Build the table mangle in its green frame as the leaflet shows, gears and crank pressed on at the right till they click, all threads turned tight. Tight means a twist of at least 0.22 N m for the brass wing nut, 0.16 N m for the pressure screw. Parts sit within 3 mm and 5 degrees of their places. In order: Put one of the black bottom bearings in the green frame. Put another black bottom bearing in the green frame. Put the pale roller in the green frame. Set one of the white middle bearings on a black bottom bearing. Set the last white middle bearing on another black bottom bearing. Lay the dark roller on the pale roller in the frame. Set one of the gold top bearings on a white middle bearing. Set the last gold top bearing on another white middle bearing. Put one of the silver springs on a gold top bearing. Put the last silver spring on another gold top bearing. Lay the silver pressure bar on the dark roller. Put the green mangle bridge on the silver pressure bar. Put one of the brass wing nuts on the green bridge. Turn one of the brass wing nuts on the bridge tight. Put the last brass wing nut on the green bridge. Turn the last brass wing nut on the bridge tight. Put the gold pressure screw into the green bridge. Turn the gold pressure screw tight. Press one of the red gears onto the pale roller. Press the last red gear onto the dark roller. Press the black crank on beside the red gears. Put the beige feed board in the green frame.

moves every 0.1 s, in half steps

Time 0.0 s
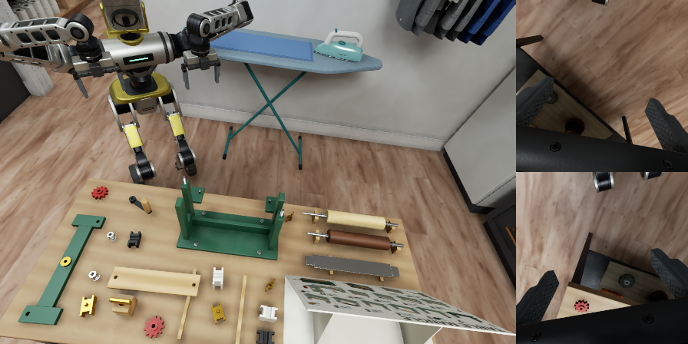C551 R379650450500600500587500550110e308609441 L459652479500600500587500550110e491609542

hold
R500496500 L500496500
R500488500e500488500 L500488500e500488500
R500478500e500476500 L500476500e500476500
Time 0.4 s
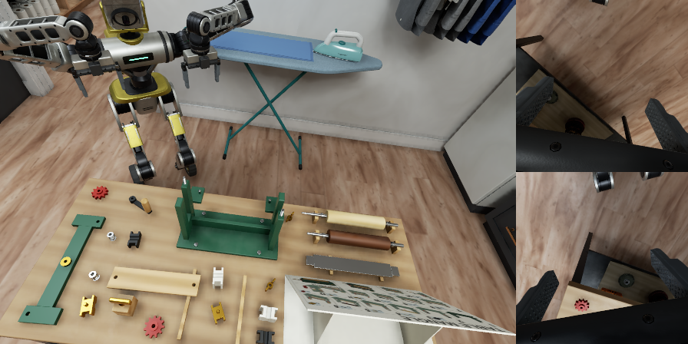C551 R379648450500600500587500550110e308608441 L459650479500600500587500550110e491608542

R500468500e500466500 L500466500e500466500
R500458500e500460500 L500458500e500460500
R500448500e501456501 L500450500e499454499
R500450500e501456501 L500450500e499456499
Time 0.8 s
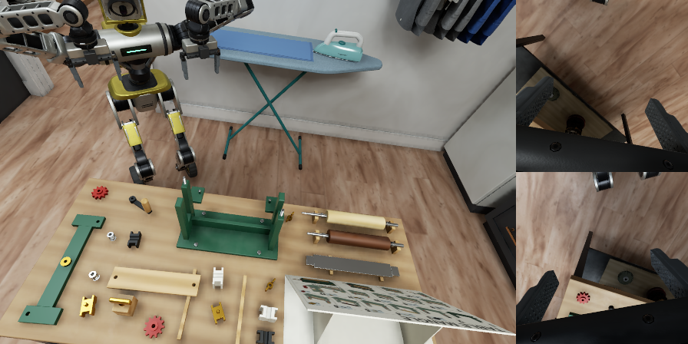C551 R379639450500600500587500550110e308599441 L459640479500600500587500550110e491600542

R500456500e500458500 L500456500e500458500
R500460500e500458500 L500460500e500458500
R500460500e500458500 L500460500e500458500
R500458500e500458500 L500458500e500458500
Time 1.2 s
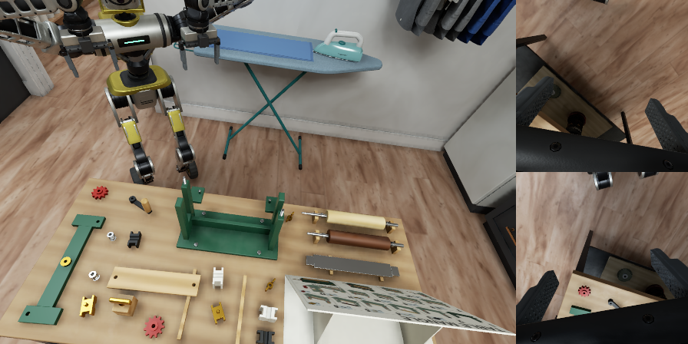C551 R379629450500600500587500550110e308590442 L459631479500600500587500550110e491590542

R500458500e500458500 L500458500e500458500
R500458500e500458500 L500458500e500458500
R500458500e500458500 L500458500e500458500
R500458500e500458500 L500460500e500458500
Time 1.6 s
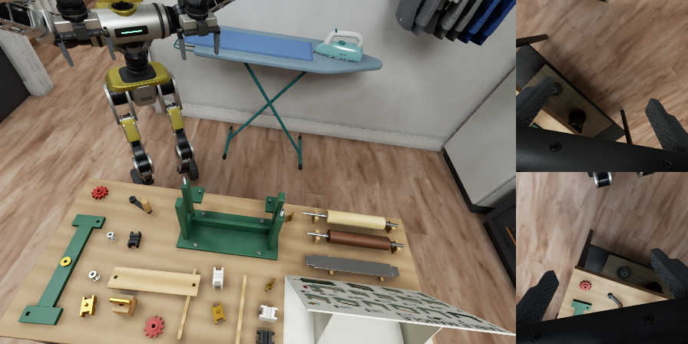C551 R379620450500600500587500550110e308581442 L459622479500600500587500550110e491581542

R500460500e500460500 L500460500e500460500
R500462500e500462500 L500462500e500462500
R500462500e500462500 L500462500e500462500
R500462500e500460500 L500462500e500460500
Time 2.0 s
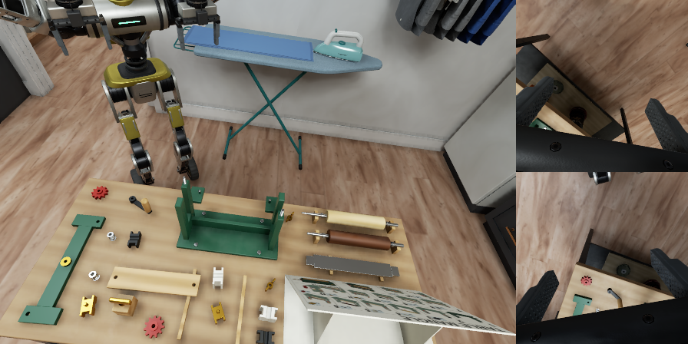C551 R379611450500600500587500550110e308572442 L459613479500600500587500550110e491573542

R500460500e500460500 L500460500e500460500
R500462500e500462500 L500462500e500460500
R500468500e499464499 L500468500e503464500
R500478500e497468497 L500478500e503468500
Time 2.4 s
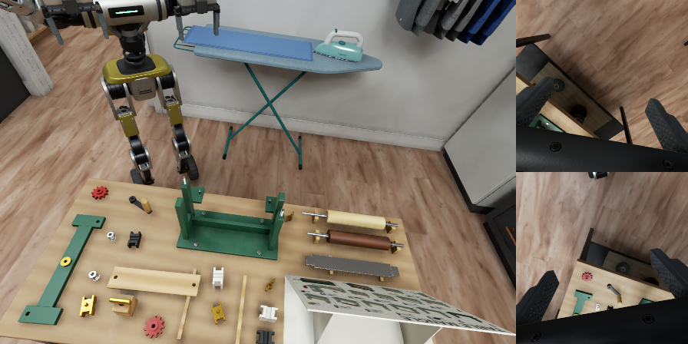C551 R379604450500600500587500550110e308564441 L459606479500600500587500550110e491564542

R500490500 L500490500
hold
hold
hold
hold
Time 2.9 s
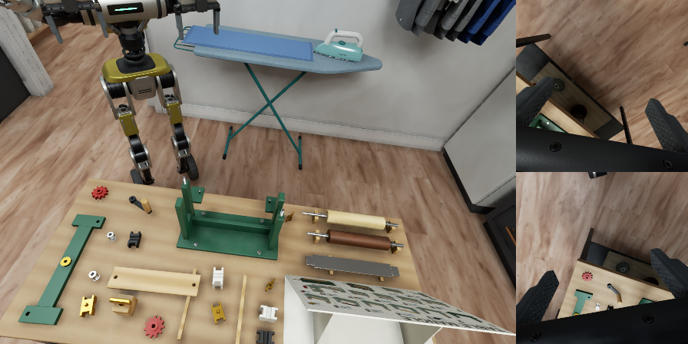C551 R379603450500600500587500550110e308562441 L459605479500600500587500550110e491562542

hold
B500500506
B500500519
B500500534
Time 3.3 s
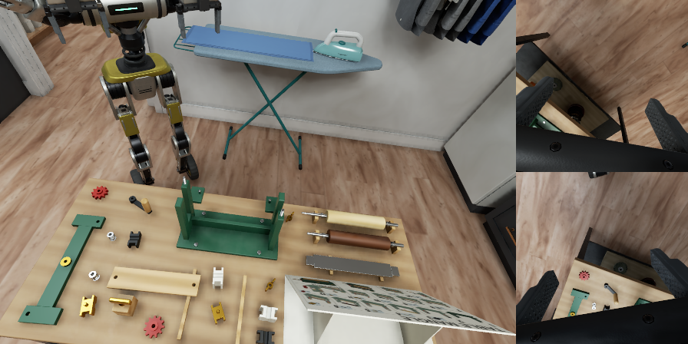C551 R382603450500600500585500553110e311562440 L461605482500600500585500553110e491562545

B500500548
R501500501 L501500501 B500500559
R501500501 B500500566
B500500570
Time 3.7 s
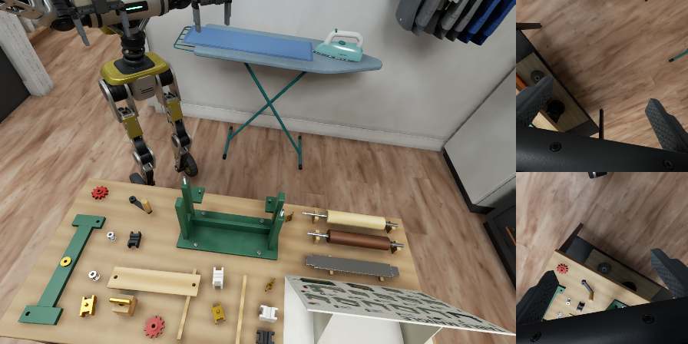C551 R397603453500600500574500567110e328562430 L469605498500600500574500567110e488562564

B500500571
B500500568
B500500561
B500500551
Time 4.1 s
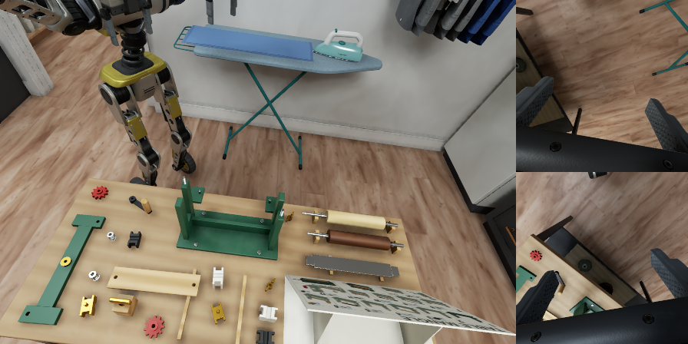C551 R413603459500600500559500581110e350562423 L475605517500600500559500581110e480562587

B500500539
B500500524
B501500509
R499500499 B505500501
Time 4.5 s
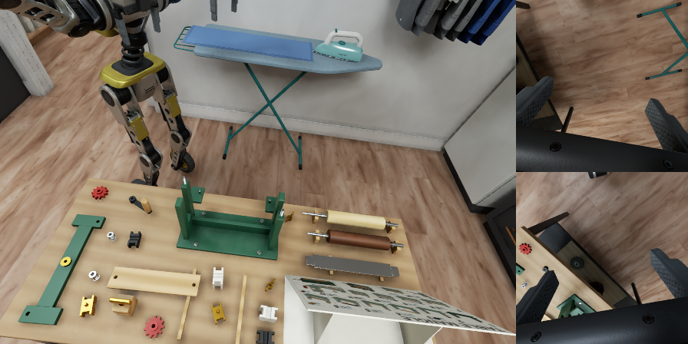C551 R418603462500600500554500584110e360562421 L476605523500600500554500584110e475562595

L500500497 B513500499
B523500500
B533500500
B541500501
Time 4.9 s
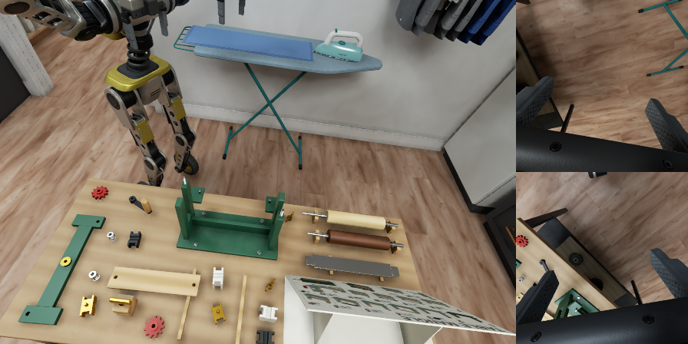C551 R427603455500600500554500584110e367562416 L485605517500600500554500584110e483562589

B548500501
R501500499 B554500501
B559500500
B564500500
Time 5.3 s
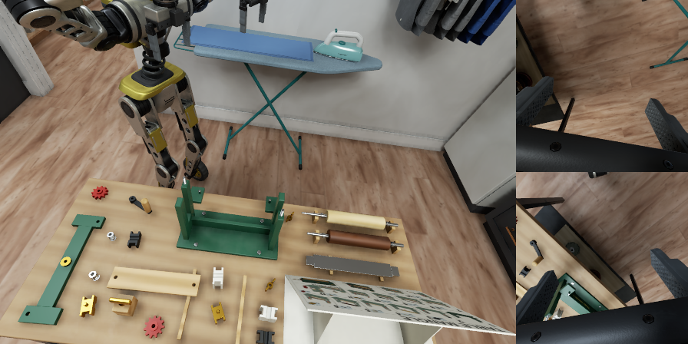C551 R448603442500600500554500584110e387562403 L506605504500600500554500584110e502562577

B567500501
B569500501
B569500501
B568500501
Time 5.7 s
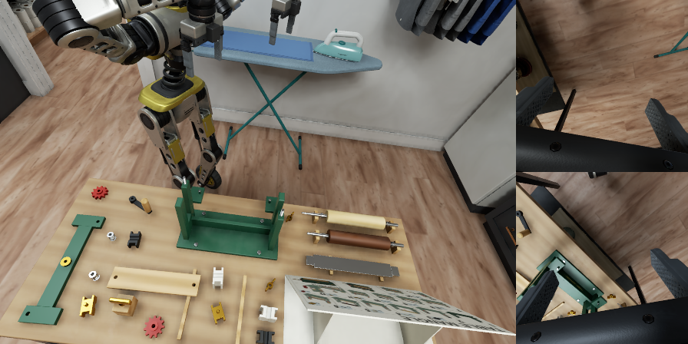C551 R474603426500600500554500584110e412562387 L531605488500600500554500584110e527562561

B566500501
B563500500
B559500500
B554500500
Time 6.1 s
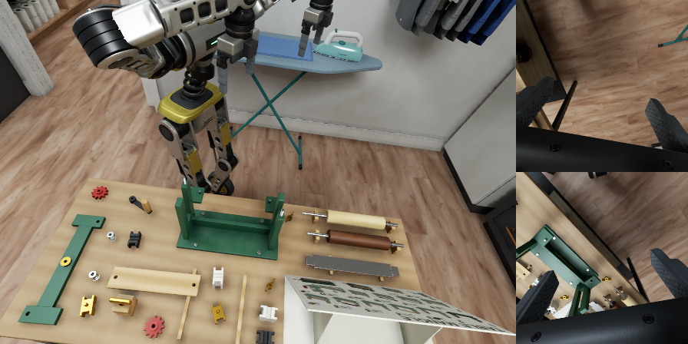C551 R496603411500600500554500584110e436562372 L554605473500600500554500584110e551562546

B547500501
B540500501
B532500500
B523500500
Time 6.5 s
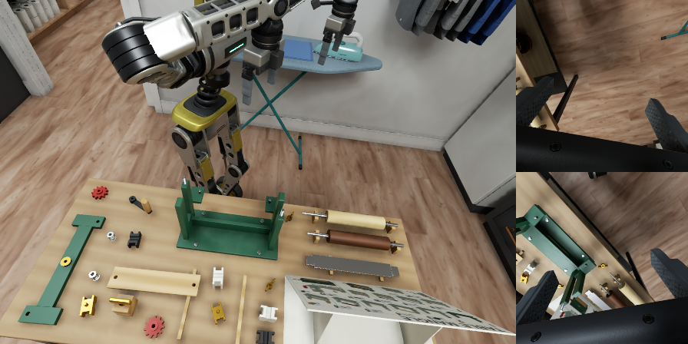C551 R511603403500600500554500584110e451562362 L568605465500600500554500584110e566562537

B514500500
B505500499
B500500492
B499500479
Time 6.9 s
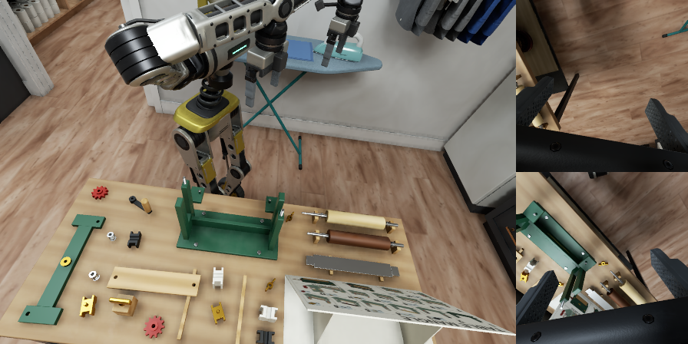C551 R511603401500600500555500584110e453562361 L569605462500600500555500584110e569562534

R499500499 B500500465
L500500497 B501500453
L500500497 B501500442
R497500500 B500500434
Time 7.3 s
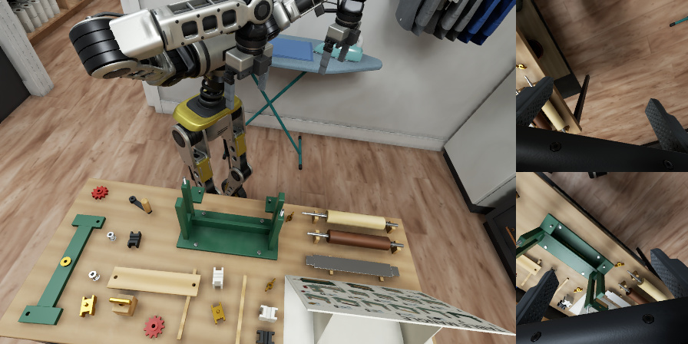C551 R499603395500600500567500574110e438562364 L566605447500600500567500574110e576562520

B500500429
B500500426
B500500427
B500500430
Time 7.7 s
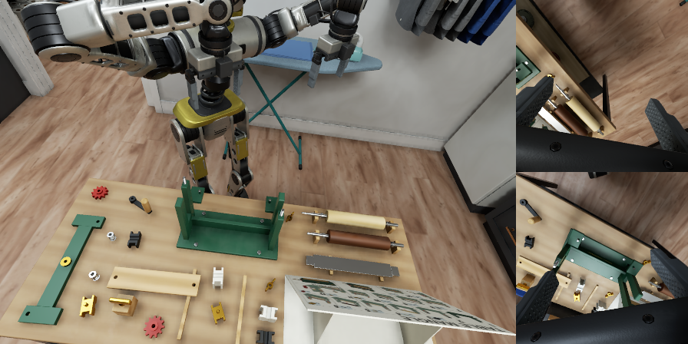C551 R480603391500600500582500558110e414562374 L558605426500600500582500558110e583562495

B500500436
B500500444
B500500455
B500500468
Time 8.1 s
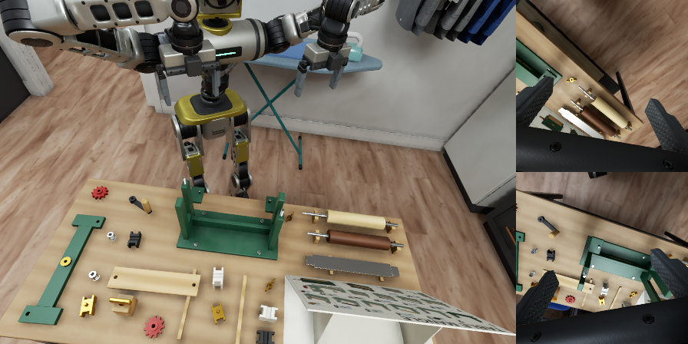C551 R467603390500600500590500544110e397562385 L549605413500600500590500544110e585562476

B500500481
R503500500 L501500501
hold
L501500501
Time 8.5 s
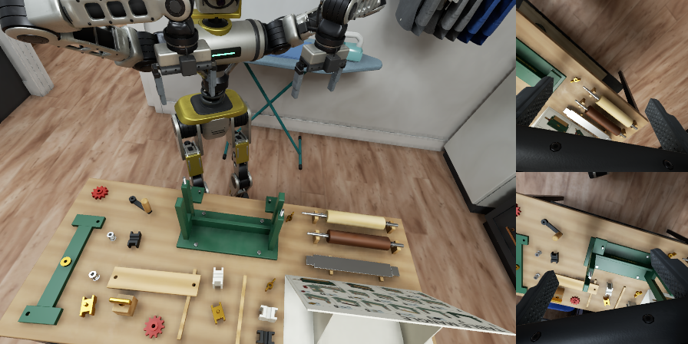C551 R465603390500600500591500542110e394562387 L547605411500600500591500542110e585562472

hold
hold
R488524487500528500500
R477550472500556500500
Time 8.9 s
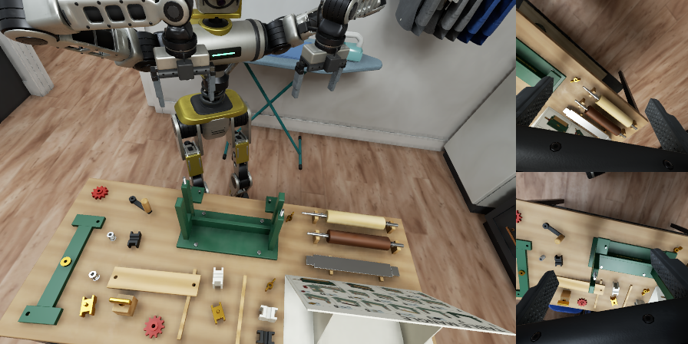C551 R464607388500600500596500529110e393563387 L548605412500600500591500542110e585562472

R470562465500570500500
R468564464500572500500e466526505
R470564465500572500500e468524506
R470564465500574500500e470528503
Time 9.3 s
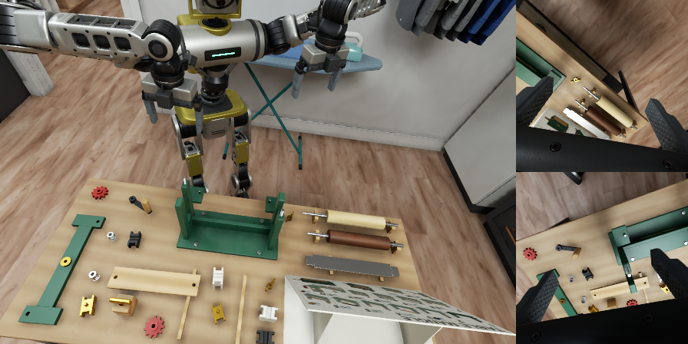C551 R457621381500600500597500475110e386569388 L547605412500600500591500542110e585562472

R468564464500574500500e472530502
R468564464500574500500e473530503
R470564465500572500500
R470564465499572501500
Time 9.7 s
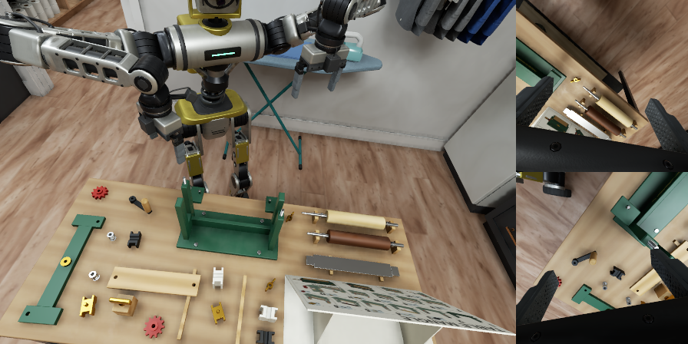C551 R450635373500600500569500428110e380576388 L547605411500600500591500542110e585562472

R470564462499574501500e479544497
R471564463500574500500e480552495
R470564465500572500500e480550498
R468562464497572500500
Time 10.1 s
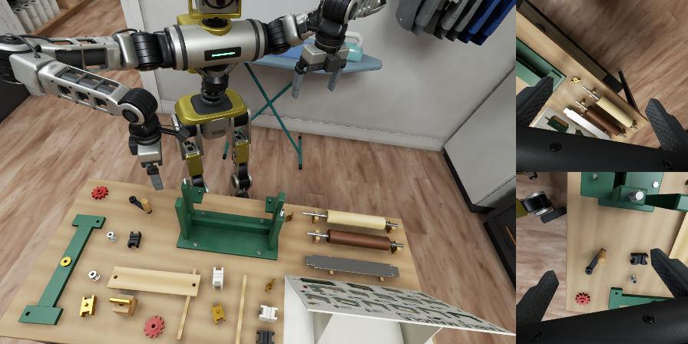C551 R443649365500600501520501402110e376586387 L547605411500600500591500542110e585562472

R468562464497574500500e486536504
R471562463500574500494e487536502
R471564463500572500500
R470564462500572500485
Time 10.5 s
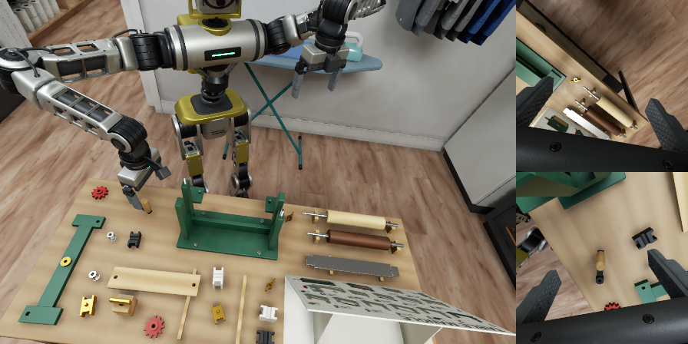C551 R437663357500600500466500406090e373593388 L547605411500600500591500542110e585562472

R468564464500574500500
R470564465499574501486
R470564465499574501500
R470564465499572499486
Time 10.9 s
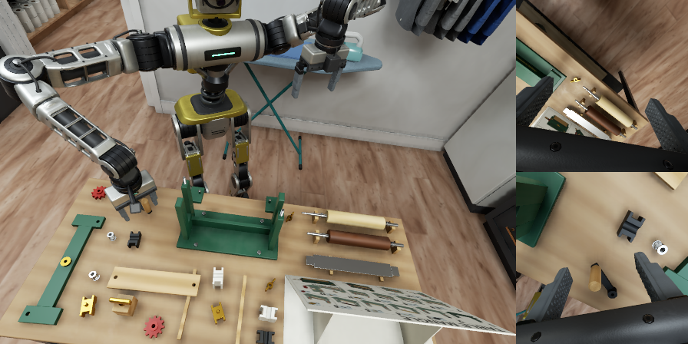C551 R430677349500600501421500439062e374597387 L547605411500600500591500542110e585562472

R468562464499572499500e503530494
R468562464499572501489e509528490
R473558468499566501500e511522488
R479548473500556500500e512516489
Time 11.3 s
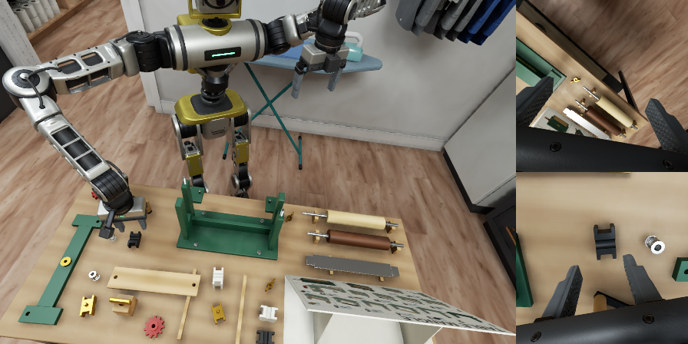C551 R424691341500600500401500486050e375603385 L547605411500600500591500542110e585562472

R488526484500532500500
R495508493
hold
R500500500499500499500
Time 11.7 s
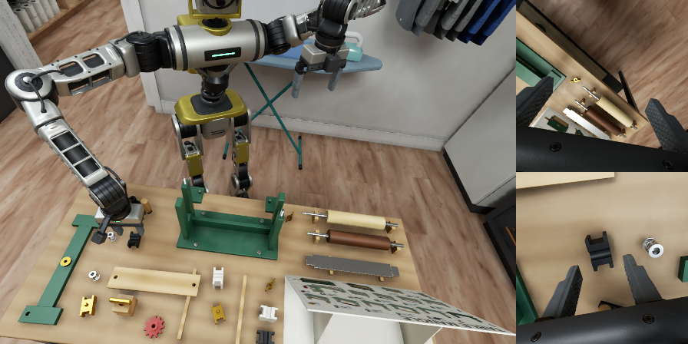C551 R423693340500600500400500495050e376604384 L547605411500600500591500542110e585562472

hold
R500500500500500500500
R501502501500500500497
R501520501
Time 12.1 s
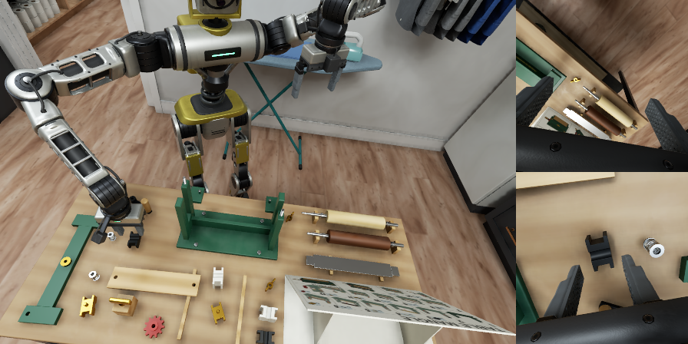C551 R423693340500600500400500495047e376604384 L547605411500600500591500542110e585562472

R500540503500498503495
R500544503
R501536501500500500500
R500520500
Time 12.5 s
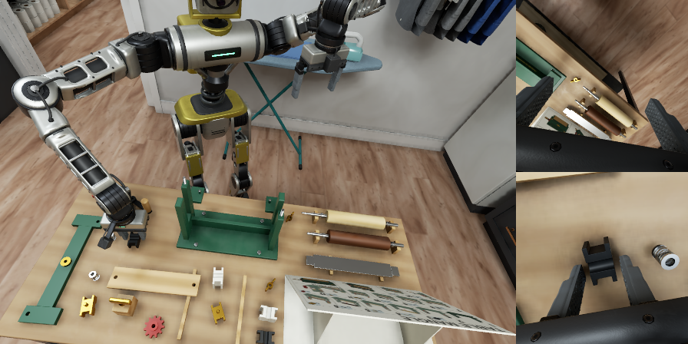C551 R423702340499600500400499495042e379607382 L547605411500600500591500542110e585562472

hold
hold
R500500500500500500483
R500500500
hold
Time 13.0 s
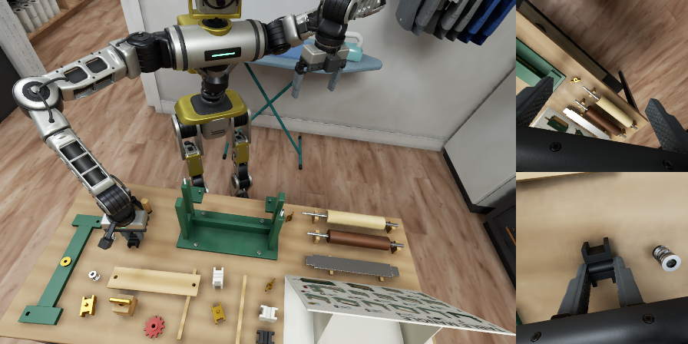C551 R423702340499600500400499495027e379607382 L547605411500600500591500542110e585562472

hold
hold
R500500500500500500497
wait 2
R500468500
R503436500
R510410504500502500500
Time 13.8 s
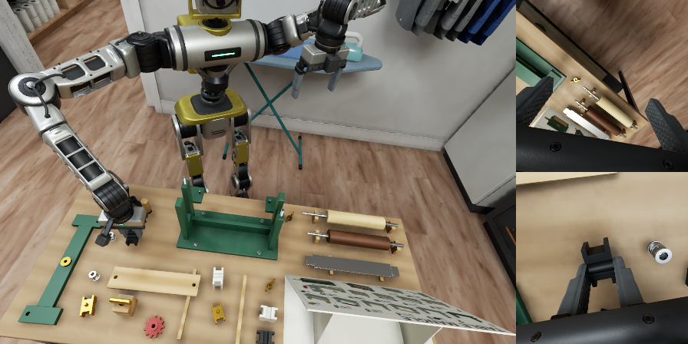C551 R423695340500600500400500495028e377605383 L547605411500600500591500542110e585562472

R520398507500504500500
R525390509500504500500e489468512
R525388509500504500500e492470509
R525388509503506500500e499468504
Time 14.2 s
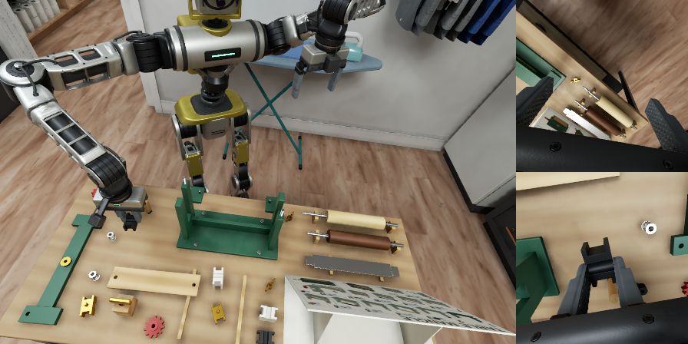C551 R428672342500600499400500498028e373599387 L547605411500600500591500542110e585562472

R527388508503506500500e503472500
R536392511500506500500e510472495
R546398514500506500500e522464487
R566414522500506500500
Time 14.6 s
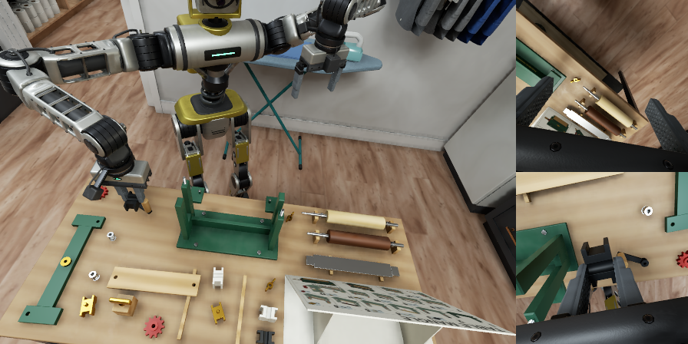C551 R435648344500600499400500503028e376592386 L547605411500600500591500542110e585562472

R584434526500506500500
R595464531501506501500
R598486531
R584500526501504499500
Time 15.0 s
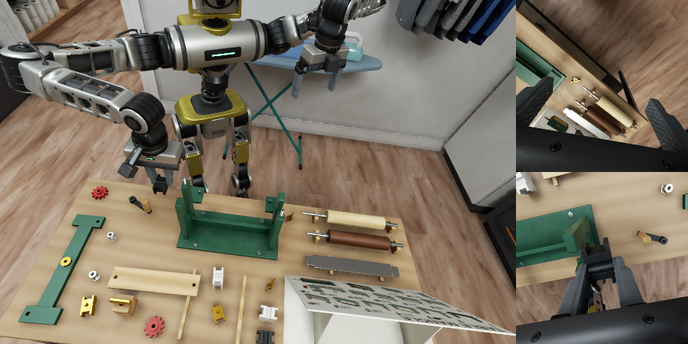C551 R455639351499600500400499506028e389585378 L547605411500600500591500542110e585562472

R559500518500504497500
R529500510
hold
hold
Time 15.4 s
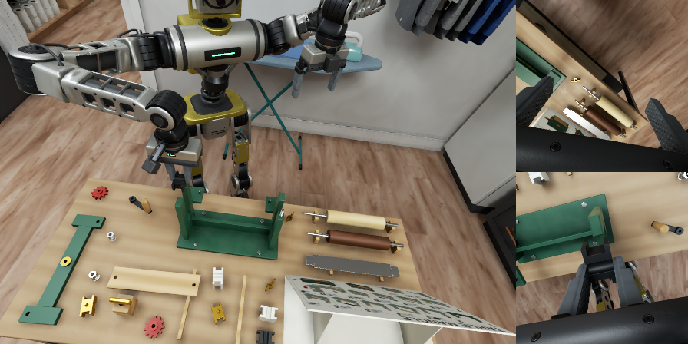C551 R463639354500600500400500508028e394584376 L547605411500600500591500542110e585562472

R500500500
R500504500
R500520500e504500498
R499538499
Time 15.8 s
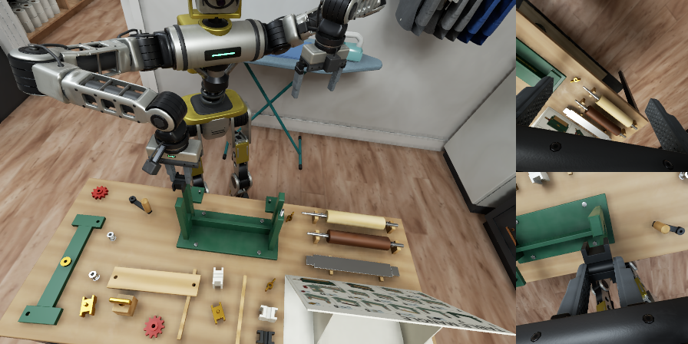C551 R463641354500600500400500508028e394584376 L547605411500600500591500542110e585562472

R499546499
R499546499499500501500
R499544499493500502500
R500540500485500502500
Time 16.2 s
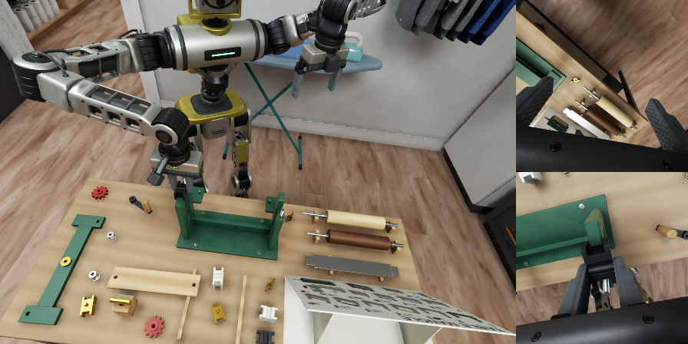C551 R463650353499600498400500508027e394587375 L547605412500600500591500542110e585562472

R498538496468500503500
R498528493455500503500
R498526493451500504500
R498524493449500506500e518498492
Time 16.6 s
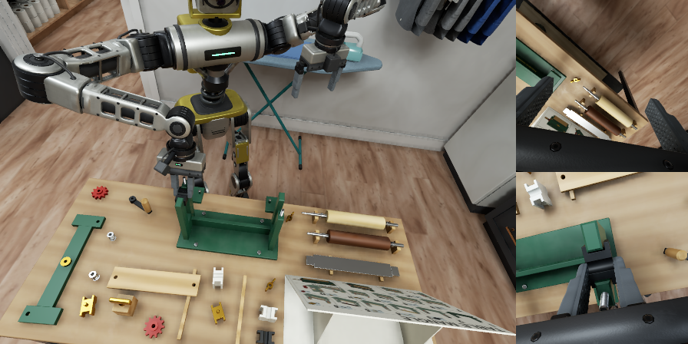C551 R463657353497595468400499508028e394588375 L547605412500600500591500542110e585562472

R500524494449500506500e530500487
R500520494449500503500e540506485
R498522496451500504500
R500524497455500503500
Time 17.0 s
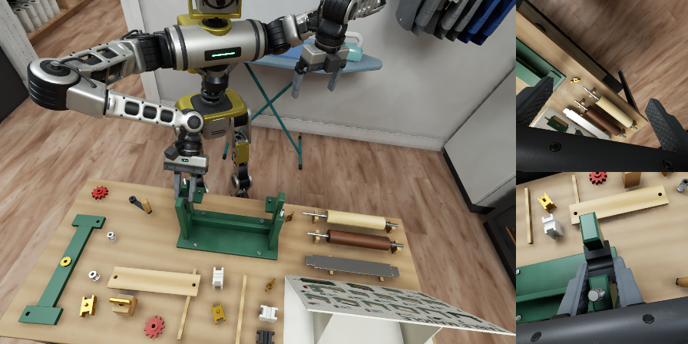C551 R463662352494576435400499508028e403589371 L547605412500600500591500542110e585562472

R500542500472500502507
R500562500490500502506
R499570501
R499572501e524538492
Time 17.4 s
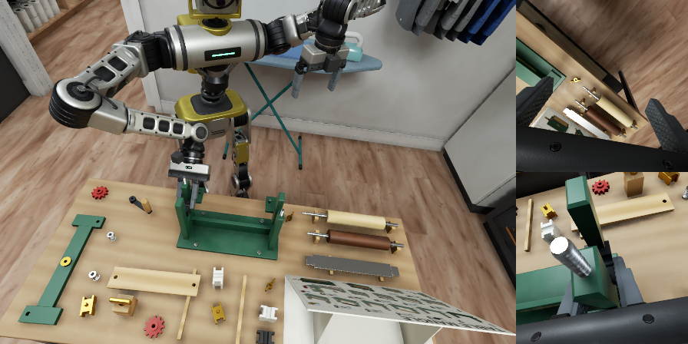C551 R463672352494566426400500508028e410598368 L547605411500600500591500542110e585562472

R499564501
R499548501
R499528501
hold
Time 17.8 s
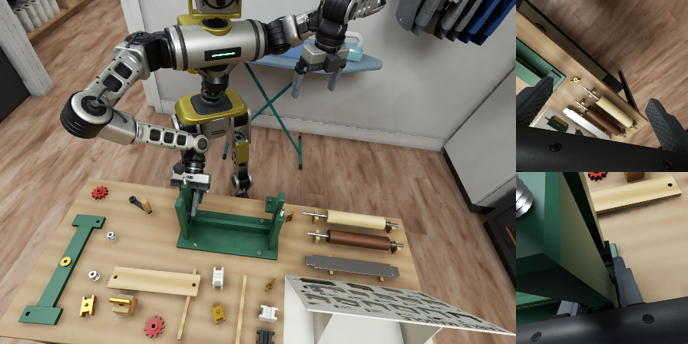C551 R463682352494567426400500508028e413604367 L547605411500600500591500542110e585562472

hold
hold
R499504501500500500514
R499498501
R499474501501500501500
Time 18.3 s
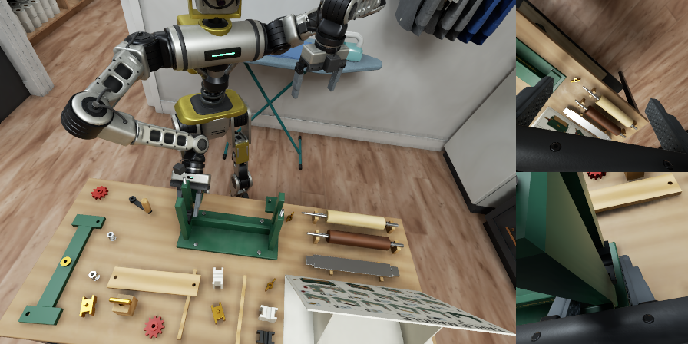C551 R463683352494567426400500508042e413604367 L547605411500600500591500542110e585562472

R501444499
R500420500503500500500e474446509
R500408500510500501500e465434515
R499420499533502500500e443436524
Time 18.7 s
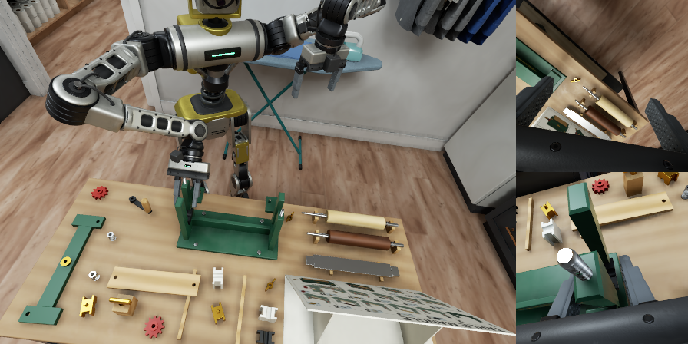C551 R463667352494569428400499508042e407593369 L547605411500600500591500542110e585562472

R499440501555502495500
R500452503568500493500
R500454503572500495500
R497452503572498495500
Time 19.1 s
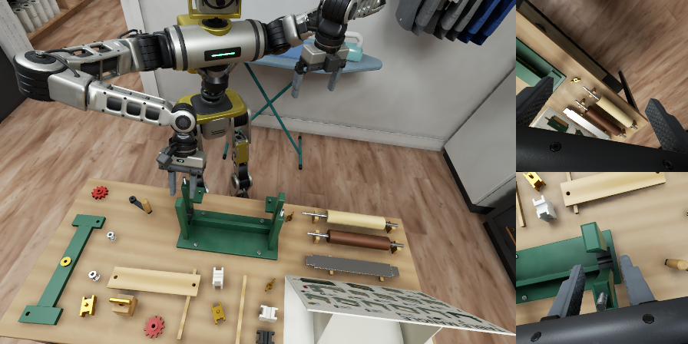C551 R462655352496594467400499509042e395586375 L547605411500600500591500542110e585562472

R491450498566494495500
R460458472539478495500
R425468446511464497500
R404472430494456497500
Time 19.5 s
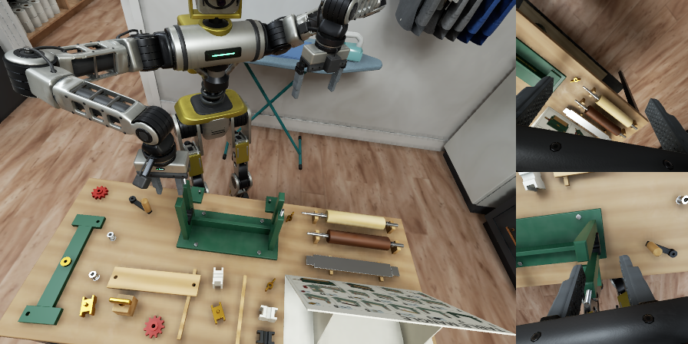C551 R454645346501600496400501494042e387587378 L548605411500600500591500542110e585562472

R399472424489452498500e441512536
R399472424486450498500e451508534
R404474428486452498500
R423480442490462499500
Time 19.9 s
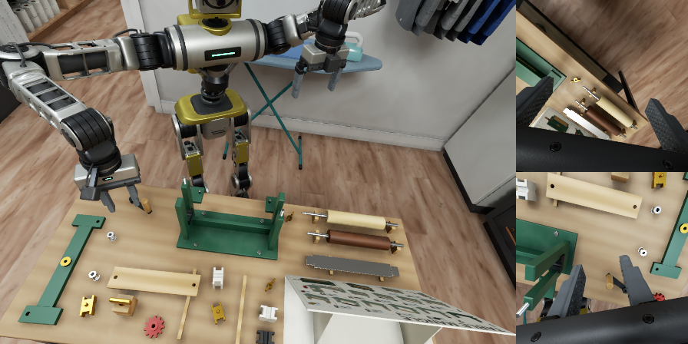C551 R432639330506599488409501459042e376590386 L547605411500600500591500542110e585562472

R447486458493474499500
R473494476494486500500
R491498492
hold
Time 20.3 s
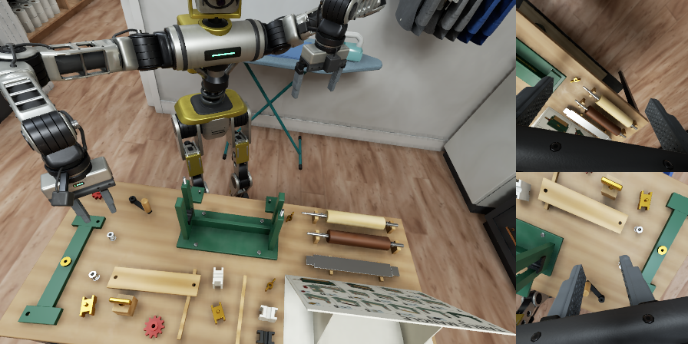C551 R425637324508599486415500448042e374591387 L547605411500600500591500542110e585562472

R501500501500500500500
B500500501
B500500508
B500500520
R503500500 B500500534
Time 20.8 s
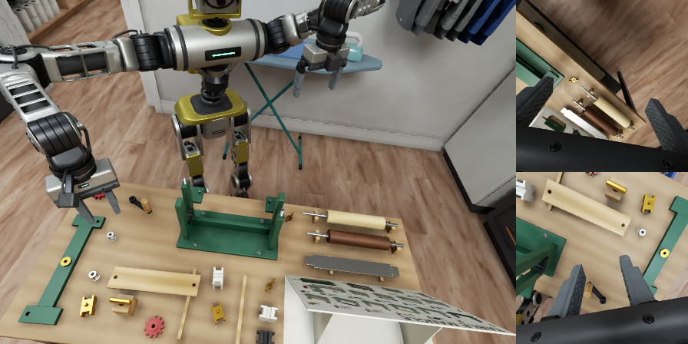C551 R429638323509599486416500446042e376591385 L549605414500600500590500544110e585562475

B500500547
R503498500 L501500501 B500500558
R503498500 B500500566
L501500501 B500500571
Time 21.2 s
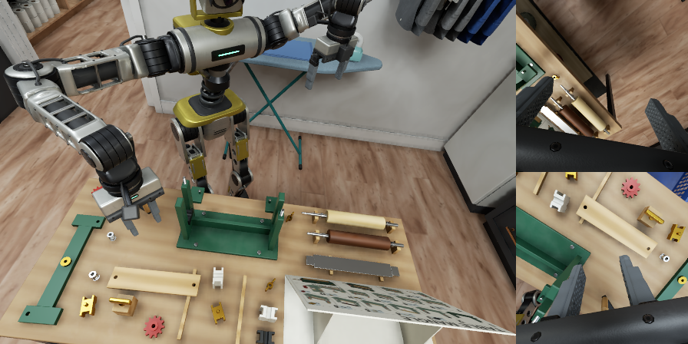C551 R455637318511599488426500432042e393591370 L558605428500600500581500559110e584562494

L501500501 B500500573
B500500572
B500500567
B500500560
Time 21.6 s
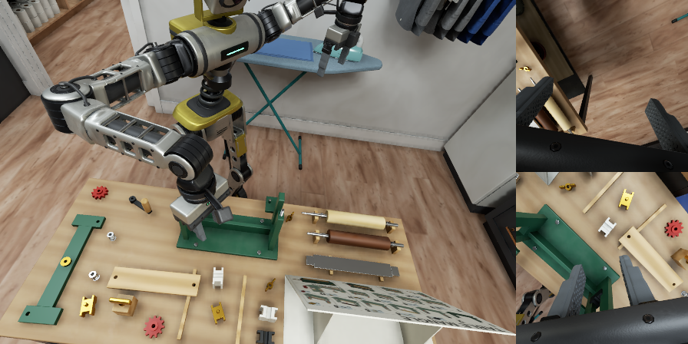C551 R490637319513599490443500418042e418591356 L567605448500600500566500575110e577562519

B500500550
B500500539
L499500499 B500500525
R497502500 B501500511
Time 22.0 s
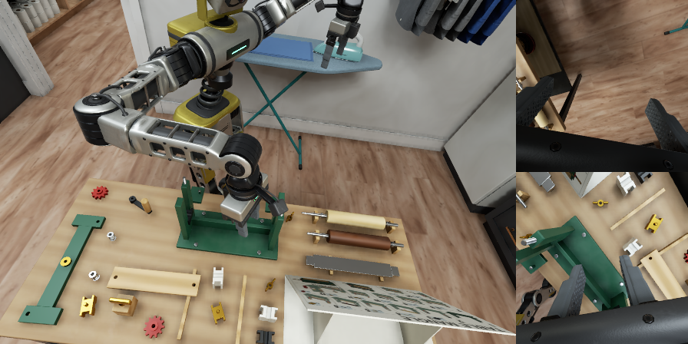C551 R509637323514599492453499412042e433591351 L569605460500600500557500582110e571562532

R496502499 B508500502
L500500497 B522500499
B537500500
B548500500
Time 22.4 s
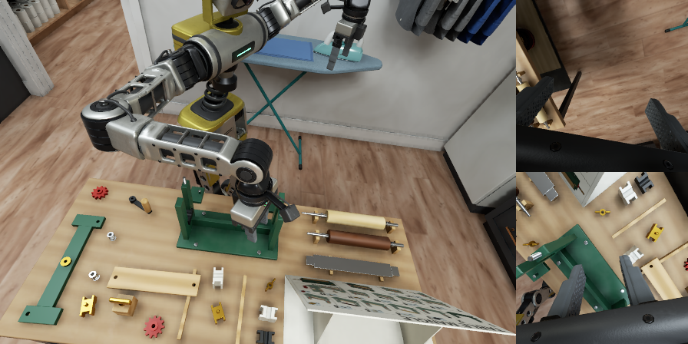C551 R515637318515599492453500412042e440591346 L576605456501600500556500583110e578562527

B553500500
B551500500
B543500501
B529500501
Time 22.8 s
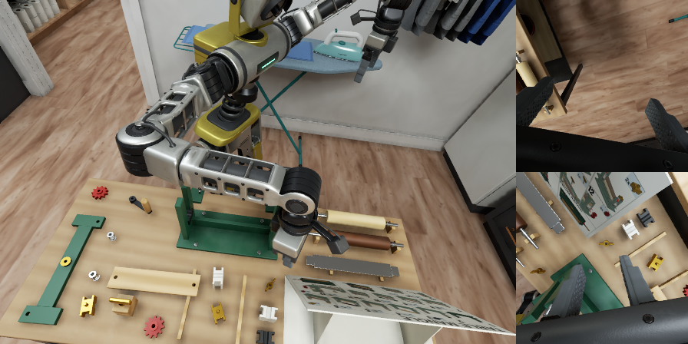C551 R534638305514599492453500411042e458591334 L595605443500600500556500583110e595562515

B513500500
R495496503
hold
hold
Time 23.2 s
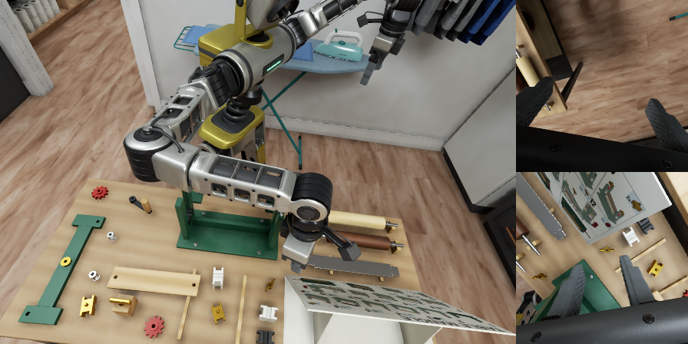C551 R536637304514599492453500411042e460591332 L597605442500600500556500583110e598562513

hold
hold
hold
R486500471499496499500
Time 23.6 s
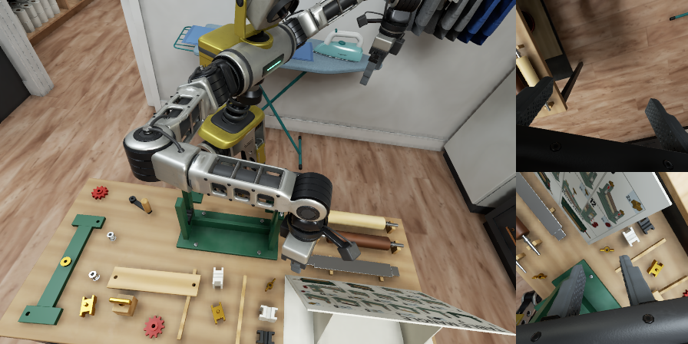C551 R536637304514599492453500411042e460591332 L597605442500600500556500583110e598562513

R471500436500490497500
R458504412500486497500
R452514401498484496500
R457540408497482495500
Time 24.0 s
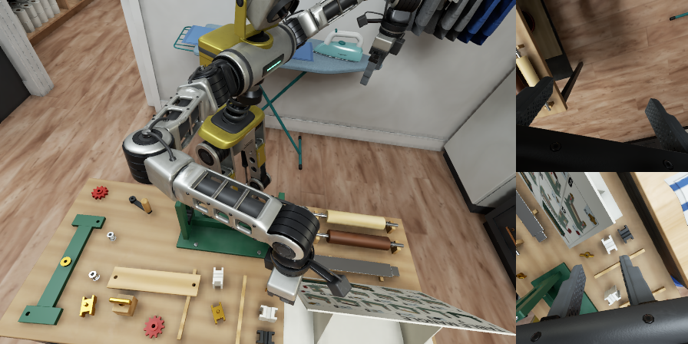C551 R528639287518598493462500407042e460593332 L597605442500600500556500583110e598562513

R464572423497478495500
R477600450497478495500
R490616475497480495497
R497624492497482495497e508528497
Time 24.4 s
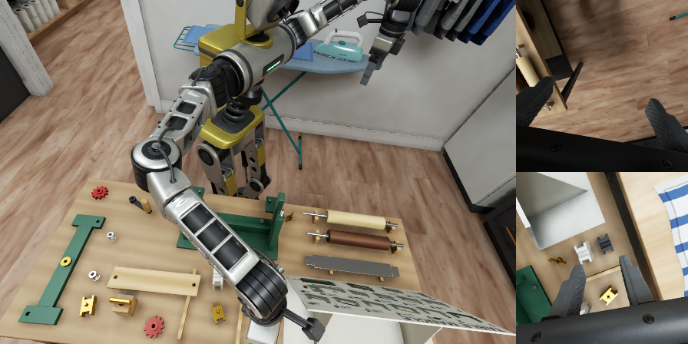C551 R523658275522597495477500403039e461599331 L597605442500600500556500583110e598562513

R501624499498484496500
R501620501498486496500
R501614501500486494500
R501588501498488496500
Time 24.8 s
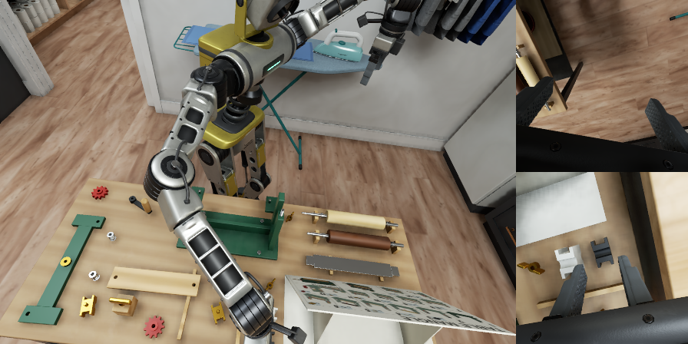C551 R523684275526596498489500401039e466607330 L597605442500600500556500583110e598562513

R501562501500492497500
R501532501499496499500
hold
hold
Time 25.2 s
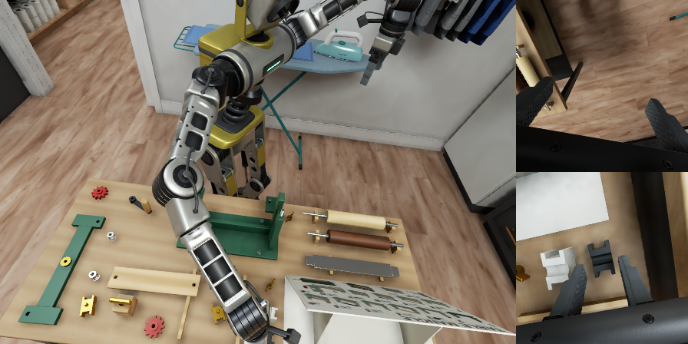C551 R523693275527596498493500400039e469611330 L597605442500600500556500583110e598562513

hold
R500520500501500499500
R499540501
R499542501
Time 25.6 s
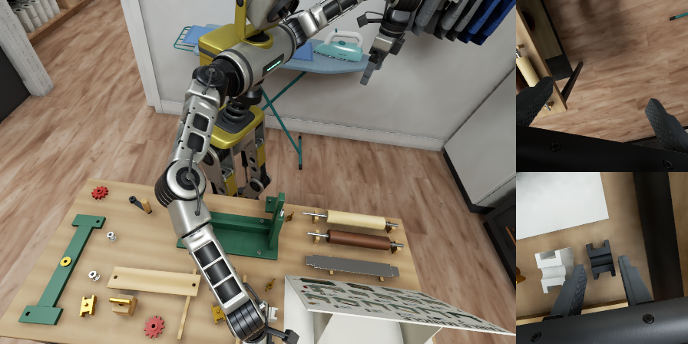C551 R523697275528596498493500400039e471613330 L597605442500600500556500583110e598562513

R500534500
R501518499
R500506500
hold
R500500500500500500486
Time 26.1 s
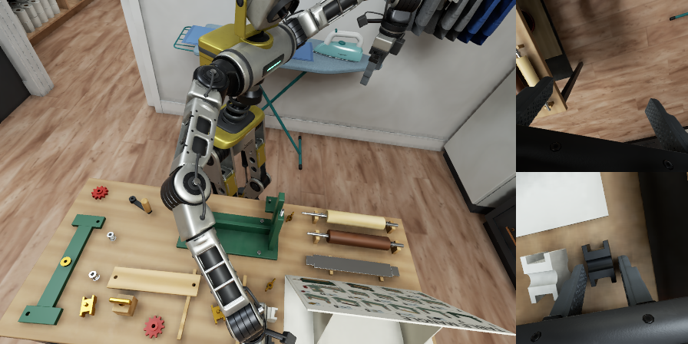C551 R523702275528596498493500400039e472616330 L597605442500600500556500583110e598562513

R500500500
hold
hold
hold
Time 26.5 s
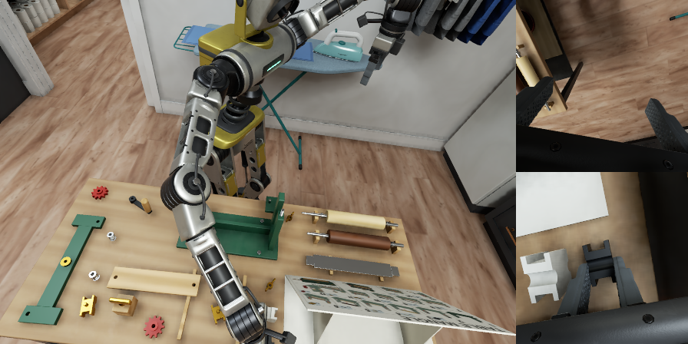C551 R523702275528596498493500400028e472616330 L597605442500600500556500583110e598562513

hold
hold
R500500500500500500497
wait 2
R500466500
R500428500
R500398500
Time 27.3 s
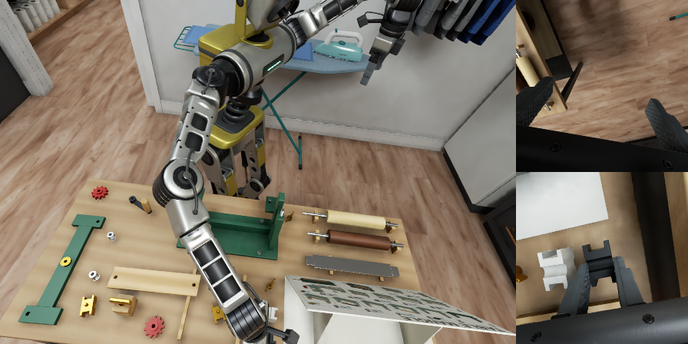C551 R523692275528596498493500400028e469612330 L597605442500600500556500583110e598562513

R501384501
R500376500
R500374500e478456504
R500374500e486458504
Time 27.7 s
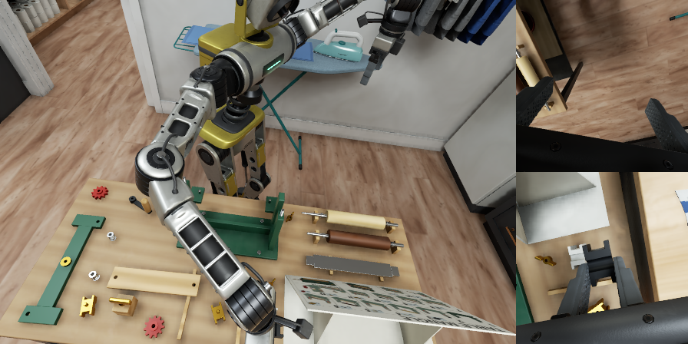C551 R523664275528596498493500400028e461602331 L597605442500600500556500583110e598562513

R500376503501498501500
R501378517501488501500
R506382535500476500500
R508406566500458500500
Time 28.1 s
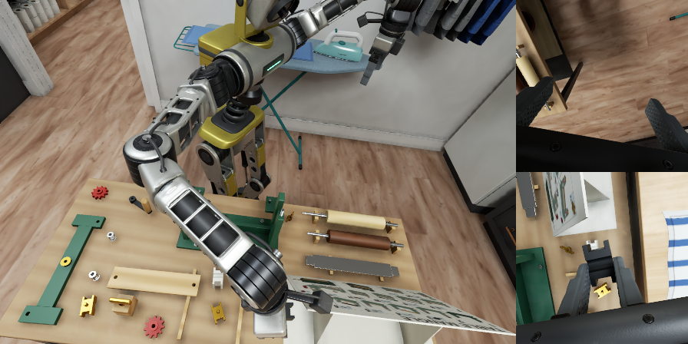C551 R524638281528596501505500400028e459595332 L597605442500600500556500583110e598562513

R512432591500442500500
R513462605501432501500
R513484611501428501500
R513498611501428501500
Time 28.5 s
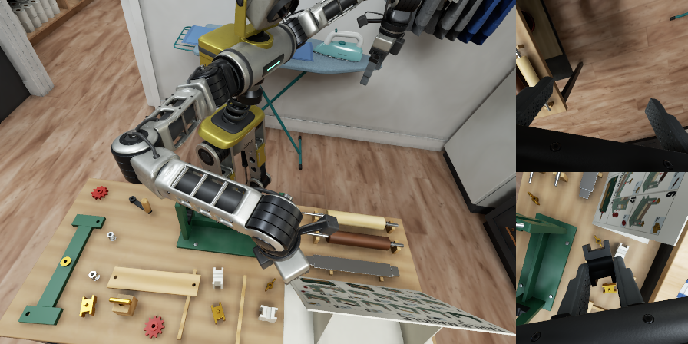C551 R526631303523596514552499415028e454595333 L597605442500600500556500583110e598562513

R512504610501428499500
R511508611503428500500e495494503
R512514610503428500500e503494500
R512522610501428501500
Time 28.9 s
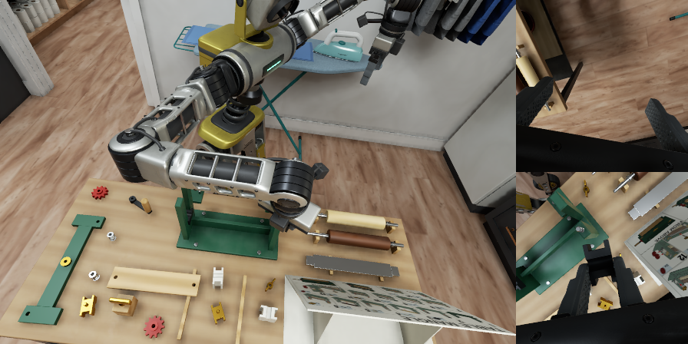C551 R528633327513596523588500453028e453594334 L597605442500600500556500583110e598562513

R510530606501430501500
R509528589501442499500
R507524568501456499500
R504514538503476500500
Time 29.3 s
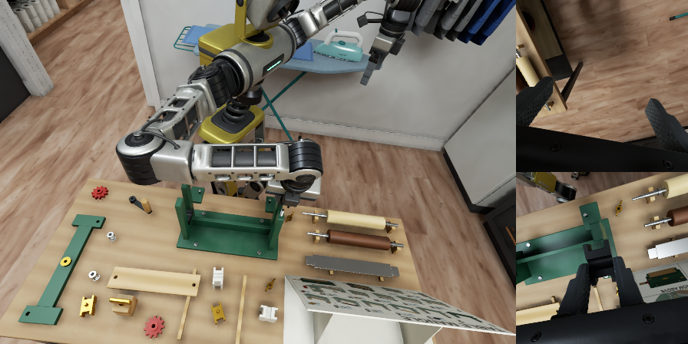C551 R530639344502596526600500491028e456595332 L597605442500600500556500583110e598562513

R502504513503492500500
hold
R500500500500500500500
R500504500
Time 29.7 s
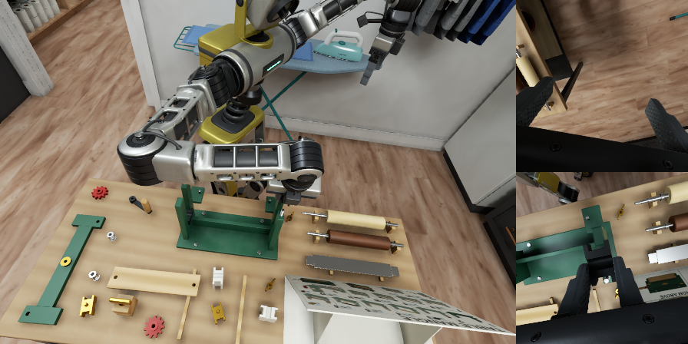C551 R530639344502596527600500492028e457595332 L597605442500600500556500583110e598562513

R500522500503500500500
R499540499508500500500
R499548499508500500500
R500548500508500500500
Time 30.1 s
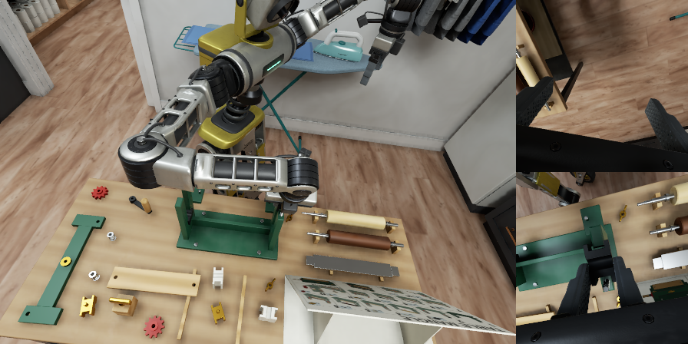C551 R530647344502595532600500492028e457597332 L597605442500600500556500583110e598562513

R500546500514500499500
R500546500524500497500
R501544501538500496500
R500538503549500496500e517512496
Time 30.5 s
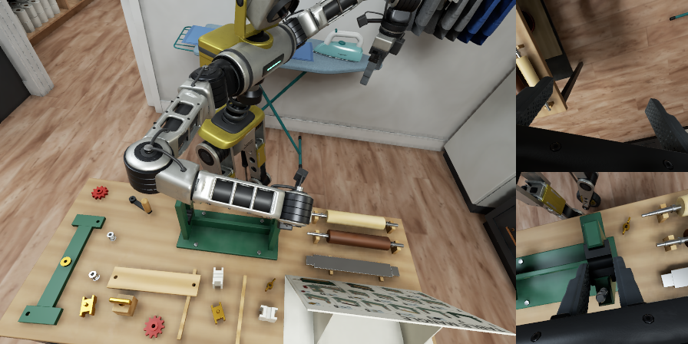C551 R530657344504585553600500492028e458600332 L597605442500600500556500583110e598562513

R500536503552500496500
R500536503549500496500
R499550501537500498500
R500562500520500499500
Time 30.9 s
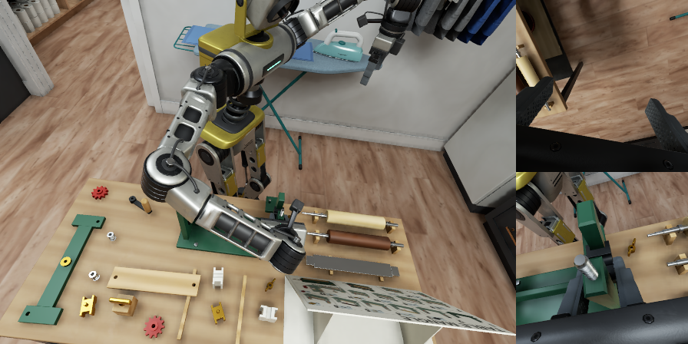C551 R530666345506564577600500492027e464605330 L597605442500600500556500583110e598562513

R500572500
R500574500
R500566500500500500500
R500550500
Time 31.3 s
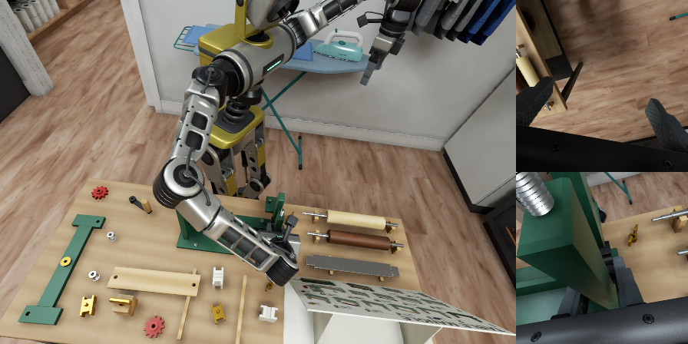C551 R530681345506562578600500492028e469611330 L597605442500600500556500583110e598562513

R500528500
hold
hold
hold
R501500499500500500500
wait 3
R500500500
hold
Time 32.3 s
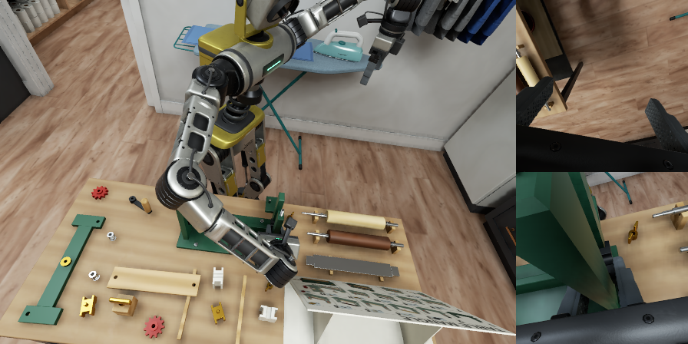C551 R530682345506562578600500492028e471612330 L597605442500600500556500583110e598562513

hold
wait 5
R500500500500500500514
R500502500
R499504501
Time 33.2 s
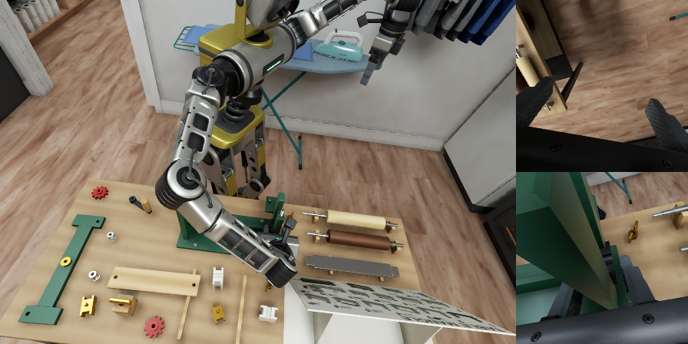C551 R530683345506562578600500492042e470612330 L597605442500600500556500583110e598562513

hold
R500498500
R500480500
R500456500
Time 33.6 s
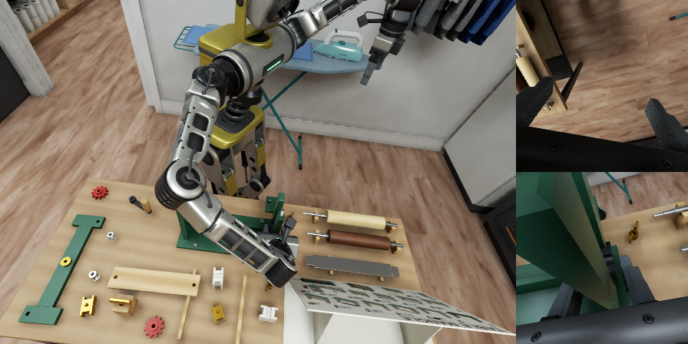C551 R530681345506562578600500492042e470612330 L597605442500600500556500583110e598562513

R500430500499500501500
R500410500494500500500
R500408500477500501500
R500418500456498504500
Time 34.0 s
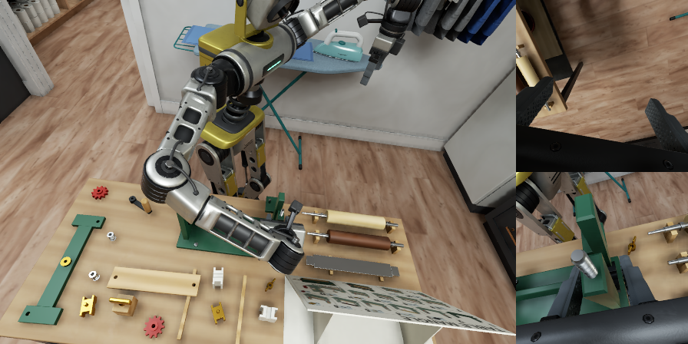C551 R530664345506568573600500492042e462605331 L597605442500600500556500583110e598562513

R501428499442500505500
R503432497437502505500
R516428501447516509500e495466503
R537428506462536509500e520460499
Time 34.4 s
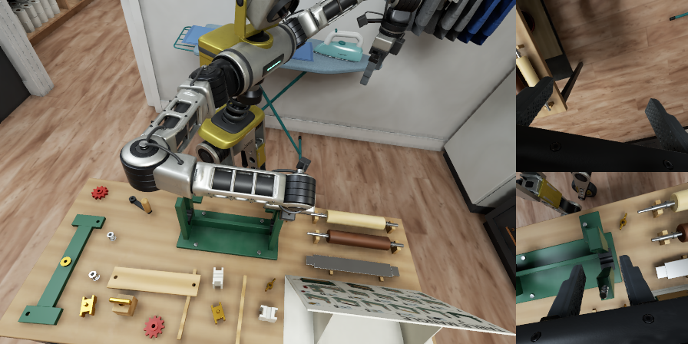C551 R531648345504593537599500487042e457598332 L597605442500600500556500583110e598562513

R573450517478550507500e555462493
R605476527488556508500
R619494532491556508500
R621500533491556508500
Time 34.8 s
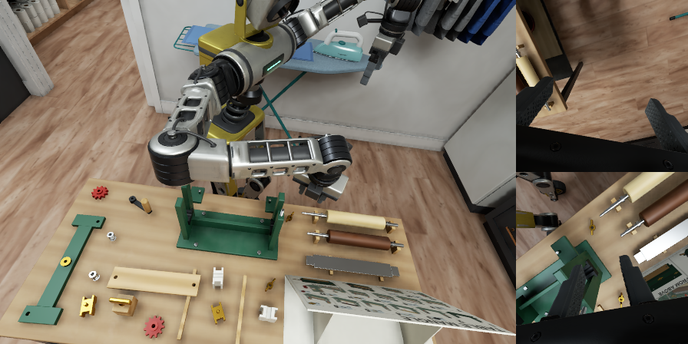C551 R551641350510597521587502450042e474590330 L597605442500600500556500583110e598562513

R618508533491558508500
R617520532491560508505e621474527
R612538530491560508500
R606554528492562509509
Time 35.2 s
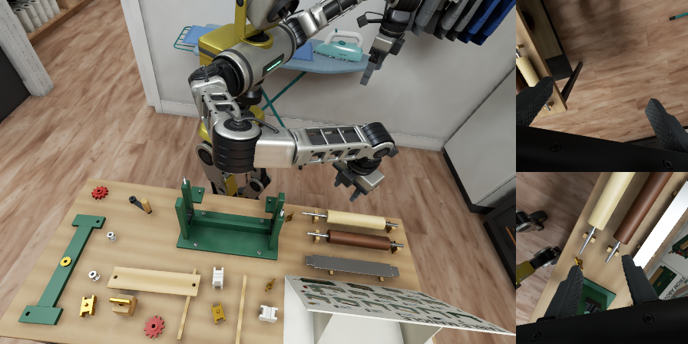C551 R577645357510599509557502418047e501585336 L597605442500600500556500583110e598562513

R591574525495562509500
R579590522496560510507
R569598519496556510500
R560598516496552510504
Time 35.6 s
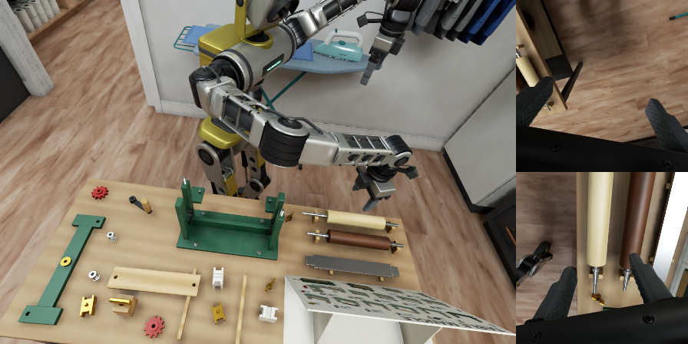C551 R595662362504600502516502401063e523592347 L597605442500600500556500583110e598562513

R547582513498542509500
R533562508497532506500
R517534505499518501500
R504514501500506500500
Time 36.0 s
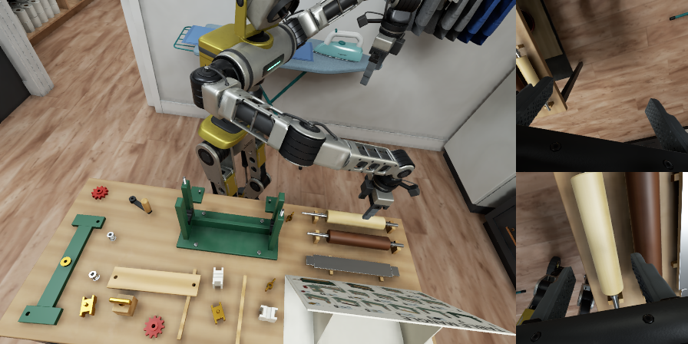C551 R602676364500600500492500400067e533601356 L597605442500600500556500583110e598562513

hold
hold
R501530499
R503560497499500499495
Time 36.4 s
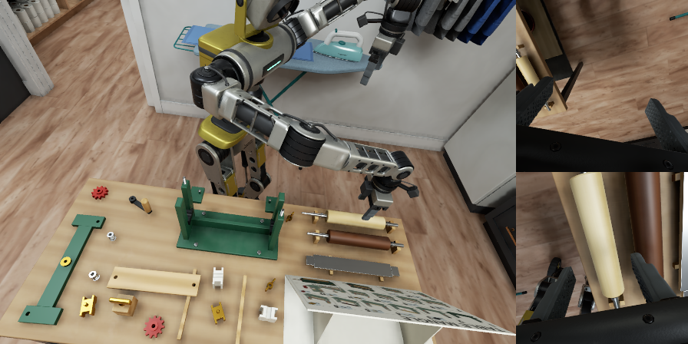C551 R602678364500600500492500400067e534603356 L597605442500600500556500583110e598562513

R501574499
R500572497500500500497
R500566500
R501554501
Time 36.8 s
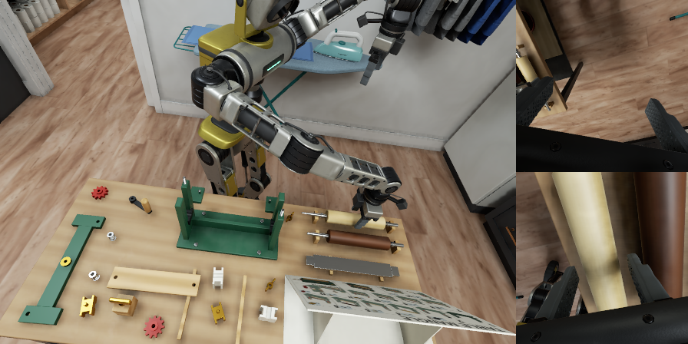C551 R603694364500600500492500400059e536612360 L597605442500600500556500583110e598562513

R500530500
hold
hold
hold
R500500500
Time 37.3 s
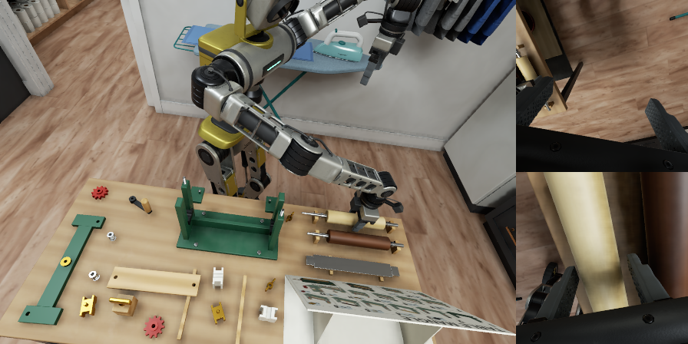C551 R603698364500600500492500400059e536615361 L597605442500600500556500583110e598562513

R500500500500500500474
hold
hold
hold
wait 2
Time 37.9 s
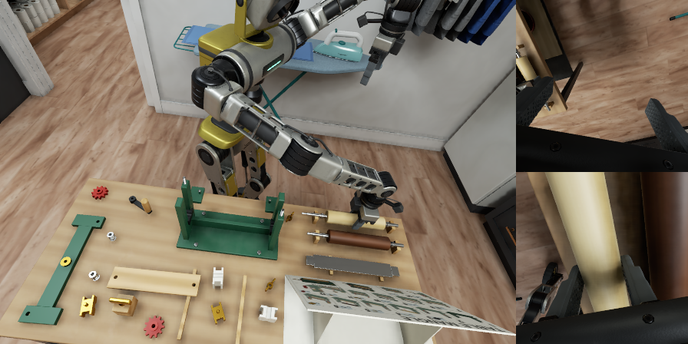C551 R603698364500600500492500400044e536615361 L597605442500600500556500583110e598562513

R497468500
R493434499500498500500
R483404495e475424462
R464390495500496500500
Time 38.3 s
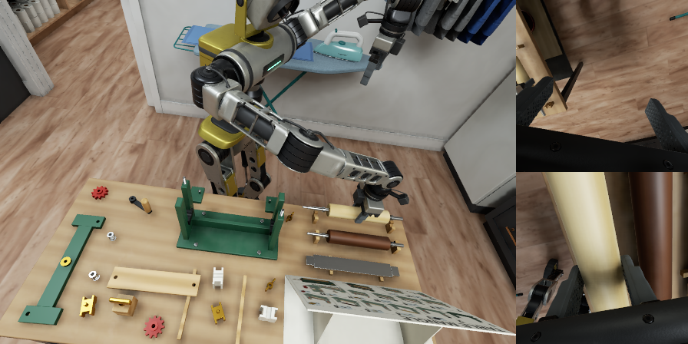C551 R600683363500600500493500400044e533606356 L597605442500600500556500583110e598562513

R454384491500496500500
R451384491500496500500
R450386493500496500500
R452386494500494500500
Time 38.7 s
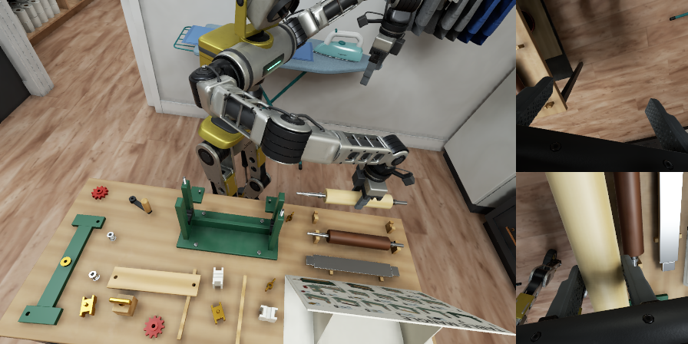C551 R589659362501600500497500400044e521589346 L597605442500600500556500583110e598562513

R454388494501494501500
R457394494501496501500
R464416495
R476440497500498500500
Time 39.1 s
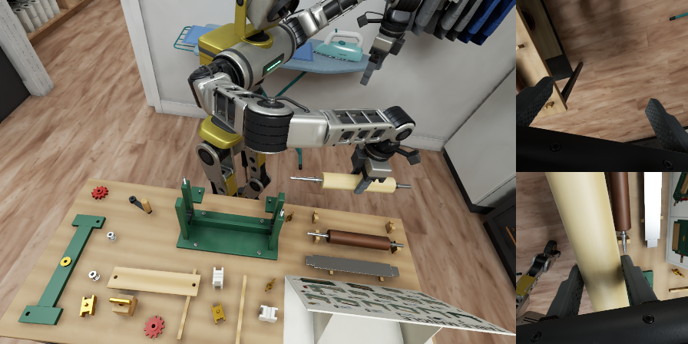C551 R580639360500600500499500400044e511579343 L597605442500600500556500583110e598562513

R487468499
hold
hold
hold
B500500495
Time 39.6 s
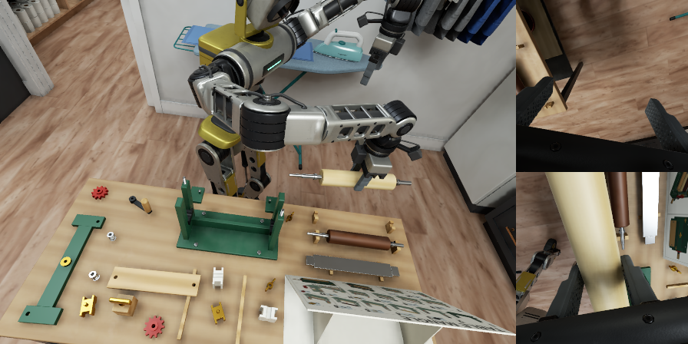C551 R579637360500600500500500400044e509578342 L597605442500600500556500583110e598562513

R500496500 B500500482
B500500465
R497498497 B500500450
R497498497 L497500497 B500500441
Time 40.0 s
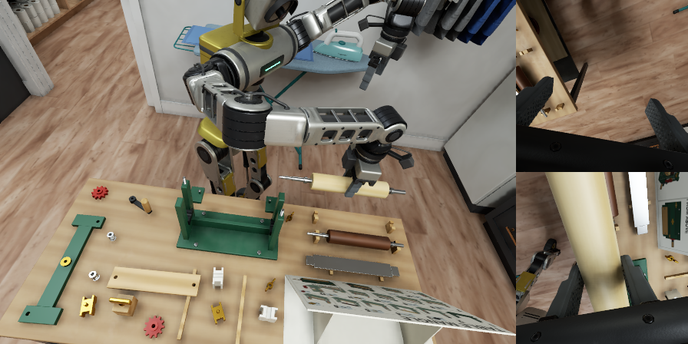C551 R570637353500600500491500400044e498578342 L595605432500600500564500577110e603562503

B500500439
B500500445
B500500458
L501500501 B500500476
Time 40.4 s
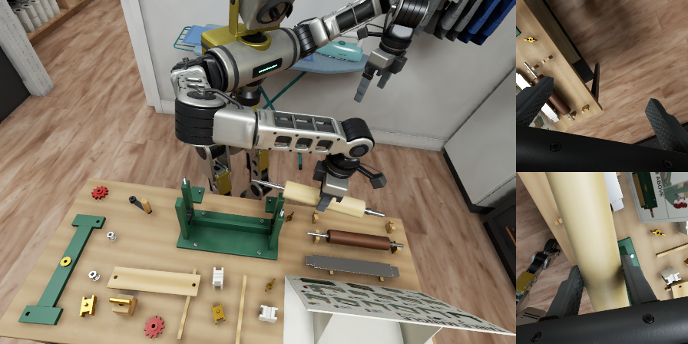C551 R552637342500600500474500403044e479578343 L589605416500600500576500565110e609562485

hold
R503496503 L503500503
hold
hold
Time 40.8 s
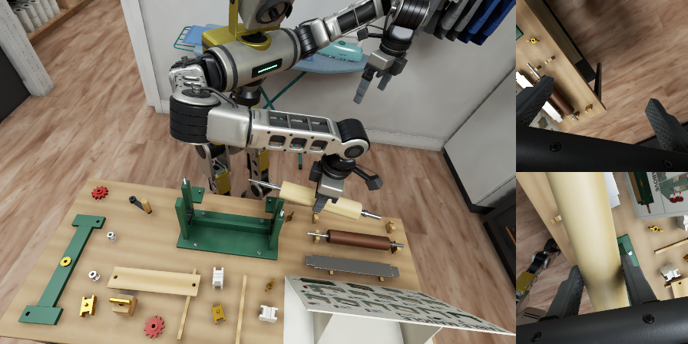C551 R551637342500600500473500404044e478578343 L590605415500600500576500565110e610562484

hold
R466498505500496500500
R433498509500494500500
R401496511500492500500
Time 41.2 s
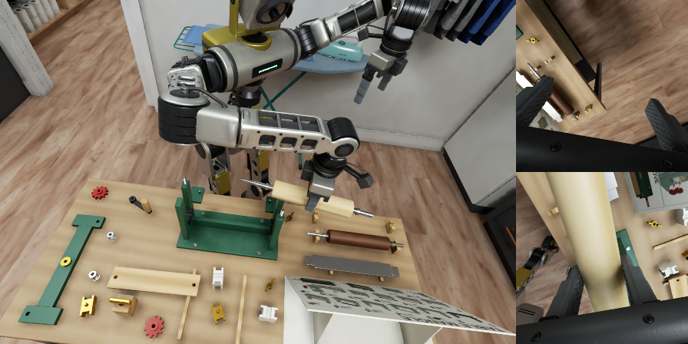C551 R544637343500600500476500403044e471577342 L590605415500600500576500565110e610562484

R386496514500490500500
R379498515501488501500
R378500517501488501500
R378504517501488501500
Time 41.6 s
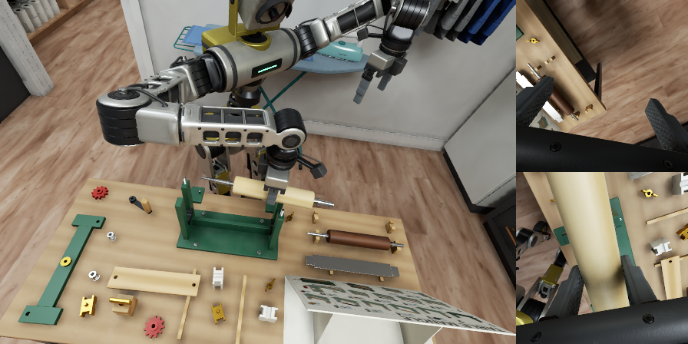C551 R518637346501600500484500401044e446581342 L589605415500600500576500565110e610562484

R382510515500488503500
R403528513500490503500
R430548510501492501500
R462566506e463532515
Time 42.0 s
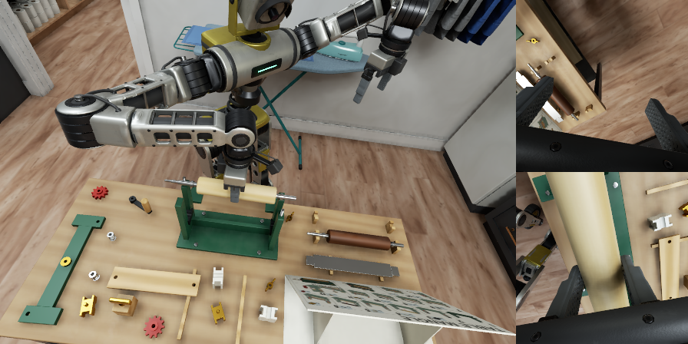C551 R497644348500600500491500400044e425591348 L589605415500600500576500565110e610562484

R487576502e489518503
R500580500e504512496
R500580500
R500580500
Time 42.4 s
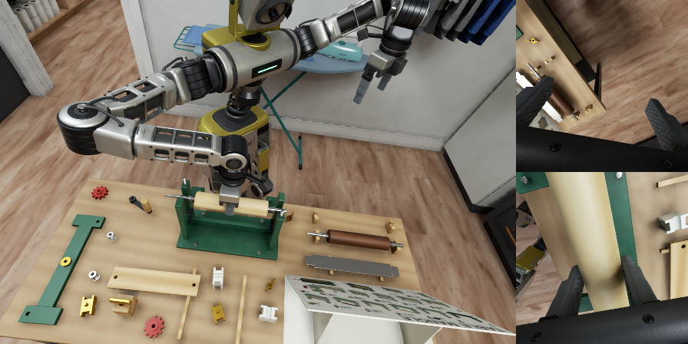C551 R496662349500600501492501400044e425595348 L589605415500600500576500565110e610562484

R500578500
R500568500
R499554501
R499528501
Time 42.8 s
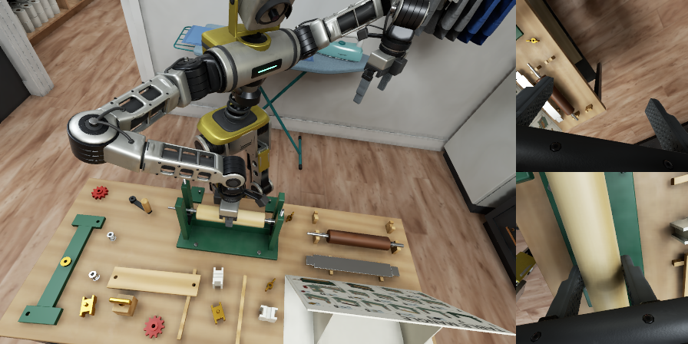C551 R496677349500600501492501400044e428599346 L589605415500600500576500565110e610562484

R500506500
hold
R501496501
R501498501
R501504501499500501500
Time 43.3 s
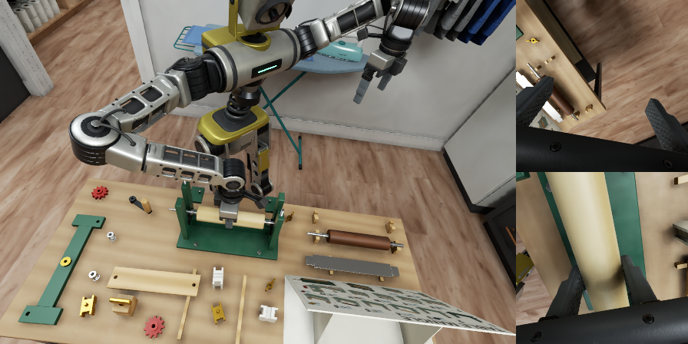C551 R496678349500600501492501400044e428599346 L589605415500600500576500565110e610562484

R500510500
R500512500
R500512500
R500506500
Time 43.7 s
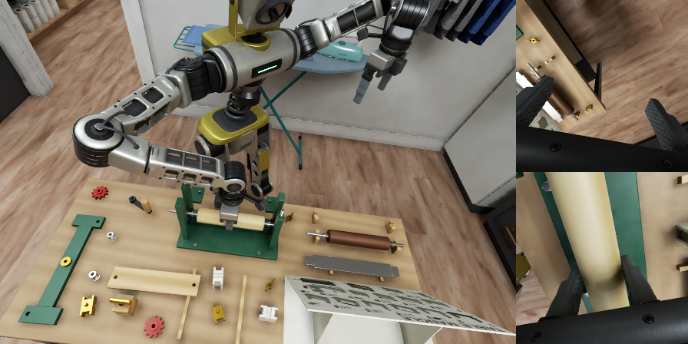C551 R496681349499600500492500400044e429600345 L589605415500600500576500565110e610562484

hold
hold
R500500500499500501521
hold
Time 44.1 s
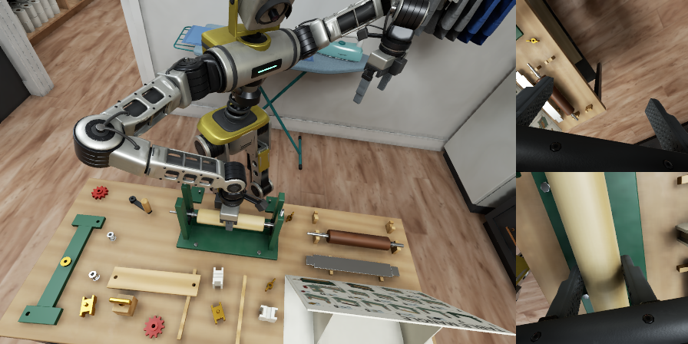C551 R496682349499600499492499400059e430600345 L589605415500600500576500565110e610562484

R500498500500500500500
hold
hold
hold
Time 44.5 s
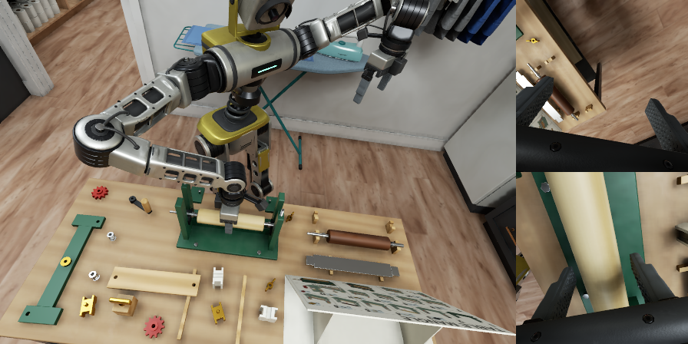C551 R496682349499600499492499400065e429600345 L589605415500600500576500565110e610562484

R500486500
R500462500
R508446485500500497500
R522446458499502489500
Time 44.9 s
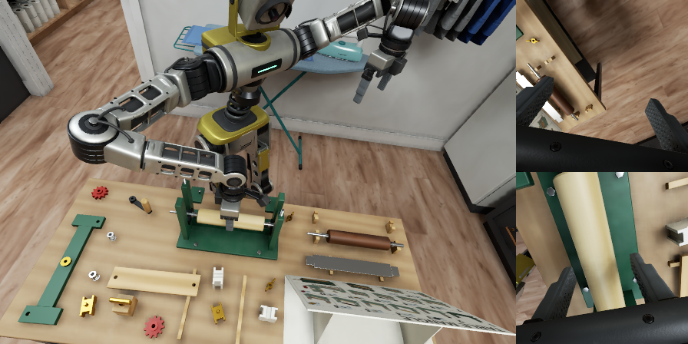C551 R497673346502600499492499400065e428598346 L589605415500600500576500565110e610562484

R538460424498502482500
R550480399497502476500
R556498386497502473500
R557506382497502470500e533500484
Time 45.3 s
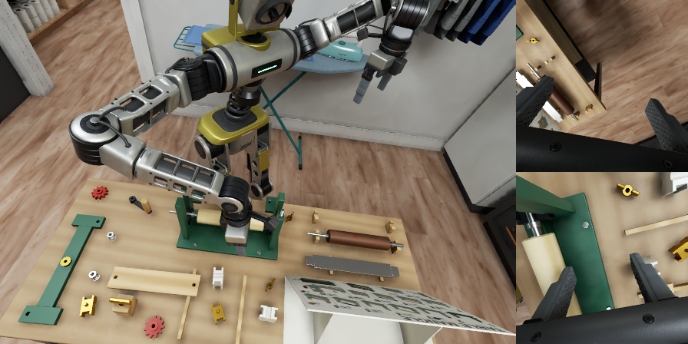C551 R508670324519598498490500401065e429598345 L589605415500600500576500565110e610562484

R557514382497502470496
R556526384495504469500
R552546391495504469491
R547564402495504469500
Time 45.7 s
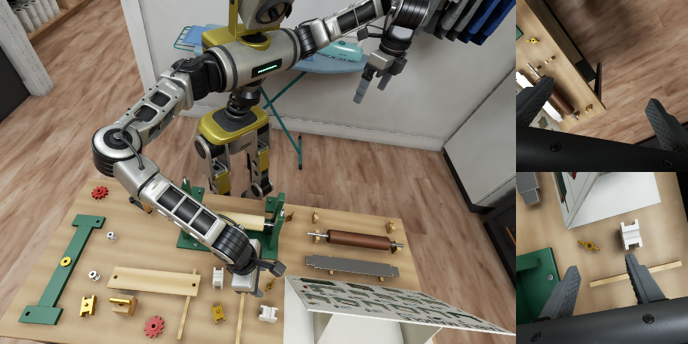C551 R520677300541591495487500401054e439602341 L589605415500600500576500565110e610562484

R539568420494502473496
R529558440496502480500
R516538464498502487500
R508518485497502495500
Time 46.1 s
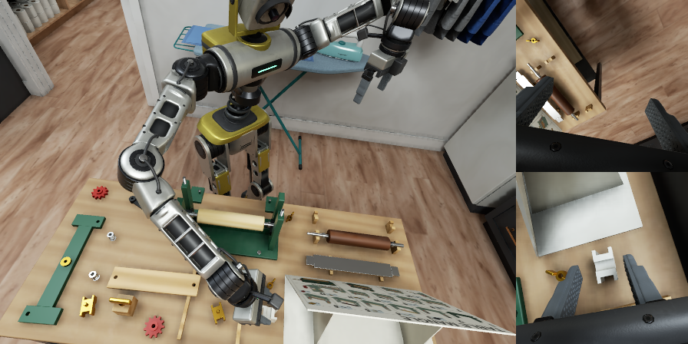C551 R525687289552585493486500401050e448612339 L589605415500600500576500565110e610562484

hold
hold
hold
R500522500501500499497
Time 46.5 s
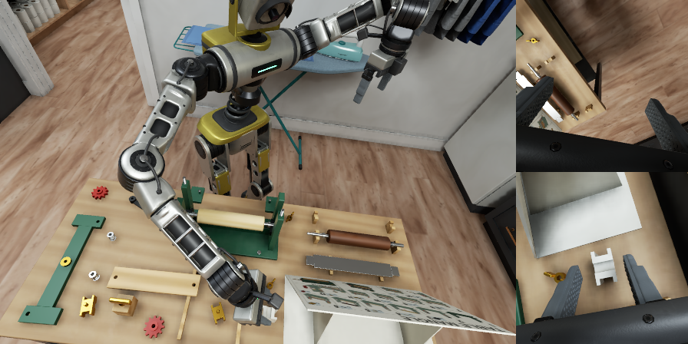C551 R526687289552585492486499401050e448612339 L589605415500600500576500565110e610562484

R500540500501498499492
R499544501
R500534500
R500518500
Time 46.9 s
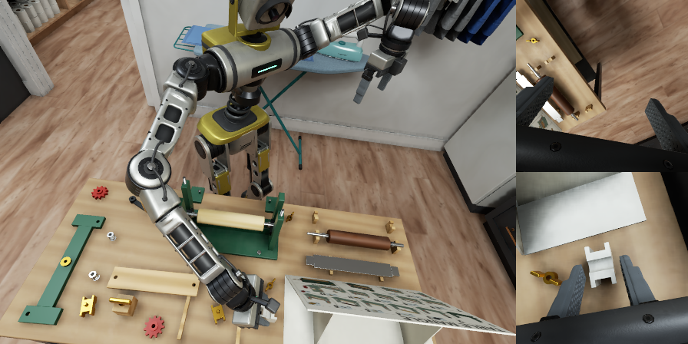C551 R525696289553585493487500401042e451617339 L589605415500600500576500565110e610562484

hold
R500500500
hold
R500500500500500500483
hold
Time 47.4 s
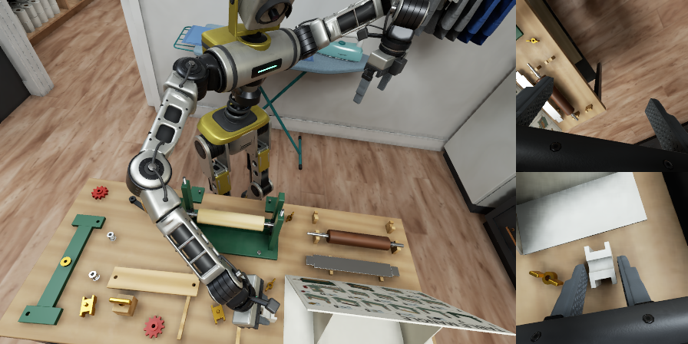C551 R525696289553585493487500401027e451618339 L589605415500600500576500565110e610562484

hold
hold
R500500500500500500497
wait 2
R500468500500498500500
R502434504500494500500
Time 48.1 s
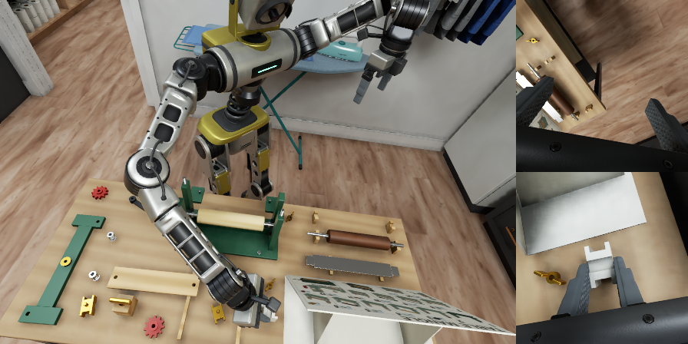C551 R526691289553585493488500401028e450616339 L589605415500600500576500565110e610562484

R502406515500476500500e480452498
R503392530500458500500
R503384535500448500500
R504382538501444501500
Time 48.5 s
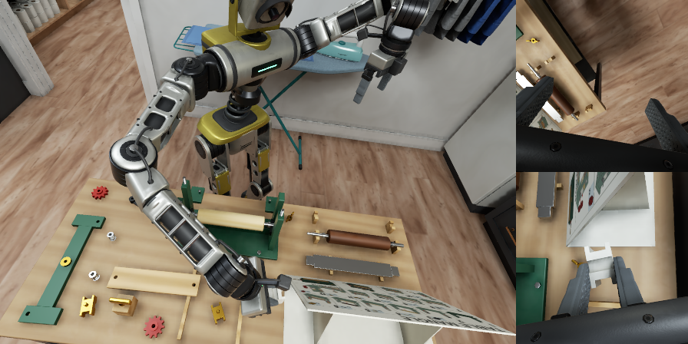C551 R526668295552585509519499402028e446607339 L589605415500600500576500565110e610562484

R504380538503444500500
R504380538501444499500
R502382540500442500500
R503384545500440500500
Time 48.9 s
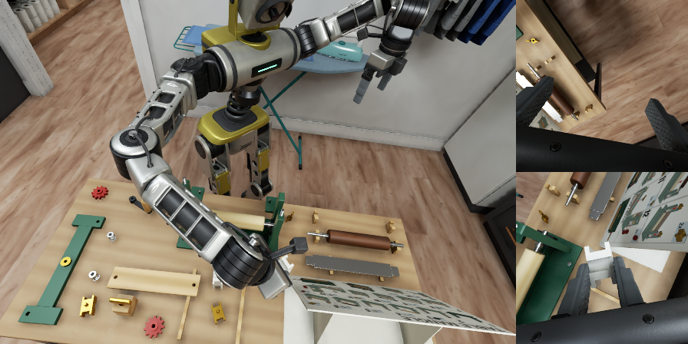C551 R526643303543585530557500418028e450599338 L589605415500600500576500565110e610562484

R506392559500438500500e542452498
R506408575501434501500
R508442596501436501500
R511478614501438499500
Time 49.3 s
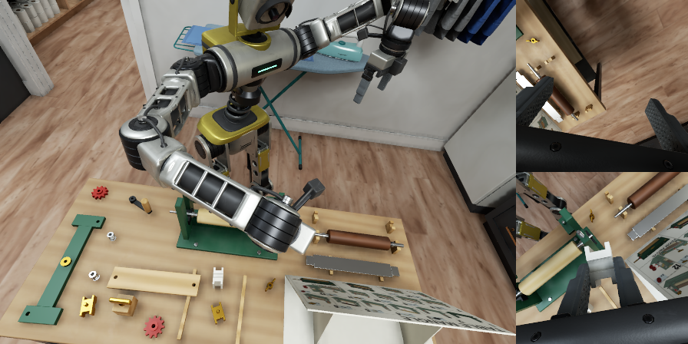C551 R528627321525585546588500453028e457591338 L589605415500600500576500565110e610562484

R510510618501442499500
R511528611503446500500
R509532589503456500500
R508528563501468501500
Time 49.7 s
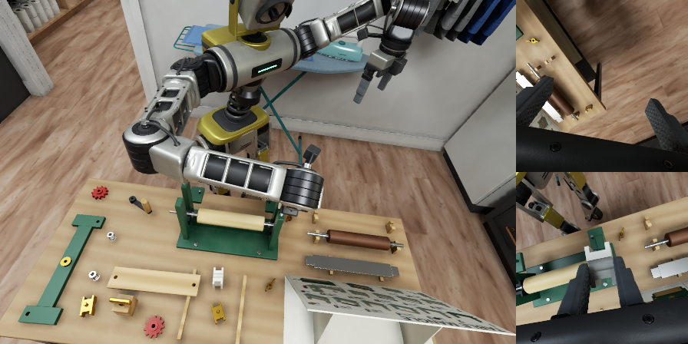C551 R530632342507585552599500487028e458593338 L589605415500600500576500565110e610562484

R503516532500482500500
R501506511
R500500503501500499500
hold
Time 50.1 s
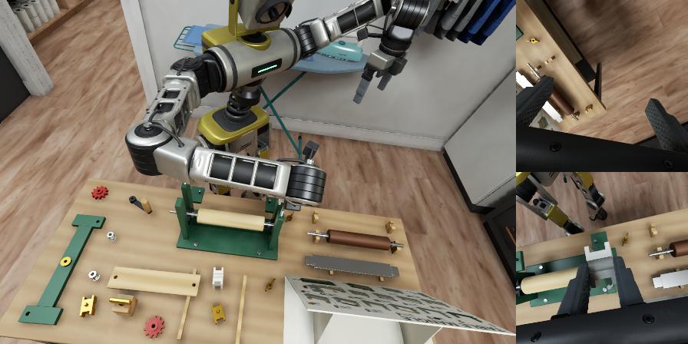C551 R530633345504585553600500492028e459594338 L589605415500600500576500564110e610562484

R500502500
R500520500
R500540500
R500548500e499512499
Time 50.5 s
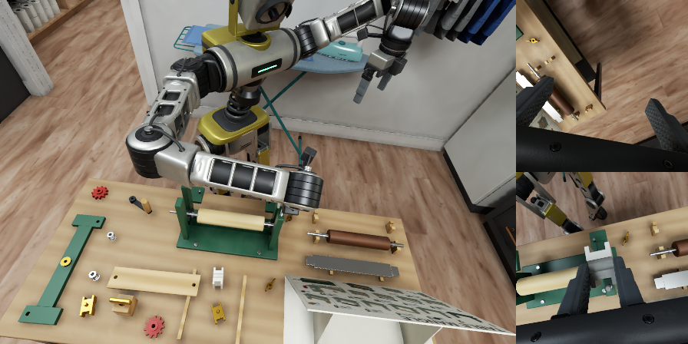C551 R530639345504585553600500492028e459596337 L589605415500600500576500565110e610562484

R500548500503500500500
R501552499508500500500
R500560500514500499500
R501566501524502497506
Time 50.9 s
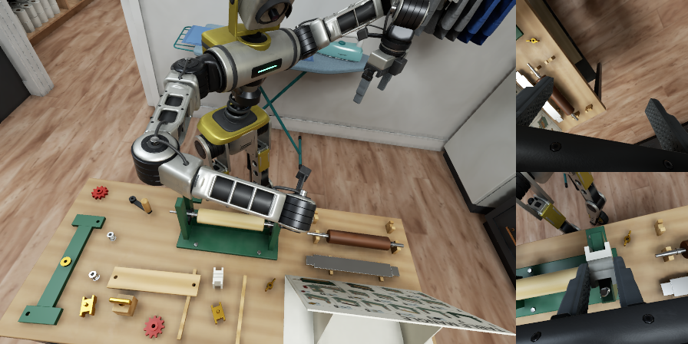C551 R530651345505580559600500492028e459601337 L589605415500600500576500565110e610562484

R502568504531500498500
R500572503530500497500
R500570503524500497500
R501562501
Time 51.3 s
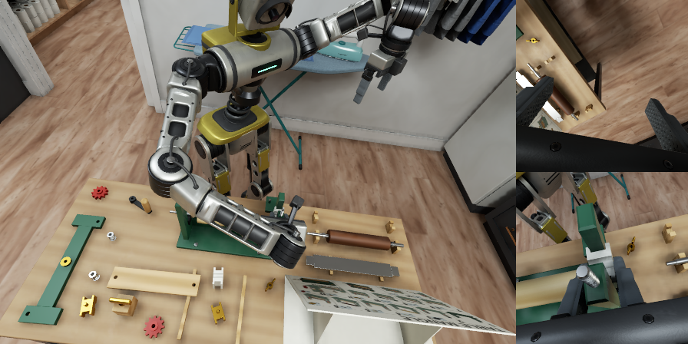C551 R530666346506567574600500492028e464612337 L589605415500600500576500565110e610562484

R501550501
R501530501
Re506500500
hold
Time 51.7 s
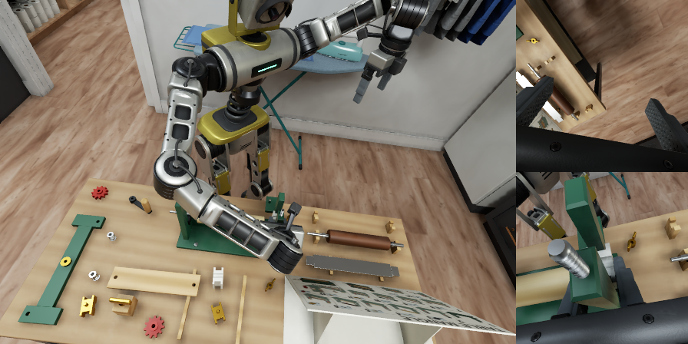C551 R530671346506567574600500492028e466615338 L589605415500600500576500564110e610562484

hold
hold
hold
R500502500501500501514
R500498500
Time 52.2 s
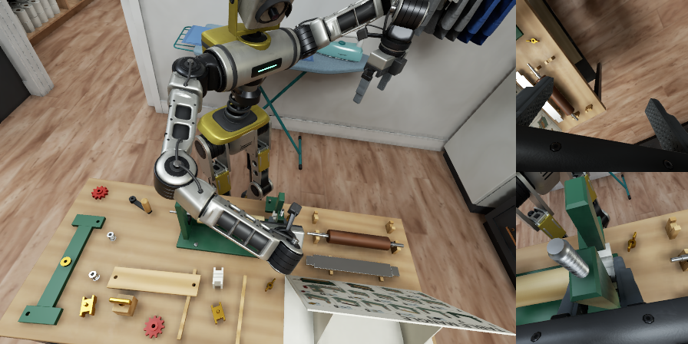C551 R530671346506567574600500492040e466615338 L589605415500600500576500565110e610562484

R500478500
R500448500496500499500
R500422500480500501500
R501406499465504503500
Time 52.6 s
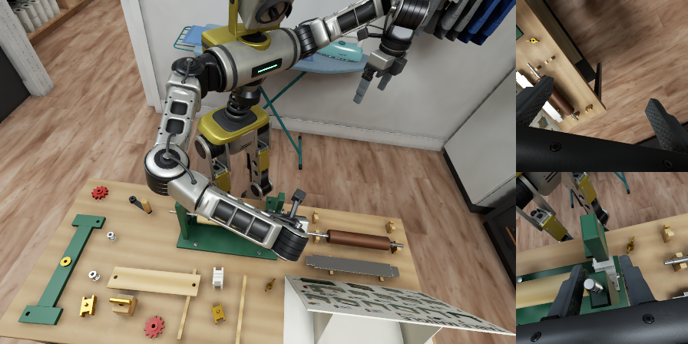C551 R530658346505574567600500492042e463609337 L589605415500600500576500565110e610562484

R510404495461516505500e465426501
R518412492464532508500
R529430486475552510500
R536448481484566509500
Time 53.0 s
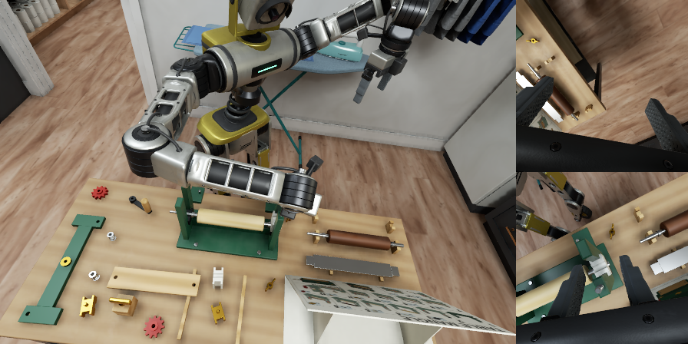C551 R535641343517588545593502462042e457596337 L589605415500600500576500565110e610562484

R539468481486570509500
R539480481488572511500
R537490479492572512500e510472504
R536496478491572513500e517468505
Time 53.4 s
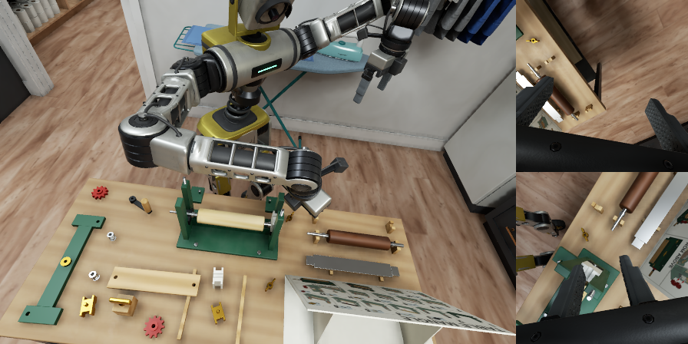C551 R543637339528593525560503420042e457590338 L589605415500600500576500565110e610562484

R534498480491572513500e524466506
R533500481492572515500
R531502480492572515500
R529502480492568515500
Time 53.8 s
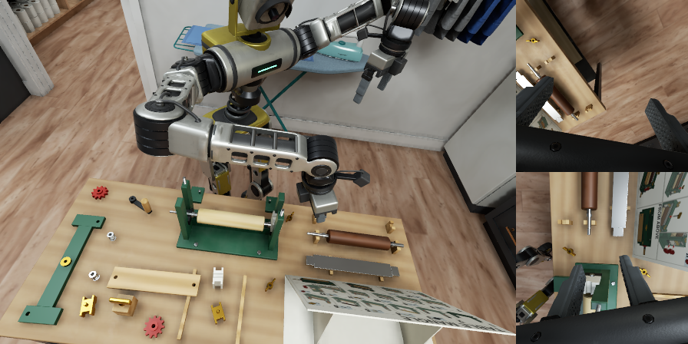C551 R550637334525597504510502401042e464583340 L589605415500600500576500565110e610562484

R516500488495542509500
R505500497499516501500
hold
hold
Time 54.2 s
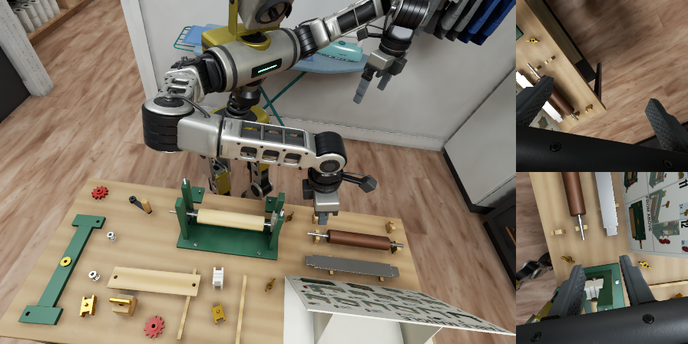C551 R552637333523597500497500400042e467581340 L589605415500600500576500564110e610562484

R500500500
B500500493
B500500480
B500500464
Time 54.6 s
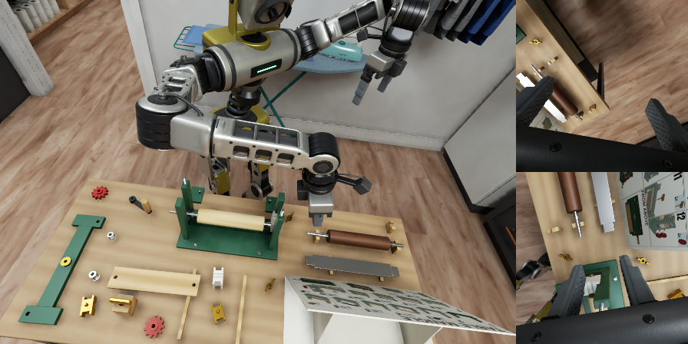C551 R547637331523597499493500400042e464581341 L588605412500600500579500561110e610562481

R497500497 B500500451
L499500499 B500500441
R497500500 L499500499 B500500434
L499500499 B500500429
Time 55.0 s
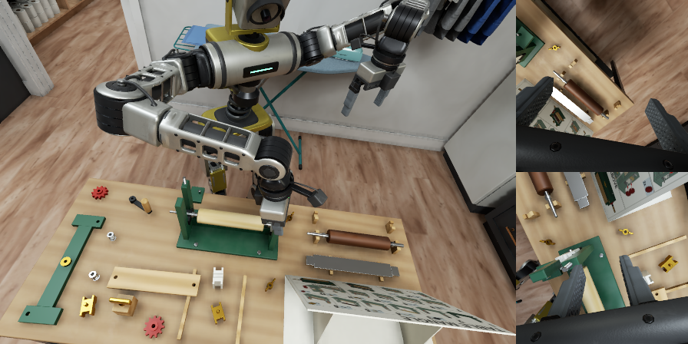C551 R523637324523597495475500403042e445581349 L578605396500600500589500546110e613562461

L499500499 B500500428
B500500430
B500500435
B500500442
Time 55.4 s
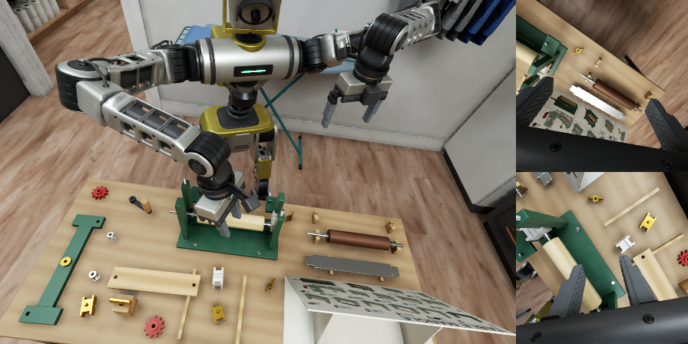C551 R495637322521597490456501410042e423581362 L563605380500600500596500527110e611562436

B500500453
B500500466
R503500500 B500500480
L504500501
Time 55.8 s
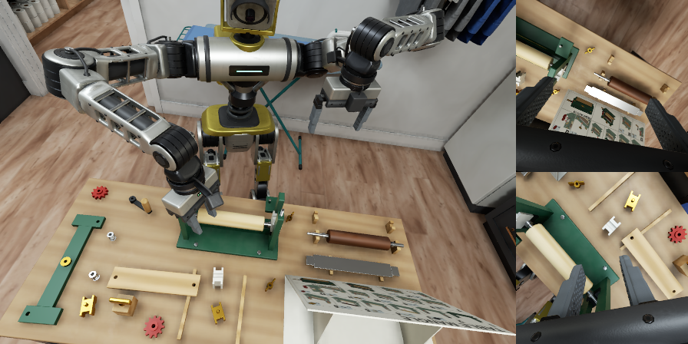C551 R483637323520597488448501415042e413581371 L556605375500600500598500518110e608562424

R503500500
L501500501
hold
hold
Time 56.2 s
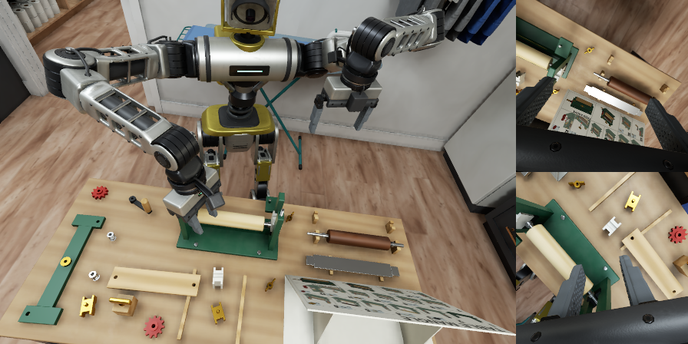C551 R483637323520597488448500415042e413581371 L557605375500600500598500518110e608562424

hold
hold
R504530493503518503500
R509564487507536504503
R514592481510550507500
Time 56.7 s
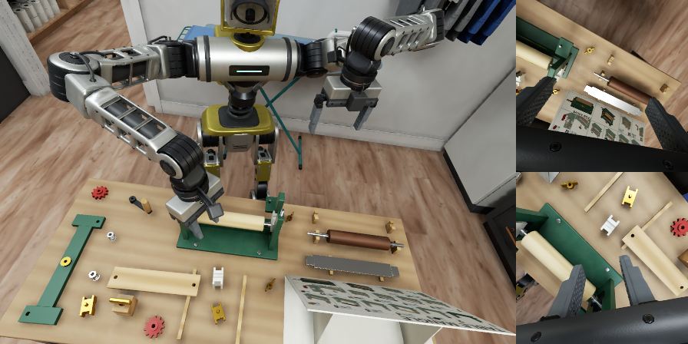C551 R484644321517598489437502422043e416583369 L556605375500600500598500518110e608562424

R514606478513560509504
R514612478513564509500
R516612476512566508500
R516610479512564508500
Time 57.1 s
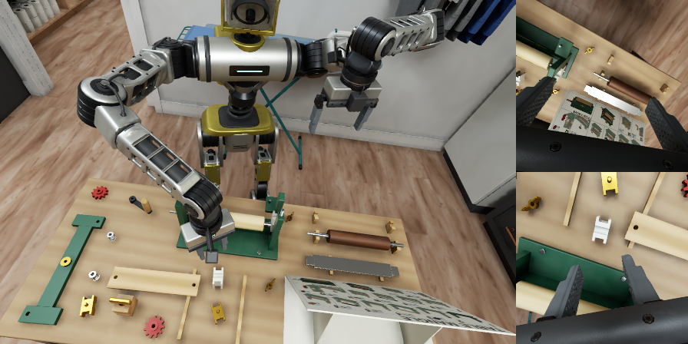C551 R487668316506600493409503459047e429592362 L556605375500600500598500518110e608562424

R514606481512560508503
R512584484509548505500
R509558490506534503500
R505528494503518503500
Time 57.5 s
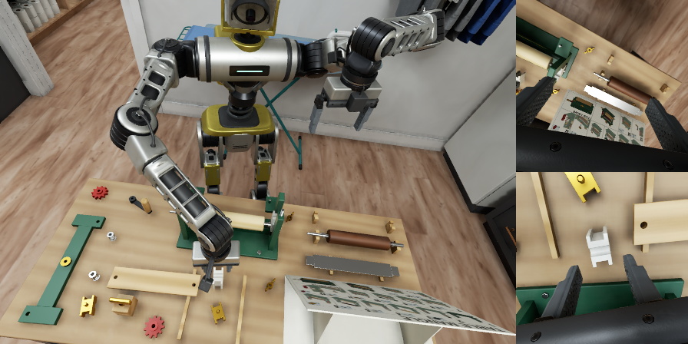C551 R490686313501600500400501495050e441604360 L557605375500600500598500518110e608562424

hold
R500500500
hold
R499504499499500499497
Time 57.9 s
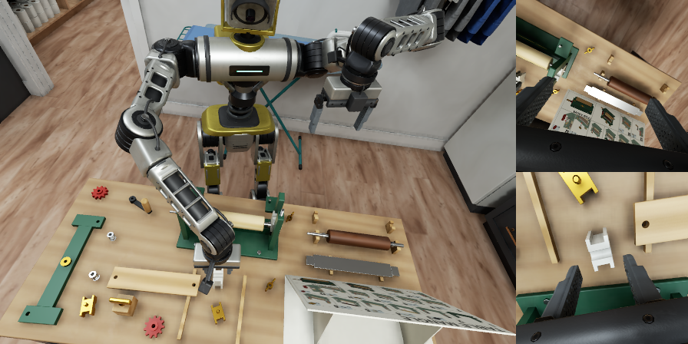C551 R490687313500600500400500497050e443605360 L556605375500600500598500518110e608562424

R500520497
R500538500500498500500
R500542500500498500495
R500536500
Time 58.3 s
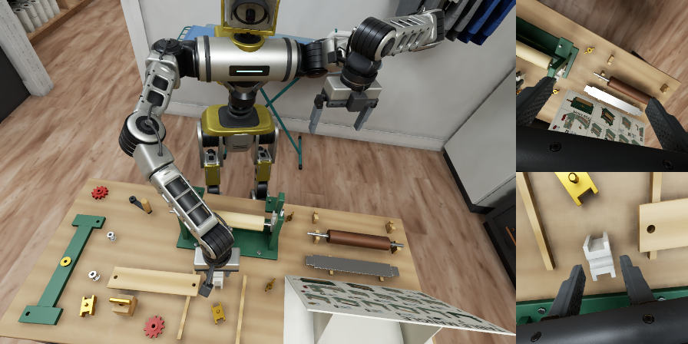C551 R490694313500600500400500497042e444610360 L557605375500600500598500518110e608562424

R500520500
R500506500e506496500
hold
hold
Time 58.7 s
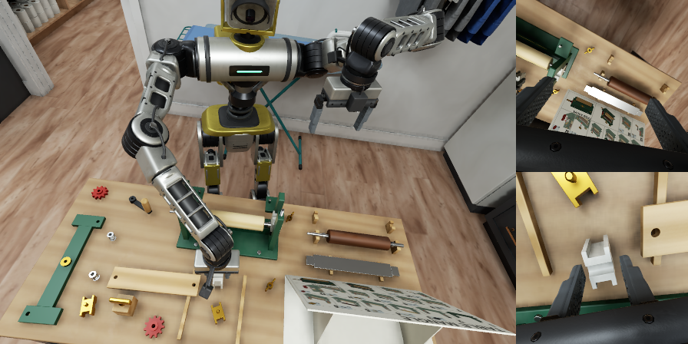C551 R490696312500600500400500497042e445610360 L557605375500600500598500518110e608562424

hold
R500500500500500500474
hold
hold
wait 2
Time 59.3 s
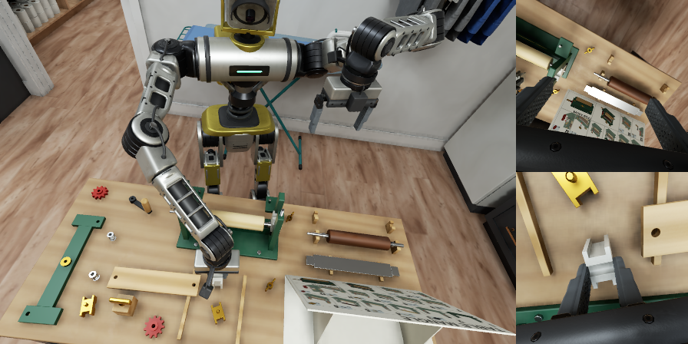C551 R490696312500600500400500497027e445610360 L556605375500600500598500518110e608562424

hold
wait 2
R499466501500494500500
R497430503500484500500
R495416506500462500500
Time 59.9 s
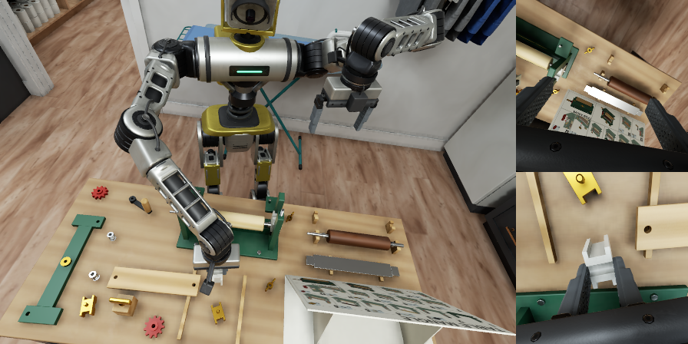C551 R490687313500600499401500488027e443605360 L556605375500600500598500518110e608562424

R491424513500440500500
R490426515500430500500
R490428515500428500500
R490428515501428501500
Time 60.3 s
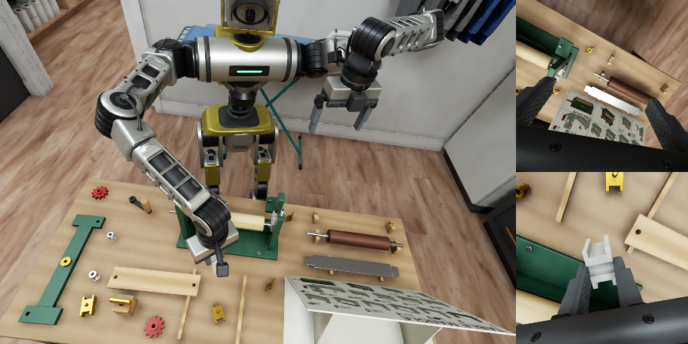C551 R487671316500600499420500440027e435596361 L556605375500600500598500518110e608562424

R488428516501428501500
R490428518501428499500
R490428515501426499500
R490428515500426500500
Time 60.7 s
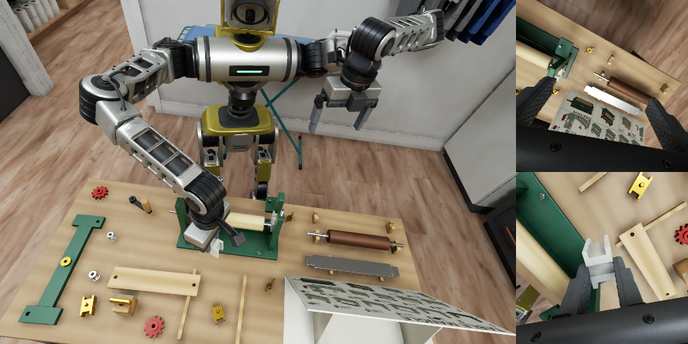C551 R485655319501600500464500407027e429589363 L556605375500600500598500518110e608562424

R490430515500428500500
R488432516501428501500e484468512
R487434518501428501500
R486440522500428500500
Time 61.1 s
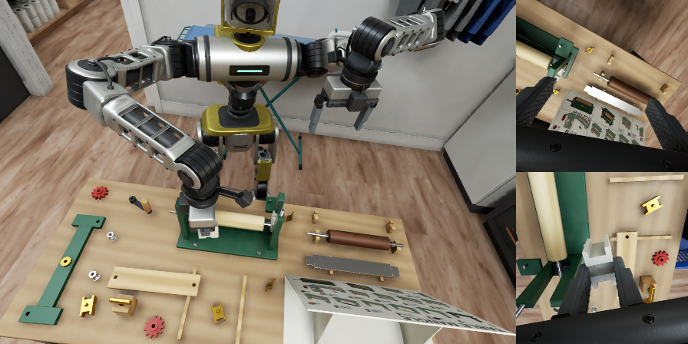C551 R482640323500600500518500402027e425582366 L557605375500600500598500518110e608562424

R480448528500426500500
R472464537500426500500
R466480547500428500500
R459492555501428501500
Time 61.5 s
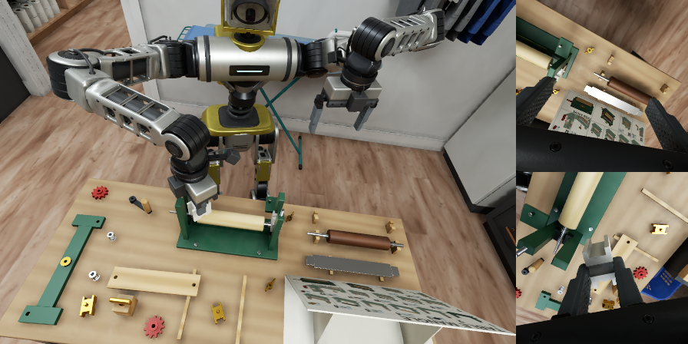C551 R476633332500600500567499426027e416581370 L557605375500600500598500518110e608562424

R455498559501428501500e442504529
R457500561500428500500e441504533
R457500561500428500500e442508534
R459500555501432501500
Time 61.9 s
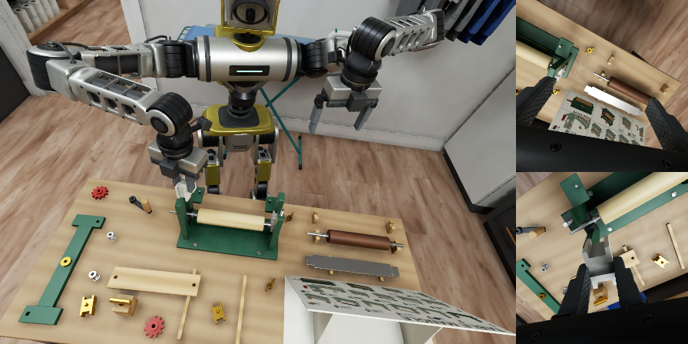C551 R466633345500600499596500471027e403582377 L556605375500600500598500518110e608562424

R465500549501442501500
R479502530503466500500
hold
R500500500500498500500
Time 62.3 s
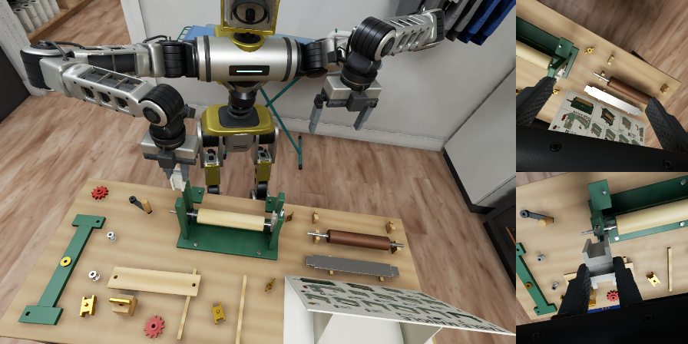C551 R463633350500600500600500492027e397584380 L556605375500600500598500518110e608562424

hold
hold
R500520497501502501500
R500540497
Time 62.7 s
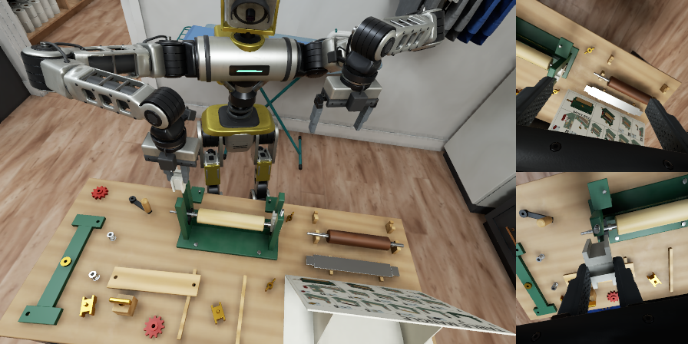C551 R463636350499600501600501492027e397585380 L556605375500600500598500518110e608562424

R501548499
R501548499
R500554500
R500562500e497518497
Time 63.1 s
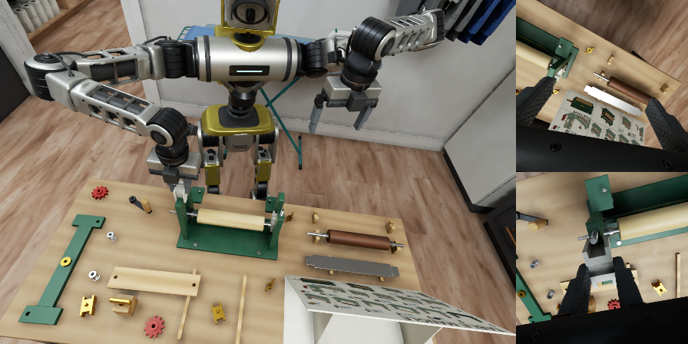C551 R463648350500600501600501492027e397589379 L556605375500600500598500518110e608562424

R500568500e497518497
R500570500
R500572500
R500572500
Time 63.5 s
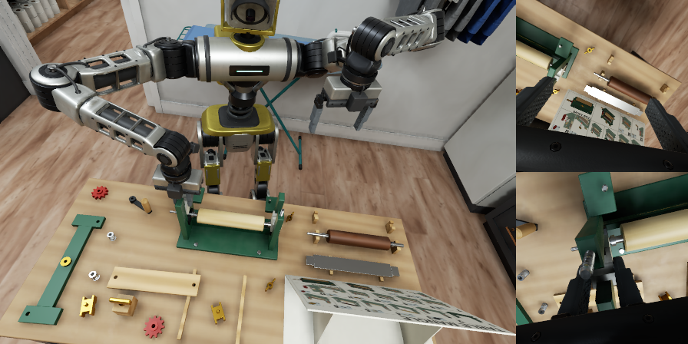C551 R463664350499600501600501492027e398594377 L556605375500600500598500518110e608562424

R500558500
R500542500
R500522500
hold
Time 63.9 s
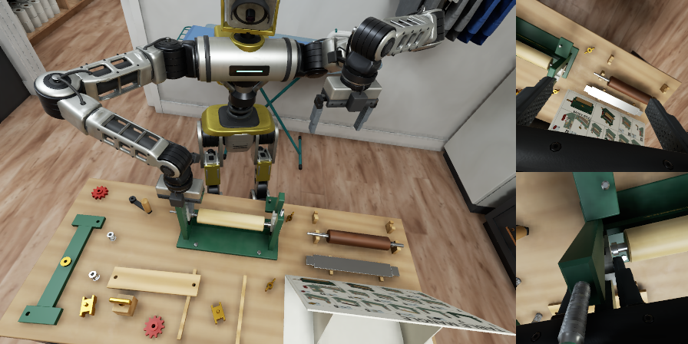C551 R463671350500600501600500492027e398598376 L556605375500600500598500518110e608562424

R500500500
hold
R500500500500502500515 L501504499500498500496
R500498500 L514522491500488500500
R500494500 L530546481500476500492
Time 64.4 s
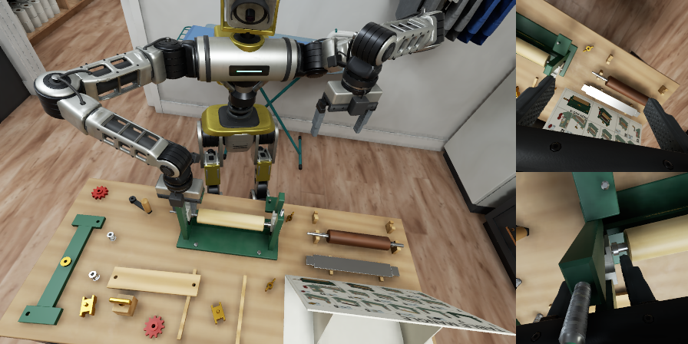C551 R463671350500600501600500491042e398598376 L558608374500600500597500524100e609563424

R500474500 L545570471500462500500
R500450500 L555586463500454500494e521534500
R500422500e495466509 L559592461500450500500e520534499
R496406502e494458513 L562594461500450500493e518536495
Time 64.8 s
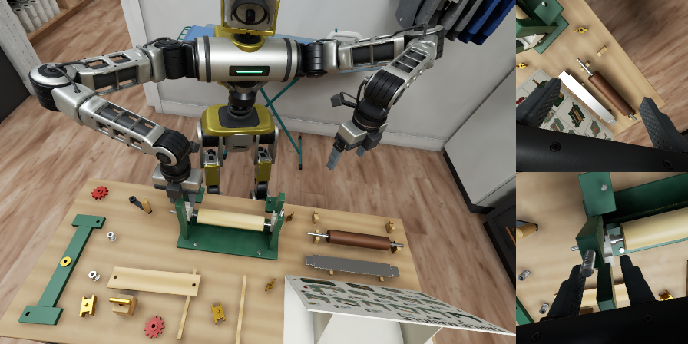C551 R463658350500600500600500491042e397594378 L570627366500600500583500556087e613570423

R479404505500504500500 L562594461500450500500e515536492
R454410513500510500500 L559594461499450499494e511536488
R426420520500518500500 L557594460499450499500e509538484
R407430527500522500500 L559594461497450500494e510550482
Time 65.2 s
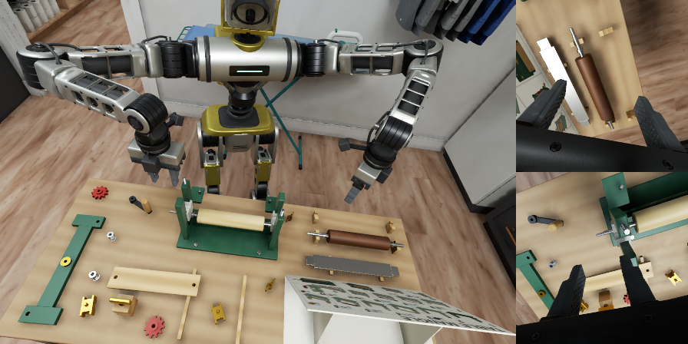C551 R451639353500600500598500481042e389589387 L583648357500600500557500582075e615578420

R401434527500524500500 L560594460499448501500e507552480
R404438527501522501500 L560592460500450500494
R422450521501518501500 L557588460499452499500
R443466516501514501500 L553582464499456499500
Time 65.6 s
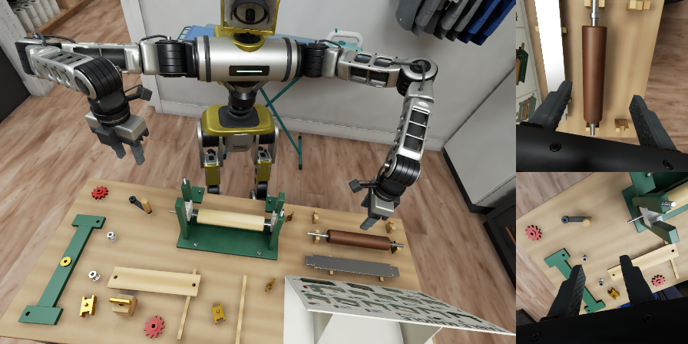C551 R432627359501600500594499467042e379592402 L596668349500600501522499597069e616588415

R469482507 L541562472499466499500
L526542480499478499500
R500500500500502500500 L511520488497488500500
L503506497499496501497
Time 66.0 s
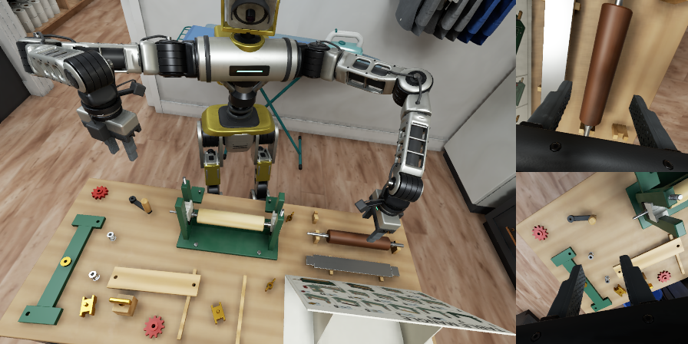C551 R430626359500600500593500465042e377593404 L601675345500600500508500600069e614594411

R500500500500500500500 L500498500500500500500
hold
R500502500
hold
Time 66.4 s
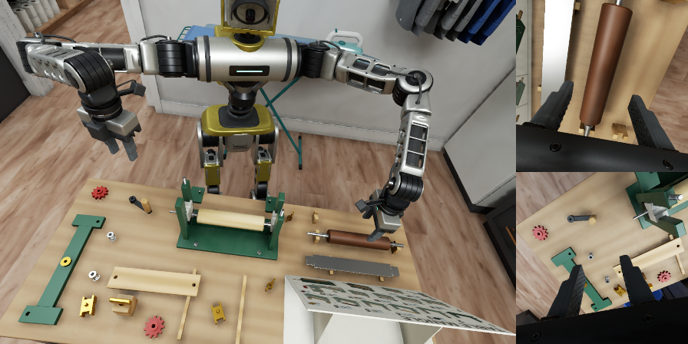C551 R430626359500600500594500465042e377593404 L601675345500600500508500600066e614594411

hold
hold
L499530499
L500562497500502500495
L501578499
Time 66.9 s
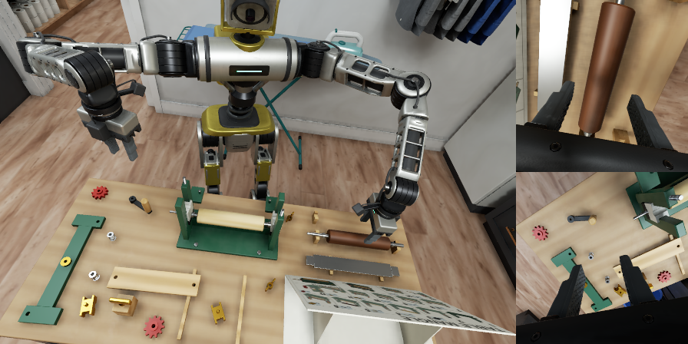C551 R430626359500600500594500465042e377593404 L601682345500600500509500600061e613597409

L500576500
L499568501
L500556500
L500532500
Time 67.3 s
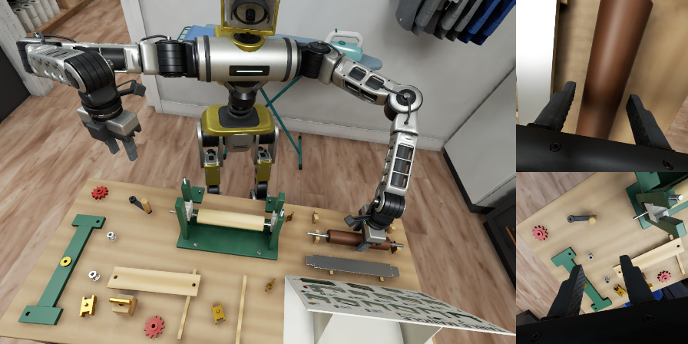C551 R430626359500600500594500465042e377593404 L601697345500600500509500600061e611605406

L500510500499500501497
hold
hold
L500500500500500500475
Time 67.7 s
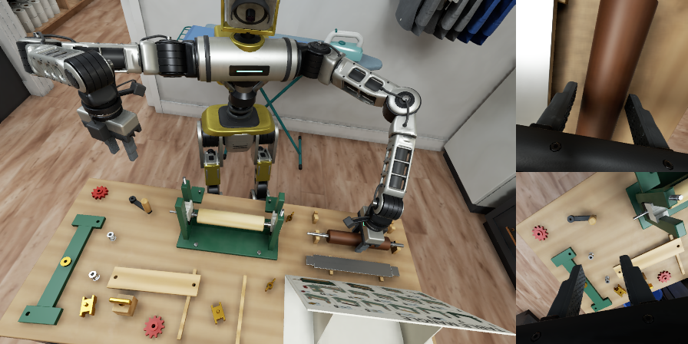C551 R430626359500600500594500465042e377593404 L601698345499600500509500600058e611606406

hold
hold
hold
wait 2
L499466499
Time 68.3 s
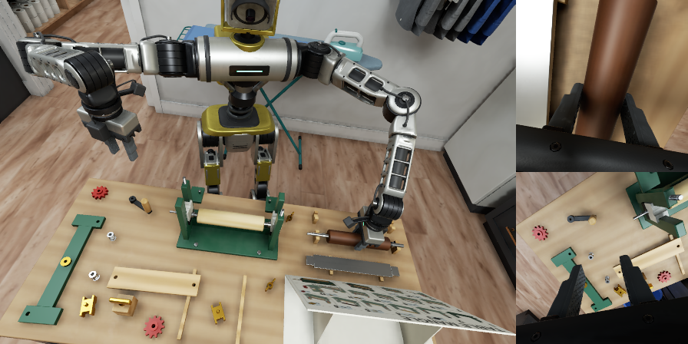C551 R430626359500600500594500465042e377593404 L601698345499600500509500600044e611606406

L492430500
L473400500
L452390503
L441384501501498499500
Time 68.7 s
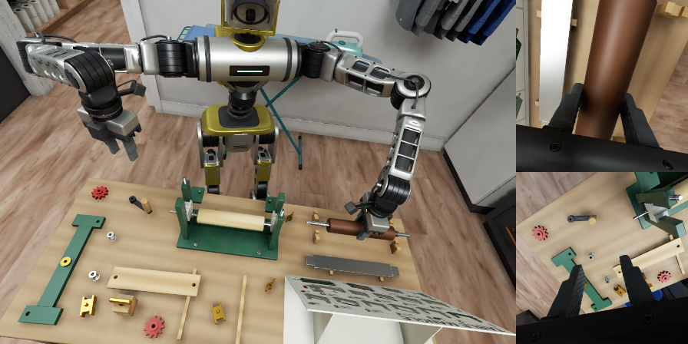C551 R430626359500600500594500465042e377593404 L594677346500600500509500600044e613596410

L438386501e490440502
L438386501500500500500e487442502
L438386501e483446498
L434390502e478450494
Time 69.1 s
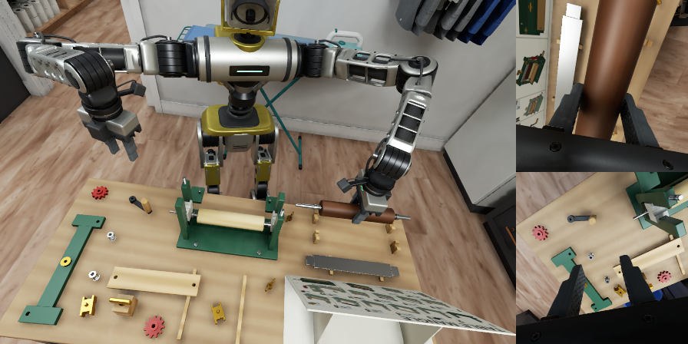C551 R430626359500600500594500465042e377593404 L581652346500600500508500600044e611584410

L425396503e471450490
L412410502e462452482
L398424503e452456473
L387448504e444464466
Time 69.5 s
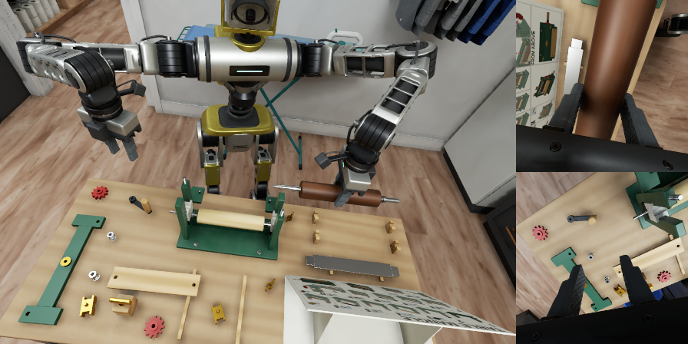C551 R430626359500600500594500465042e377593404 L560635347500600500508500600044e603574406

L380470505e437474460
L376486504e431480457
L374498503500500500500e424486456
L376506504e418494456
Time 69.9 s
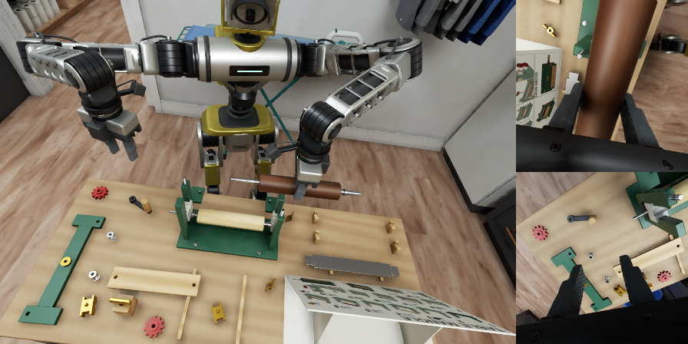C551 R430626359500600500594500465042e377593404 L533633347501600500508500600044e588569397

L376510504e413498460
L376516504e410504463
L378522504e406510467
L387530504e409518473
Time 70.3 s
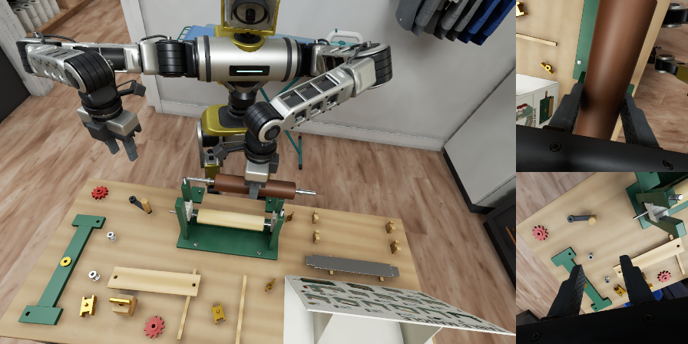C551 R430626359500600500594500465042e377593404 L507637348501600500508500600044e568570389

L402538504e418526478
L441558503e449532482
L479576500e479536484
L500584497e494536486
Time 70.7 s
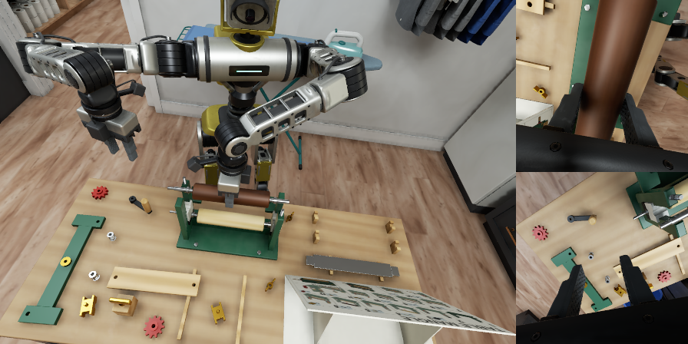C551 R430626359500600500594500465042e377593404 L496652349501600500508500600044e555577385

L503582500
L501572501
L500558500
L501532499
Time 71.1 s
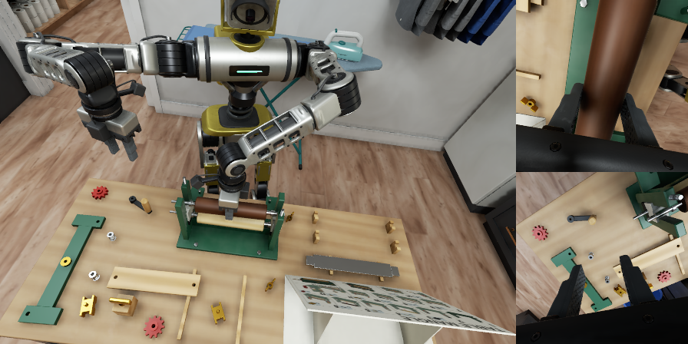C551 R430626359500600500594500465042e377593404 L496667349501600500508500600044e554585382

hold
hold
hold
hold
L501504501
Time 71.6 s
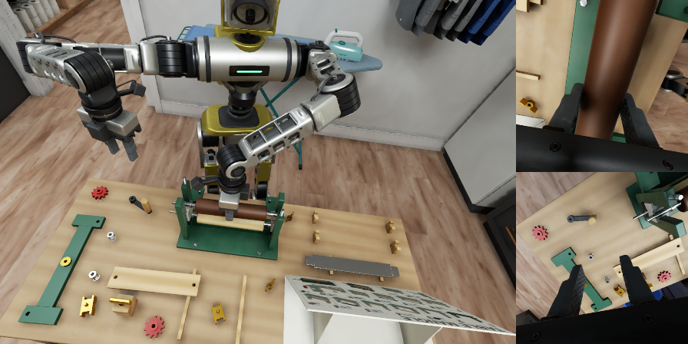C551 R430626359500600500594500465042e377593404 L496667349500600500508500600044e554586382

L500510503
L500514503
L500512500
L500508500
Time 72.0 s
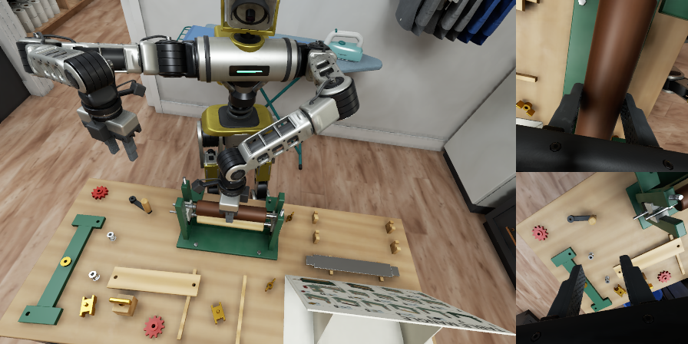C551 R430626359500600500594500465042e377593404 L496670349501600500508500600044e554587382

hold
L500498500500500500500
hold
R503500497500502500500 L500500500500500500521
R521500476501516499500
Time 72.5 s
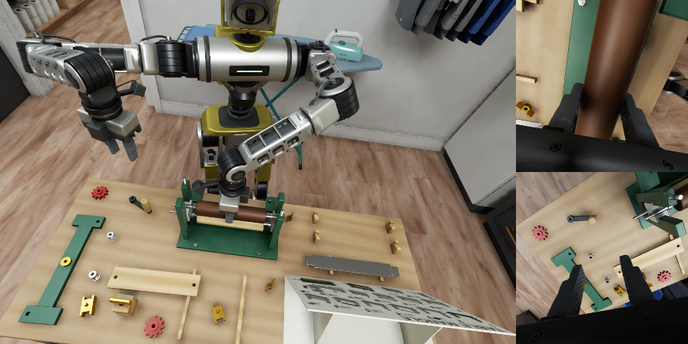C551 R430626359500600500593500464042e378593404 L496671349500600500508500600046e554588381

R545500452504534498500 L501498501
R565500430505550497500
R579500418505558497500e565460421 L501496499
R584500412504562496500e574462424 L500478500
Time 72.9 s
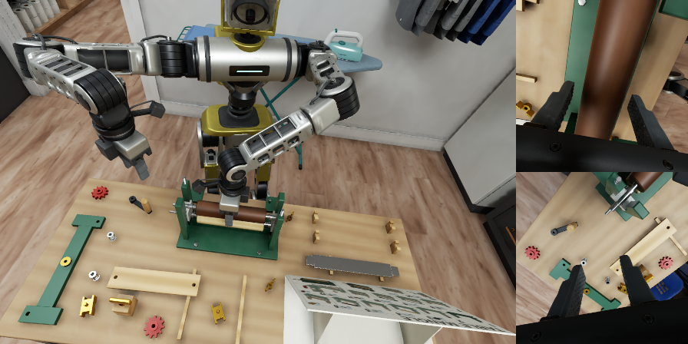C551 R443626345503600503576500435042e388586390 L496670349500600500508500600065e554588382

R584498409503562494500e580470429 L501454501
R584498409504562493500e581480436 L513430506500496500500
R584500409503564494500e589484440 L529414513500494500500
R583510413501566493500e586492448 L554408521500488500500
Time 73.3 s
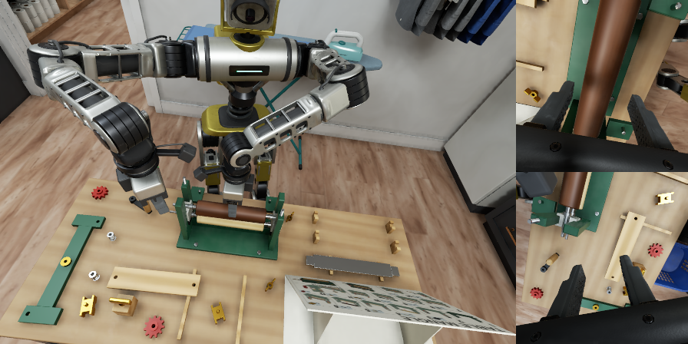C551 R461626325509600504538501408042e407581375 L499656350500600500506500600065e559579384

R579524418500566492500 L573410530503484500500
R565550427497566492500 L583414534503482500500
R553576438495566493503 L584418535500482500500
R542596447495566493500 L591428539501482499500e583454560
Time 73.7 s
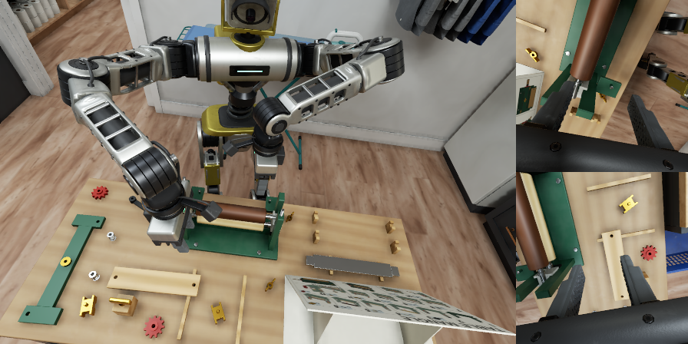C551 R476636310514599498490499401045e422584366 L516637357499600500493500600065e577567393

R538606454494566492500 L600440541501482499500
R533610457493564493500 L606454544501480499500
R530612460493564493503 L610468545501480499500
R530612460494564492500 L614484546503482500500e588506579
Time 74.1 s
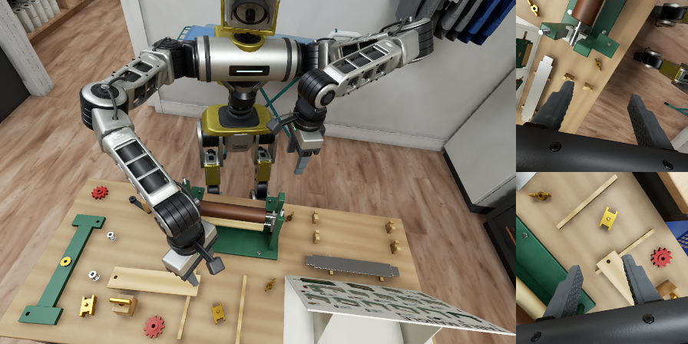C551 R484660300515598487445498417048e429595362 L538626366500600499479501598065e596562409

R529612462495562493500 L616494547503482500500e586516584
R528608463495560493500 L616500547501482499500e580526588
R526600465494558495500 L616502547501482499500
R520580472496546496500 L616502547501482499500
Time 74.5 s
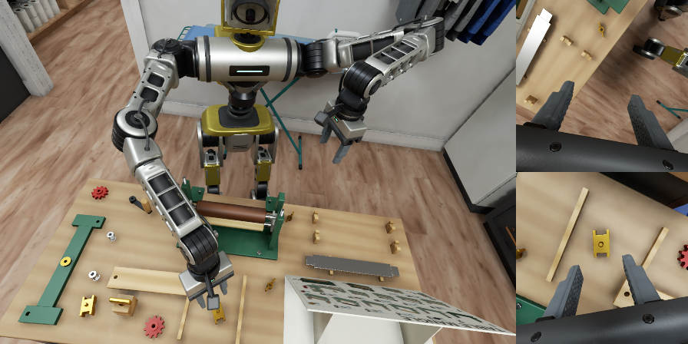C551 R490683293512597478414499450048e442608360 L563625376499600500466500594065e614568428

R512556481496530496503 L617502546501482499500
R504528490497516497500 L614502546501482499500
L605502545501482499500e536562580
L583502534501486499500e522546560
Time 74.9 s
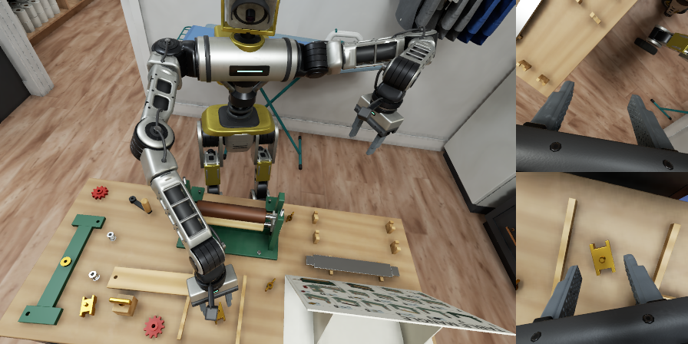C551 R492690290511596475407501463051e448613361 L587625386499600499454500589065e625582447

L558502522501492499500
L530502511
L510502504501498499500
hold
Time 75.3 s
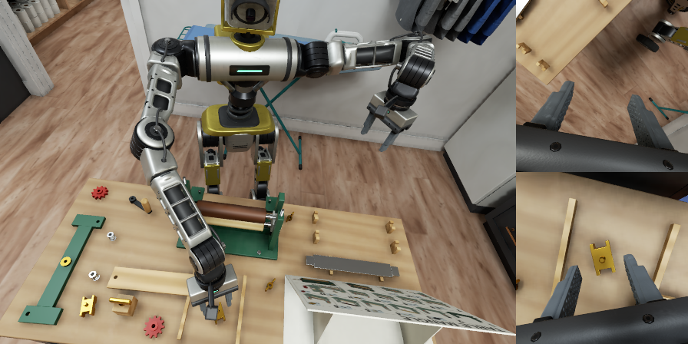C551 R492690290511596475407500463051e448613361 L595626389499600500451500587065e627586452

hold
R501526499499500501496
R501550499499498501491
R503556500
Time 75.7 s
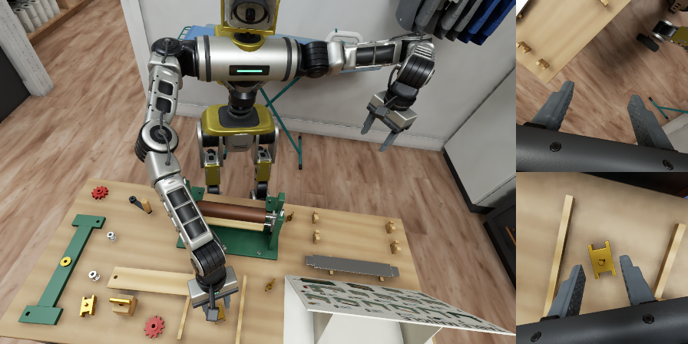C551 R492696290510596474408500462042e451617361 L595626389500600500450500587065e627586452

R501544499
R500526500
R500508500
hold
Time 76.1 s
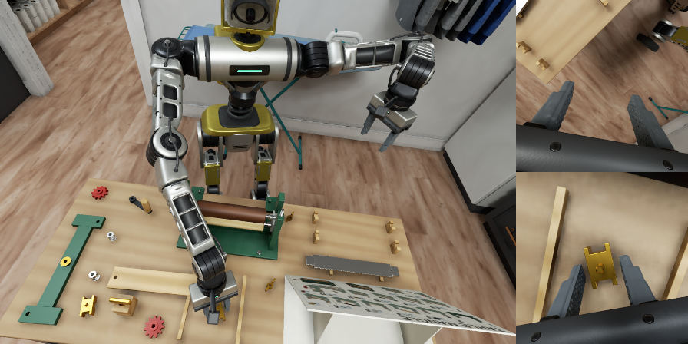C551 R492702290510596474408500462042e455622363 L595626389500600500450500587065e627586452

hold
hold
R500500500500500500474
hold
hold
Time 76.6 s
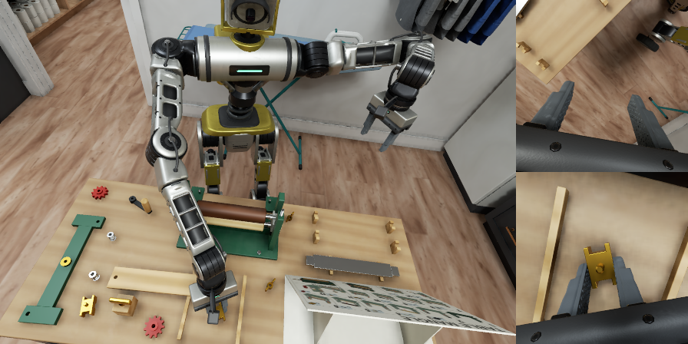C551 R492702290510596474408500462028e454622363 L595626389500600500450500587065e627586452

hold
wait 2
R500468500
R502434504500502500500
R508404512500506500500
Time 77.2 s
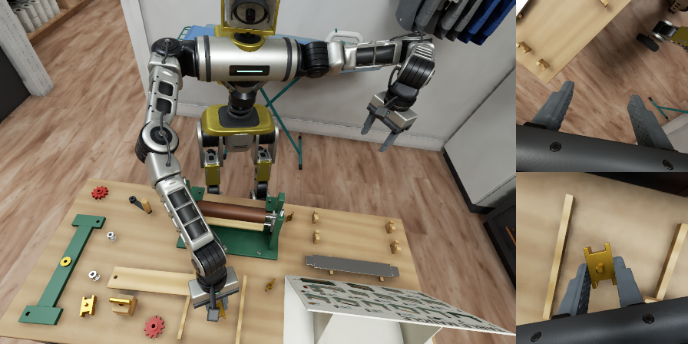C551 R492693291510596474407499463028e450616361 L595626389500600500450500587065e627586452

R516392525501510499500
R520384529501514499500e471408496 Le500502500
R520384531501514501500
R522384533501514501500
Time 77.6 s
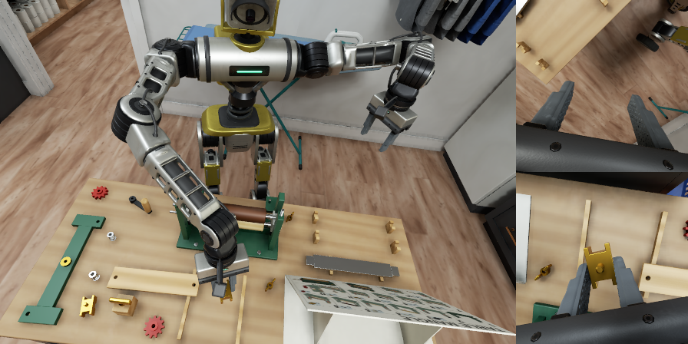C551 R497668297507596473404499472028e443598360 L595626389500600500450500587065e627587452

R522384533500514500500
R522384533501516499500
R523386537501516499500
R532392548500516500500
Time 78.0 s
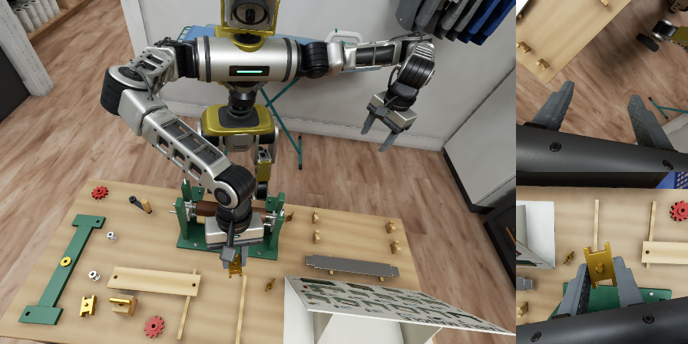C551 R501644305505596473401500483028e442583363 L595626389500600500450500587065e627586452

R543406560500516500500
R552434576501516501500
R562464590501516501500
R565490595500514500500e538464518
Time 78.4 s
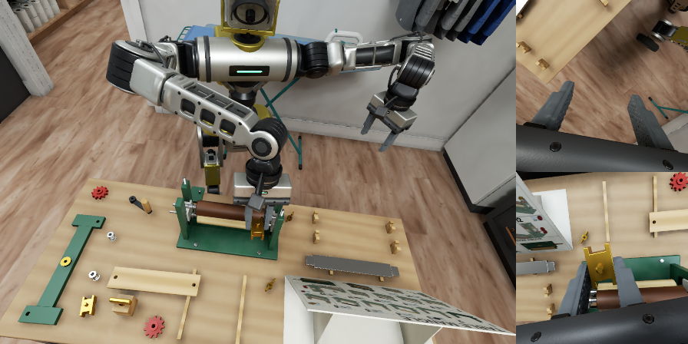C551 R513632322501596472400500495028e447572367 L595626389500600500450500587065e627586452

R566506597500514500500e543470517
R565522595501514499500e550482516
R562530590501514499500
R548526572500512500500
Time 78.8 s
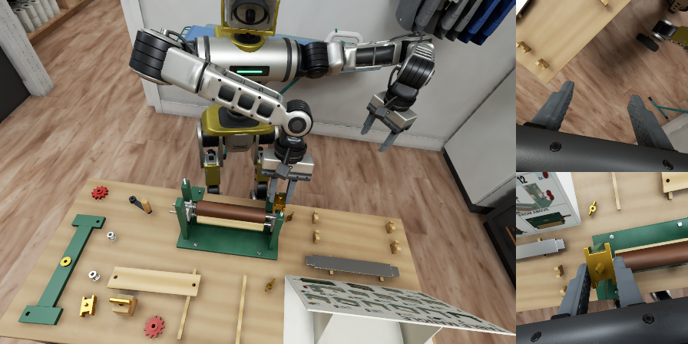C551 R527637342498596473400500506028e457567371 L595626389500600500450500587065e627587452

R534520552500508500500
R517512526
R505504510
hold
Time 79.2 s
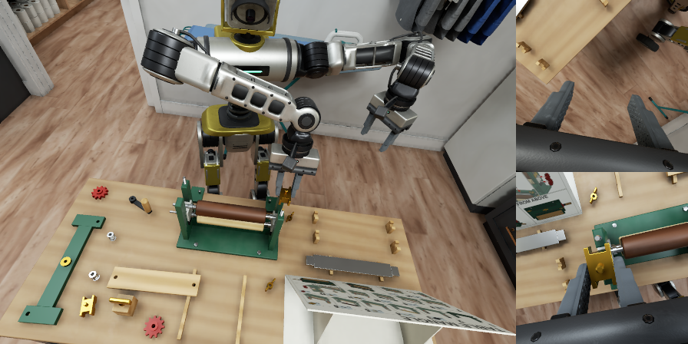C551 R530639347498596473400500508028e462567372 L595626389500600500450500587065e627586452

hold
R499516499
R499536499
R500544500500498500500
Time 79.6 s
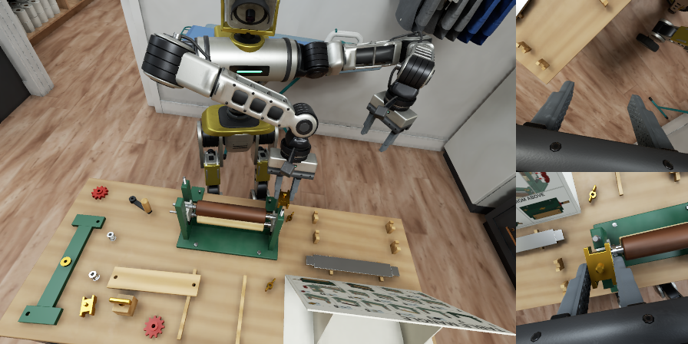C551 R530644347498596473400500508028e463569371 L595626389500600500450500587065e627587452

R500542500
R500544500
R500548500
R500556500
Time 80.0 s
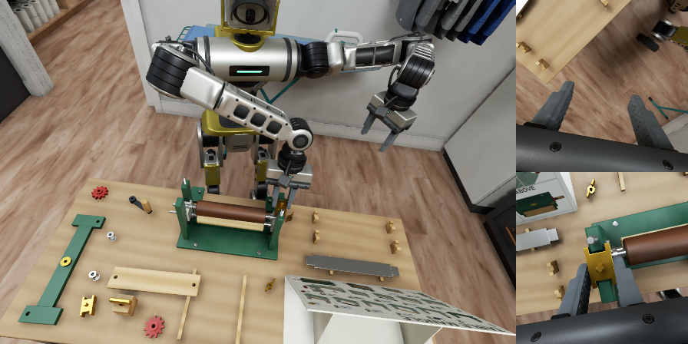C551 R530654347498596473400500507028e464573369 L595626389500600500450500587065e627587452

R500560500
R500552500
R500538500
R500520500
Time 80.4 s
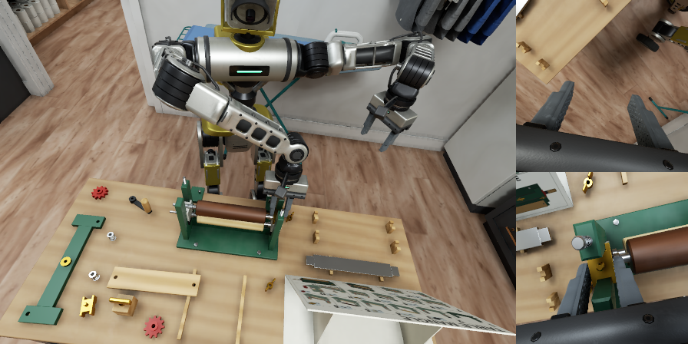C551 R530664347498596472400500507028e467579368 L595626389500600500450500587065e627587452

hold
hold
R499500501
R500496500
R500494500501500499500
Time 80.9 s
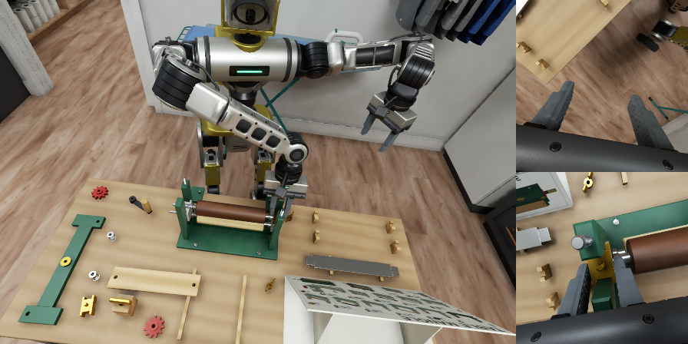C551 R530664347498596473400500507028e467579368 L595626389500600500450500587065e627587452

R503492500500500494500
R503494500498500493500
R503498500498500493500
R504500501500500494500
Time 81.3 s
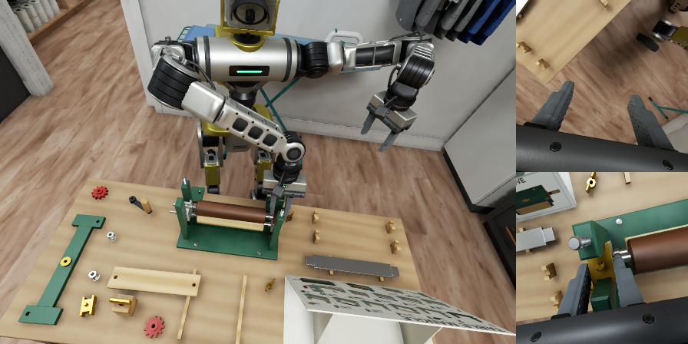C551 R530663347502596472400505508028e465578367 L594626389500600500450500587065e627587452

R506504500
R506506500
R504508501
R503506500501498501500
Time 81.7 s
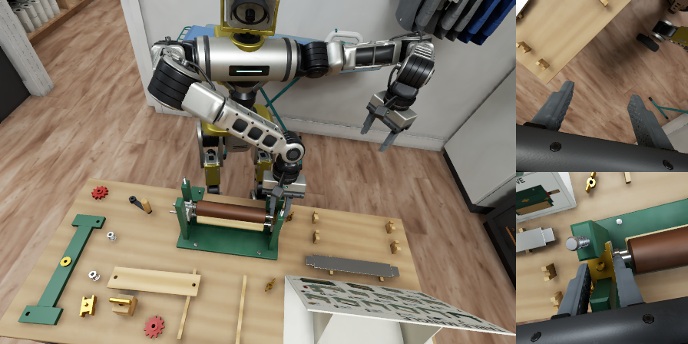C551 R530664347502596472400504508028e465579367 L594626389500600500450500587065e627586452

R501508501502498504500
hold
hold
hold
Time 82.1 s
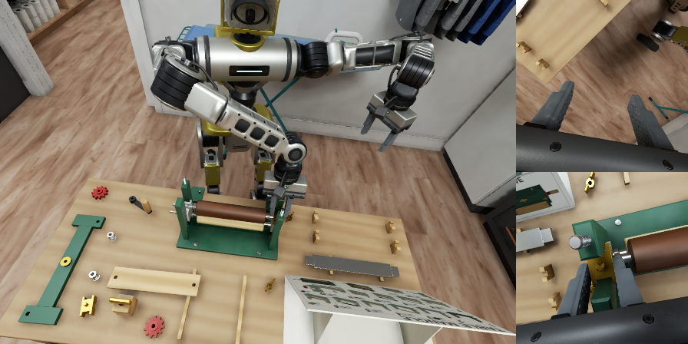C551 R530664347500596471400502508028e466579367 L595626389500600500450500587065e627586452

R500486500
R500464500
R500450500500500500500
R501446499
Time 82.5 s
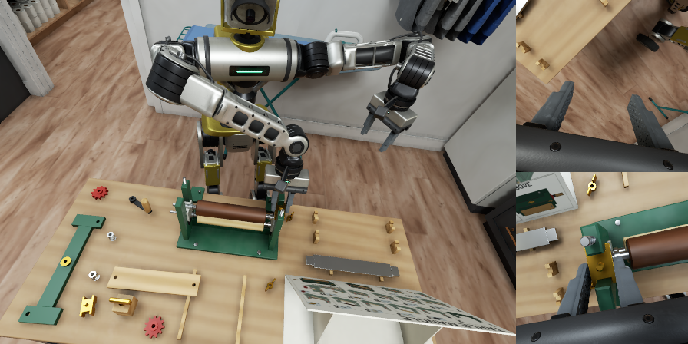C551 R530657347501596472400503507028e464576368 L595626389500600500450500587065e627587452

R501448499
R500450500
R500448500499500501500
R501448501
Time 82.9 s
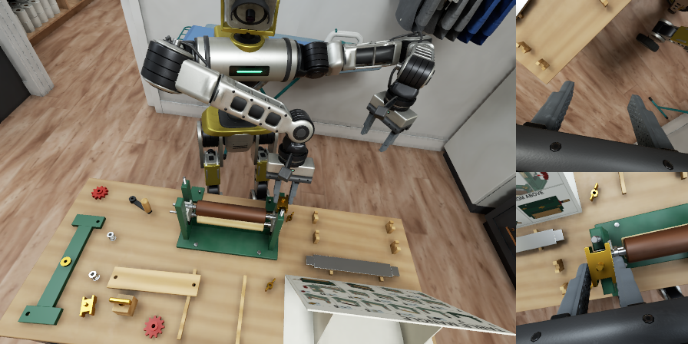C551 R530645347500596472400502507028e462571370 L595626389500600500450500587065e627587452

R500452503500500503500
R497456503499500504500
R499472501500500503500
hold
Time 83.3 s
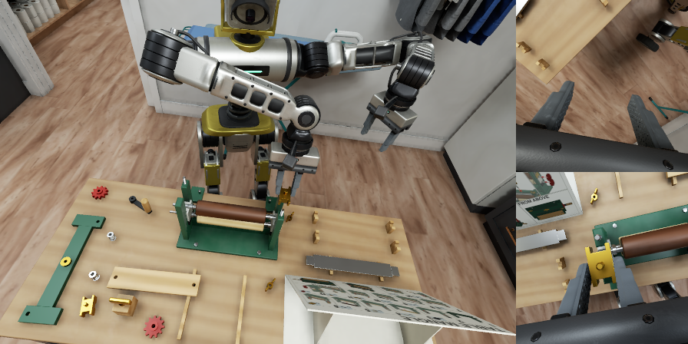C551 R530638347498596472400500507028e462567372 L595626389500600500450500587065e627586452

hold
hold
hold
R500518500493500502500e509496505
R501536499487500502500e514498505
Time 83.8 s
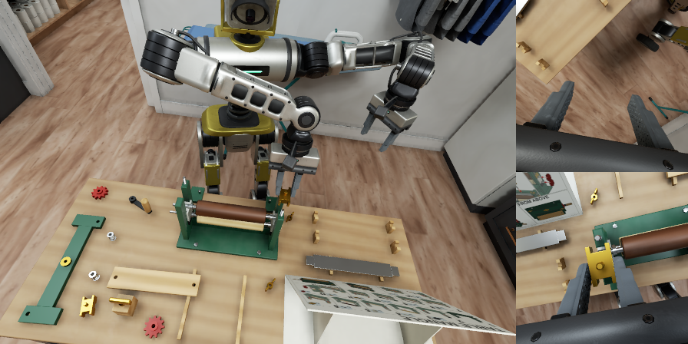C551 R530640347498595470400500507028e463567372 L595626389500600500450500587065e627587452

R500544500487498502500e517504502
R500544500489498501500
R500546500
R500548500
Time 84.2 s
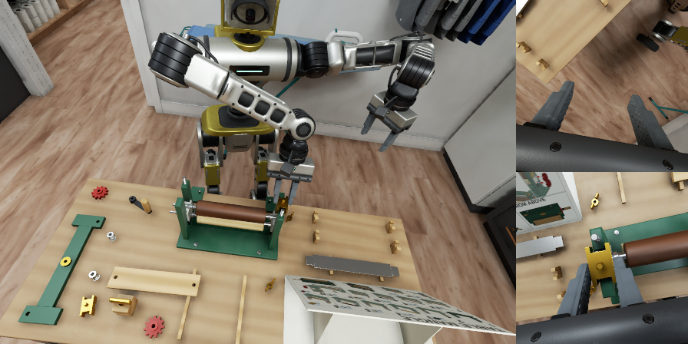C551 R530650347497593463400500507028e466569372 L595626389500600500450500587065e627586452

R500556500
R500562500
R500554500
R500540500
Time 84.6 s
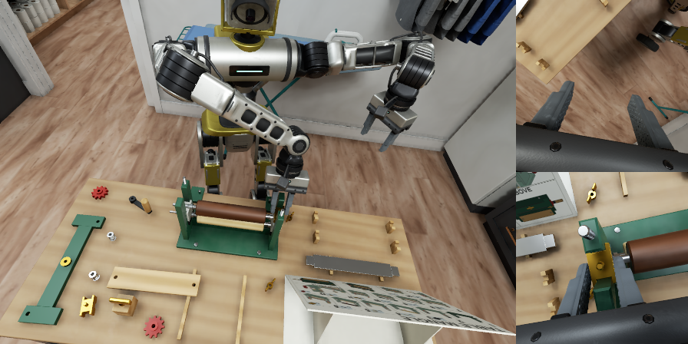C551 R530662347497593463400499506028e469575370 L595626389500600500450500587065e627586452

R500520500
hold
hold
R501500499500500500500
hold
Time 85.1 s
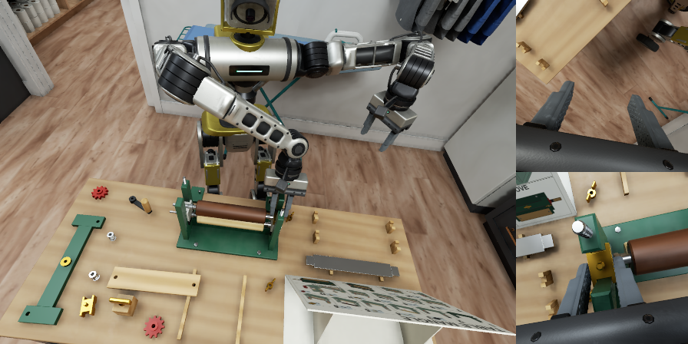C551 R530664347497593462400500507028e470576370 L595626389500600500450500587065e627586452

hold
hold
R500500500
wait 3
R500500500500500500514
R500502500
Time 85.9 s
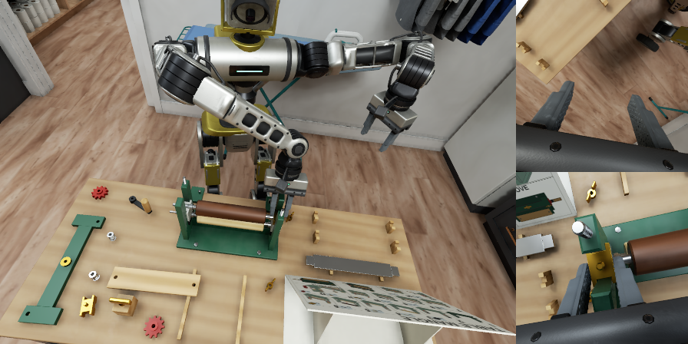C551 R530664347497593462400500507036e470576370 L595626389500600500450500587065e627586452

R500504500
R499506501501500501500
hold
R500486500
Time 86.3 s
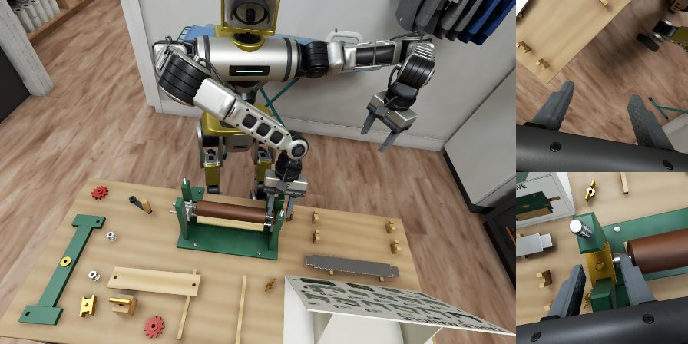C551 R530665347497593463400499507042e470577369 L595626389500600500450500587065e627586452

R500460500
R500430500
R500408500
R477412490500498500500
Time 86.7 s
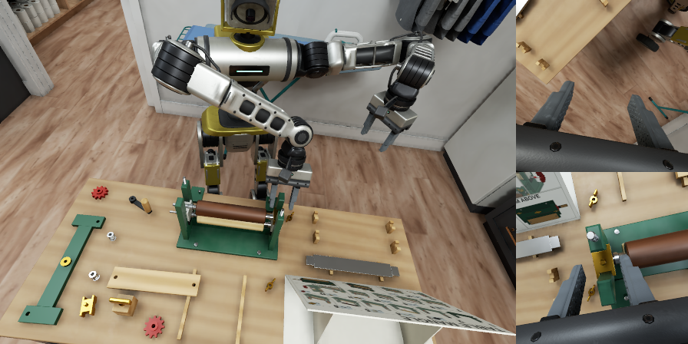C551 R530651347497593463400499507042e466570371 L595626389500600500450500587065e627586452

R440432474503494500500
R408458458503494500500
R391482451503494500500
R384496447503494500500e391498499
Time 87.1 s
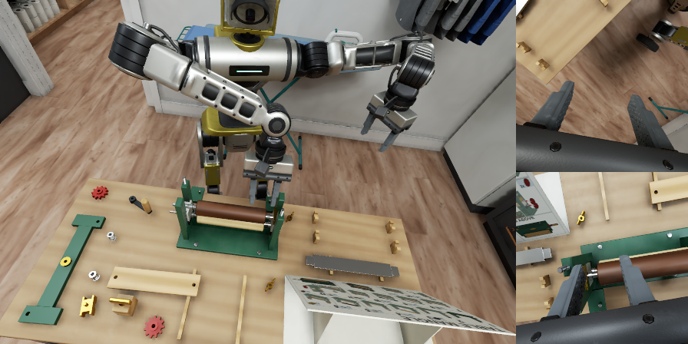C551 R513641339499593464400500502042e446565370 L595626389500600500450500587065e627586452

R384500447503494500500
R384500447501494501500
R382502449501494501500
R382502449503494500500
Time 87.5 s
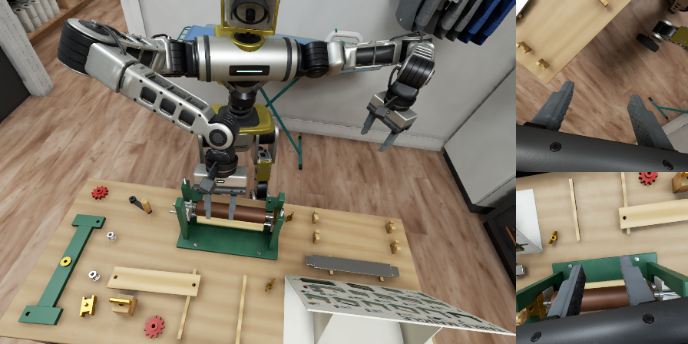C551 R487641328501594466400500498042e423568373 L595626389500600500450500587065e627586452

R384500447503494500500
R384502447501494501500
R384506447501494501500e428544524
R385516448503494503500e440544522
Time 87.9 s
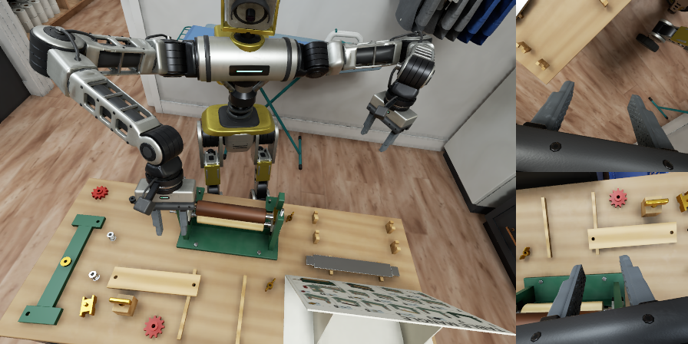C551 R461641316502595467400500493042e404576378 L595626389500600500450500587065e627586452

R387530450503494503503e454540518
R395546452501492501500e464538513
R403564456503492500503e472544507
R410580460503494500500e483552498
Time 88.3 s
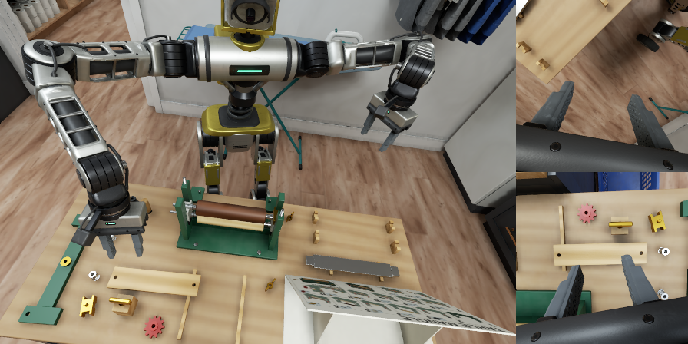C551 R438651306504595470401500487046e396585381 L595626389500600500450500587065e627586452

R417592464501494501500e491550495
R424598465500494500500
R427598467500494500503
R430598467501494501500
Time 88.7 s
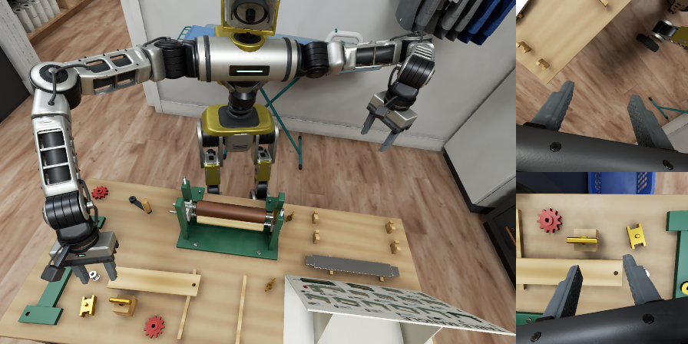C551 R421672298505596472401500483049e396597379 L595626389500600500450500587065e627586452

R431596466501494501500
R442582472500494500500
R458560481
R477534487499498501500
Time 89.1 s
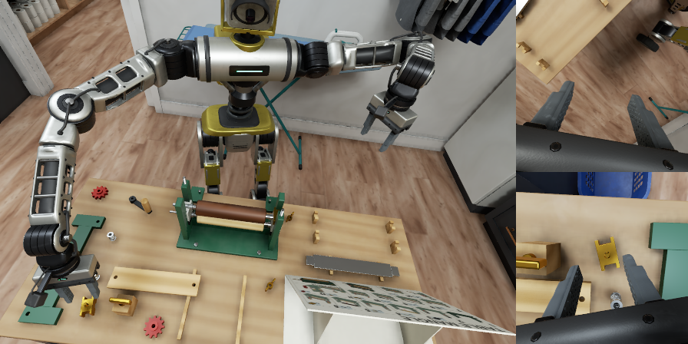C551 R408690293506596474402500479049e401609374 L595626389500600500450500587065e627586452

hold
hold
hold
R500504500
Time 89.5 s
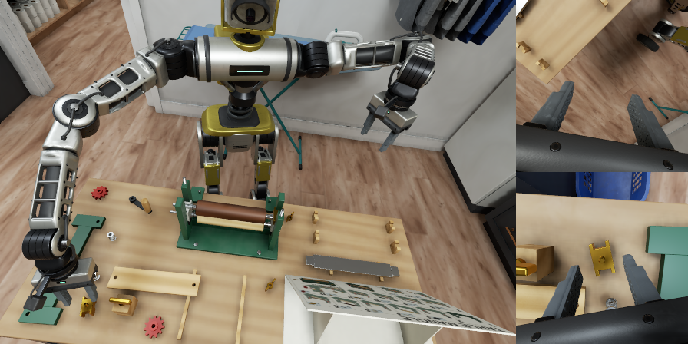C551 R407691292505596473402499479049e403611373 L595626389500600500450500587065e627586452

R501524499
R503542497500500497493
R501546499
R500540500
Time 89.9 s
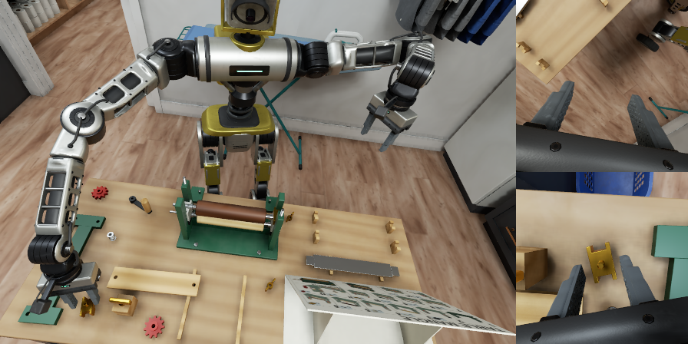C551 R407699292506596473402501479042e406616372 L595626389500600500450500587065e627586452

R500524500
hold
hold
R500498500500500500474
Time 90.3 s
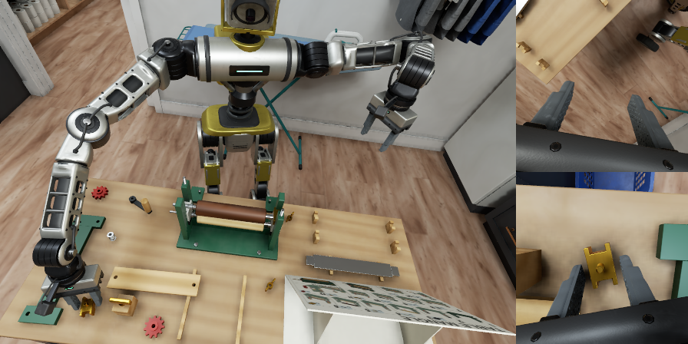C551 R407702292506596473402500479042e407618372 L595626389500600500450500587065e627586452

hold
hold
hold
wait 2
R501466501500498500500
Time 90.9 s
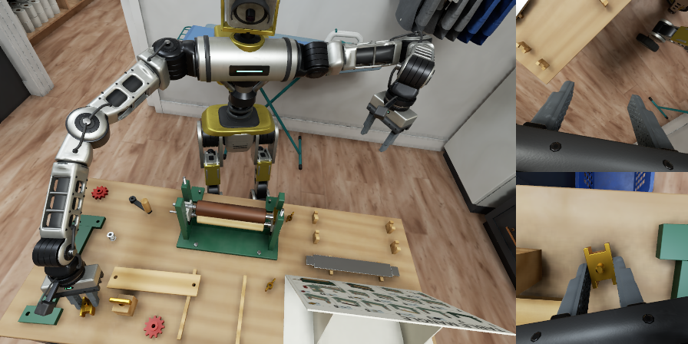C551 R407702292506596473402501479028e407618372 L595626389500600500450500587065e627586452

R504432504500490500500
R515410513500466500500
R527408524500444500500
R531406528500432500500
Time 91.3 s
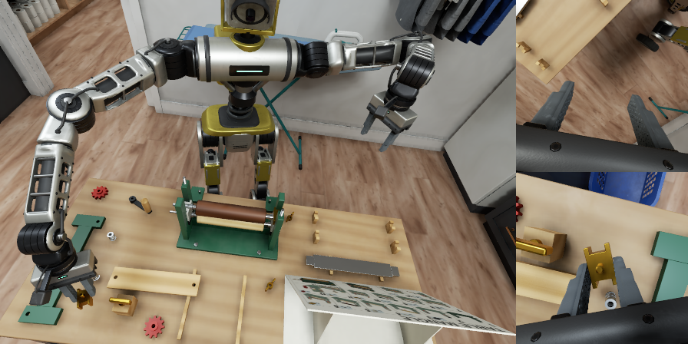C551 R410685294512596475410500457028e399607376 L595626389500600500450500587065e627586452

R531408531500430500500e473458521 Le500500500
R534408531500430500500e482462514
R533410532500428500500e488470511
R533410532501428499500e496472504
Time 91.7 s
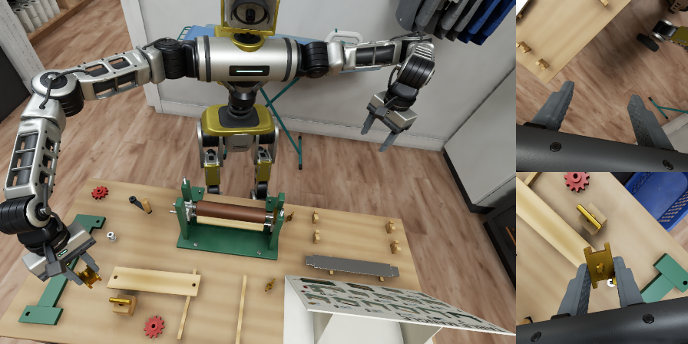C551 R417665301522596484444499417028e394599380 L595626389500600500450500587065e627586452

R530410532501430499500e501470501
R534414533500428500500e506470500
R537420536500428500500
R541430542501428499500
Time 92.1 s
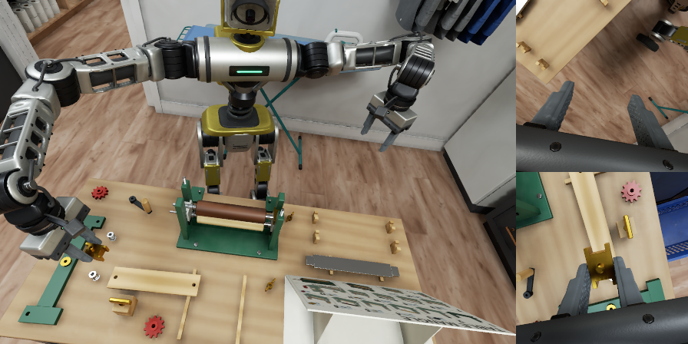C551 R424647308527596498494499400028e394593381 L595626389500600500450500587065e627587452

R545444548501428499500
R556464558501430499500
R563484567500430500500
R568494571500430500500
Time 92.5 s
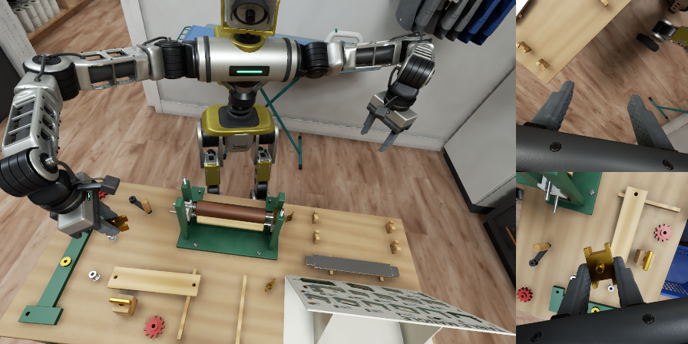C551 R435639321524596512545499411028e394591381 L595626389500600500450500587065e627587452

R566498573501430499500e503490500
R566500573501430499500
R568500571501430499500
R568500571501430499500
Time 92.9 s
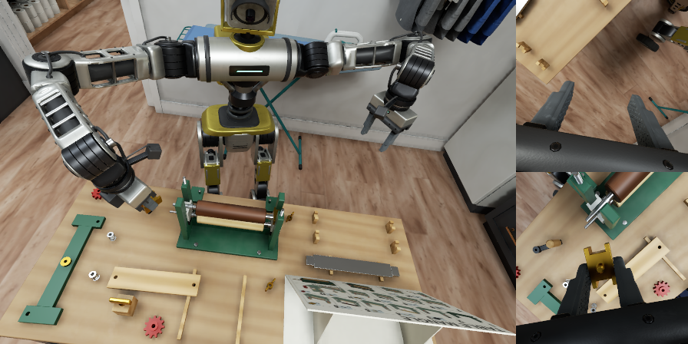C551 R450639336515596523584499446028e396589380 L595626389500600500450500587065e627586452

R565498569500432500500
R556498561501440501500
R544498547503454500500
R524500527501474499500
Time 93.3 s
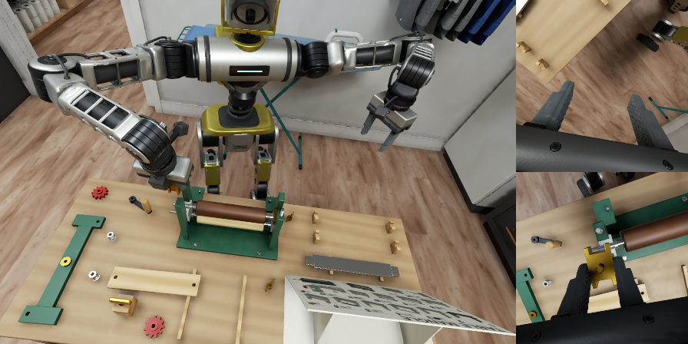C551 R462638349503596527599500488028e401588376 L595626389500600500450500587065e627586452

hold
hold
hold
R501518499
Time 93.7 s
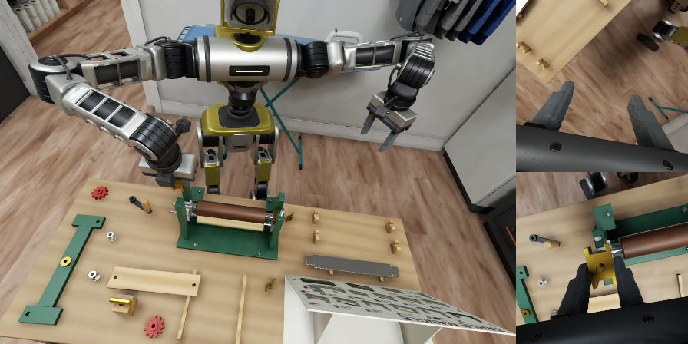C551 R463639351503596527600500492028e401589376 L595626389500600500450500587065e627586452

R501536499501500501500e503504497
R499544499e504508496
R499542499
R499546501
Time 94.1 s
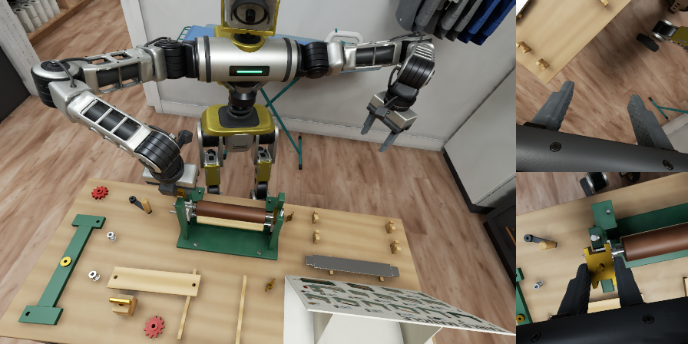C551 R463647350502596528600500492028e402591375 L595626389500600500450500587065e627587452

R500548500
R500556500
R500560500
R500554500
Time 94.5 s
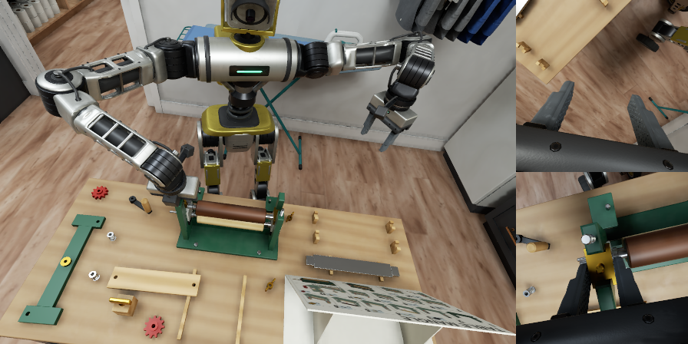C551 R463659350502596528600500492028e402596374 L595626389500600500450500587065e627587452

R500540500
R500520500
R500506500
hold
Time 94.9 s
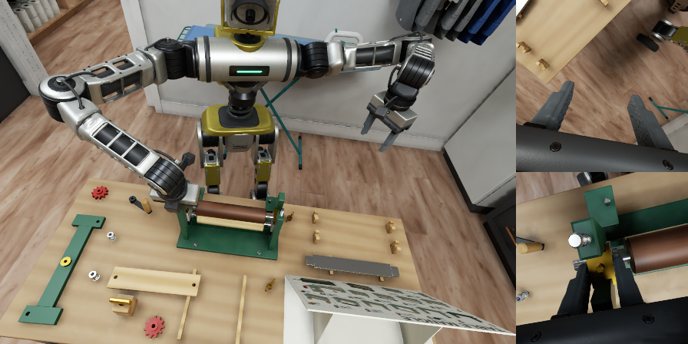C551 R463665350502596528600500492028e402598374 L595626389500600500450500587065e627587452

hold
R500498500500500500514
hold
hold
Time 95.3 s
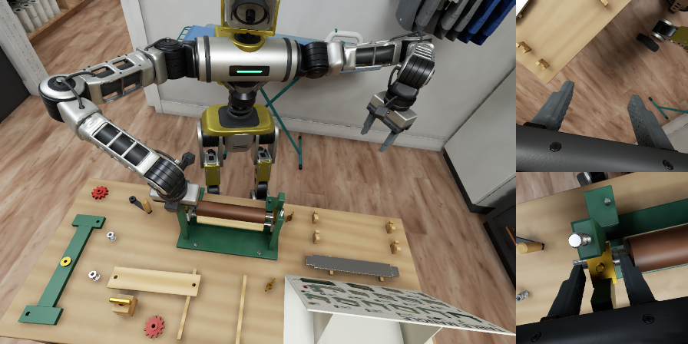C551 R463665350502596528600500492042e402598374 L595626389500600500450500587065e627587452

hold
R500496500
R500476500
R500452500
R497426497500502500500e496466507
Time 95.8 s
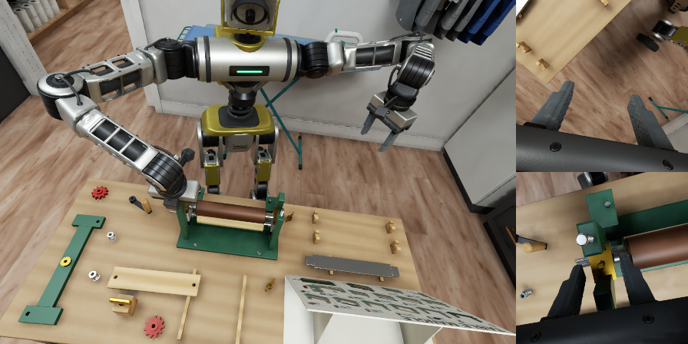C551 R463660350502596528600500492042e402597374 L595626389500600500450500587065e627587452

R487412491500506500500e492460512
R456422469496524502500
R425444446493542502500
R406464435492552503500
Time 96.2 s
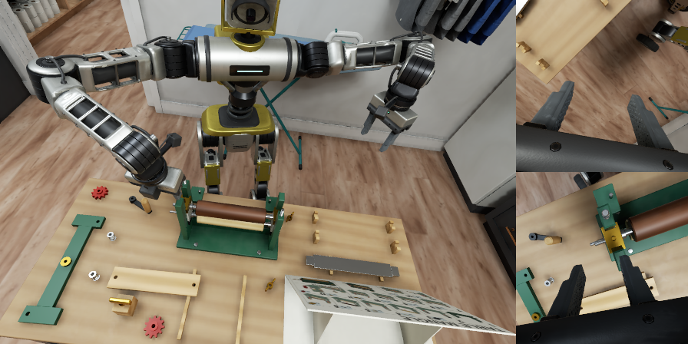C551 R454643344506597524597500474042e397591379 L595626389500600500450500587065e627586452

R398478431492554503500
R398490428492554506500
R398506428491556508500e485498516
R404536433492558509500
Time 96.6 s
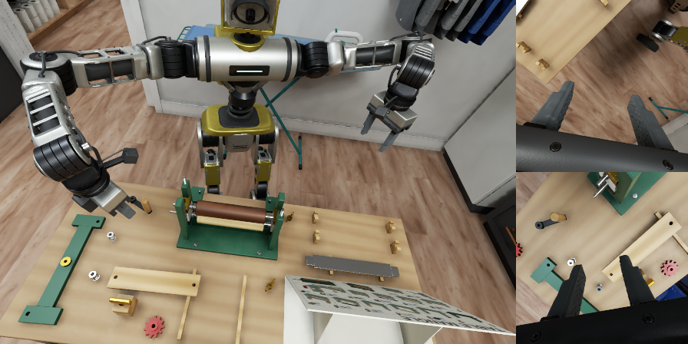C551 R432641329511598515578500438042e391591384 L595626389500600500450500587065e627587452

R413564441493560510500
R429594450495560512500
R442608459493558510500
R453616469495556512500
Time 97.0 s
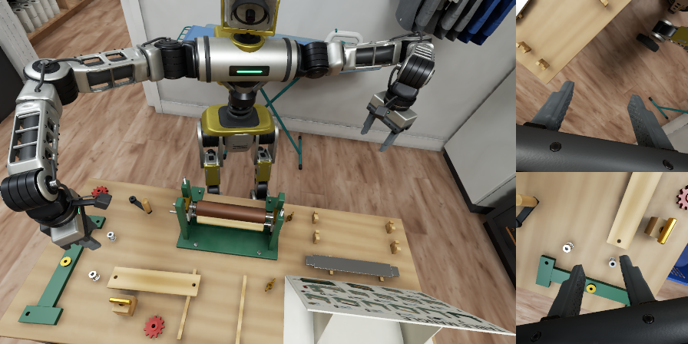C551 R416659318509599506543502410042e391597383 L595626389500600500450500587065e627587452

R457618470495554512500
R462618471495552512500
R463612475496550510500
R470590479496540507500
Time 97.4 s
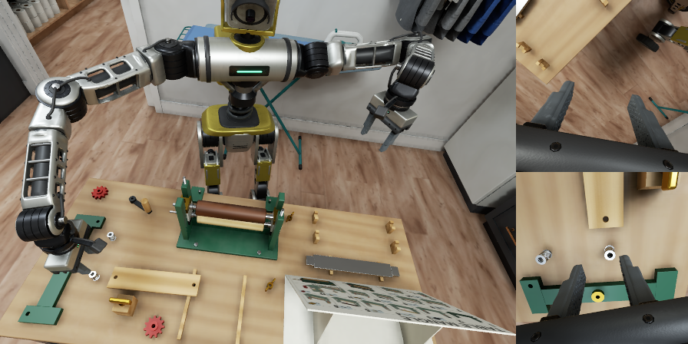C551 R406683312502600502505502400042e395606379 L595626389500600500450500587065e627587452

R481564486496526504500
R491534492497514503500
hold
hold
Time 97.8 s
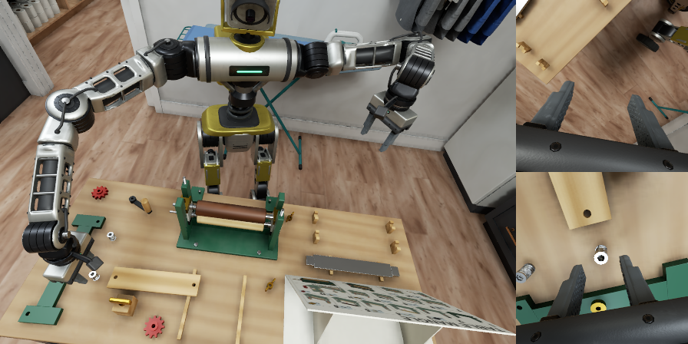C551 R403692310500600500491500400042e398610377 L595626389500600500450500587065e627587452

hold
R501524501499498501496
R504544501499498501490
R503548500
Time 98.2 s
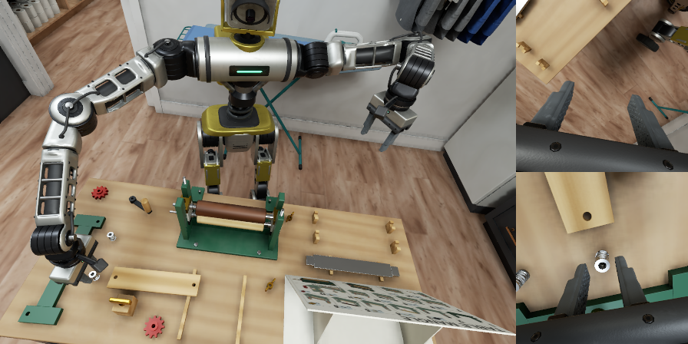C551 R404698310500600500492500400032e399613376 L595626389500600500450500587065e627587452

R501538499
R500522500
R501508501
hold
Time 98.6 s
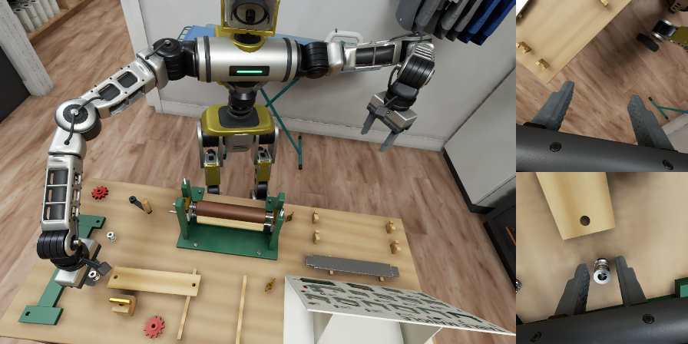C551 R404702310500600500492500400032e401616375 L595626389500600500450500587065e627587452

hold
hold
R500500500500500500476
hold
hold
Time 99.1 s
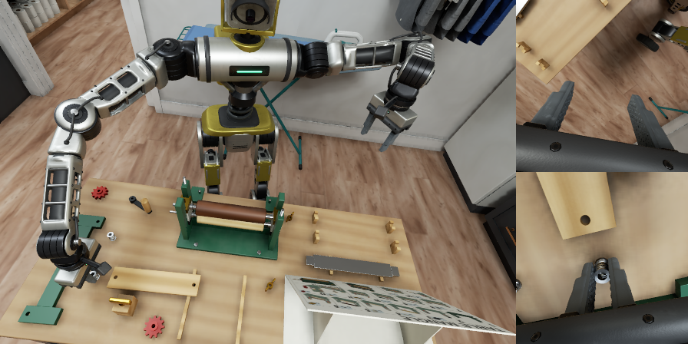C551 R404702310500600500492500400016e401616375 L595626389500600500450500587065e627587452

hold
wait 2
R503466500500502500500e492474500
R511430502500506500500
R535406509500516500500
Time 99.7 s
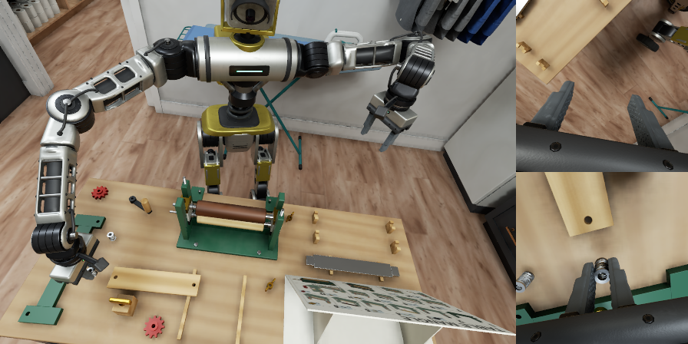C551 R406692310500600499489499401016e398610376 L595626389500600500450500587065e627586452

R556402518501528499500
R568398520501534499500
R571396520501536501500
R572396521501536501500
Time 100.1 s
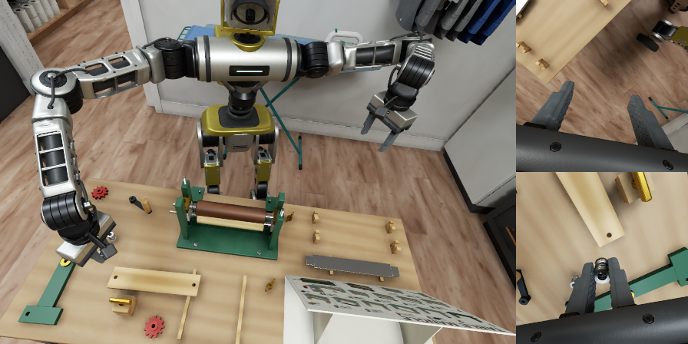C551 R421669315499600499464499407016e394599380 L595626389500600500450500587065e627586452

R572396521501538499500
R575400521501538499500e513450498
R582404522501538499500e522450490
R592416526501538501500
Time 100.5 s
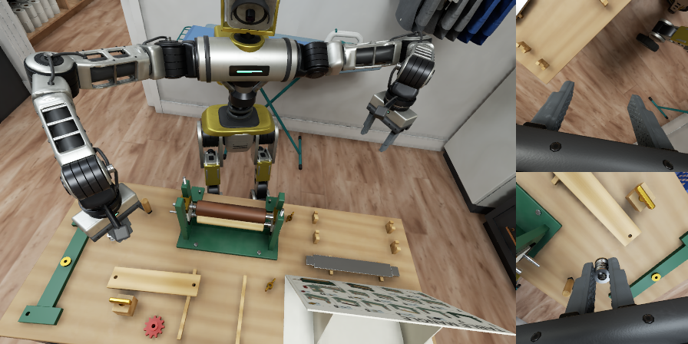C551 R438648320500600499439499420016e396589380 L595626389500600500450500587065e627586452

R601432528501540501500
R612454530501540499500
R618470533501540499500
R620484534500538500500
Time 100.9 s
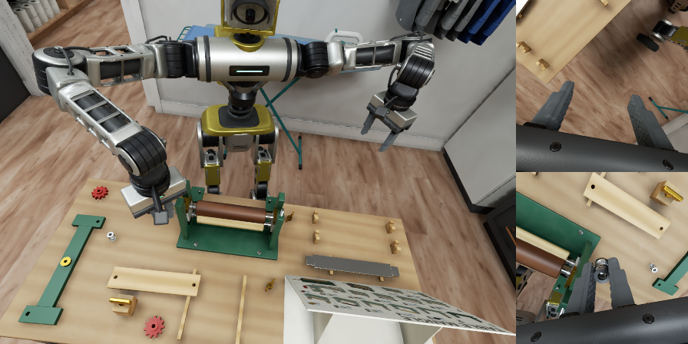C551 R462639326499600500419499442016e406583374 L595626389500600500450500587065e627586452

R622496534500536500500e572472470
R622500534500536500500e579476471
R622500534500538500500e582484474
R624500536500538497500e589486478
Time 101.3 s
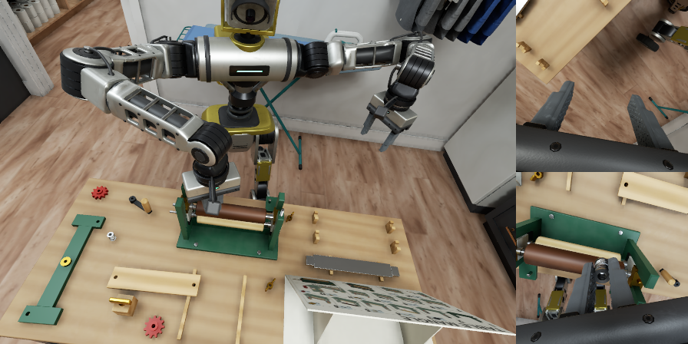C551 R489639334499600500406499466016e423578368 L595626389500600500450500587065e627586452

R622500534500536497500
R622500534500536500500
R622500534500536500500
R621502536500536500500
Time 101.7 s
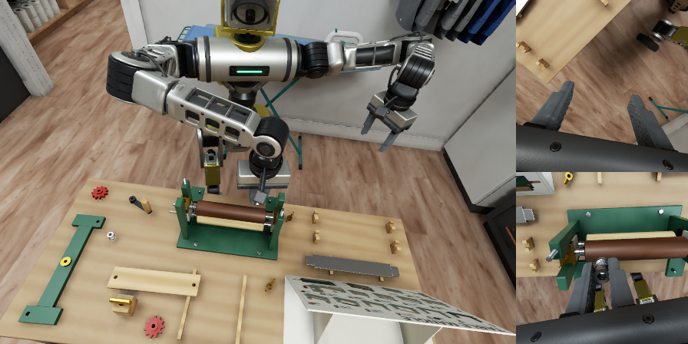C551 R516639342499600501400499493016e445576365 L595626389500600500450500587065e627586452

R612508533499534499500
R578536521499524499500
R539562511499512499500
R511572502
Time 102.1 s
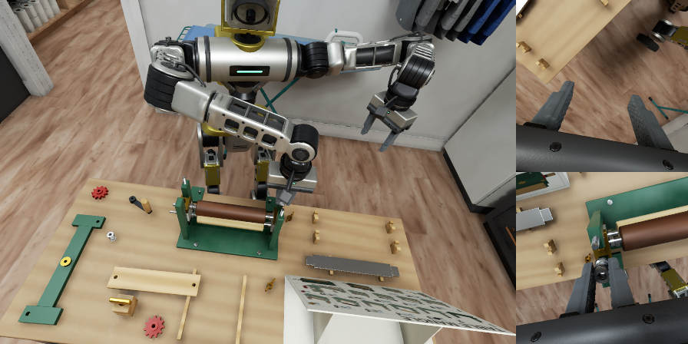C551 R530648346499600500400499508016e462580366 L595626389500600500450500587065e627587452

R501564499
R500538500
hold
hold
hold
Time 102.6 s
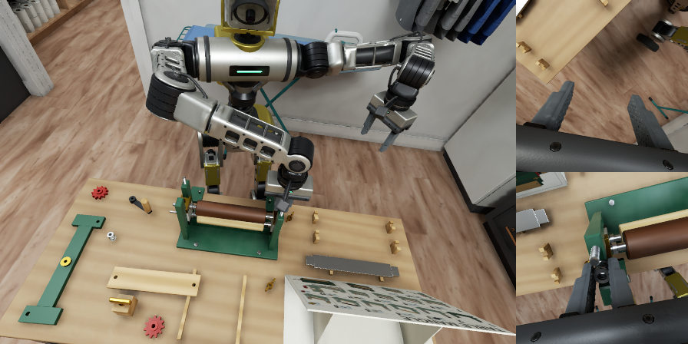C551 R530655346500600500400500508016e462584365 L595626389500600500450500587065e627587452

hold
R501506499
R500514497
R499516499499500501500
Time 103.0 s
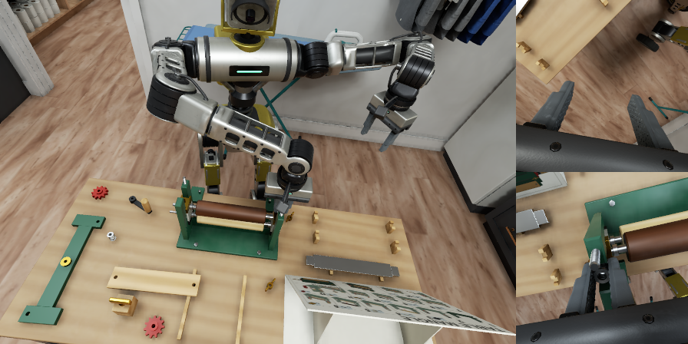C551 R530657345499600500400499507016e463585365 L595626389500600500450500587065e627587452

R500512500
R501514501
R500516500
R499510499
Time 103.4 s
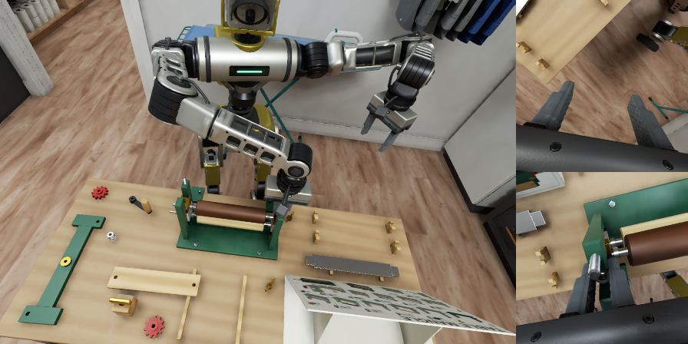C551 R530660346499600499400499508016e463586364 L595626389500600500450500587065e627587452

hold
R500500500
hold
R500500500500500500516
hold
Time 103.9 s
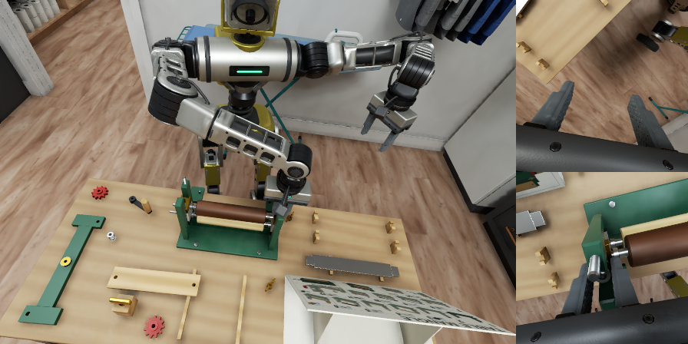C551 R530660346499600499400499508032e463586364 L595626389500600500450500587065e627587452

hold
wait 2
R500498500
R500494500
R500476500
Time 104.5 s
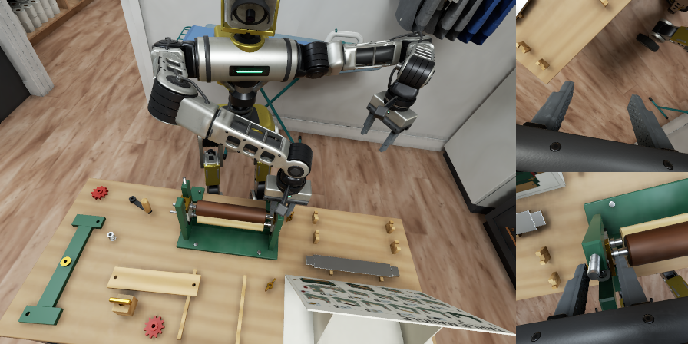C551 R530659346499600499400499508032e463586364 L595626389500600500450500587065e627587452

R497456503
R478440515500510500500
R454438531500520500500e445444507
R425452548500532500500e418440510
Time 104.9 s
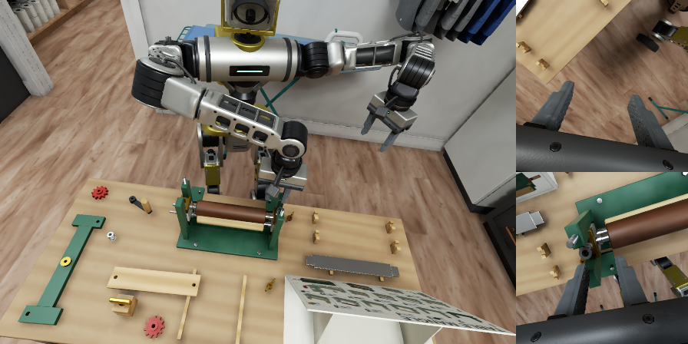C551 R523646350499600499402500518032e457578366 L595626389500600500450500587065e627586452

R404472562500542500500e403444515
R396482568503546500500
R393482566503546500500
R389484559501546501500
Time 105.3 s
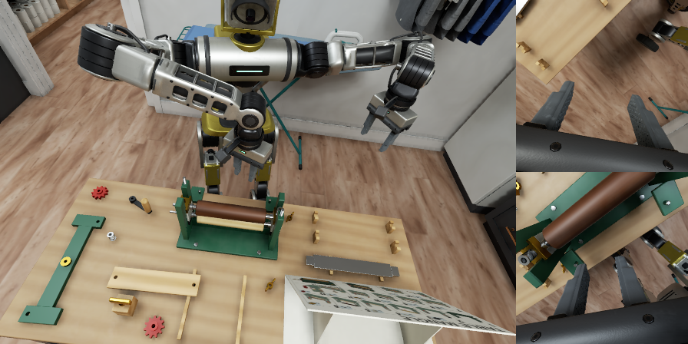C551 R501642364500600499413500549032e435567370 L595626389500600500450500587065e627586452

R385486550501548501500
R380490535501548501500
R376494518501548501500
R374498506501548501500
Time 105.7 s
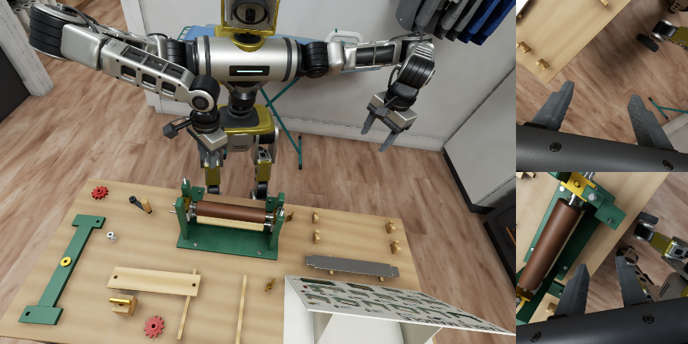C551 R475640370500600499436501577032e409566381 L595626389500600500450500587065e627586452

R374502497501546501500
R375504493501546501500e385570574
R375508490501546501500e397592577
R381528480501548501500e418600571
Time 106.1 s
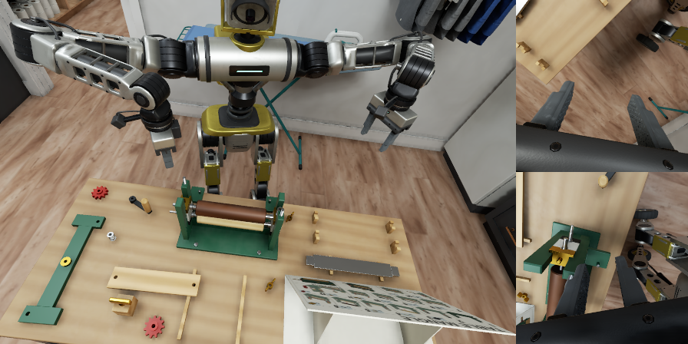C551 R448641369501600500465501594032e384580397 L595626389500600500450500587065e627587452

R392550468501550501500e444594560
R410572457500550503500e466576542
R424588450500548503500
R430596446500546503500
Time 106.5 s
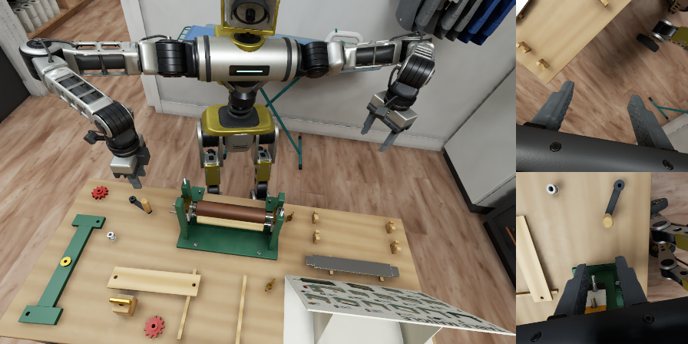C551 R430657359501600500501500600032e376597407 L595626389500600500450500587065e627586452

R432596444500546503500
R430596446499548501500
R430596446499546501505
R432594447499546501500e509516475
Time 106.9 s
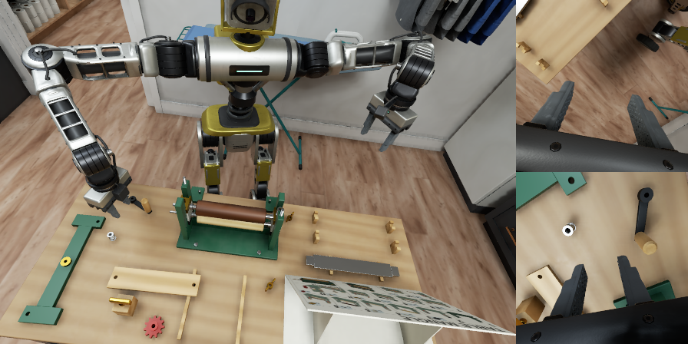C551 R415677348500600500535499594037e376600405 L595626389500600500450500587065e627586452

R436590448499544501500e513522471 Le500500500
R447574458499536501500e513518471
R460556470499526501500e514510475
R478530483e508506485
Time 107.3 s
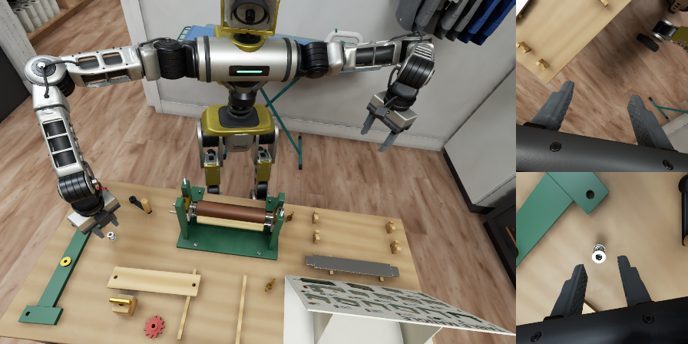C551 R405692340500600500556500583037e379603399 L595626389500600500450500587065e627587452

R493510496499504501503e503502497
Re500500500
hold
hold
hold
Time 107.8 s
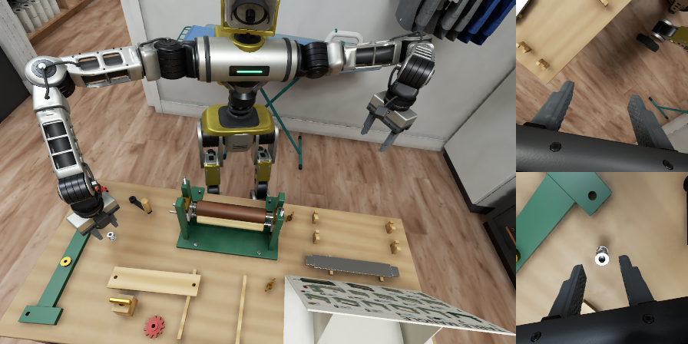C551 R405692340500600500557501582040e379604399 L595626389500600500450500587065e627587452

R500522500500500500497
R500544500501500499500
R499548499501500499493
R499538499
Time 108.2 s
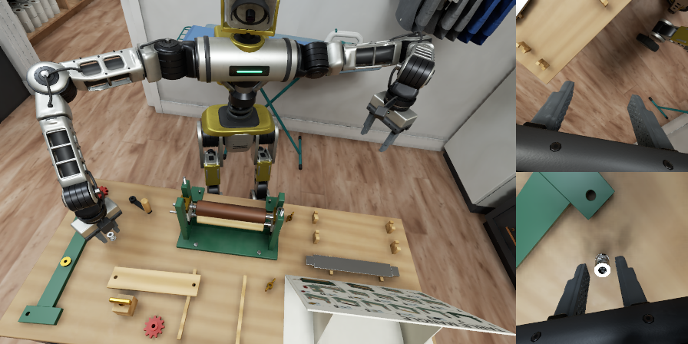C551 R405700340500600500557499582032e381606396 L595626389500600500450500587065e627587452

R500520500
hold
R500500500
R500500500500500500476
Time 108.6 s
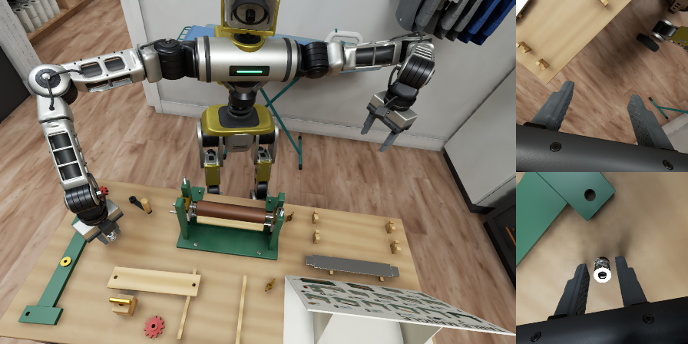C551 R405702340500600500557500582019e382606395 L595626389500600500450500587065e627587452

hold
hold
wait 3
R504466501500496500500
R514432502500486500500
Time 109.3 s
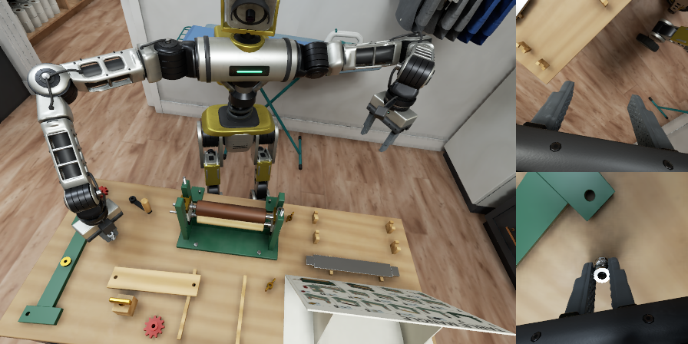C551 R406699340500600500556500583016e381606396 L595626389500600500450500587065e627587452

R539420508500462500500
R560428514500438500500
R567432515500428500500
R569434516500428500500
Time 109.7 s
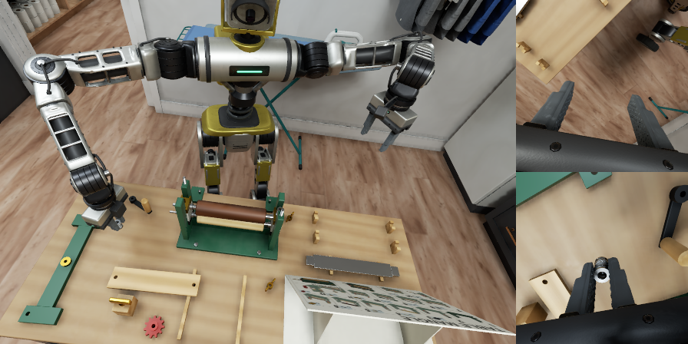C551 R417683342500600500519500598016e379602399 L595626389500600500450500587065e627587452

R570434514500428500500
R572434513500426500500
R570434514503426500500e518472473
R570434514503428500500
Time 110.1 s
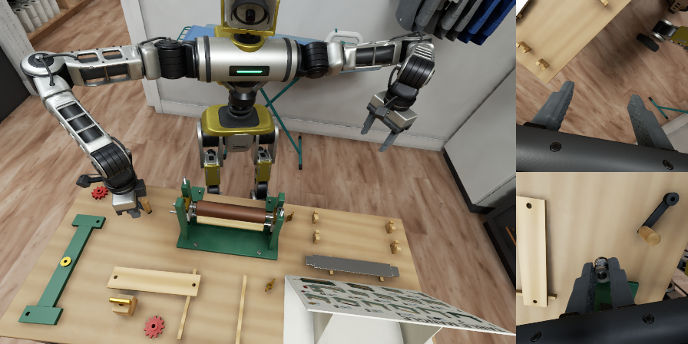C551 R432668345500600500464500593016e382598395 L595626389500600500450500587065e627587452

R570434514500428500500
R570434514500426500500
R570434514501426499500
R570434514501428499500
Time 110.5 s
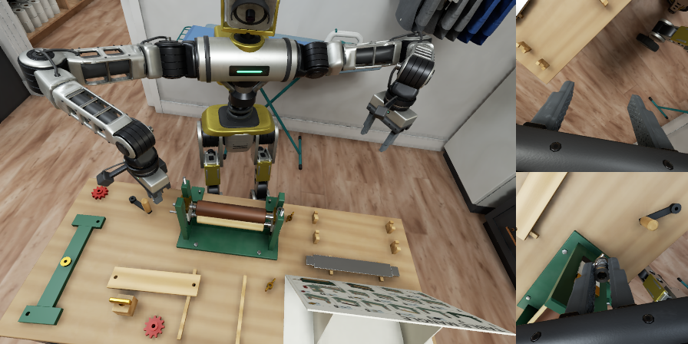C551 R447653348500600500420500560016e387592388 L595626389500600500450500587065e627586452

R570434514500428500500e538464467
R566442513500430500500e539464468
R550486510501446499500e531484474
R533534505501466499500 L500500500
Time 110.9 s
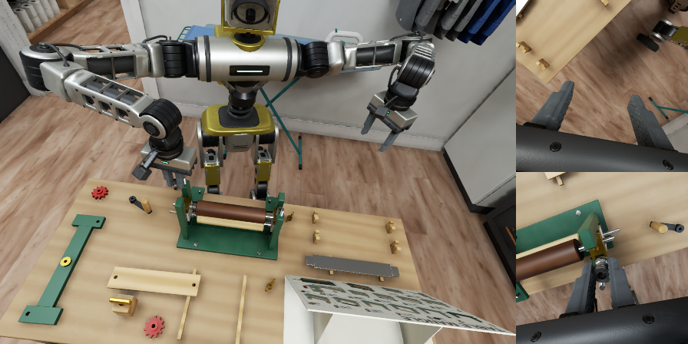C551 R461643351499600500401499515016e395586381 L595626389500600500450500587065e627586452

R514560502500484500500
R504560501
R500538500
R500514500
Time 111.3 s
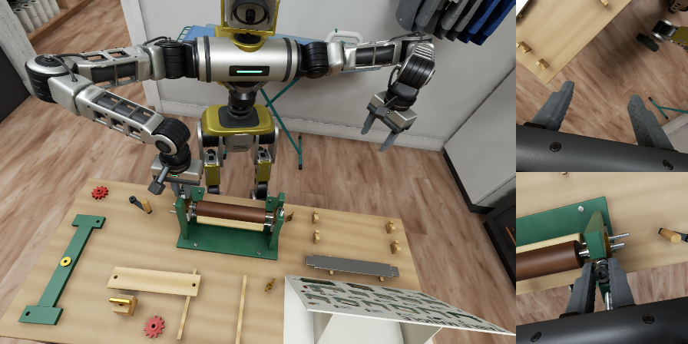C551 R463654352499600500400499508016e397590379 L595626389500600500450500587065e627586452

hold
hold
R499508499
R499518499499498499500
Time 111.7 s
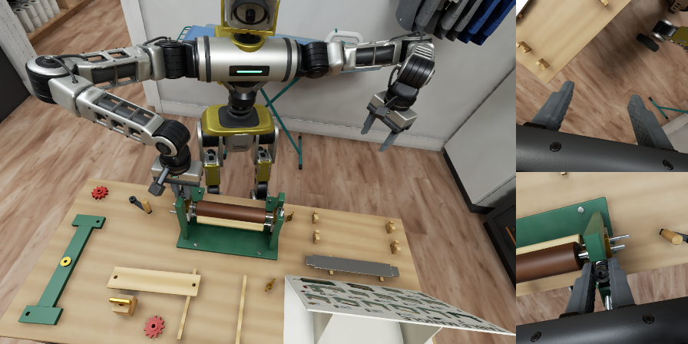C551 R463656351499600500400499508016e397590379 L595626389500600500450500587065e627586452

R500522500
R500520500
R500514500
hold
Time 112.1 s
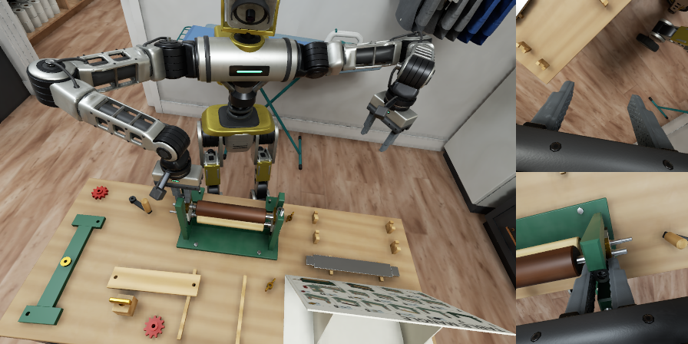C551 R463660351500600500400500507016e397592379 L595626389500600500450500587065e627586452

hold
hold
R500498500500500500515 L500520476500506500500
L500544446500514500500
R501498499 L500564422500522500500
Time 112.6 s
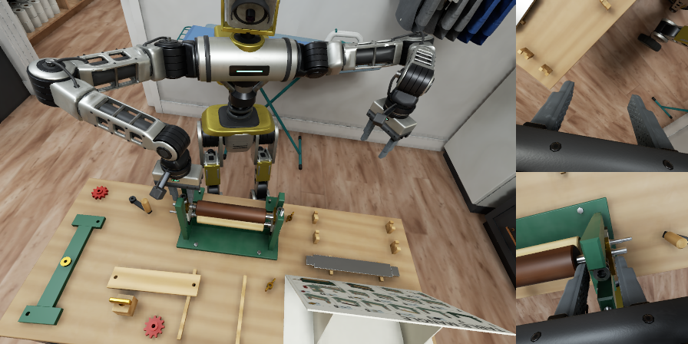C551 R463659352500600499400500507031e397592379 L595630384500600500455500589065e626585448

R501492499 L499574408500526500500
R500468500 L499580402500526500500
R497440500500502500500 L500582398499526499500
R485412502501506501500e488466519 L500582398497528500500
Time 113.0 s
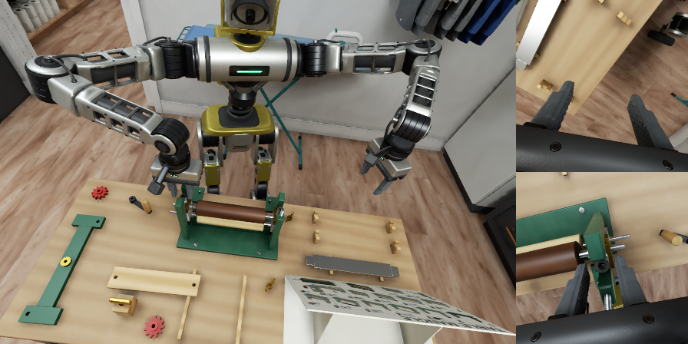C551 R463653351500600499400500508031e396590380 L594647363500600501472499596065e621582429

R469394507501512501500e478462531 L499582400497528500500
R448392513500518500500e466472544 L499582400497528500500
R427402518500522500500 L499580400497528500500
R402434523503524500500 L497580401499526499500
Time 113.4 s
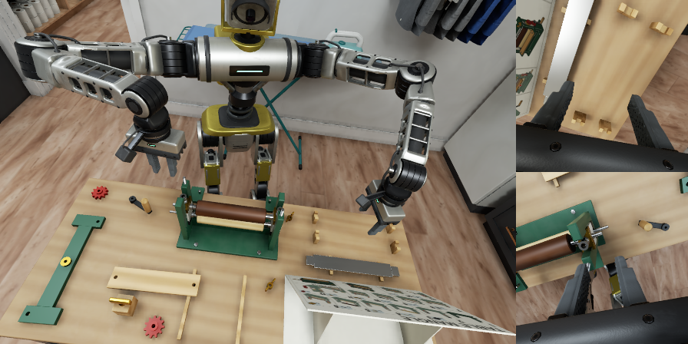C551 R452630354500600499402500520031e389584389 L594665342500600501493499600065e611589408

R388466526503524500500 L498574407499524499500
R401488524501520501500 L497558428497520500500
R425498518501514501500 L499540451497514500500
R459500509 L501520474
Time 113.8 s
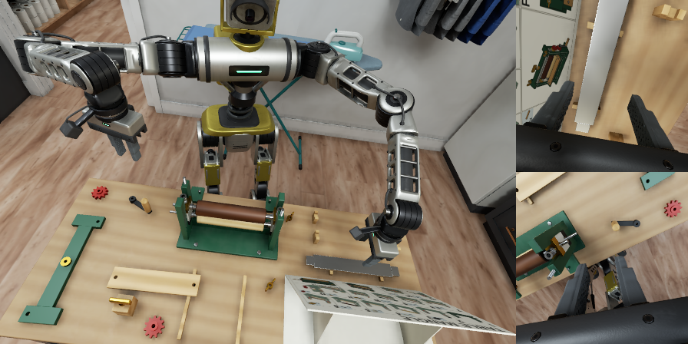C551 R432625359501600500406500534031e378592403 L594678326500600501507499600065e598601394

R487502502
hold
hold
L501530499500500500497
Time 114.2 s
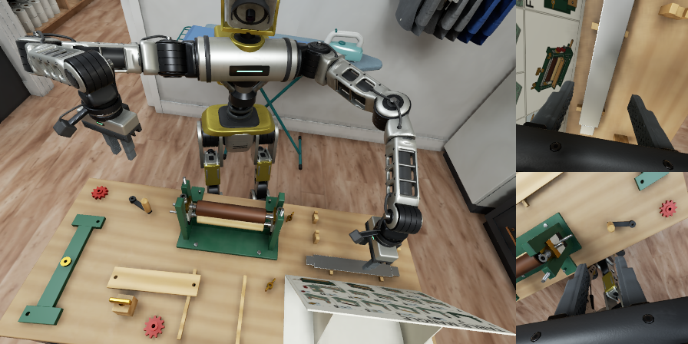C551 R430625359500600500406500535031e378592404 L594678325500600500508500600065e598602394

L501562499500500500494
R500500500 L500578500
L500576500499500501497
L500568500
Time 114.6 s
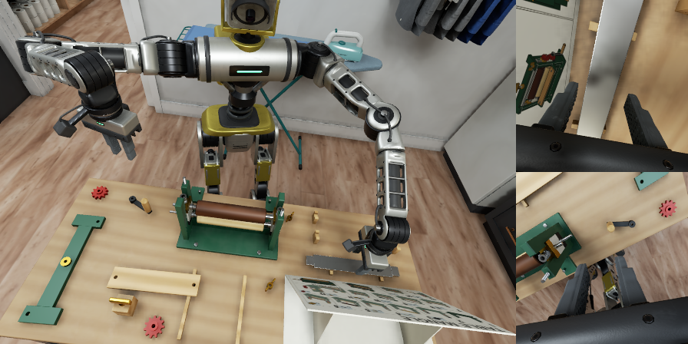C551 R430625359500600501406500535031e378592404 L594693325500600500508500600056e594612392

L499556499
L499532499
L500510500
hold
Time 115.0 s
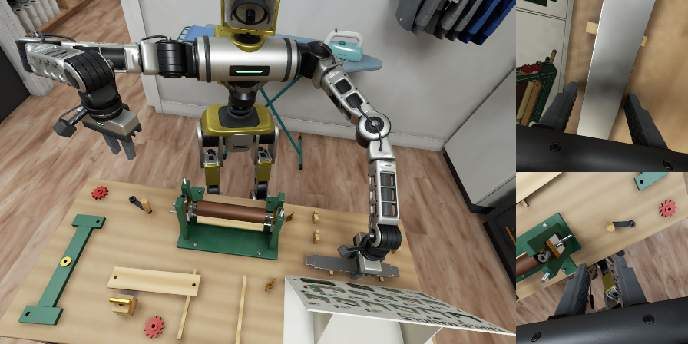C551 R430625359500600501406500535031e378592404 L594701325499600500508500600056e591617391

hold
hold
L500500500501500499474
hold
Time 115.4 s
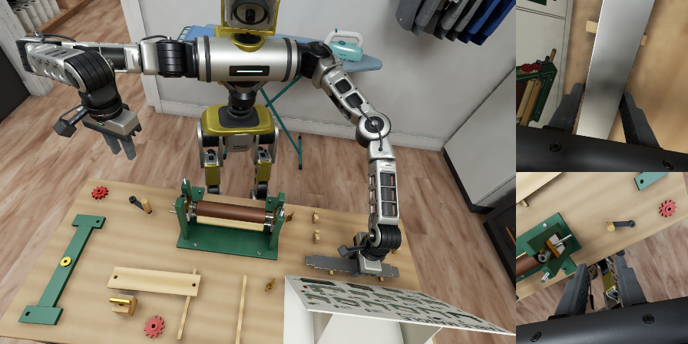C551 R430625359500600500406500535031e378592404 L594701325500600500508500600041e591617391

hold
hold
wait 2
L499468501
L495434509
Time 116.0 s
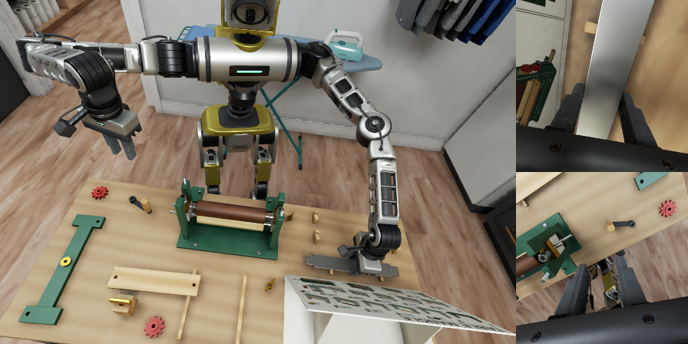C551 R430625359500600501406500535031e378592404 L594699325500600501508499600041e592615391

L483410525
L469406544
L461402556499500501500e554414545
L458398562
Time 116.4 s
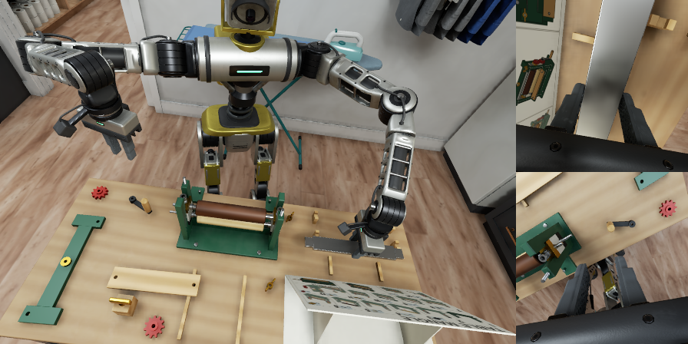C551 R430625359500600501406500535031e378592404 L588679333500600499508501600041e604598399

L455396565
L455398565
L454398564
L451400564
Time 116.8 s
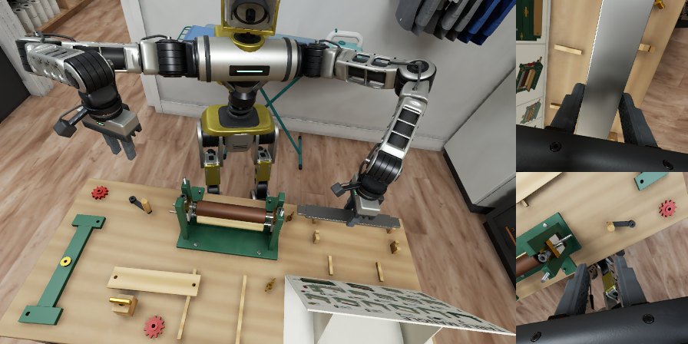C551 R430625359500600501406500535031e378592404 L579658347500600499508501600041e611585410

L441406563e503448532
L427416561
L407442551
L387472539
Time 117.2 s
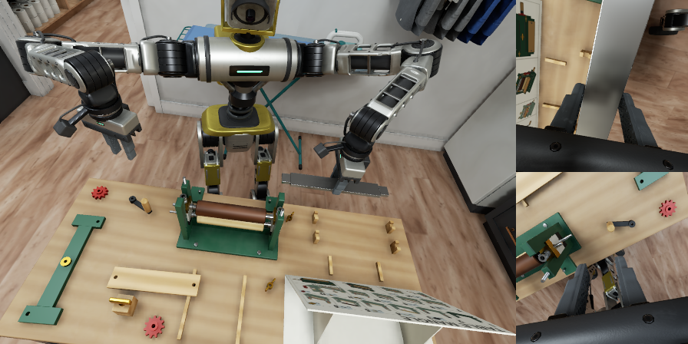C551 R430625359500600501406500535031e378592404 L563641360500600499508501600041e610575414

L379490531e445468454
L375496525e433470449
L375498511e420476442
L375498490e407486436
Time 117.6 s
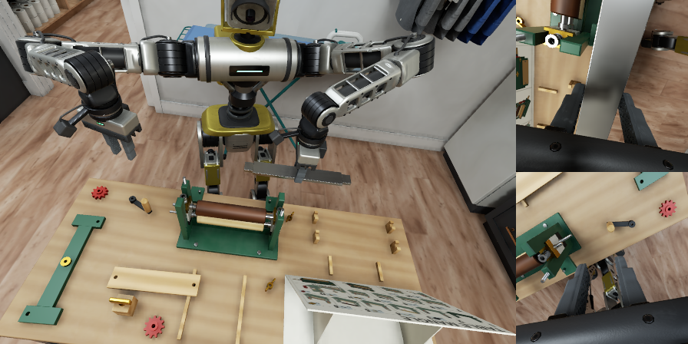C551 R430625359500600501406500535031e378592404 L537640366501600500508500600041e596569403

L376498467e397496435
L381498453e392506441
L388498445e390514450
L392498444e390520458
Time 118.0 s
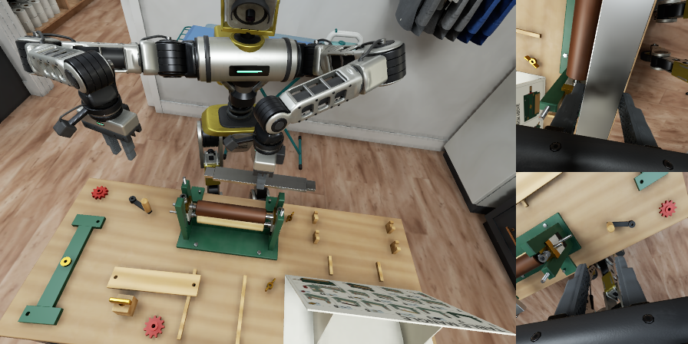C551 R430625359500600501406500535031e378592404 L512640357501600500508500600041e573570391

L409498451e406522470
L433498461e428518481
L463498478
L487498491
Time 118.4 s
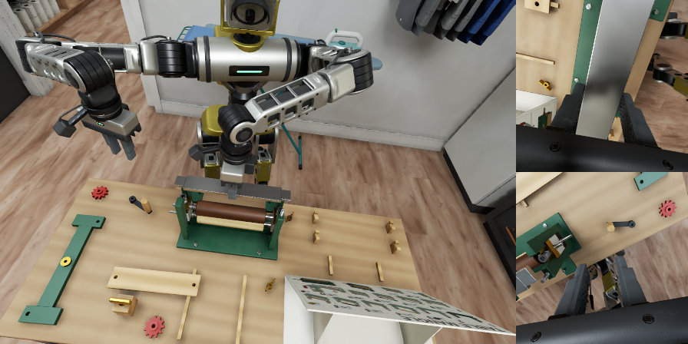C551 R430625359500600500406500535031e378592404 L497640349500600500508500600041e557573386

hold
hold
L501518499
L501540499
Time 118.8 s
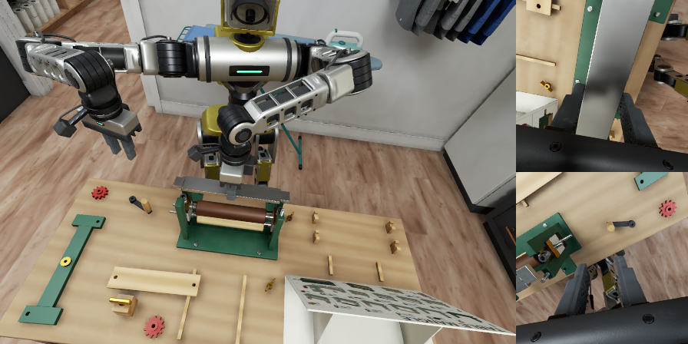C551 R430625359500600500406500535031e378592404 L497641349500600499508501600041e557574386

L501548501
L501546501
L500542500
L500536500
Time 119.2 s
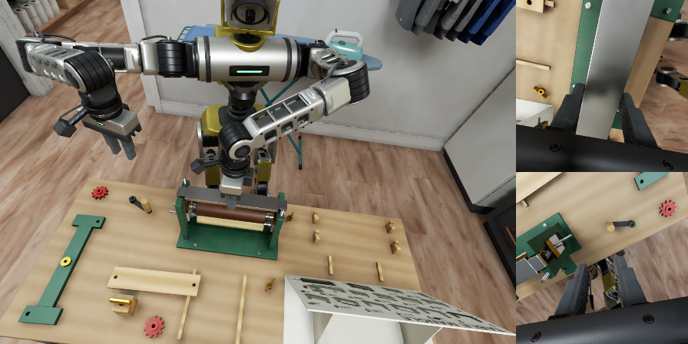C551 R430625359500600501406500535031e378592404 L497652349500600500508500600041e557579384

L500520500
hold
hold
hold
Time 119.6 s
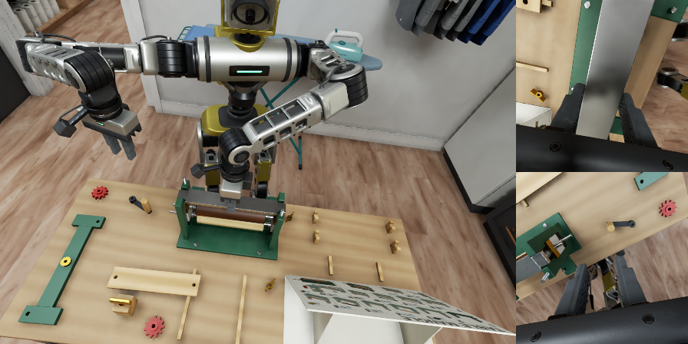C551 R430625359500600501406500535031e378592404 L497655349500600500508500600041e557581384

R484522485500498500503 L500498500501500499514
R466546472500494500507 L500496500
R450570460500492500500 L500480500
R440582450497490500505 L506462503
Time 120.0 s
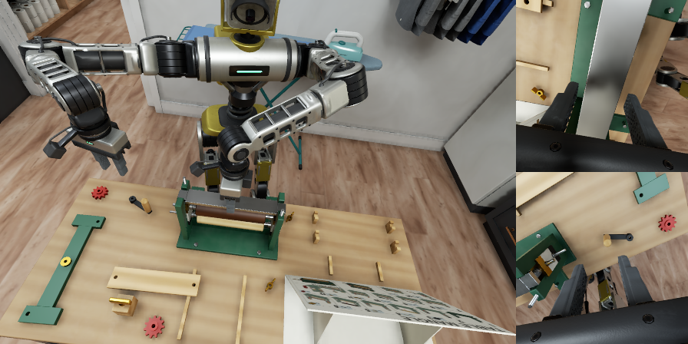C551 R422637352500600501405500530043e376596406 L497652349500600500508500600055e557580384

R436590446499488501500 L539456516500494500500
R436590446499488501504 L573456530500486500500
R436590446497488500500 L599464540500482500500e596456537
R435590444497488500504 L609472546500482500500e602460548
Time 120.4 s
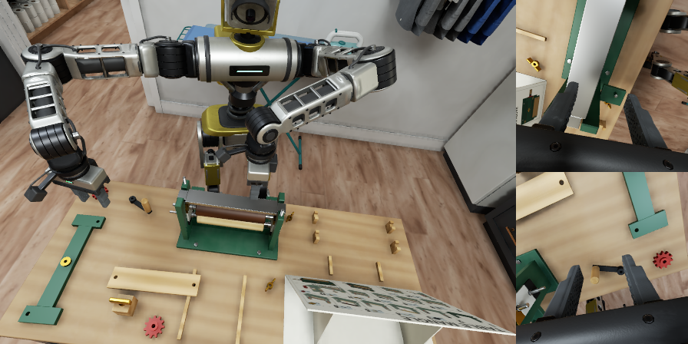C551 R408657341500600500402500522051e376600406 L513643355500600499498501600055e571572389

R435590444500488500500e511500472 L612476549501480501500e605470556
R436590443499488501505e518500462 L613476547503480500500
R436590443497488500500e522508458 L613476547501480499500
R436590446497488500504e528514450 L613476547501480499500
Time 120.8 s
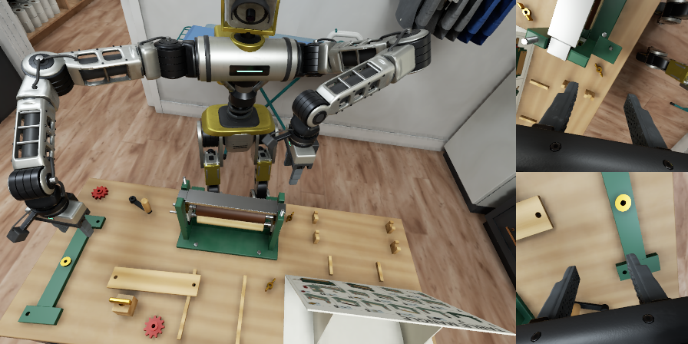C551 R393677329500600501401500513060e380601398 L537638365500600499483501599055e593566403

R436586446497490500500 L613476547503480500500
R442578448497490500500 L615478549503480500500
R458562460497492500500 L615478549501480499500
R471542472497494500500 L613476547501480499500e568526598
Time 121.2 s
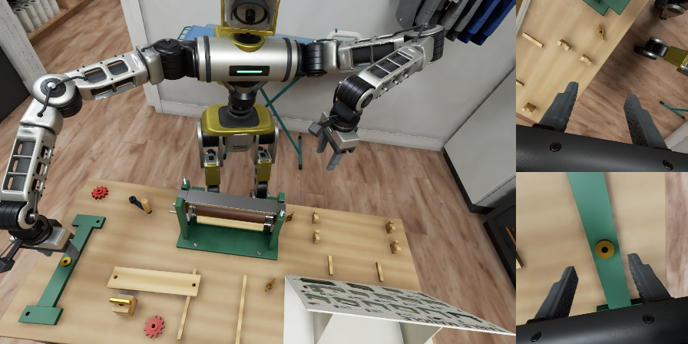C551 R382692320500600500400500506060e388607386 L562632376500600499469500595055e612570423

R486520485 L613476547501480499500e558534600
L613476547501480499500e551548596
L609478546501482499500e540554587
R501498499 L600480541503484497500
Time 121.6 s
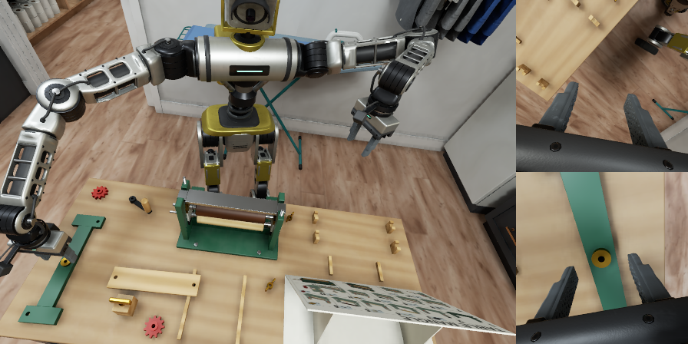C551 R381693319500600500400500505060e390609384 L585627385499600499456500590055e624579444

L575486533503486497500
L551490521501490499500
L526494510
hold
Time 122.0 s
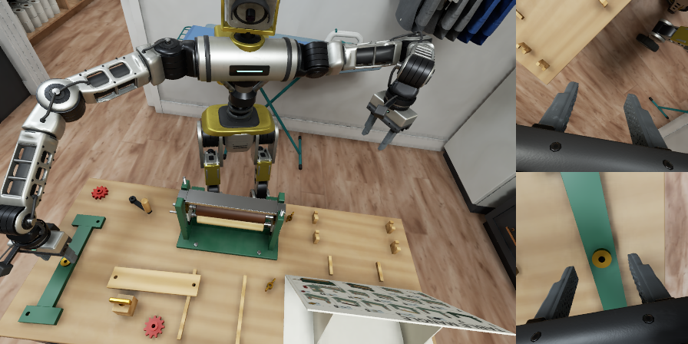C551 R381693318500600499400500505060e390609384 L595625389500600500451500587055e627587452

hold
hold
R500524500500498500500
R500546500501498501493
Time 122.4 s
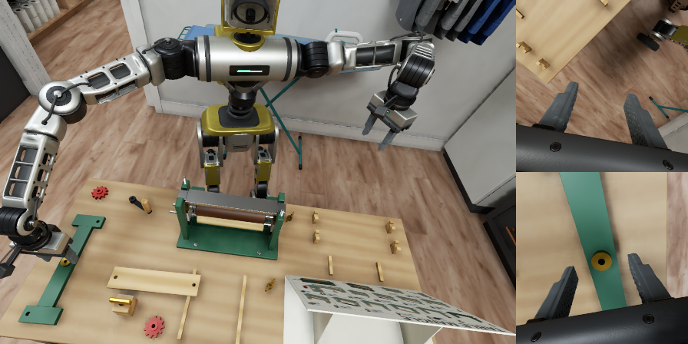C551 R381697319500600500400500504060e391610384 L595625389500600500451500587055e627586452

R500552500
R499540499
R500522500
R500508500
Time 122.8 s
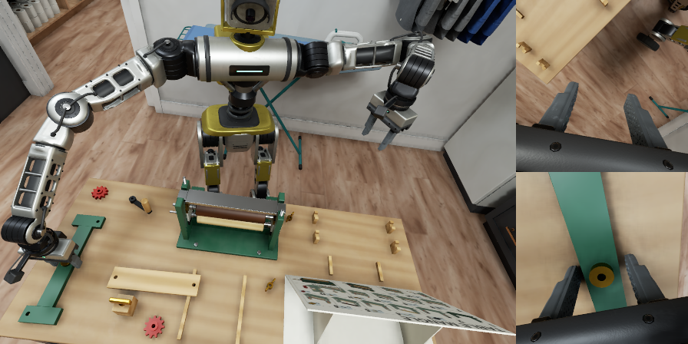C551 R381704318500600500400500504053e394615381 L594625389500600500451500587055e627586452

hold
hold
R500500500500500500474
hold
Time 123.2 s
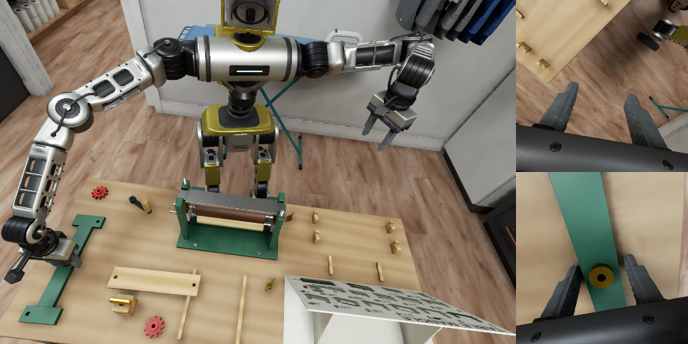C551 R381704318500600500400500504039e394615381 L594625389500600500451500587055e627586452

hold
hold
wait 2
R503464500500498500500
R509426502500494500500
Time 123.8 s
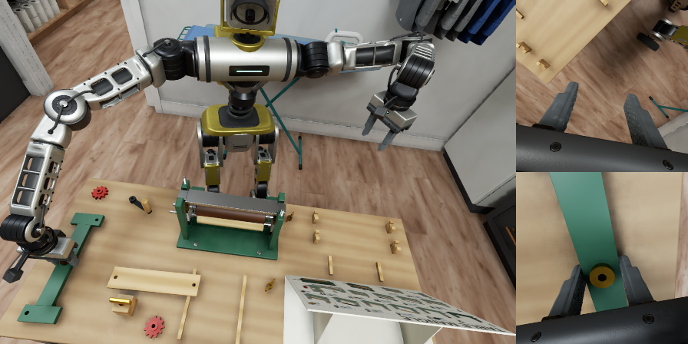C551 R382700319499600500400499503040e393614382 L594625389500600500451500587055e627586452

R532394507499482499500
R553380513499470499500
R562378515500464500500
R563380516501464499500
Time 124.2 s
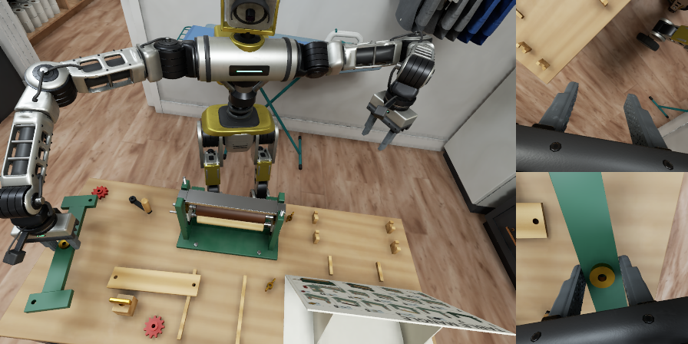C551 R392675322499600500402499481040e385602390 L594625389500600500451500587055e627586452

R566380516501464499500
R566380516500462500500e495462512 L501500501
R569380516499462499500
R573384517500462497500
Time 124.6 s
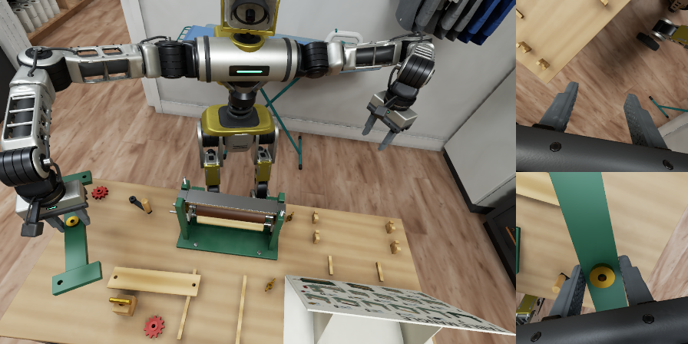C551 R407650325500600500411500454040e383594394 L595625389500600500451500587055e627586452

R585396522501460499500
R599412524500458500500
R614434529500456500500
R622456531500458500500e531468471
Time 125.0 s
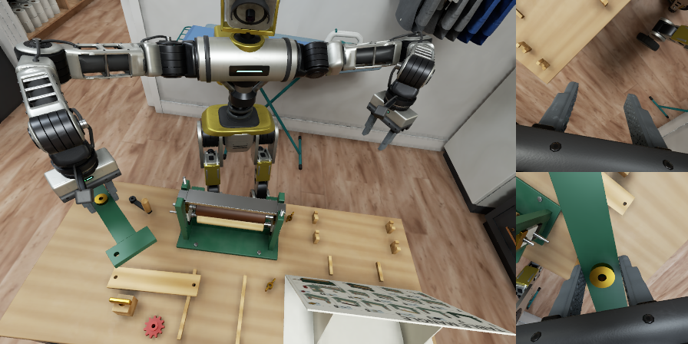C551 R428634331499600500430500429040e386589390 L595625389500600500451500587055e627586452

R628476534501460499500e539468465
R631490534501462499500e544476459
R631500534501462499500e555478453
R631506534500462497500e562482451
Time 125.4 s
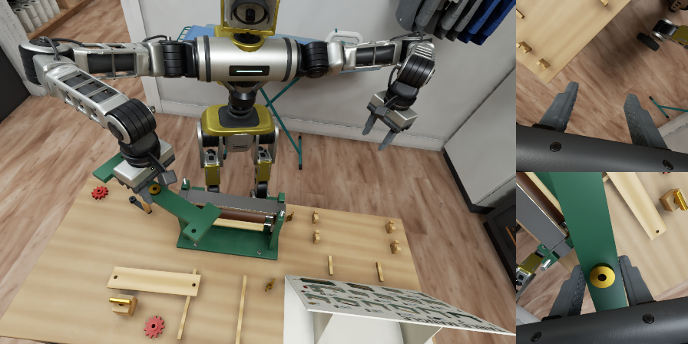C551 R456633338500600500453500412040e396583382 L595625389500600500451500587055e627586452

R629510535499462499500e571484451
R628514534500464500500e582486450
R626520533501464499500e588490453
R622522531501464499500e591496458
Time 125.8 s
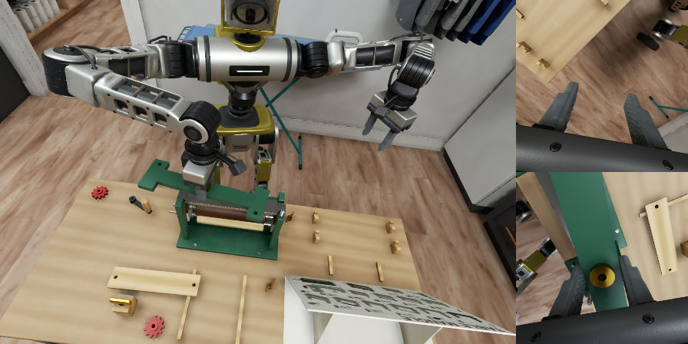C551 R483637345499600500479500402040e413580371 L595625389500600500451500587055e627586452

R601518525500470497500e579500469
R572512519500480497500e558502480
R537504509500490497500
hold
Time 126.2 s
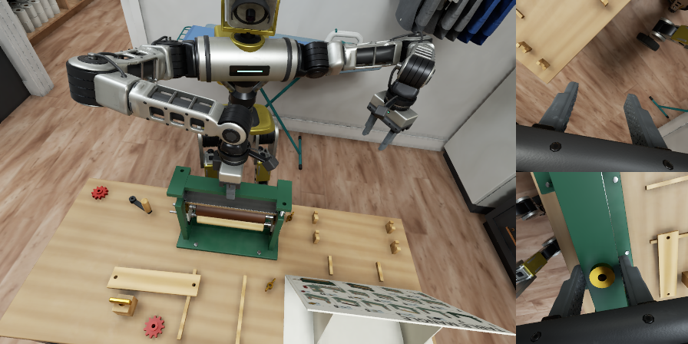C551 R496640349500600500492500400040e426580366 L595625389500600500451500587055e627586452

R501496499500500500500
hold
hold
R501508501
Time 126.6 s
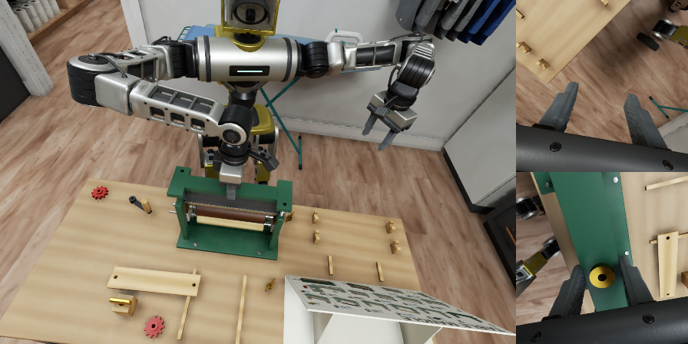C551 R496640349500600500492500400040e426580366 L595625389500600500451500587055e627586452

R503518503499500499500
R503518503
R500512500
R500516500
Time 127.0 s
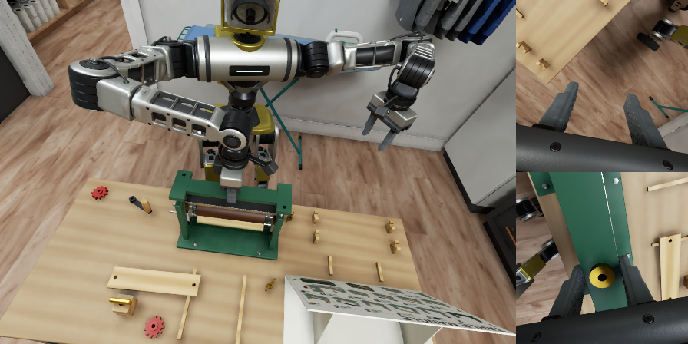C551 R497644349500600500492500400040e427582365 L595625389500600500451500587055e627586452

R500520500
R500524500
R500522500
R501512501
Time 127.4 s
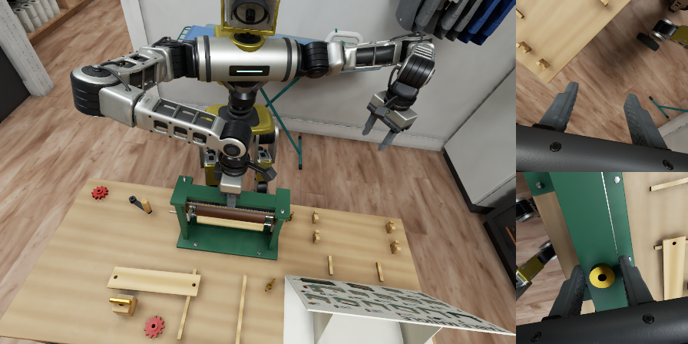C551 R497650349500600500492500400040e427585365 L595625389500600500451500587055e627586452

hold
hold
R500500500500500500514
R500498500
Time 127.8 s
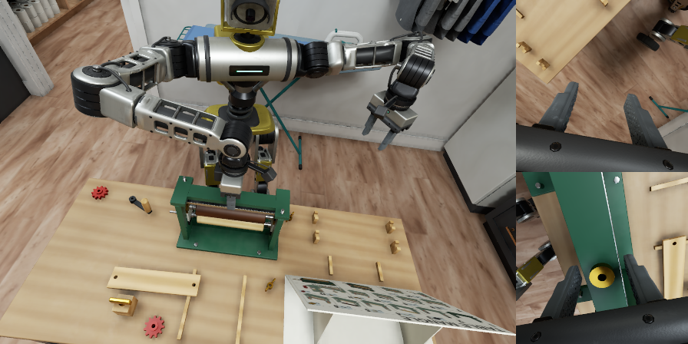C551 R497650349500600500492500400054e427585364 L595625389500600500451500587055e627586452

hold
hold
R499498501
R499480501
R494458500500502500500
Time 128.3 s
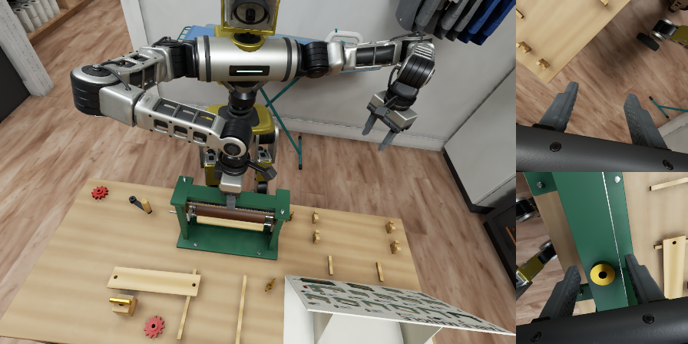C551 R497648349500600500492500400054e427584365 L595625389500600500451500587055e627586452

R466446505500508500500
R430446510500514500500
R400456516500518500500e408484543
R385468518500522500500e397492555
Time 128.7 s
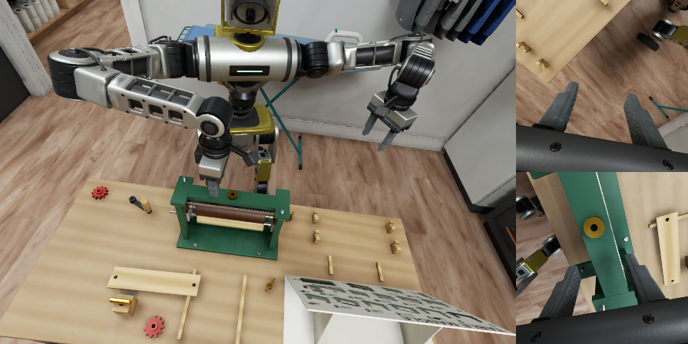C551 R483637351501600499483499401054e414580371 L595625389500600500451500587055e627586452

R379474521501524501500e395506564
R378474520501524501500e402514571
R376474518501522501500
R378474520501522501500
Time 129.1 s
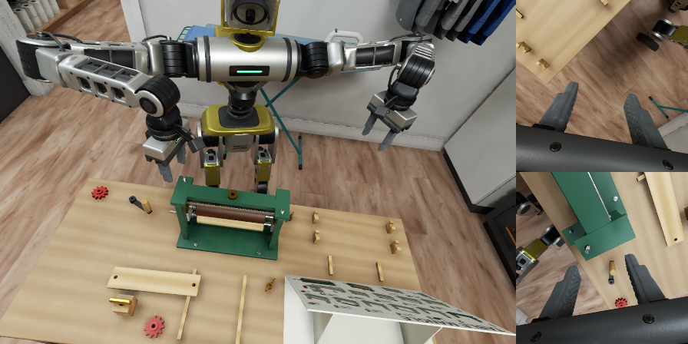C551 R457631355501600499466500406054e392583386 L595625389500600500451500587055e627587452

R381476519501524501500
R389476516501522501500
R412482515501516501500
R438488509501512501500
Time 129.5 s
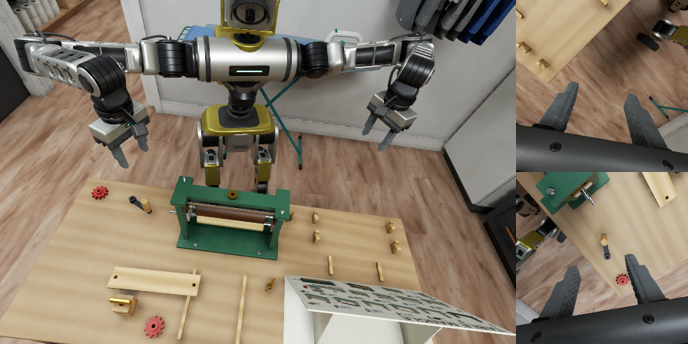C551 R434626359501600500452500412054e379591402 L594625389500600500451500587055e627587452

R468494503
hold
hold
hold
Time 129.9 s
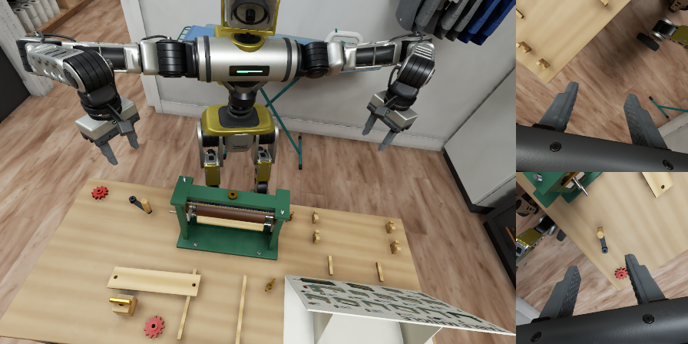C551 R430625359501600500450500414054e377592404 L595625389500600500451500587055e627587452

B500500495
B500500482
R499500501 B500500464
L499500499 B500500450
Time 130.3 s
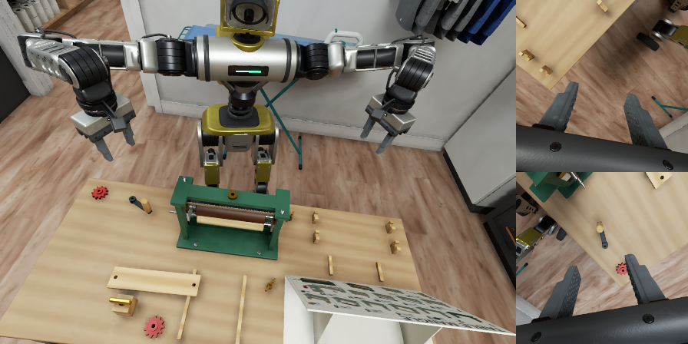C551 R425625363500600500445500417054e375592411 L591625384500600500456500590055e626587445

R497500500 B500500442
L499500499 B500500441
B500500447
B500500461
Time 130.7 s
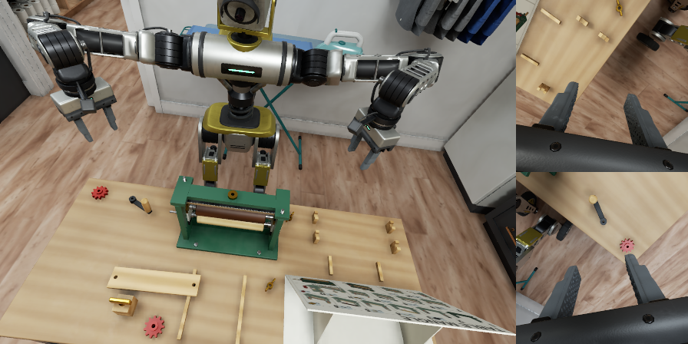C551 R409626377500600500431500427054e369593433 L577625369500600500472500596055e622586423

B500500480
L501500501
R504500498 L503500503
L501500501
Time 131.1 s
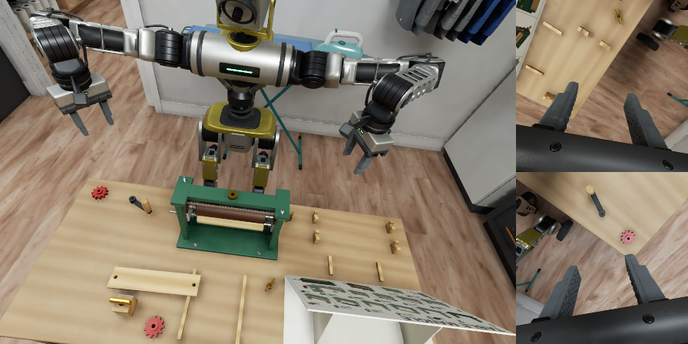C551 R407625380500600500429500430054e368592437 L574625366500600500475500597055e621586418

R500500500
hold
hold
L497506500500498500500
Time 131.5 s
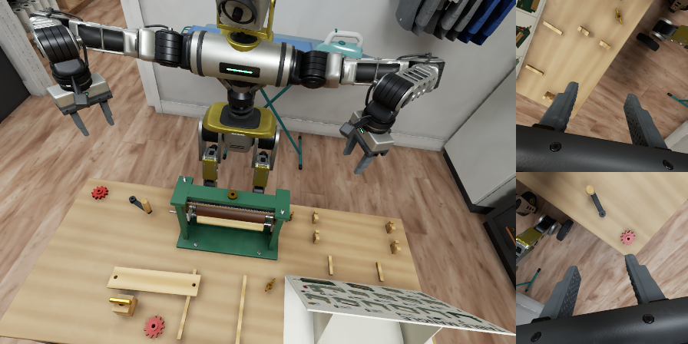C551 R407625380500600500429500430054e368592437 L574626366500600500475500597055e621587419

L487532499497492503500
L474564499497484506495
L463594499495474509500
L455614500493468510497
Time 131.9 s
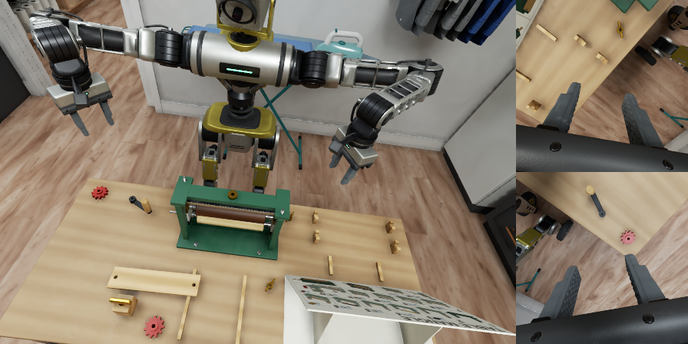C551 R407625380500600500429500430054e368592437 L567641366496600497461501592047e622590418

L451622501493468510500e502534486
L451624501493468510497e497534476
L450624499492466512500e493534469
L450622499491466510497
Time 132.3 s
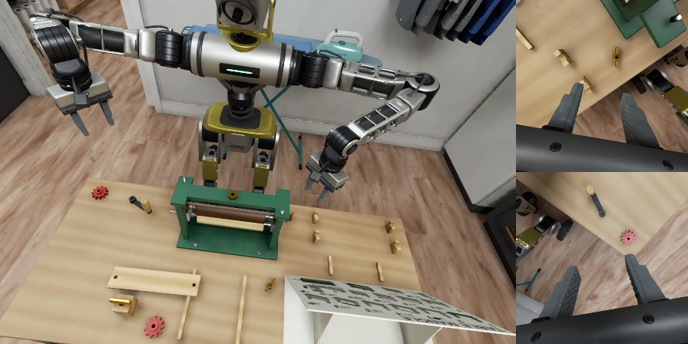C551 R407626380500600500429500430054e368593437 L557669366490599491439501579041e621597412

L450620499491468510500
L453612498492470512500
Re499500501 L466590499495476509500e479540457
L476562500495482506500e484538475
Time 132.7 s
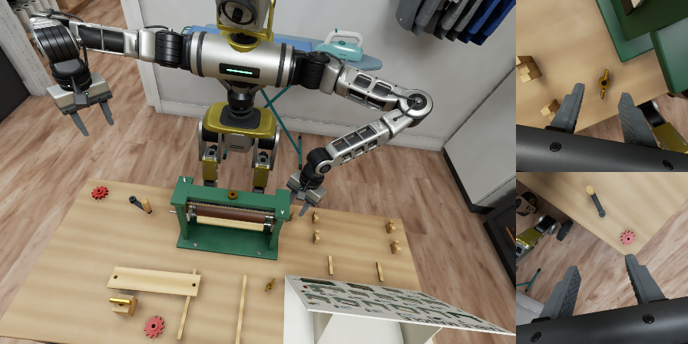C551 R407625380500600500429500430054e368593437 L548690366486598484424500566041e615603401

L487532499
L496510499
hold
hold
hold
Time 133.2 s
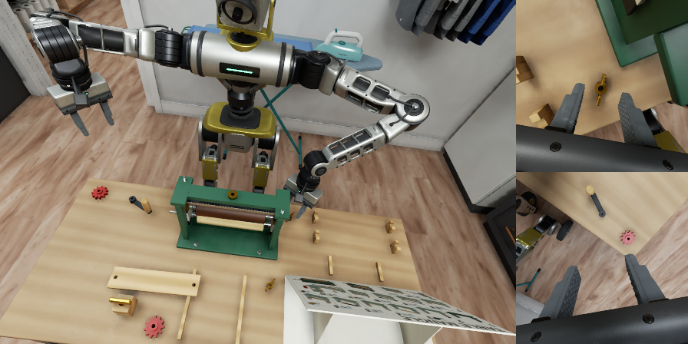C551 R407625380500600500429500430054e368593437 L547693366486597482423500564041e614606400

L500524500501500501496
L500546500501498501490
L500550500
L500540500
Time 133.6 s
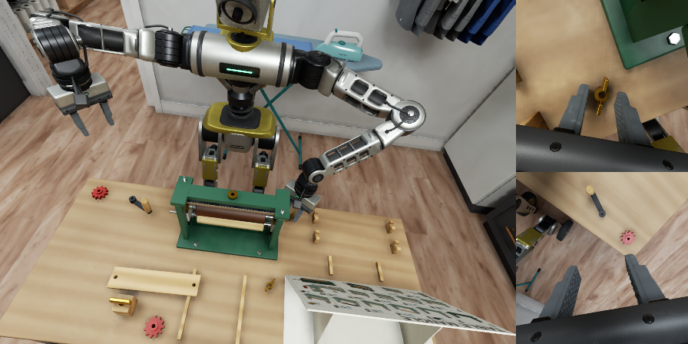C551 R407625380500600500429500430054e368593437 L547701366485597483422499563031e613609398

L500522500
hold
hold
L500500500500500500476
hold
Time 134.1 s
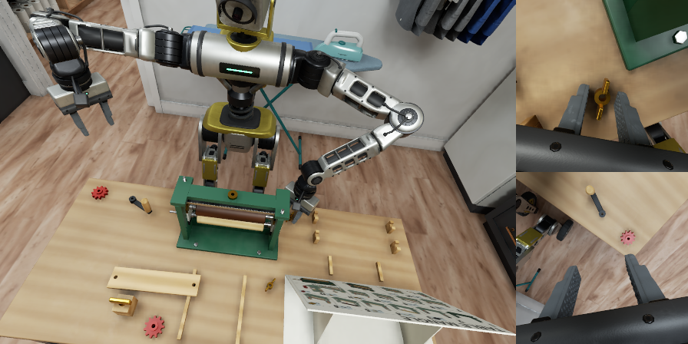C551 R407625380500600500429500430054e368593437 L547703366485597483422499563030e612611397

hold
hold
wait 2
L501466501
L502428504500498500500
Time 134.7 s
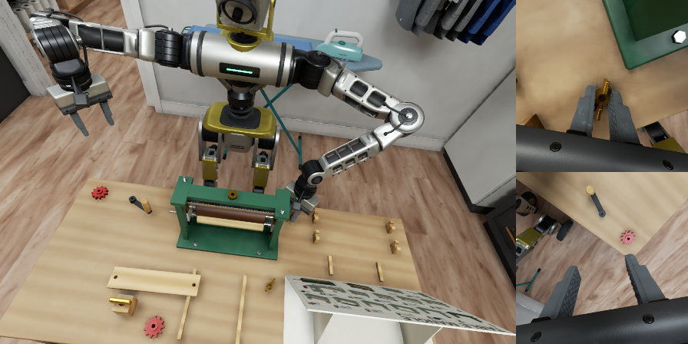C551 R407626380500600500429500430054e368593437 L547701366485597483422499563017e613610398

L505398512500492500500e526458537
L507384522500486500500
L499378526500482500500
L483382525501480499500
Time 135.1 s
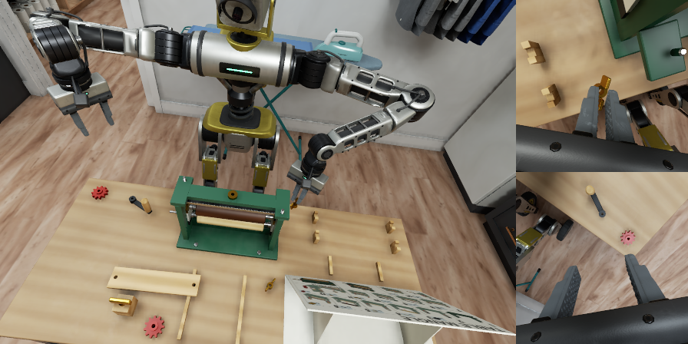C551 R407625380500600500429500430054e368592437 L548676370487597481417500556005e619602407

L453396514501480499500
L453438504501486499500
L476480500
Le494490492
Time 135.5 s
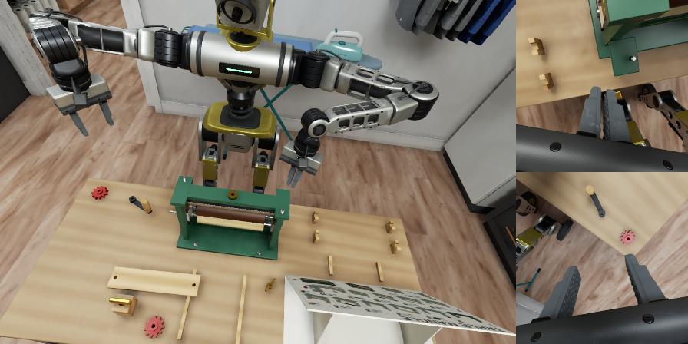C551 R407626380500600500429501430054e368592437 L540662372490597480412500547005e615597401

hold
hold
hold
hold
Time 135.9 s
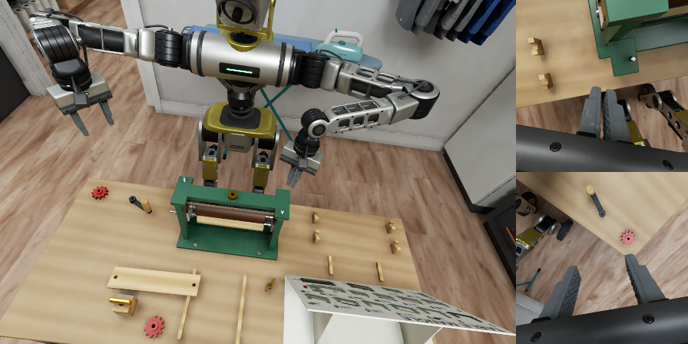C551 R407625380500600500429500430054e368593437 L540662372489597480412500547005e615596401

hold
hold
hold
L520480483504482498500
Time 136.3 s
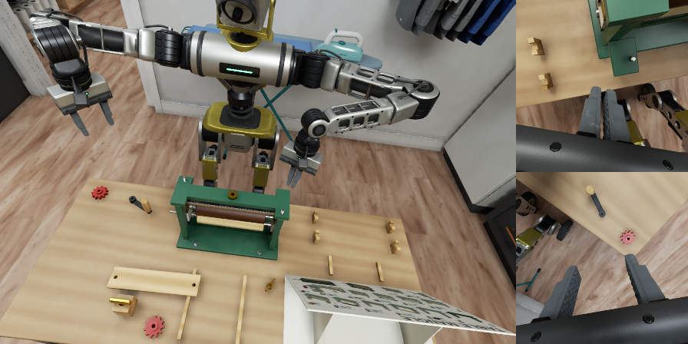C551 R407625380500600500429500430054e368593437 L540662372489597480412500547005e615596401

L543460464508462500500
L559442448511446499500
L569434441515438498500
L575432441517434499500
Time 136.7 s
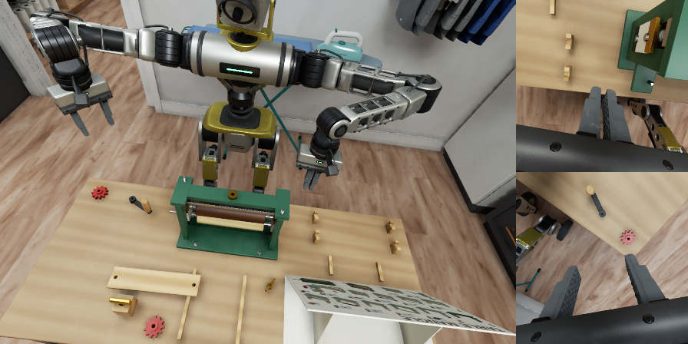C551 R407625380500600500429500430054e368593437 L552650362497599486401498512005e617593405

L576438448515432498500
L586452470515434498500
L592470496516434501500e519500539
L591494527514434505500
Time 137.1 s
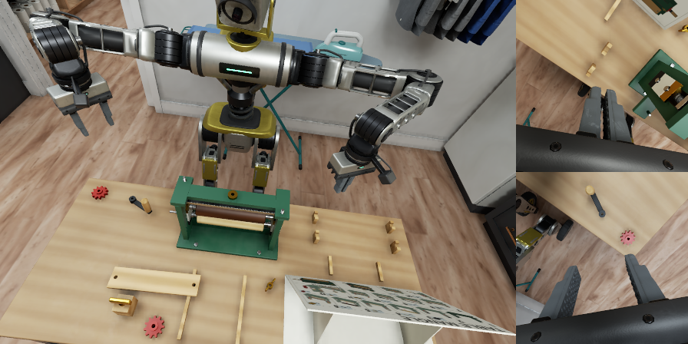C551 R407626380500600500429500430054e368593437 L571640355500600498408499462005e619592410

L580514555512434508540
L555534579510434509540
L532546593509434511540
L518552600511434512540
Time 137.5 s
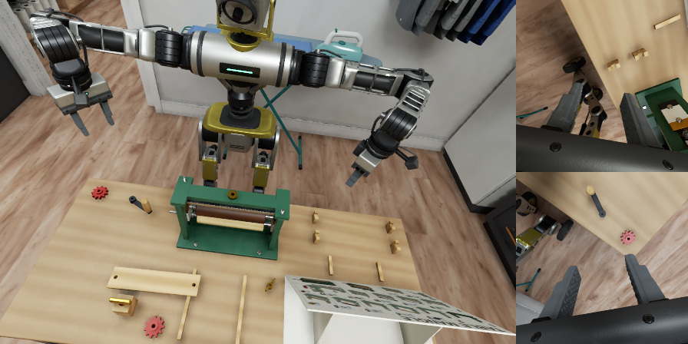C551 R407625380500600500429501430054e368593437 L583646371492600504438498422047e625603429

L513552597511438512540
L510544579508450509523
L508532558505464507500e487540572
L503516530504480504500
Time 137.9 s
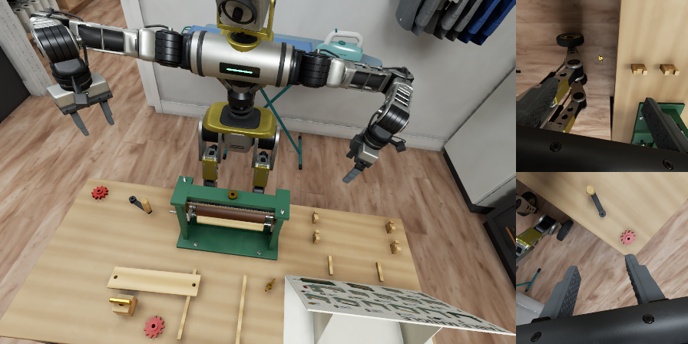C551 R407625380500600500429500430054e368593437 L586656388482598504472499404100e625614451

hold
L500500500
hold
B499500500
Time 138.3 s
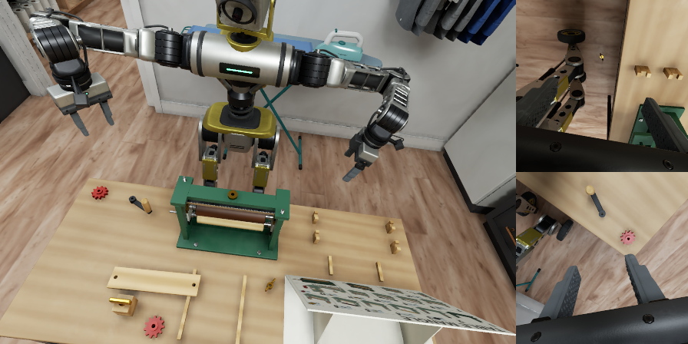C551 R407625380500600500429500430054e368593437 L586656389481598505475500403100e624615452

B491500500
B477500500
B462500500
B451500500
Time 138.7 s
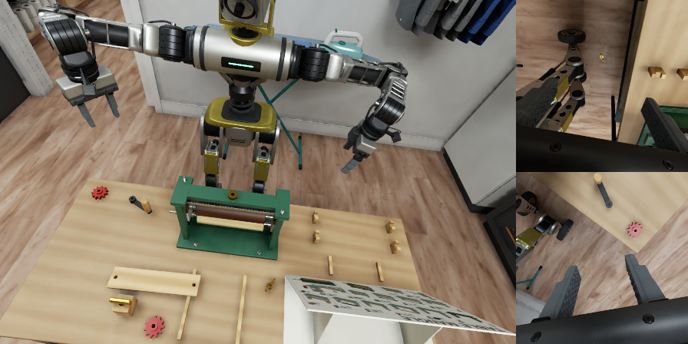C551 R408626391500600500429501430054e369593446 L587656401481598505475500403100e625615460

B446500500
B447500500
B453500500
B463500500
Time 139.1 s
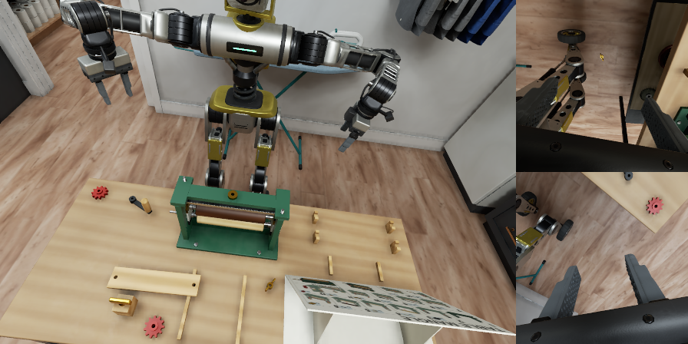C551 R410625414500600500429500430054e371593468 L589656423481598505475500403100e627615483

B478500500
hold
hold
hold
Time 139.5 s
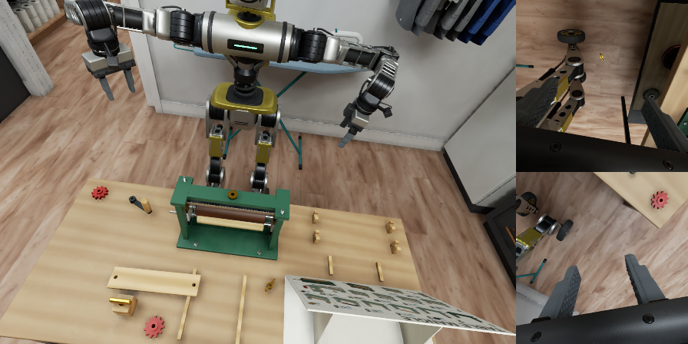C551 R410626417500600500429500430054e371593474 L589656426481598505475500403100e627615489

hold
hold
hold
hold
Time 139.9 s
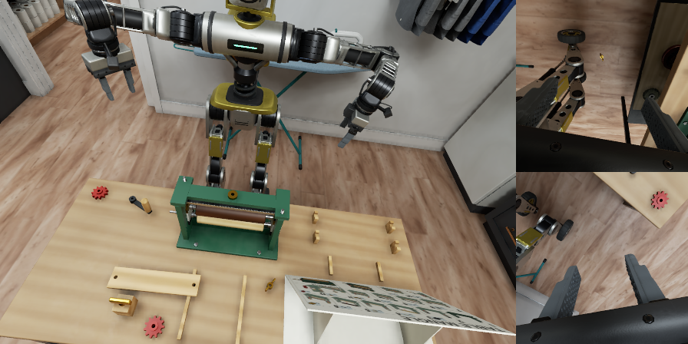C551 R410626417500600500429500430054e371593474 L589656426481598505475500403100e627615488

R500502500 L500502500
R500510500e500510500 L500510500e500510500
R500522500e500524500 L500522500e500524500
R500534500e500536500 L500534500e500536500
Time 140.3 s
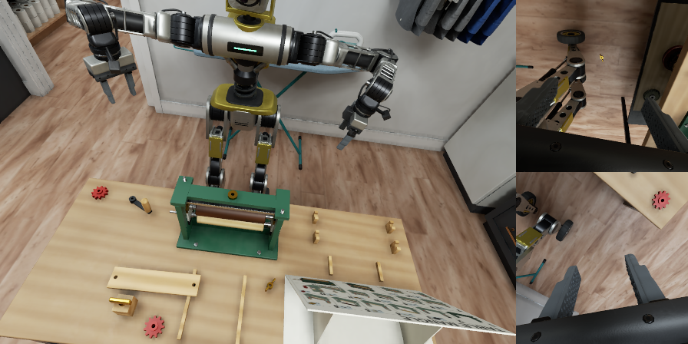C551 R410629417500600500429500430054e371595474 L589660426481598505475500403100e627617489

R500544500e499542501 L500544500e500540500
R500552500e499544501 L500552500e500540503
R500548500e499542501 L500548500e500538503
R500540500e500538500 L500540500e500538500
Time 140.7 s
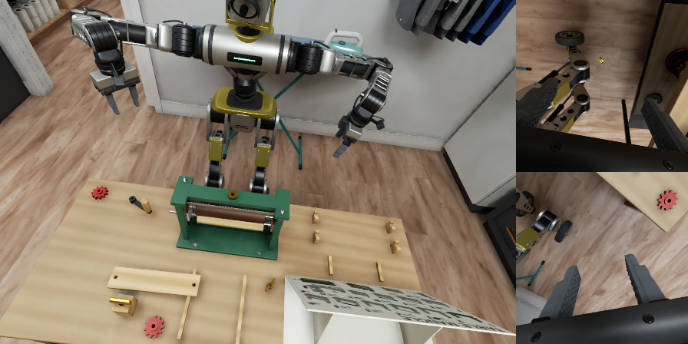C551 R410639417500600500429500430054e371604474 L589670426481598505475500403100e627626489

R500536500e500538500 L500536500e500540500
R500538500e500538500 L500536500e500540500
R500536500e500538500 L500536500e500538500
R500536500e500538500 L500538500e500538500
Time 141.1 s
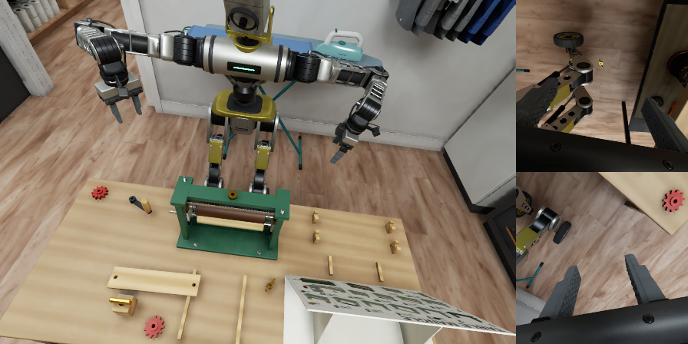C551 R410648417500600500429500430054e371613474 L589678426481598505475500403100e627634489

R500538500e500538500 L500538500e500538500
R500538500e500538500 L500538500e500538500
R500540500e500540500 L500538500e500538500
R500538500e500540500 L500538500e500540500
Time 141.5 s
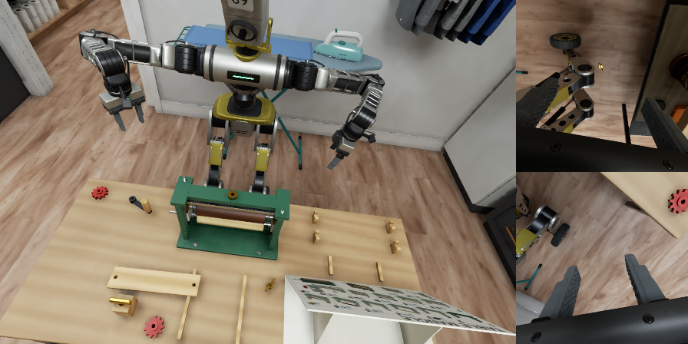C551 R410656417500600500429500430054e371621474 L589687426481598505475500403100e627642489

R500540500e500540500 L500540500e500540500
R500536500e500538500 L500536500e501540499
R500526500e501534499 L500526500e500540497
R500512500e501520499 L500512500e500524497
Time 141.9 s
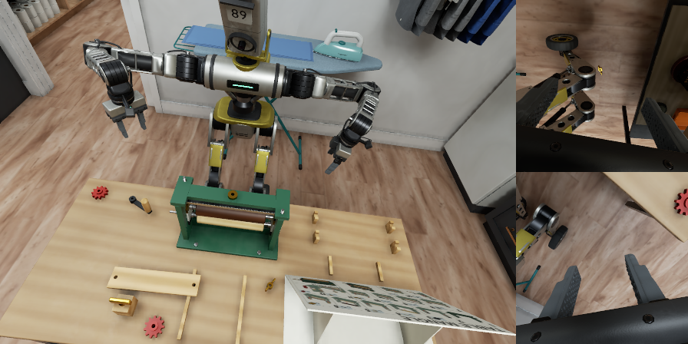C551 R410663417500600500429500430054e371629474 L589693426481598505475500403100e627651489

hold
L500502500
hold
hold
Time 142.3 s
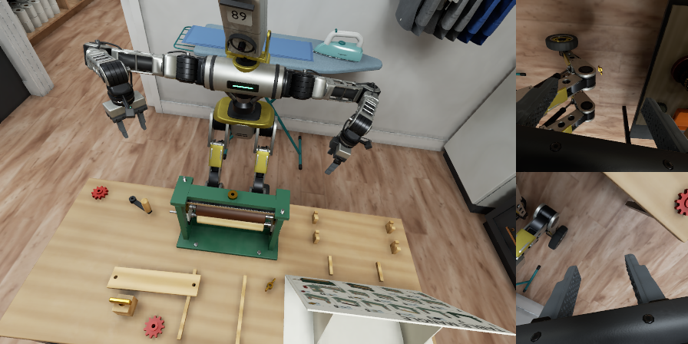C551 R410663417500600500429500430054e371630474 L589693426481598505475500403100e627652489

L484532499502510504495
L467568498505524507486
L454594497506534508500
L447608496506538511492
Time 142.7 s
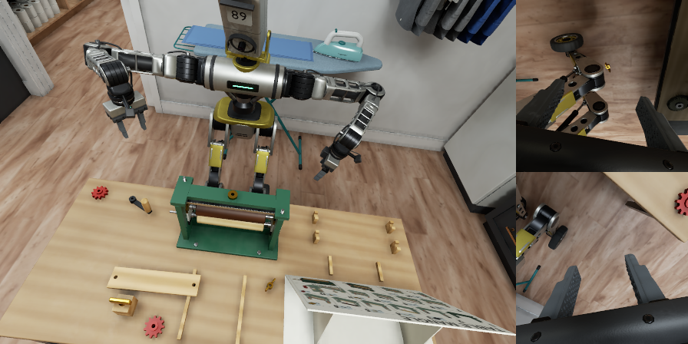C551 R410663417500600500429500430054e371630474 L581709426478597513457502410078e629649483

L445616499508540512500
L443620498508540512491
Re499500501 L442620499506540511500e479498371
L442616502506538511497e465528377
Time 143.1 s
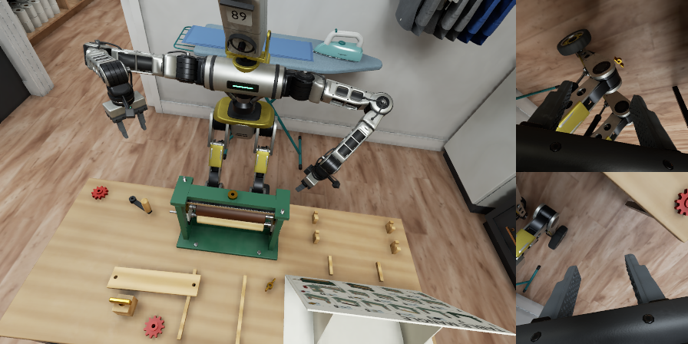C551 R410663417500600500429500430054e371630474 L570734425476594526432503427066e627644458

L439612505506534511500e457544389
L446600503505530510500e449548404
L452590503505526507500e446550419
L452588506505524507500e441558431
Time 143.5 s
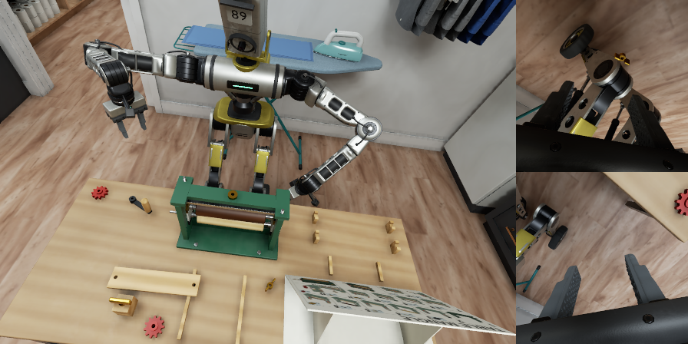C551 R410663417500600500429500430054e371630474 L558756427477590536417501444066e616654436

L454586507506522505500e437560441
L454586510504520504500
L454586510504520504500
L454582510504520504500
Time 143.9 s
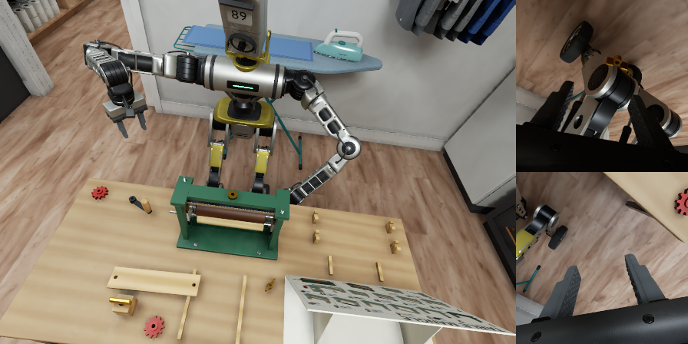C551 R410663417500600500429500430054e371630474 L548775429480588544409500458066e601669425

L461572508503518503500
L468556506503514503500
L482530502501508501500
L494510500
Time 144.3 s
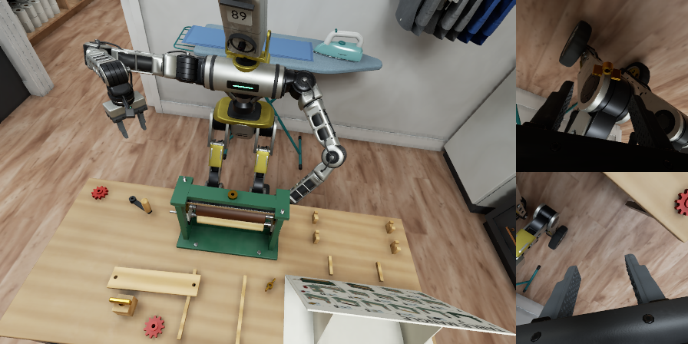C551 R410663417500600500429500430054e371630474 L542785430483586547406500466066e590679423

hold
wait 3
L501500499
L503500497
hold
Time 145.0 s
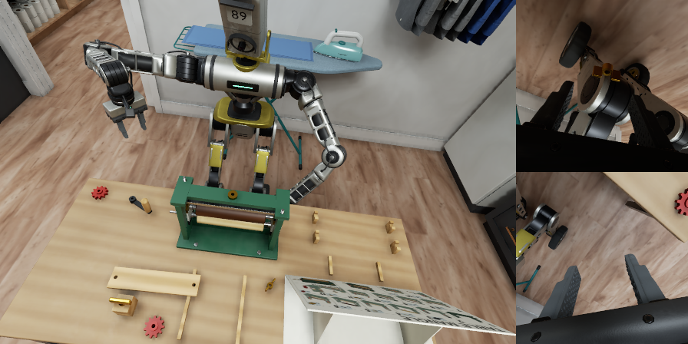C551 R410663417500600500429500430054e371630474 L542785430483587547406500466066e590679423

hold
hold
L493524507500498500497
L487546515500498500494
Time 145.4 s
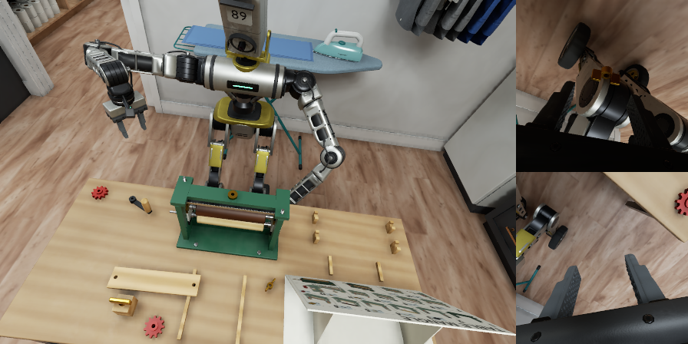C551 R410663417500600500429500430054e371630474 L542789431483587547406500465060e589681424

L483552522500498500500
L486546519
L492528512500498500500e488526516
Le504518520
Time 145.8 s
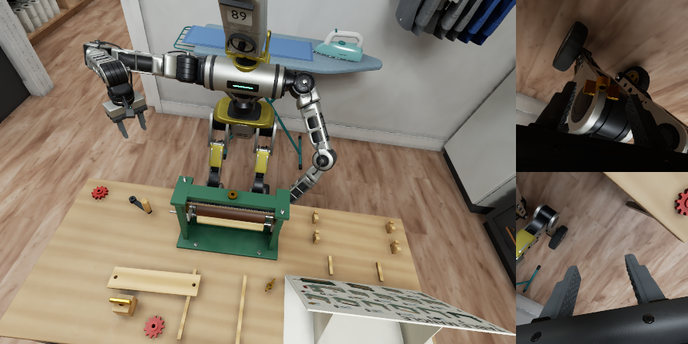C551 R410663417500600500429500430054e371630474 L539796434482586547407500464060e584688427

Le513514522
Le511516523
L500506503500500500497e507518522
L498518509e496522523
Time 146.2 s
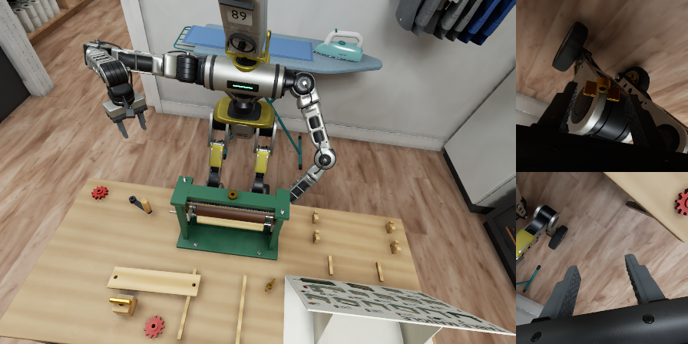C551 R410663417500600500429500430054e371630474 L539797434482586547407500464057e586692432

L495524514e488522516
L495516509e491512508
hold
L500500500
L500500500500500500475
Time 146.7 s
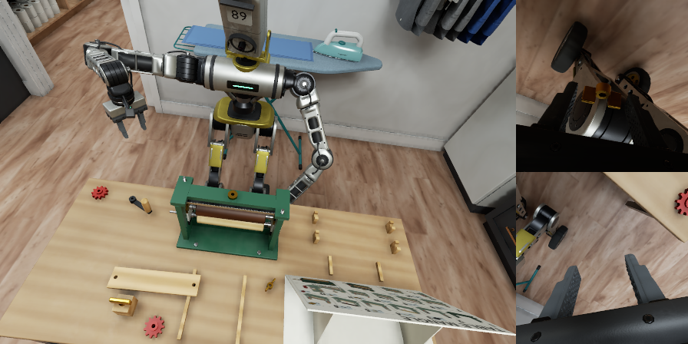C551 R410663417500600500429500430054e371630474 L538800436482586547407500464057e584695434

hold
L500500500
hold
hold
hold
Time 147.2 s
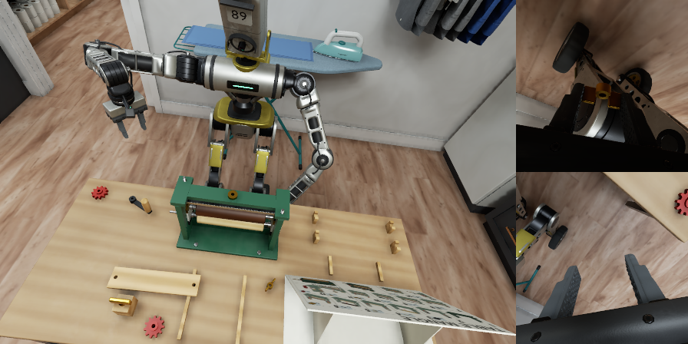C551 R410663417500600500429500430054e371630474 L539800436482586547407501464043e584695434

L499472483
L504440469
L507418466500496500500
L507408477500494500500
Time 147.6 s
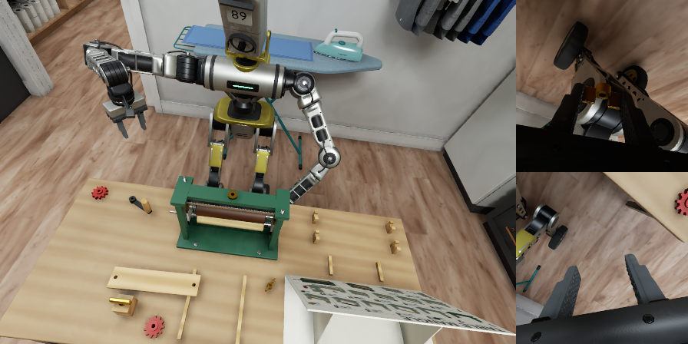C551 R410663417500600500429500430054e371630474 L540789431482587546407500463043e591688431

L499392486500488500500
L493376493501484501500
L490370496503484500500
L489370498503484500500
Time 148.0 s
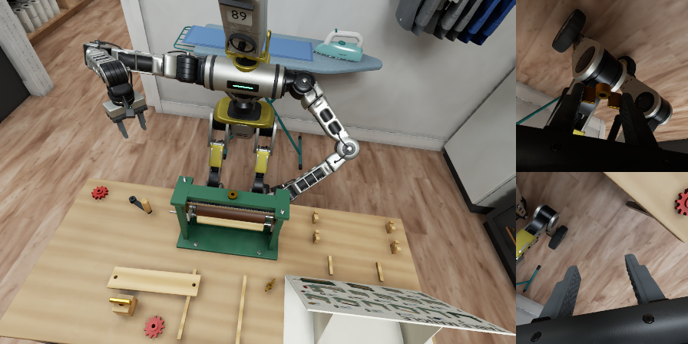C551 R410663417500600500429500430054e371630474 L539764428477587544412500453043e604674431

L489370498503482500500
L487370496503482500500
L480372493500484500500
L470374489500484500500e514450496
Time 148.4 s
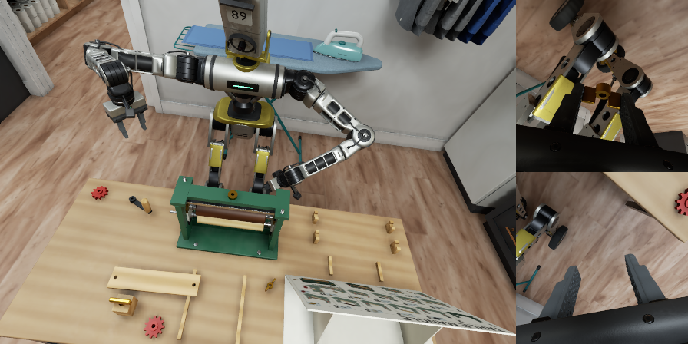C551 R410663417500600500429500430054e371630474 L536736427472587540418500442043e612662434

L458378484503484500500e500456482
L448382477503484500500
L436390472501484501500
L426396469501486501500
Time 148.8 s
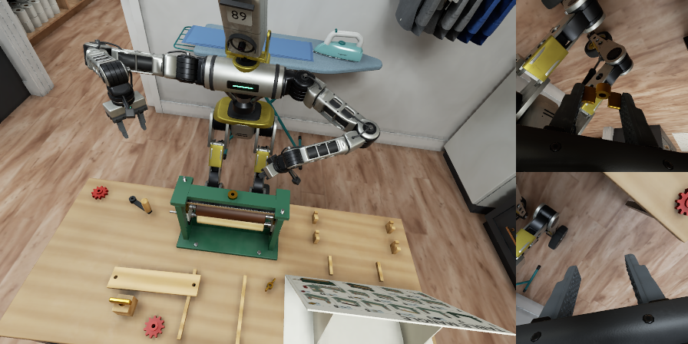C551 R410663417500600500429500430054e371630474 L525711423467587537426500433043e610654428

L419404465501488501500
L411410461500488500500
L408414458500486500500
L408416458500486500500
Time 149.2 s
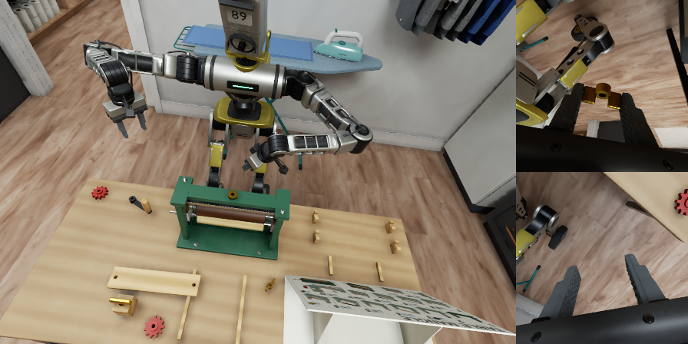C551 R410663417500600500429500430054e371630474 L506690414464587534433501426043e596647415

L410416460500488500500
L410416460499488501500
L411420461499488501500
L417426464500490500500
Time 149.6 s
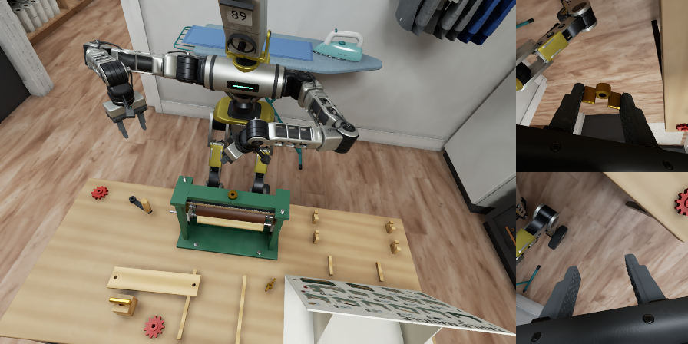C551 R410663417500600500429500430054e371630474 L487672406461587530440501420043e577638406

L435440471501492501500
L456460480499494501500
L480480490499496501500
hold
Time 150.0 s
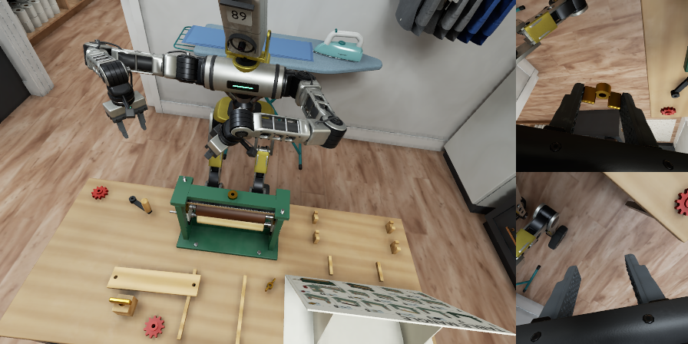C551 R410663417500600500429500430054e371630474 L476663401460587529443501418043e566632404

hold
hold
L500500500
hold
R500494500e500494500 L500494500e501486501
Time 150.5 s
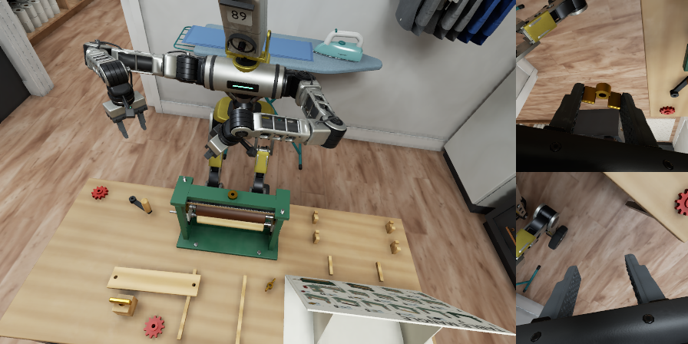C551 R410663417500600500429500430054e371630474 L476663401459587529444501417043e566632404

R500482500e500482500 L500482500e501474501
R500468500e500470500 L500468500e501466501
R500456500e500464497 L500458500e500462500
R500450500e500458497 L500450500e500456500
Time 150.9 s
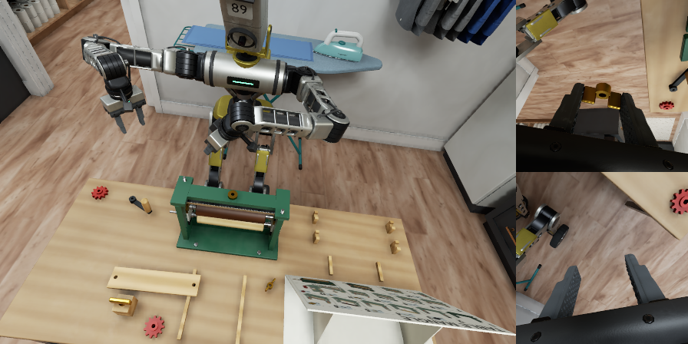C551 R410656417500600500429500430054e371624474 L476656401459587529444501417043e567625404

R500452500e500454500 L500452500e500454500
R500456500e500456500 L500454500e500456500
R500458500e500458500 L500458500e500458500
R500460500e500458500 L500458500e500458500
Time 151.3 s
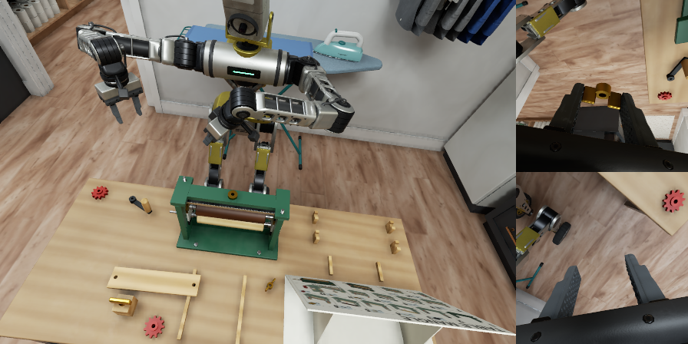C551 R410646417500600500429500430054e371614473 L476646401459587529444501417043e566616404

R500460500e500458500 L500460500e500458500
R500460500e500458500 L500460500e500458500
R500458500e500458500 L500458500e500458500
R500456500e500458500 L500456500e500458500
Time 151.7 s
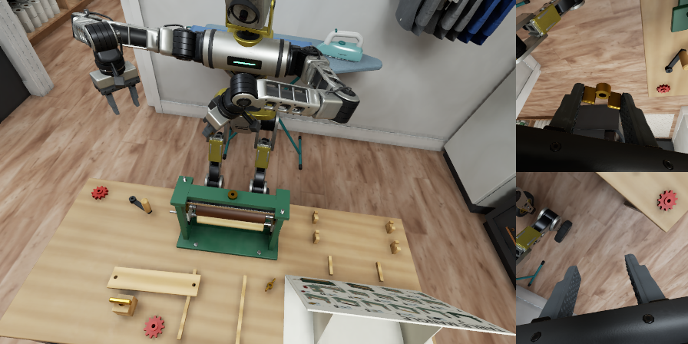C551 R410637417500600500429500430054e371605473 L476637401459587529444501417043e566606404

R500458500e500458500 L500458500e500460500
R500460500e500460500 L500460500e500460500
R500462500e500462500 L500462500e500460500
R500468500e499464501 L500468500e503464500
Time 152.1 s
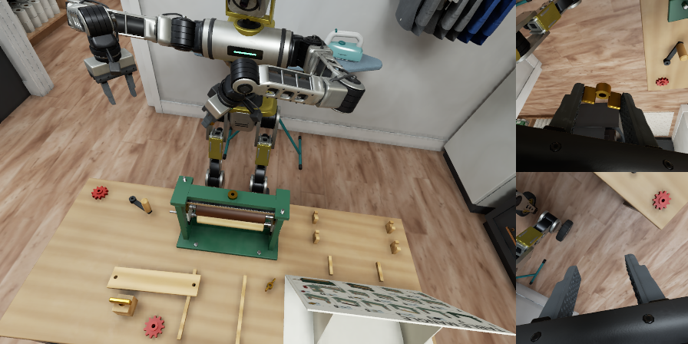C551 R410628417500600500429500430054e371596473 L476628401459587529444501417043e566597404

R500480500e499470504 L500480500e503474500
hold
R500498500
hold
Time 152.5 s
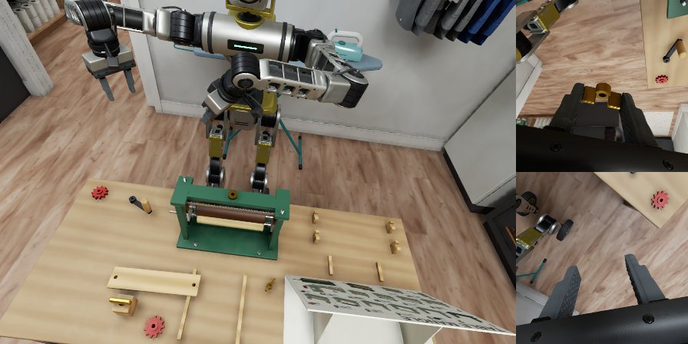C551 R410626417500600500429500430054e371593474 L476626401459587529444501417043e567594404

hold
hold
L500498500 B502500500
B512500500
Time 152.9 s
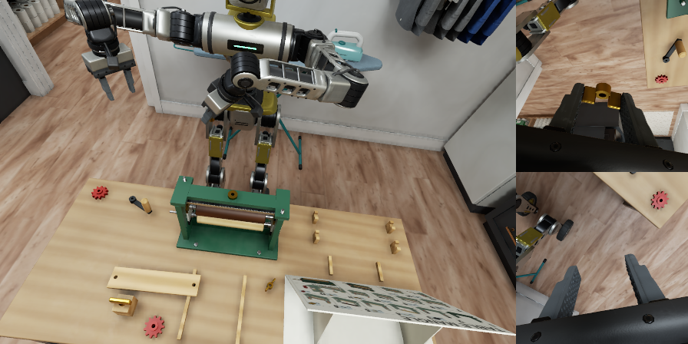C551 R410625417500600500429500430054e371593474 L476625401459587529444501417043e567594404

B526500500
B541500500
B551500501
B555500501
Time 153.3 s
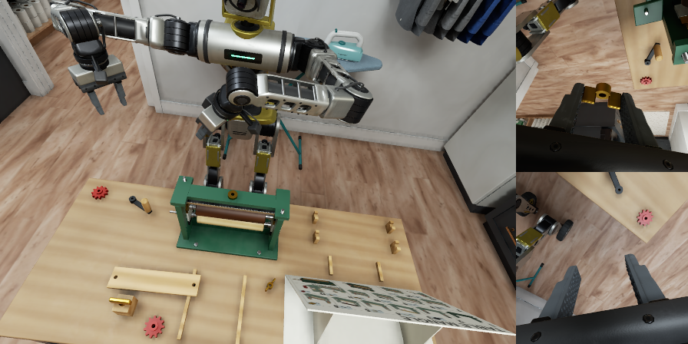C551 R409625398500600500429500429054e370593458 L475625382459587529444501417043e565594388

B553500500
B545500500
B533500500
B517500500
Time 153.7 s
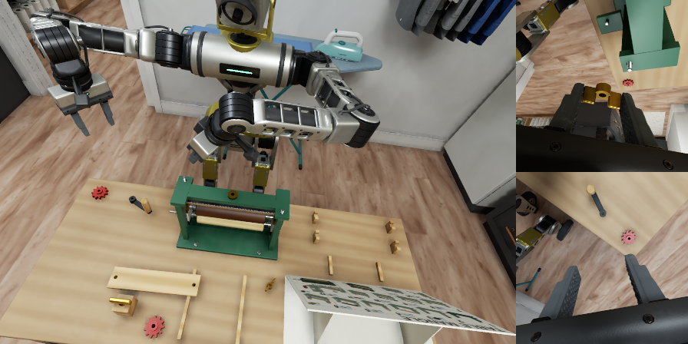C551 R407626379500600501429501429054e368593438 L474626364459587529444501417043e564594368

hold
hold
hold
hold
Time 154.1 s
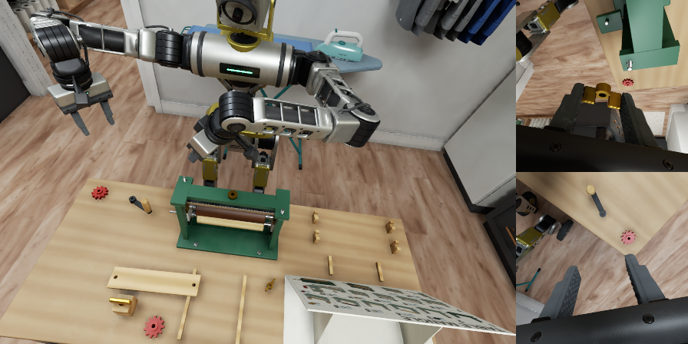C551 R407625380500600500429500429054e368593437 L474625365459587529444501417043e564594367

hold
hold
L496504499
L475526489
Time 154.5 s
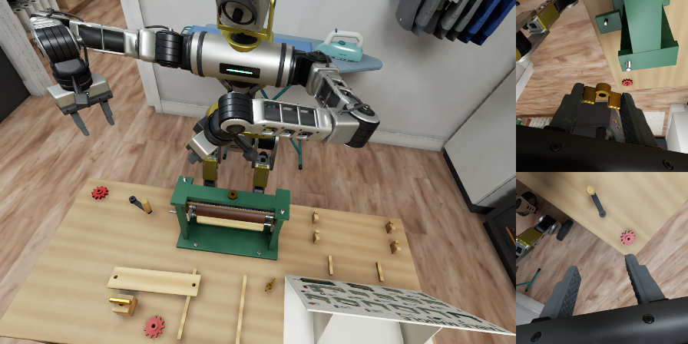C551 R407625380500600500429500429054e368593437 L473626364459587529444501417043e563594367

L456550480
L449558479
L455550481500500500500
L472528489
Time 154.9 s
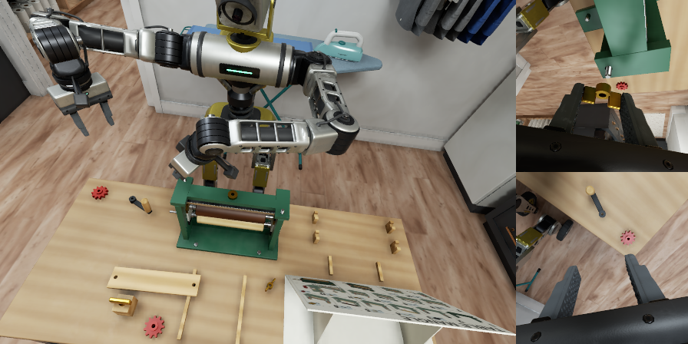C551 R407625380500600500429500429054e368593437 L463637360460587529443502418043e554599365

hold
hold
L503500500
L501502499
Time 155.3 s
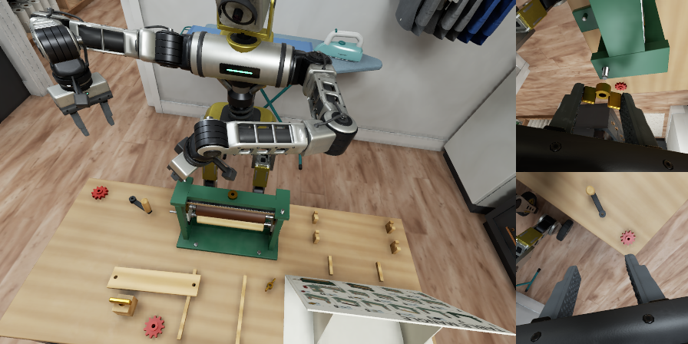C551 R407625380500600500429500429054e368593437 L463638359460587529444501417043e553600365

L501510501
L501518501500502500500
L503520500
L501516499
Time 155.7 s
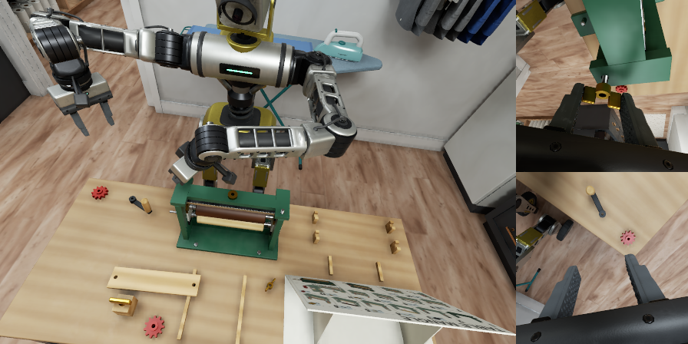C551 R407625380500600500429500429054e368593437 L463641359460587529443501418043e553602365

L500514500
L500518500
L500520500
hold
hold
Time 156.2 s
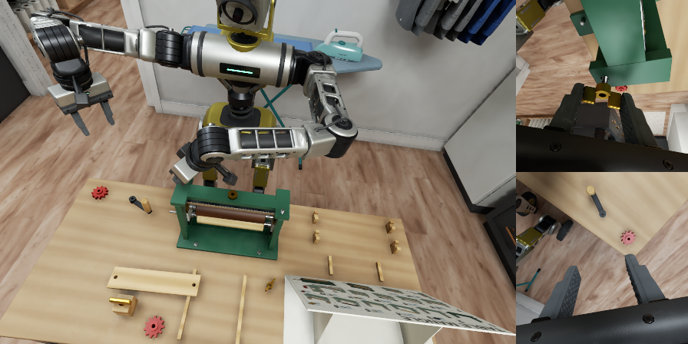C551 R407625380500600500429500429054e368593437 L463641359458586529443500418043e554602365

L500512500
L501506499
hold
L503504500
hold
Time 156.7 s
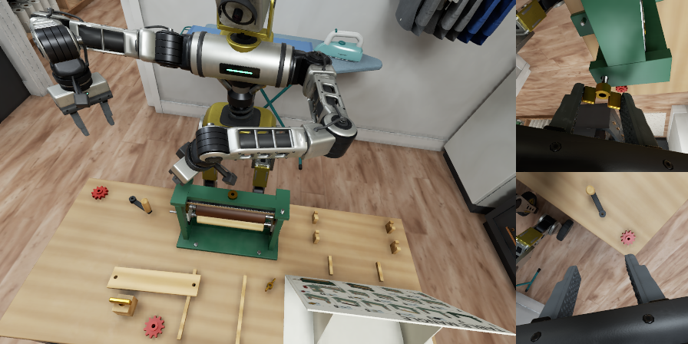C551 R407625380500600500429500429054e368593437 L463641359459586529443501418043e554602365

hold
L504506498
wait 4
L504504498
L504500498
L503496497
L501496499
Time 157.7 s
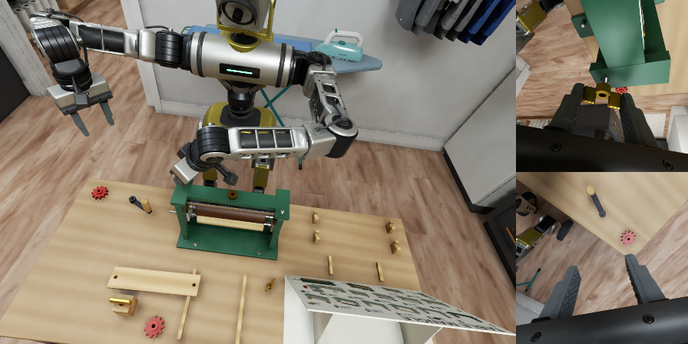C551 R407625380500600500429500429054e368593437 L464641359460587529443501418043e554602365

L499500501
L500504500
L500506500
L500508500
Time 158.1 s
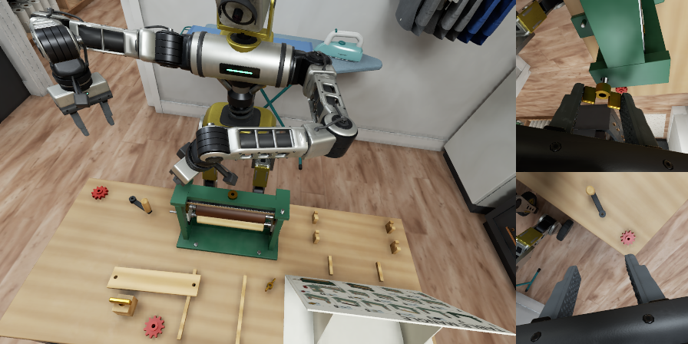C551 R407625380500600500429500429054e368593437 L463641359460587529443501418043e554602365

L500512500
L500516500
L500500500500500500500
hold
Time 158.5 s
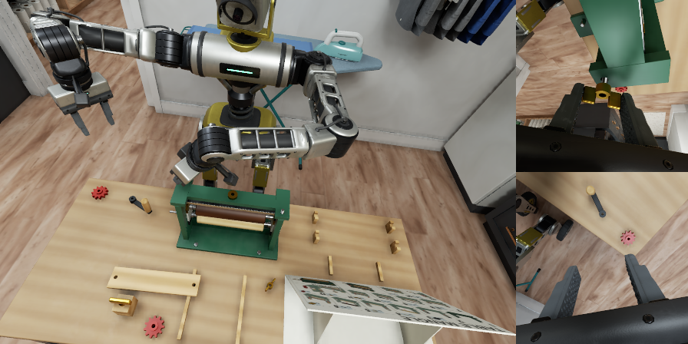C551 R407625380500600500429500429054e368593437 L464641359459586529443501418043e554602365

hold
hold
hold
hold
L499498501500500497500
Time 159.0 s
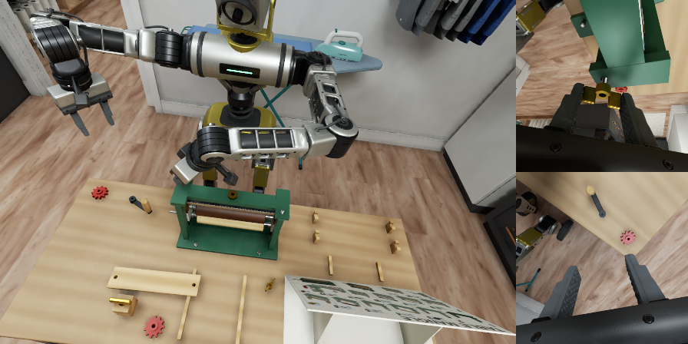C551 R407625380500600500429500429054e368593437 L464641359459587529443501418043e554602365

L497496503
L495496503
L495498503
L496500502
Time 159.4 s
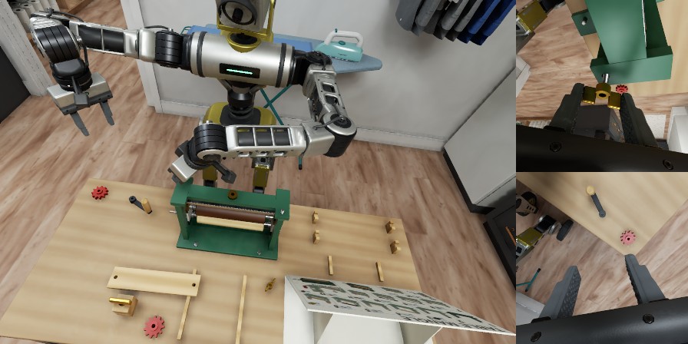C551 R407625380500600500429500429054e368593437 L463641360460587529443501418043e553601365

L500504500
L500504500
hold
hold
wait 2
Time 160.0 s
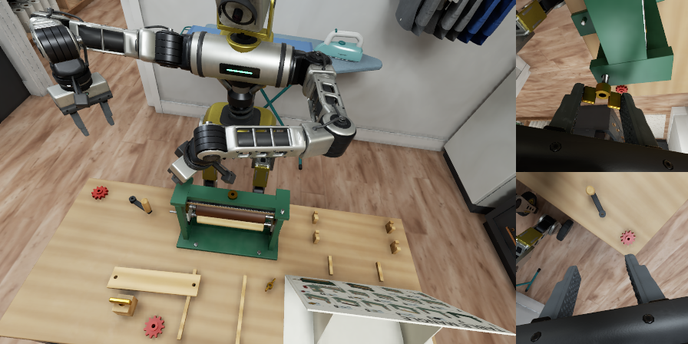C551 R407625380500600500429500429054e368593437 L462641360460587529443501418043e553601365

L500500503
hold
hold
hold
L500500497
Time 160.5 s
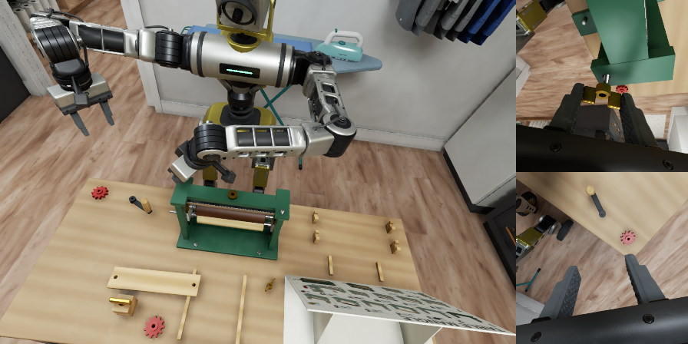C551 R407625380500600500429500429054e368593437 L462641360460587529443501418043e553601365

L501500496
hold
L501504499
L500506500
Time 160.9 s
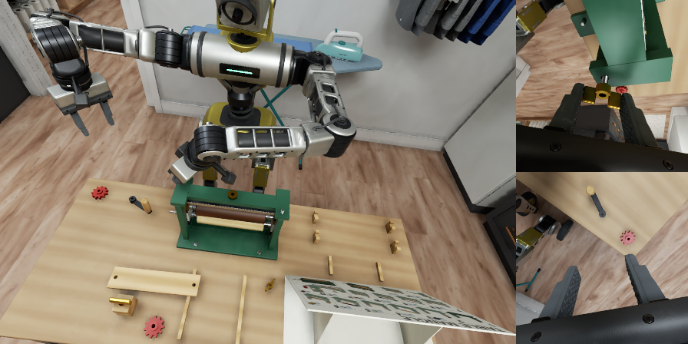C551 R407625380500600500429500429054e368593437 L463642360460587529443501418043e553602365

L500508500
L500508500
L500510500
L500508500
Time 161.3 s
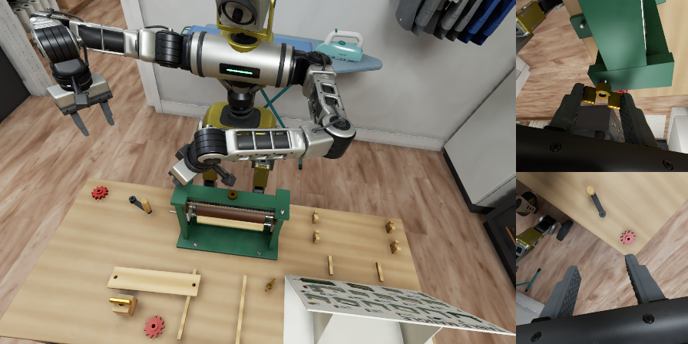C551 R407625380500600500429500429054e368593437 L463644360460587529443501418043e553602365

hold
L500502500
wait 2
L500502500500528500500
L501502501500560500500
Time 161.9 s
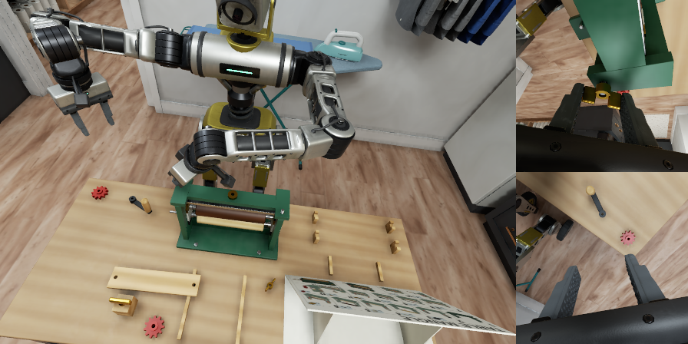C551 R407625380500600500429500429054e368593437 L463644360462587532436501423043e551603365

L501502501500578500500
L501502501500584500500
L501502501500572500500
L501502501500554500515
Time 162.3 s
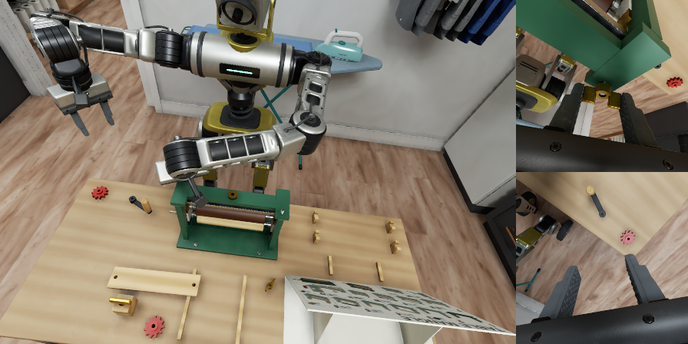C551 R407625380500600500429500429054e368593437 L463644360486587547405501469043e534603367

L501502501500530500500
hold
hold
L501496499
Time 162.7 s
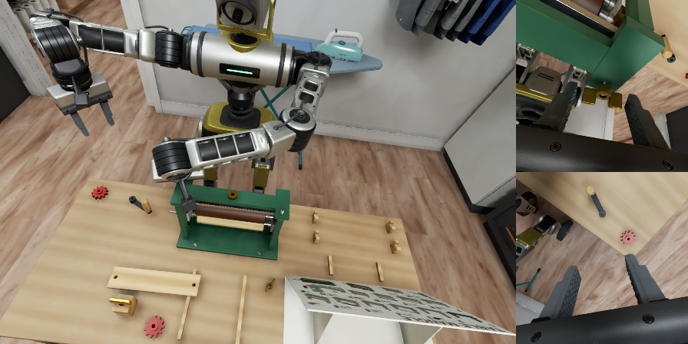C551 R407625380500600500429500429054e368593437 L463644360492587549402501482058e530602369

L499474499
L500456500497506500500
L503466500489536501500
L506490500479566500497e460464518
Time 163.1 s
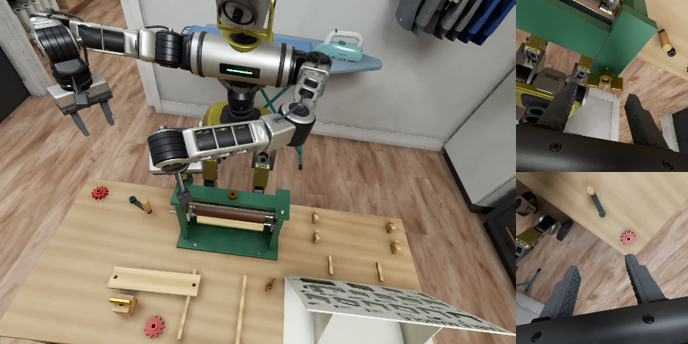C551 R407625380500600500429500429054e368593437 L464637360497589546400500493058e527598370

L507502498473584503500e468456517
L505502497471590509496
L504502496471590514500e509466502
L501502496476590518500
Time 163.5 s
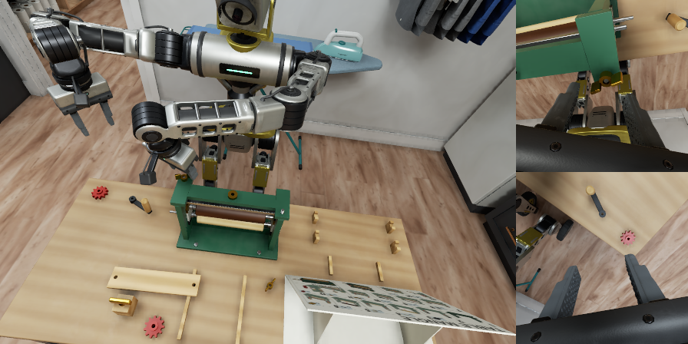C551 R407625380500600500429500429054e368593437 L465638359514597521417500556052e524590372

L498500496481590521500
L494500497484586524500
L494502500487576523500
L496508502493564520497
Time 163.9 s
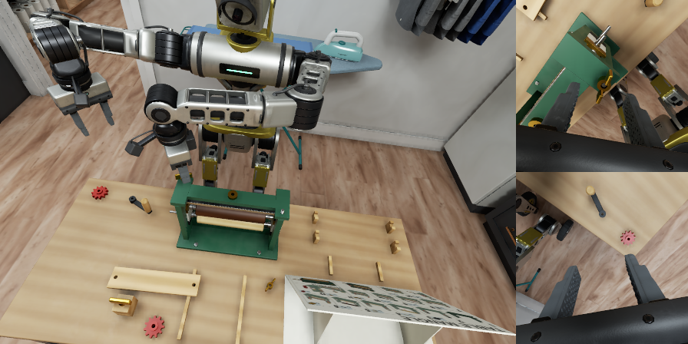C551 R407625380500600500429500429054e368593437 L464638359505600502466500594052e532588370

L496518502498538511500
L497526500
L500526500
L500520500
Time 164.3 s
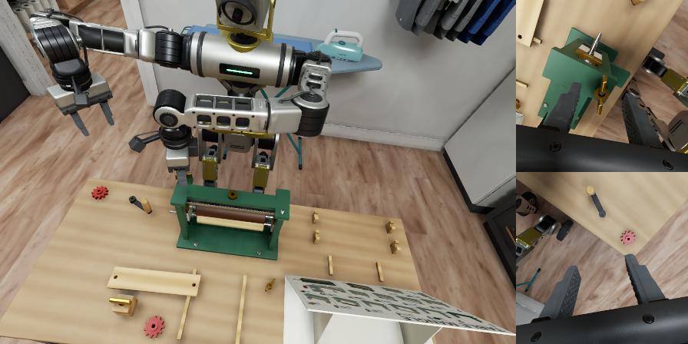C551 R407625380500600500429500429054e368593437 L463643359500600500483500599049e535591368

L500512500
L500504500
hold
hold
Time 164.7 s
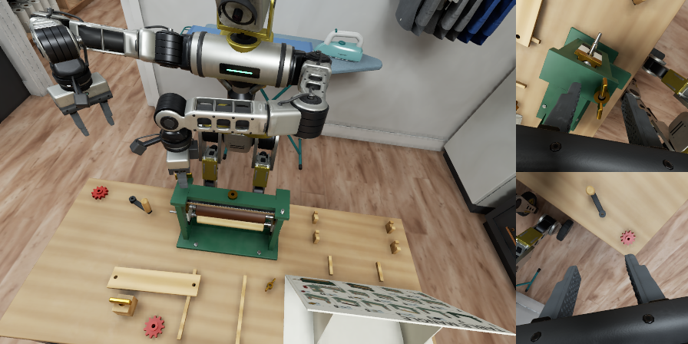C551 R407625380500600500429500429054e368593437 L463644359500600500483500598049e535592368

L526494486500496500500
L549488472499490501500
L545492462499488501500
L522498458500488500500
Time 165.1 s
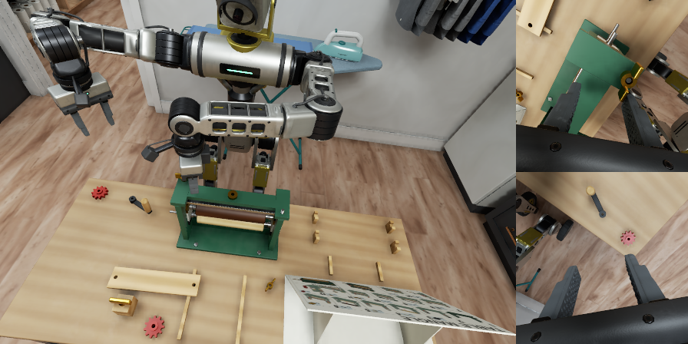C551 R407625380500600500429500429054e368593437 L471643353499600500476500597050e542591367

L490500457501488499500
L468500461500488500500
L454502480499488499500
L448502499497488500500
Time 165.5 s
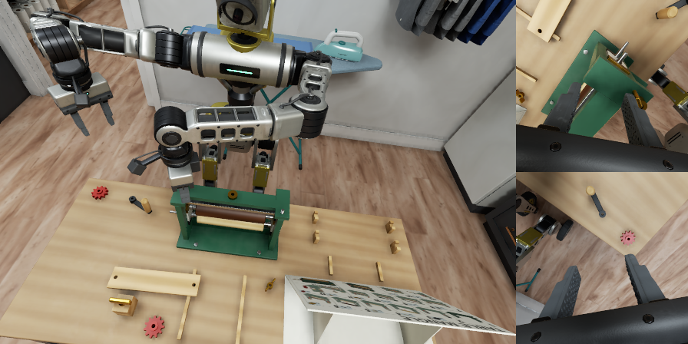C551 R407625380500600500429500429054e368593437 L464643347500600500467500595049e534592368

L459500522499488501500
L478500539500488500500
L507500546500490500500
L528500547500490500500
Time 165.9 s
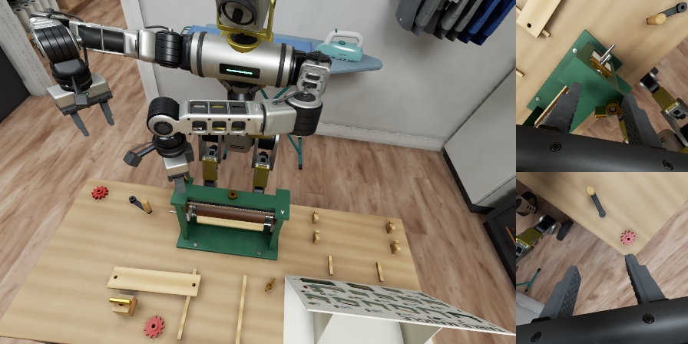C551 R407626380500600500429500429054e368593437 L462643354500600499460501591049e531591369

L548500530501488501500
L557500511501488501500
L549500487500488500500
L531500469501488499500
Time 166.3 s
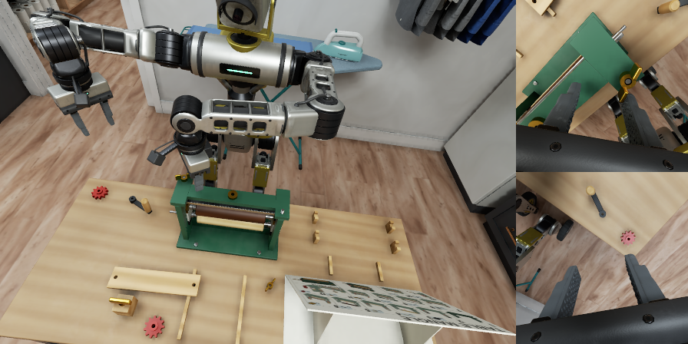C551 R407625380500600500429500429054e368593437 L472643355499600500451500587050e543590367

L505500456501488499500
L480502453500488500500
L460502467500490500500
L451500486500488500500
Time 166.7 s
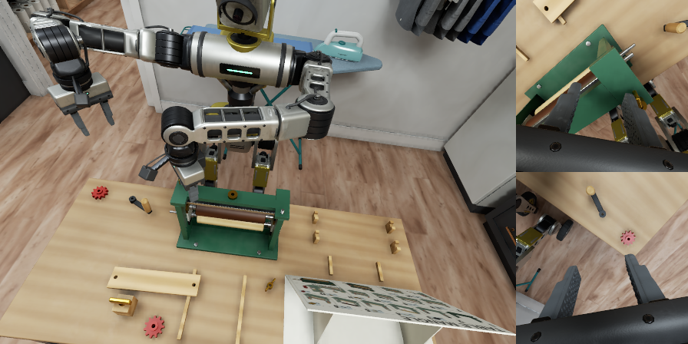C551 R407625380500600500429500429054e368593437 L467643348500600501444499583049e538591368

L455500511497488500500
L469500531497488500500
L494500546499488501500
L517500553501490501500
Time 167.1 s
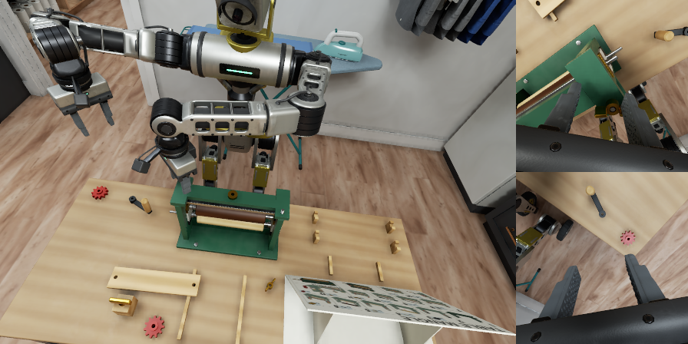C551 R407626380500600500429500429054e368593437 L463643354500600499437501578049e533591369

L539500543501490501500
L551500527500488500500
L549500499500488500500
L538502475501488499500
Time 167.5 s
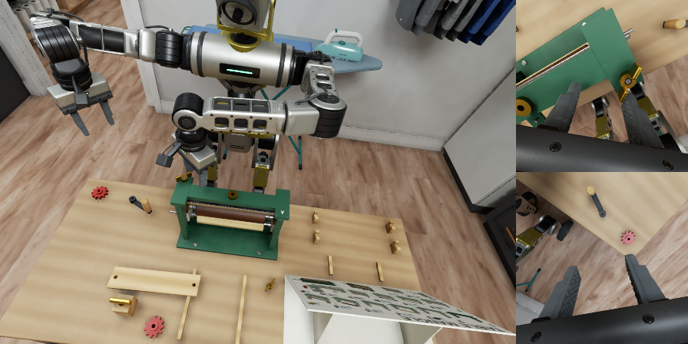C551 R407625380500600500429500429054e368593437 L473643358499600499431500572050e544590367

L516502458501488499500
L494502449500488500500
L471500458500490500500
L455500473500488500500
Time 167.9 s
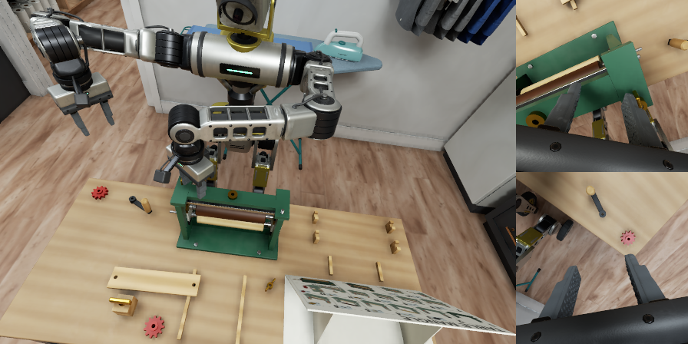C551 R407625380500600500429500429054e368593437 L470643349500600500425500566049e541591367

L452500500500488500500
L462502525500488500500
L483500543499488501500
L505500555499488501500
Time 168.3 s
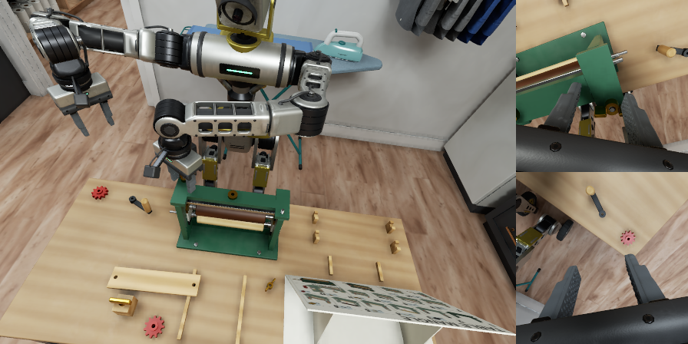C551 R407625380500600500429500429054e368593437 L464644355500600500419500558049e535590369

L527500551500490500500
L543500539501490499500
L550500513501488501500
L545500486501488501500
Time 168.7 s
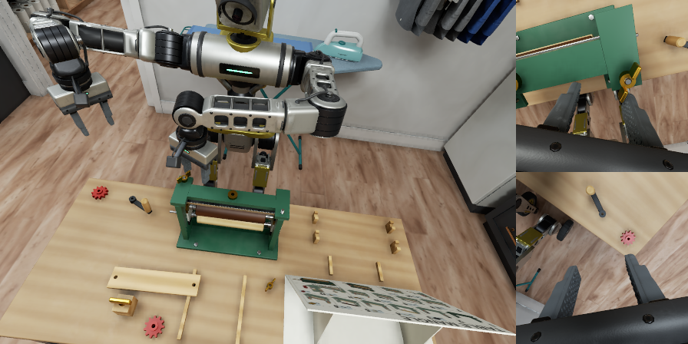C551 R407625380500600500429500429054e368593437 L473644360499600499414500551050e544589367

L528502463501488499500
L507502450500488497500
L482502451500488500500
L464500462500490500500
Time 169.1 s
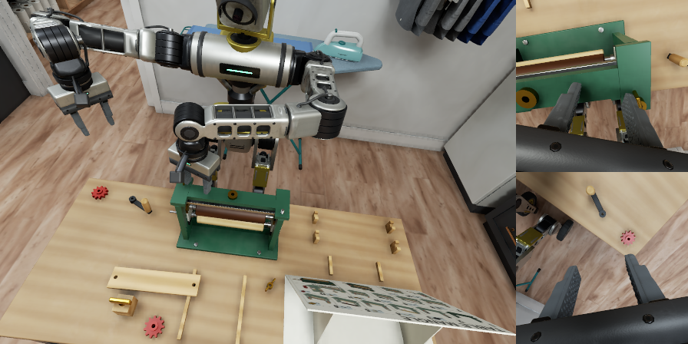C551 R407625380500600500429500429054e368593437 L472644351500600500410500544049e544590367

L455500487500490500500
L457500512500488500500
L472500537499488501500
L486502552499490501500
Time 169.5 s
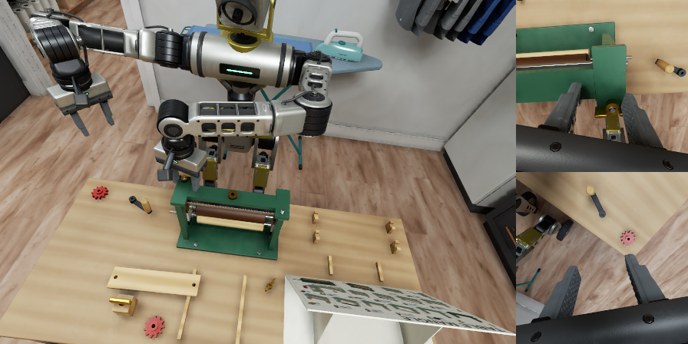C551 R407625380500600500429500429054e368593437 L465644355500600500407500536049e536590368

L489504539500494500500
L488508519500498500500
L490512505
L496512502
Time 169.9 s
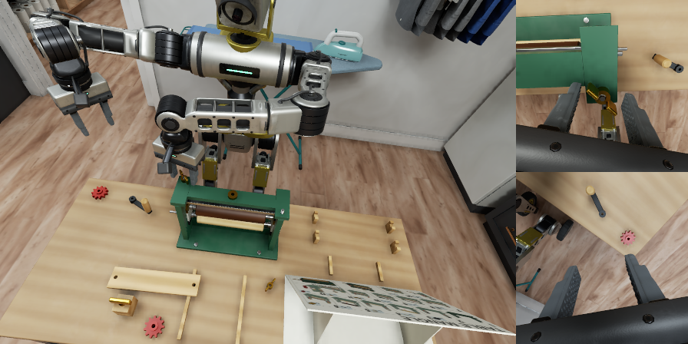C551 R407625380500600500429500429054e368593437 L463646359500600500406500534049e535590369

hold
hold
L500500500500500500460
L500500500500500500460
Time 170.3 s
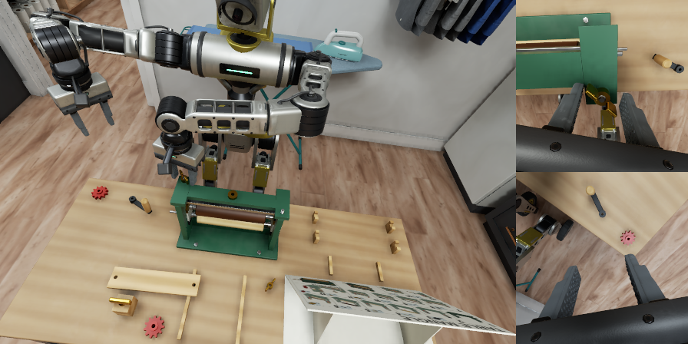C551 R407625380500600500429500429054e368593437 L463646359500600500406500534030e535591369

L500500500500500500464
L500500500
hold
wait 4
L500500500500530500500
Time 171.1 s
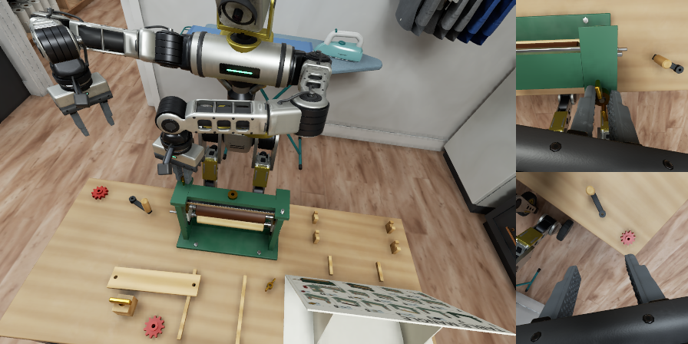C551 R407625380500600500429500429054e368593437 L463646359500600500406500534016e535591369

L500500500500562500500
L500500500500582500500
L500500500500588500500
L500500500500584500500
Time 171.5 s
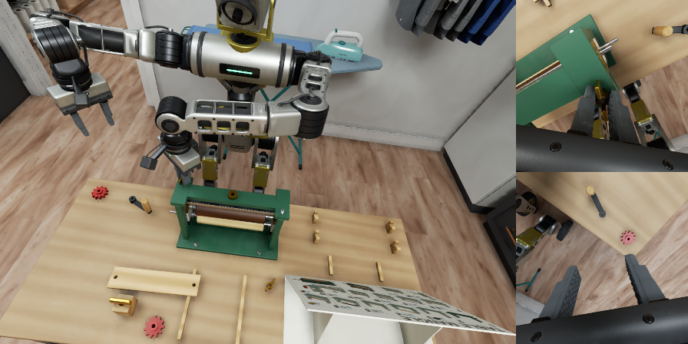C551 R407625380500600500429500429054e368593437 L463646359500600500438500579016e535592368

L500500500500576500500
L500500500500568500500
L500500500500560500500
L500500500500556500500
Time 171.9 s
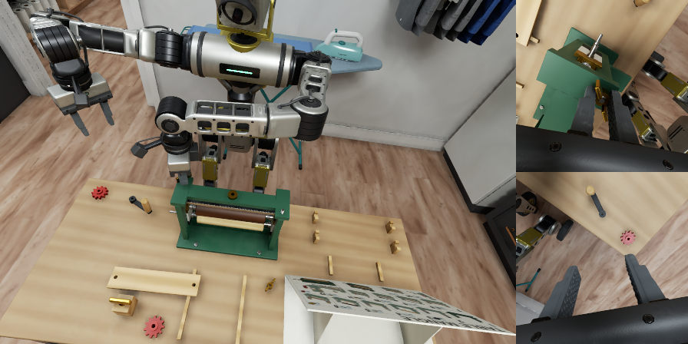C551 R407625380500600500429500429054e368593437 L463646359500600500485500599016e535593368

L500500500500554500500
L500500500500544500500
L500500500500530500500
L500500500500524500500
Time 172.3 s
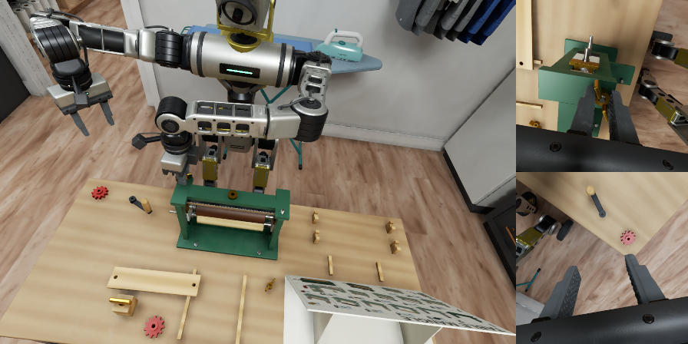C551 R407625380500600500429500429054e368593437 L463646359500600500514500599016e535594368

L500500500500522500500
L500500500500522500500
L500500500500522500500
L500500500500524500500
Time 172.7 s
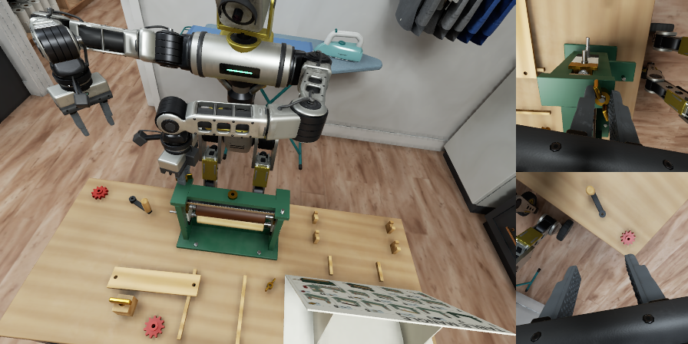C551 R407625380500600500429500429054e368593437 L463646359500600500527500596016e535594368

L500500500500496500500
hold
hold
hold
hold
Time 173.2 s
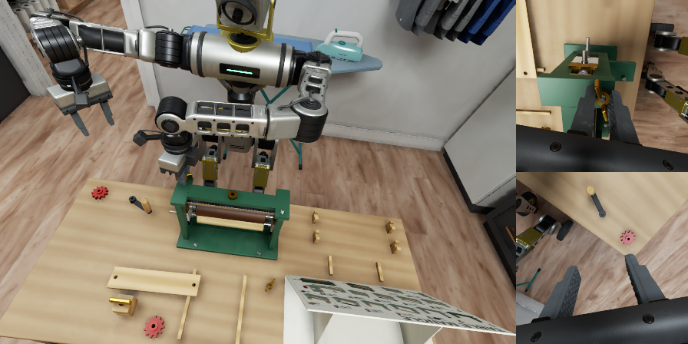C551 R407625380500600500429500429054e368593437 L463646359500600500526500597016e535594368

L500500500500500500524
hold
hold
L500498500
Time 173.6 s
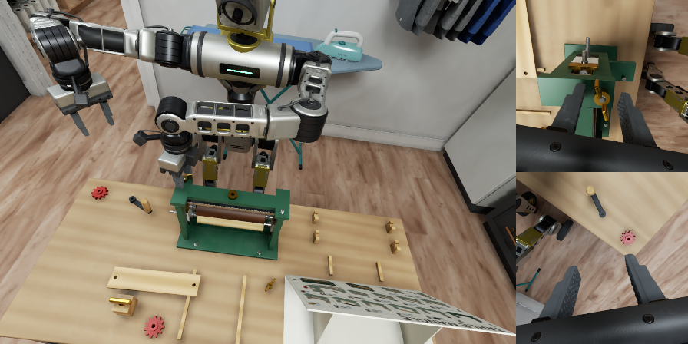C551 R407625380500600500429500429054e368593437 L463646359500600500526500597040e535594368

L500494500
L500476500
L510460501500498500500
L548456503500490500500
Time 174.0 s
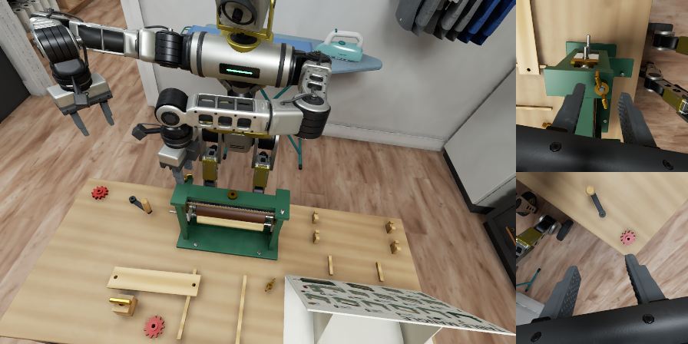C551 R407625380500600500429500429054e368593437 L465640359500600500524500597040e536592368

L590462505500482500500
L615472506500478500500
L624482509500476500500
L625486510501474499500
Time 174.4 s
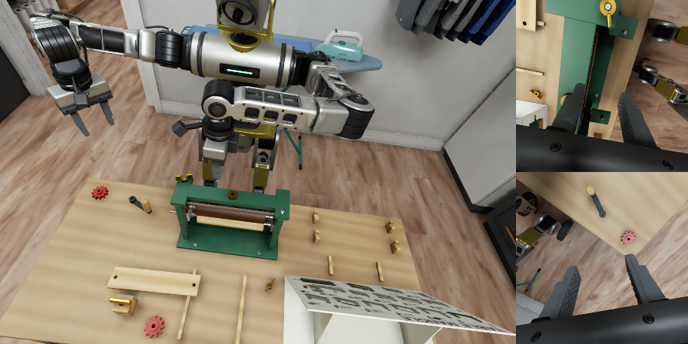C551 R407625380501600500429501429054e368593437 L490635361499600499508501600040e558589367

L628486510501474499500
L628488510501474499500
L628488510501474499500
L628486510501474499500
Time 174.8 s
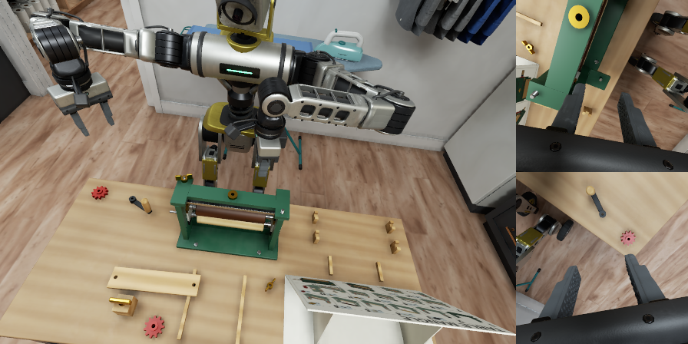C551 R407625380501600500429501429054e368593437 L517632363499600500488500599040e584589375

L627486508501474499500
L628488510501474499500e599506578
L628486510501474499500
L628486510501474499500
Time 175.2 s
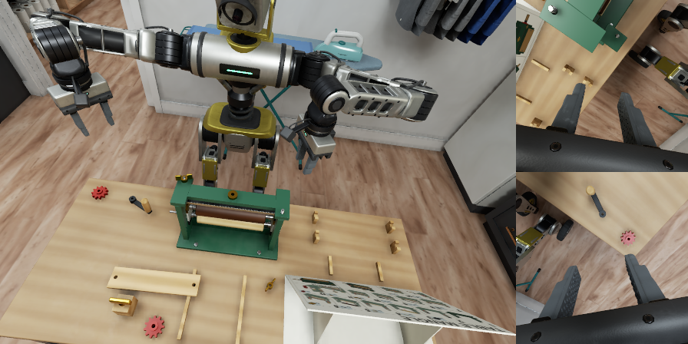C551 R407625380500600500429501429054e368593437 L545629364500600500469500595040e606591391

L625488510501476499500
L619488507500476500500
L608488508500478500500
L583490507501484499500
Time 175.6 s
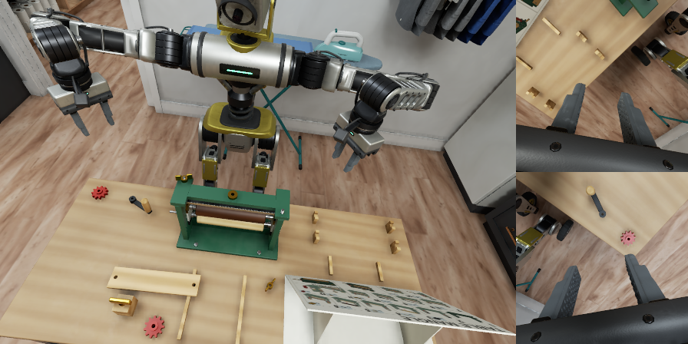C551 R407625380500600500429500429054e368593437 L569626366499600500453500588040e619596410

L554494503500490497500
L527498500500494497500
hold
hold
hold
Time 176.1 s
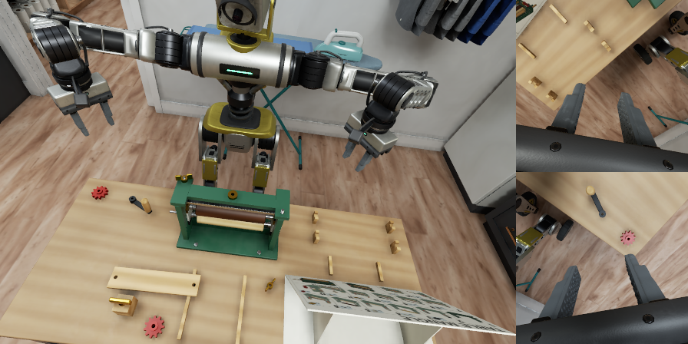C551 R407625380500600500429500429054e368593437 L574626367500600500450500587040e621598414

B500500503
B500500512
B500500524
L501500501 B500500535
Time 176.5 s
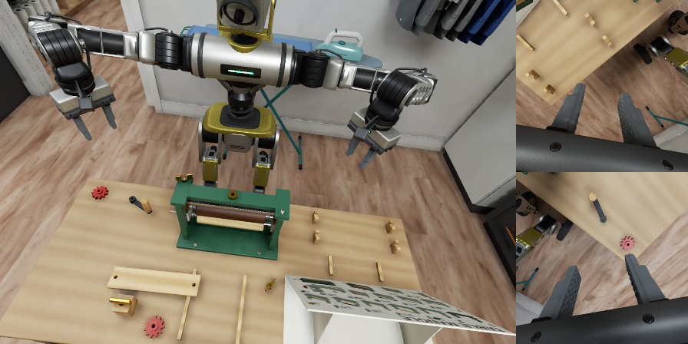C551 R411625376500600500433500426054e369593432 L578626371500600500446500584040e623598418

R501500499 B500500545
R501500499 L501500501 B500500555
B500500563
B500500569
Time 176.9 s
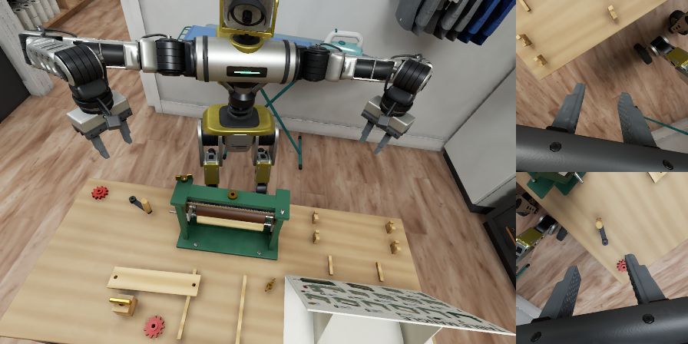C551 R427625362500600500446500416054e375593412 L592626386500600500432500574040e627598439

B500500574
B500500577
R503500500 L501500501 B500500578
B500500576
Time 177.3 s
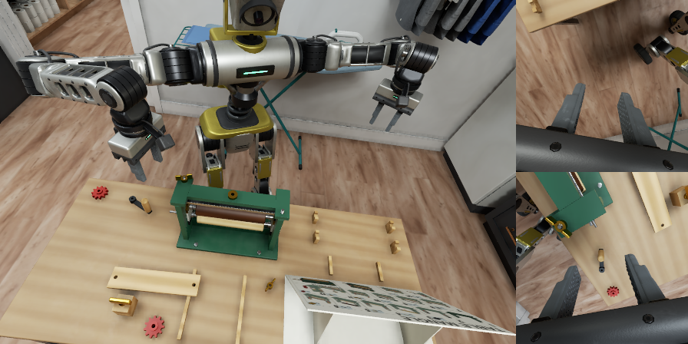C551 R451626348500600501468501405054e388593385 L606626410500600500417500556040e628598470

R500500500 B500500574
B500500570
B500500563
L499500499 B500500555
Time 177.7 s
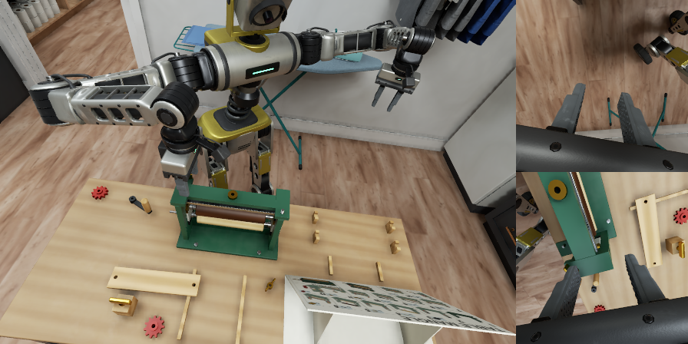C551 R474625341500600501487501401054e406593363 L613626433500600500407500538040e622598497

B500500546
R497500500 B500500536
B500500525
B500500514
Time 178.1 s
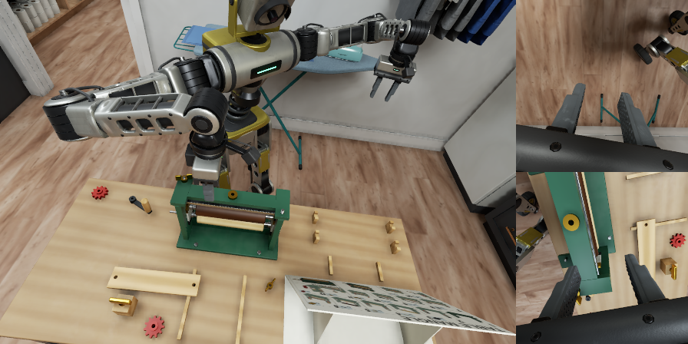C551 R485625339500600500497500400054e417593353 L615626445500600500404500528040e617598511

L500500497
hold
hold
hold
R499500501
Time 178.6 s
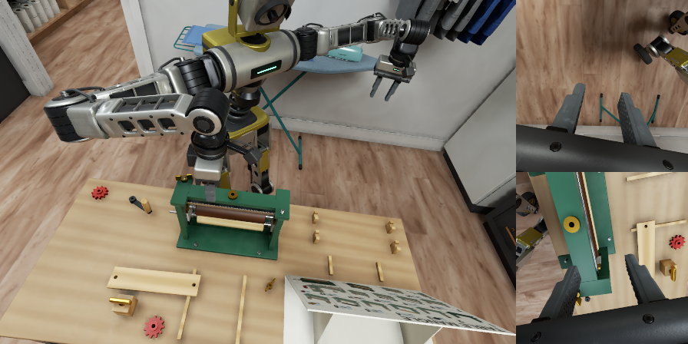C551 R485625339500600500498500400054e418593353 L615626445500600500404500528040e616598512

hold
hold
hold
R516526488500496497500
R537556474501490496496
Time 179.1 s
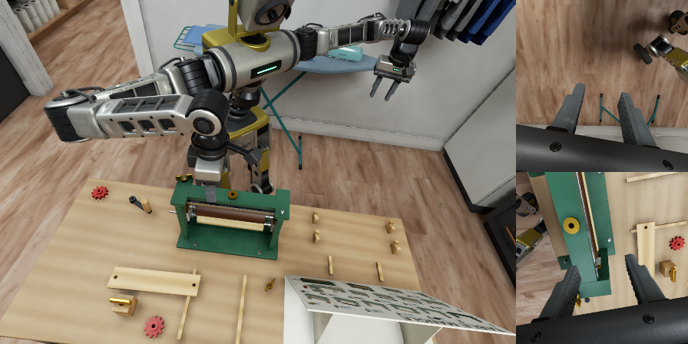C551 R487628338501600500499500400054e418593353 L615626445500600500404500528040e616598512

R552582463501484493500
R563596457501482490500
R565602454502482489500
R567604452502482489496
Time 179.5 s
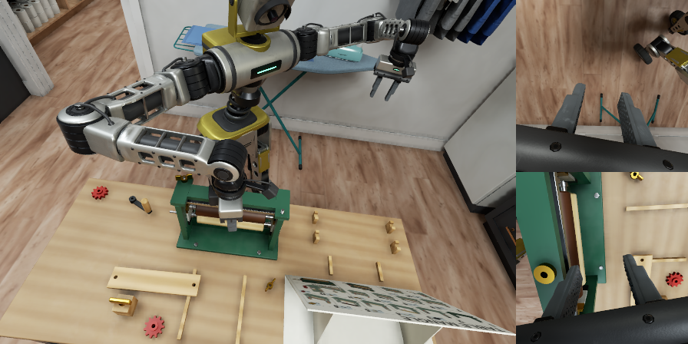C551 R499647329507600503511502401050e426595347 L615626445500600500404500528040e616598512

R570604452501480490500e559512470
R570604452499480489497e566514471
R568604454501482487500
R567604452502482489500
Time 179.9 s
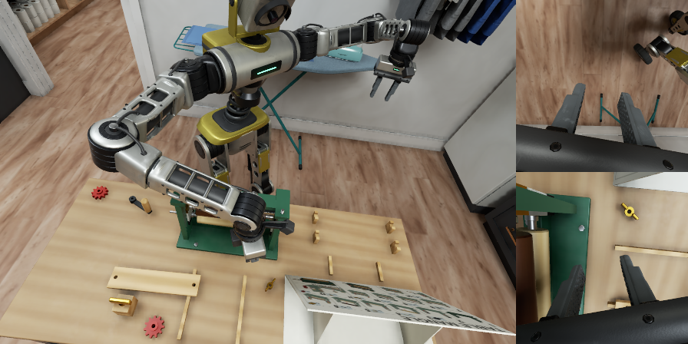C551 R514670319514599506525502403043e440599341 L615626445500600500404500528040e616598512

R565602454501482490500
R563594457499482489497
R549574466498486490500
R533550475500490494500
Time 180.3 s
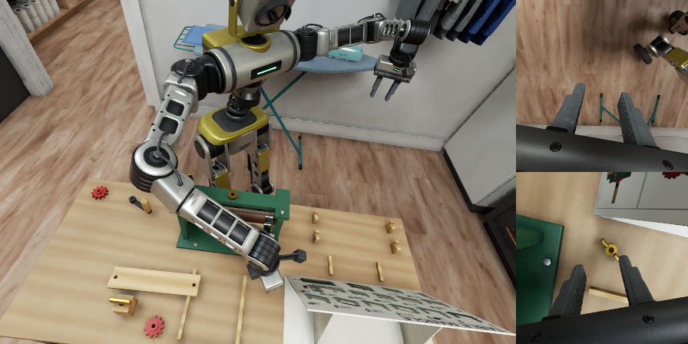C551 R526690310519598509538501407040e457610338 L615626445500600500404500528040e616598512

R518524486
hold
hold
R500500500499500499500
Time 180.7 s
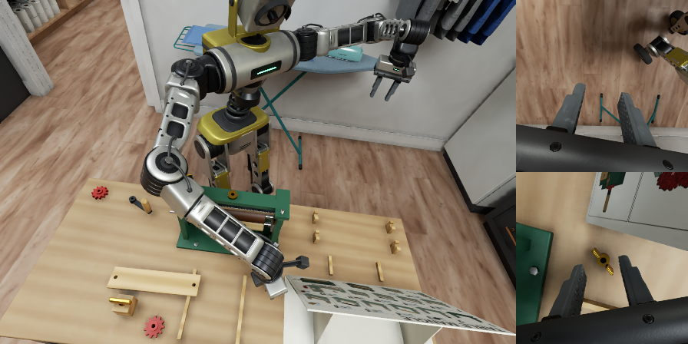C551 R529693309520598509540501408040e460612338 L615626445500600500404500528040e616598512

R500500500
hold
R500502500500500500497
R500522500
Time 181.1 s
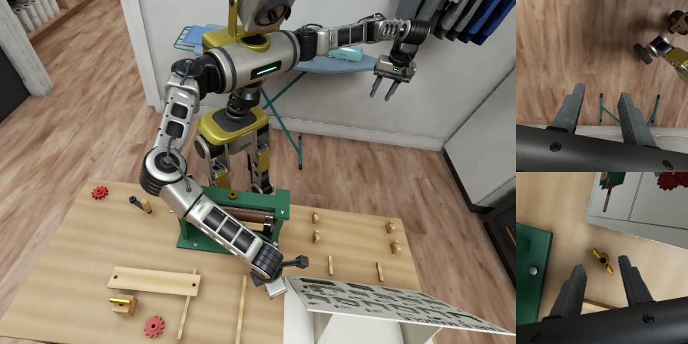C551 R529693309520598509540500408037e460612338 L615626445500600500404500528040e616598512

R501544501501500499495
R501550501
R503540500
R500522500
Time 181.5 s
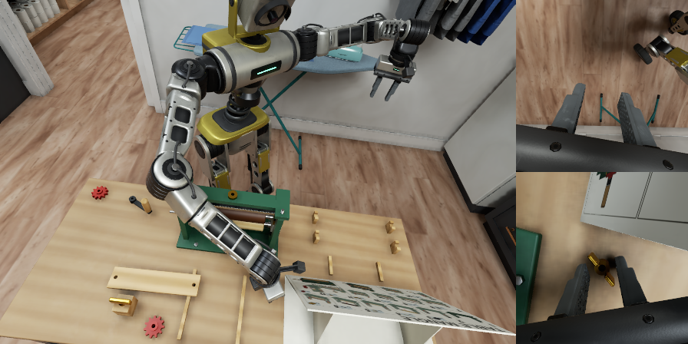C551 R529702309521597510540500408032e462617338 L615626445500600500404500528040e616598512

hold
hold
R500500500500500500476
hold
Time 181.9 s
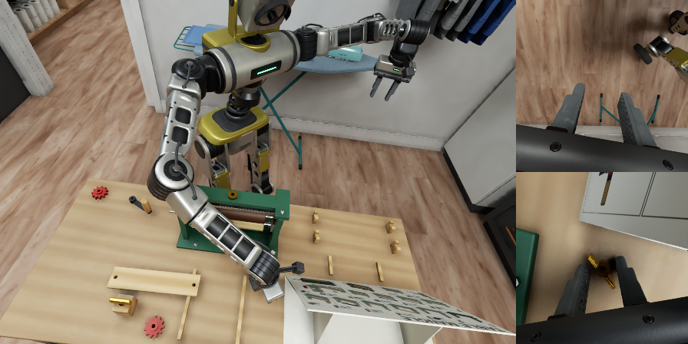C551 R529703309521597509540500408027e463618339 L615626445500600500404500528040e616598512

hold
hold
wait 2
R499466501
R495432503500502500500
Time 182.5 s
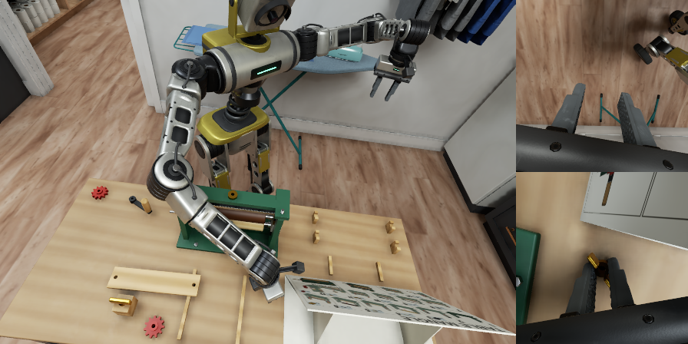C551 R529701309521597510540500408016e462617338 L615626445500600500404500528040e616598512

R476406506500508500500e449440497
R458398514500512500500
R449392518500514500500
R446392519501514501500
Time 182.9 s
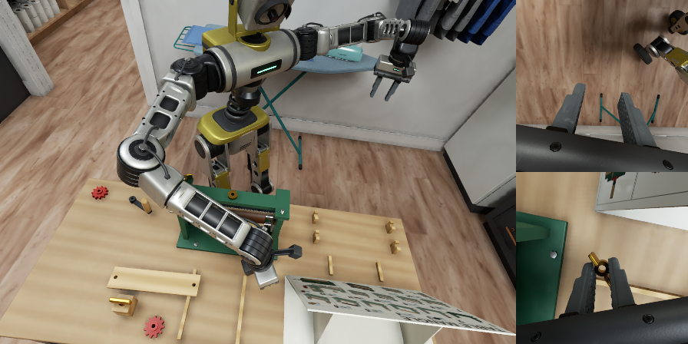C551 R521679311522597507532499405017e447604339 L615626445500600500404500528040e616597512

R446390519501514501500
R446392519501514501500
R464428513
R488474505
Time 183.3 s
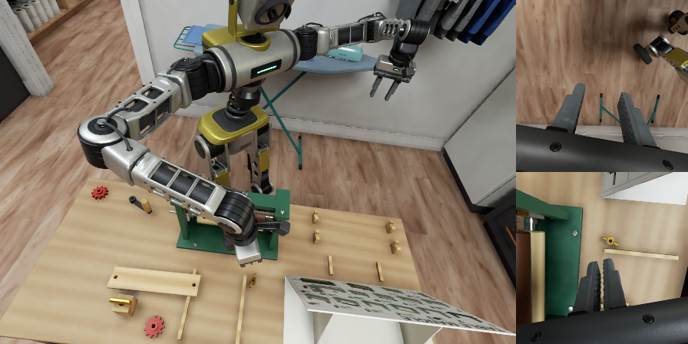C551 R511658315523597505524499403006e434598343 L615626445500600500404500528040e616597512

hold
R501500499500500500512
R501516499499510501500
R507544495500526506531
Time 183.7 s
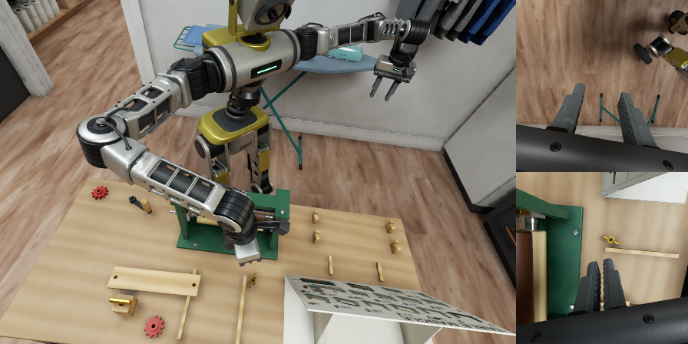C551 R511659315522597504521499402006e434598343 L615626445500600500404500528040e616597512

R511572491503540508500
R513592488502552510540
R515598489501556511540
R514598491501556511522
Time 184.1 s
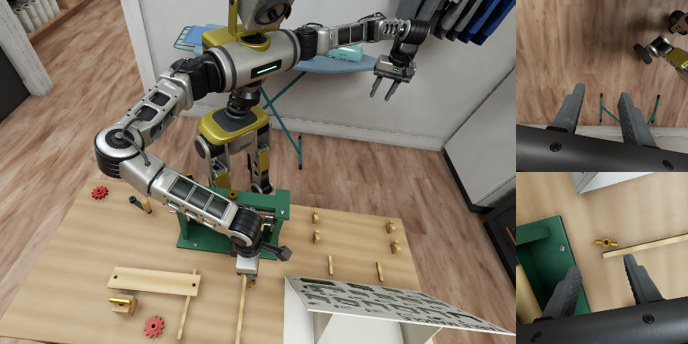C551 R514677313515599499485501401051e442603340 L615626445500600500404500528040e616597512

R512582492500548508500e545520489
R508562494500536506500
R505536494500522503500
R501516499
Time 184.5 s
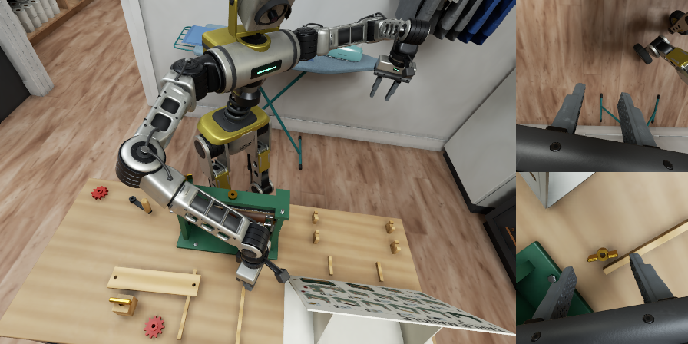C551 R516691311509599496458501409064e450607338 L615626445500600500404500528040e616598512

hold
hold
R500502500499500501497
R500518500497500500500
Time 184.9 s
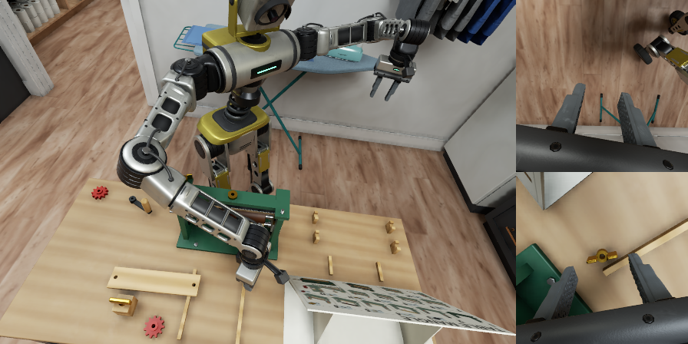C551 R516692311509599496458500409061e450607338 L615626445500600500404500528040e616598512

R501536501499498499496
R500542503
R500534500
R500520500
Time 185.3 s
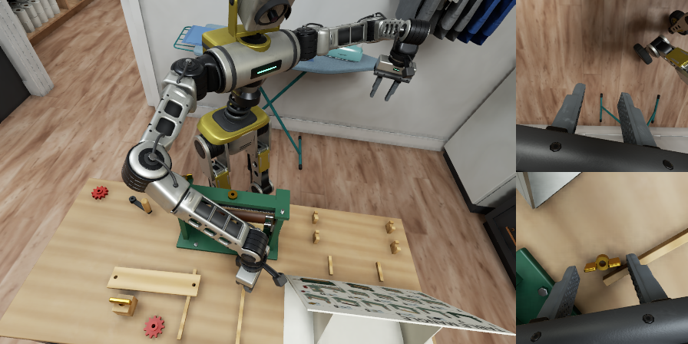C551 R516700311510599495458500409057e452611338 L615626445500600500404500528040e616598512

hold
hold
R500498500499500501475
hold
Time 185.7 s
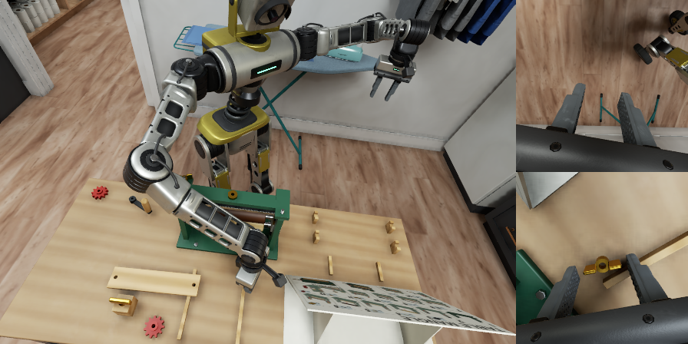C551 R516700311509599495458499409057e452611338 L615626445500600500404500528040e616598512

R500500500500500500500
hold
hold
hold
R500468500
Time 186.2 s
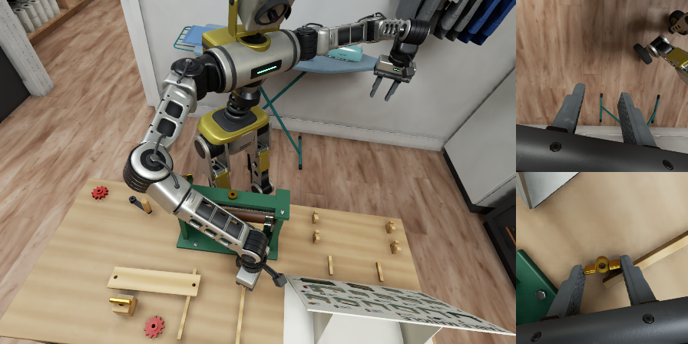C551 R516700311509599495458499409043e452611338 L615626445500600500404500528040e616598512

R501432501500498500500
R506402508500492500500
R506390514500488500500
R508382518503486500500e479450505
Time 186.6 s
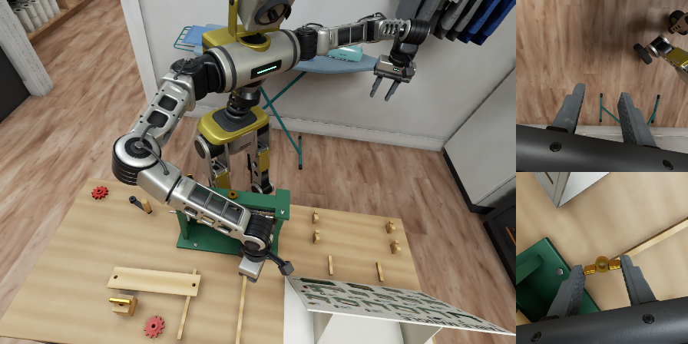C551 R517681313510599495463499407043e447603339 L615626445500600500404500528040e616598512

R508380518503484500500e488452505
R510378519501484501500e492454506
R511380521501484501500
R516382530500482500500
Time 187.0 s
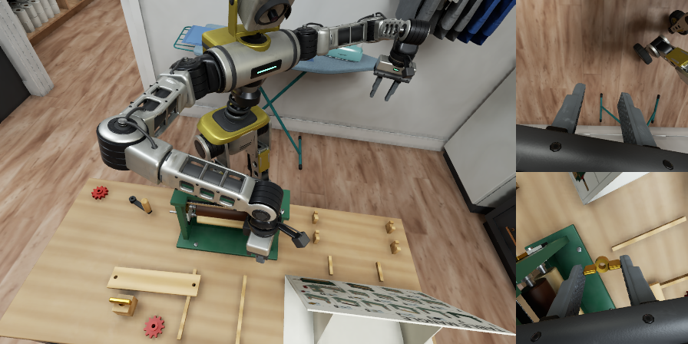C551 R519655317510599497474500403043e444593340 L615626445500600500404500528040e616598512

R521390543500482500500
R532418566501482501500
R541452583503482500500
R540478576501486499500e530478500
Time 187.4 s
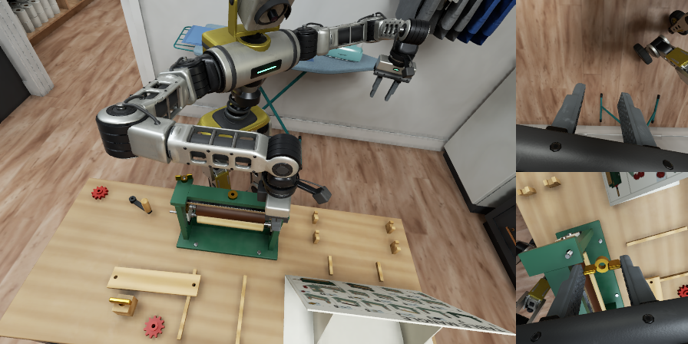C551 R525637330511599499488500401043e448587341 L615626445500600500404500528040e616597512

R530494559500490500500e524482500
R516500533
hold
hold
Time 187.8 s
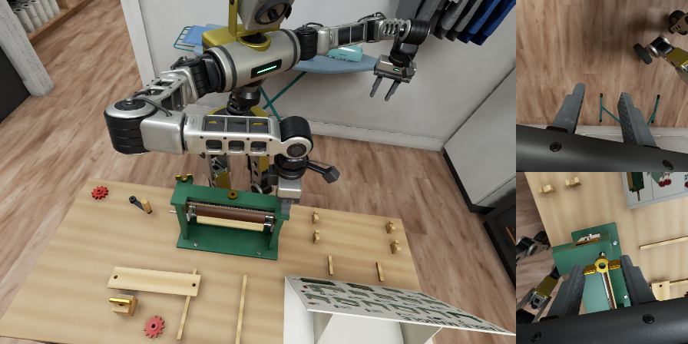C551 R529636339511599499492500400043e451584341 L615626445500600500404500528040e616597512

hold
hold
R500512500501500499500
R500522500
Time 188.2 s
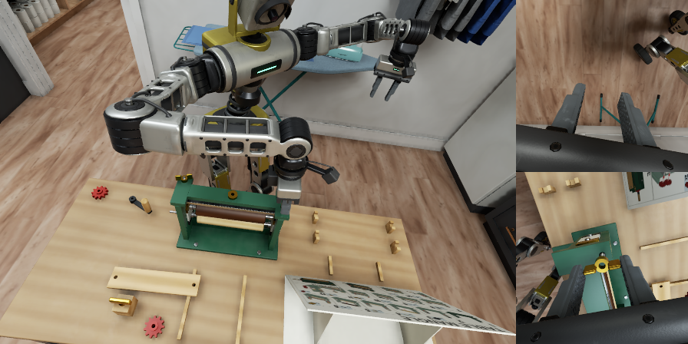C551 R529637338511599500492501400043e451585341 L615626445500600500404500528040e616597512

R500520500
R501514501
R501514501
R500516500
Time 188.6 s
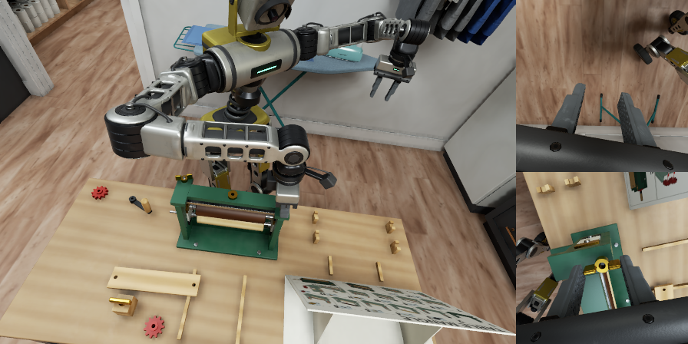C551 R530641338511599500492501400043e451586340 L615626445500600500404500528040e616597512

R500510500
R500504500501500499500
hold
hold
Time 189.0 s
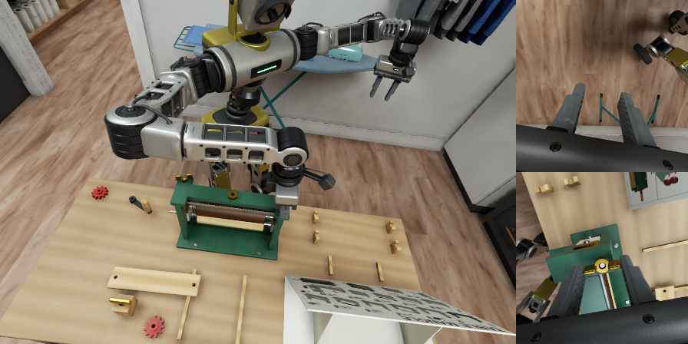C551 R530642338512599500492501400043e451587340 L615626445500600500404500528040e616597512

R501504499500530500500
R501504499500560500500
R501504499500578500500
R501504499500586500500e510482504
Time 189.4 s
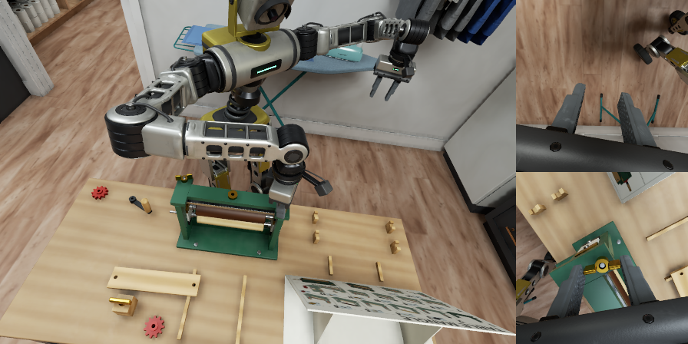C551 R530642338511599495457501410043e451586340 L615626445500600500404500528040e616597512

R501504499501574499500
R500504500500554500515
R500504500500530500500
hold
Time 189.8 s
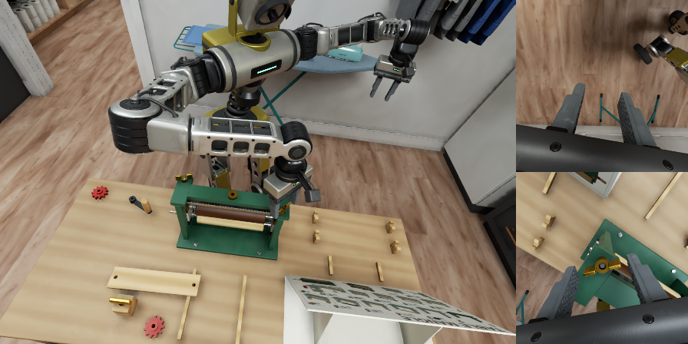C551 R530642338508599491424500435058e453584341 L615626445500600500404500528040e616597512

hold
R500496500
R501484499
R501472499500494500500
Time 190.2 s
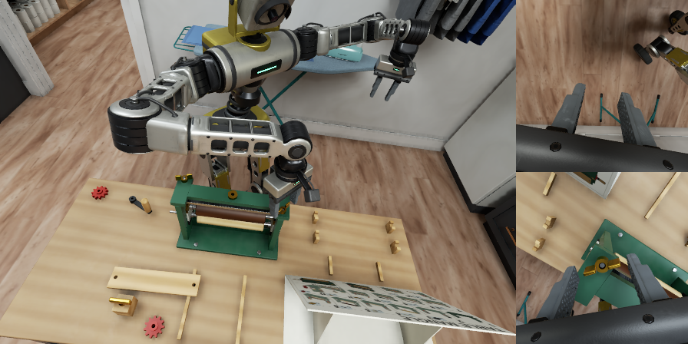C551 R530641338508599491424501435058e453583341 L615626445500600500404500528040e616597512

R501478501503466503500
R500494503504434504497
R501502501503416505500
R500502500502410507500
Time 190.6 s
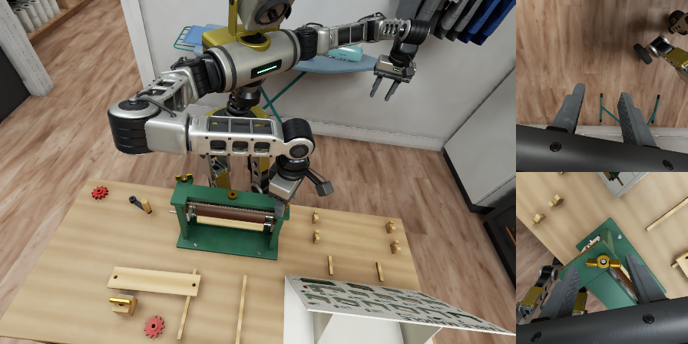C551 R530638338508600497457501410055e453584341 L615626445500600500404500528040e616597512

R499502501502408507500e510504498
R499502501500410506496
R500500500497410506500
R500502497497414506500
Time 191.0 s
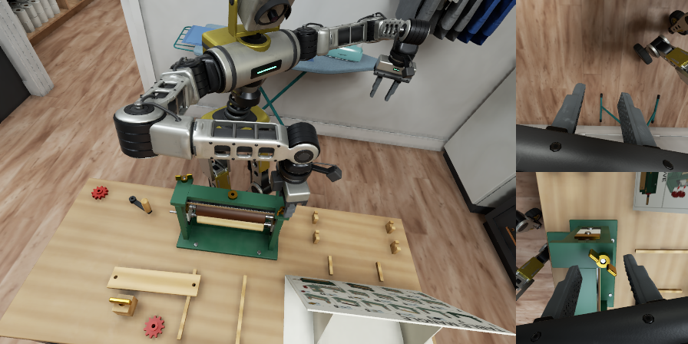C551 R530639339503600501523500403051e456586340 L615626445500600500404500528040e616598512

R500502497497424506500
R499504499499436504500
R500514500499462501500
R500526500e501504499
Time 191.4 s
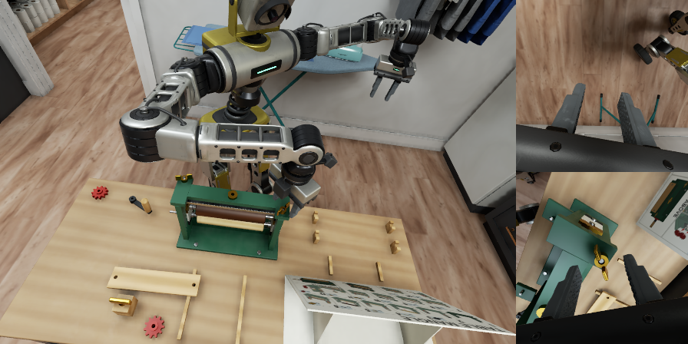C551 R530640338500600501564500423051e457587339 L615626445500600500404500528040e616598512

R500528500
R500520500
R500510500
R500504500
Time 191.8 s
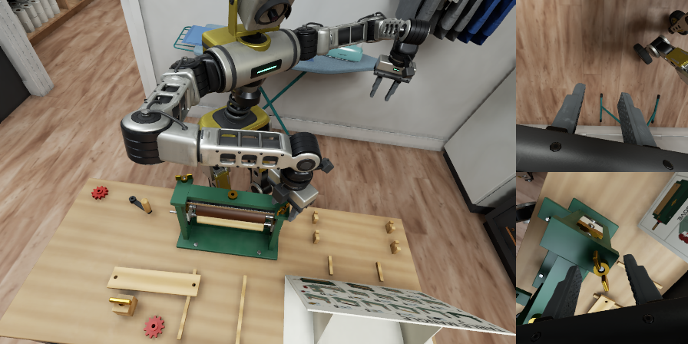C551 R530644338500600500564500423051e457588339 L615626445500600500404500528040e616597512

hold
hold
R469492499500494500500
R443486500500488500500
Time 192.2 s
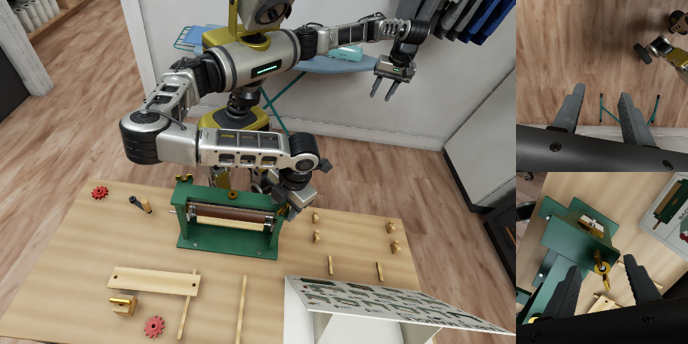C551 R527644338500600500565500424051e455588339 L615626445500600500404500528040e616597512

R444488512500488500500
R460498526500488500500
R485500540499488501500
R507500549501488501500
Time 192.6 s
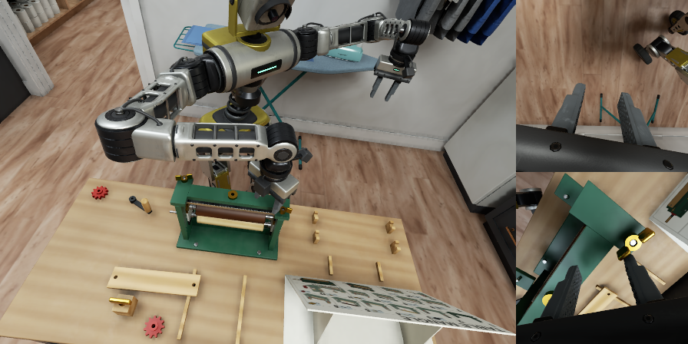C551 R519643343500600499572499431051e446589341 L615626445500600500404500528040e616597512

R529500542501488501500
R544500529500488500500
R548500503500488500500e547490496
R540502477500488500500e534494498
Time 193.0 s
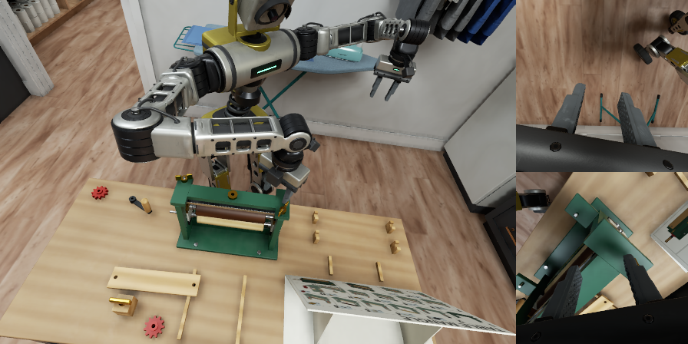C551 R526643349499600500578500437050e455587340 L615626445500600500404500528040e616597512

R517502457501488499500e511502499
R495500445501488499500
R472500448500490500500
R457502461499490499500
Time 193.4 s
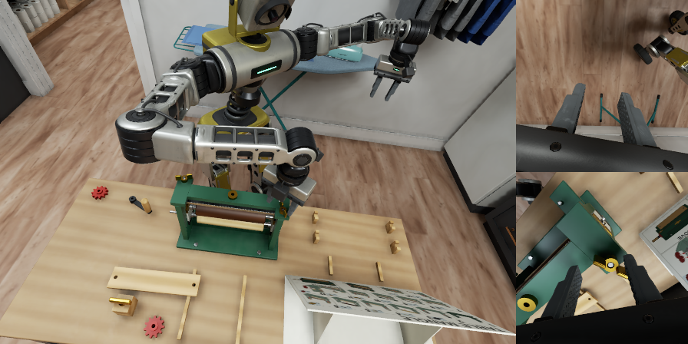C551 R526643339500600500583501444051e454589340 L615626445500600500404500528040e616598512

R451502489499488499500
R455500514500488500500
R474500535500490503500
R494500548499490501500
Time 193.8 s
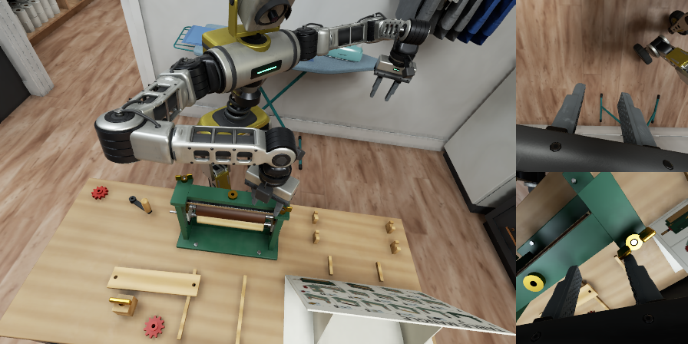C551 R518643340500600500587500452051e446590341 L615626445500600500404500528040e616598512

R518500549500488500500
R538500539501488499500
R548500516501488499500
R543500488500488500500e541490496
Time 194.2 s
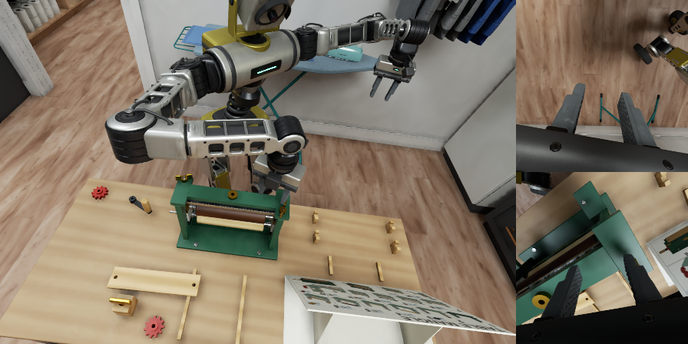C551 R524643347500600500591500459050e452589340 L615626445500600500404500528040e616598512

R528500463500486500500
R510500447500488500500
R487502445501488499500
R469500451500488500500
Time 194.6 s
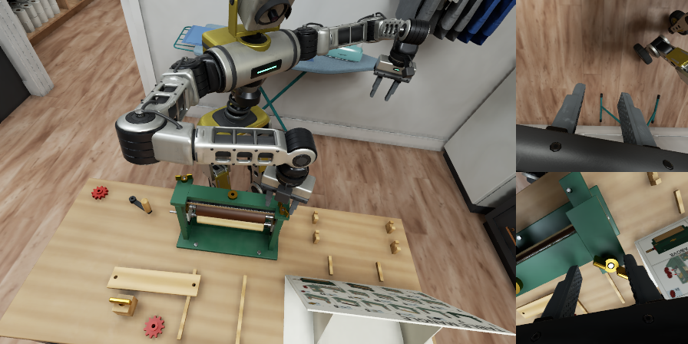C551 R526643338500600500595500468051e454589339 L615626445500600500404500528040e616598512

R456500474500490500500
R455500503499490499500
R465500527500488500500
R481500545500488500500
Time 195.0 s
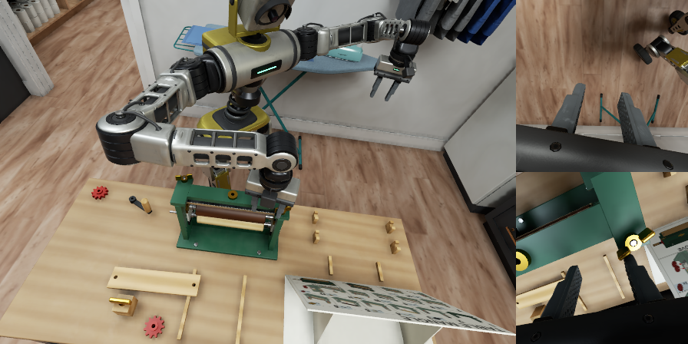C551 R518643337500600500597500476051e446591340 L615626445500600500404500528040e616598512

R504500552500488500500
R525500547501488501500
R541500526501488501500
R545502500500488500500e545490495
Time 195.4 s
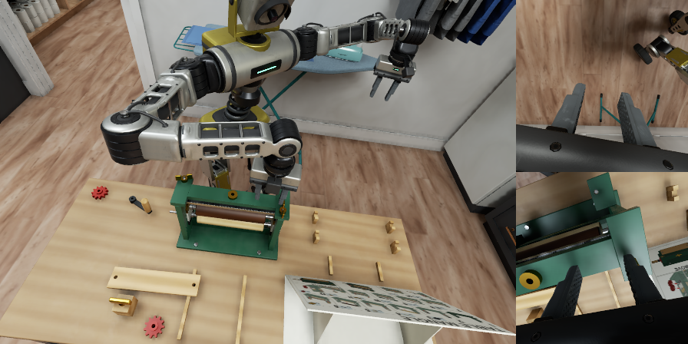C551 R522643345500600500599500484050e450590340 L615626445500600500404500528040e616598512

R538502472500488500500e535492497
R524500452500488500500
R501500442501488499500
R480500444500490497500
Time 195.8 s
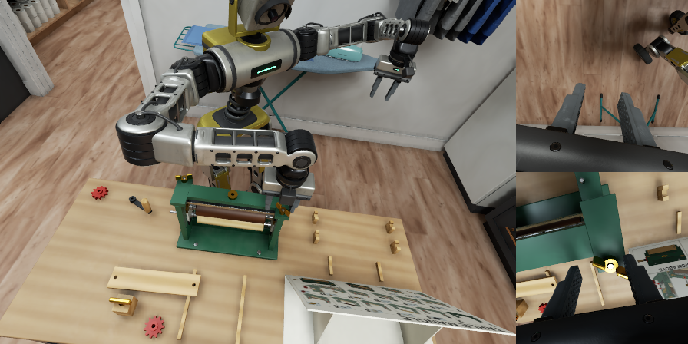C551 R527643337500600500600500494051e455590339 L615626445500600500404500528040e616597512

R463502464499490499500
R456502490499488501500
R460500518499488501500
R470500540500490500500
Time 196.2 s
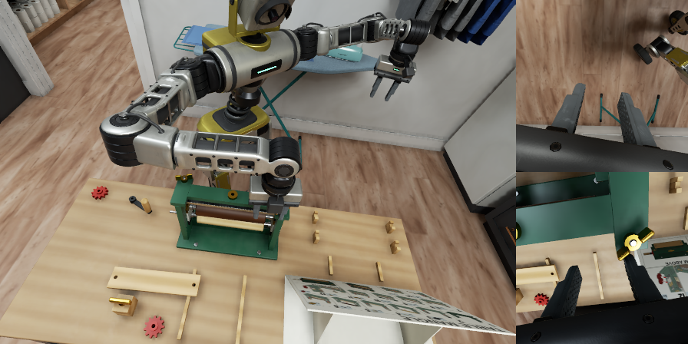C551 R519644334500600500600500502051e447591340 L615626445500600500404500528040e616597512

R492500551500490500500
R511500553501488501500
R533500535501486501500
R543500509500488500500e545488495
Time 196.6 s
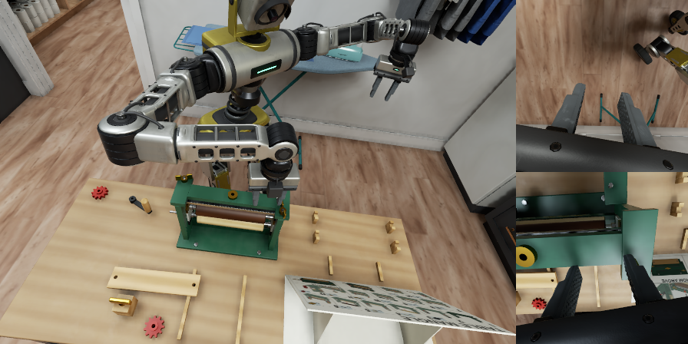C551 R520644343500600500599500511050e448591340 L615626445500600500404500528040e616597512

R543502482500488500500
R538502464500490500500
R528504471500494500500
R519508488
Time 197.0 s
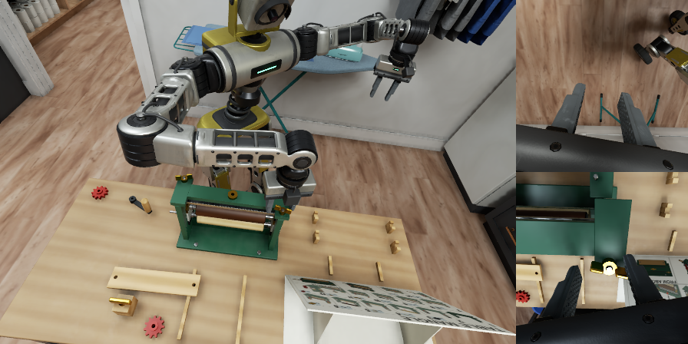C551 R528644339499600500598501518051e456590339 L615626445500600500404500528040e616597512

R510512498
R504510501
R501506501
hold
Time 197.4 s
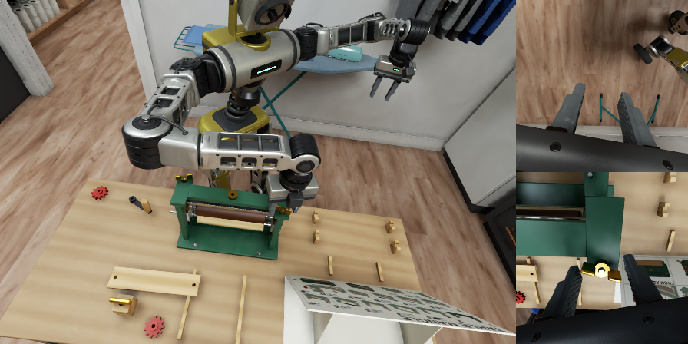C551 R530646339500600500598500518051e457591339 L615626445500600500404500528040e616597512

hold
R500500500500500500460
R500500500500500500460
R500500500501500499468
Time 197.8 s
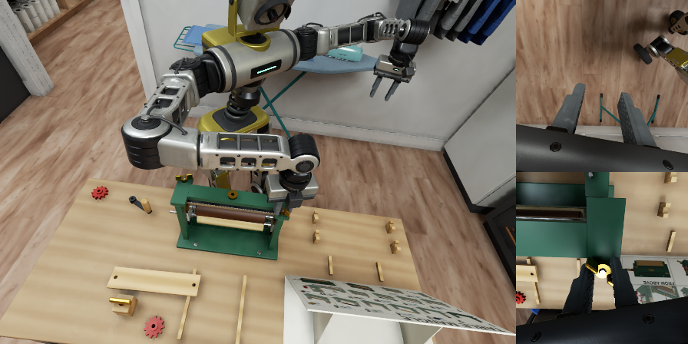C551 R529646339500600500598500518016e457591339 L615626445500600500404500528040e616598512

hold
R500500500500500500500
hold
hold
R500500500500530500500
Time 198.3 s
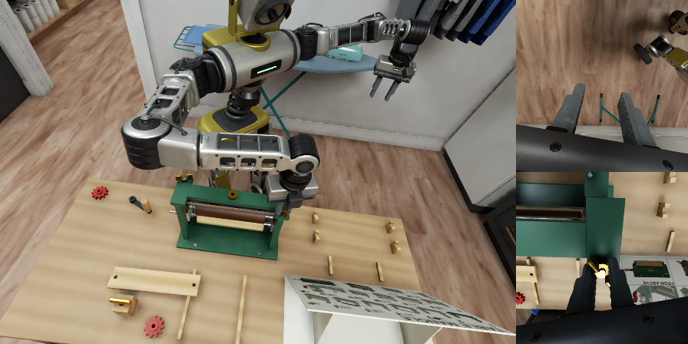C551 R529646339500600500598500518016e457591339 L615626445500600500404500528040e616597512

R500500500500562500500
R500500500500582500500
R500500500500588500500e503486503
R500500500500584500500
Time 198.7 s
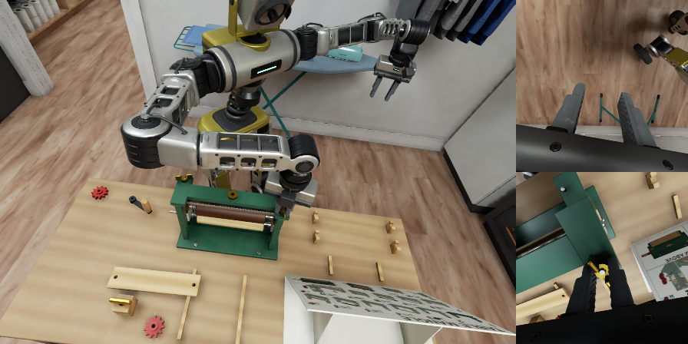C551 R530646339500600500593500463016e457590339 L615626445500600500404500528040e616597512

R500500500500576500500
R500500500500568500500
R500500500500562500500
R500500500500558500500
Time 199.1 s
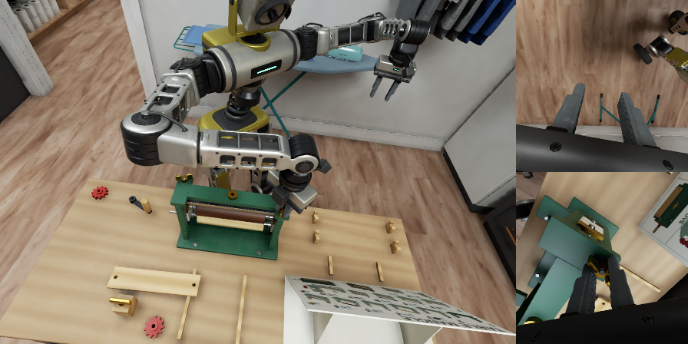C551 R530646339500600500563500422016e457589339 L615626445500600500404500528040e616598512

R500500500501554501500
R500500500501542501500
R500500500500530500500
R500500500500524500500
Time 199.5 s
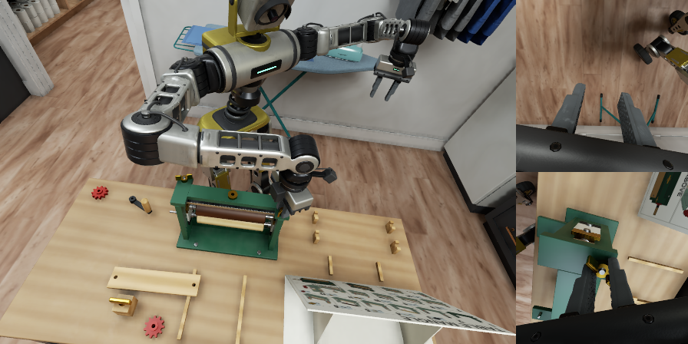C551 R530646339500600500538500407016e457589339 L615626445500600500404500528040e616598512

R500500500500494500500
hold
hold
hold
hold
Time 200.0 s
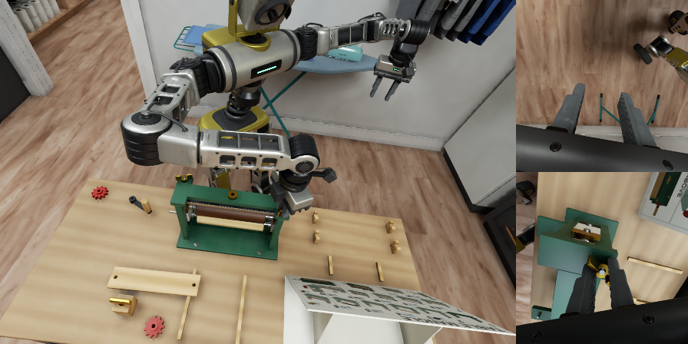C551 R530646339500600500540500409016e457589339 L615626445500600500404500528040e616598512

R500500500500500500524
hold
hold
R500498500
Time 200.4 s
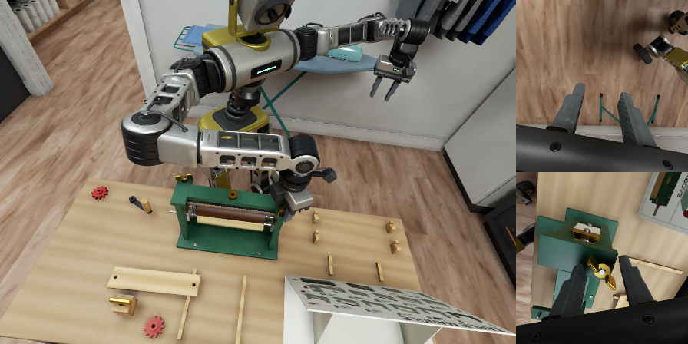C551 R530646339500600500540500409040e457589339 L615626445500600500404500528040e616598512

R500492500
R500474500
R488460495500502500500
R453462477500506500500
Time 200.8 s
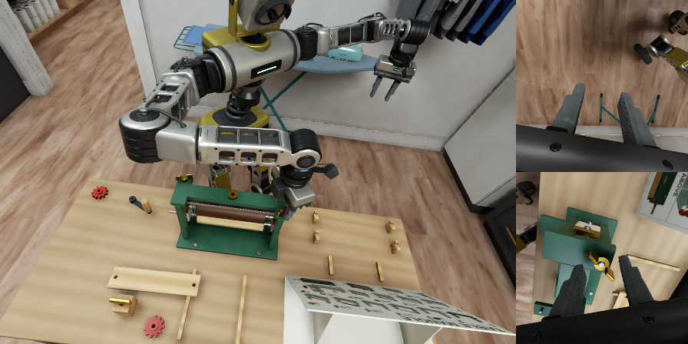C551 R529641338500600500540500408040e456587340 L615626445500600500404500528040e616597512

R417474461500510500500
R397488451500512500500
R389496447501514501500
R388500445501514501500e410518529
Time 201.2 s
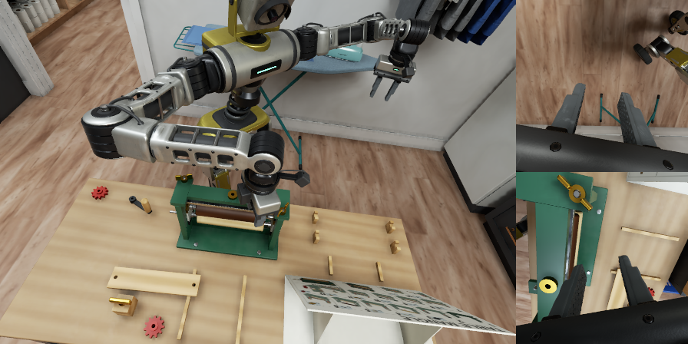C551 R508638328500600500532500405040e437590343 L615626445500600500404500528040e616598512

R388500445500514500500
R388500445499514501500
R388502445500514503500
R388508445499514501500
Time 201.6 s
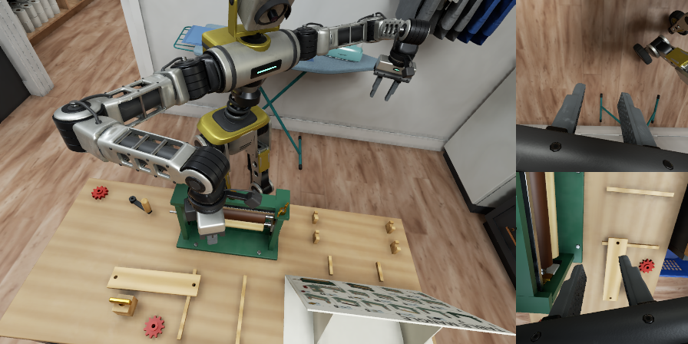C551 R483638316500600500521500402040e421596350 L615626445500600500404500528040e616598512

R389516447500514500500
R394532448500514500500
R399548450499514501497
R407566454500514503500
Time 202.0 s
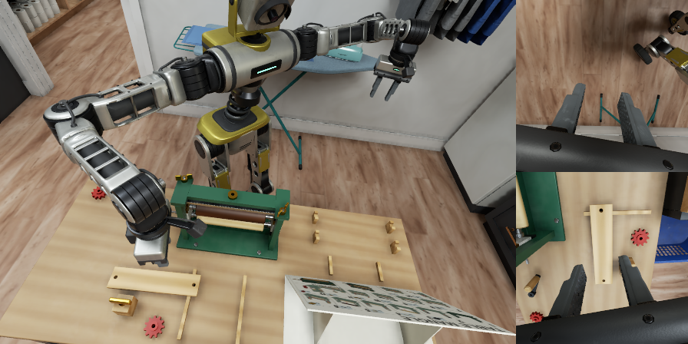C551 R460644305501600500511500401037e411601357 L615626445500600500404500528040e616598512

R416580459499514501500
R424590462500514500500
R430596464500514500496
R433596467499514501500
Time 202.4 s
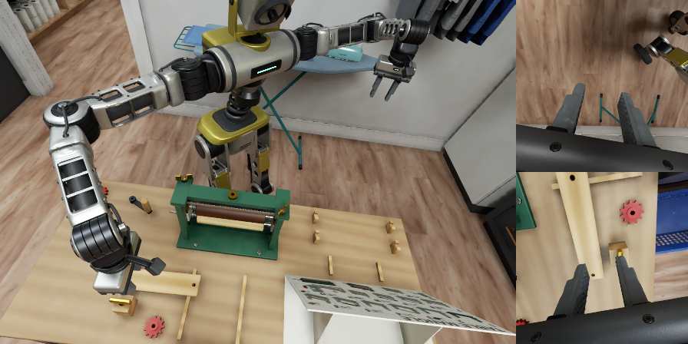C551 R443664297500600501500501400033e409604360 L615626445500600500404500528040e616598512

R439586469497512500500
R453566474497510500500
R469546483499508501500
R485522492
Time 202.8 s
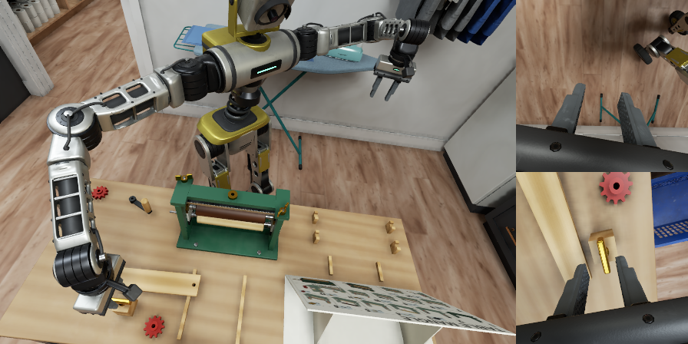C551 R432679291500600501492500400033e411605358 L615626445500600500404500528040e616598512

hold
hold
hold
hold
R503522500500500497497
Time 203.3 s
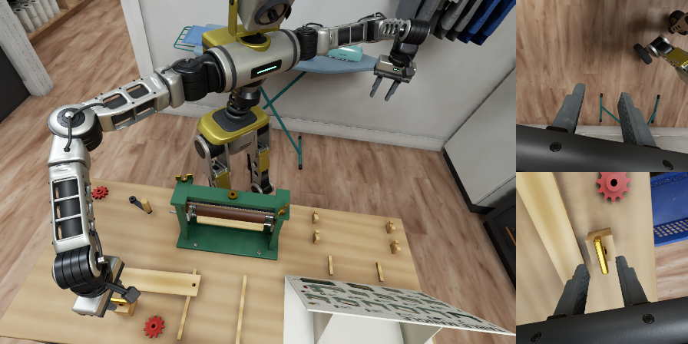C551 R431680291500600500492500400033e411605358 L615626445500600500404500528040e616598512

R504542501500498497491
R503546500
R500536500
R500522500
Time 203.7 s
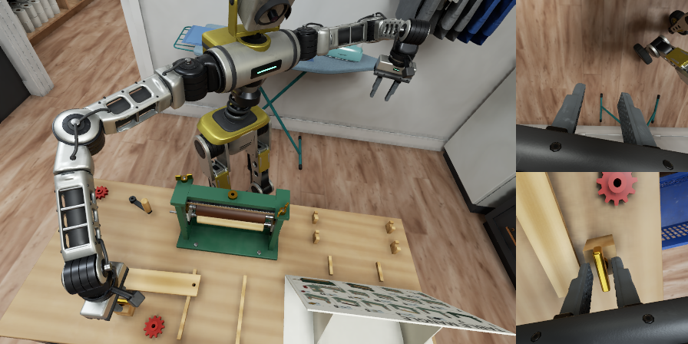C551 R432689291500600500493500400024e413606356 L615626445500600500404500528040e616598512

hold
hold
R500498500500500500476
hold
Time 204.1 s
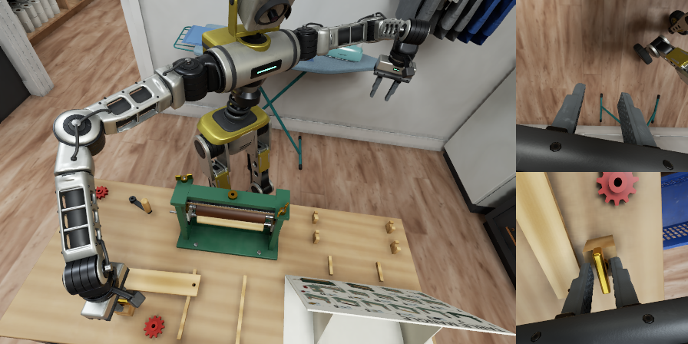C551 R432689291500600500493500400009e413607355 L615626445500600500404500528040e616598512

hold
hold
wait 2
R500464500
R503428500
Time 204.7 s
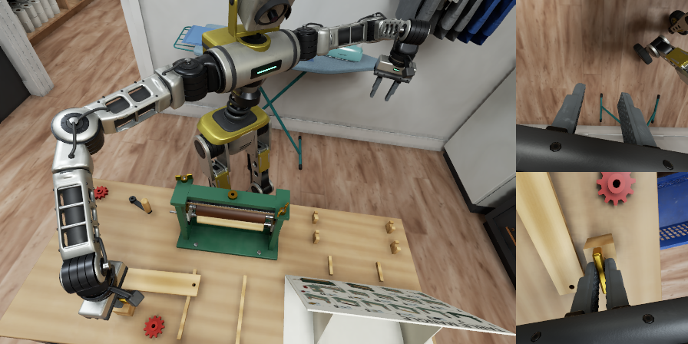C551 R432684291501600500493500400009e413606356 L615626445500600500404500528040e616598512

R520406499
R540402498
R565398494
R576398493
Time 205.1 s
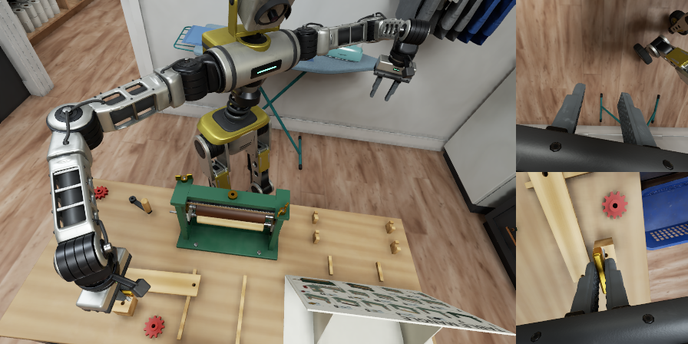C551 R442662290501600500493500400009e412604357 L615626445500600500404500528040e616598512

R582396493
R583396494
R585398495e548464470
R586402499
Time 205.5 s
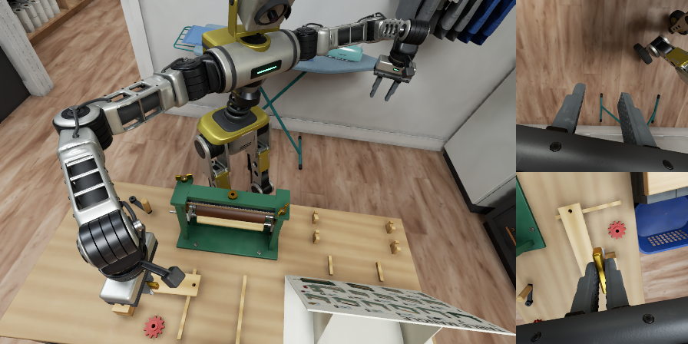C551 R460640289501600500493500400009e421598350 L615626445500600500404500528040e616598512

R591410512500502500500
R597428530
R600458557
R599484578
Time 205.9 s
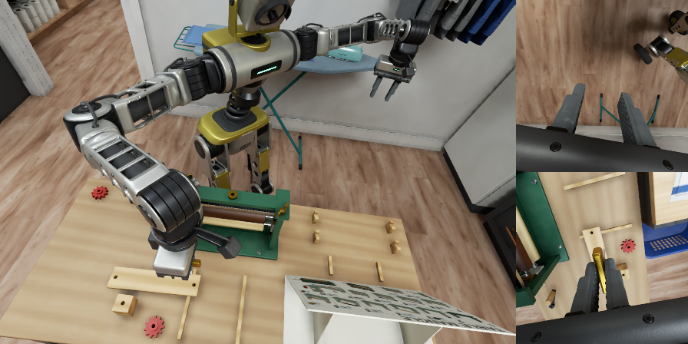C551 R481627298500600500492500400009e430592346 L615626445500600500404500528040e616598512

R589498593500500500500
R577500603
R551502618e490496505
R528502627e481496510
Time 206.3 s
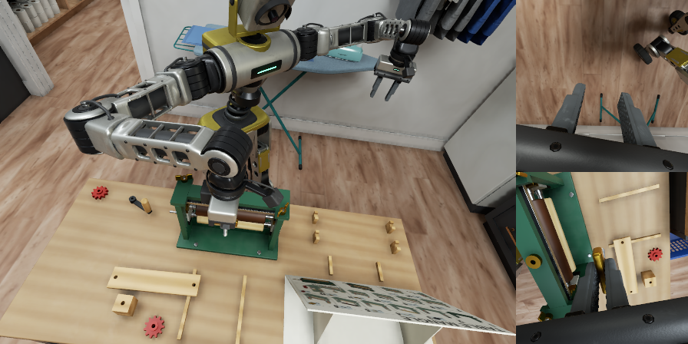C551 R495627321500600499492499400009e431591346 L615626445500600500404500528040e616598512

R513500630e479498511
R506500626e484498509
R503502602
R501502574
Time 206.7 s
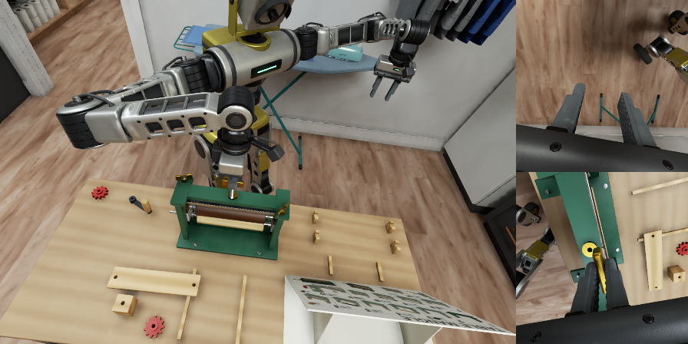C551 R497627345500600499492499400009e427591348 L615626445500600500404500528040e616597512

R499500540
R501500514
hold
hold
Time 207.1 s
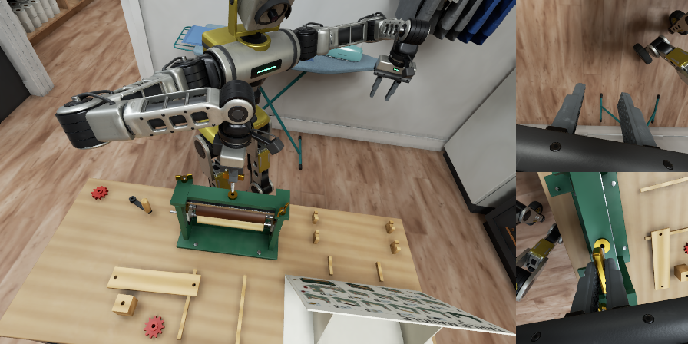C551 R497627349500600500492500400009e427591348 L615626445500600500404500528040e616597512

R501510499
R501518499
R500518500
R500514500
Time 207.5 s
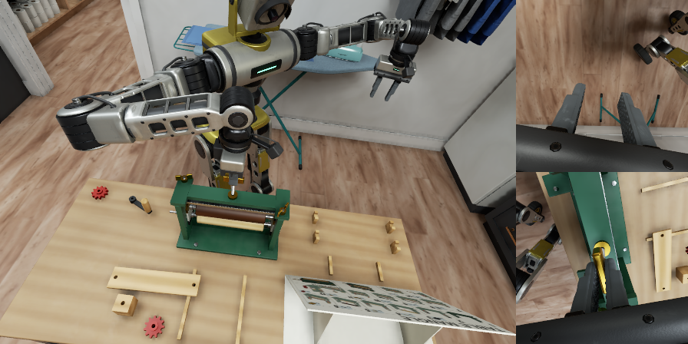C551 R497630349500600500492500400009e426592348 L615626445500600500404500528040e616597512

R500514500
R500516500
R500518500
R500520500
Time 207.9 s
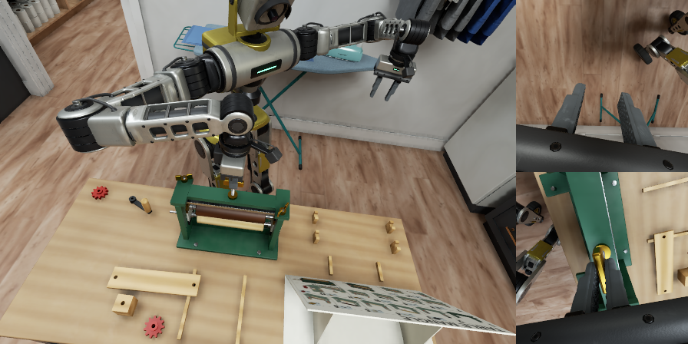C551 R497634349500600500492500400009e426593348 L615626445500600500404500528040e616597512

R500522500
R500520500
R500512500
hold
hold
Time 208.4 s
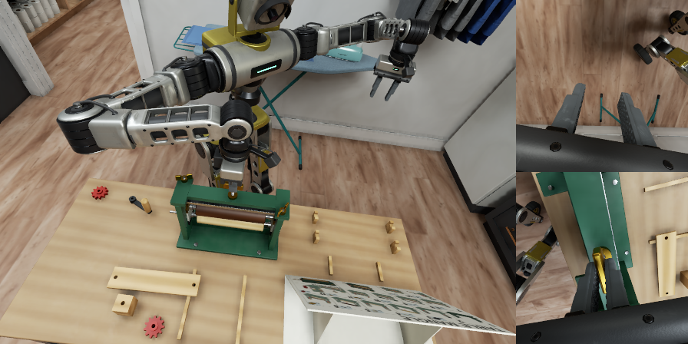C551 R497637349500600500492500400009e426594348 L615626445500600500404500528040e616597512

R501502499500530500500
R501502499500560500500
R501502499500578500500
R501502499500586500500e501494501
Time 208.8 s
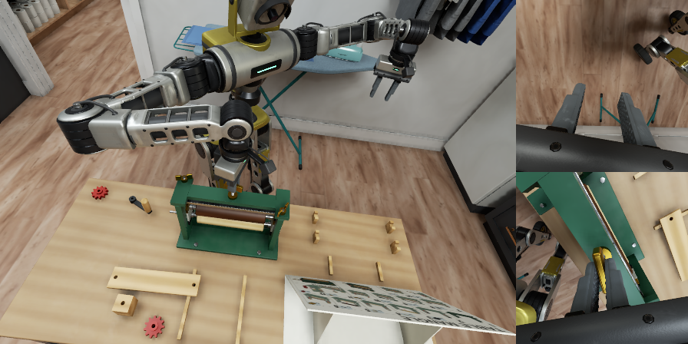C551 R497637349500600500457500410009e426594348 L615626445500600500404500528040e616597512

R501502499500574500500
R501502499501554501540
R500502500501530501540
R499500507500510500534
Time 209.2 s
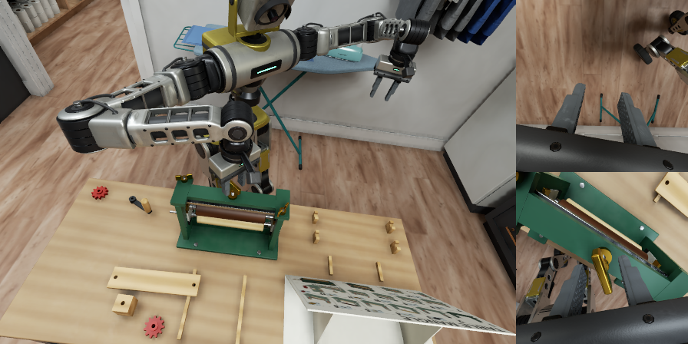C551 R497638348500600500424500435049e426594348 L615626445500600500404500528040e616598512

R496498534500498500500
R498498560500492500500
R512498562500488500500
R531500546500488500500
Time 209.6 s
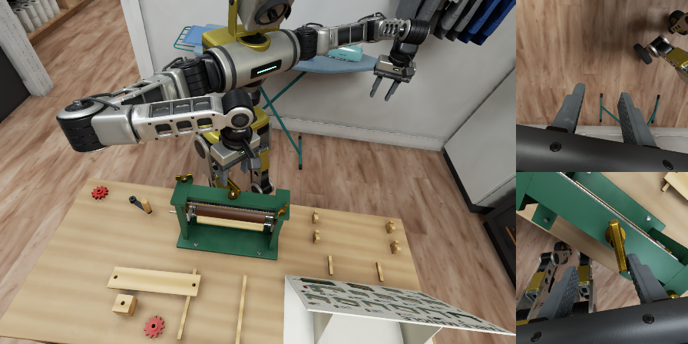C551 R497637358500600500427500431058e427593347 L615626445500600500404500528040e616598512

R548500519501488501500e553472480
R555500493501488501500e556480480
R546500466501488499500e539494486
R530500449500488497500e518498495
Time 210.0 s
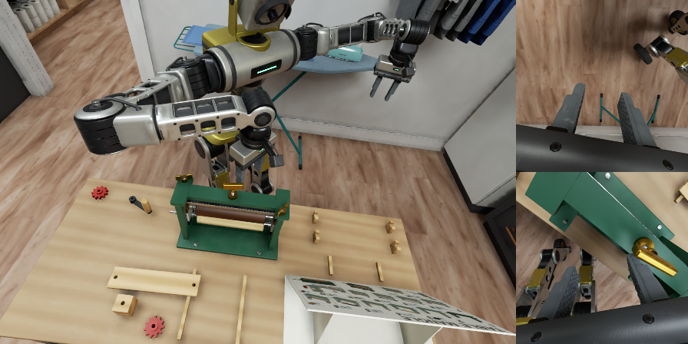C551 R507637358499600501434500425058e437589343 L615626445500600500404500528040e616597512

R500500446499488499500e490506502
R472502456500488500500
R449502479500488500500
R438502504500488500500
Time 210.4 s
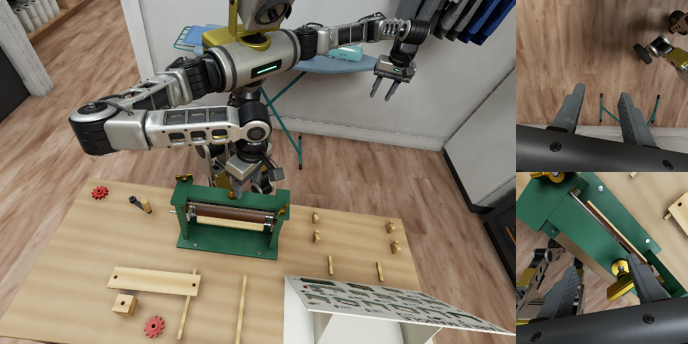C551 R503638349500600501441500419058e432591345 L615626445500600500404500528040e616597512

R445500531500490500500
R459500552500490500500
R488500556500488500500
R516500552500488500500
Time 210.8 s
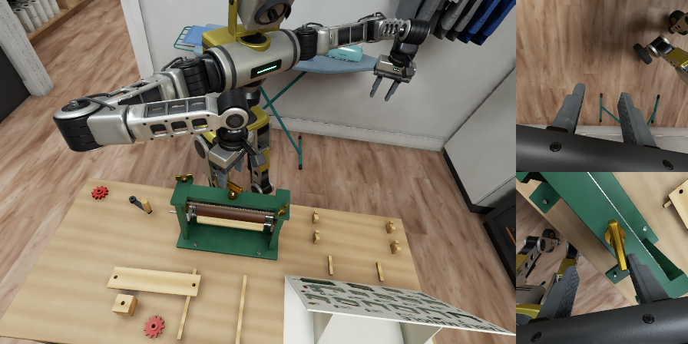C551 R495638358500600500448500415058e424594349 L615626445500600500404500528040e616597512

R543500530500488500500
R557500508501488501500
R554500479501490501500e551478482
R540500458500490500500e531488490
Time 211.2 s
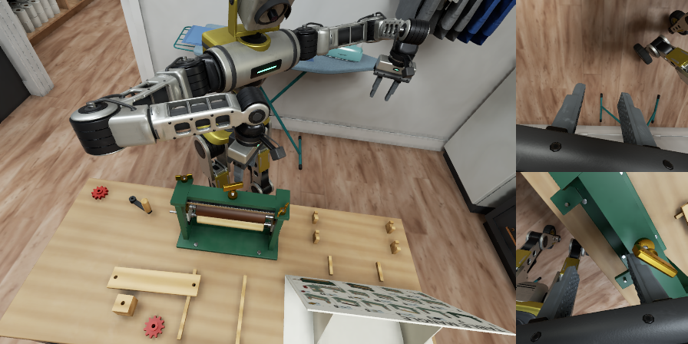C551 R505638360499600500455500411058e435590344 L615626445500600500404500528040e616597512

R513500450499488499500
R485502451500488497500
R457502467501488499500
R438500488500488500500
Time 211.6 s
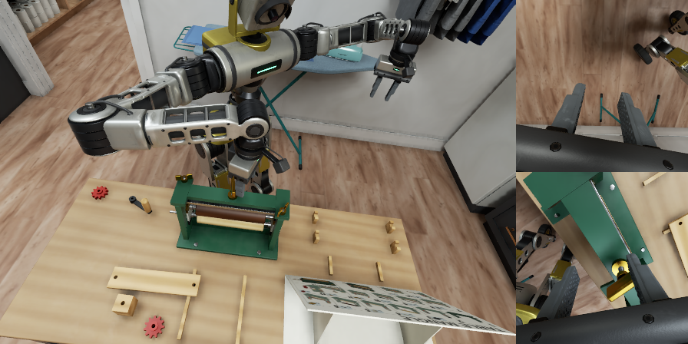C551 R503638351500600501463501407058e431592345 L615626445500600500404500528040e616597512

R437500516499488501500
R447500538499488501500
R474502550500488500500
R504500552500490500500
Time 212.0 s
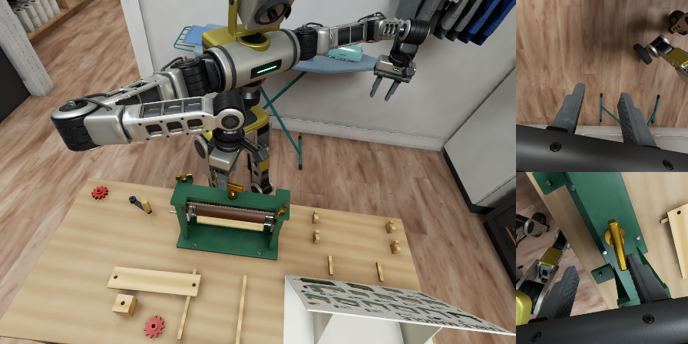C551 R492638357500600500472500404058e422595350 L615626445500600500404500528040e616597512

R533500541501490501500
R552500523501488501500
R558500495500488500500e557478476
R551500470501488499500e543484485
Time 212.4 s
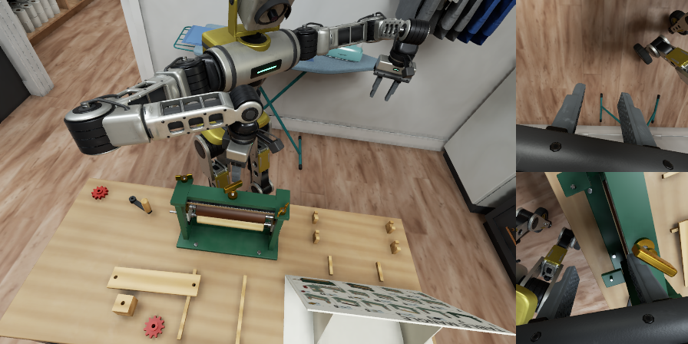C551 R501638362499600500480500402058e432591345 L615626445500600500404500528040e616598512

R526500453501488499500
R496502448500488500500
R466502457499488499500
R446502473499488499500
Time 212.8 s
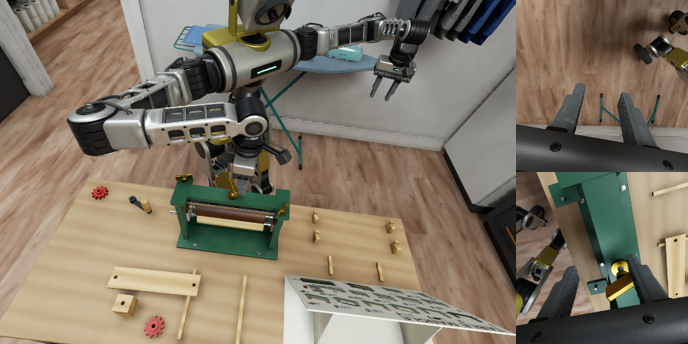C551 R502638352500600500489500401058e431592345 L615626445500600500404500528040e616598512

R436500499500490500500
R439500523500490500500
R461500543500488500500
R489500552499488501500
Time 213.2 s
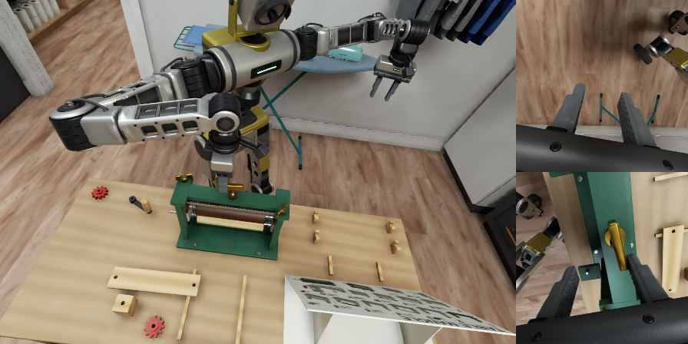C551 R490638356500600500498500400058e419596351 L615626445500600500404500528040e616598512

R521500546500488503500
R546500533501488501500
R556500510501490499500e559476473
R556500486501490499500e554478479
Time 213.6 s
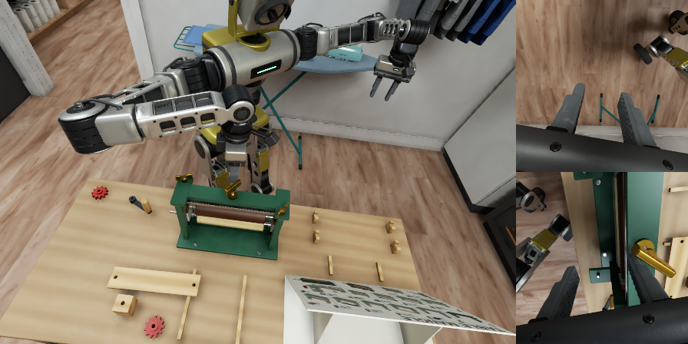C551 R498638363500600500506500400058e428593347 L615626445500600500404500528040e616598512

R536500463500488500500
R511502448500488500500
R479502449499488499500
R458502457499490499500
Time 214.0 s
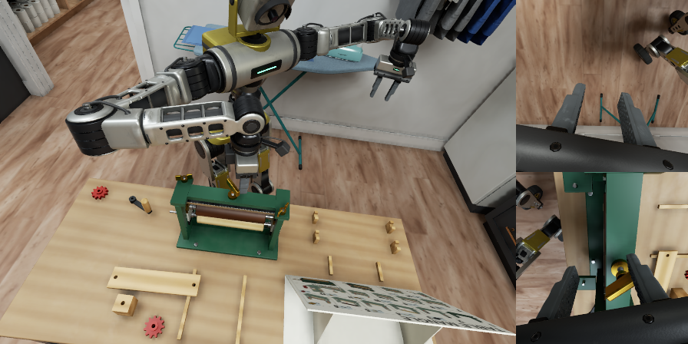C551 R501639354499600500515500401058e430593346 L615626445500600500404500528040e616598512

R467500471500494500500
R489500482
R501500490
R503502494500500500460
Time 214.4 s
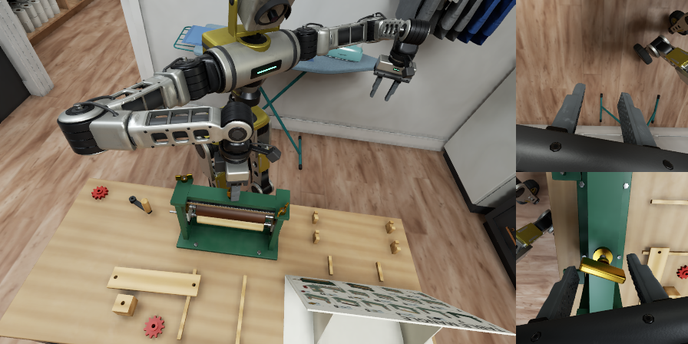C551 R497639349499600500517500402058e426595348 L615626445500600500404500528040e616598512

R501502499500500500460
R501500499499500499462
hold
hold
hold
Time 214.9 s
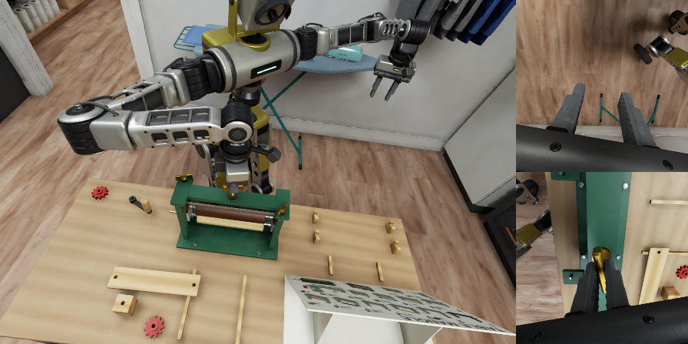C551 R497639349499600500517500402009e426595348 L615626445500600500404500528040e616598512

R501500499500526500500
R501500499500552500500
R501500499500562500500
R501500499500560500500
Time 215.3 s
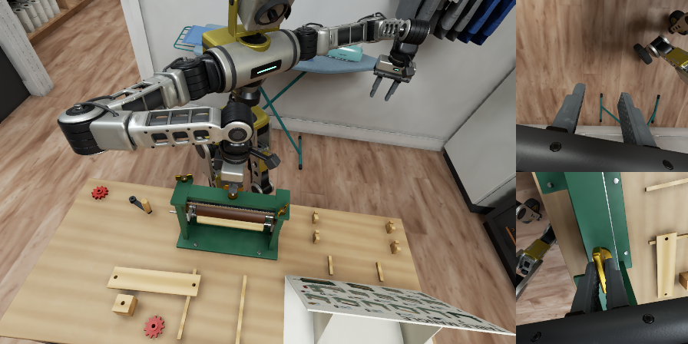C551 R497639349499600500489500401010e426595348 L615626445500600500404500528040e616598512

R501500499500560500500
R500500500500488500500
hold
hold
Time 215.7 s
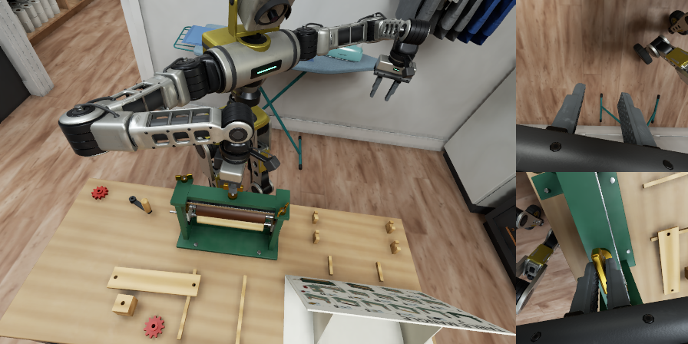C551 R497639349500600500487500401010e426595347 L615626445500600500404500528040e616598512

hold
hold
R500500500500504500522
hold
R500498500
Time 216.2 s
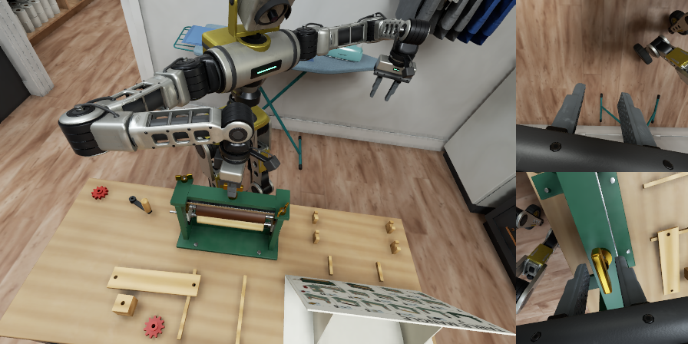C551 R497639349500600500486500401032e426595347 L615626445500600500404500528040e616598512

hold
R500492500
R499472499
R491456486500506500500
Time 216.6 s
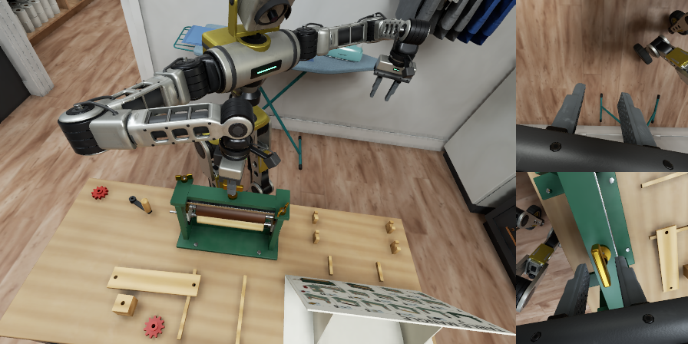C551 R497635348500600500485500401032e426594347 L615626445500600500404500528040e616598512

R467462449500516500500
R443478414500526500500
R430492395500534500500
R429500391500536500500
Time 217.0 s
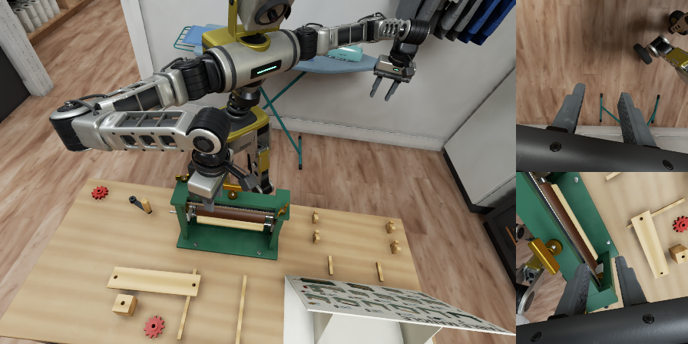C551 R484630330500600500465500406032e420596351 L615626445500600500404500528040e616598512

R429504391500536500500
R429512391499536501500e491502508
R429528394499538501500e493502505
R435550399499540501504
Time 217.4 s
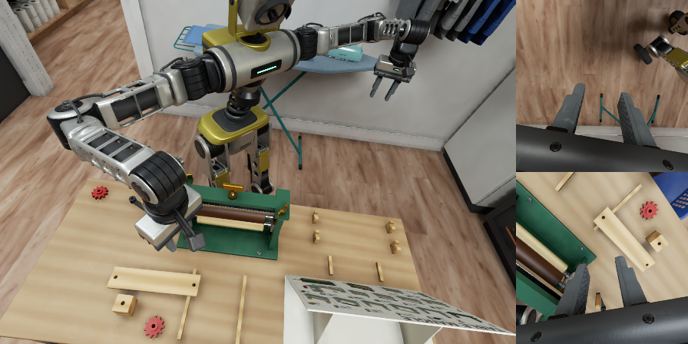C551 R469634307500600501440501420032e417598353 L615626445500600500404500528040e616597512

R444578413499540501500
R455598427497540500504
R463612443497538500500
R470620452499536501503
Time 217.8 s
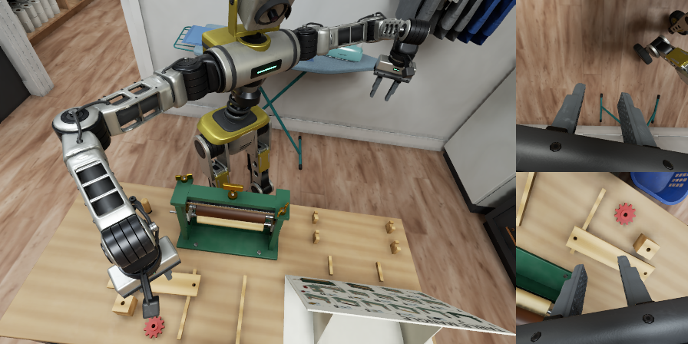C551 R459656292500600501420501441041e418601352 L615626445500600500404500528040e616597512

R474624458499536501500
R475624459497534500500
R477622460497534500500e538524475
R477612463497532500503e547526472
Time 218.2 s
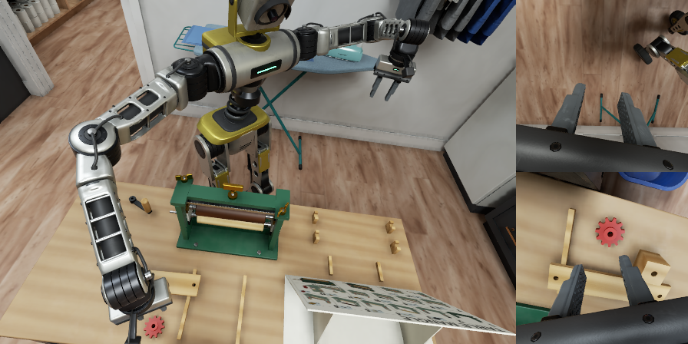C551 R454682284500600501407501463044e425606347 L615626445500600500404500528040e616598512

R481588470497524500500
R488560481497516500500
R497530492
hold
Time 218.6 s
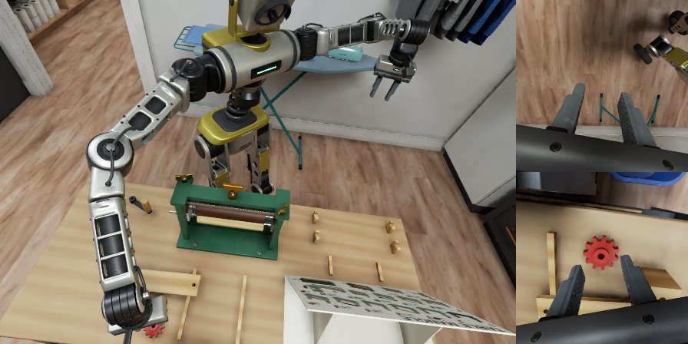C551 R452692280500600500404500473044e431611344 L615626445500600500404500528040e616598512

hold
R500500500
R500506500
R500524500500498500500
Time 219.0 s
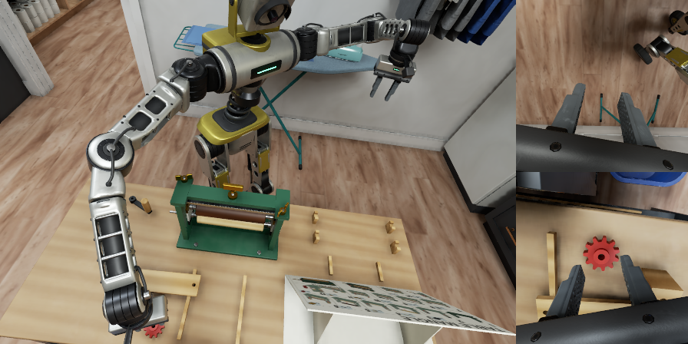C551 R452693280500600500404500473044e431611344 L615626445500600500404500528040e616598512

R503540500501496501492
R503542500
R500532500
R497516500
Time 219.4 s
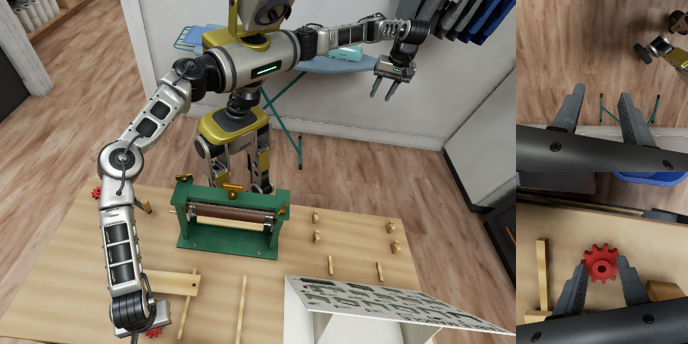C551 R452701280500600501404500471036e435615343 L615626445500600500404500528040e616598512

R500504500
hold
R503500500500500500474
hold
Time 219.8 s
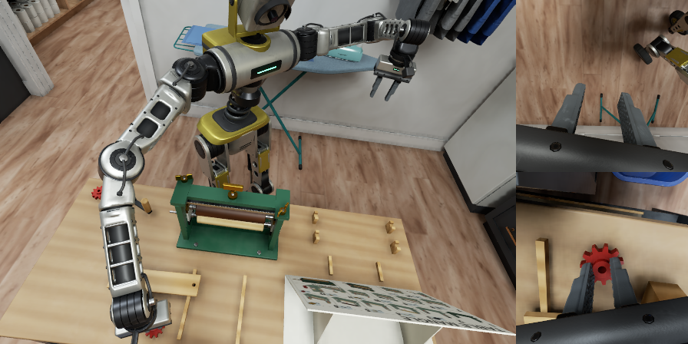C551 R452701280500600501404500471020e436616343 L615626445500600500404500528040e616598512

hold
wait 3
R501470501499502501500
R505442507500508506500
R518438522505526515500
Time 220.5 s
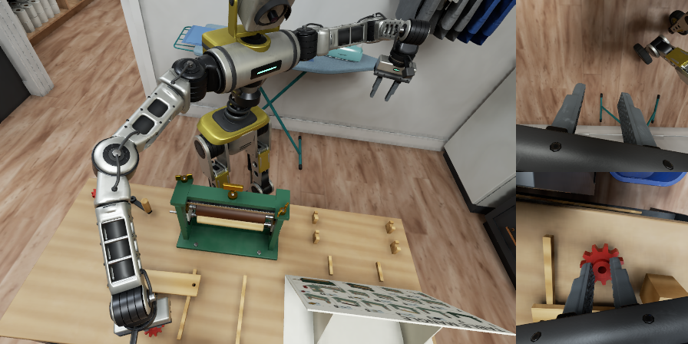C551 R452695281498600500404498474020e433612344 L615626445500600500404500528040e616598512

R536448538507544525500
R545454546509552532500
R544456547509554535500
R545456548509554535500
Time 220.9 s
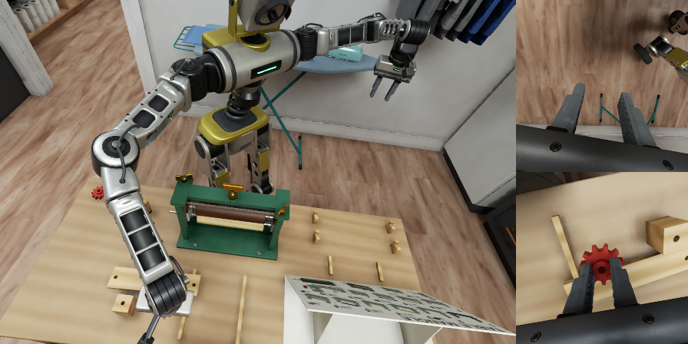C551 R461685290478597510403477508020e437607342 L615626445500600500404500528040e616598512

R545458548509554532500
R542462543507546528500
R533470535506538524500
R520482520504522514500
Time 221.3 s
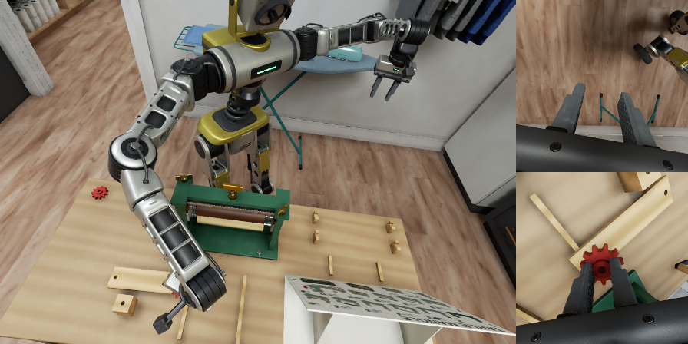C551 R470677299464590525418457538020e446605339 L615626445500600500404500528040e616598512

hold
hold
hold
hold
B500500494
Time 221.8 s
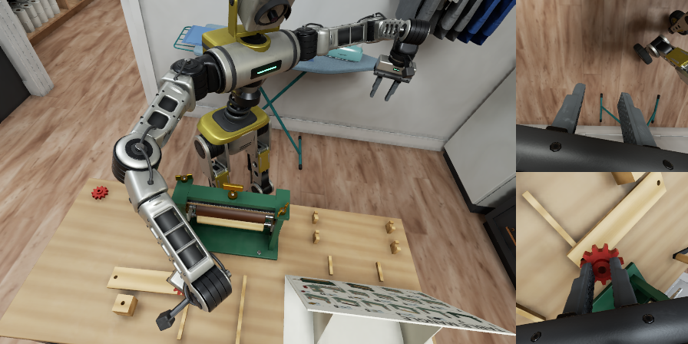C551 R470676299463589526420455541020e448605339 L615626445500600500404500528040e616598512

B500500484
B500500472
R497500500 L499500499 B500500461
B500500450
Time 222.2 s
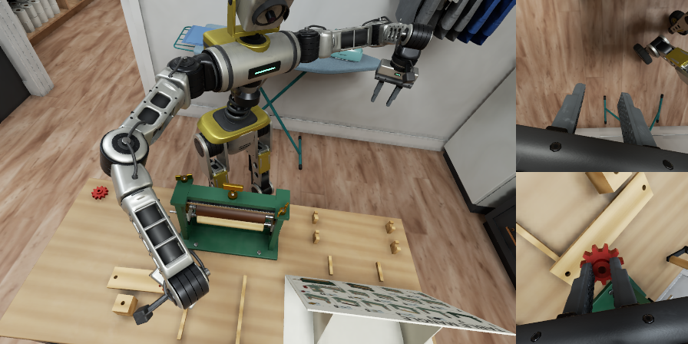C551 R458676302465589529424455547020e438605343 L614626436500600500406500535040e620598502

R497498500500502500500 L499500499 B500500442
B500500435
B500500429
L501500499 B500500425
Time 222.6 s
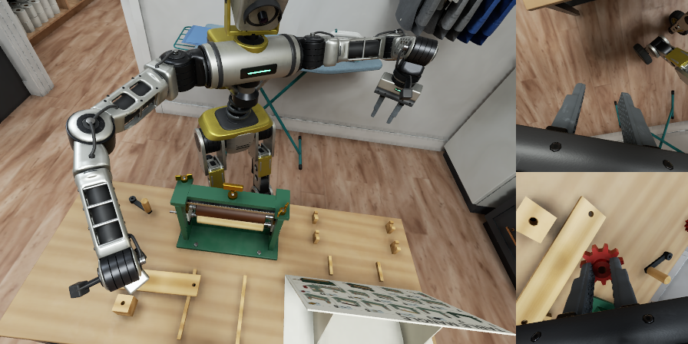C551 R429676313472589536435455561020e417605357 L607626413500600500415500553040e627598477

B500500423
R499500501 B500500422
B500500424
R500500500 L499500501 B500500427
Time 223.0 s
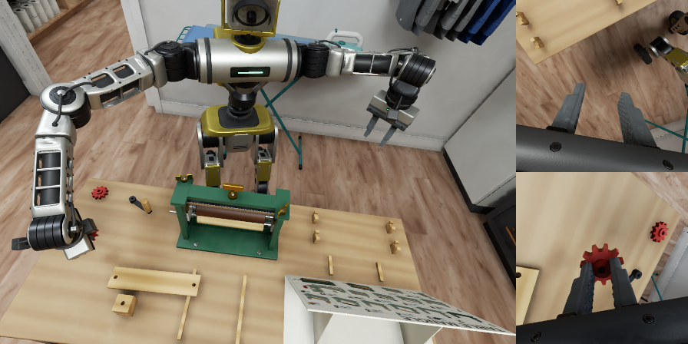C551 R397676333481589541451455575020e396605378 L594626389500600500430500571040e628598446

B500500432
B500500438
B500500447
B500500456
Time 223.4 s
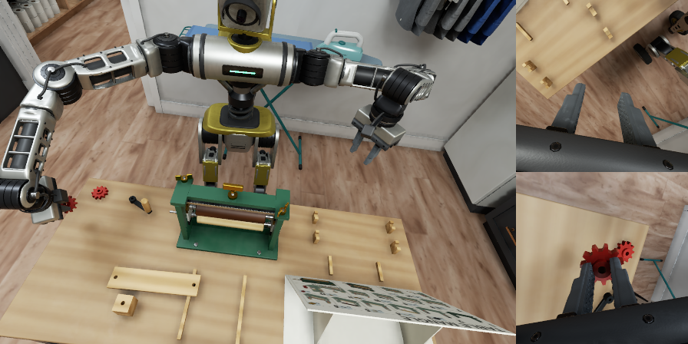C551 R375676354489589544466455583020e383605399 L579626372500600500445500583040e624598422

R501498499 L501500501 B500500466
R503498497 B500500477
B500500489
R504498498 L504500501
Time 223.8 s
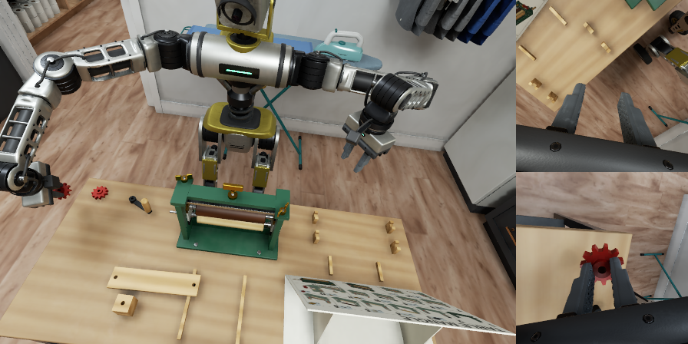C551 R368676363493589545472455585020e379605407 L573626366500600500451500587040e621598413

hold
hold
hold
R527498521511516497500
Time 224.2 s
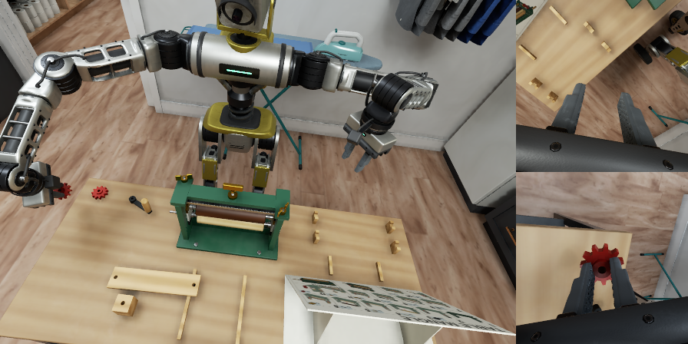C551 R368676363492589545472455585020e379605407 L573626366500600500451500587040e621598413

R558496543521534495500
R580496558529548494500
R590494564534554492500
R593494561536556489500
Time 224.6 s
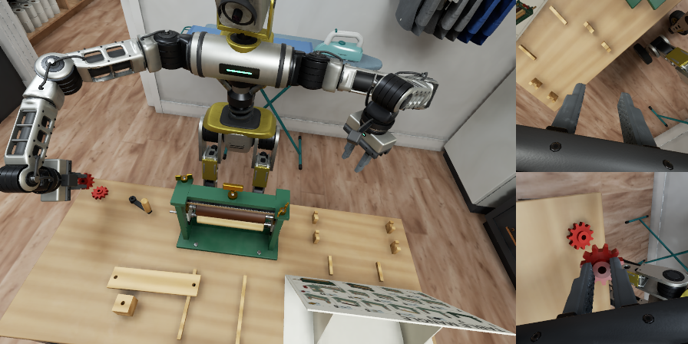C551 R384675374513579560496440580020e378607409 L573626366500600500451500587040e621598413

R595492553536558487500
R595492534535558485500
R596492516532558483500
R595492493530558478500
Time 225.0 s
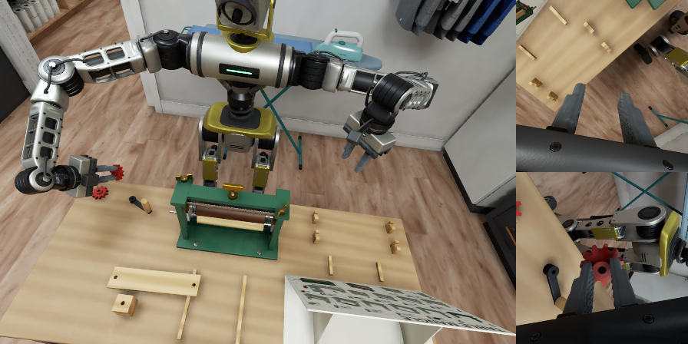C551 R405674382548560564519421559020e376612412 L573626366500600500451500587040e621598413

R591492474528558474500
R588490453522558472500
R586492434521558470500e512526489
R582494423520558469500
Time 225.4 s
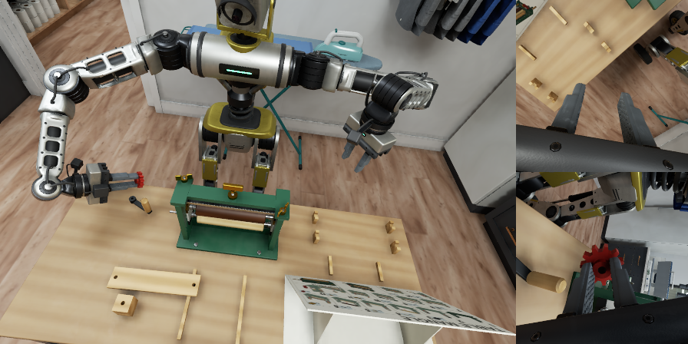C551 R424672372581536546521408534020e378617411 L573626366500600500451500587040e621598413

R576498418518558468500
R566506423515558468500
R556520432512558468500
R533536454507550471500
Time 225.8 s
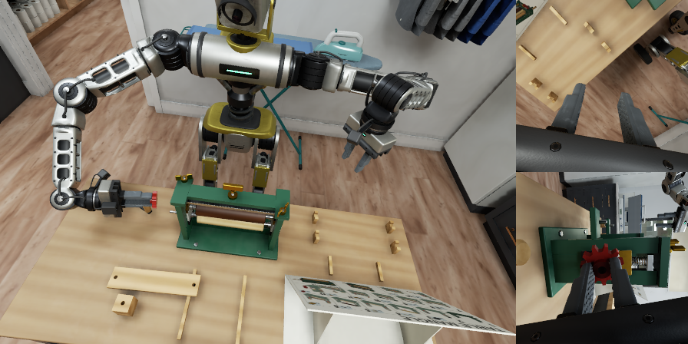C551 R439673356599511510509402516020e381627410 L573626366500600500451500587040e621598413

R510544477503540479500
R500532492501524487500
hold
hold
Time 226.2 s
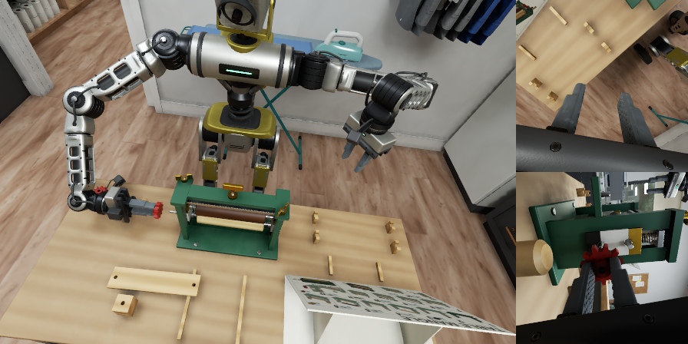C551 R440680353600500491501401514020e382633413 L573626366500600500451500587040e621598413

hold
R514500499
R528500498501500499500
R533500500
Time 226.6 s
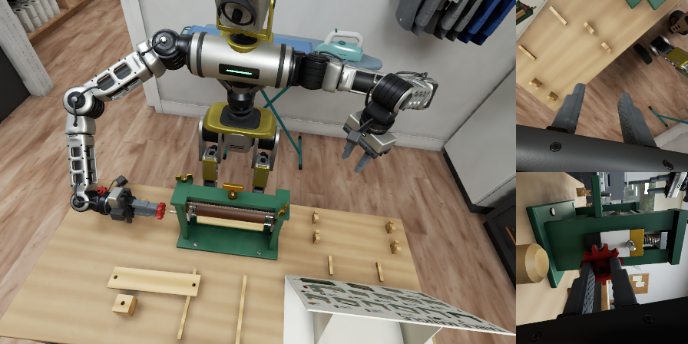C551 R443680353600500491501401514020e382633413 L573626366500600500451500587040e621598413

R527500500
R520500499
R514500499
R513498498
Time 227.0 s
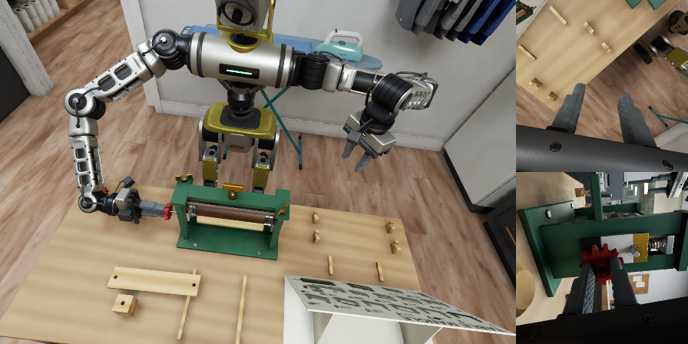C551 R448680353600499491501401513020e383634412 L573626366500600500451500587040e621598413

R515498498
R520500499
R521500497
R521500497
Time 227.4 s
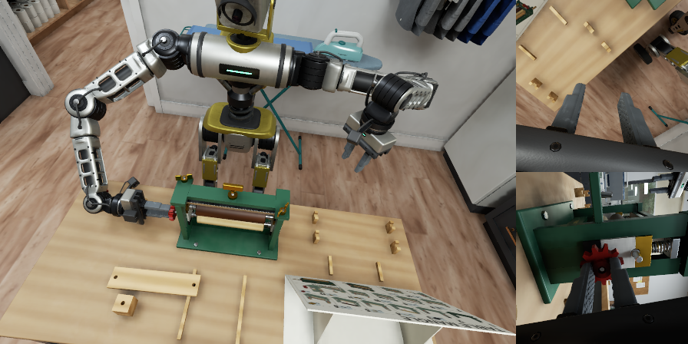C551 R452680353600499491501401513020e384634412 L573626366500600500451500587040e621598413

R520498499
hold
R503500500
hold
hold
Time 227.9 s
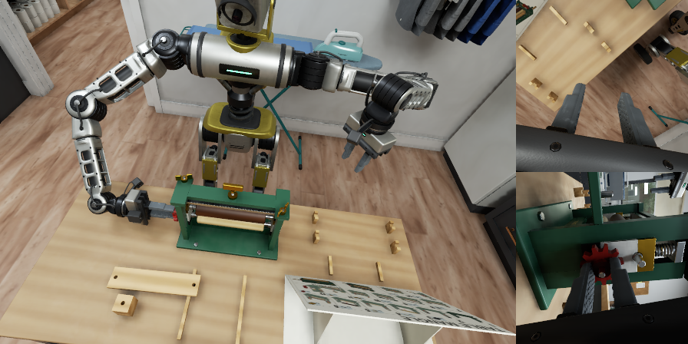C551 R454680352600499491501401513020e384635411 L573626366500600500451500587040e621598413

R506500500
R514500499
R515498498
R513498498
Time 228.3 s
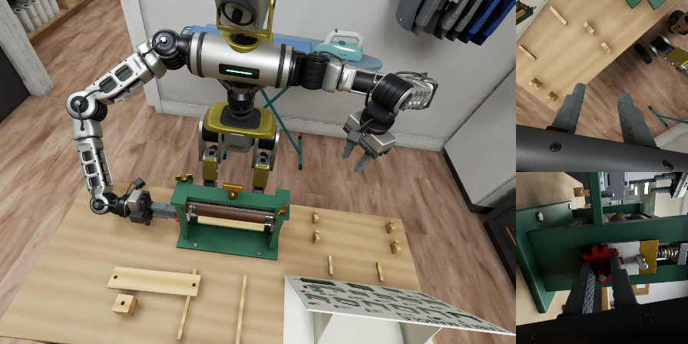C551 R456680352600500491501401513020e384635411 L573626366500600500451500587040e621598413

R514498499
R518498500
R523498499
R525498499
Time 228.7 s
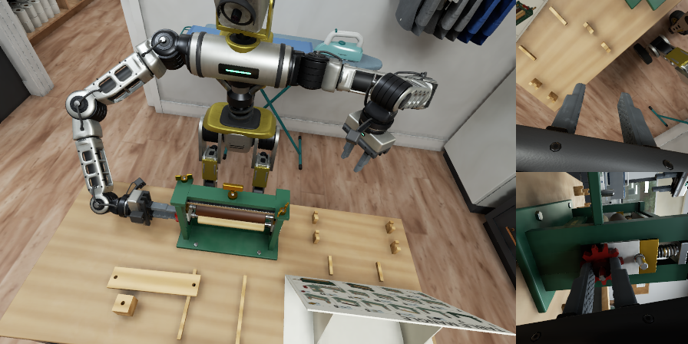C551 R456680352600500490501401513020e384635411 L573626366500600500451500587040e621598413

R527498500 L504502501
hold
R513498501
R503498503
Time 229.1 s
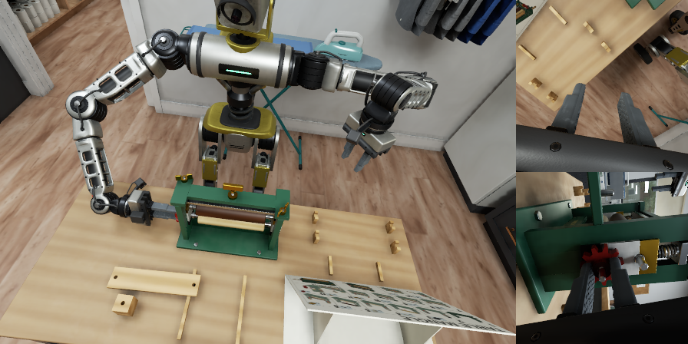C551 R456680352600500491501401513020e384635411 L573626366500600500451500587040e621598413

R492498503 L501500499
R485498502
R485498502
R493498502500500500500 L500500500
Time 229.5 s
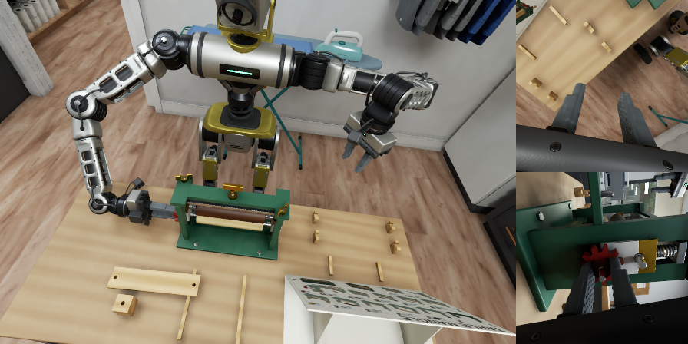C551 R455680352600500491501401513020e384635411 L574626366500600500451500587040e621598413

hold
hold
R499500499
R504500498
R506500500
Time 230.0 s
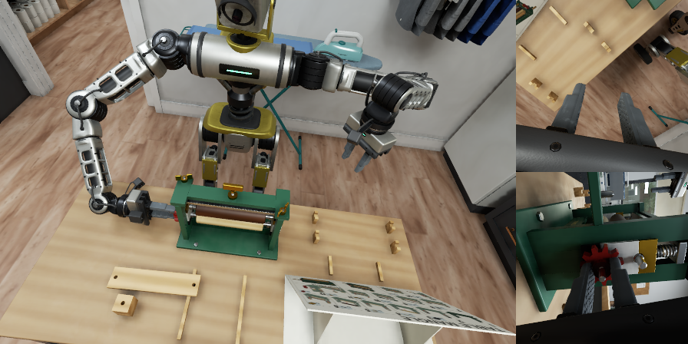C551 R455680352600500491501401513020e384635411 L573626366500600500451500587040e621598413

R504500501500500500510
R503500500500500500503
hold
hold
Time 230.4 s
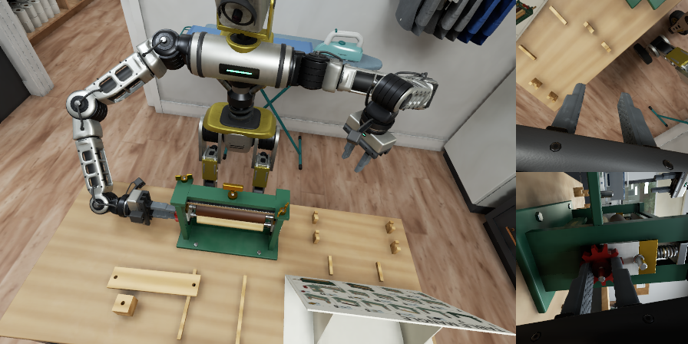C551 R456680352600500491501401513023e384635411 L573626366500600500451500587040e621598413

R500500500500500500515
R494500500
R483498504500498503500
R461492511498488509500
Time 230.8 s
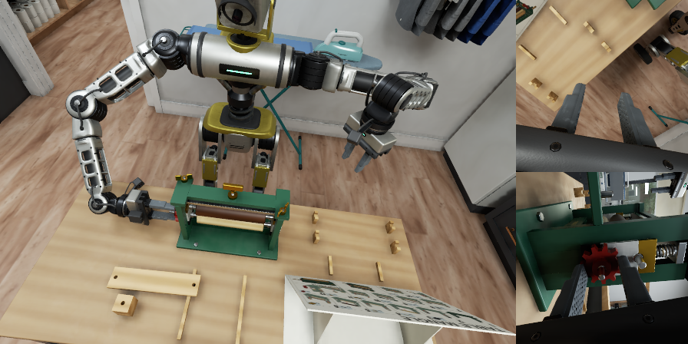C551 R454680352600500492501401513038e384634411 L574626366500600500451500587040e621598413

R443484519495474514500
R442476526491456525500
R448468534488442532500e506444460
R450464535488438535500
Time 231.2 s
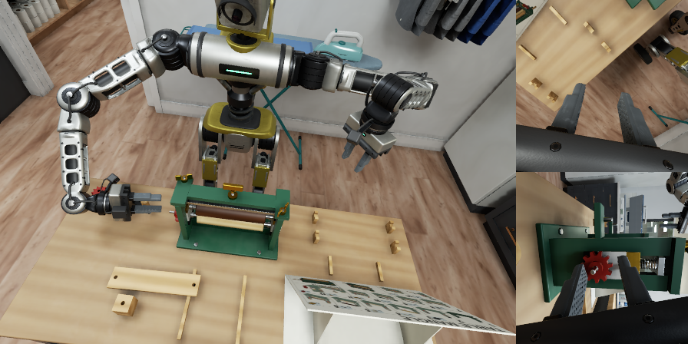C551 R442675358596517520513403522038e383626407 L573626366500600500451500587040e621598413

R447466536486436536500
R442470534486436536500
R439472532485436535500
R434480532479436532500
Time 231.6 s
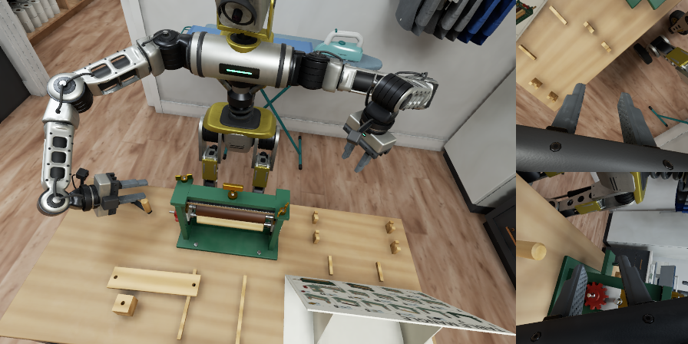C551 R430668365570544556524412540038e386614400 L573626366500600500451500587040e621598413

R431488532475436528500
R427498531473436524500
R425506527470434519500
R426508525467434513500
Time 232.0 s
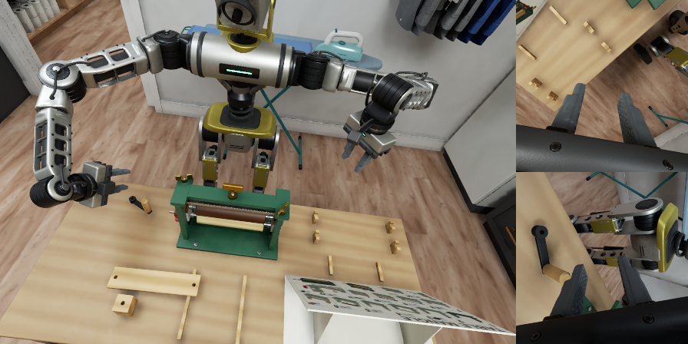C551 R414667372529567568513426567038e384606401 L574626366500600500451500587040e621598413

R428508524465436509500
R430514521463438502500e466472547
R437524516464438495503e465482554
R445536513465438488500
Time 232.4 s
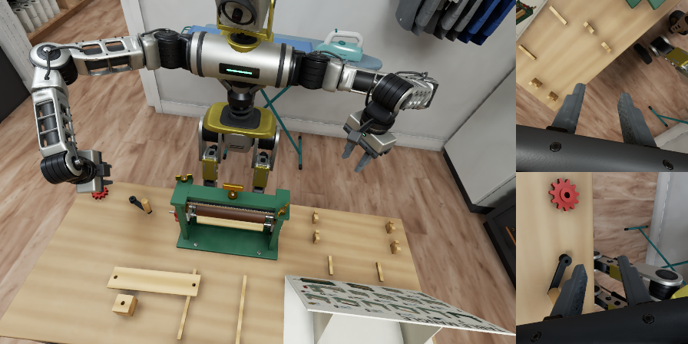C551 R399670376498584553478447582041e377601411 L574626366500600500451500587040e621598413

R452546511465438485500
R457550510465438482500
R458552508468440479500
R459552509468440479500
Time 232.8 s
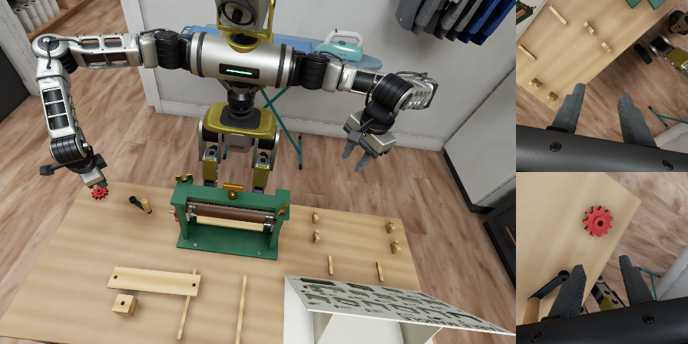C551 R389681378491596527436474572041e370604427 L574626366500600500451500587040e621598413

R462552509468438479503
R466548508471442482500
R471542506474450484500
R482524505484470491500
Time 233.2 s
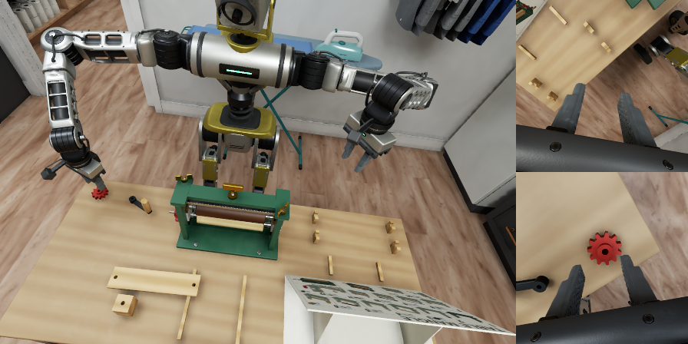C551 R382691380498600503409498541044e367607442 L573626366500600500451500587040e621598413

R493508502494490497500
hold
hold
hold
hold
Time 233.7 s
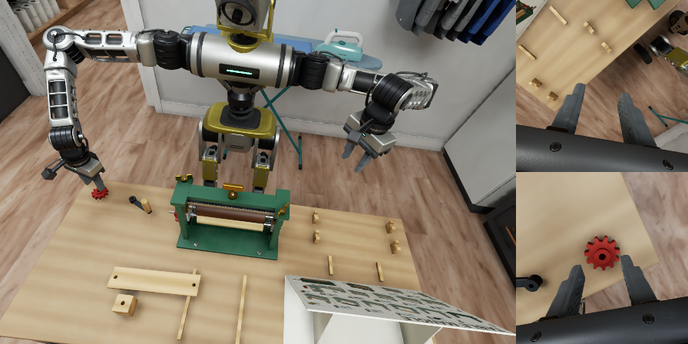C551 R381692380500600500407500537044e366607444 L573626366500600500451500587040e621598413

R500520500
R499540501500500497492
R500542503
R499534501
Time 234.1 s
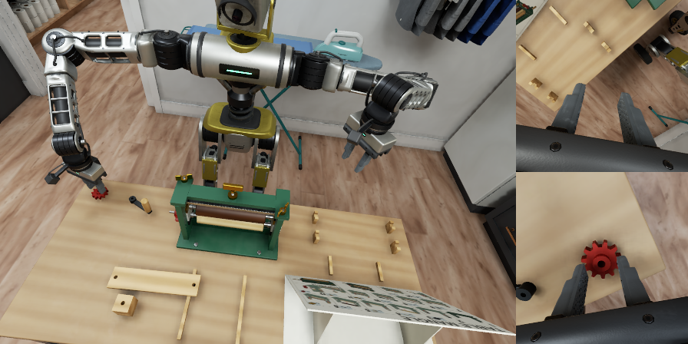C551 R381699380501600500407501537036e367608441 L573626366500600500451500587040e621598413

R500520500
hold
hold
R500500500500500500474
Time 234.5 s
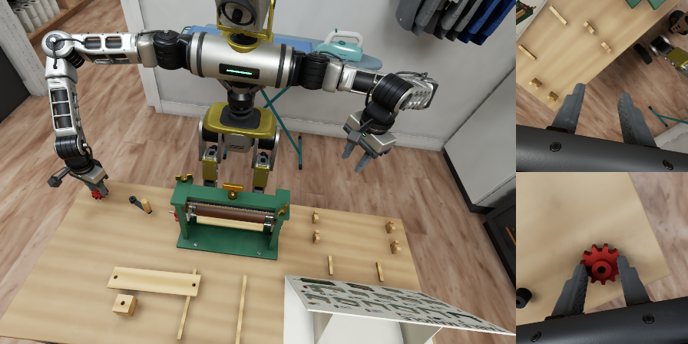C551 R381702380501600500407501537036e367608440 L573626366500600500451500587040e621598413

hold
hold
hold
hold
hold
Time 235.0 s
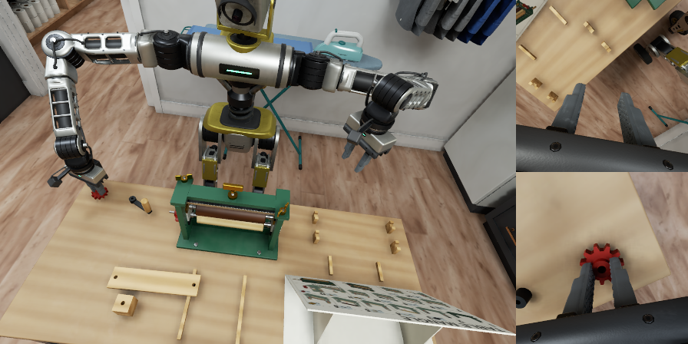C551 R381701380501600500407501537020e367608440 L574626366500600500451500587040e621598413

R500464500497496500500
R501428499490490499500
R504410493473474497500
R509412487457458494500
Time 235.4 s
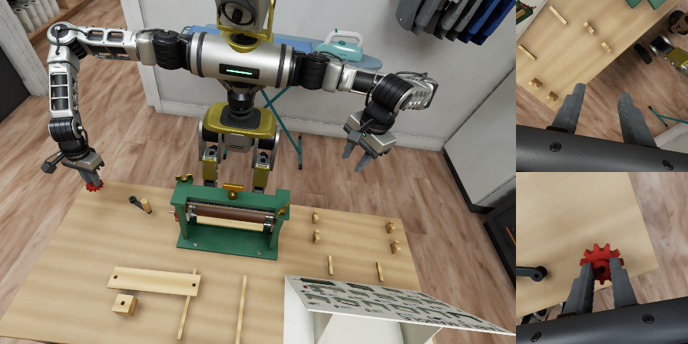C551 R382687379503599486403506523020e366607450 L574626366500600500451500587040e621598413

R527426479451452486500
R549446469453452477500e512510559
R569462462456452469500
R581472460458452463500
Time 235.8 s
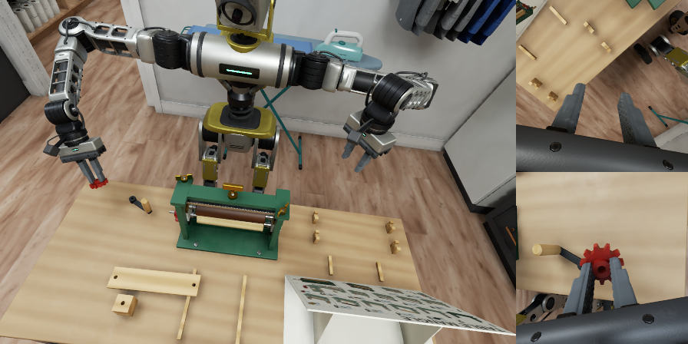C551 R394675373531586459405526482020e368608464 L573626366500600500451500587040e621598413

R586482464462454461500
R587486463465456461500
R583490464467460462500
R577490467468462464500
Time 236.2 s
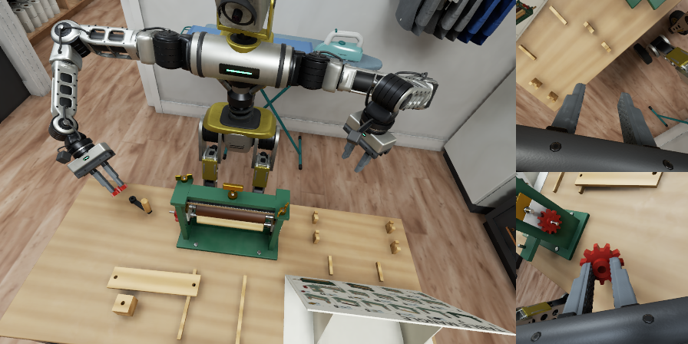C551 R412673365566560456427541446020e367607455 L573626366500600500451500587040e621598413

R579490469471462463500
R586490467468458461500e508512392 Le501500499
R590488465465456458500
R592488467462454455500
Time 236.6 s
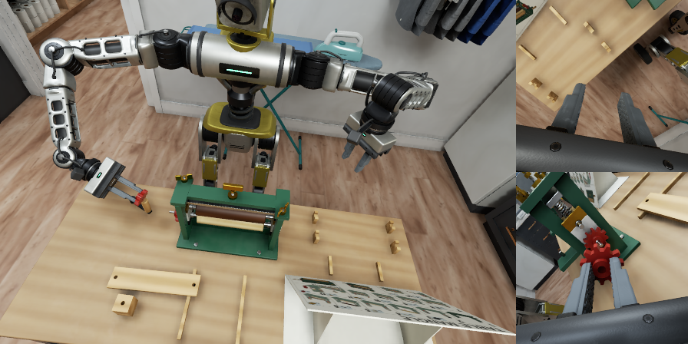C551 R430670358592527471462541417020e368610433 L573626366500600500451500587040e621598413

R586484470464458457500
R572488476470464465500
R550492483479474476500
R525496493489488488500
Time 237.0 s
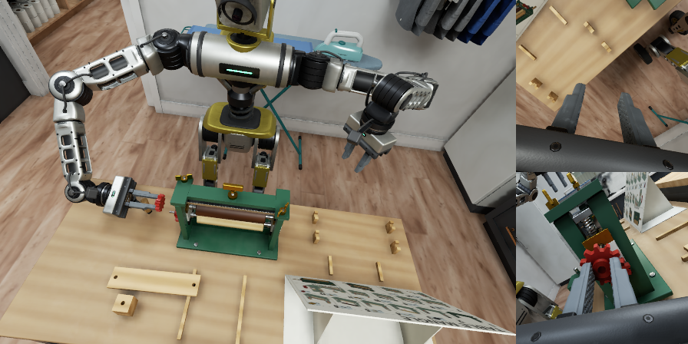C551 R444668353600501492492529405020e378621413 L574626366500600500451500587040e621598413

R507498498
hold
hold
R514500499494498500500
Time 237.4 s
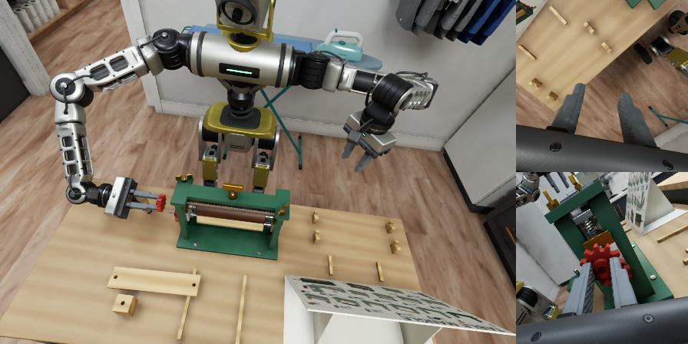C551 R445668353600500492492528404020e379622412 L573626366500600500451500587040e621598413

R528500498489498501500e505498491
R531500498490498502500e506498487
R524500497493500502500
R518500500494500500500
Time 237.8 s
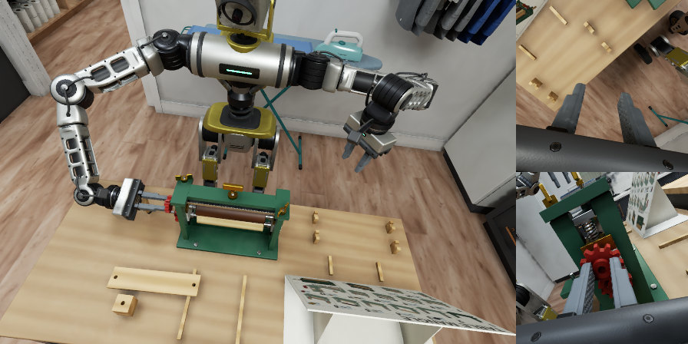C551 R451668352600501493493521402020e380622410 L574626366500600500451500587040e621598413

R514500499
R514498499
R515498498
R510500498
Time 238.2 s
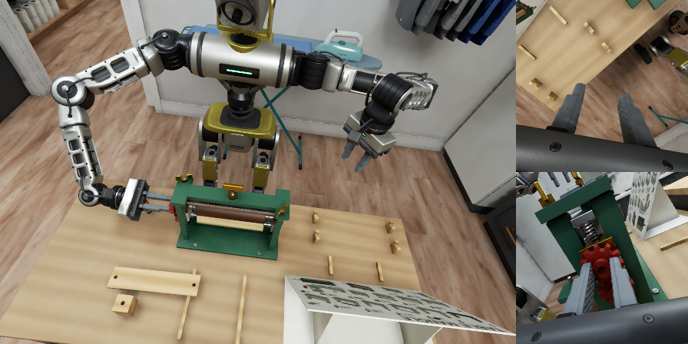C551 R454668352600501493493520402020e380623410 L573626366500600500451500587040e621598413

hold
hold
R507500501
R514500499
R514498499
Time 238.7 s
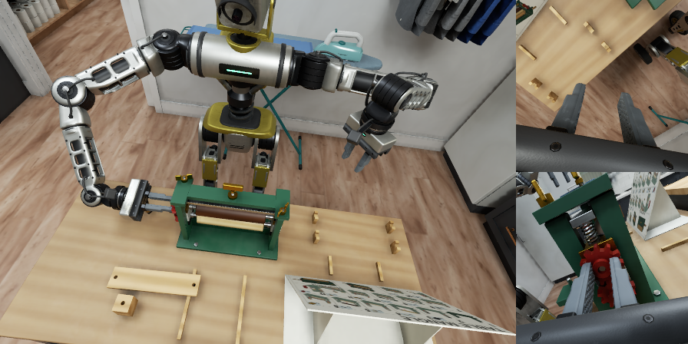C551 R455668352600501493493520402020e381623409 L573626366500600500451500587040e621598413

R511498499
R511500499
R514500499
R520500499
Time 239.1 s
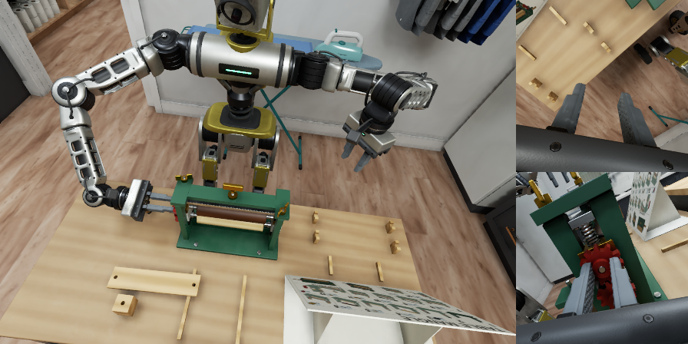C551 R456668352600500493493520402020e381623409 L573626366500600500451500587040e621598413

R523500499
hold
hold
R510498501
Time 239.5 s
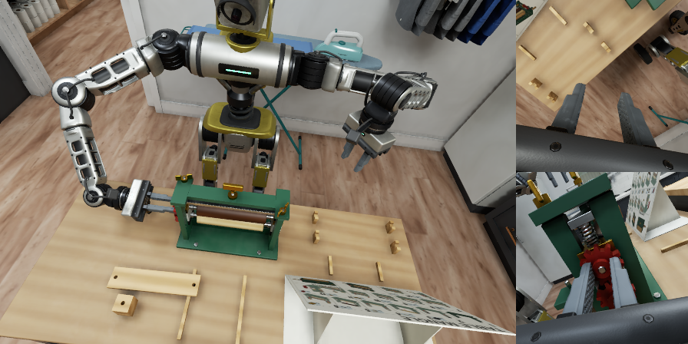C551 R456668352600501492492520402020e381623409 L573626366500600500451500587040e621598413

R499498501
R489498503
R482498502
R485498502
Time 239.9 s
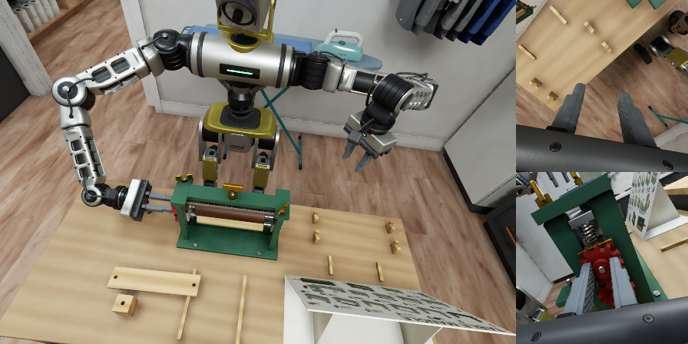C551 R455668352600501493493520402020e381623410 L574626366500600500451500587040e621598413

hold
hold
R497500500
R503500500
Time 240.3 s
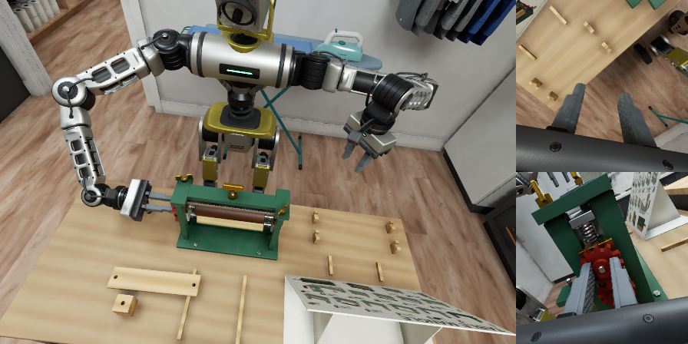C551 R455668352600501493493520402020e381623410 L574626366500600500451500587040e621598413

R503498500
R503500500500500500510
hold
hold
hold
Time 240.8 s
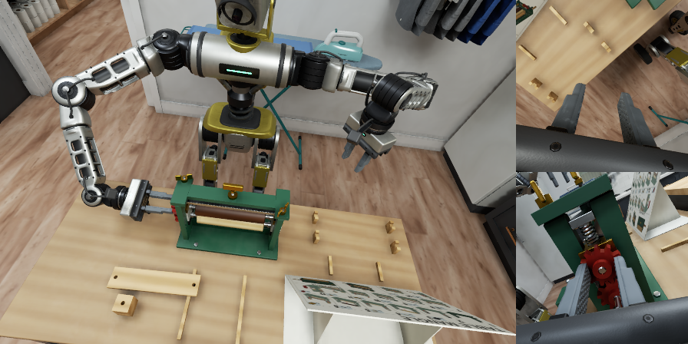C551 R455668352600501493493520402030e381623410 L573626366500600500451500587040e621598413

hold
R501500501500500500490
hold
hold
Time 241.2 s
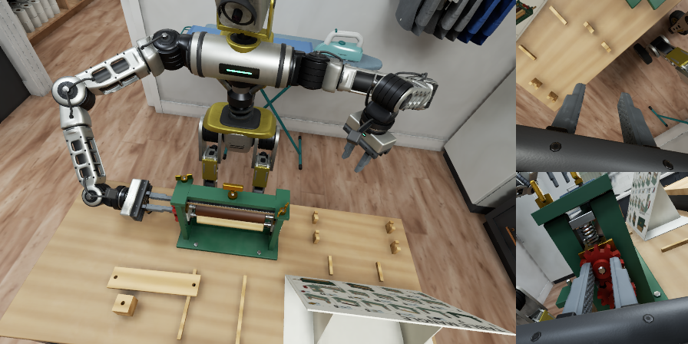C551 R456668352600501493493520402020e381623410 L573626366500600500451500587040e621598413

R500500500500500500518
R497500500e501494496
R487500502500498503500
R464502508498492509500
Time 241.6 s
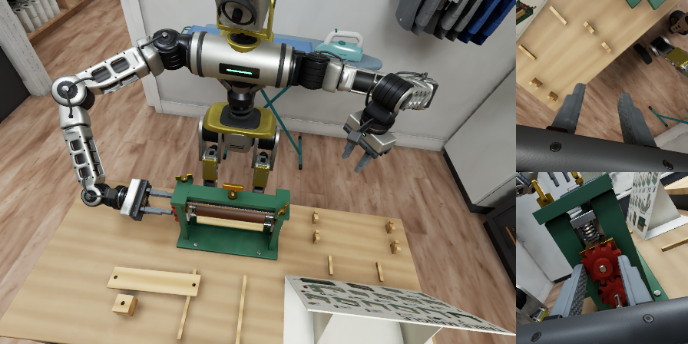C551 R455668352600501493493520402038e380622409 L574626366500600500451500587040e621598413

R440506519492486517500
R434508535486474533500
R439512545481462548500
R440514549479458554500e488440505
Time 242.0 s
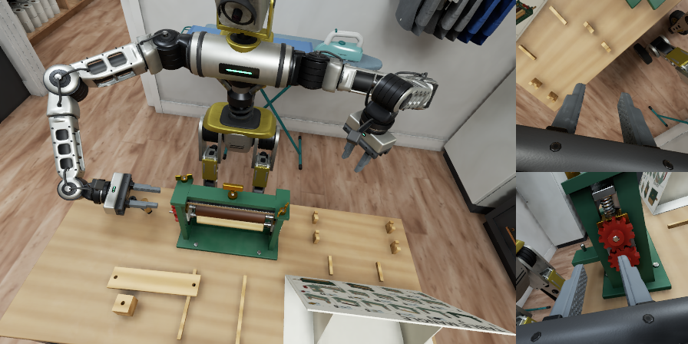C551 R441670359596525510508511401038e377615412 L573626366500600500451500587040e621598413

R436514548479458556500
R433514548479456556500
R433516545478456555500e487464521
R436518542475456555500
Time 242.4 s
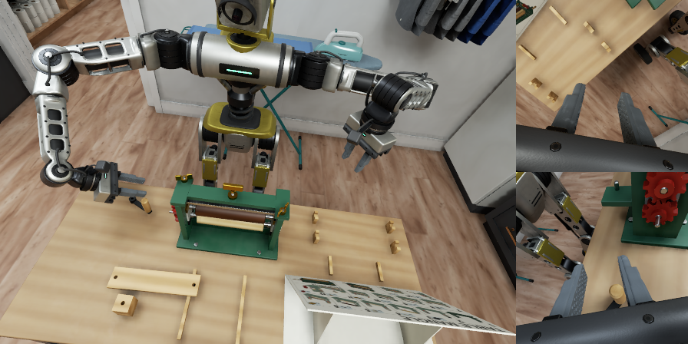C551 R427673369571564530536504407038e374604415 L574626366500600500451500587040e621598413

R438520536473456554500
R444526530470456551500e489488525
R450536523467456549503
R461548511461456543500
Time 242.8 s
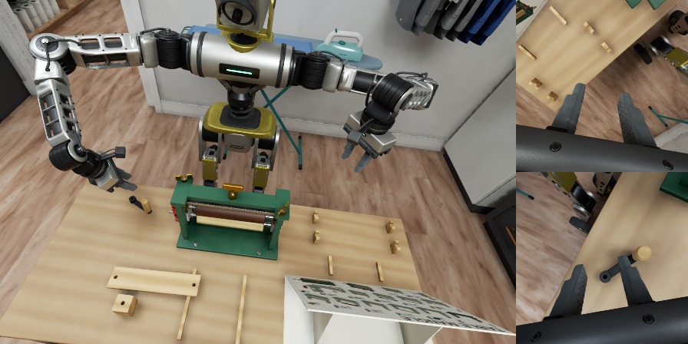C551 R415679376531591529562504422038e372601421 L573626366500600500451500587040e621598413

R473556500458456538506e491514519
R484560494458458532500
R491556492460462526500
R497534495474476514500
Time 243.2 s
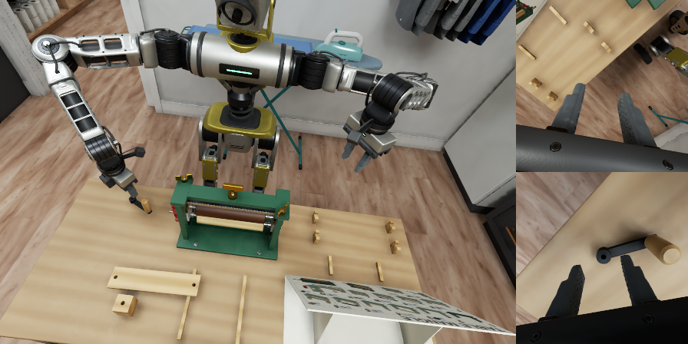C551 R411692375502600504583501444044e371604424 L573626366500600500451500587040e621598413

hold
R499500499
hold
hold
hold
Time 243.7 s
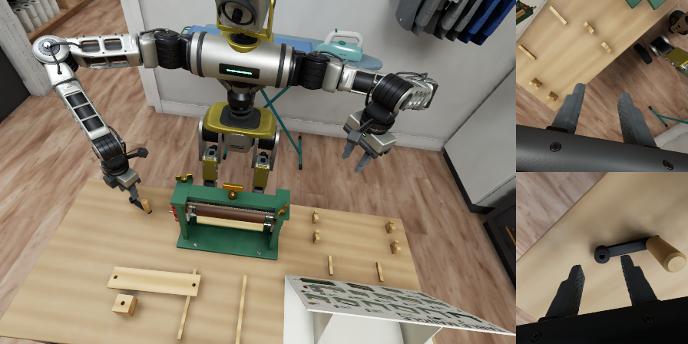C551 R410693375500600500585500447044e370604425 L574626366500600500451500587040e621598413

R500522500500498500497
R500542500500498500492
R500544500
R500534500
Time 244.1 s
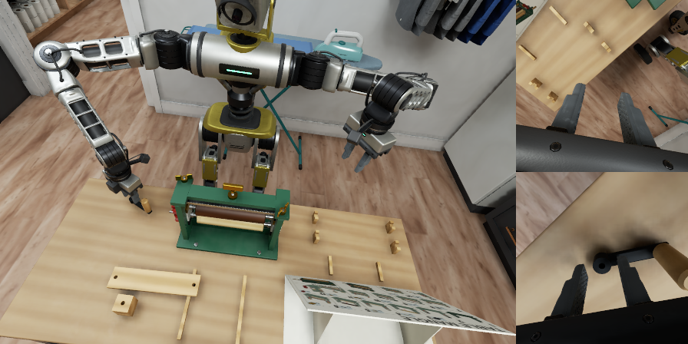C551 R410701375500600500586500448036e371606422 L573626366500600500451500587040e621598413

R499520499
hold
R500500500
R500498500500500500474
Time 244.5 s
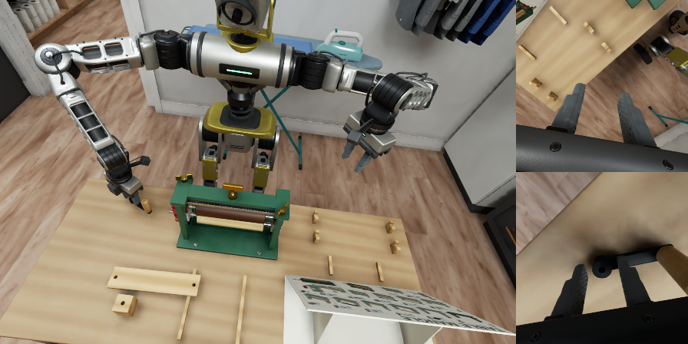C551 R410702375500600500586500448034e372607421 L573626366500600500451500587040e621598413

hold
R500500500
hold
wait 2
R500472500501502501500
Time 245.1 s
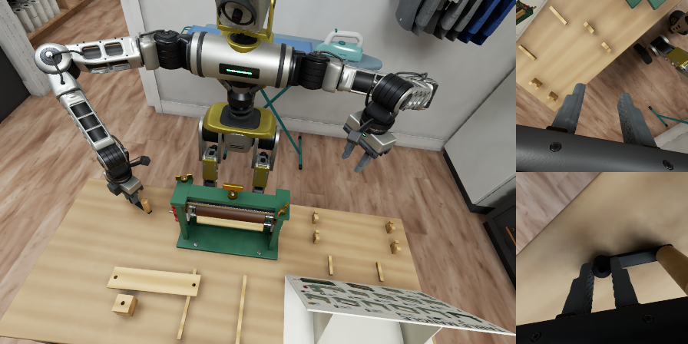C551 R410702375500600500585501448021e372607421 L573626366500600500451500587040e621598413

R503446500506508503500
R508452497516528509500
R511476494525550517500
R515488489530558521500
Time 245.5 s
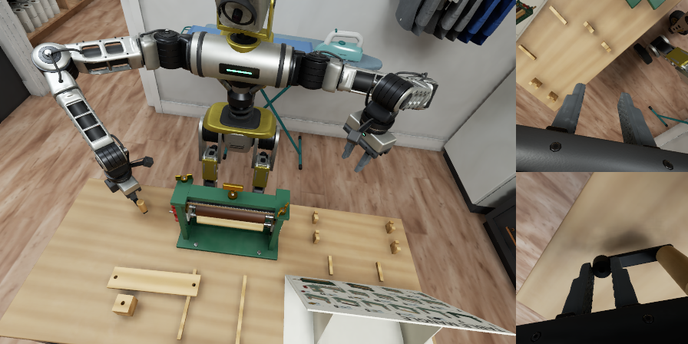C551 R412693374493599515568516429021e374605416 L574626366500600500451500587040e621598413

R518492492532560521500
R519490493534562517500
R519490493535562515500
R522490490535560512500
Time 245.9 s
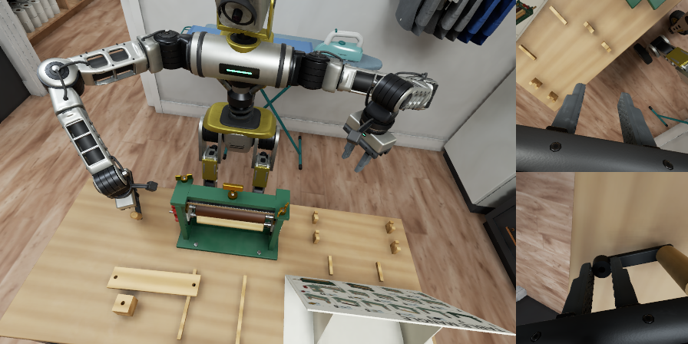C551 R416691372494590544527544414021e383606402 L573626366500600500451500587040e621598413

R525490490536560508500
R528490490536562502500
R528488490537562498500
R529488488536562492500
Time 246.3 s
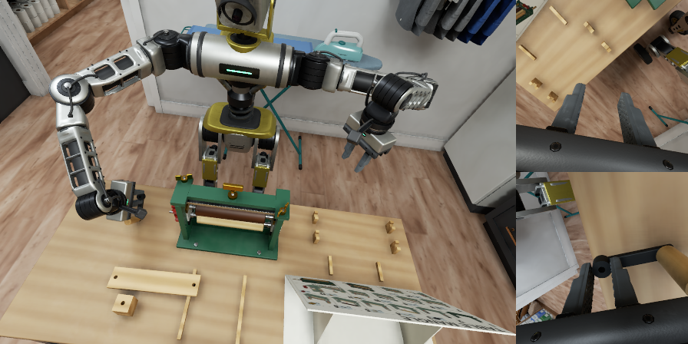C551 R422689370519574565488567427021e390612395 L573626366500600500451500587040e621598413

R530488484535560488500
R532488483533560484500
R532488483533562481500e507536501
R531488480530562478500e499532510
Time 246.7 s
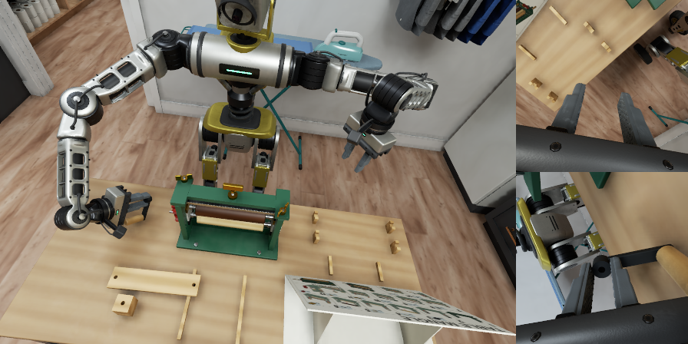C551 R429686366558552563470585457021e394620394 L574626366500600500451500587040e621598413

R531488477525562474500
R531486474522562469500
R528486471519562466500
R527486470517562466500
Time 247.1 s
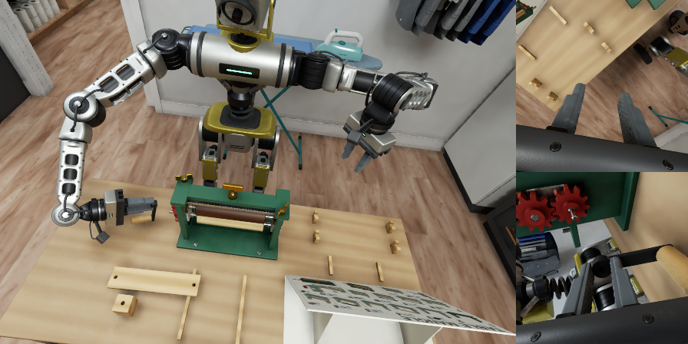C551 R436683360590526535478596484021e390628400 L573626366500600500451500587040e621598413

R525484469515562465500
R521482468514562464500
R517484469512558468500
R509492481507538480500
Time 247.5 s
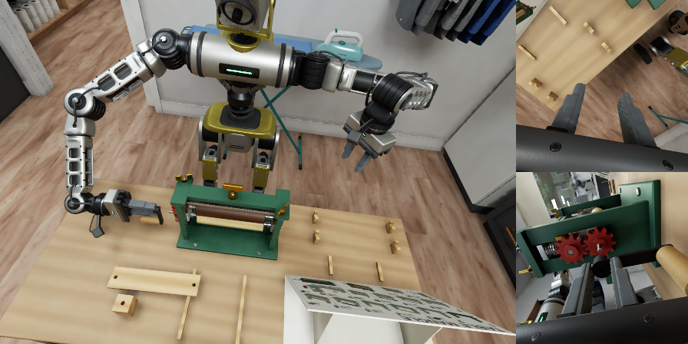C551 R440680354600501494499600500021e383633412 L573626366500600500451500587040e621598413

hold
hold
hold
hold
R501498501
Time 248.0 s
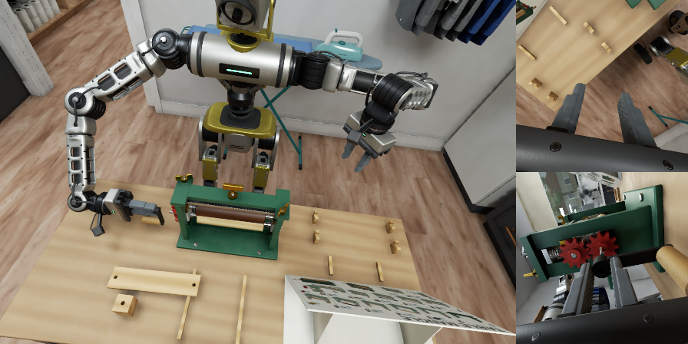C551 R440680353600500492500600500021e382634414 L573626366500600500451500587040e621598413

R503498503
hold
hold
hold
R515502498e502496491
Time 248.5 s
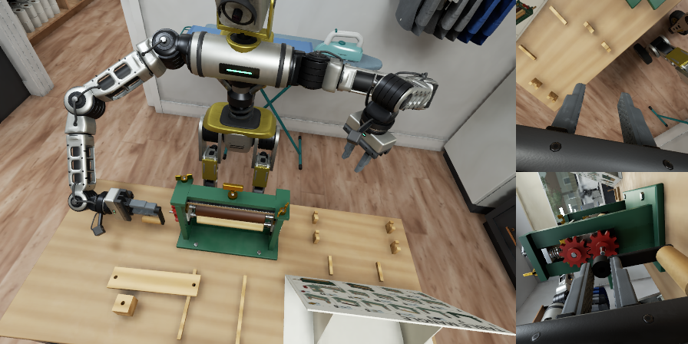C551 R440680354600500492500600500021e382634414 L573626366500600500451500587040e621598413

R530502497501502499500
R532500497
R527502497500502500500
R520500499
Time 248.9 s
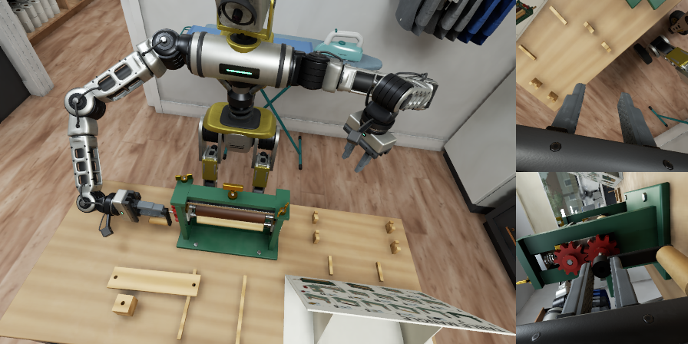C551 R447680353600499491501600500021e383634413 L573626366500600500451500587040e621598413

R514500499
R513500498
R518500498
hold
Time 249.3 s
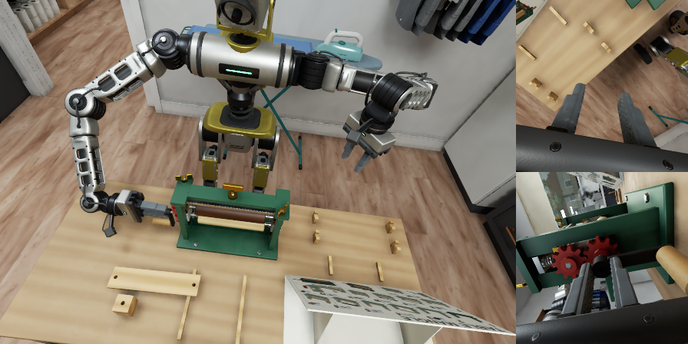C551 R449680353600499490501600500021e383634413 L573626366500600500451500587040e621598413

R511500499
hold
hold
hold
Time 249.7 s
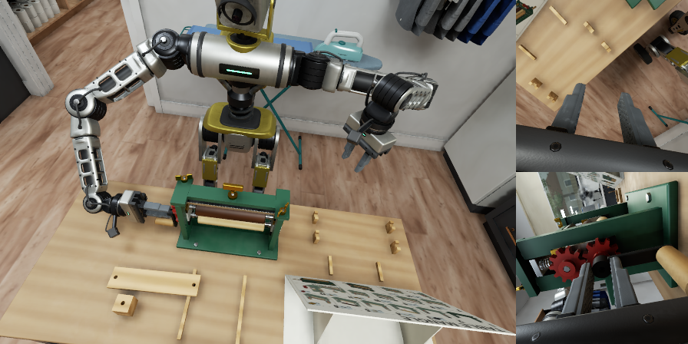C551 R451680353600499491501600500021e383635412 L573626366500600500451500587040e621598413

hold
R497502500
R496502499
hold
hold
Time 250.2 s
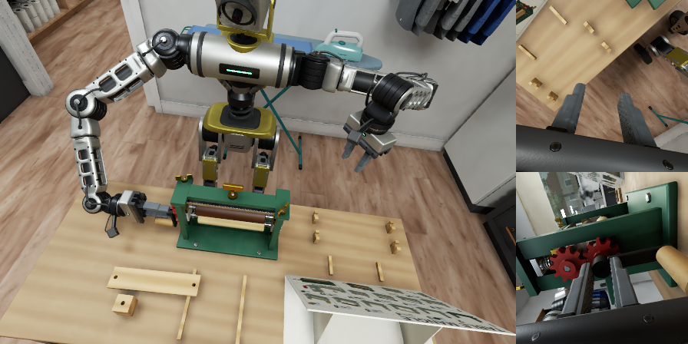C551 R450680352600499491501600500021e384635412 L574626366500600500451500587040e621598413

hold
R506502500
R513502498
R515502498
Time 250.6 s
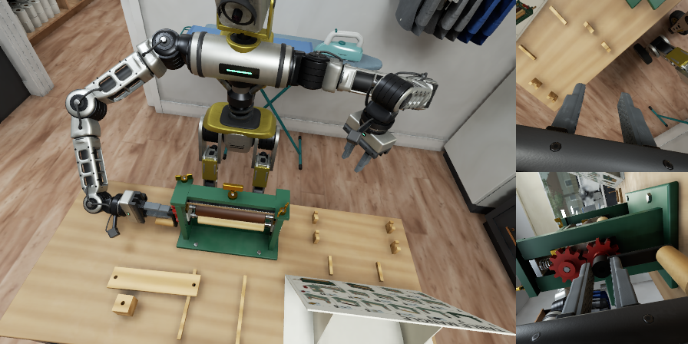C551 R451680352600499490501600500021e384635412 L573626366500600500451500587040e621598413

R514502499
R513502501
R516502501
R520502499
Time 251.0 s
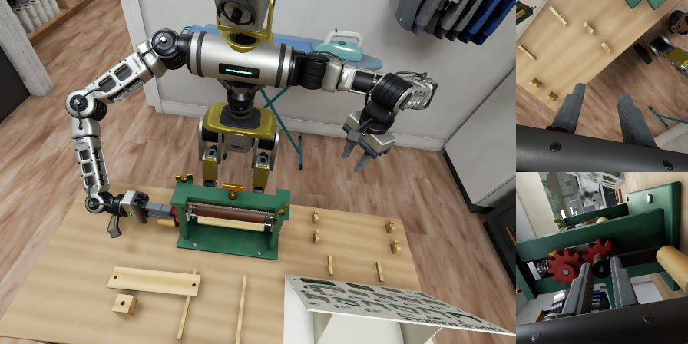C551 R452680352600499490501600500021e384635412 L573626366500600500451500587040e621598413

R523502499
R528502498
R532502497 L504502498
R531502498
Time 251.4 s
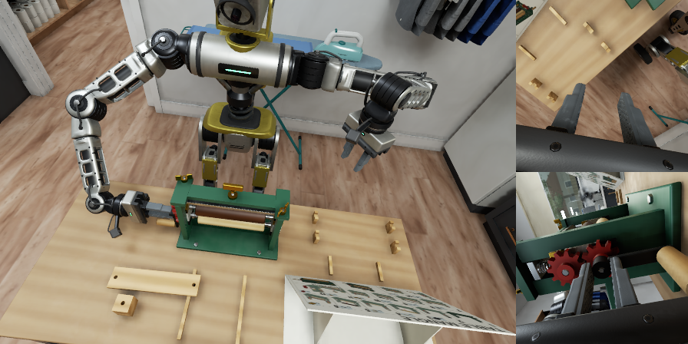C551 R453680352599499490501600500021e384635412 L573625366500600500451500587040e621598413

R528502498
R514502499 L504502498
R500502500
R489502503 L501500499
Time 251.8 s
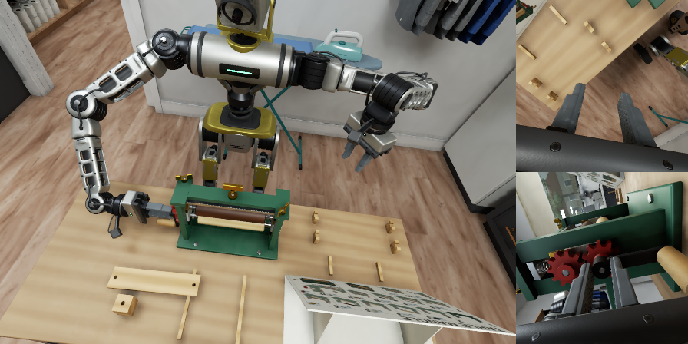C551 R453680352600499491501600500021e384635412 L574626366500600500451500587040e621598413

R482502502
R483502501
hold
hold
R497502500
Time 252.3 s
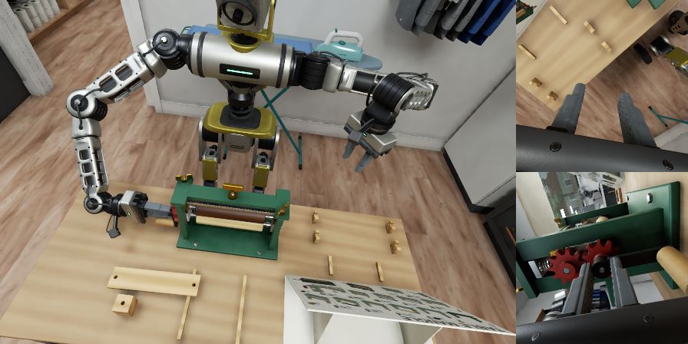C551 R451680352600499491501600500021e384635412 L574626366500600500451500587040e621598413

R503502500
hold
R503502500500500500504
hold
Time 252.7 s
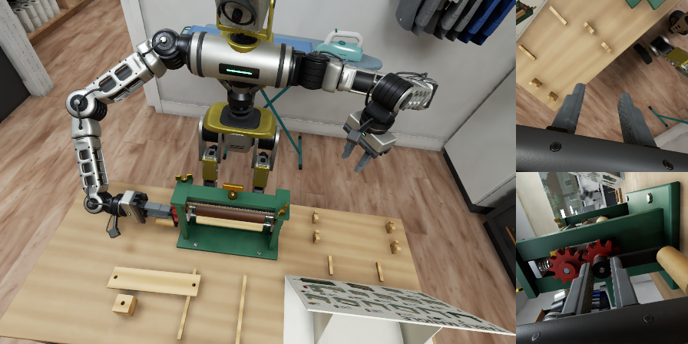C551 R451680352600499491501600500021e384635412 L573626366500600500451500587040e621598413

R501502501501500501517
R500502500
R494500500500500500500
R475494501499498501500
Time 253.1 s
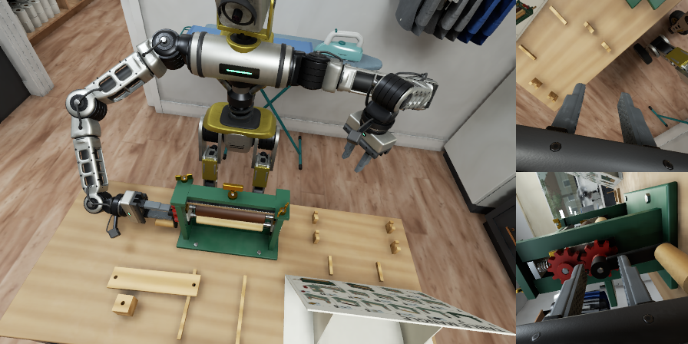C551 R451680352600500491500600500038e384635412 L574626366500600500451500587040e621598413

R456484501499494507500
R454452491496482523500
R461420484492468539500e484416473
R465406482493462547500e492404464
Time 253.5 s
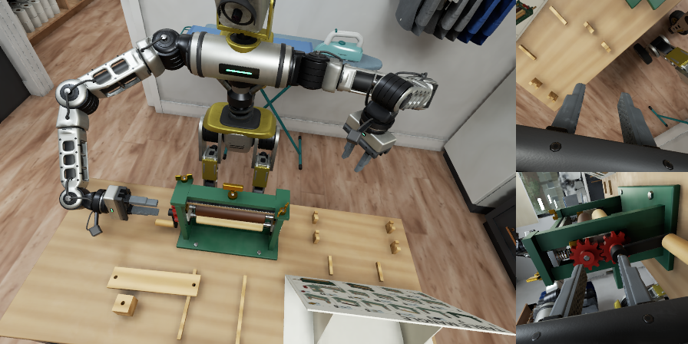C551 R442670351599516504484599496038e380624410 L573626366500600500451500587040e621598413

R465408482494464546500
R471424485495470539500
R479446487497478527500
R490472493498488514500
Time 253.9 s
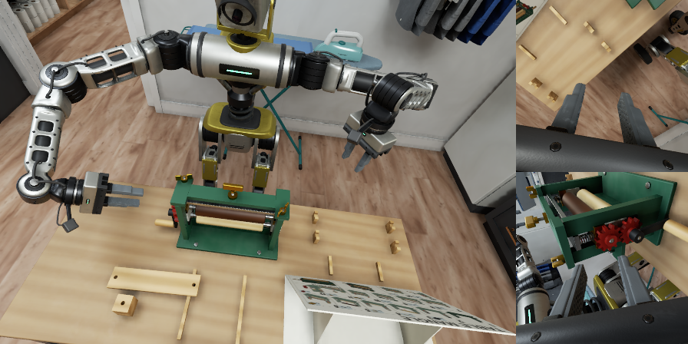C551 R436654347587543523459590486038e382610404 L574626366500600500451500587040e621598413

hold
hold
hold
hold
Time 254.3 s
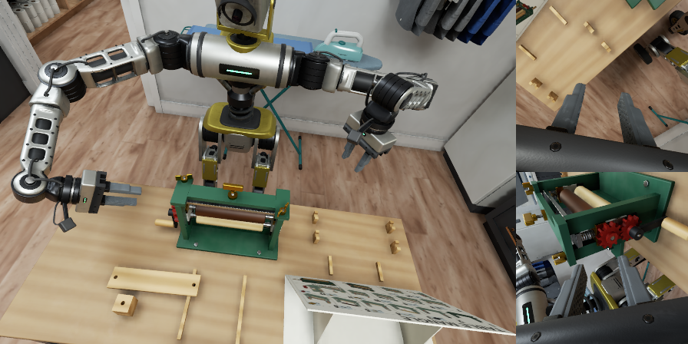C551 R435653347586545524457589485038e382609403 L573626366500600500451500587040e621598413

hold
R503500500
hold
hold
R501500499
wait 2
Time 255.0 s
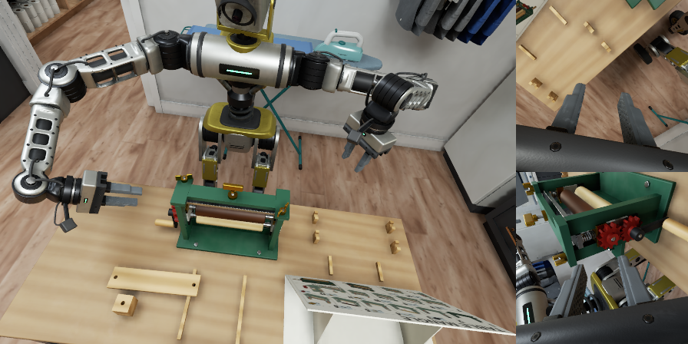C551 R436653347586545524457589485038e382609403 L573626366500600500451500587040e621598413

B500500505
B500500518
B500500536
R503500500 L503502500 B500500551
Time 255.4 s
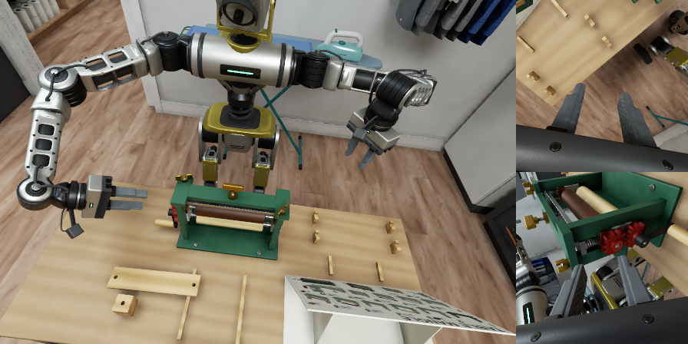C551 R441653344585545529458589483038e385609397 L578626370500600500446500584040e623598420

B500500560
R503500500 L501500501 B500500560
B500500553
B500500541
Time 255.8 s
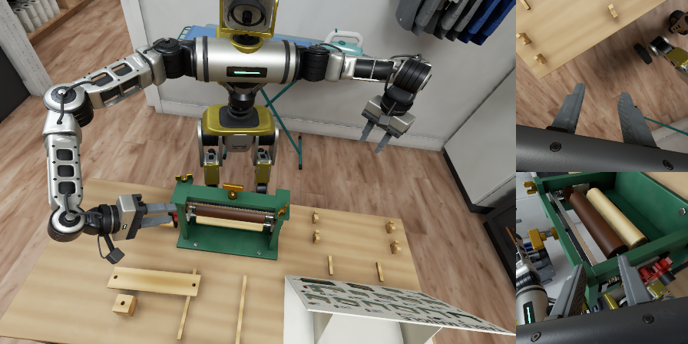C551 R462653336578545544462589476038e398609378 L592626386500600500432500574040e628598442

R501502501 B500500523
hold
R493500499 L496500499
L497500497
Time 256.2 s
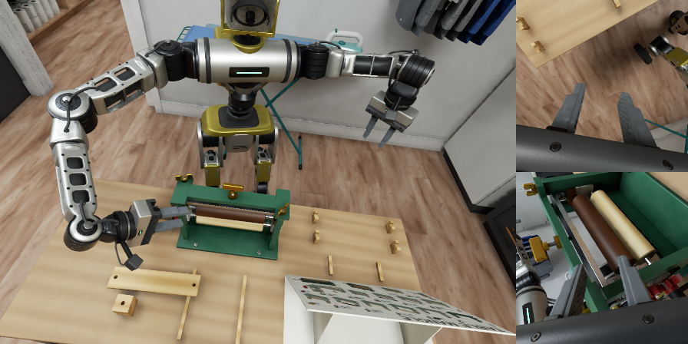C551 R467653335576545546463589474038e401609374 L595626390500600500429500571040e628598448

hold
hold
hold
R482504478485484514500
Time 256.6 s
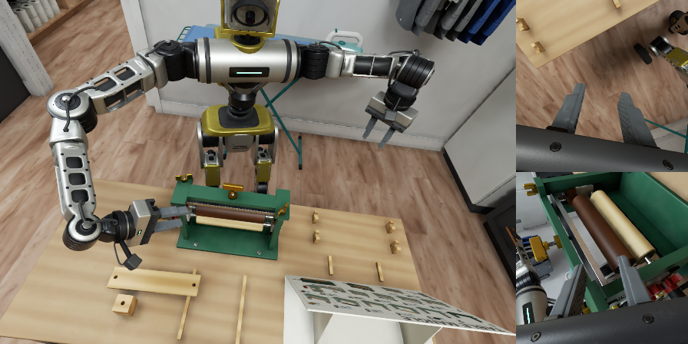C551 R466653334575546547462589473038e401609375 L595626389500600500430500571040e628598447

R461510457470468527500
R454512446465462533500
R453518445464460535504
R455526449458460532500
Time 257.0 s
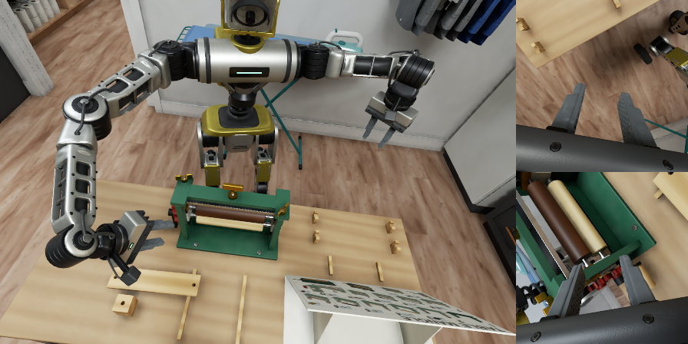C551 R457656323547574548456567440042e414605367 L595626389500600500430500571040e628598447

R459536453455458529514
R464548457453458525500
R471558461453460522514
R474564466450460520500
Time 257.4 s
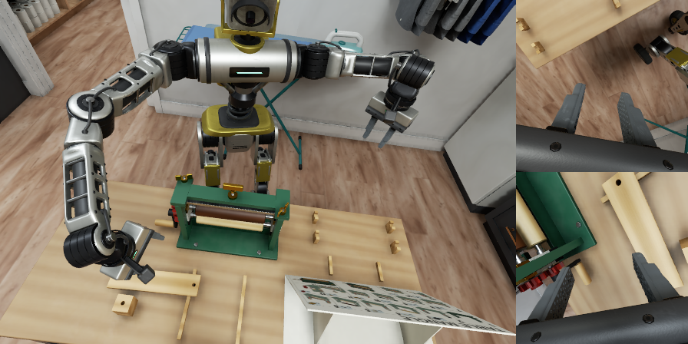C551 R449668314519594528470533411070e417602365 L595626389500600500430500571040e628598447

R478566467450460517510
R483560471455464514500e474496511
R486552477462472512500
R491530486478484507500
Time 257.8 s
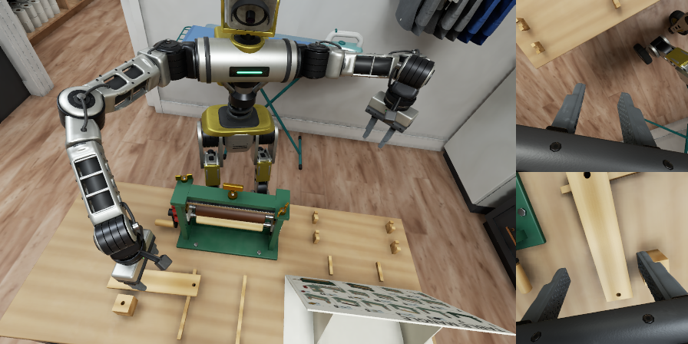C551 R446680308506600501492502400080e411601368 L595626389500600500430500571040e628598447

hold
R500500497499500501500
hold
hold
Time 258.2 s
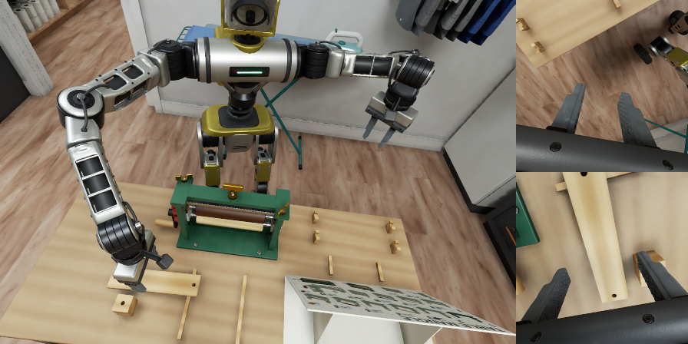C551 R446680308505600500493500400080e411602368 L595626390500600500430500571040e628598447

hold
hold
R499498501
hold
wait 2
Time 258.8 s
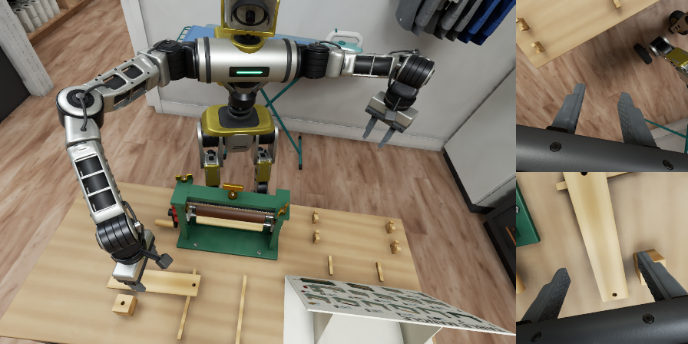C551 R445680308505600500493500400080e411601368 L595626390500600500430500571040e628598447

R500532500501498499497
R499562501500498497494
R499578501
R500576500
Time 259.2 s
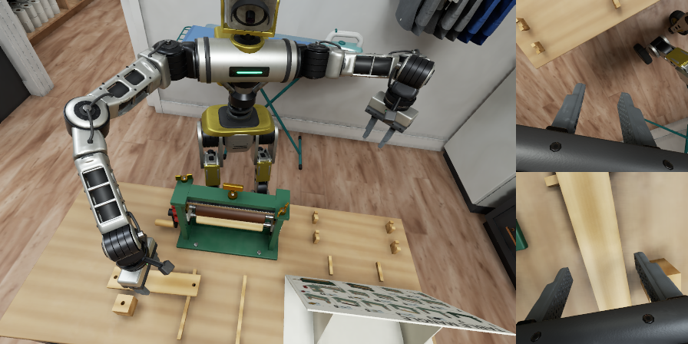C551 R445693308506600500494501400074e412607367 L595626389500600500430500571040e628598447

R500568500
R500556500
R500532500
R500510500500500500497
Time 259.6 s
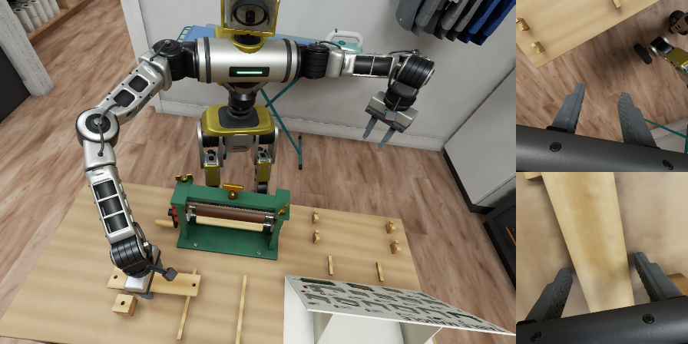C551 R445703308506600500494500400073e416614367 L595626389500600500430500571040e628598447

hold
hold
R500500500500500500475
hold
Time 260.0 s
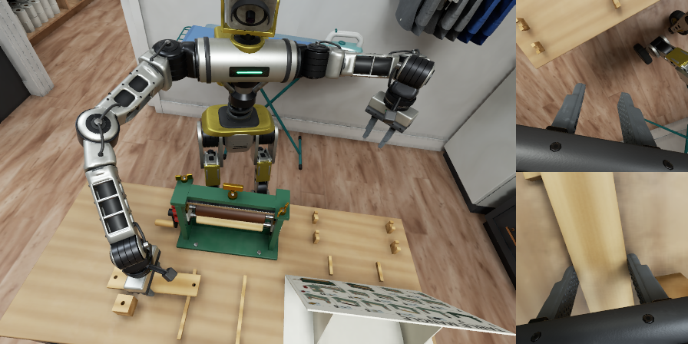C551 R445703308506600500494501400057e416614367 L595626389500600500430500571040e628598447

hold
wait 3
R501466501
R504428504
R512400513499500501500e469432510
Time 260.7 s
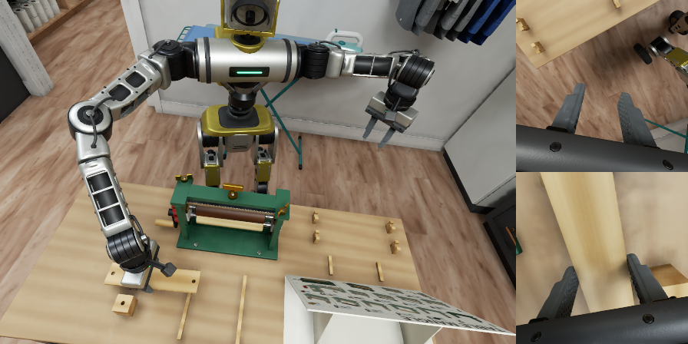C551 R446692309506600500493500400057e413610367 L595626389500600500430500571040e628598447

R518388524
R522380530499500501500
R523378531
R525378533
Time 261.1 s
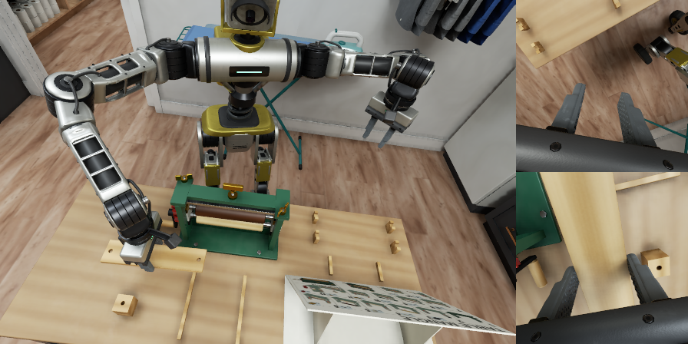C551 R451667315505600498493498400057e406595371 L595626390500600500430500571040e628598447

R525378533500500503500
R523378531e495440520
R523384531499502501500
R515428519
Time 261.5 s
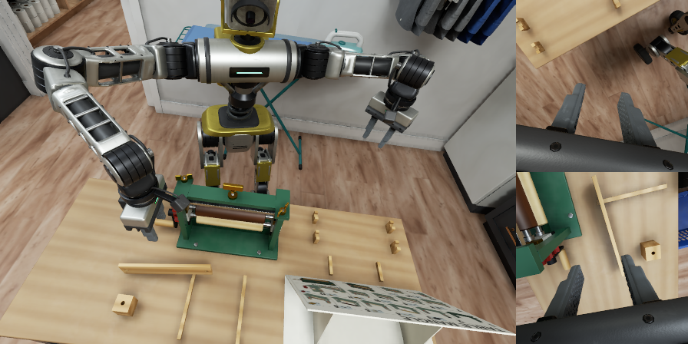C551 R456641322504600496493496400046e404583376 L595626390500600500430500571040e628598447

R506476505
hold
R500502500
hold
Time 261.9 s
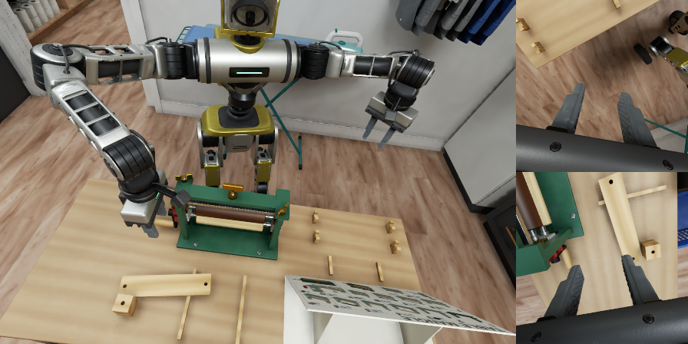C551 R456641322504600497493497400046e404582376 L595626389500600500430500571040e628598447

hold
R499532486500498500507
R497566470501494499518
R495594461501490499500
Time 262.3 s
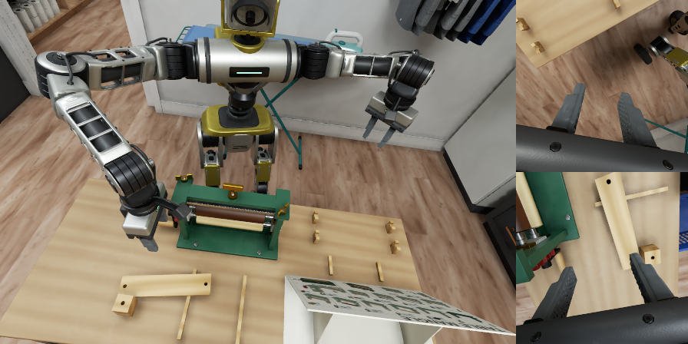C551 R455650318504600498495498400064e406585374 L595626390500600500430500571040e628598447

R495608455501490499510
R494614452501490499500
R494608452500490497506
R496588462499492499500
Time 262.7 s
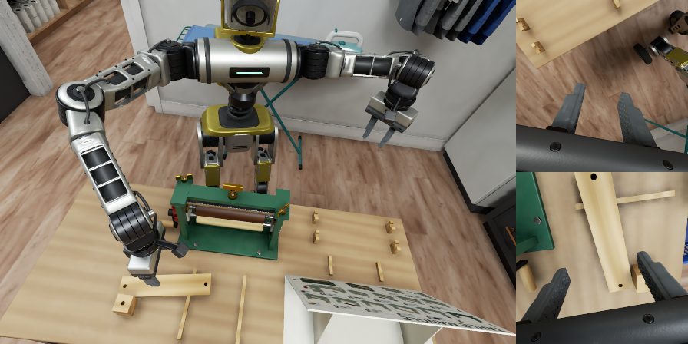C551 R454674308506600499503499400080e413598368 L595626389500600500430500571040e628598447

R497562473499494499500
R499532486
R500510494
hold
hold
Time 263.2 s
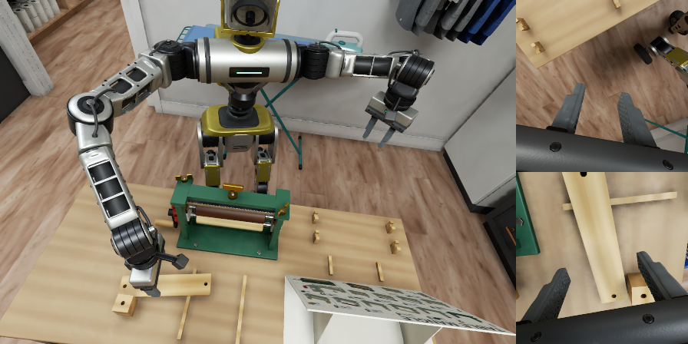C551 R454680305506600499505499400080e416603366 L595626390500600500430500571040e628598447

R501530499500500500497e508510494
R501560499500498500494e517526493
R500576500e521538492
R500574500
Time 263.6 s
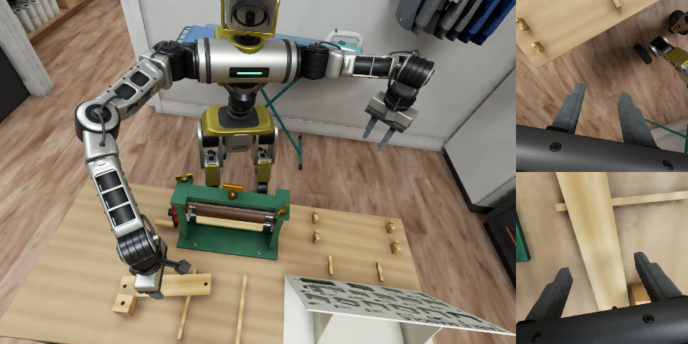C551 R454690305506600499506499400074e419608365 L595626389500600500430500571040e628598447

R500566500
R500556500
R500532500
R500510500499500501497
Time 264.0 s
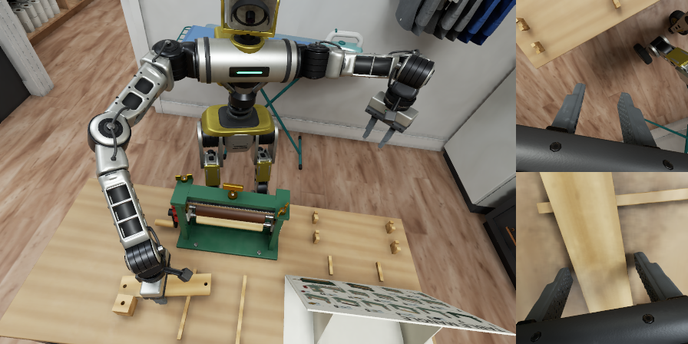C551 R454702305506600499506499400074e423615364 L595626389500600500430500571040e628598447

hold
hold
hold
R500500500500500500475
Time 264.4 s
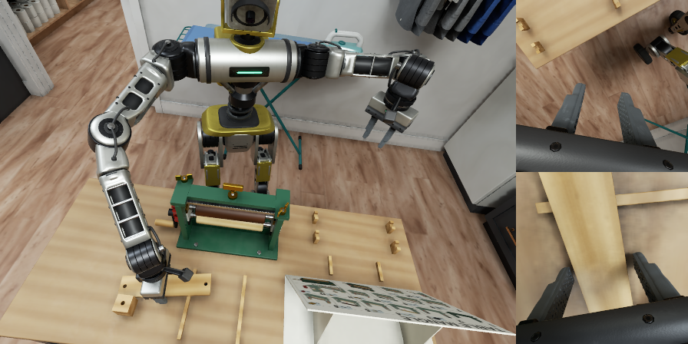C551 R454702305506600499506499400071e423615364 L595626389500600500430500571040e628598447

hold
hold
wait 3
R497464503
R496426510
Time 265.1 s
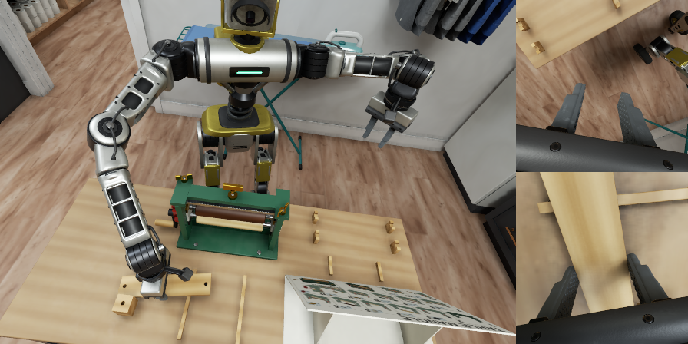C551 R454699305506600499506499400057e421613364 L595626389500600500430500571040e628598447

R492398527500502500500
R487388547500504500500
R483382558500504500500
R484382560500504500500e436434545
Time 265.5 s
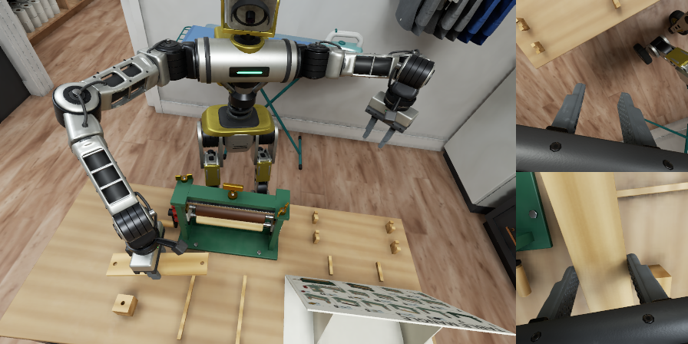C551 R451676314505600497504497400057e407598370 L595626389500600500430500571040e628598447

R484382560499504501500e445438547
R485382562e450448550
R485382562501502501500e456458549
R484382560501504501500e463462547
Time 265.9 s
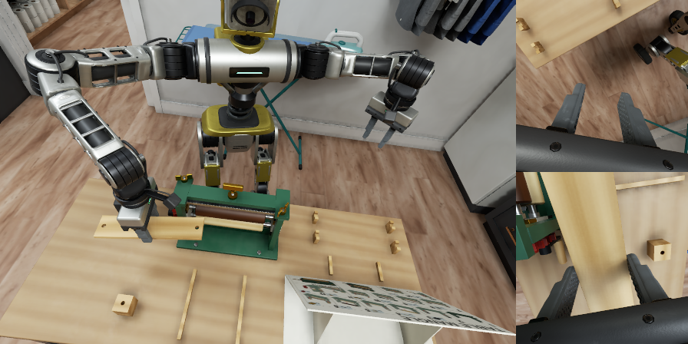C551 R448650327505600496502496400057e396587381 L595626390500600500430500571040e628598447

R487382563500504503500
R491388570
R507406582500504500500
R527428596499504501500
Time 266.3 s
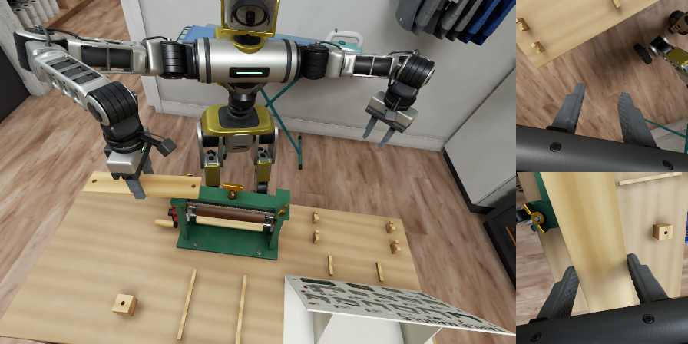C551 R447627342504600494499495400057e389581391 L595626389500600500430500571040e628598447

R547460606500504503500
R564488608e507472507
R576518598501504501500e525466490
R584542583500504500500e544464472
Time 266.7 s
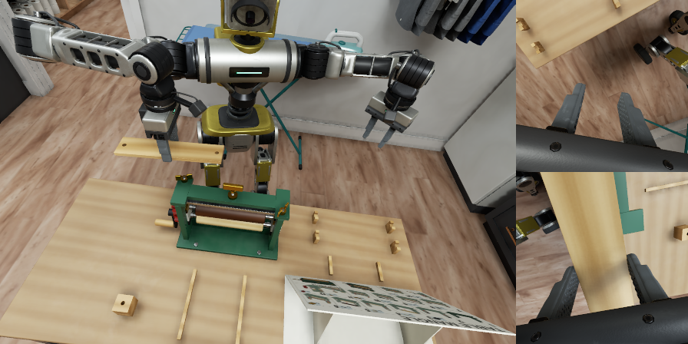C551 R460623365502600493496493400057e391575392 L595626390500600500430500571040e628598447

R591568560500504500500
R593586540500504500500
R594594527500502500500
R592596523500502500500
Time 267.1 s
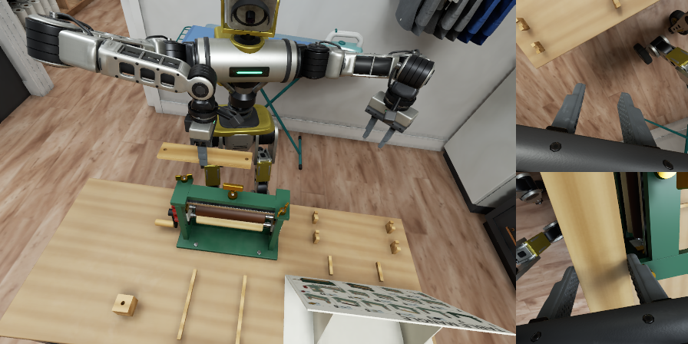C551 R479640374500600492494492400057e408570379 L595626389500600500430500571040e628598447

R592598520500504500500e625508435
R587596513499504499500
R566588495499502499500
R542578474
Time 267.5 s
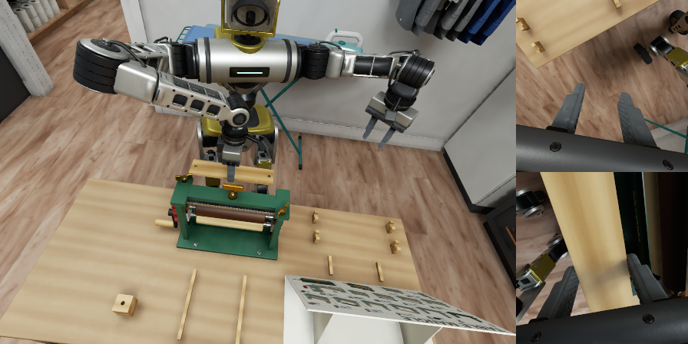C551 R496660377499600491492491401057e433575367 L595626390500600500430500571040e628598447

R519564458
R503548454
R498526469
R499510489
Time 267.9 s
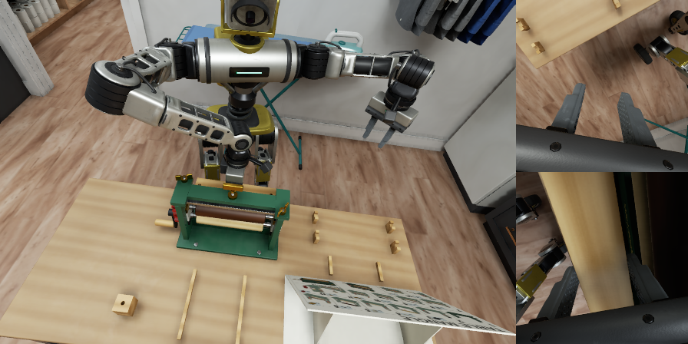C551 R498671368500600492492492401057e435582364 L595626389500600500430500571040e628598447

hold
hold
hold
hold
R501508499499500501500
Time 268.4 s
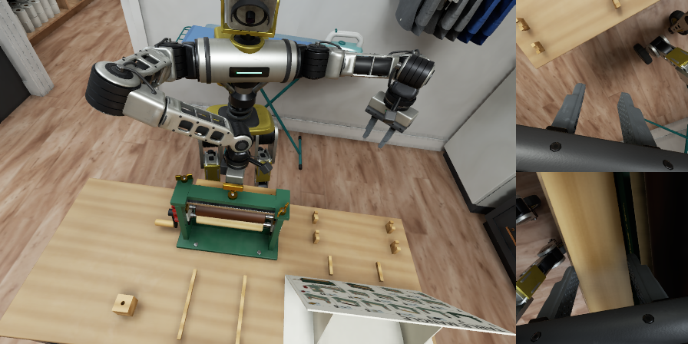C551 R498671368500600491492491401057e435582364 L595626389500600500430500571040e628598447

R500516497500498503500
R499516499
R500514500
R500516500e511500499
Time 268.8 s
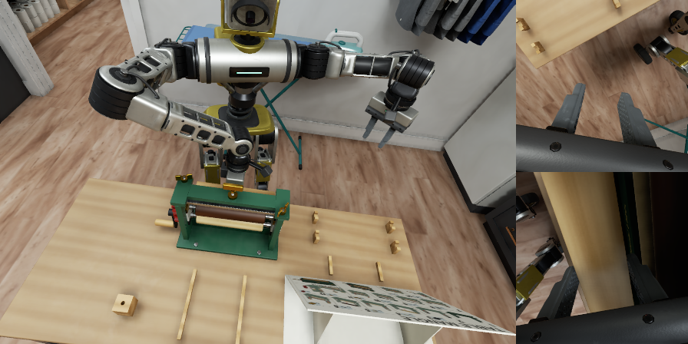C551 R498674368499600491493491401057e437584363 L595626389500600500430500571040e628598447

R500518500e510504498
R500510500
hold
hold
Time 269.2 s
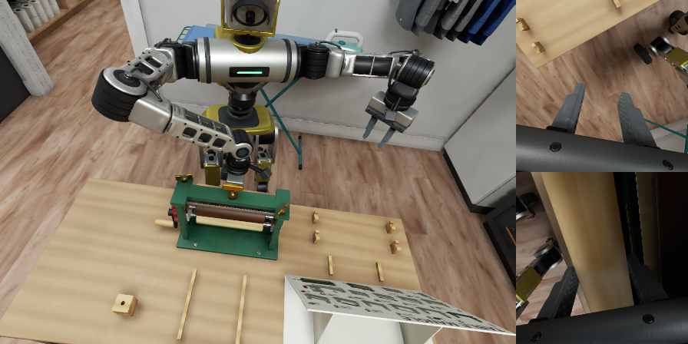C551 R498677368499600491493491401057e438585363 L595626389500600500430500571040e628598447

hold
R501500501500502500514
hold
R500500500
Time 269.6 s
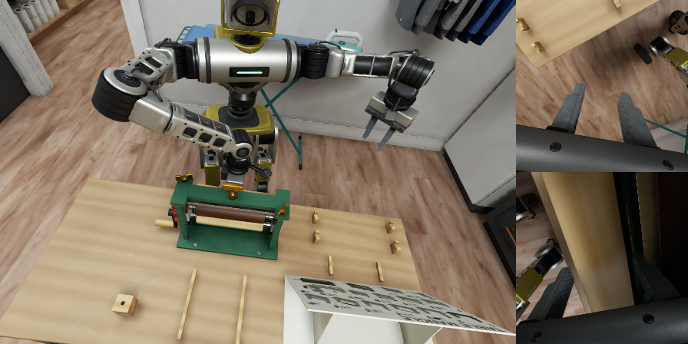C551 R498677368499600491492491401071e438585363 L595626390500600500430500571040e628598447

hold
R499492501
R499476504
R501458517
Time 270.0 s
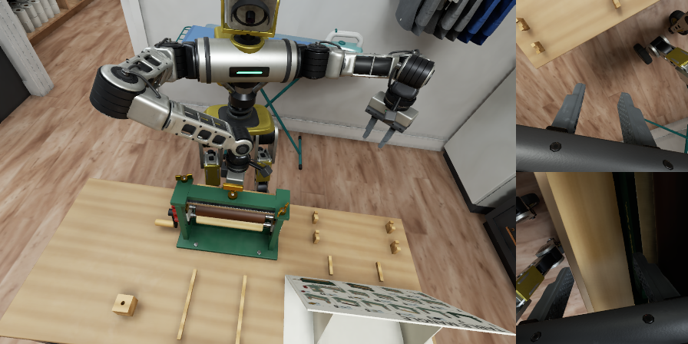C551 R498673369499600491492491401071e437583363 L595626389500600500430500571040e628598447

R504442538
R506432553500500500504
R505428561
R505422561500498500517
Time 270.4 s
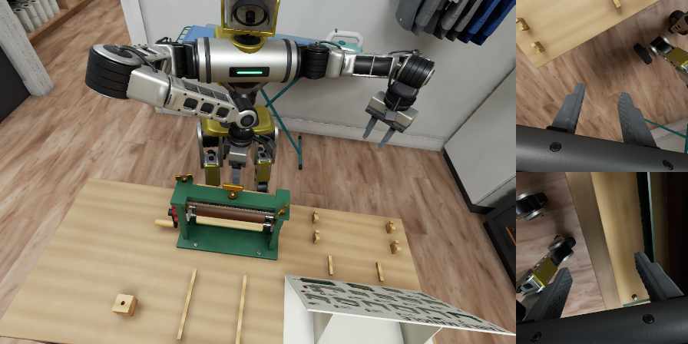C551 R499658380499600491492491401089e436575367 L595626390500600500429500571040e628598447

R505416561e503444530
R505422555501500501508
R502438542
R501460525
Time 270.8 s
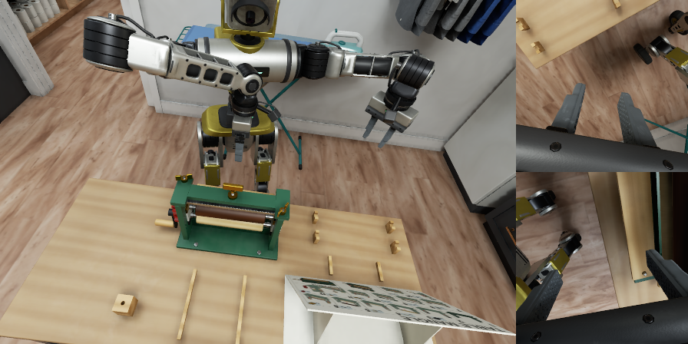C551 R500643391499600491492491401100e437564372 L595626390500600500430500571040e628598447

R501484511
hold
hold
hold
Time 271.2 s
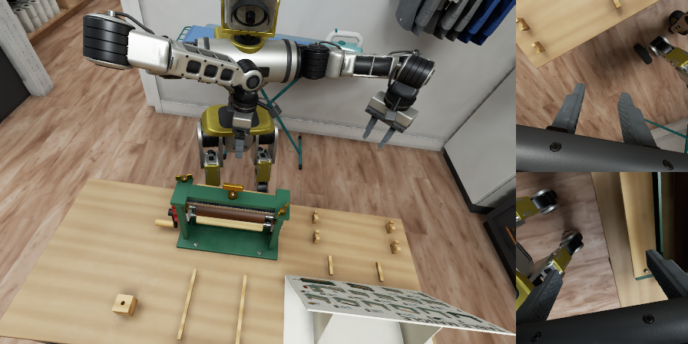C551 R500642392499600491492491401100e437563373 L595626389500600500430500571040e628598447

hold
hold
R501500499
hold
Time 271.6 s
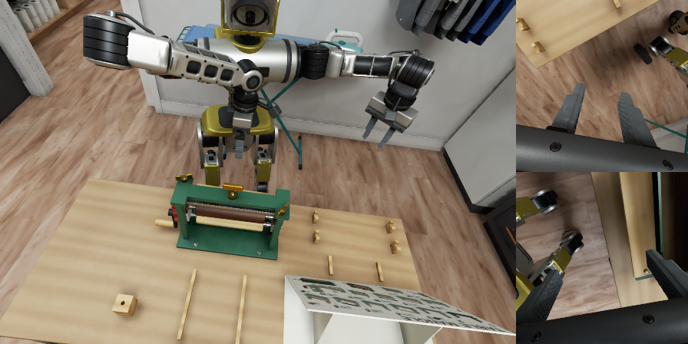C551 R500642391499600491492491401100e437563373 L595626389500600500430500571040e628598447

R501500499
hold
hold
hold
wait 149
done
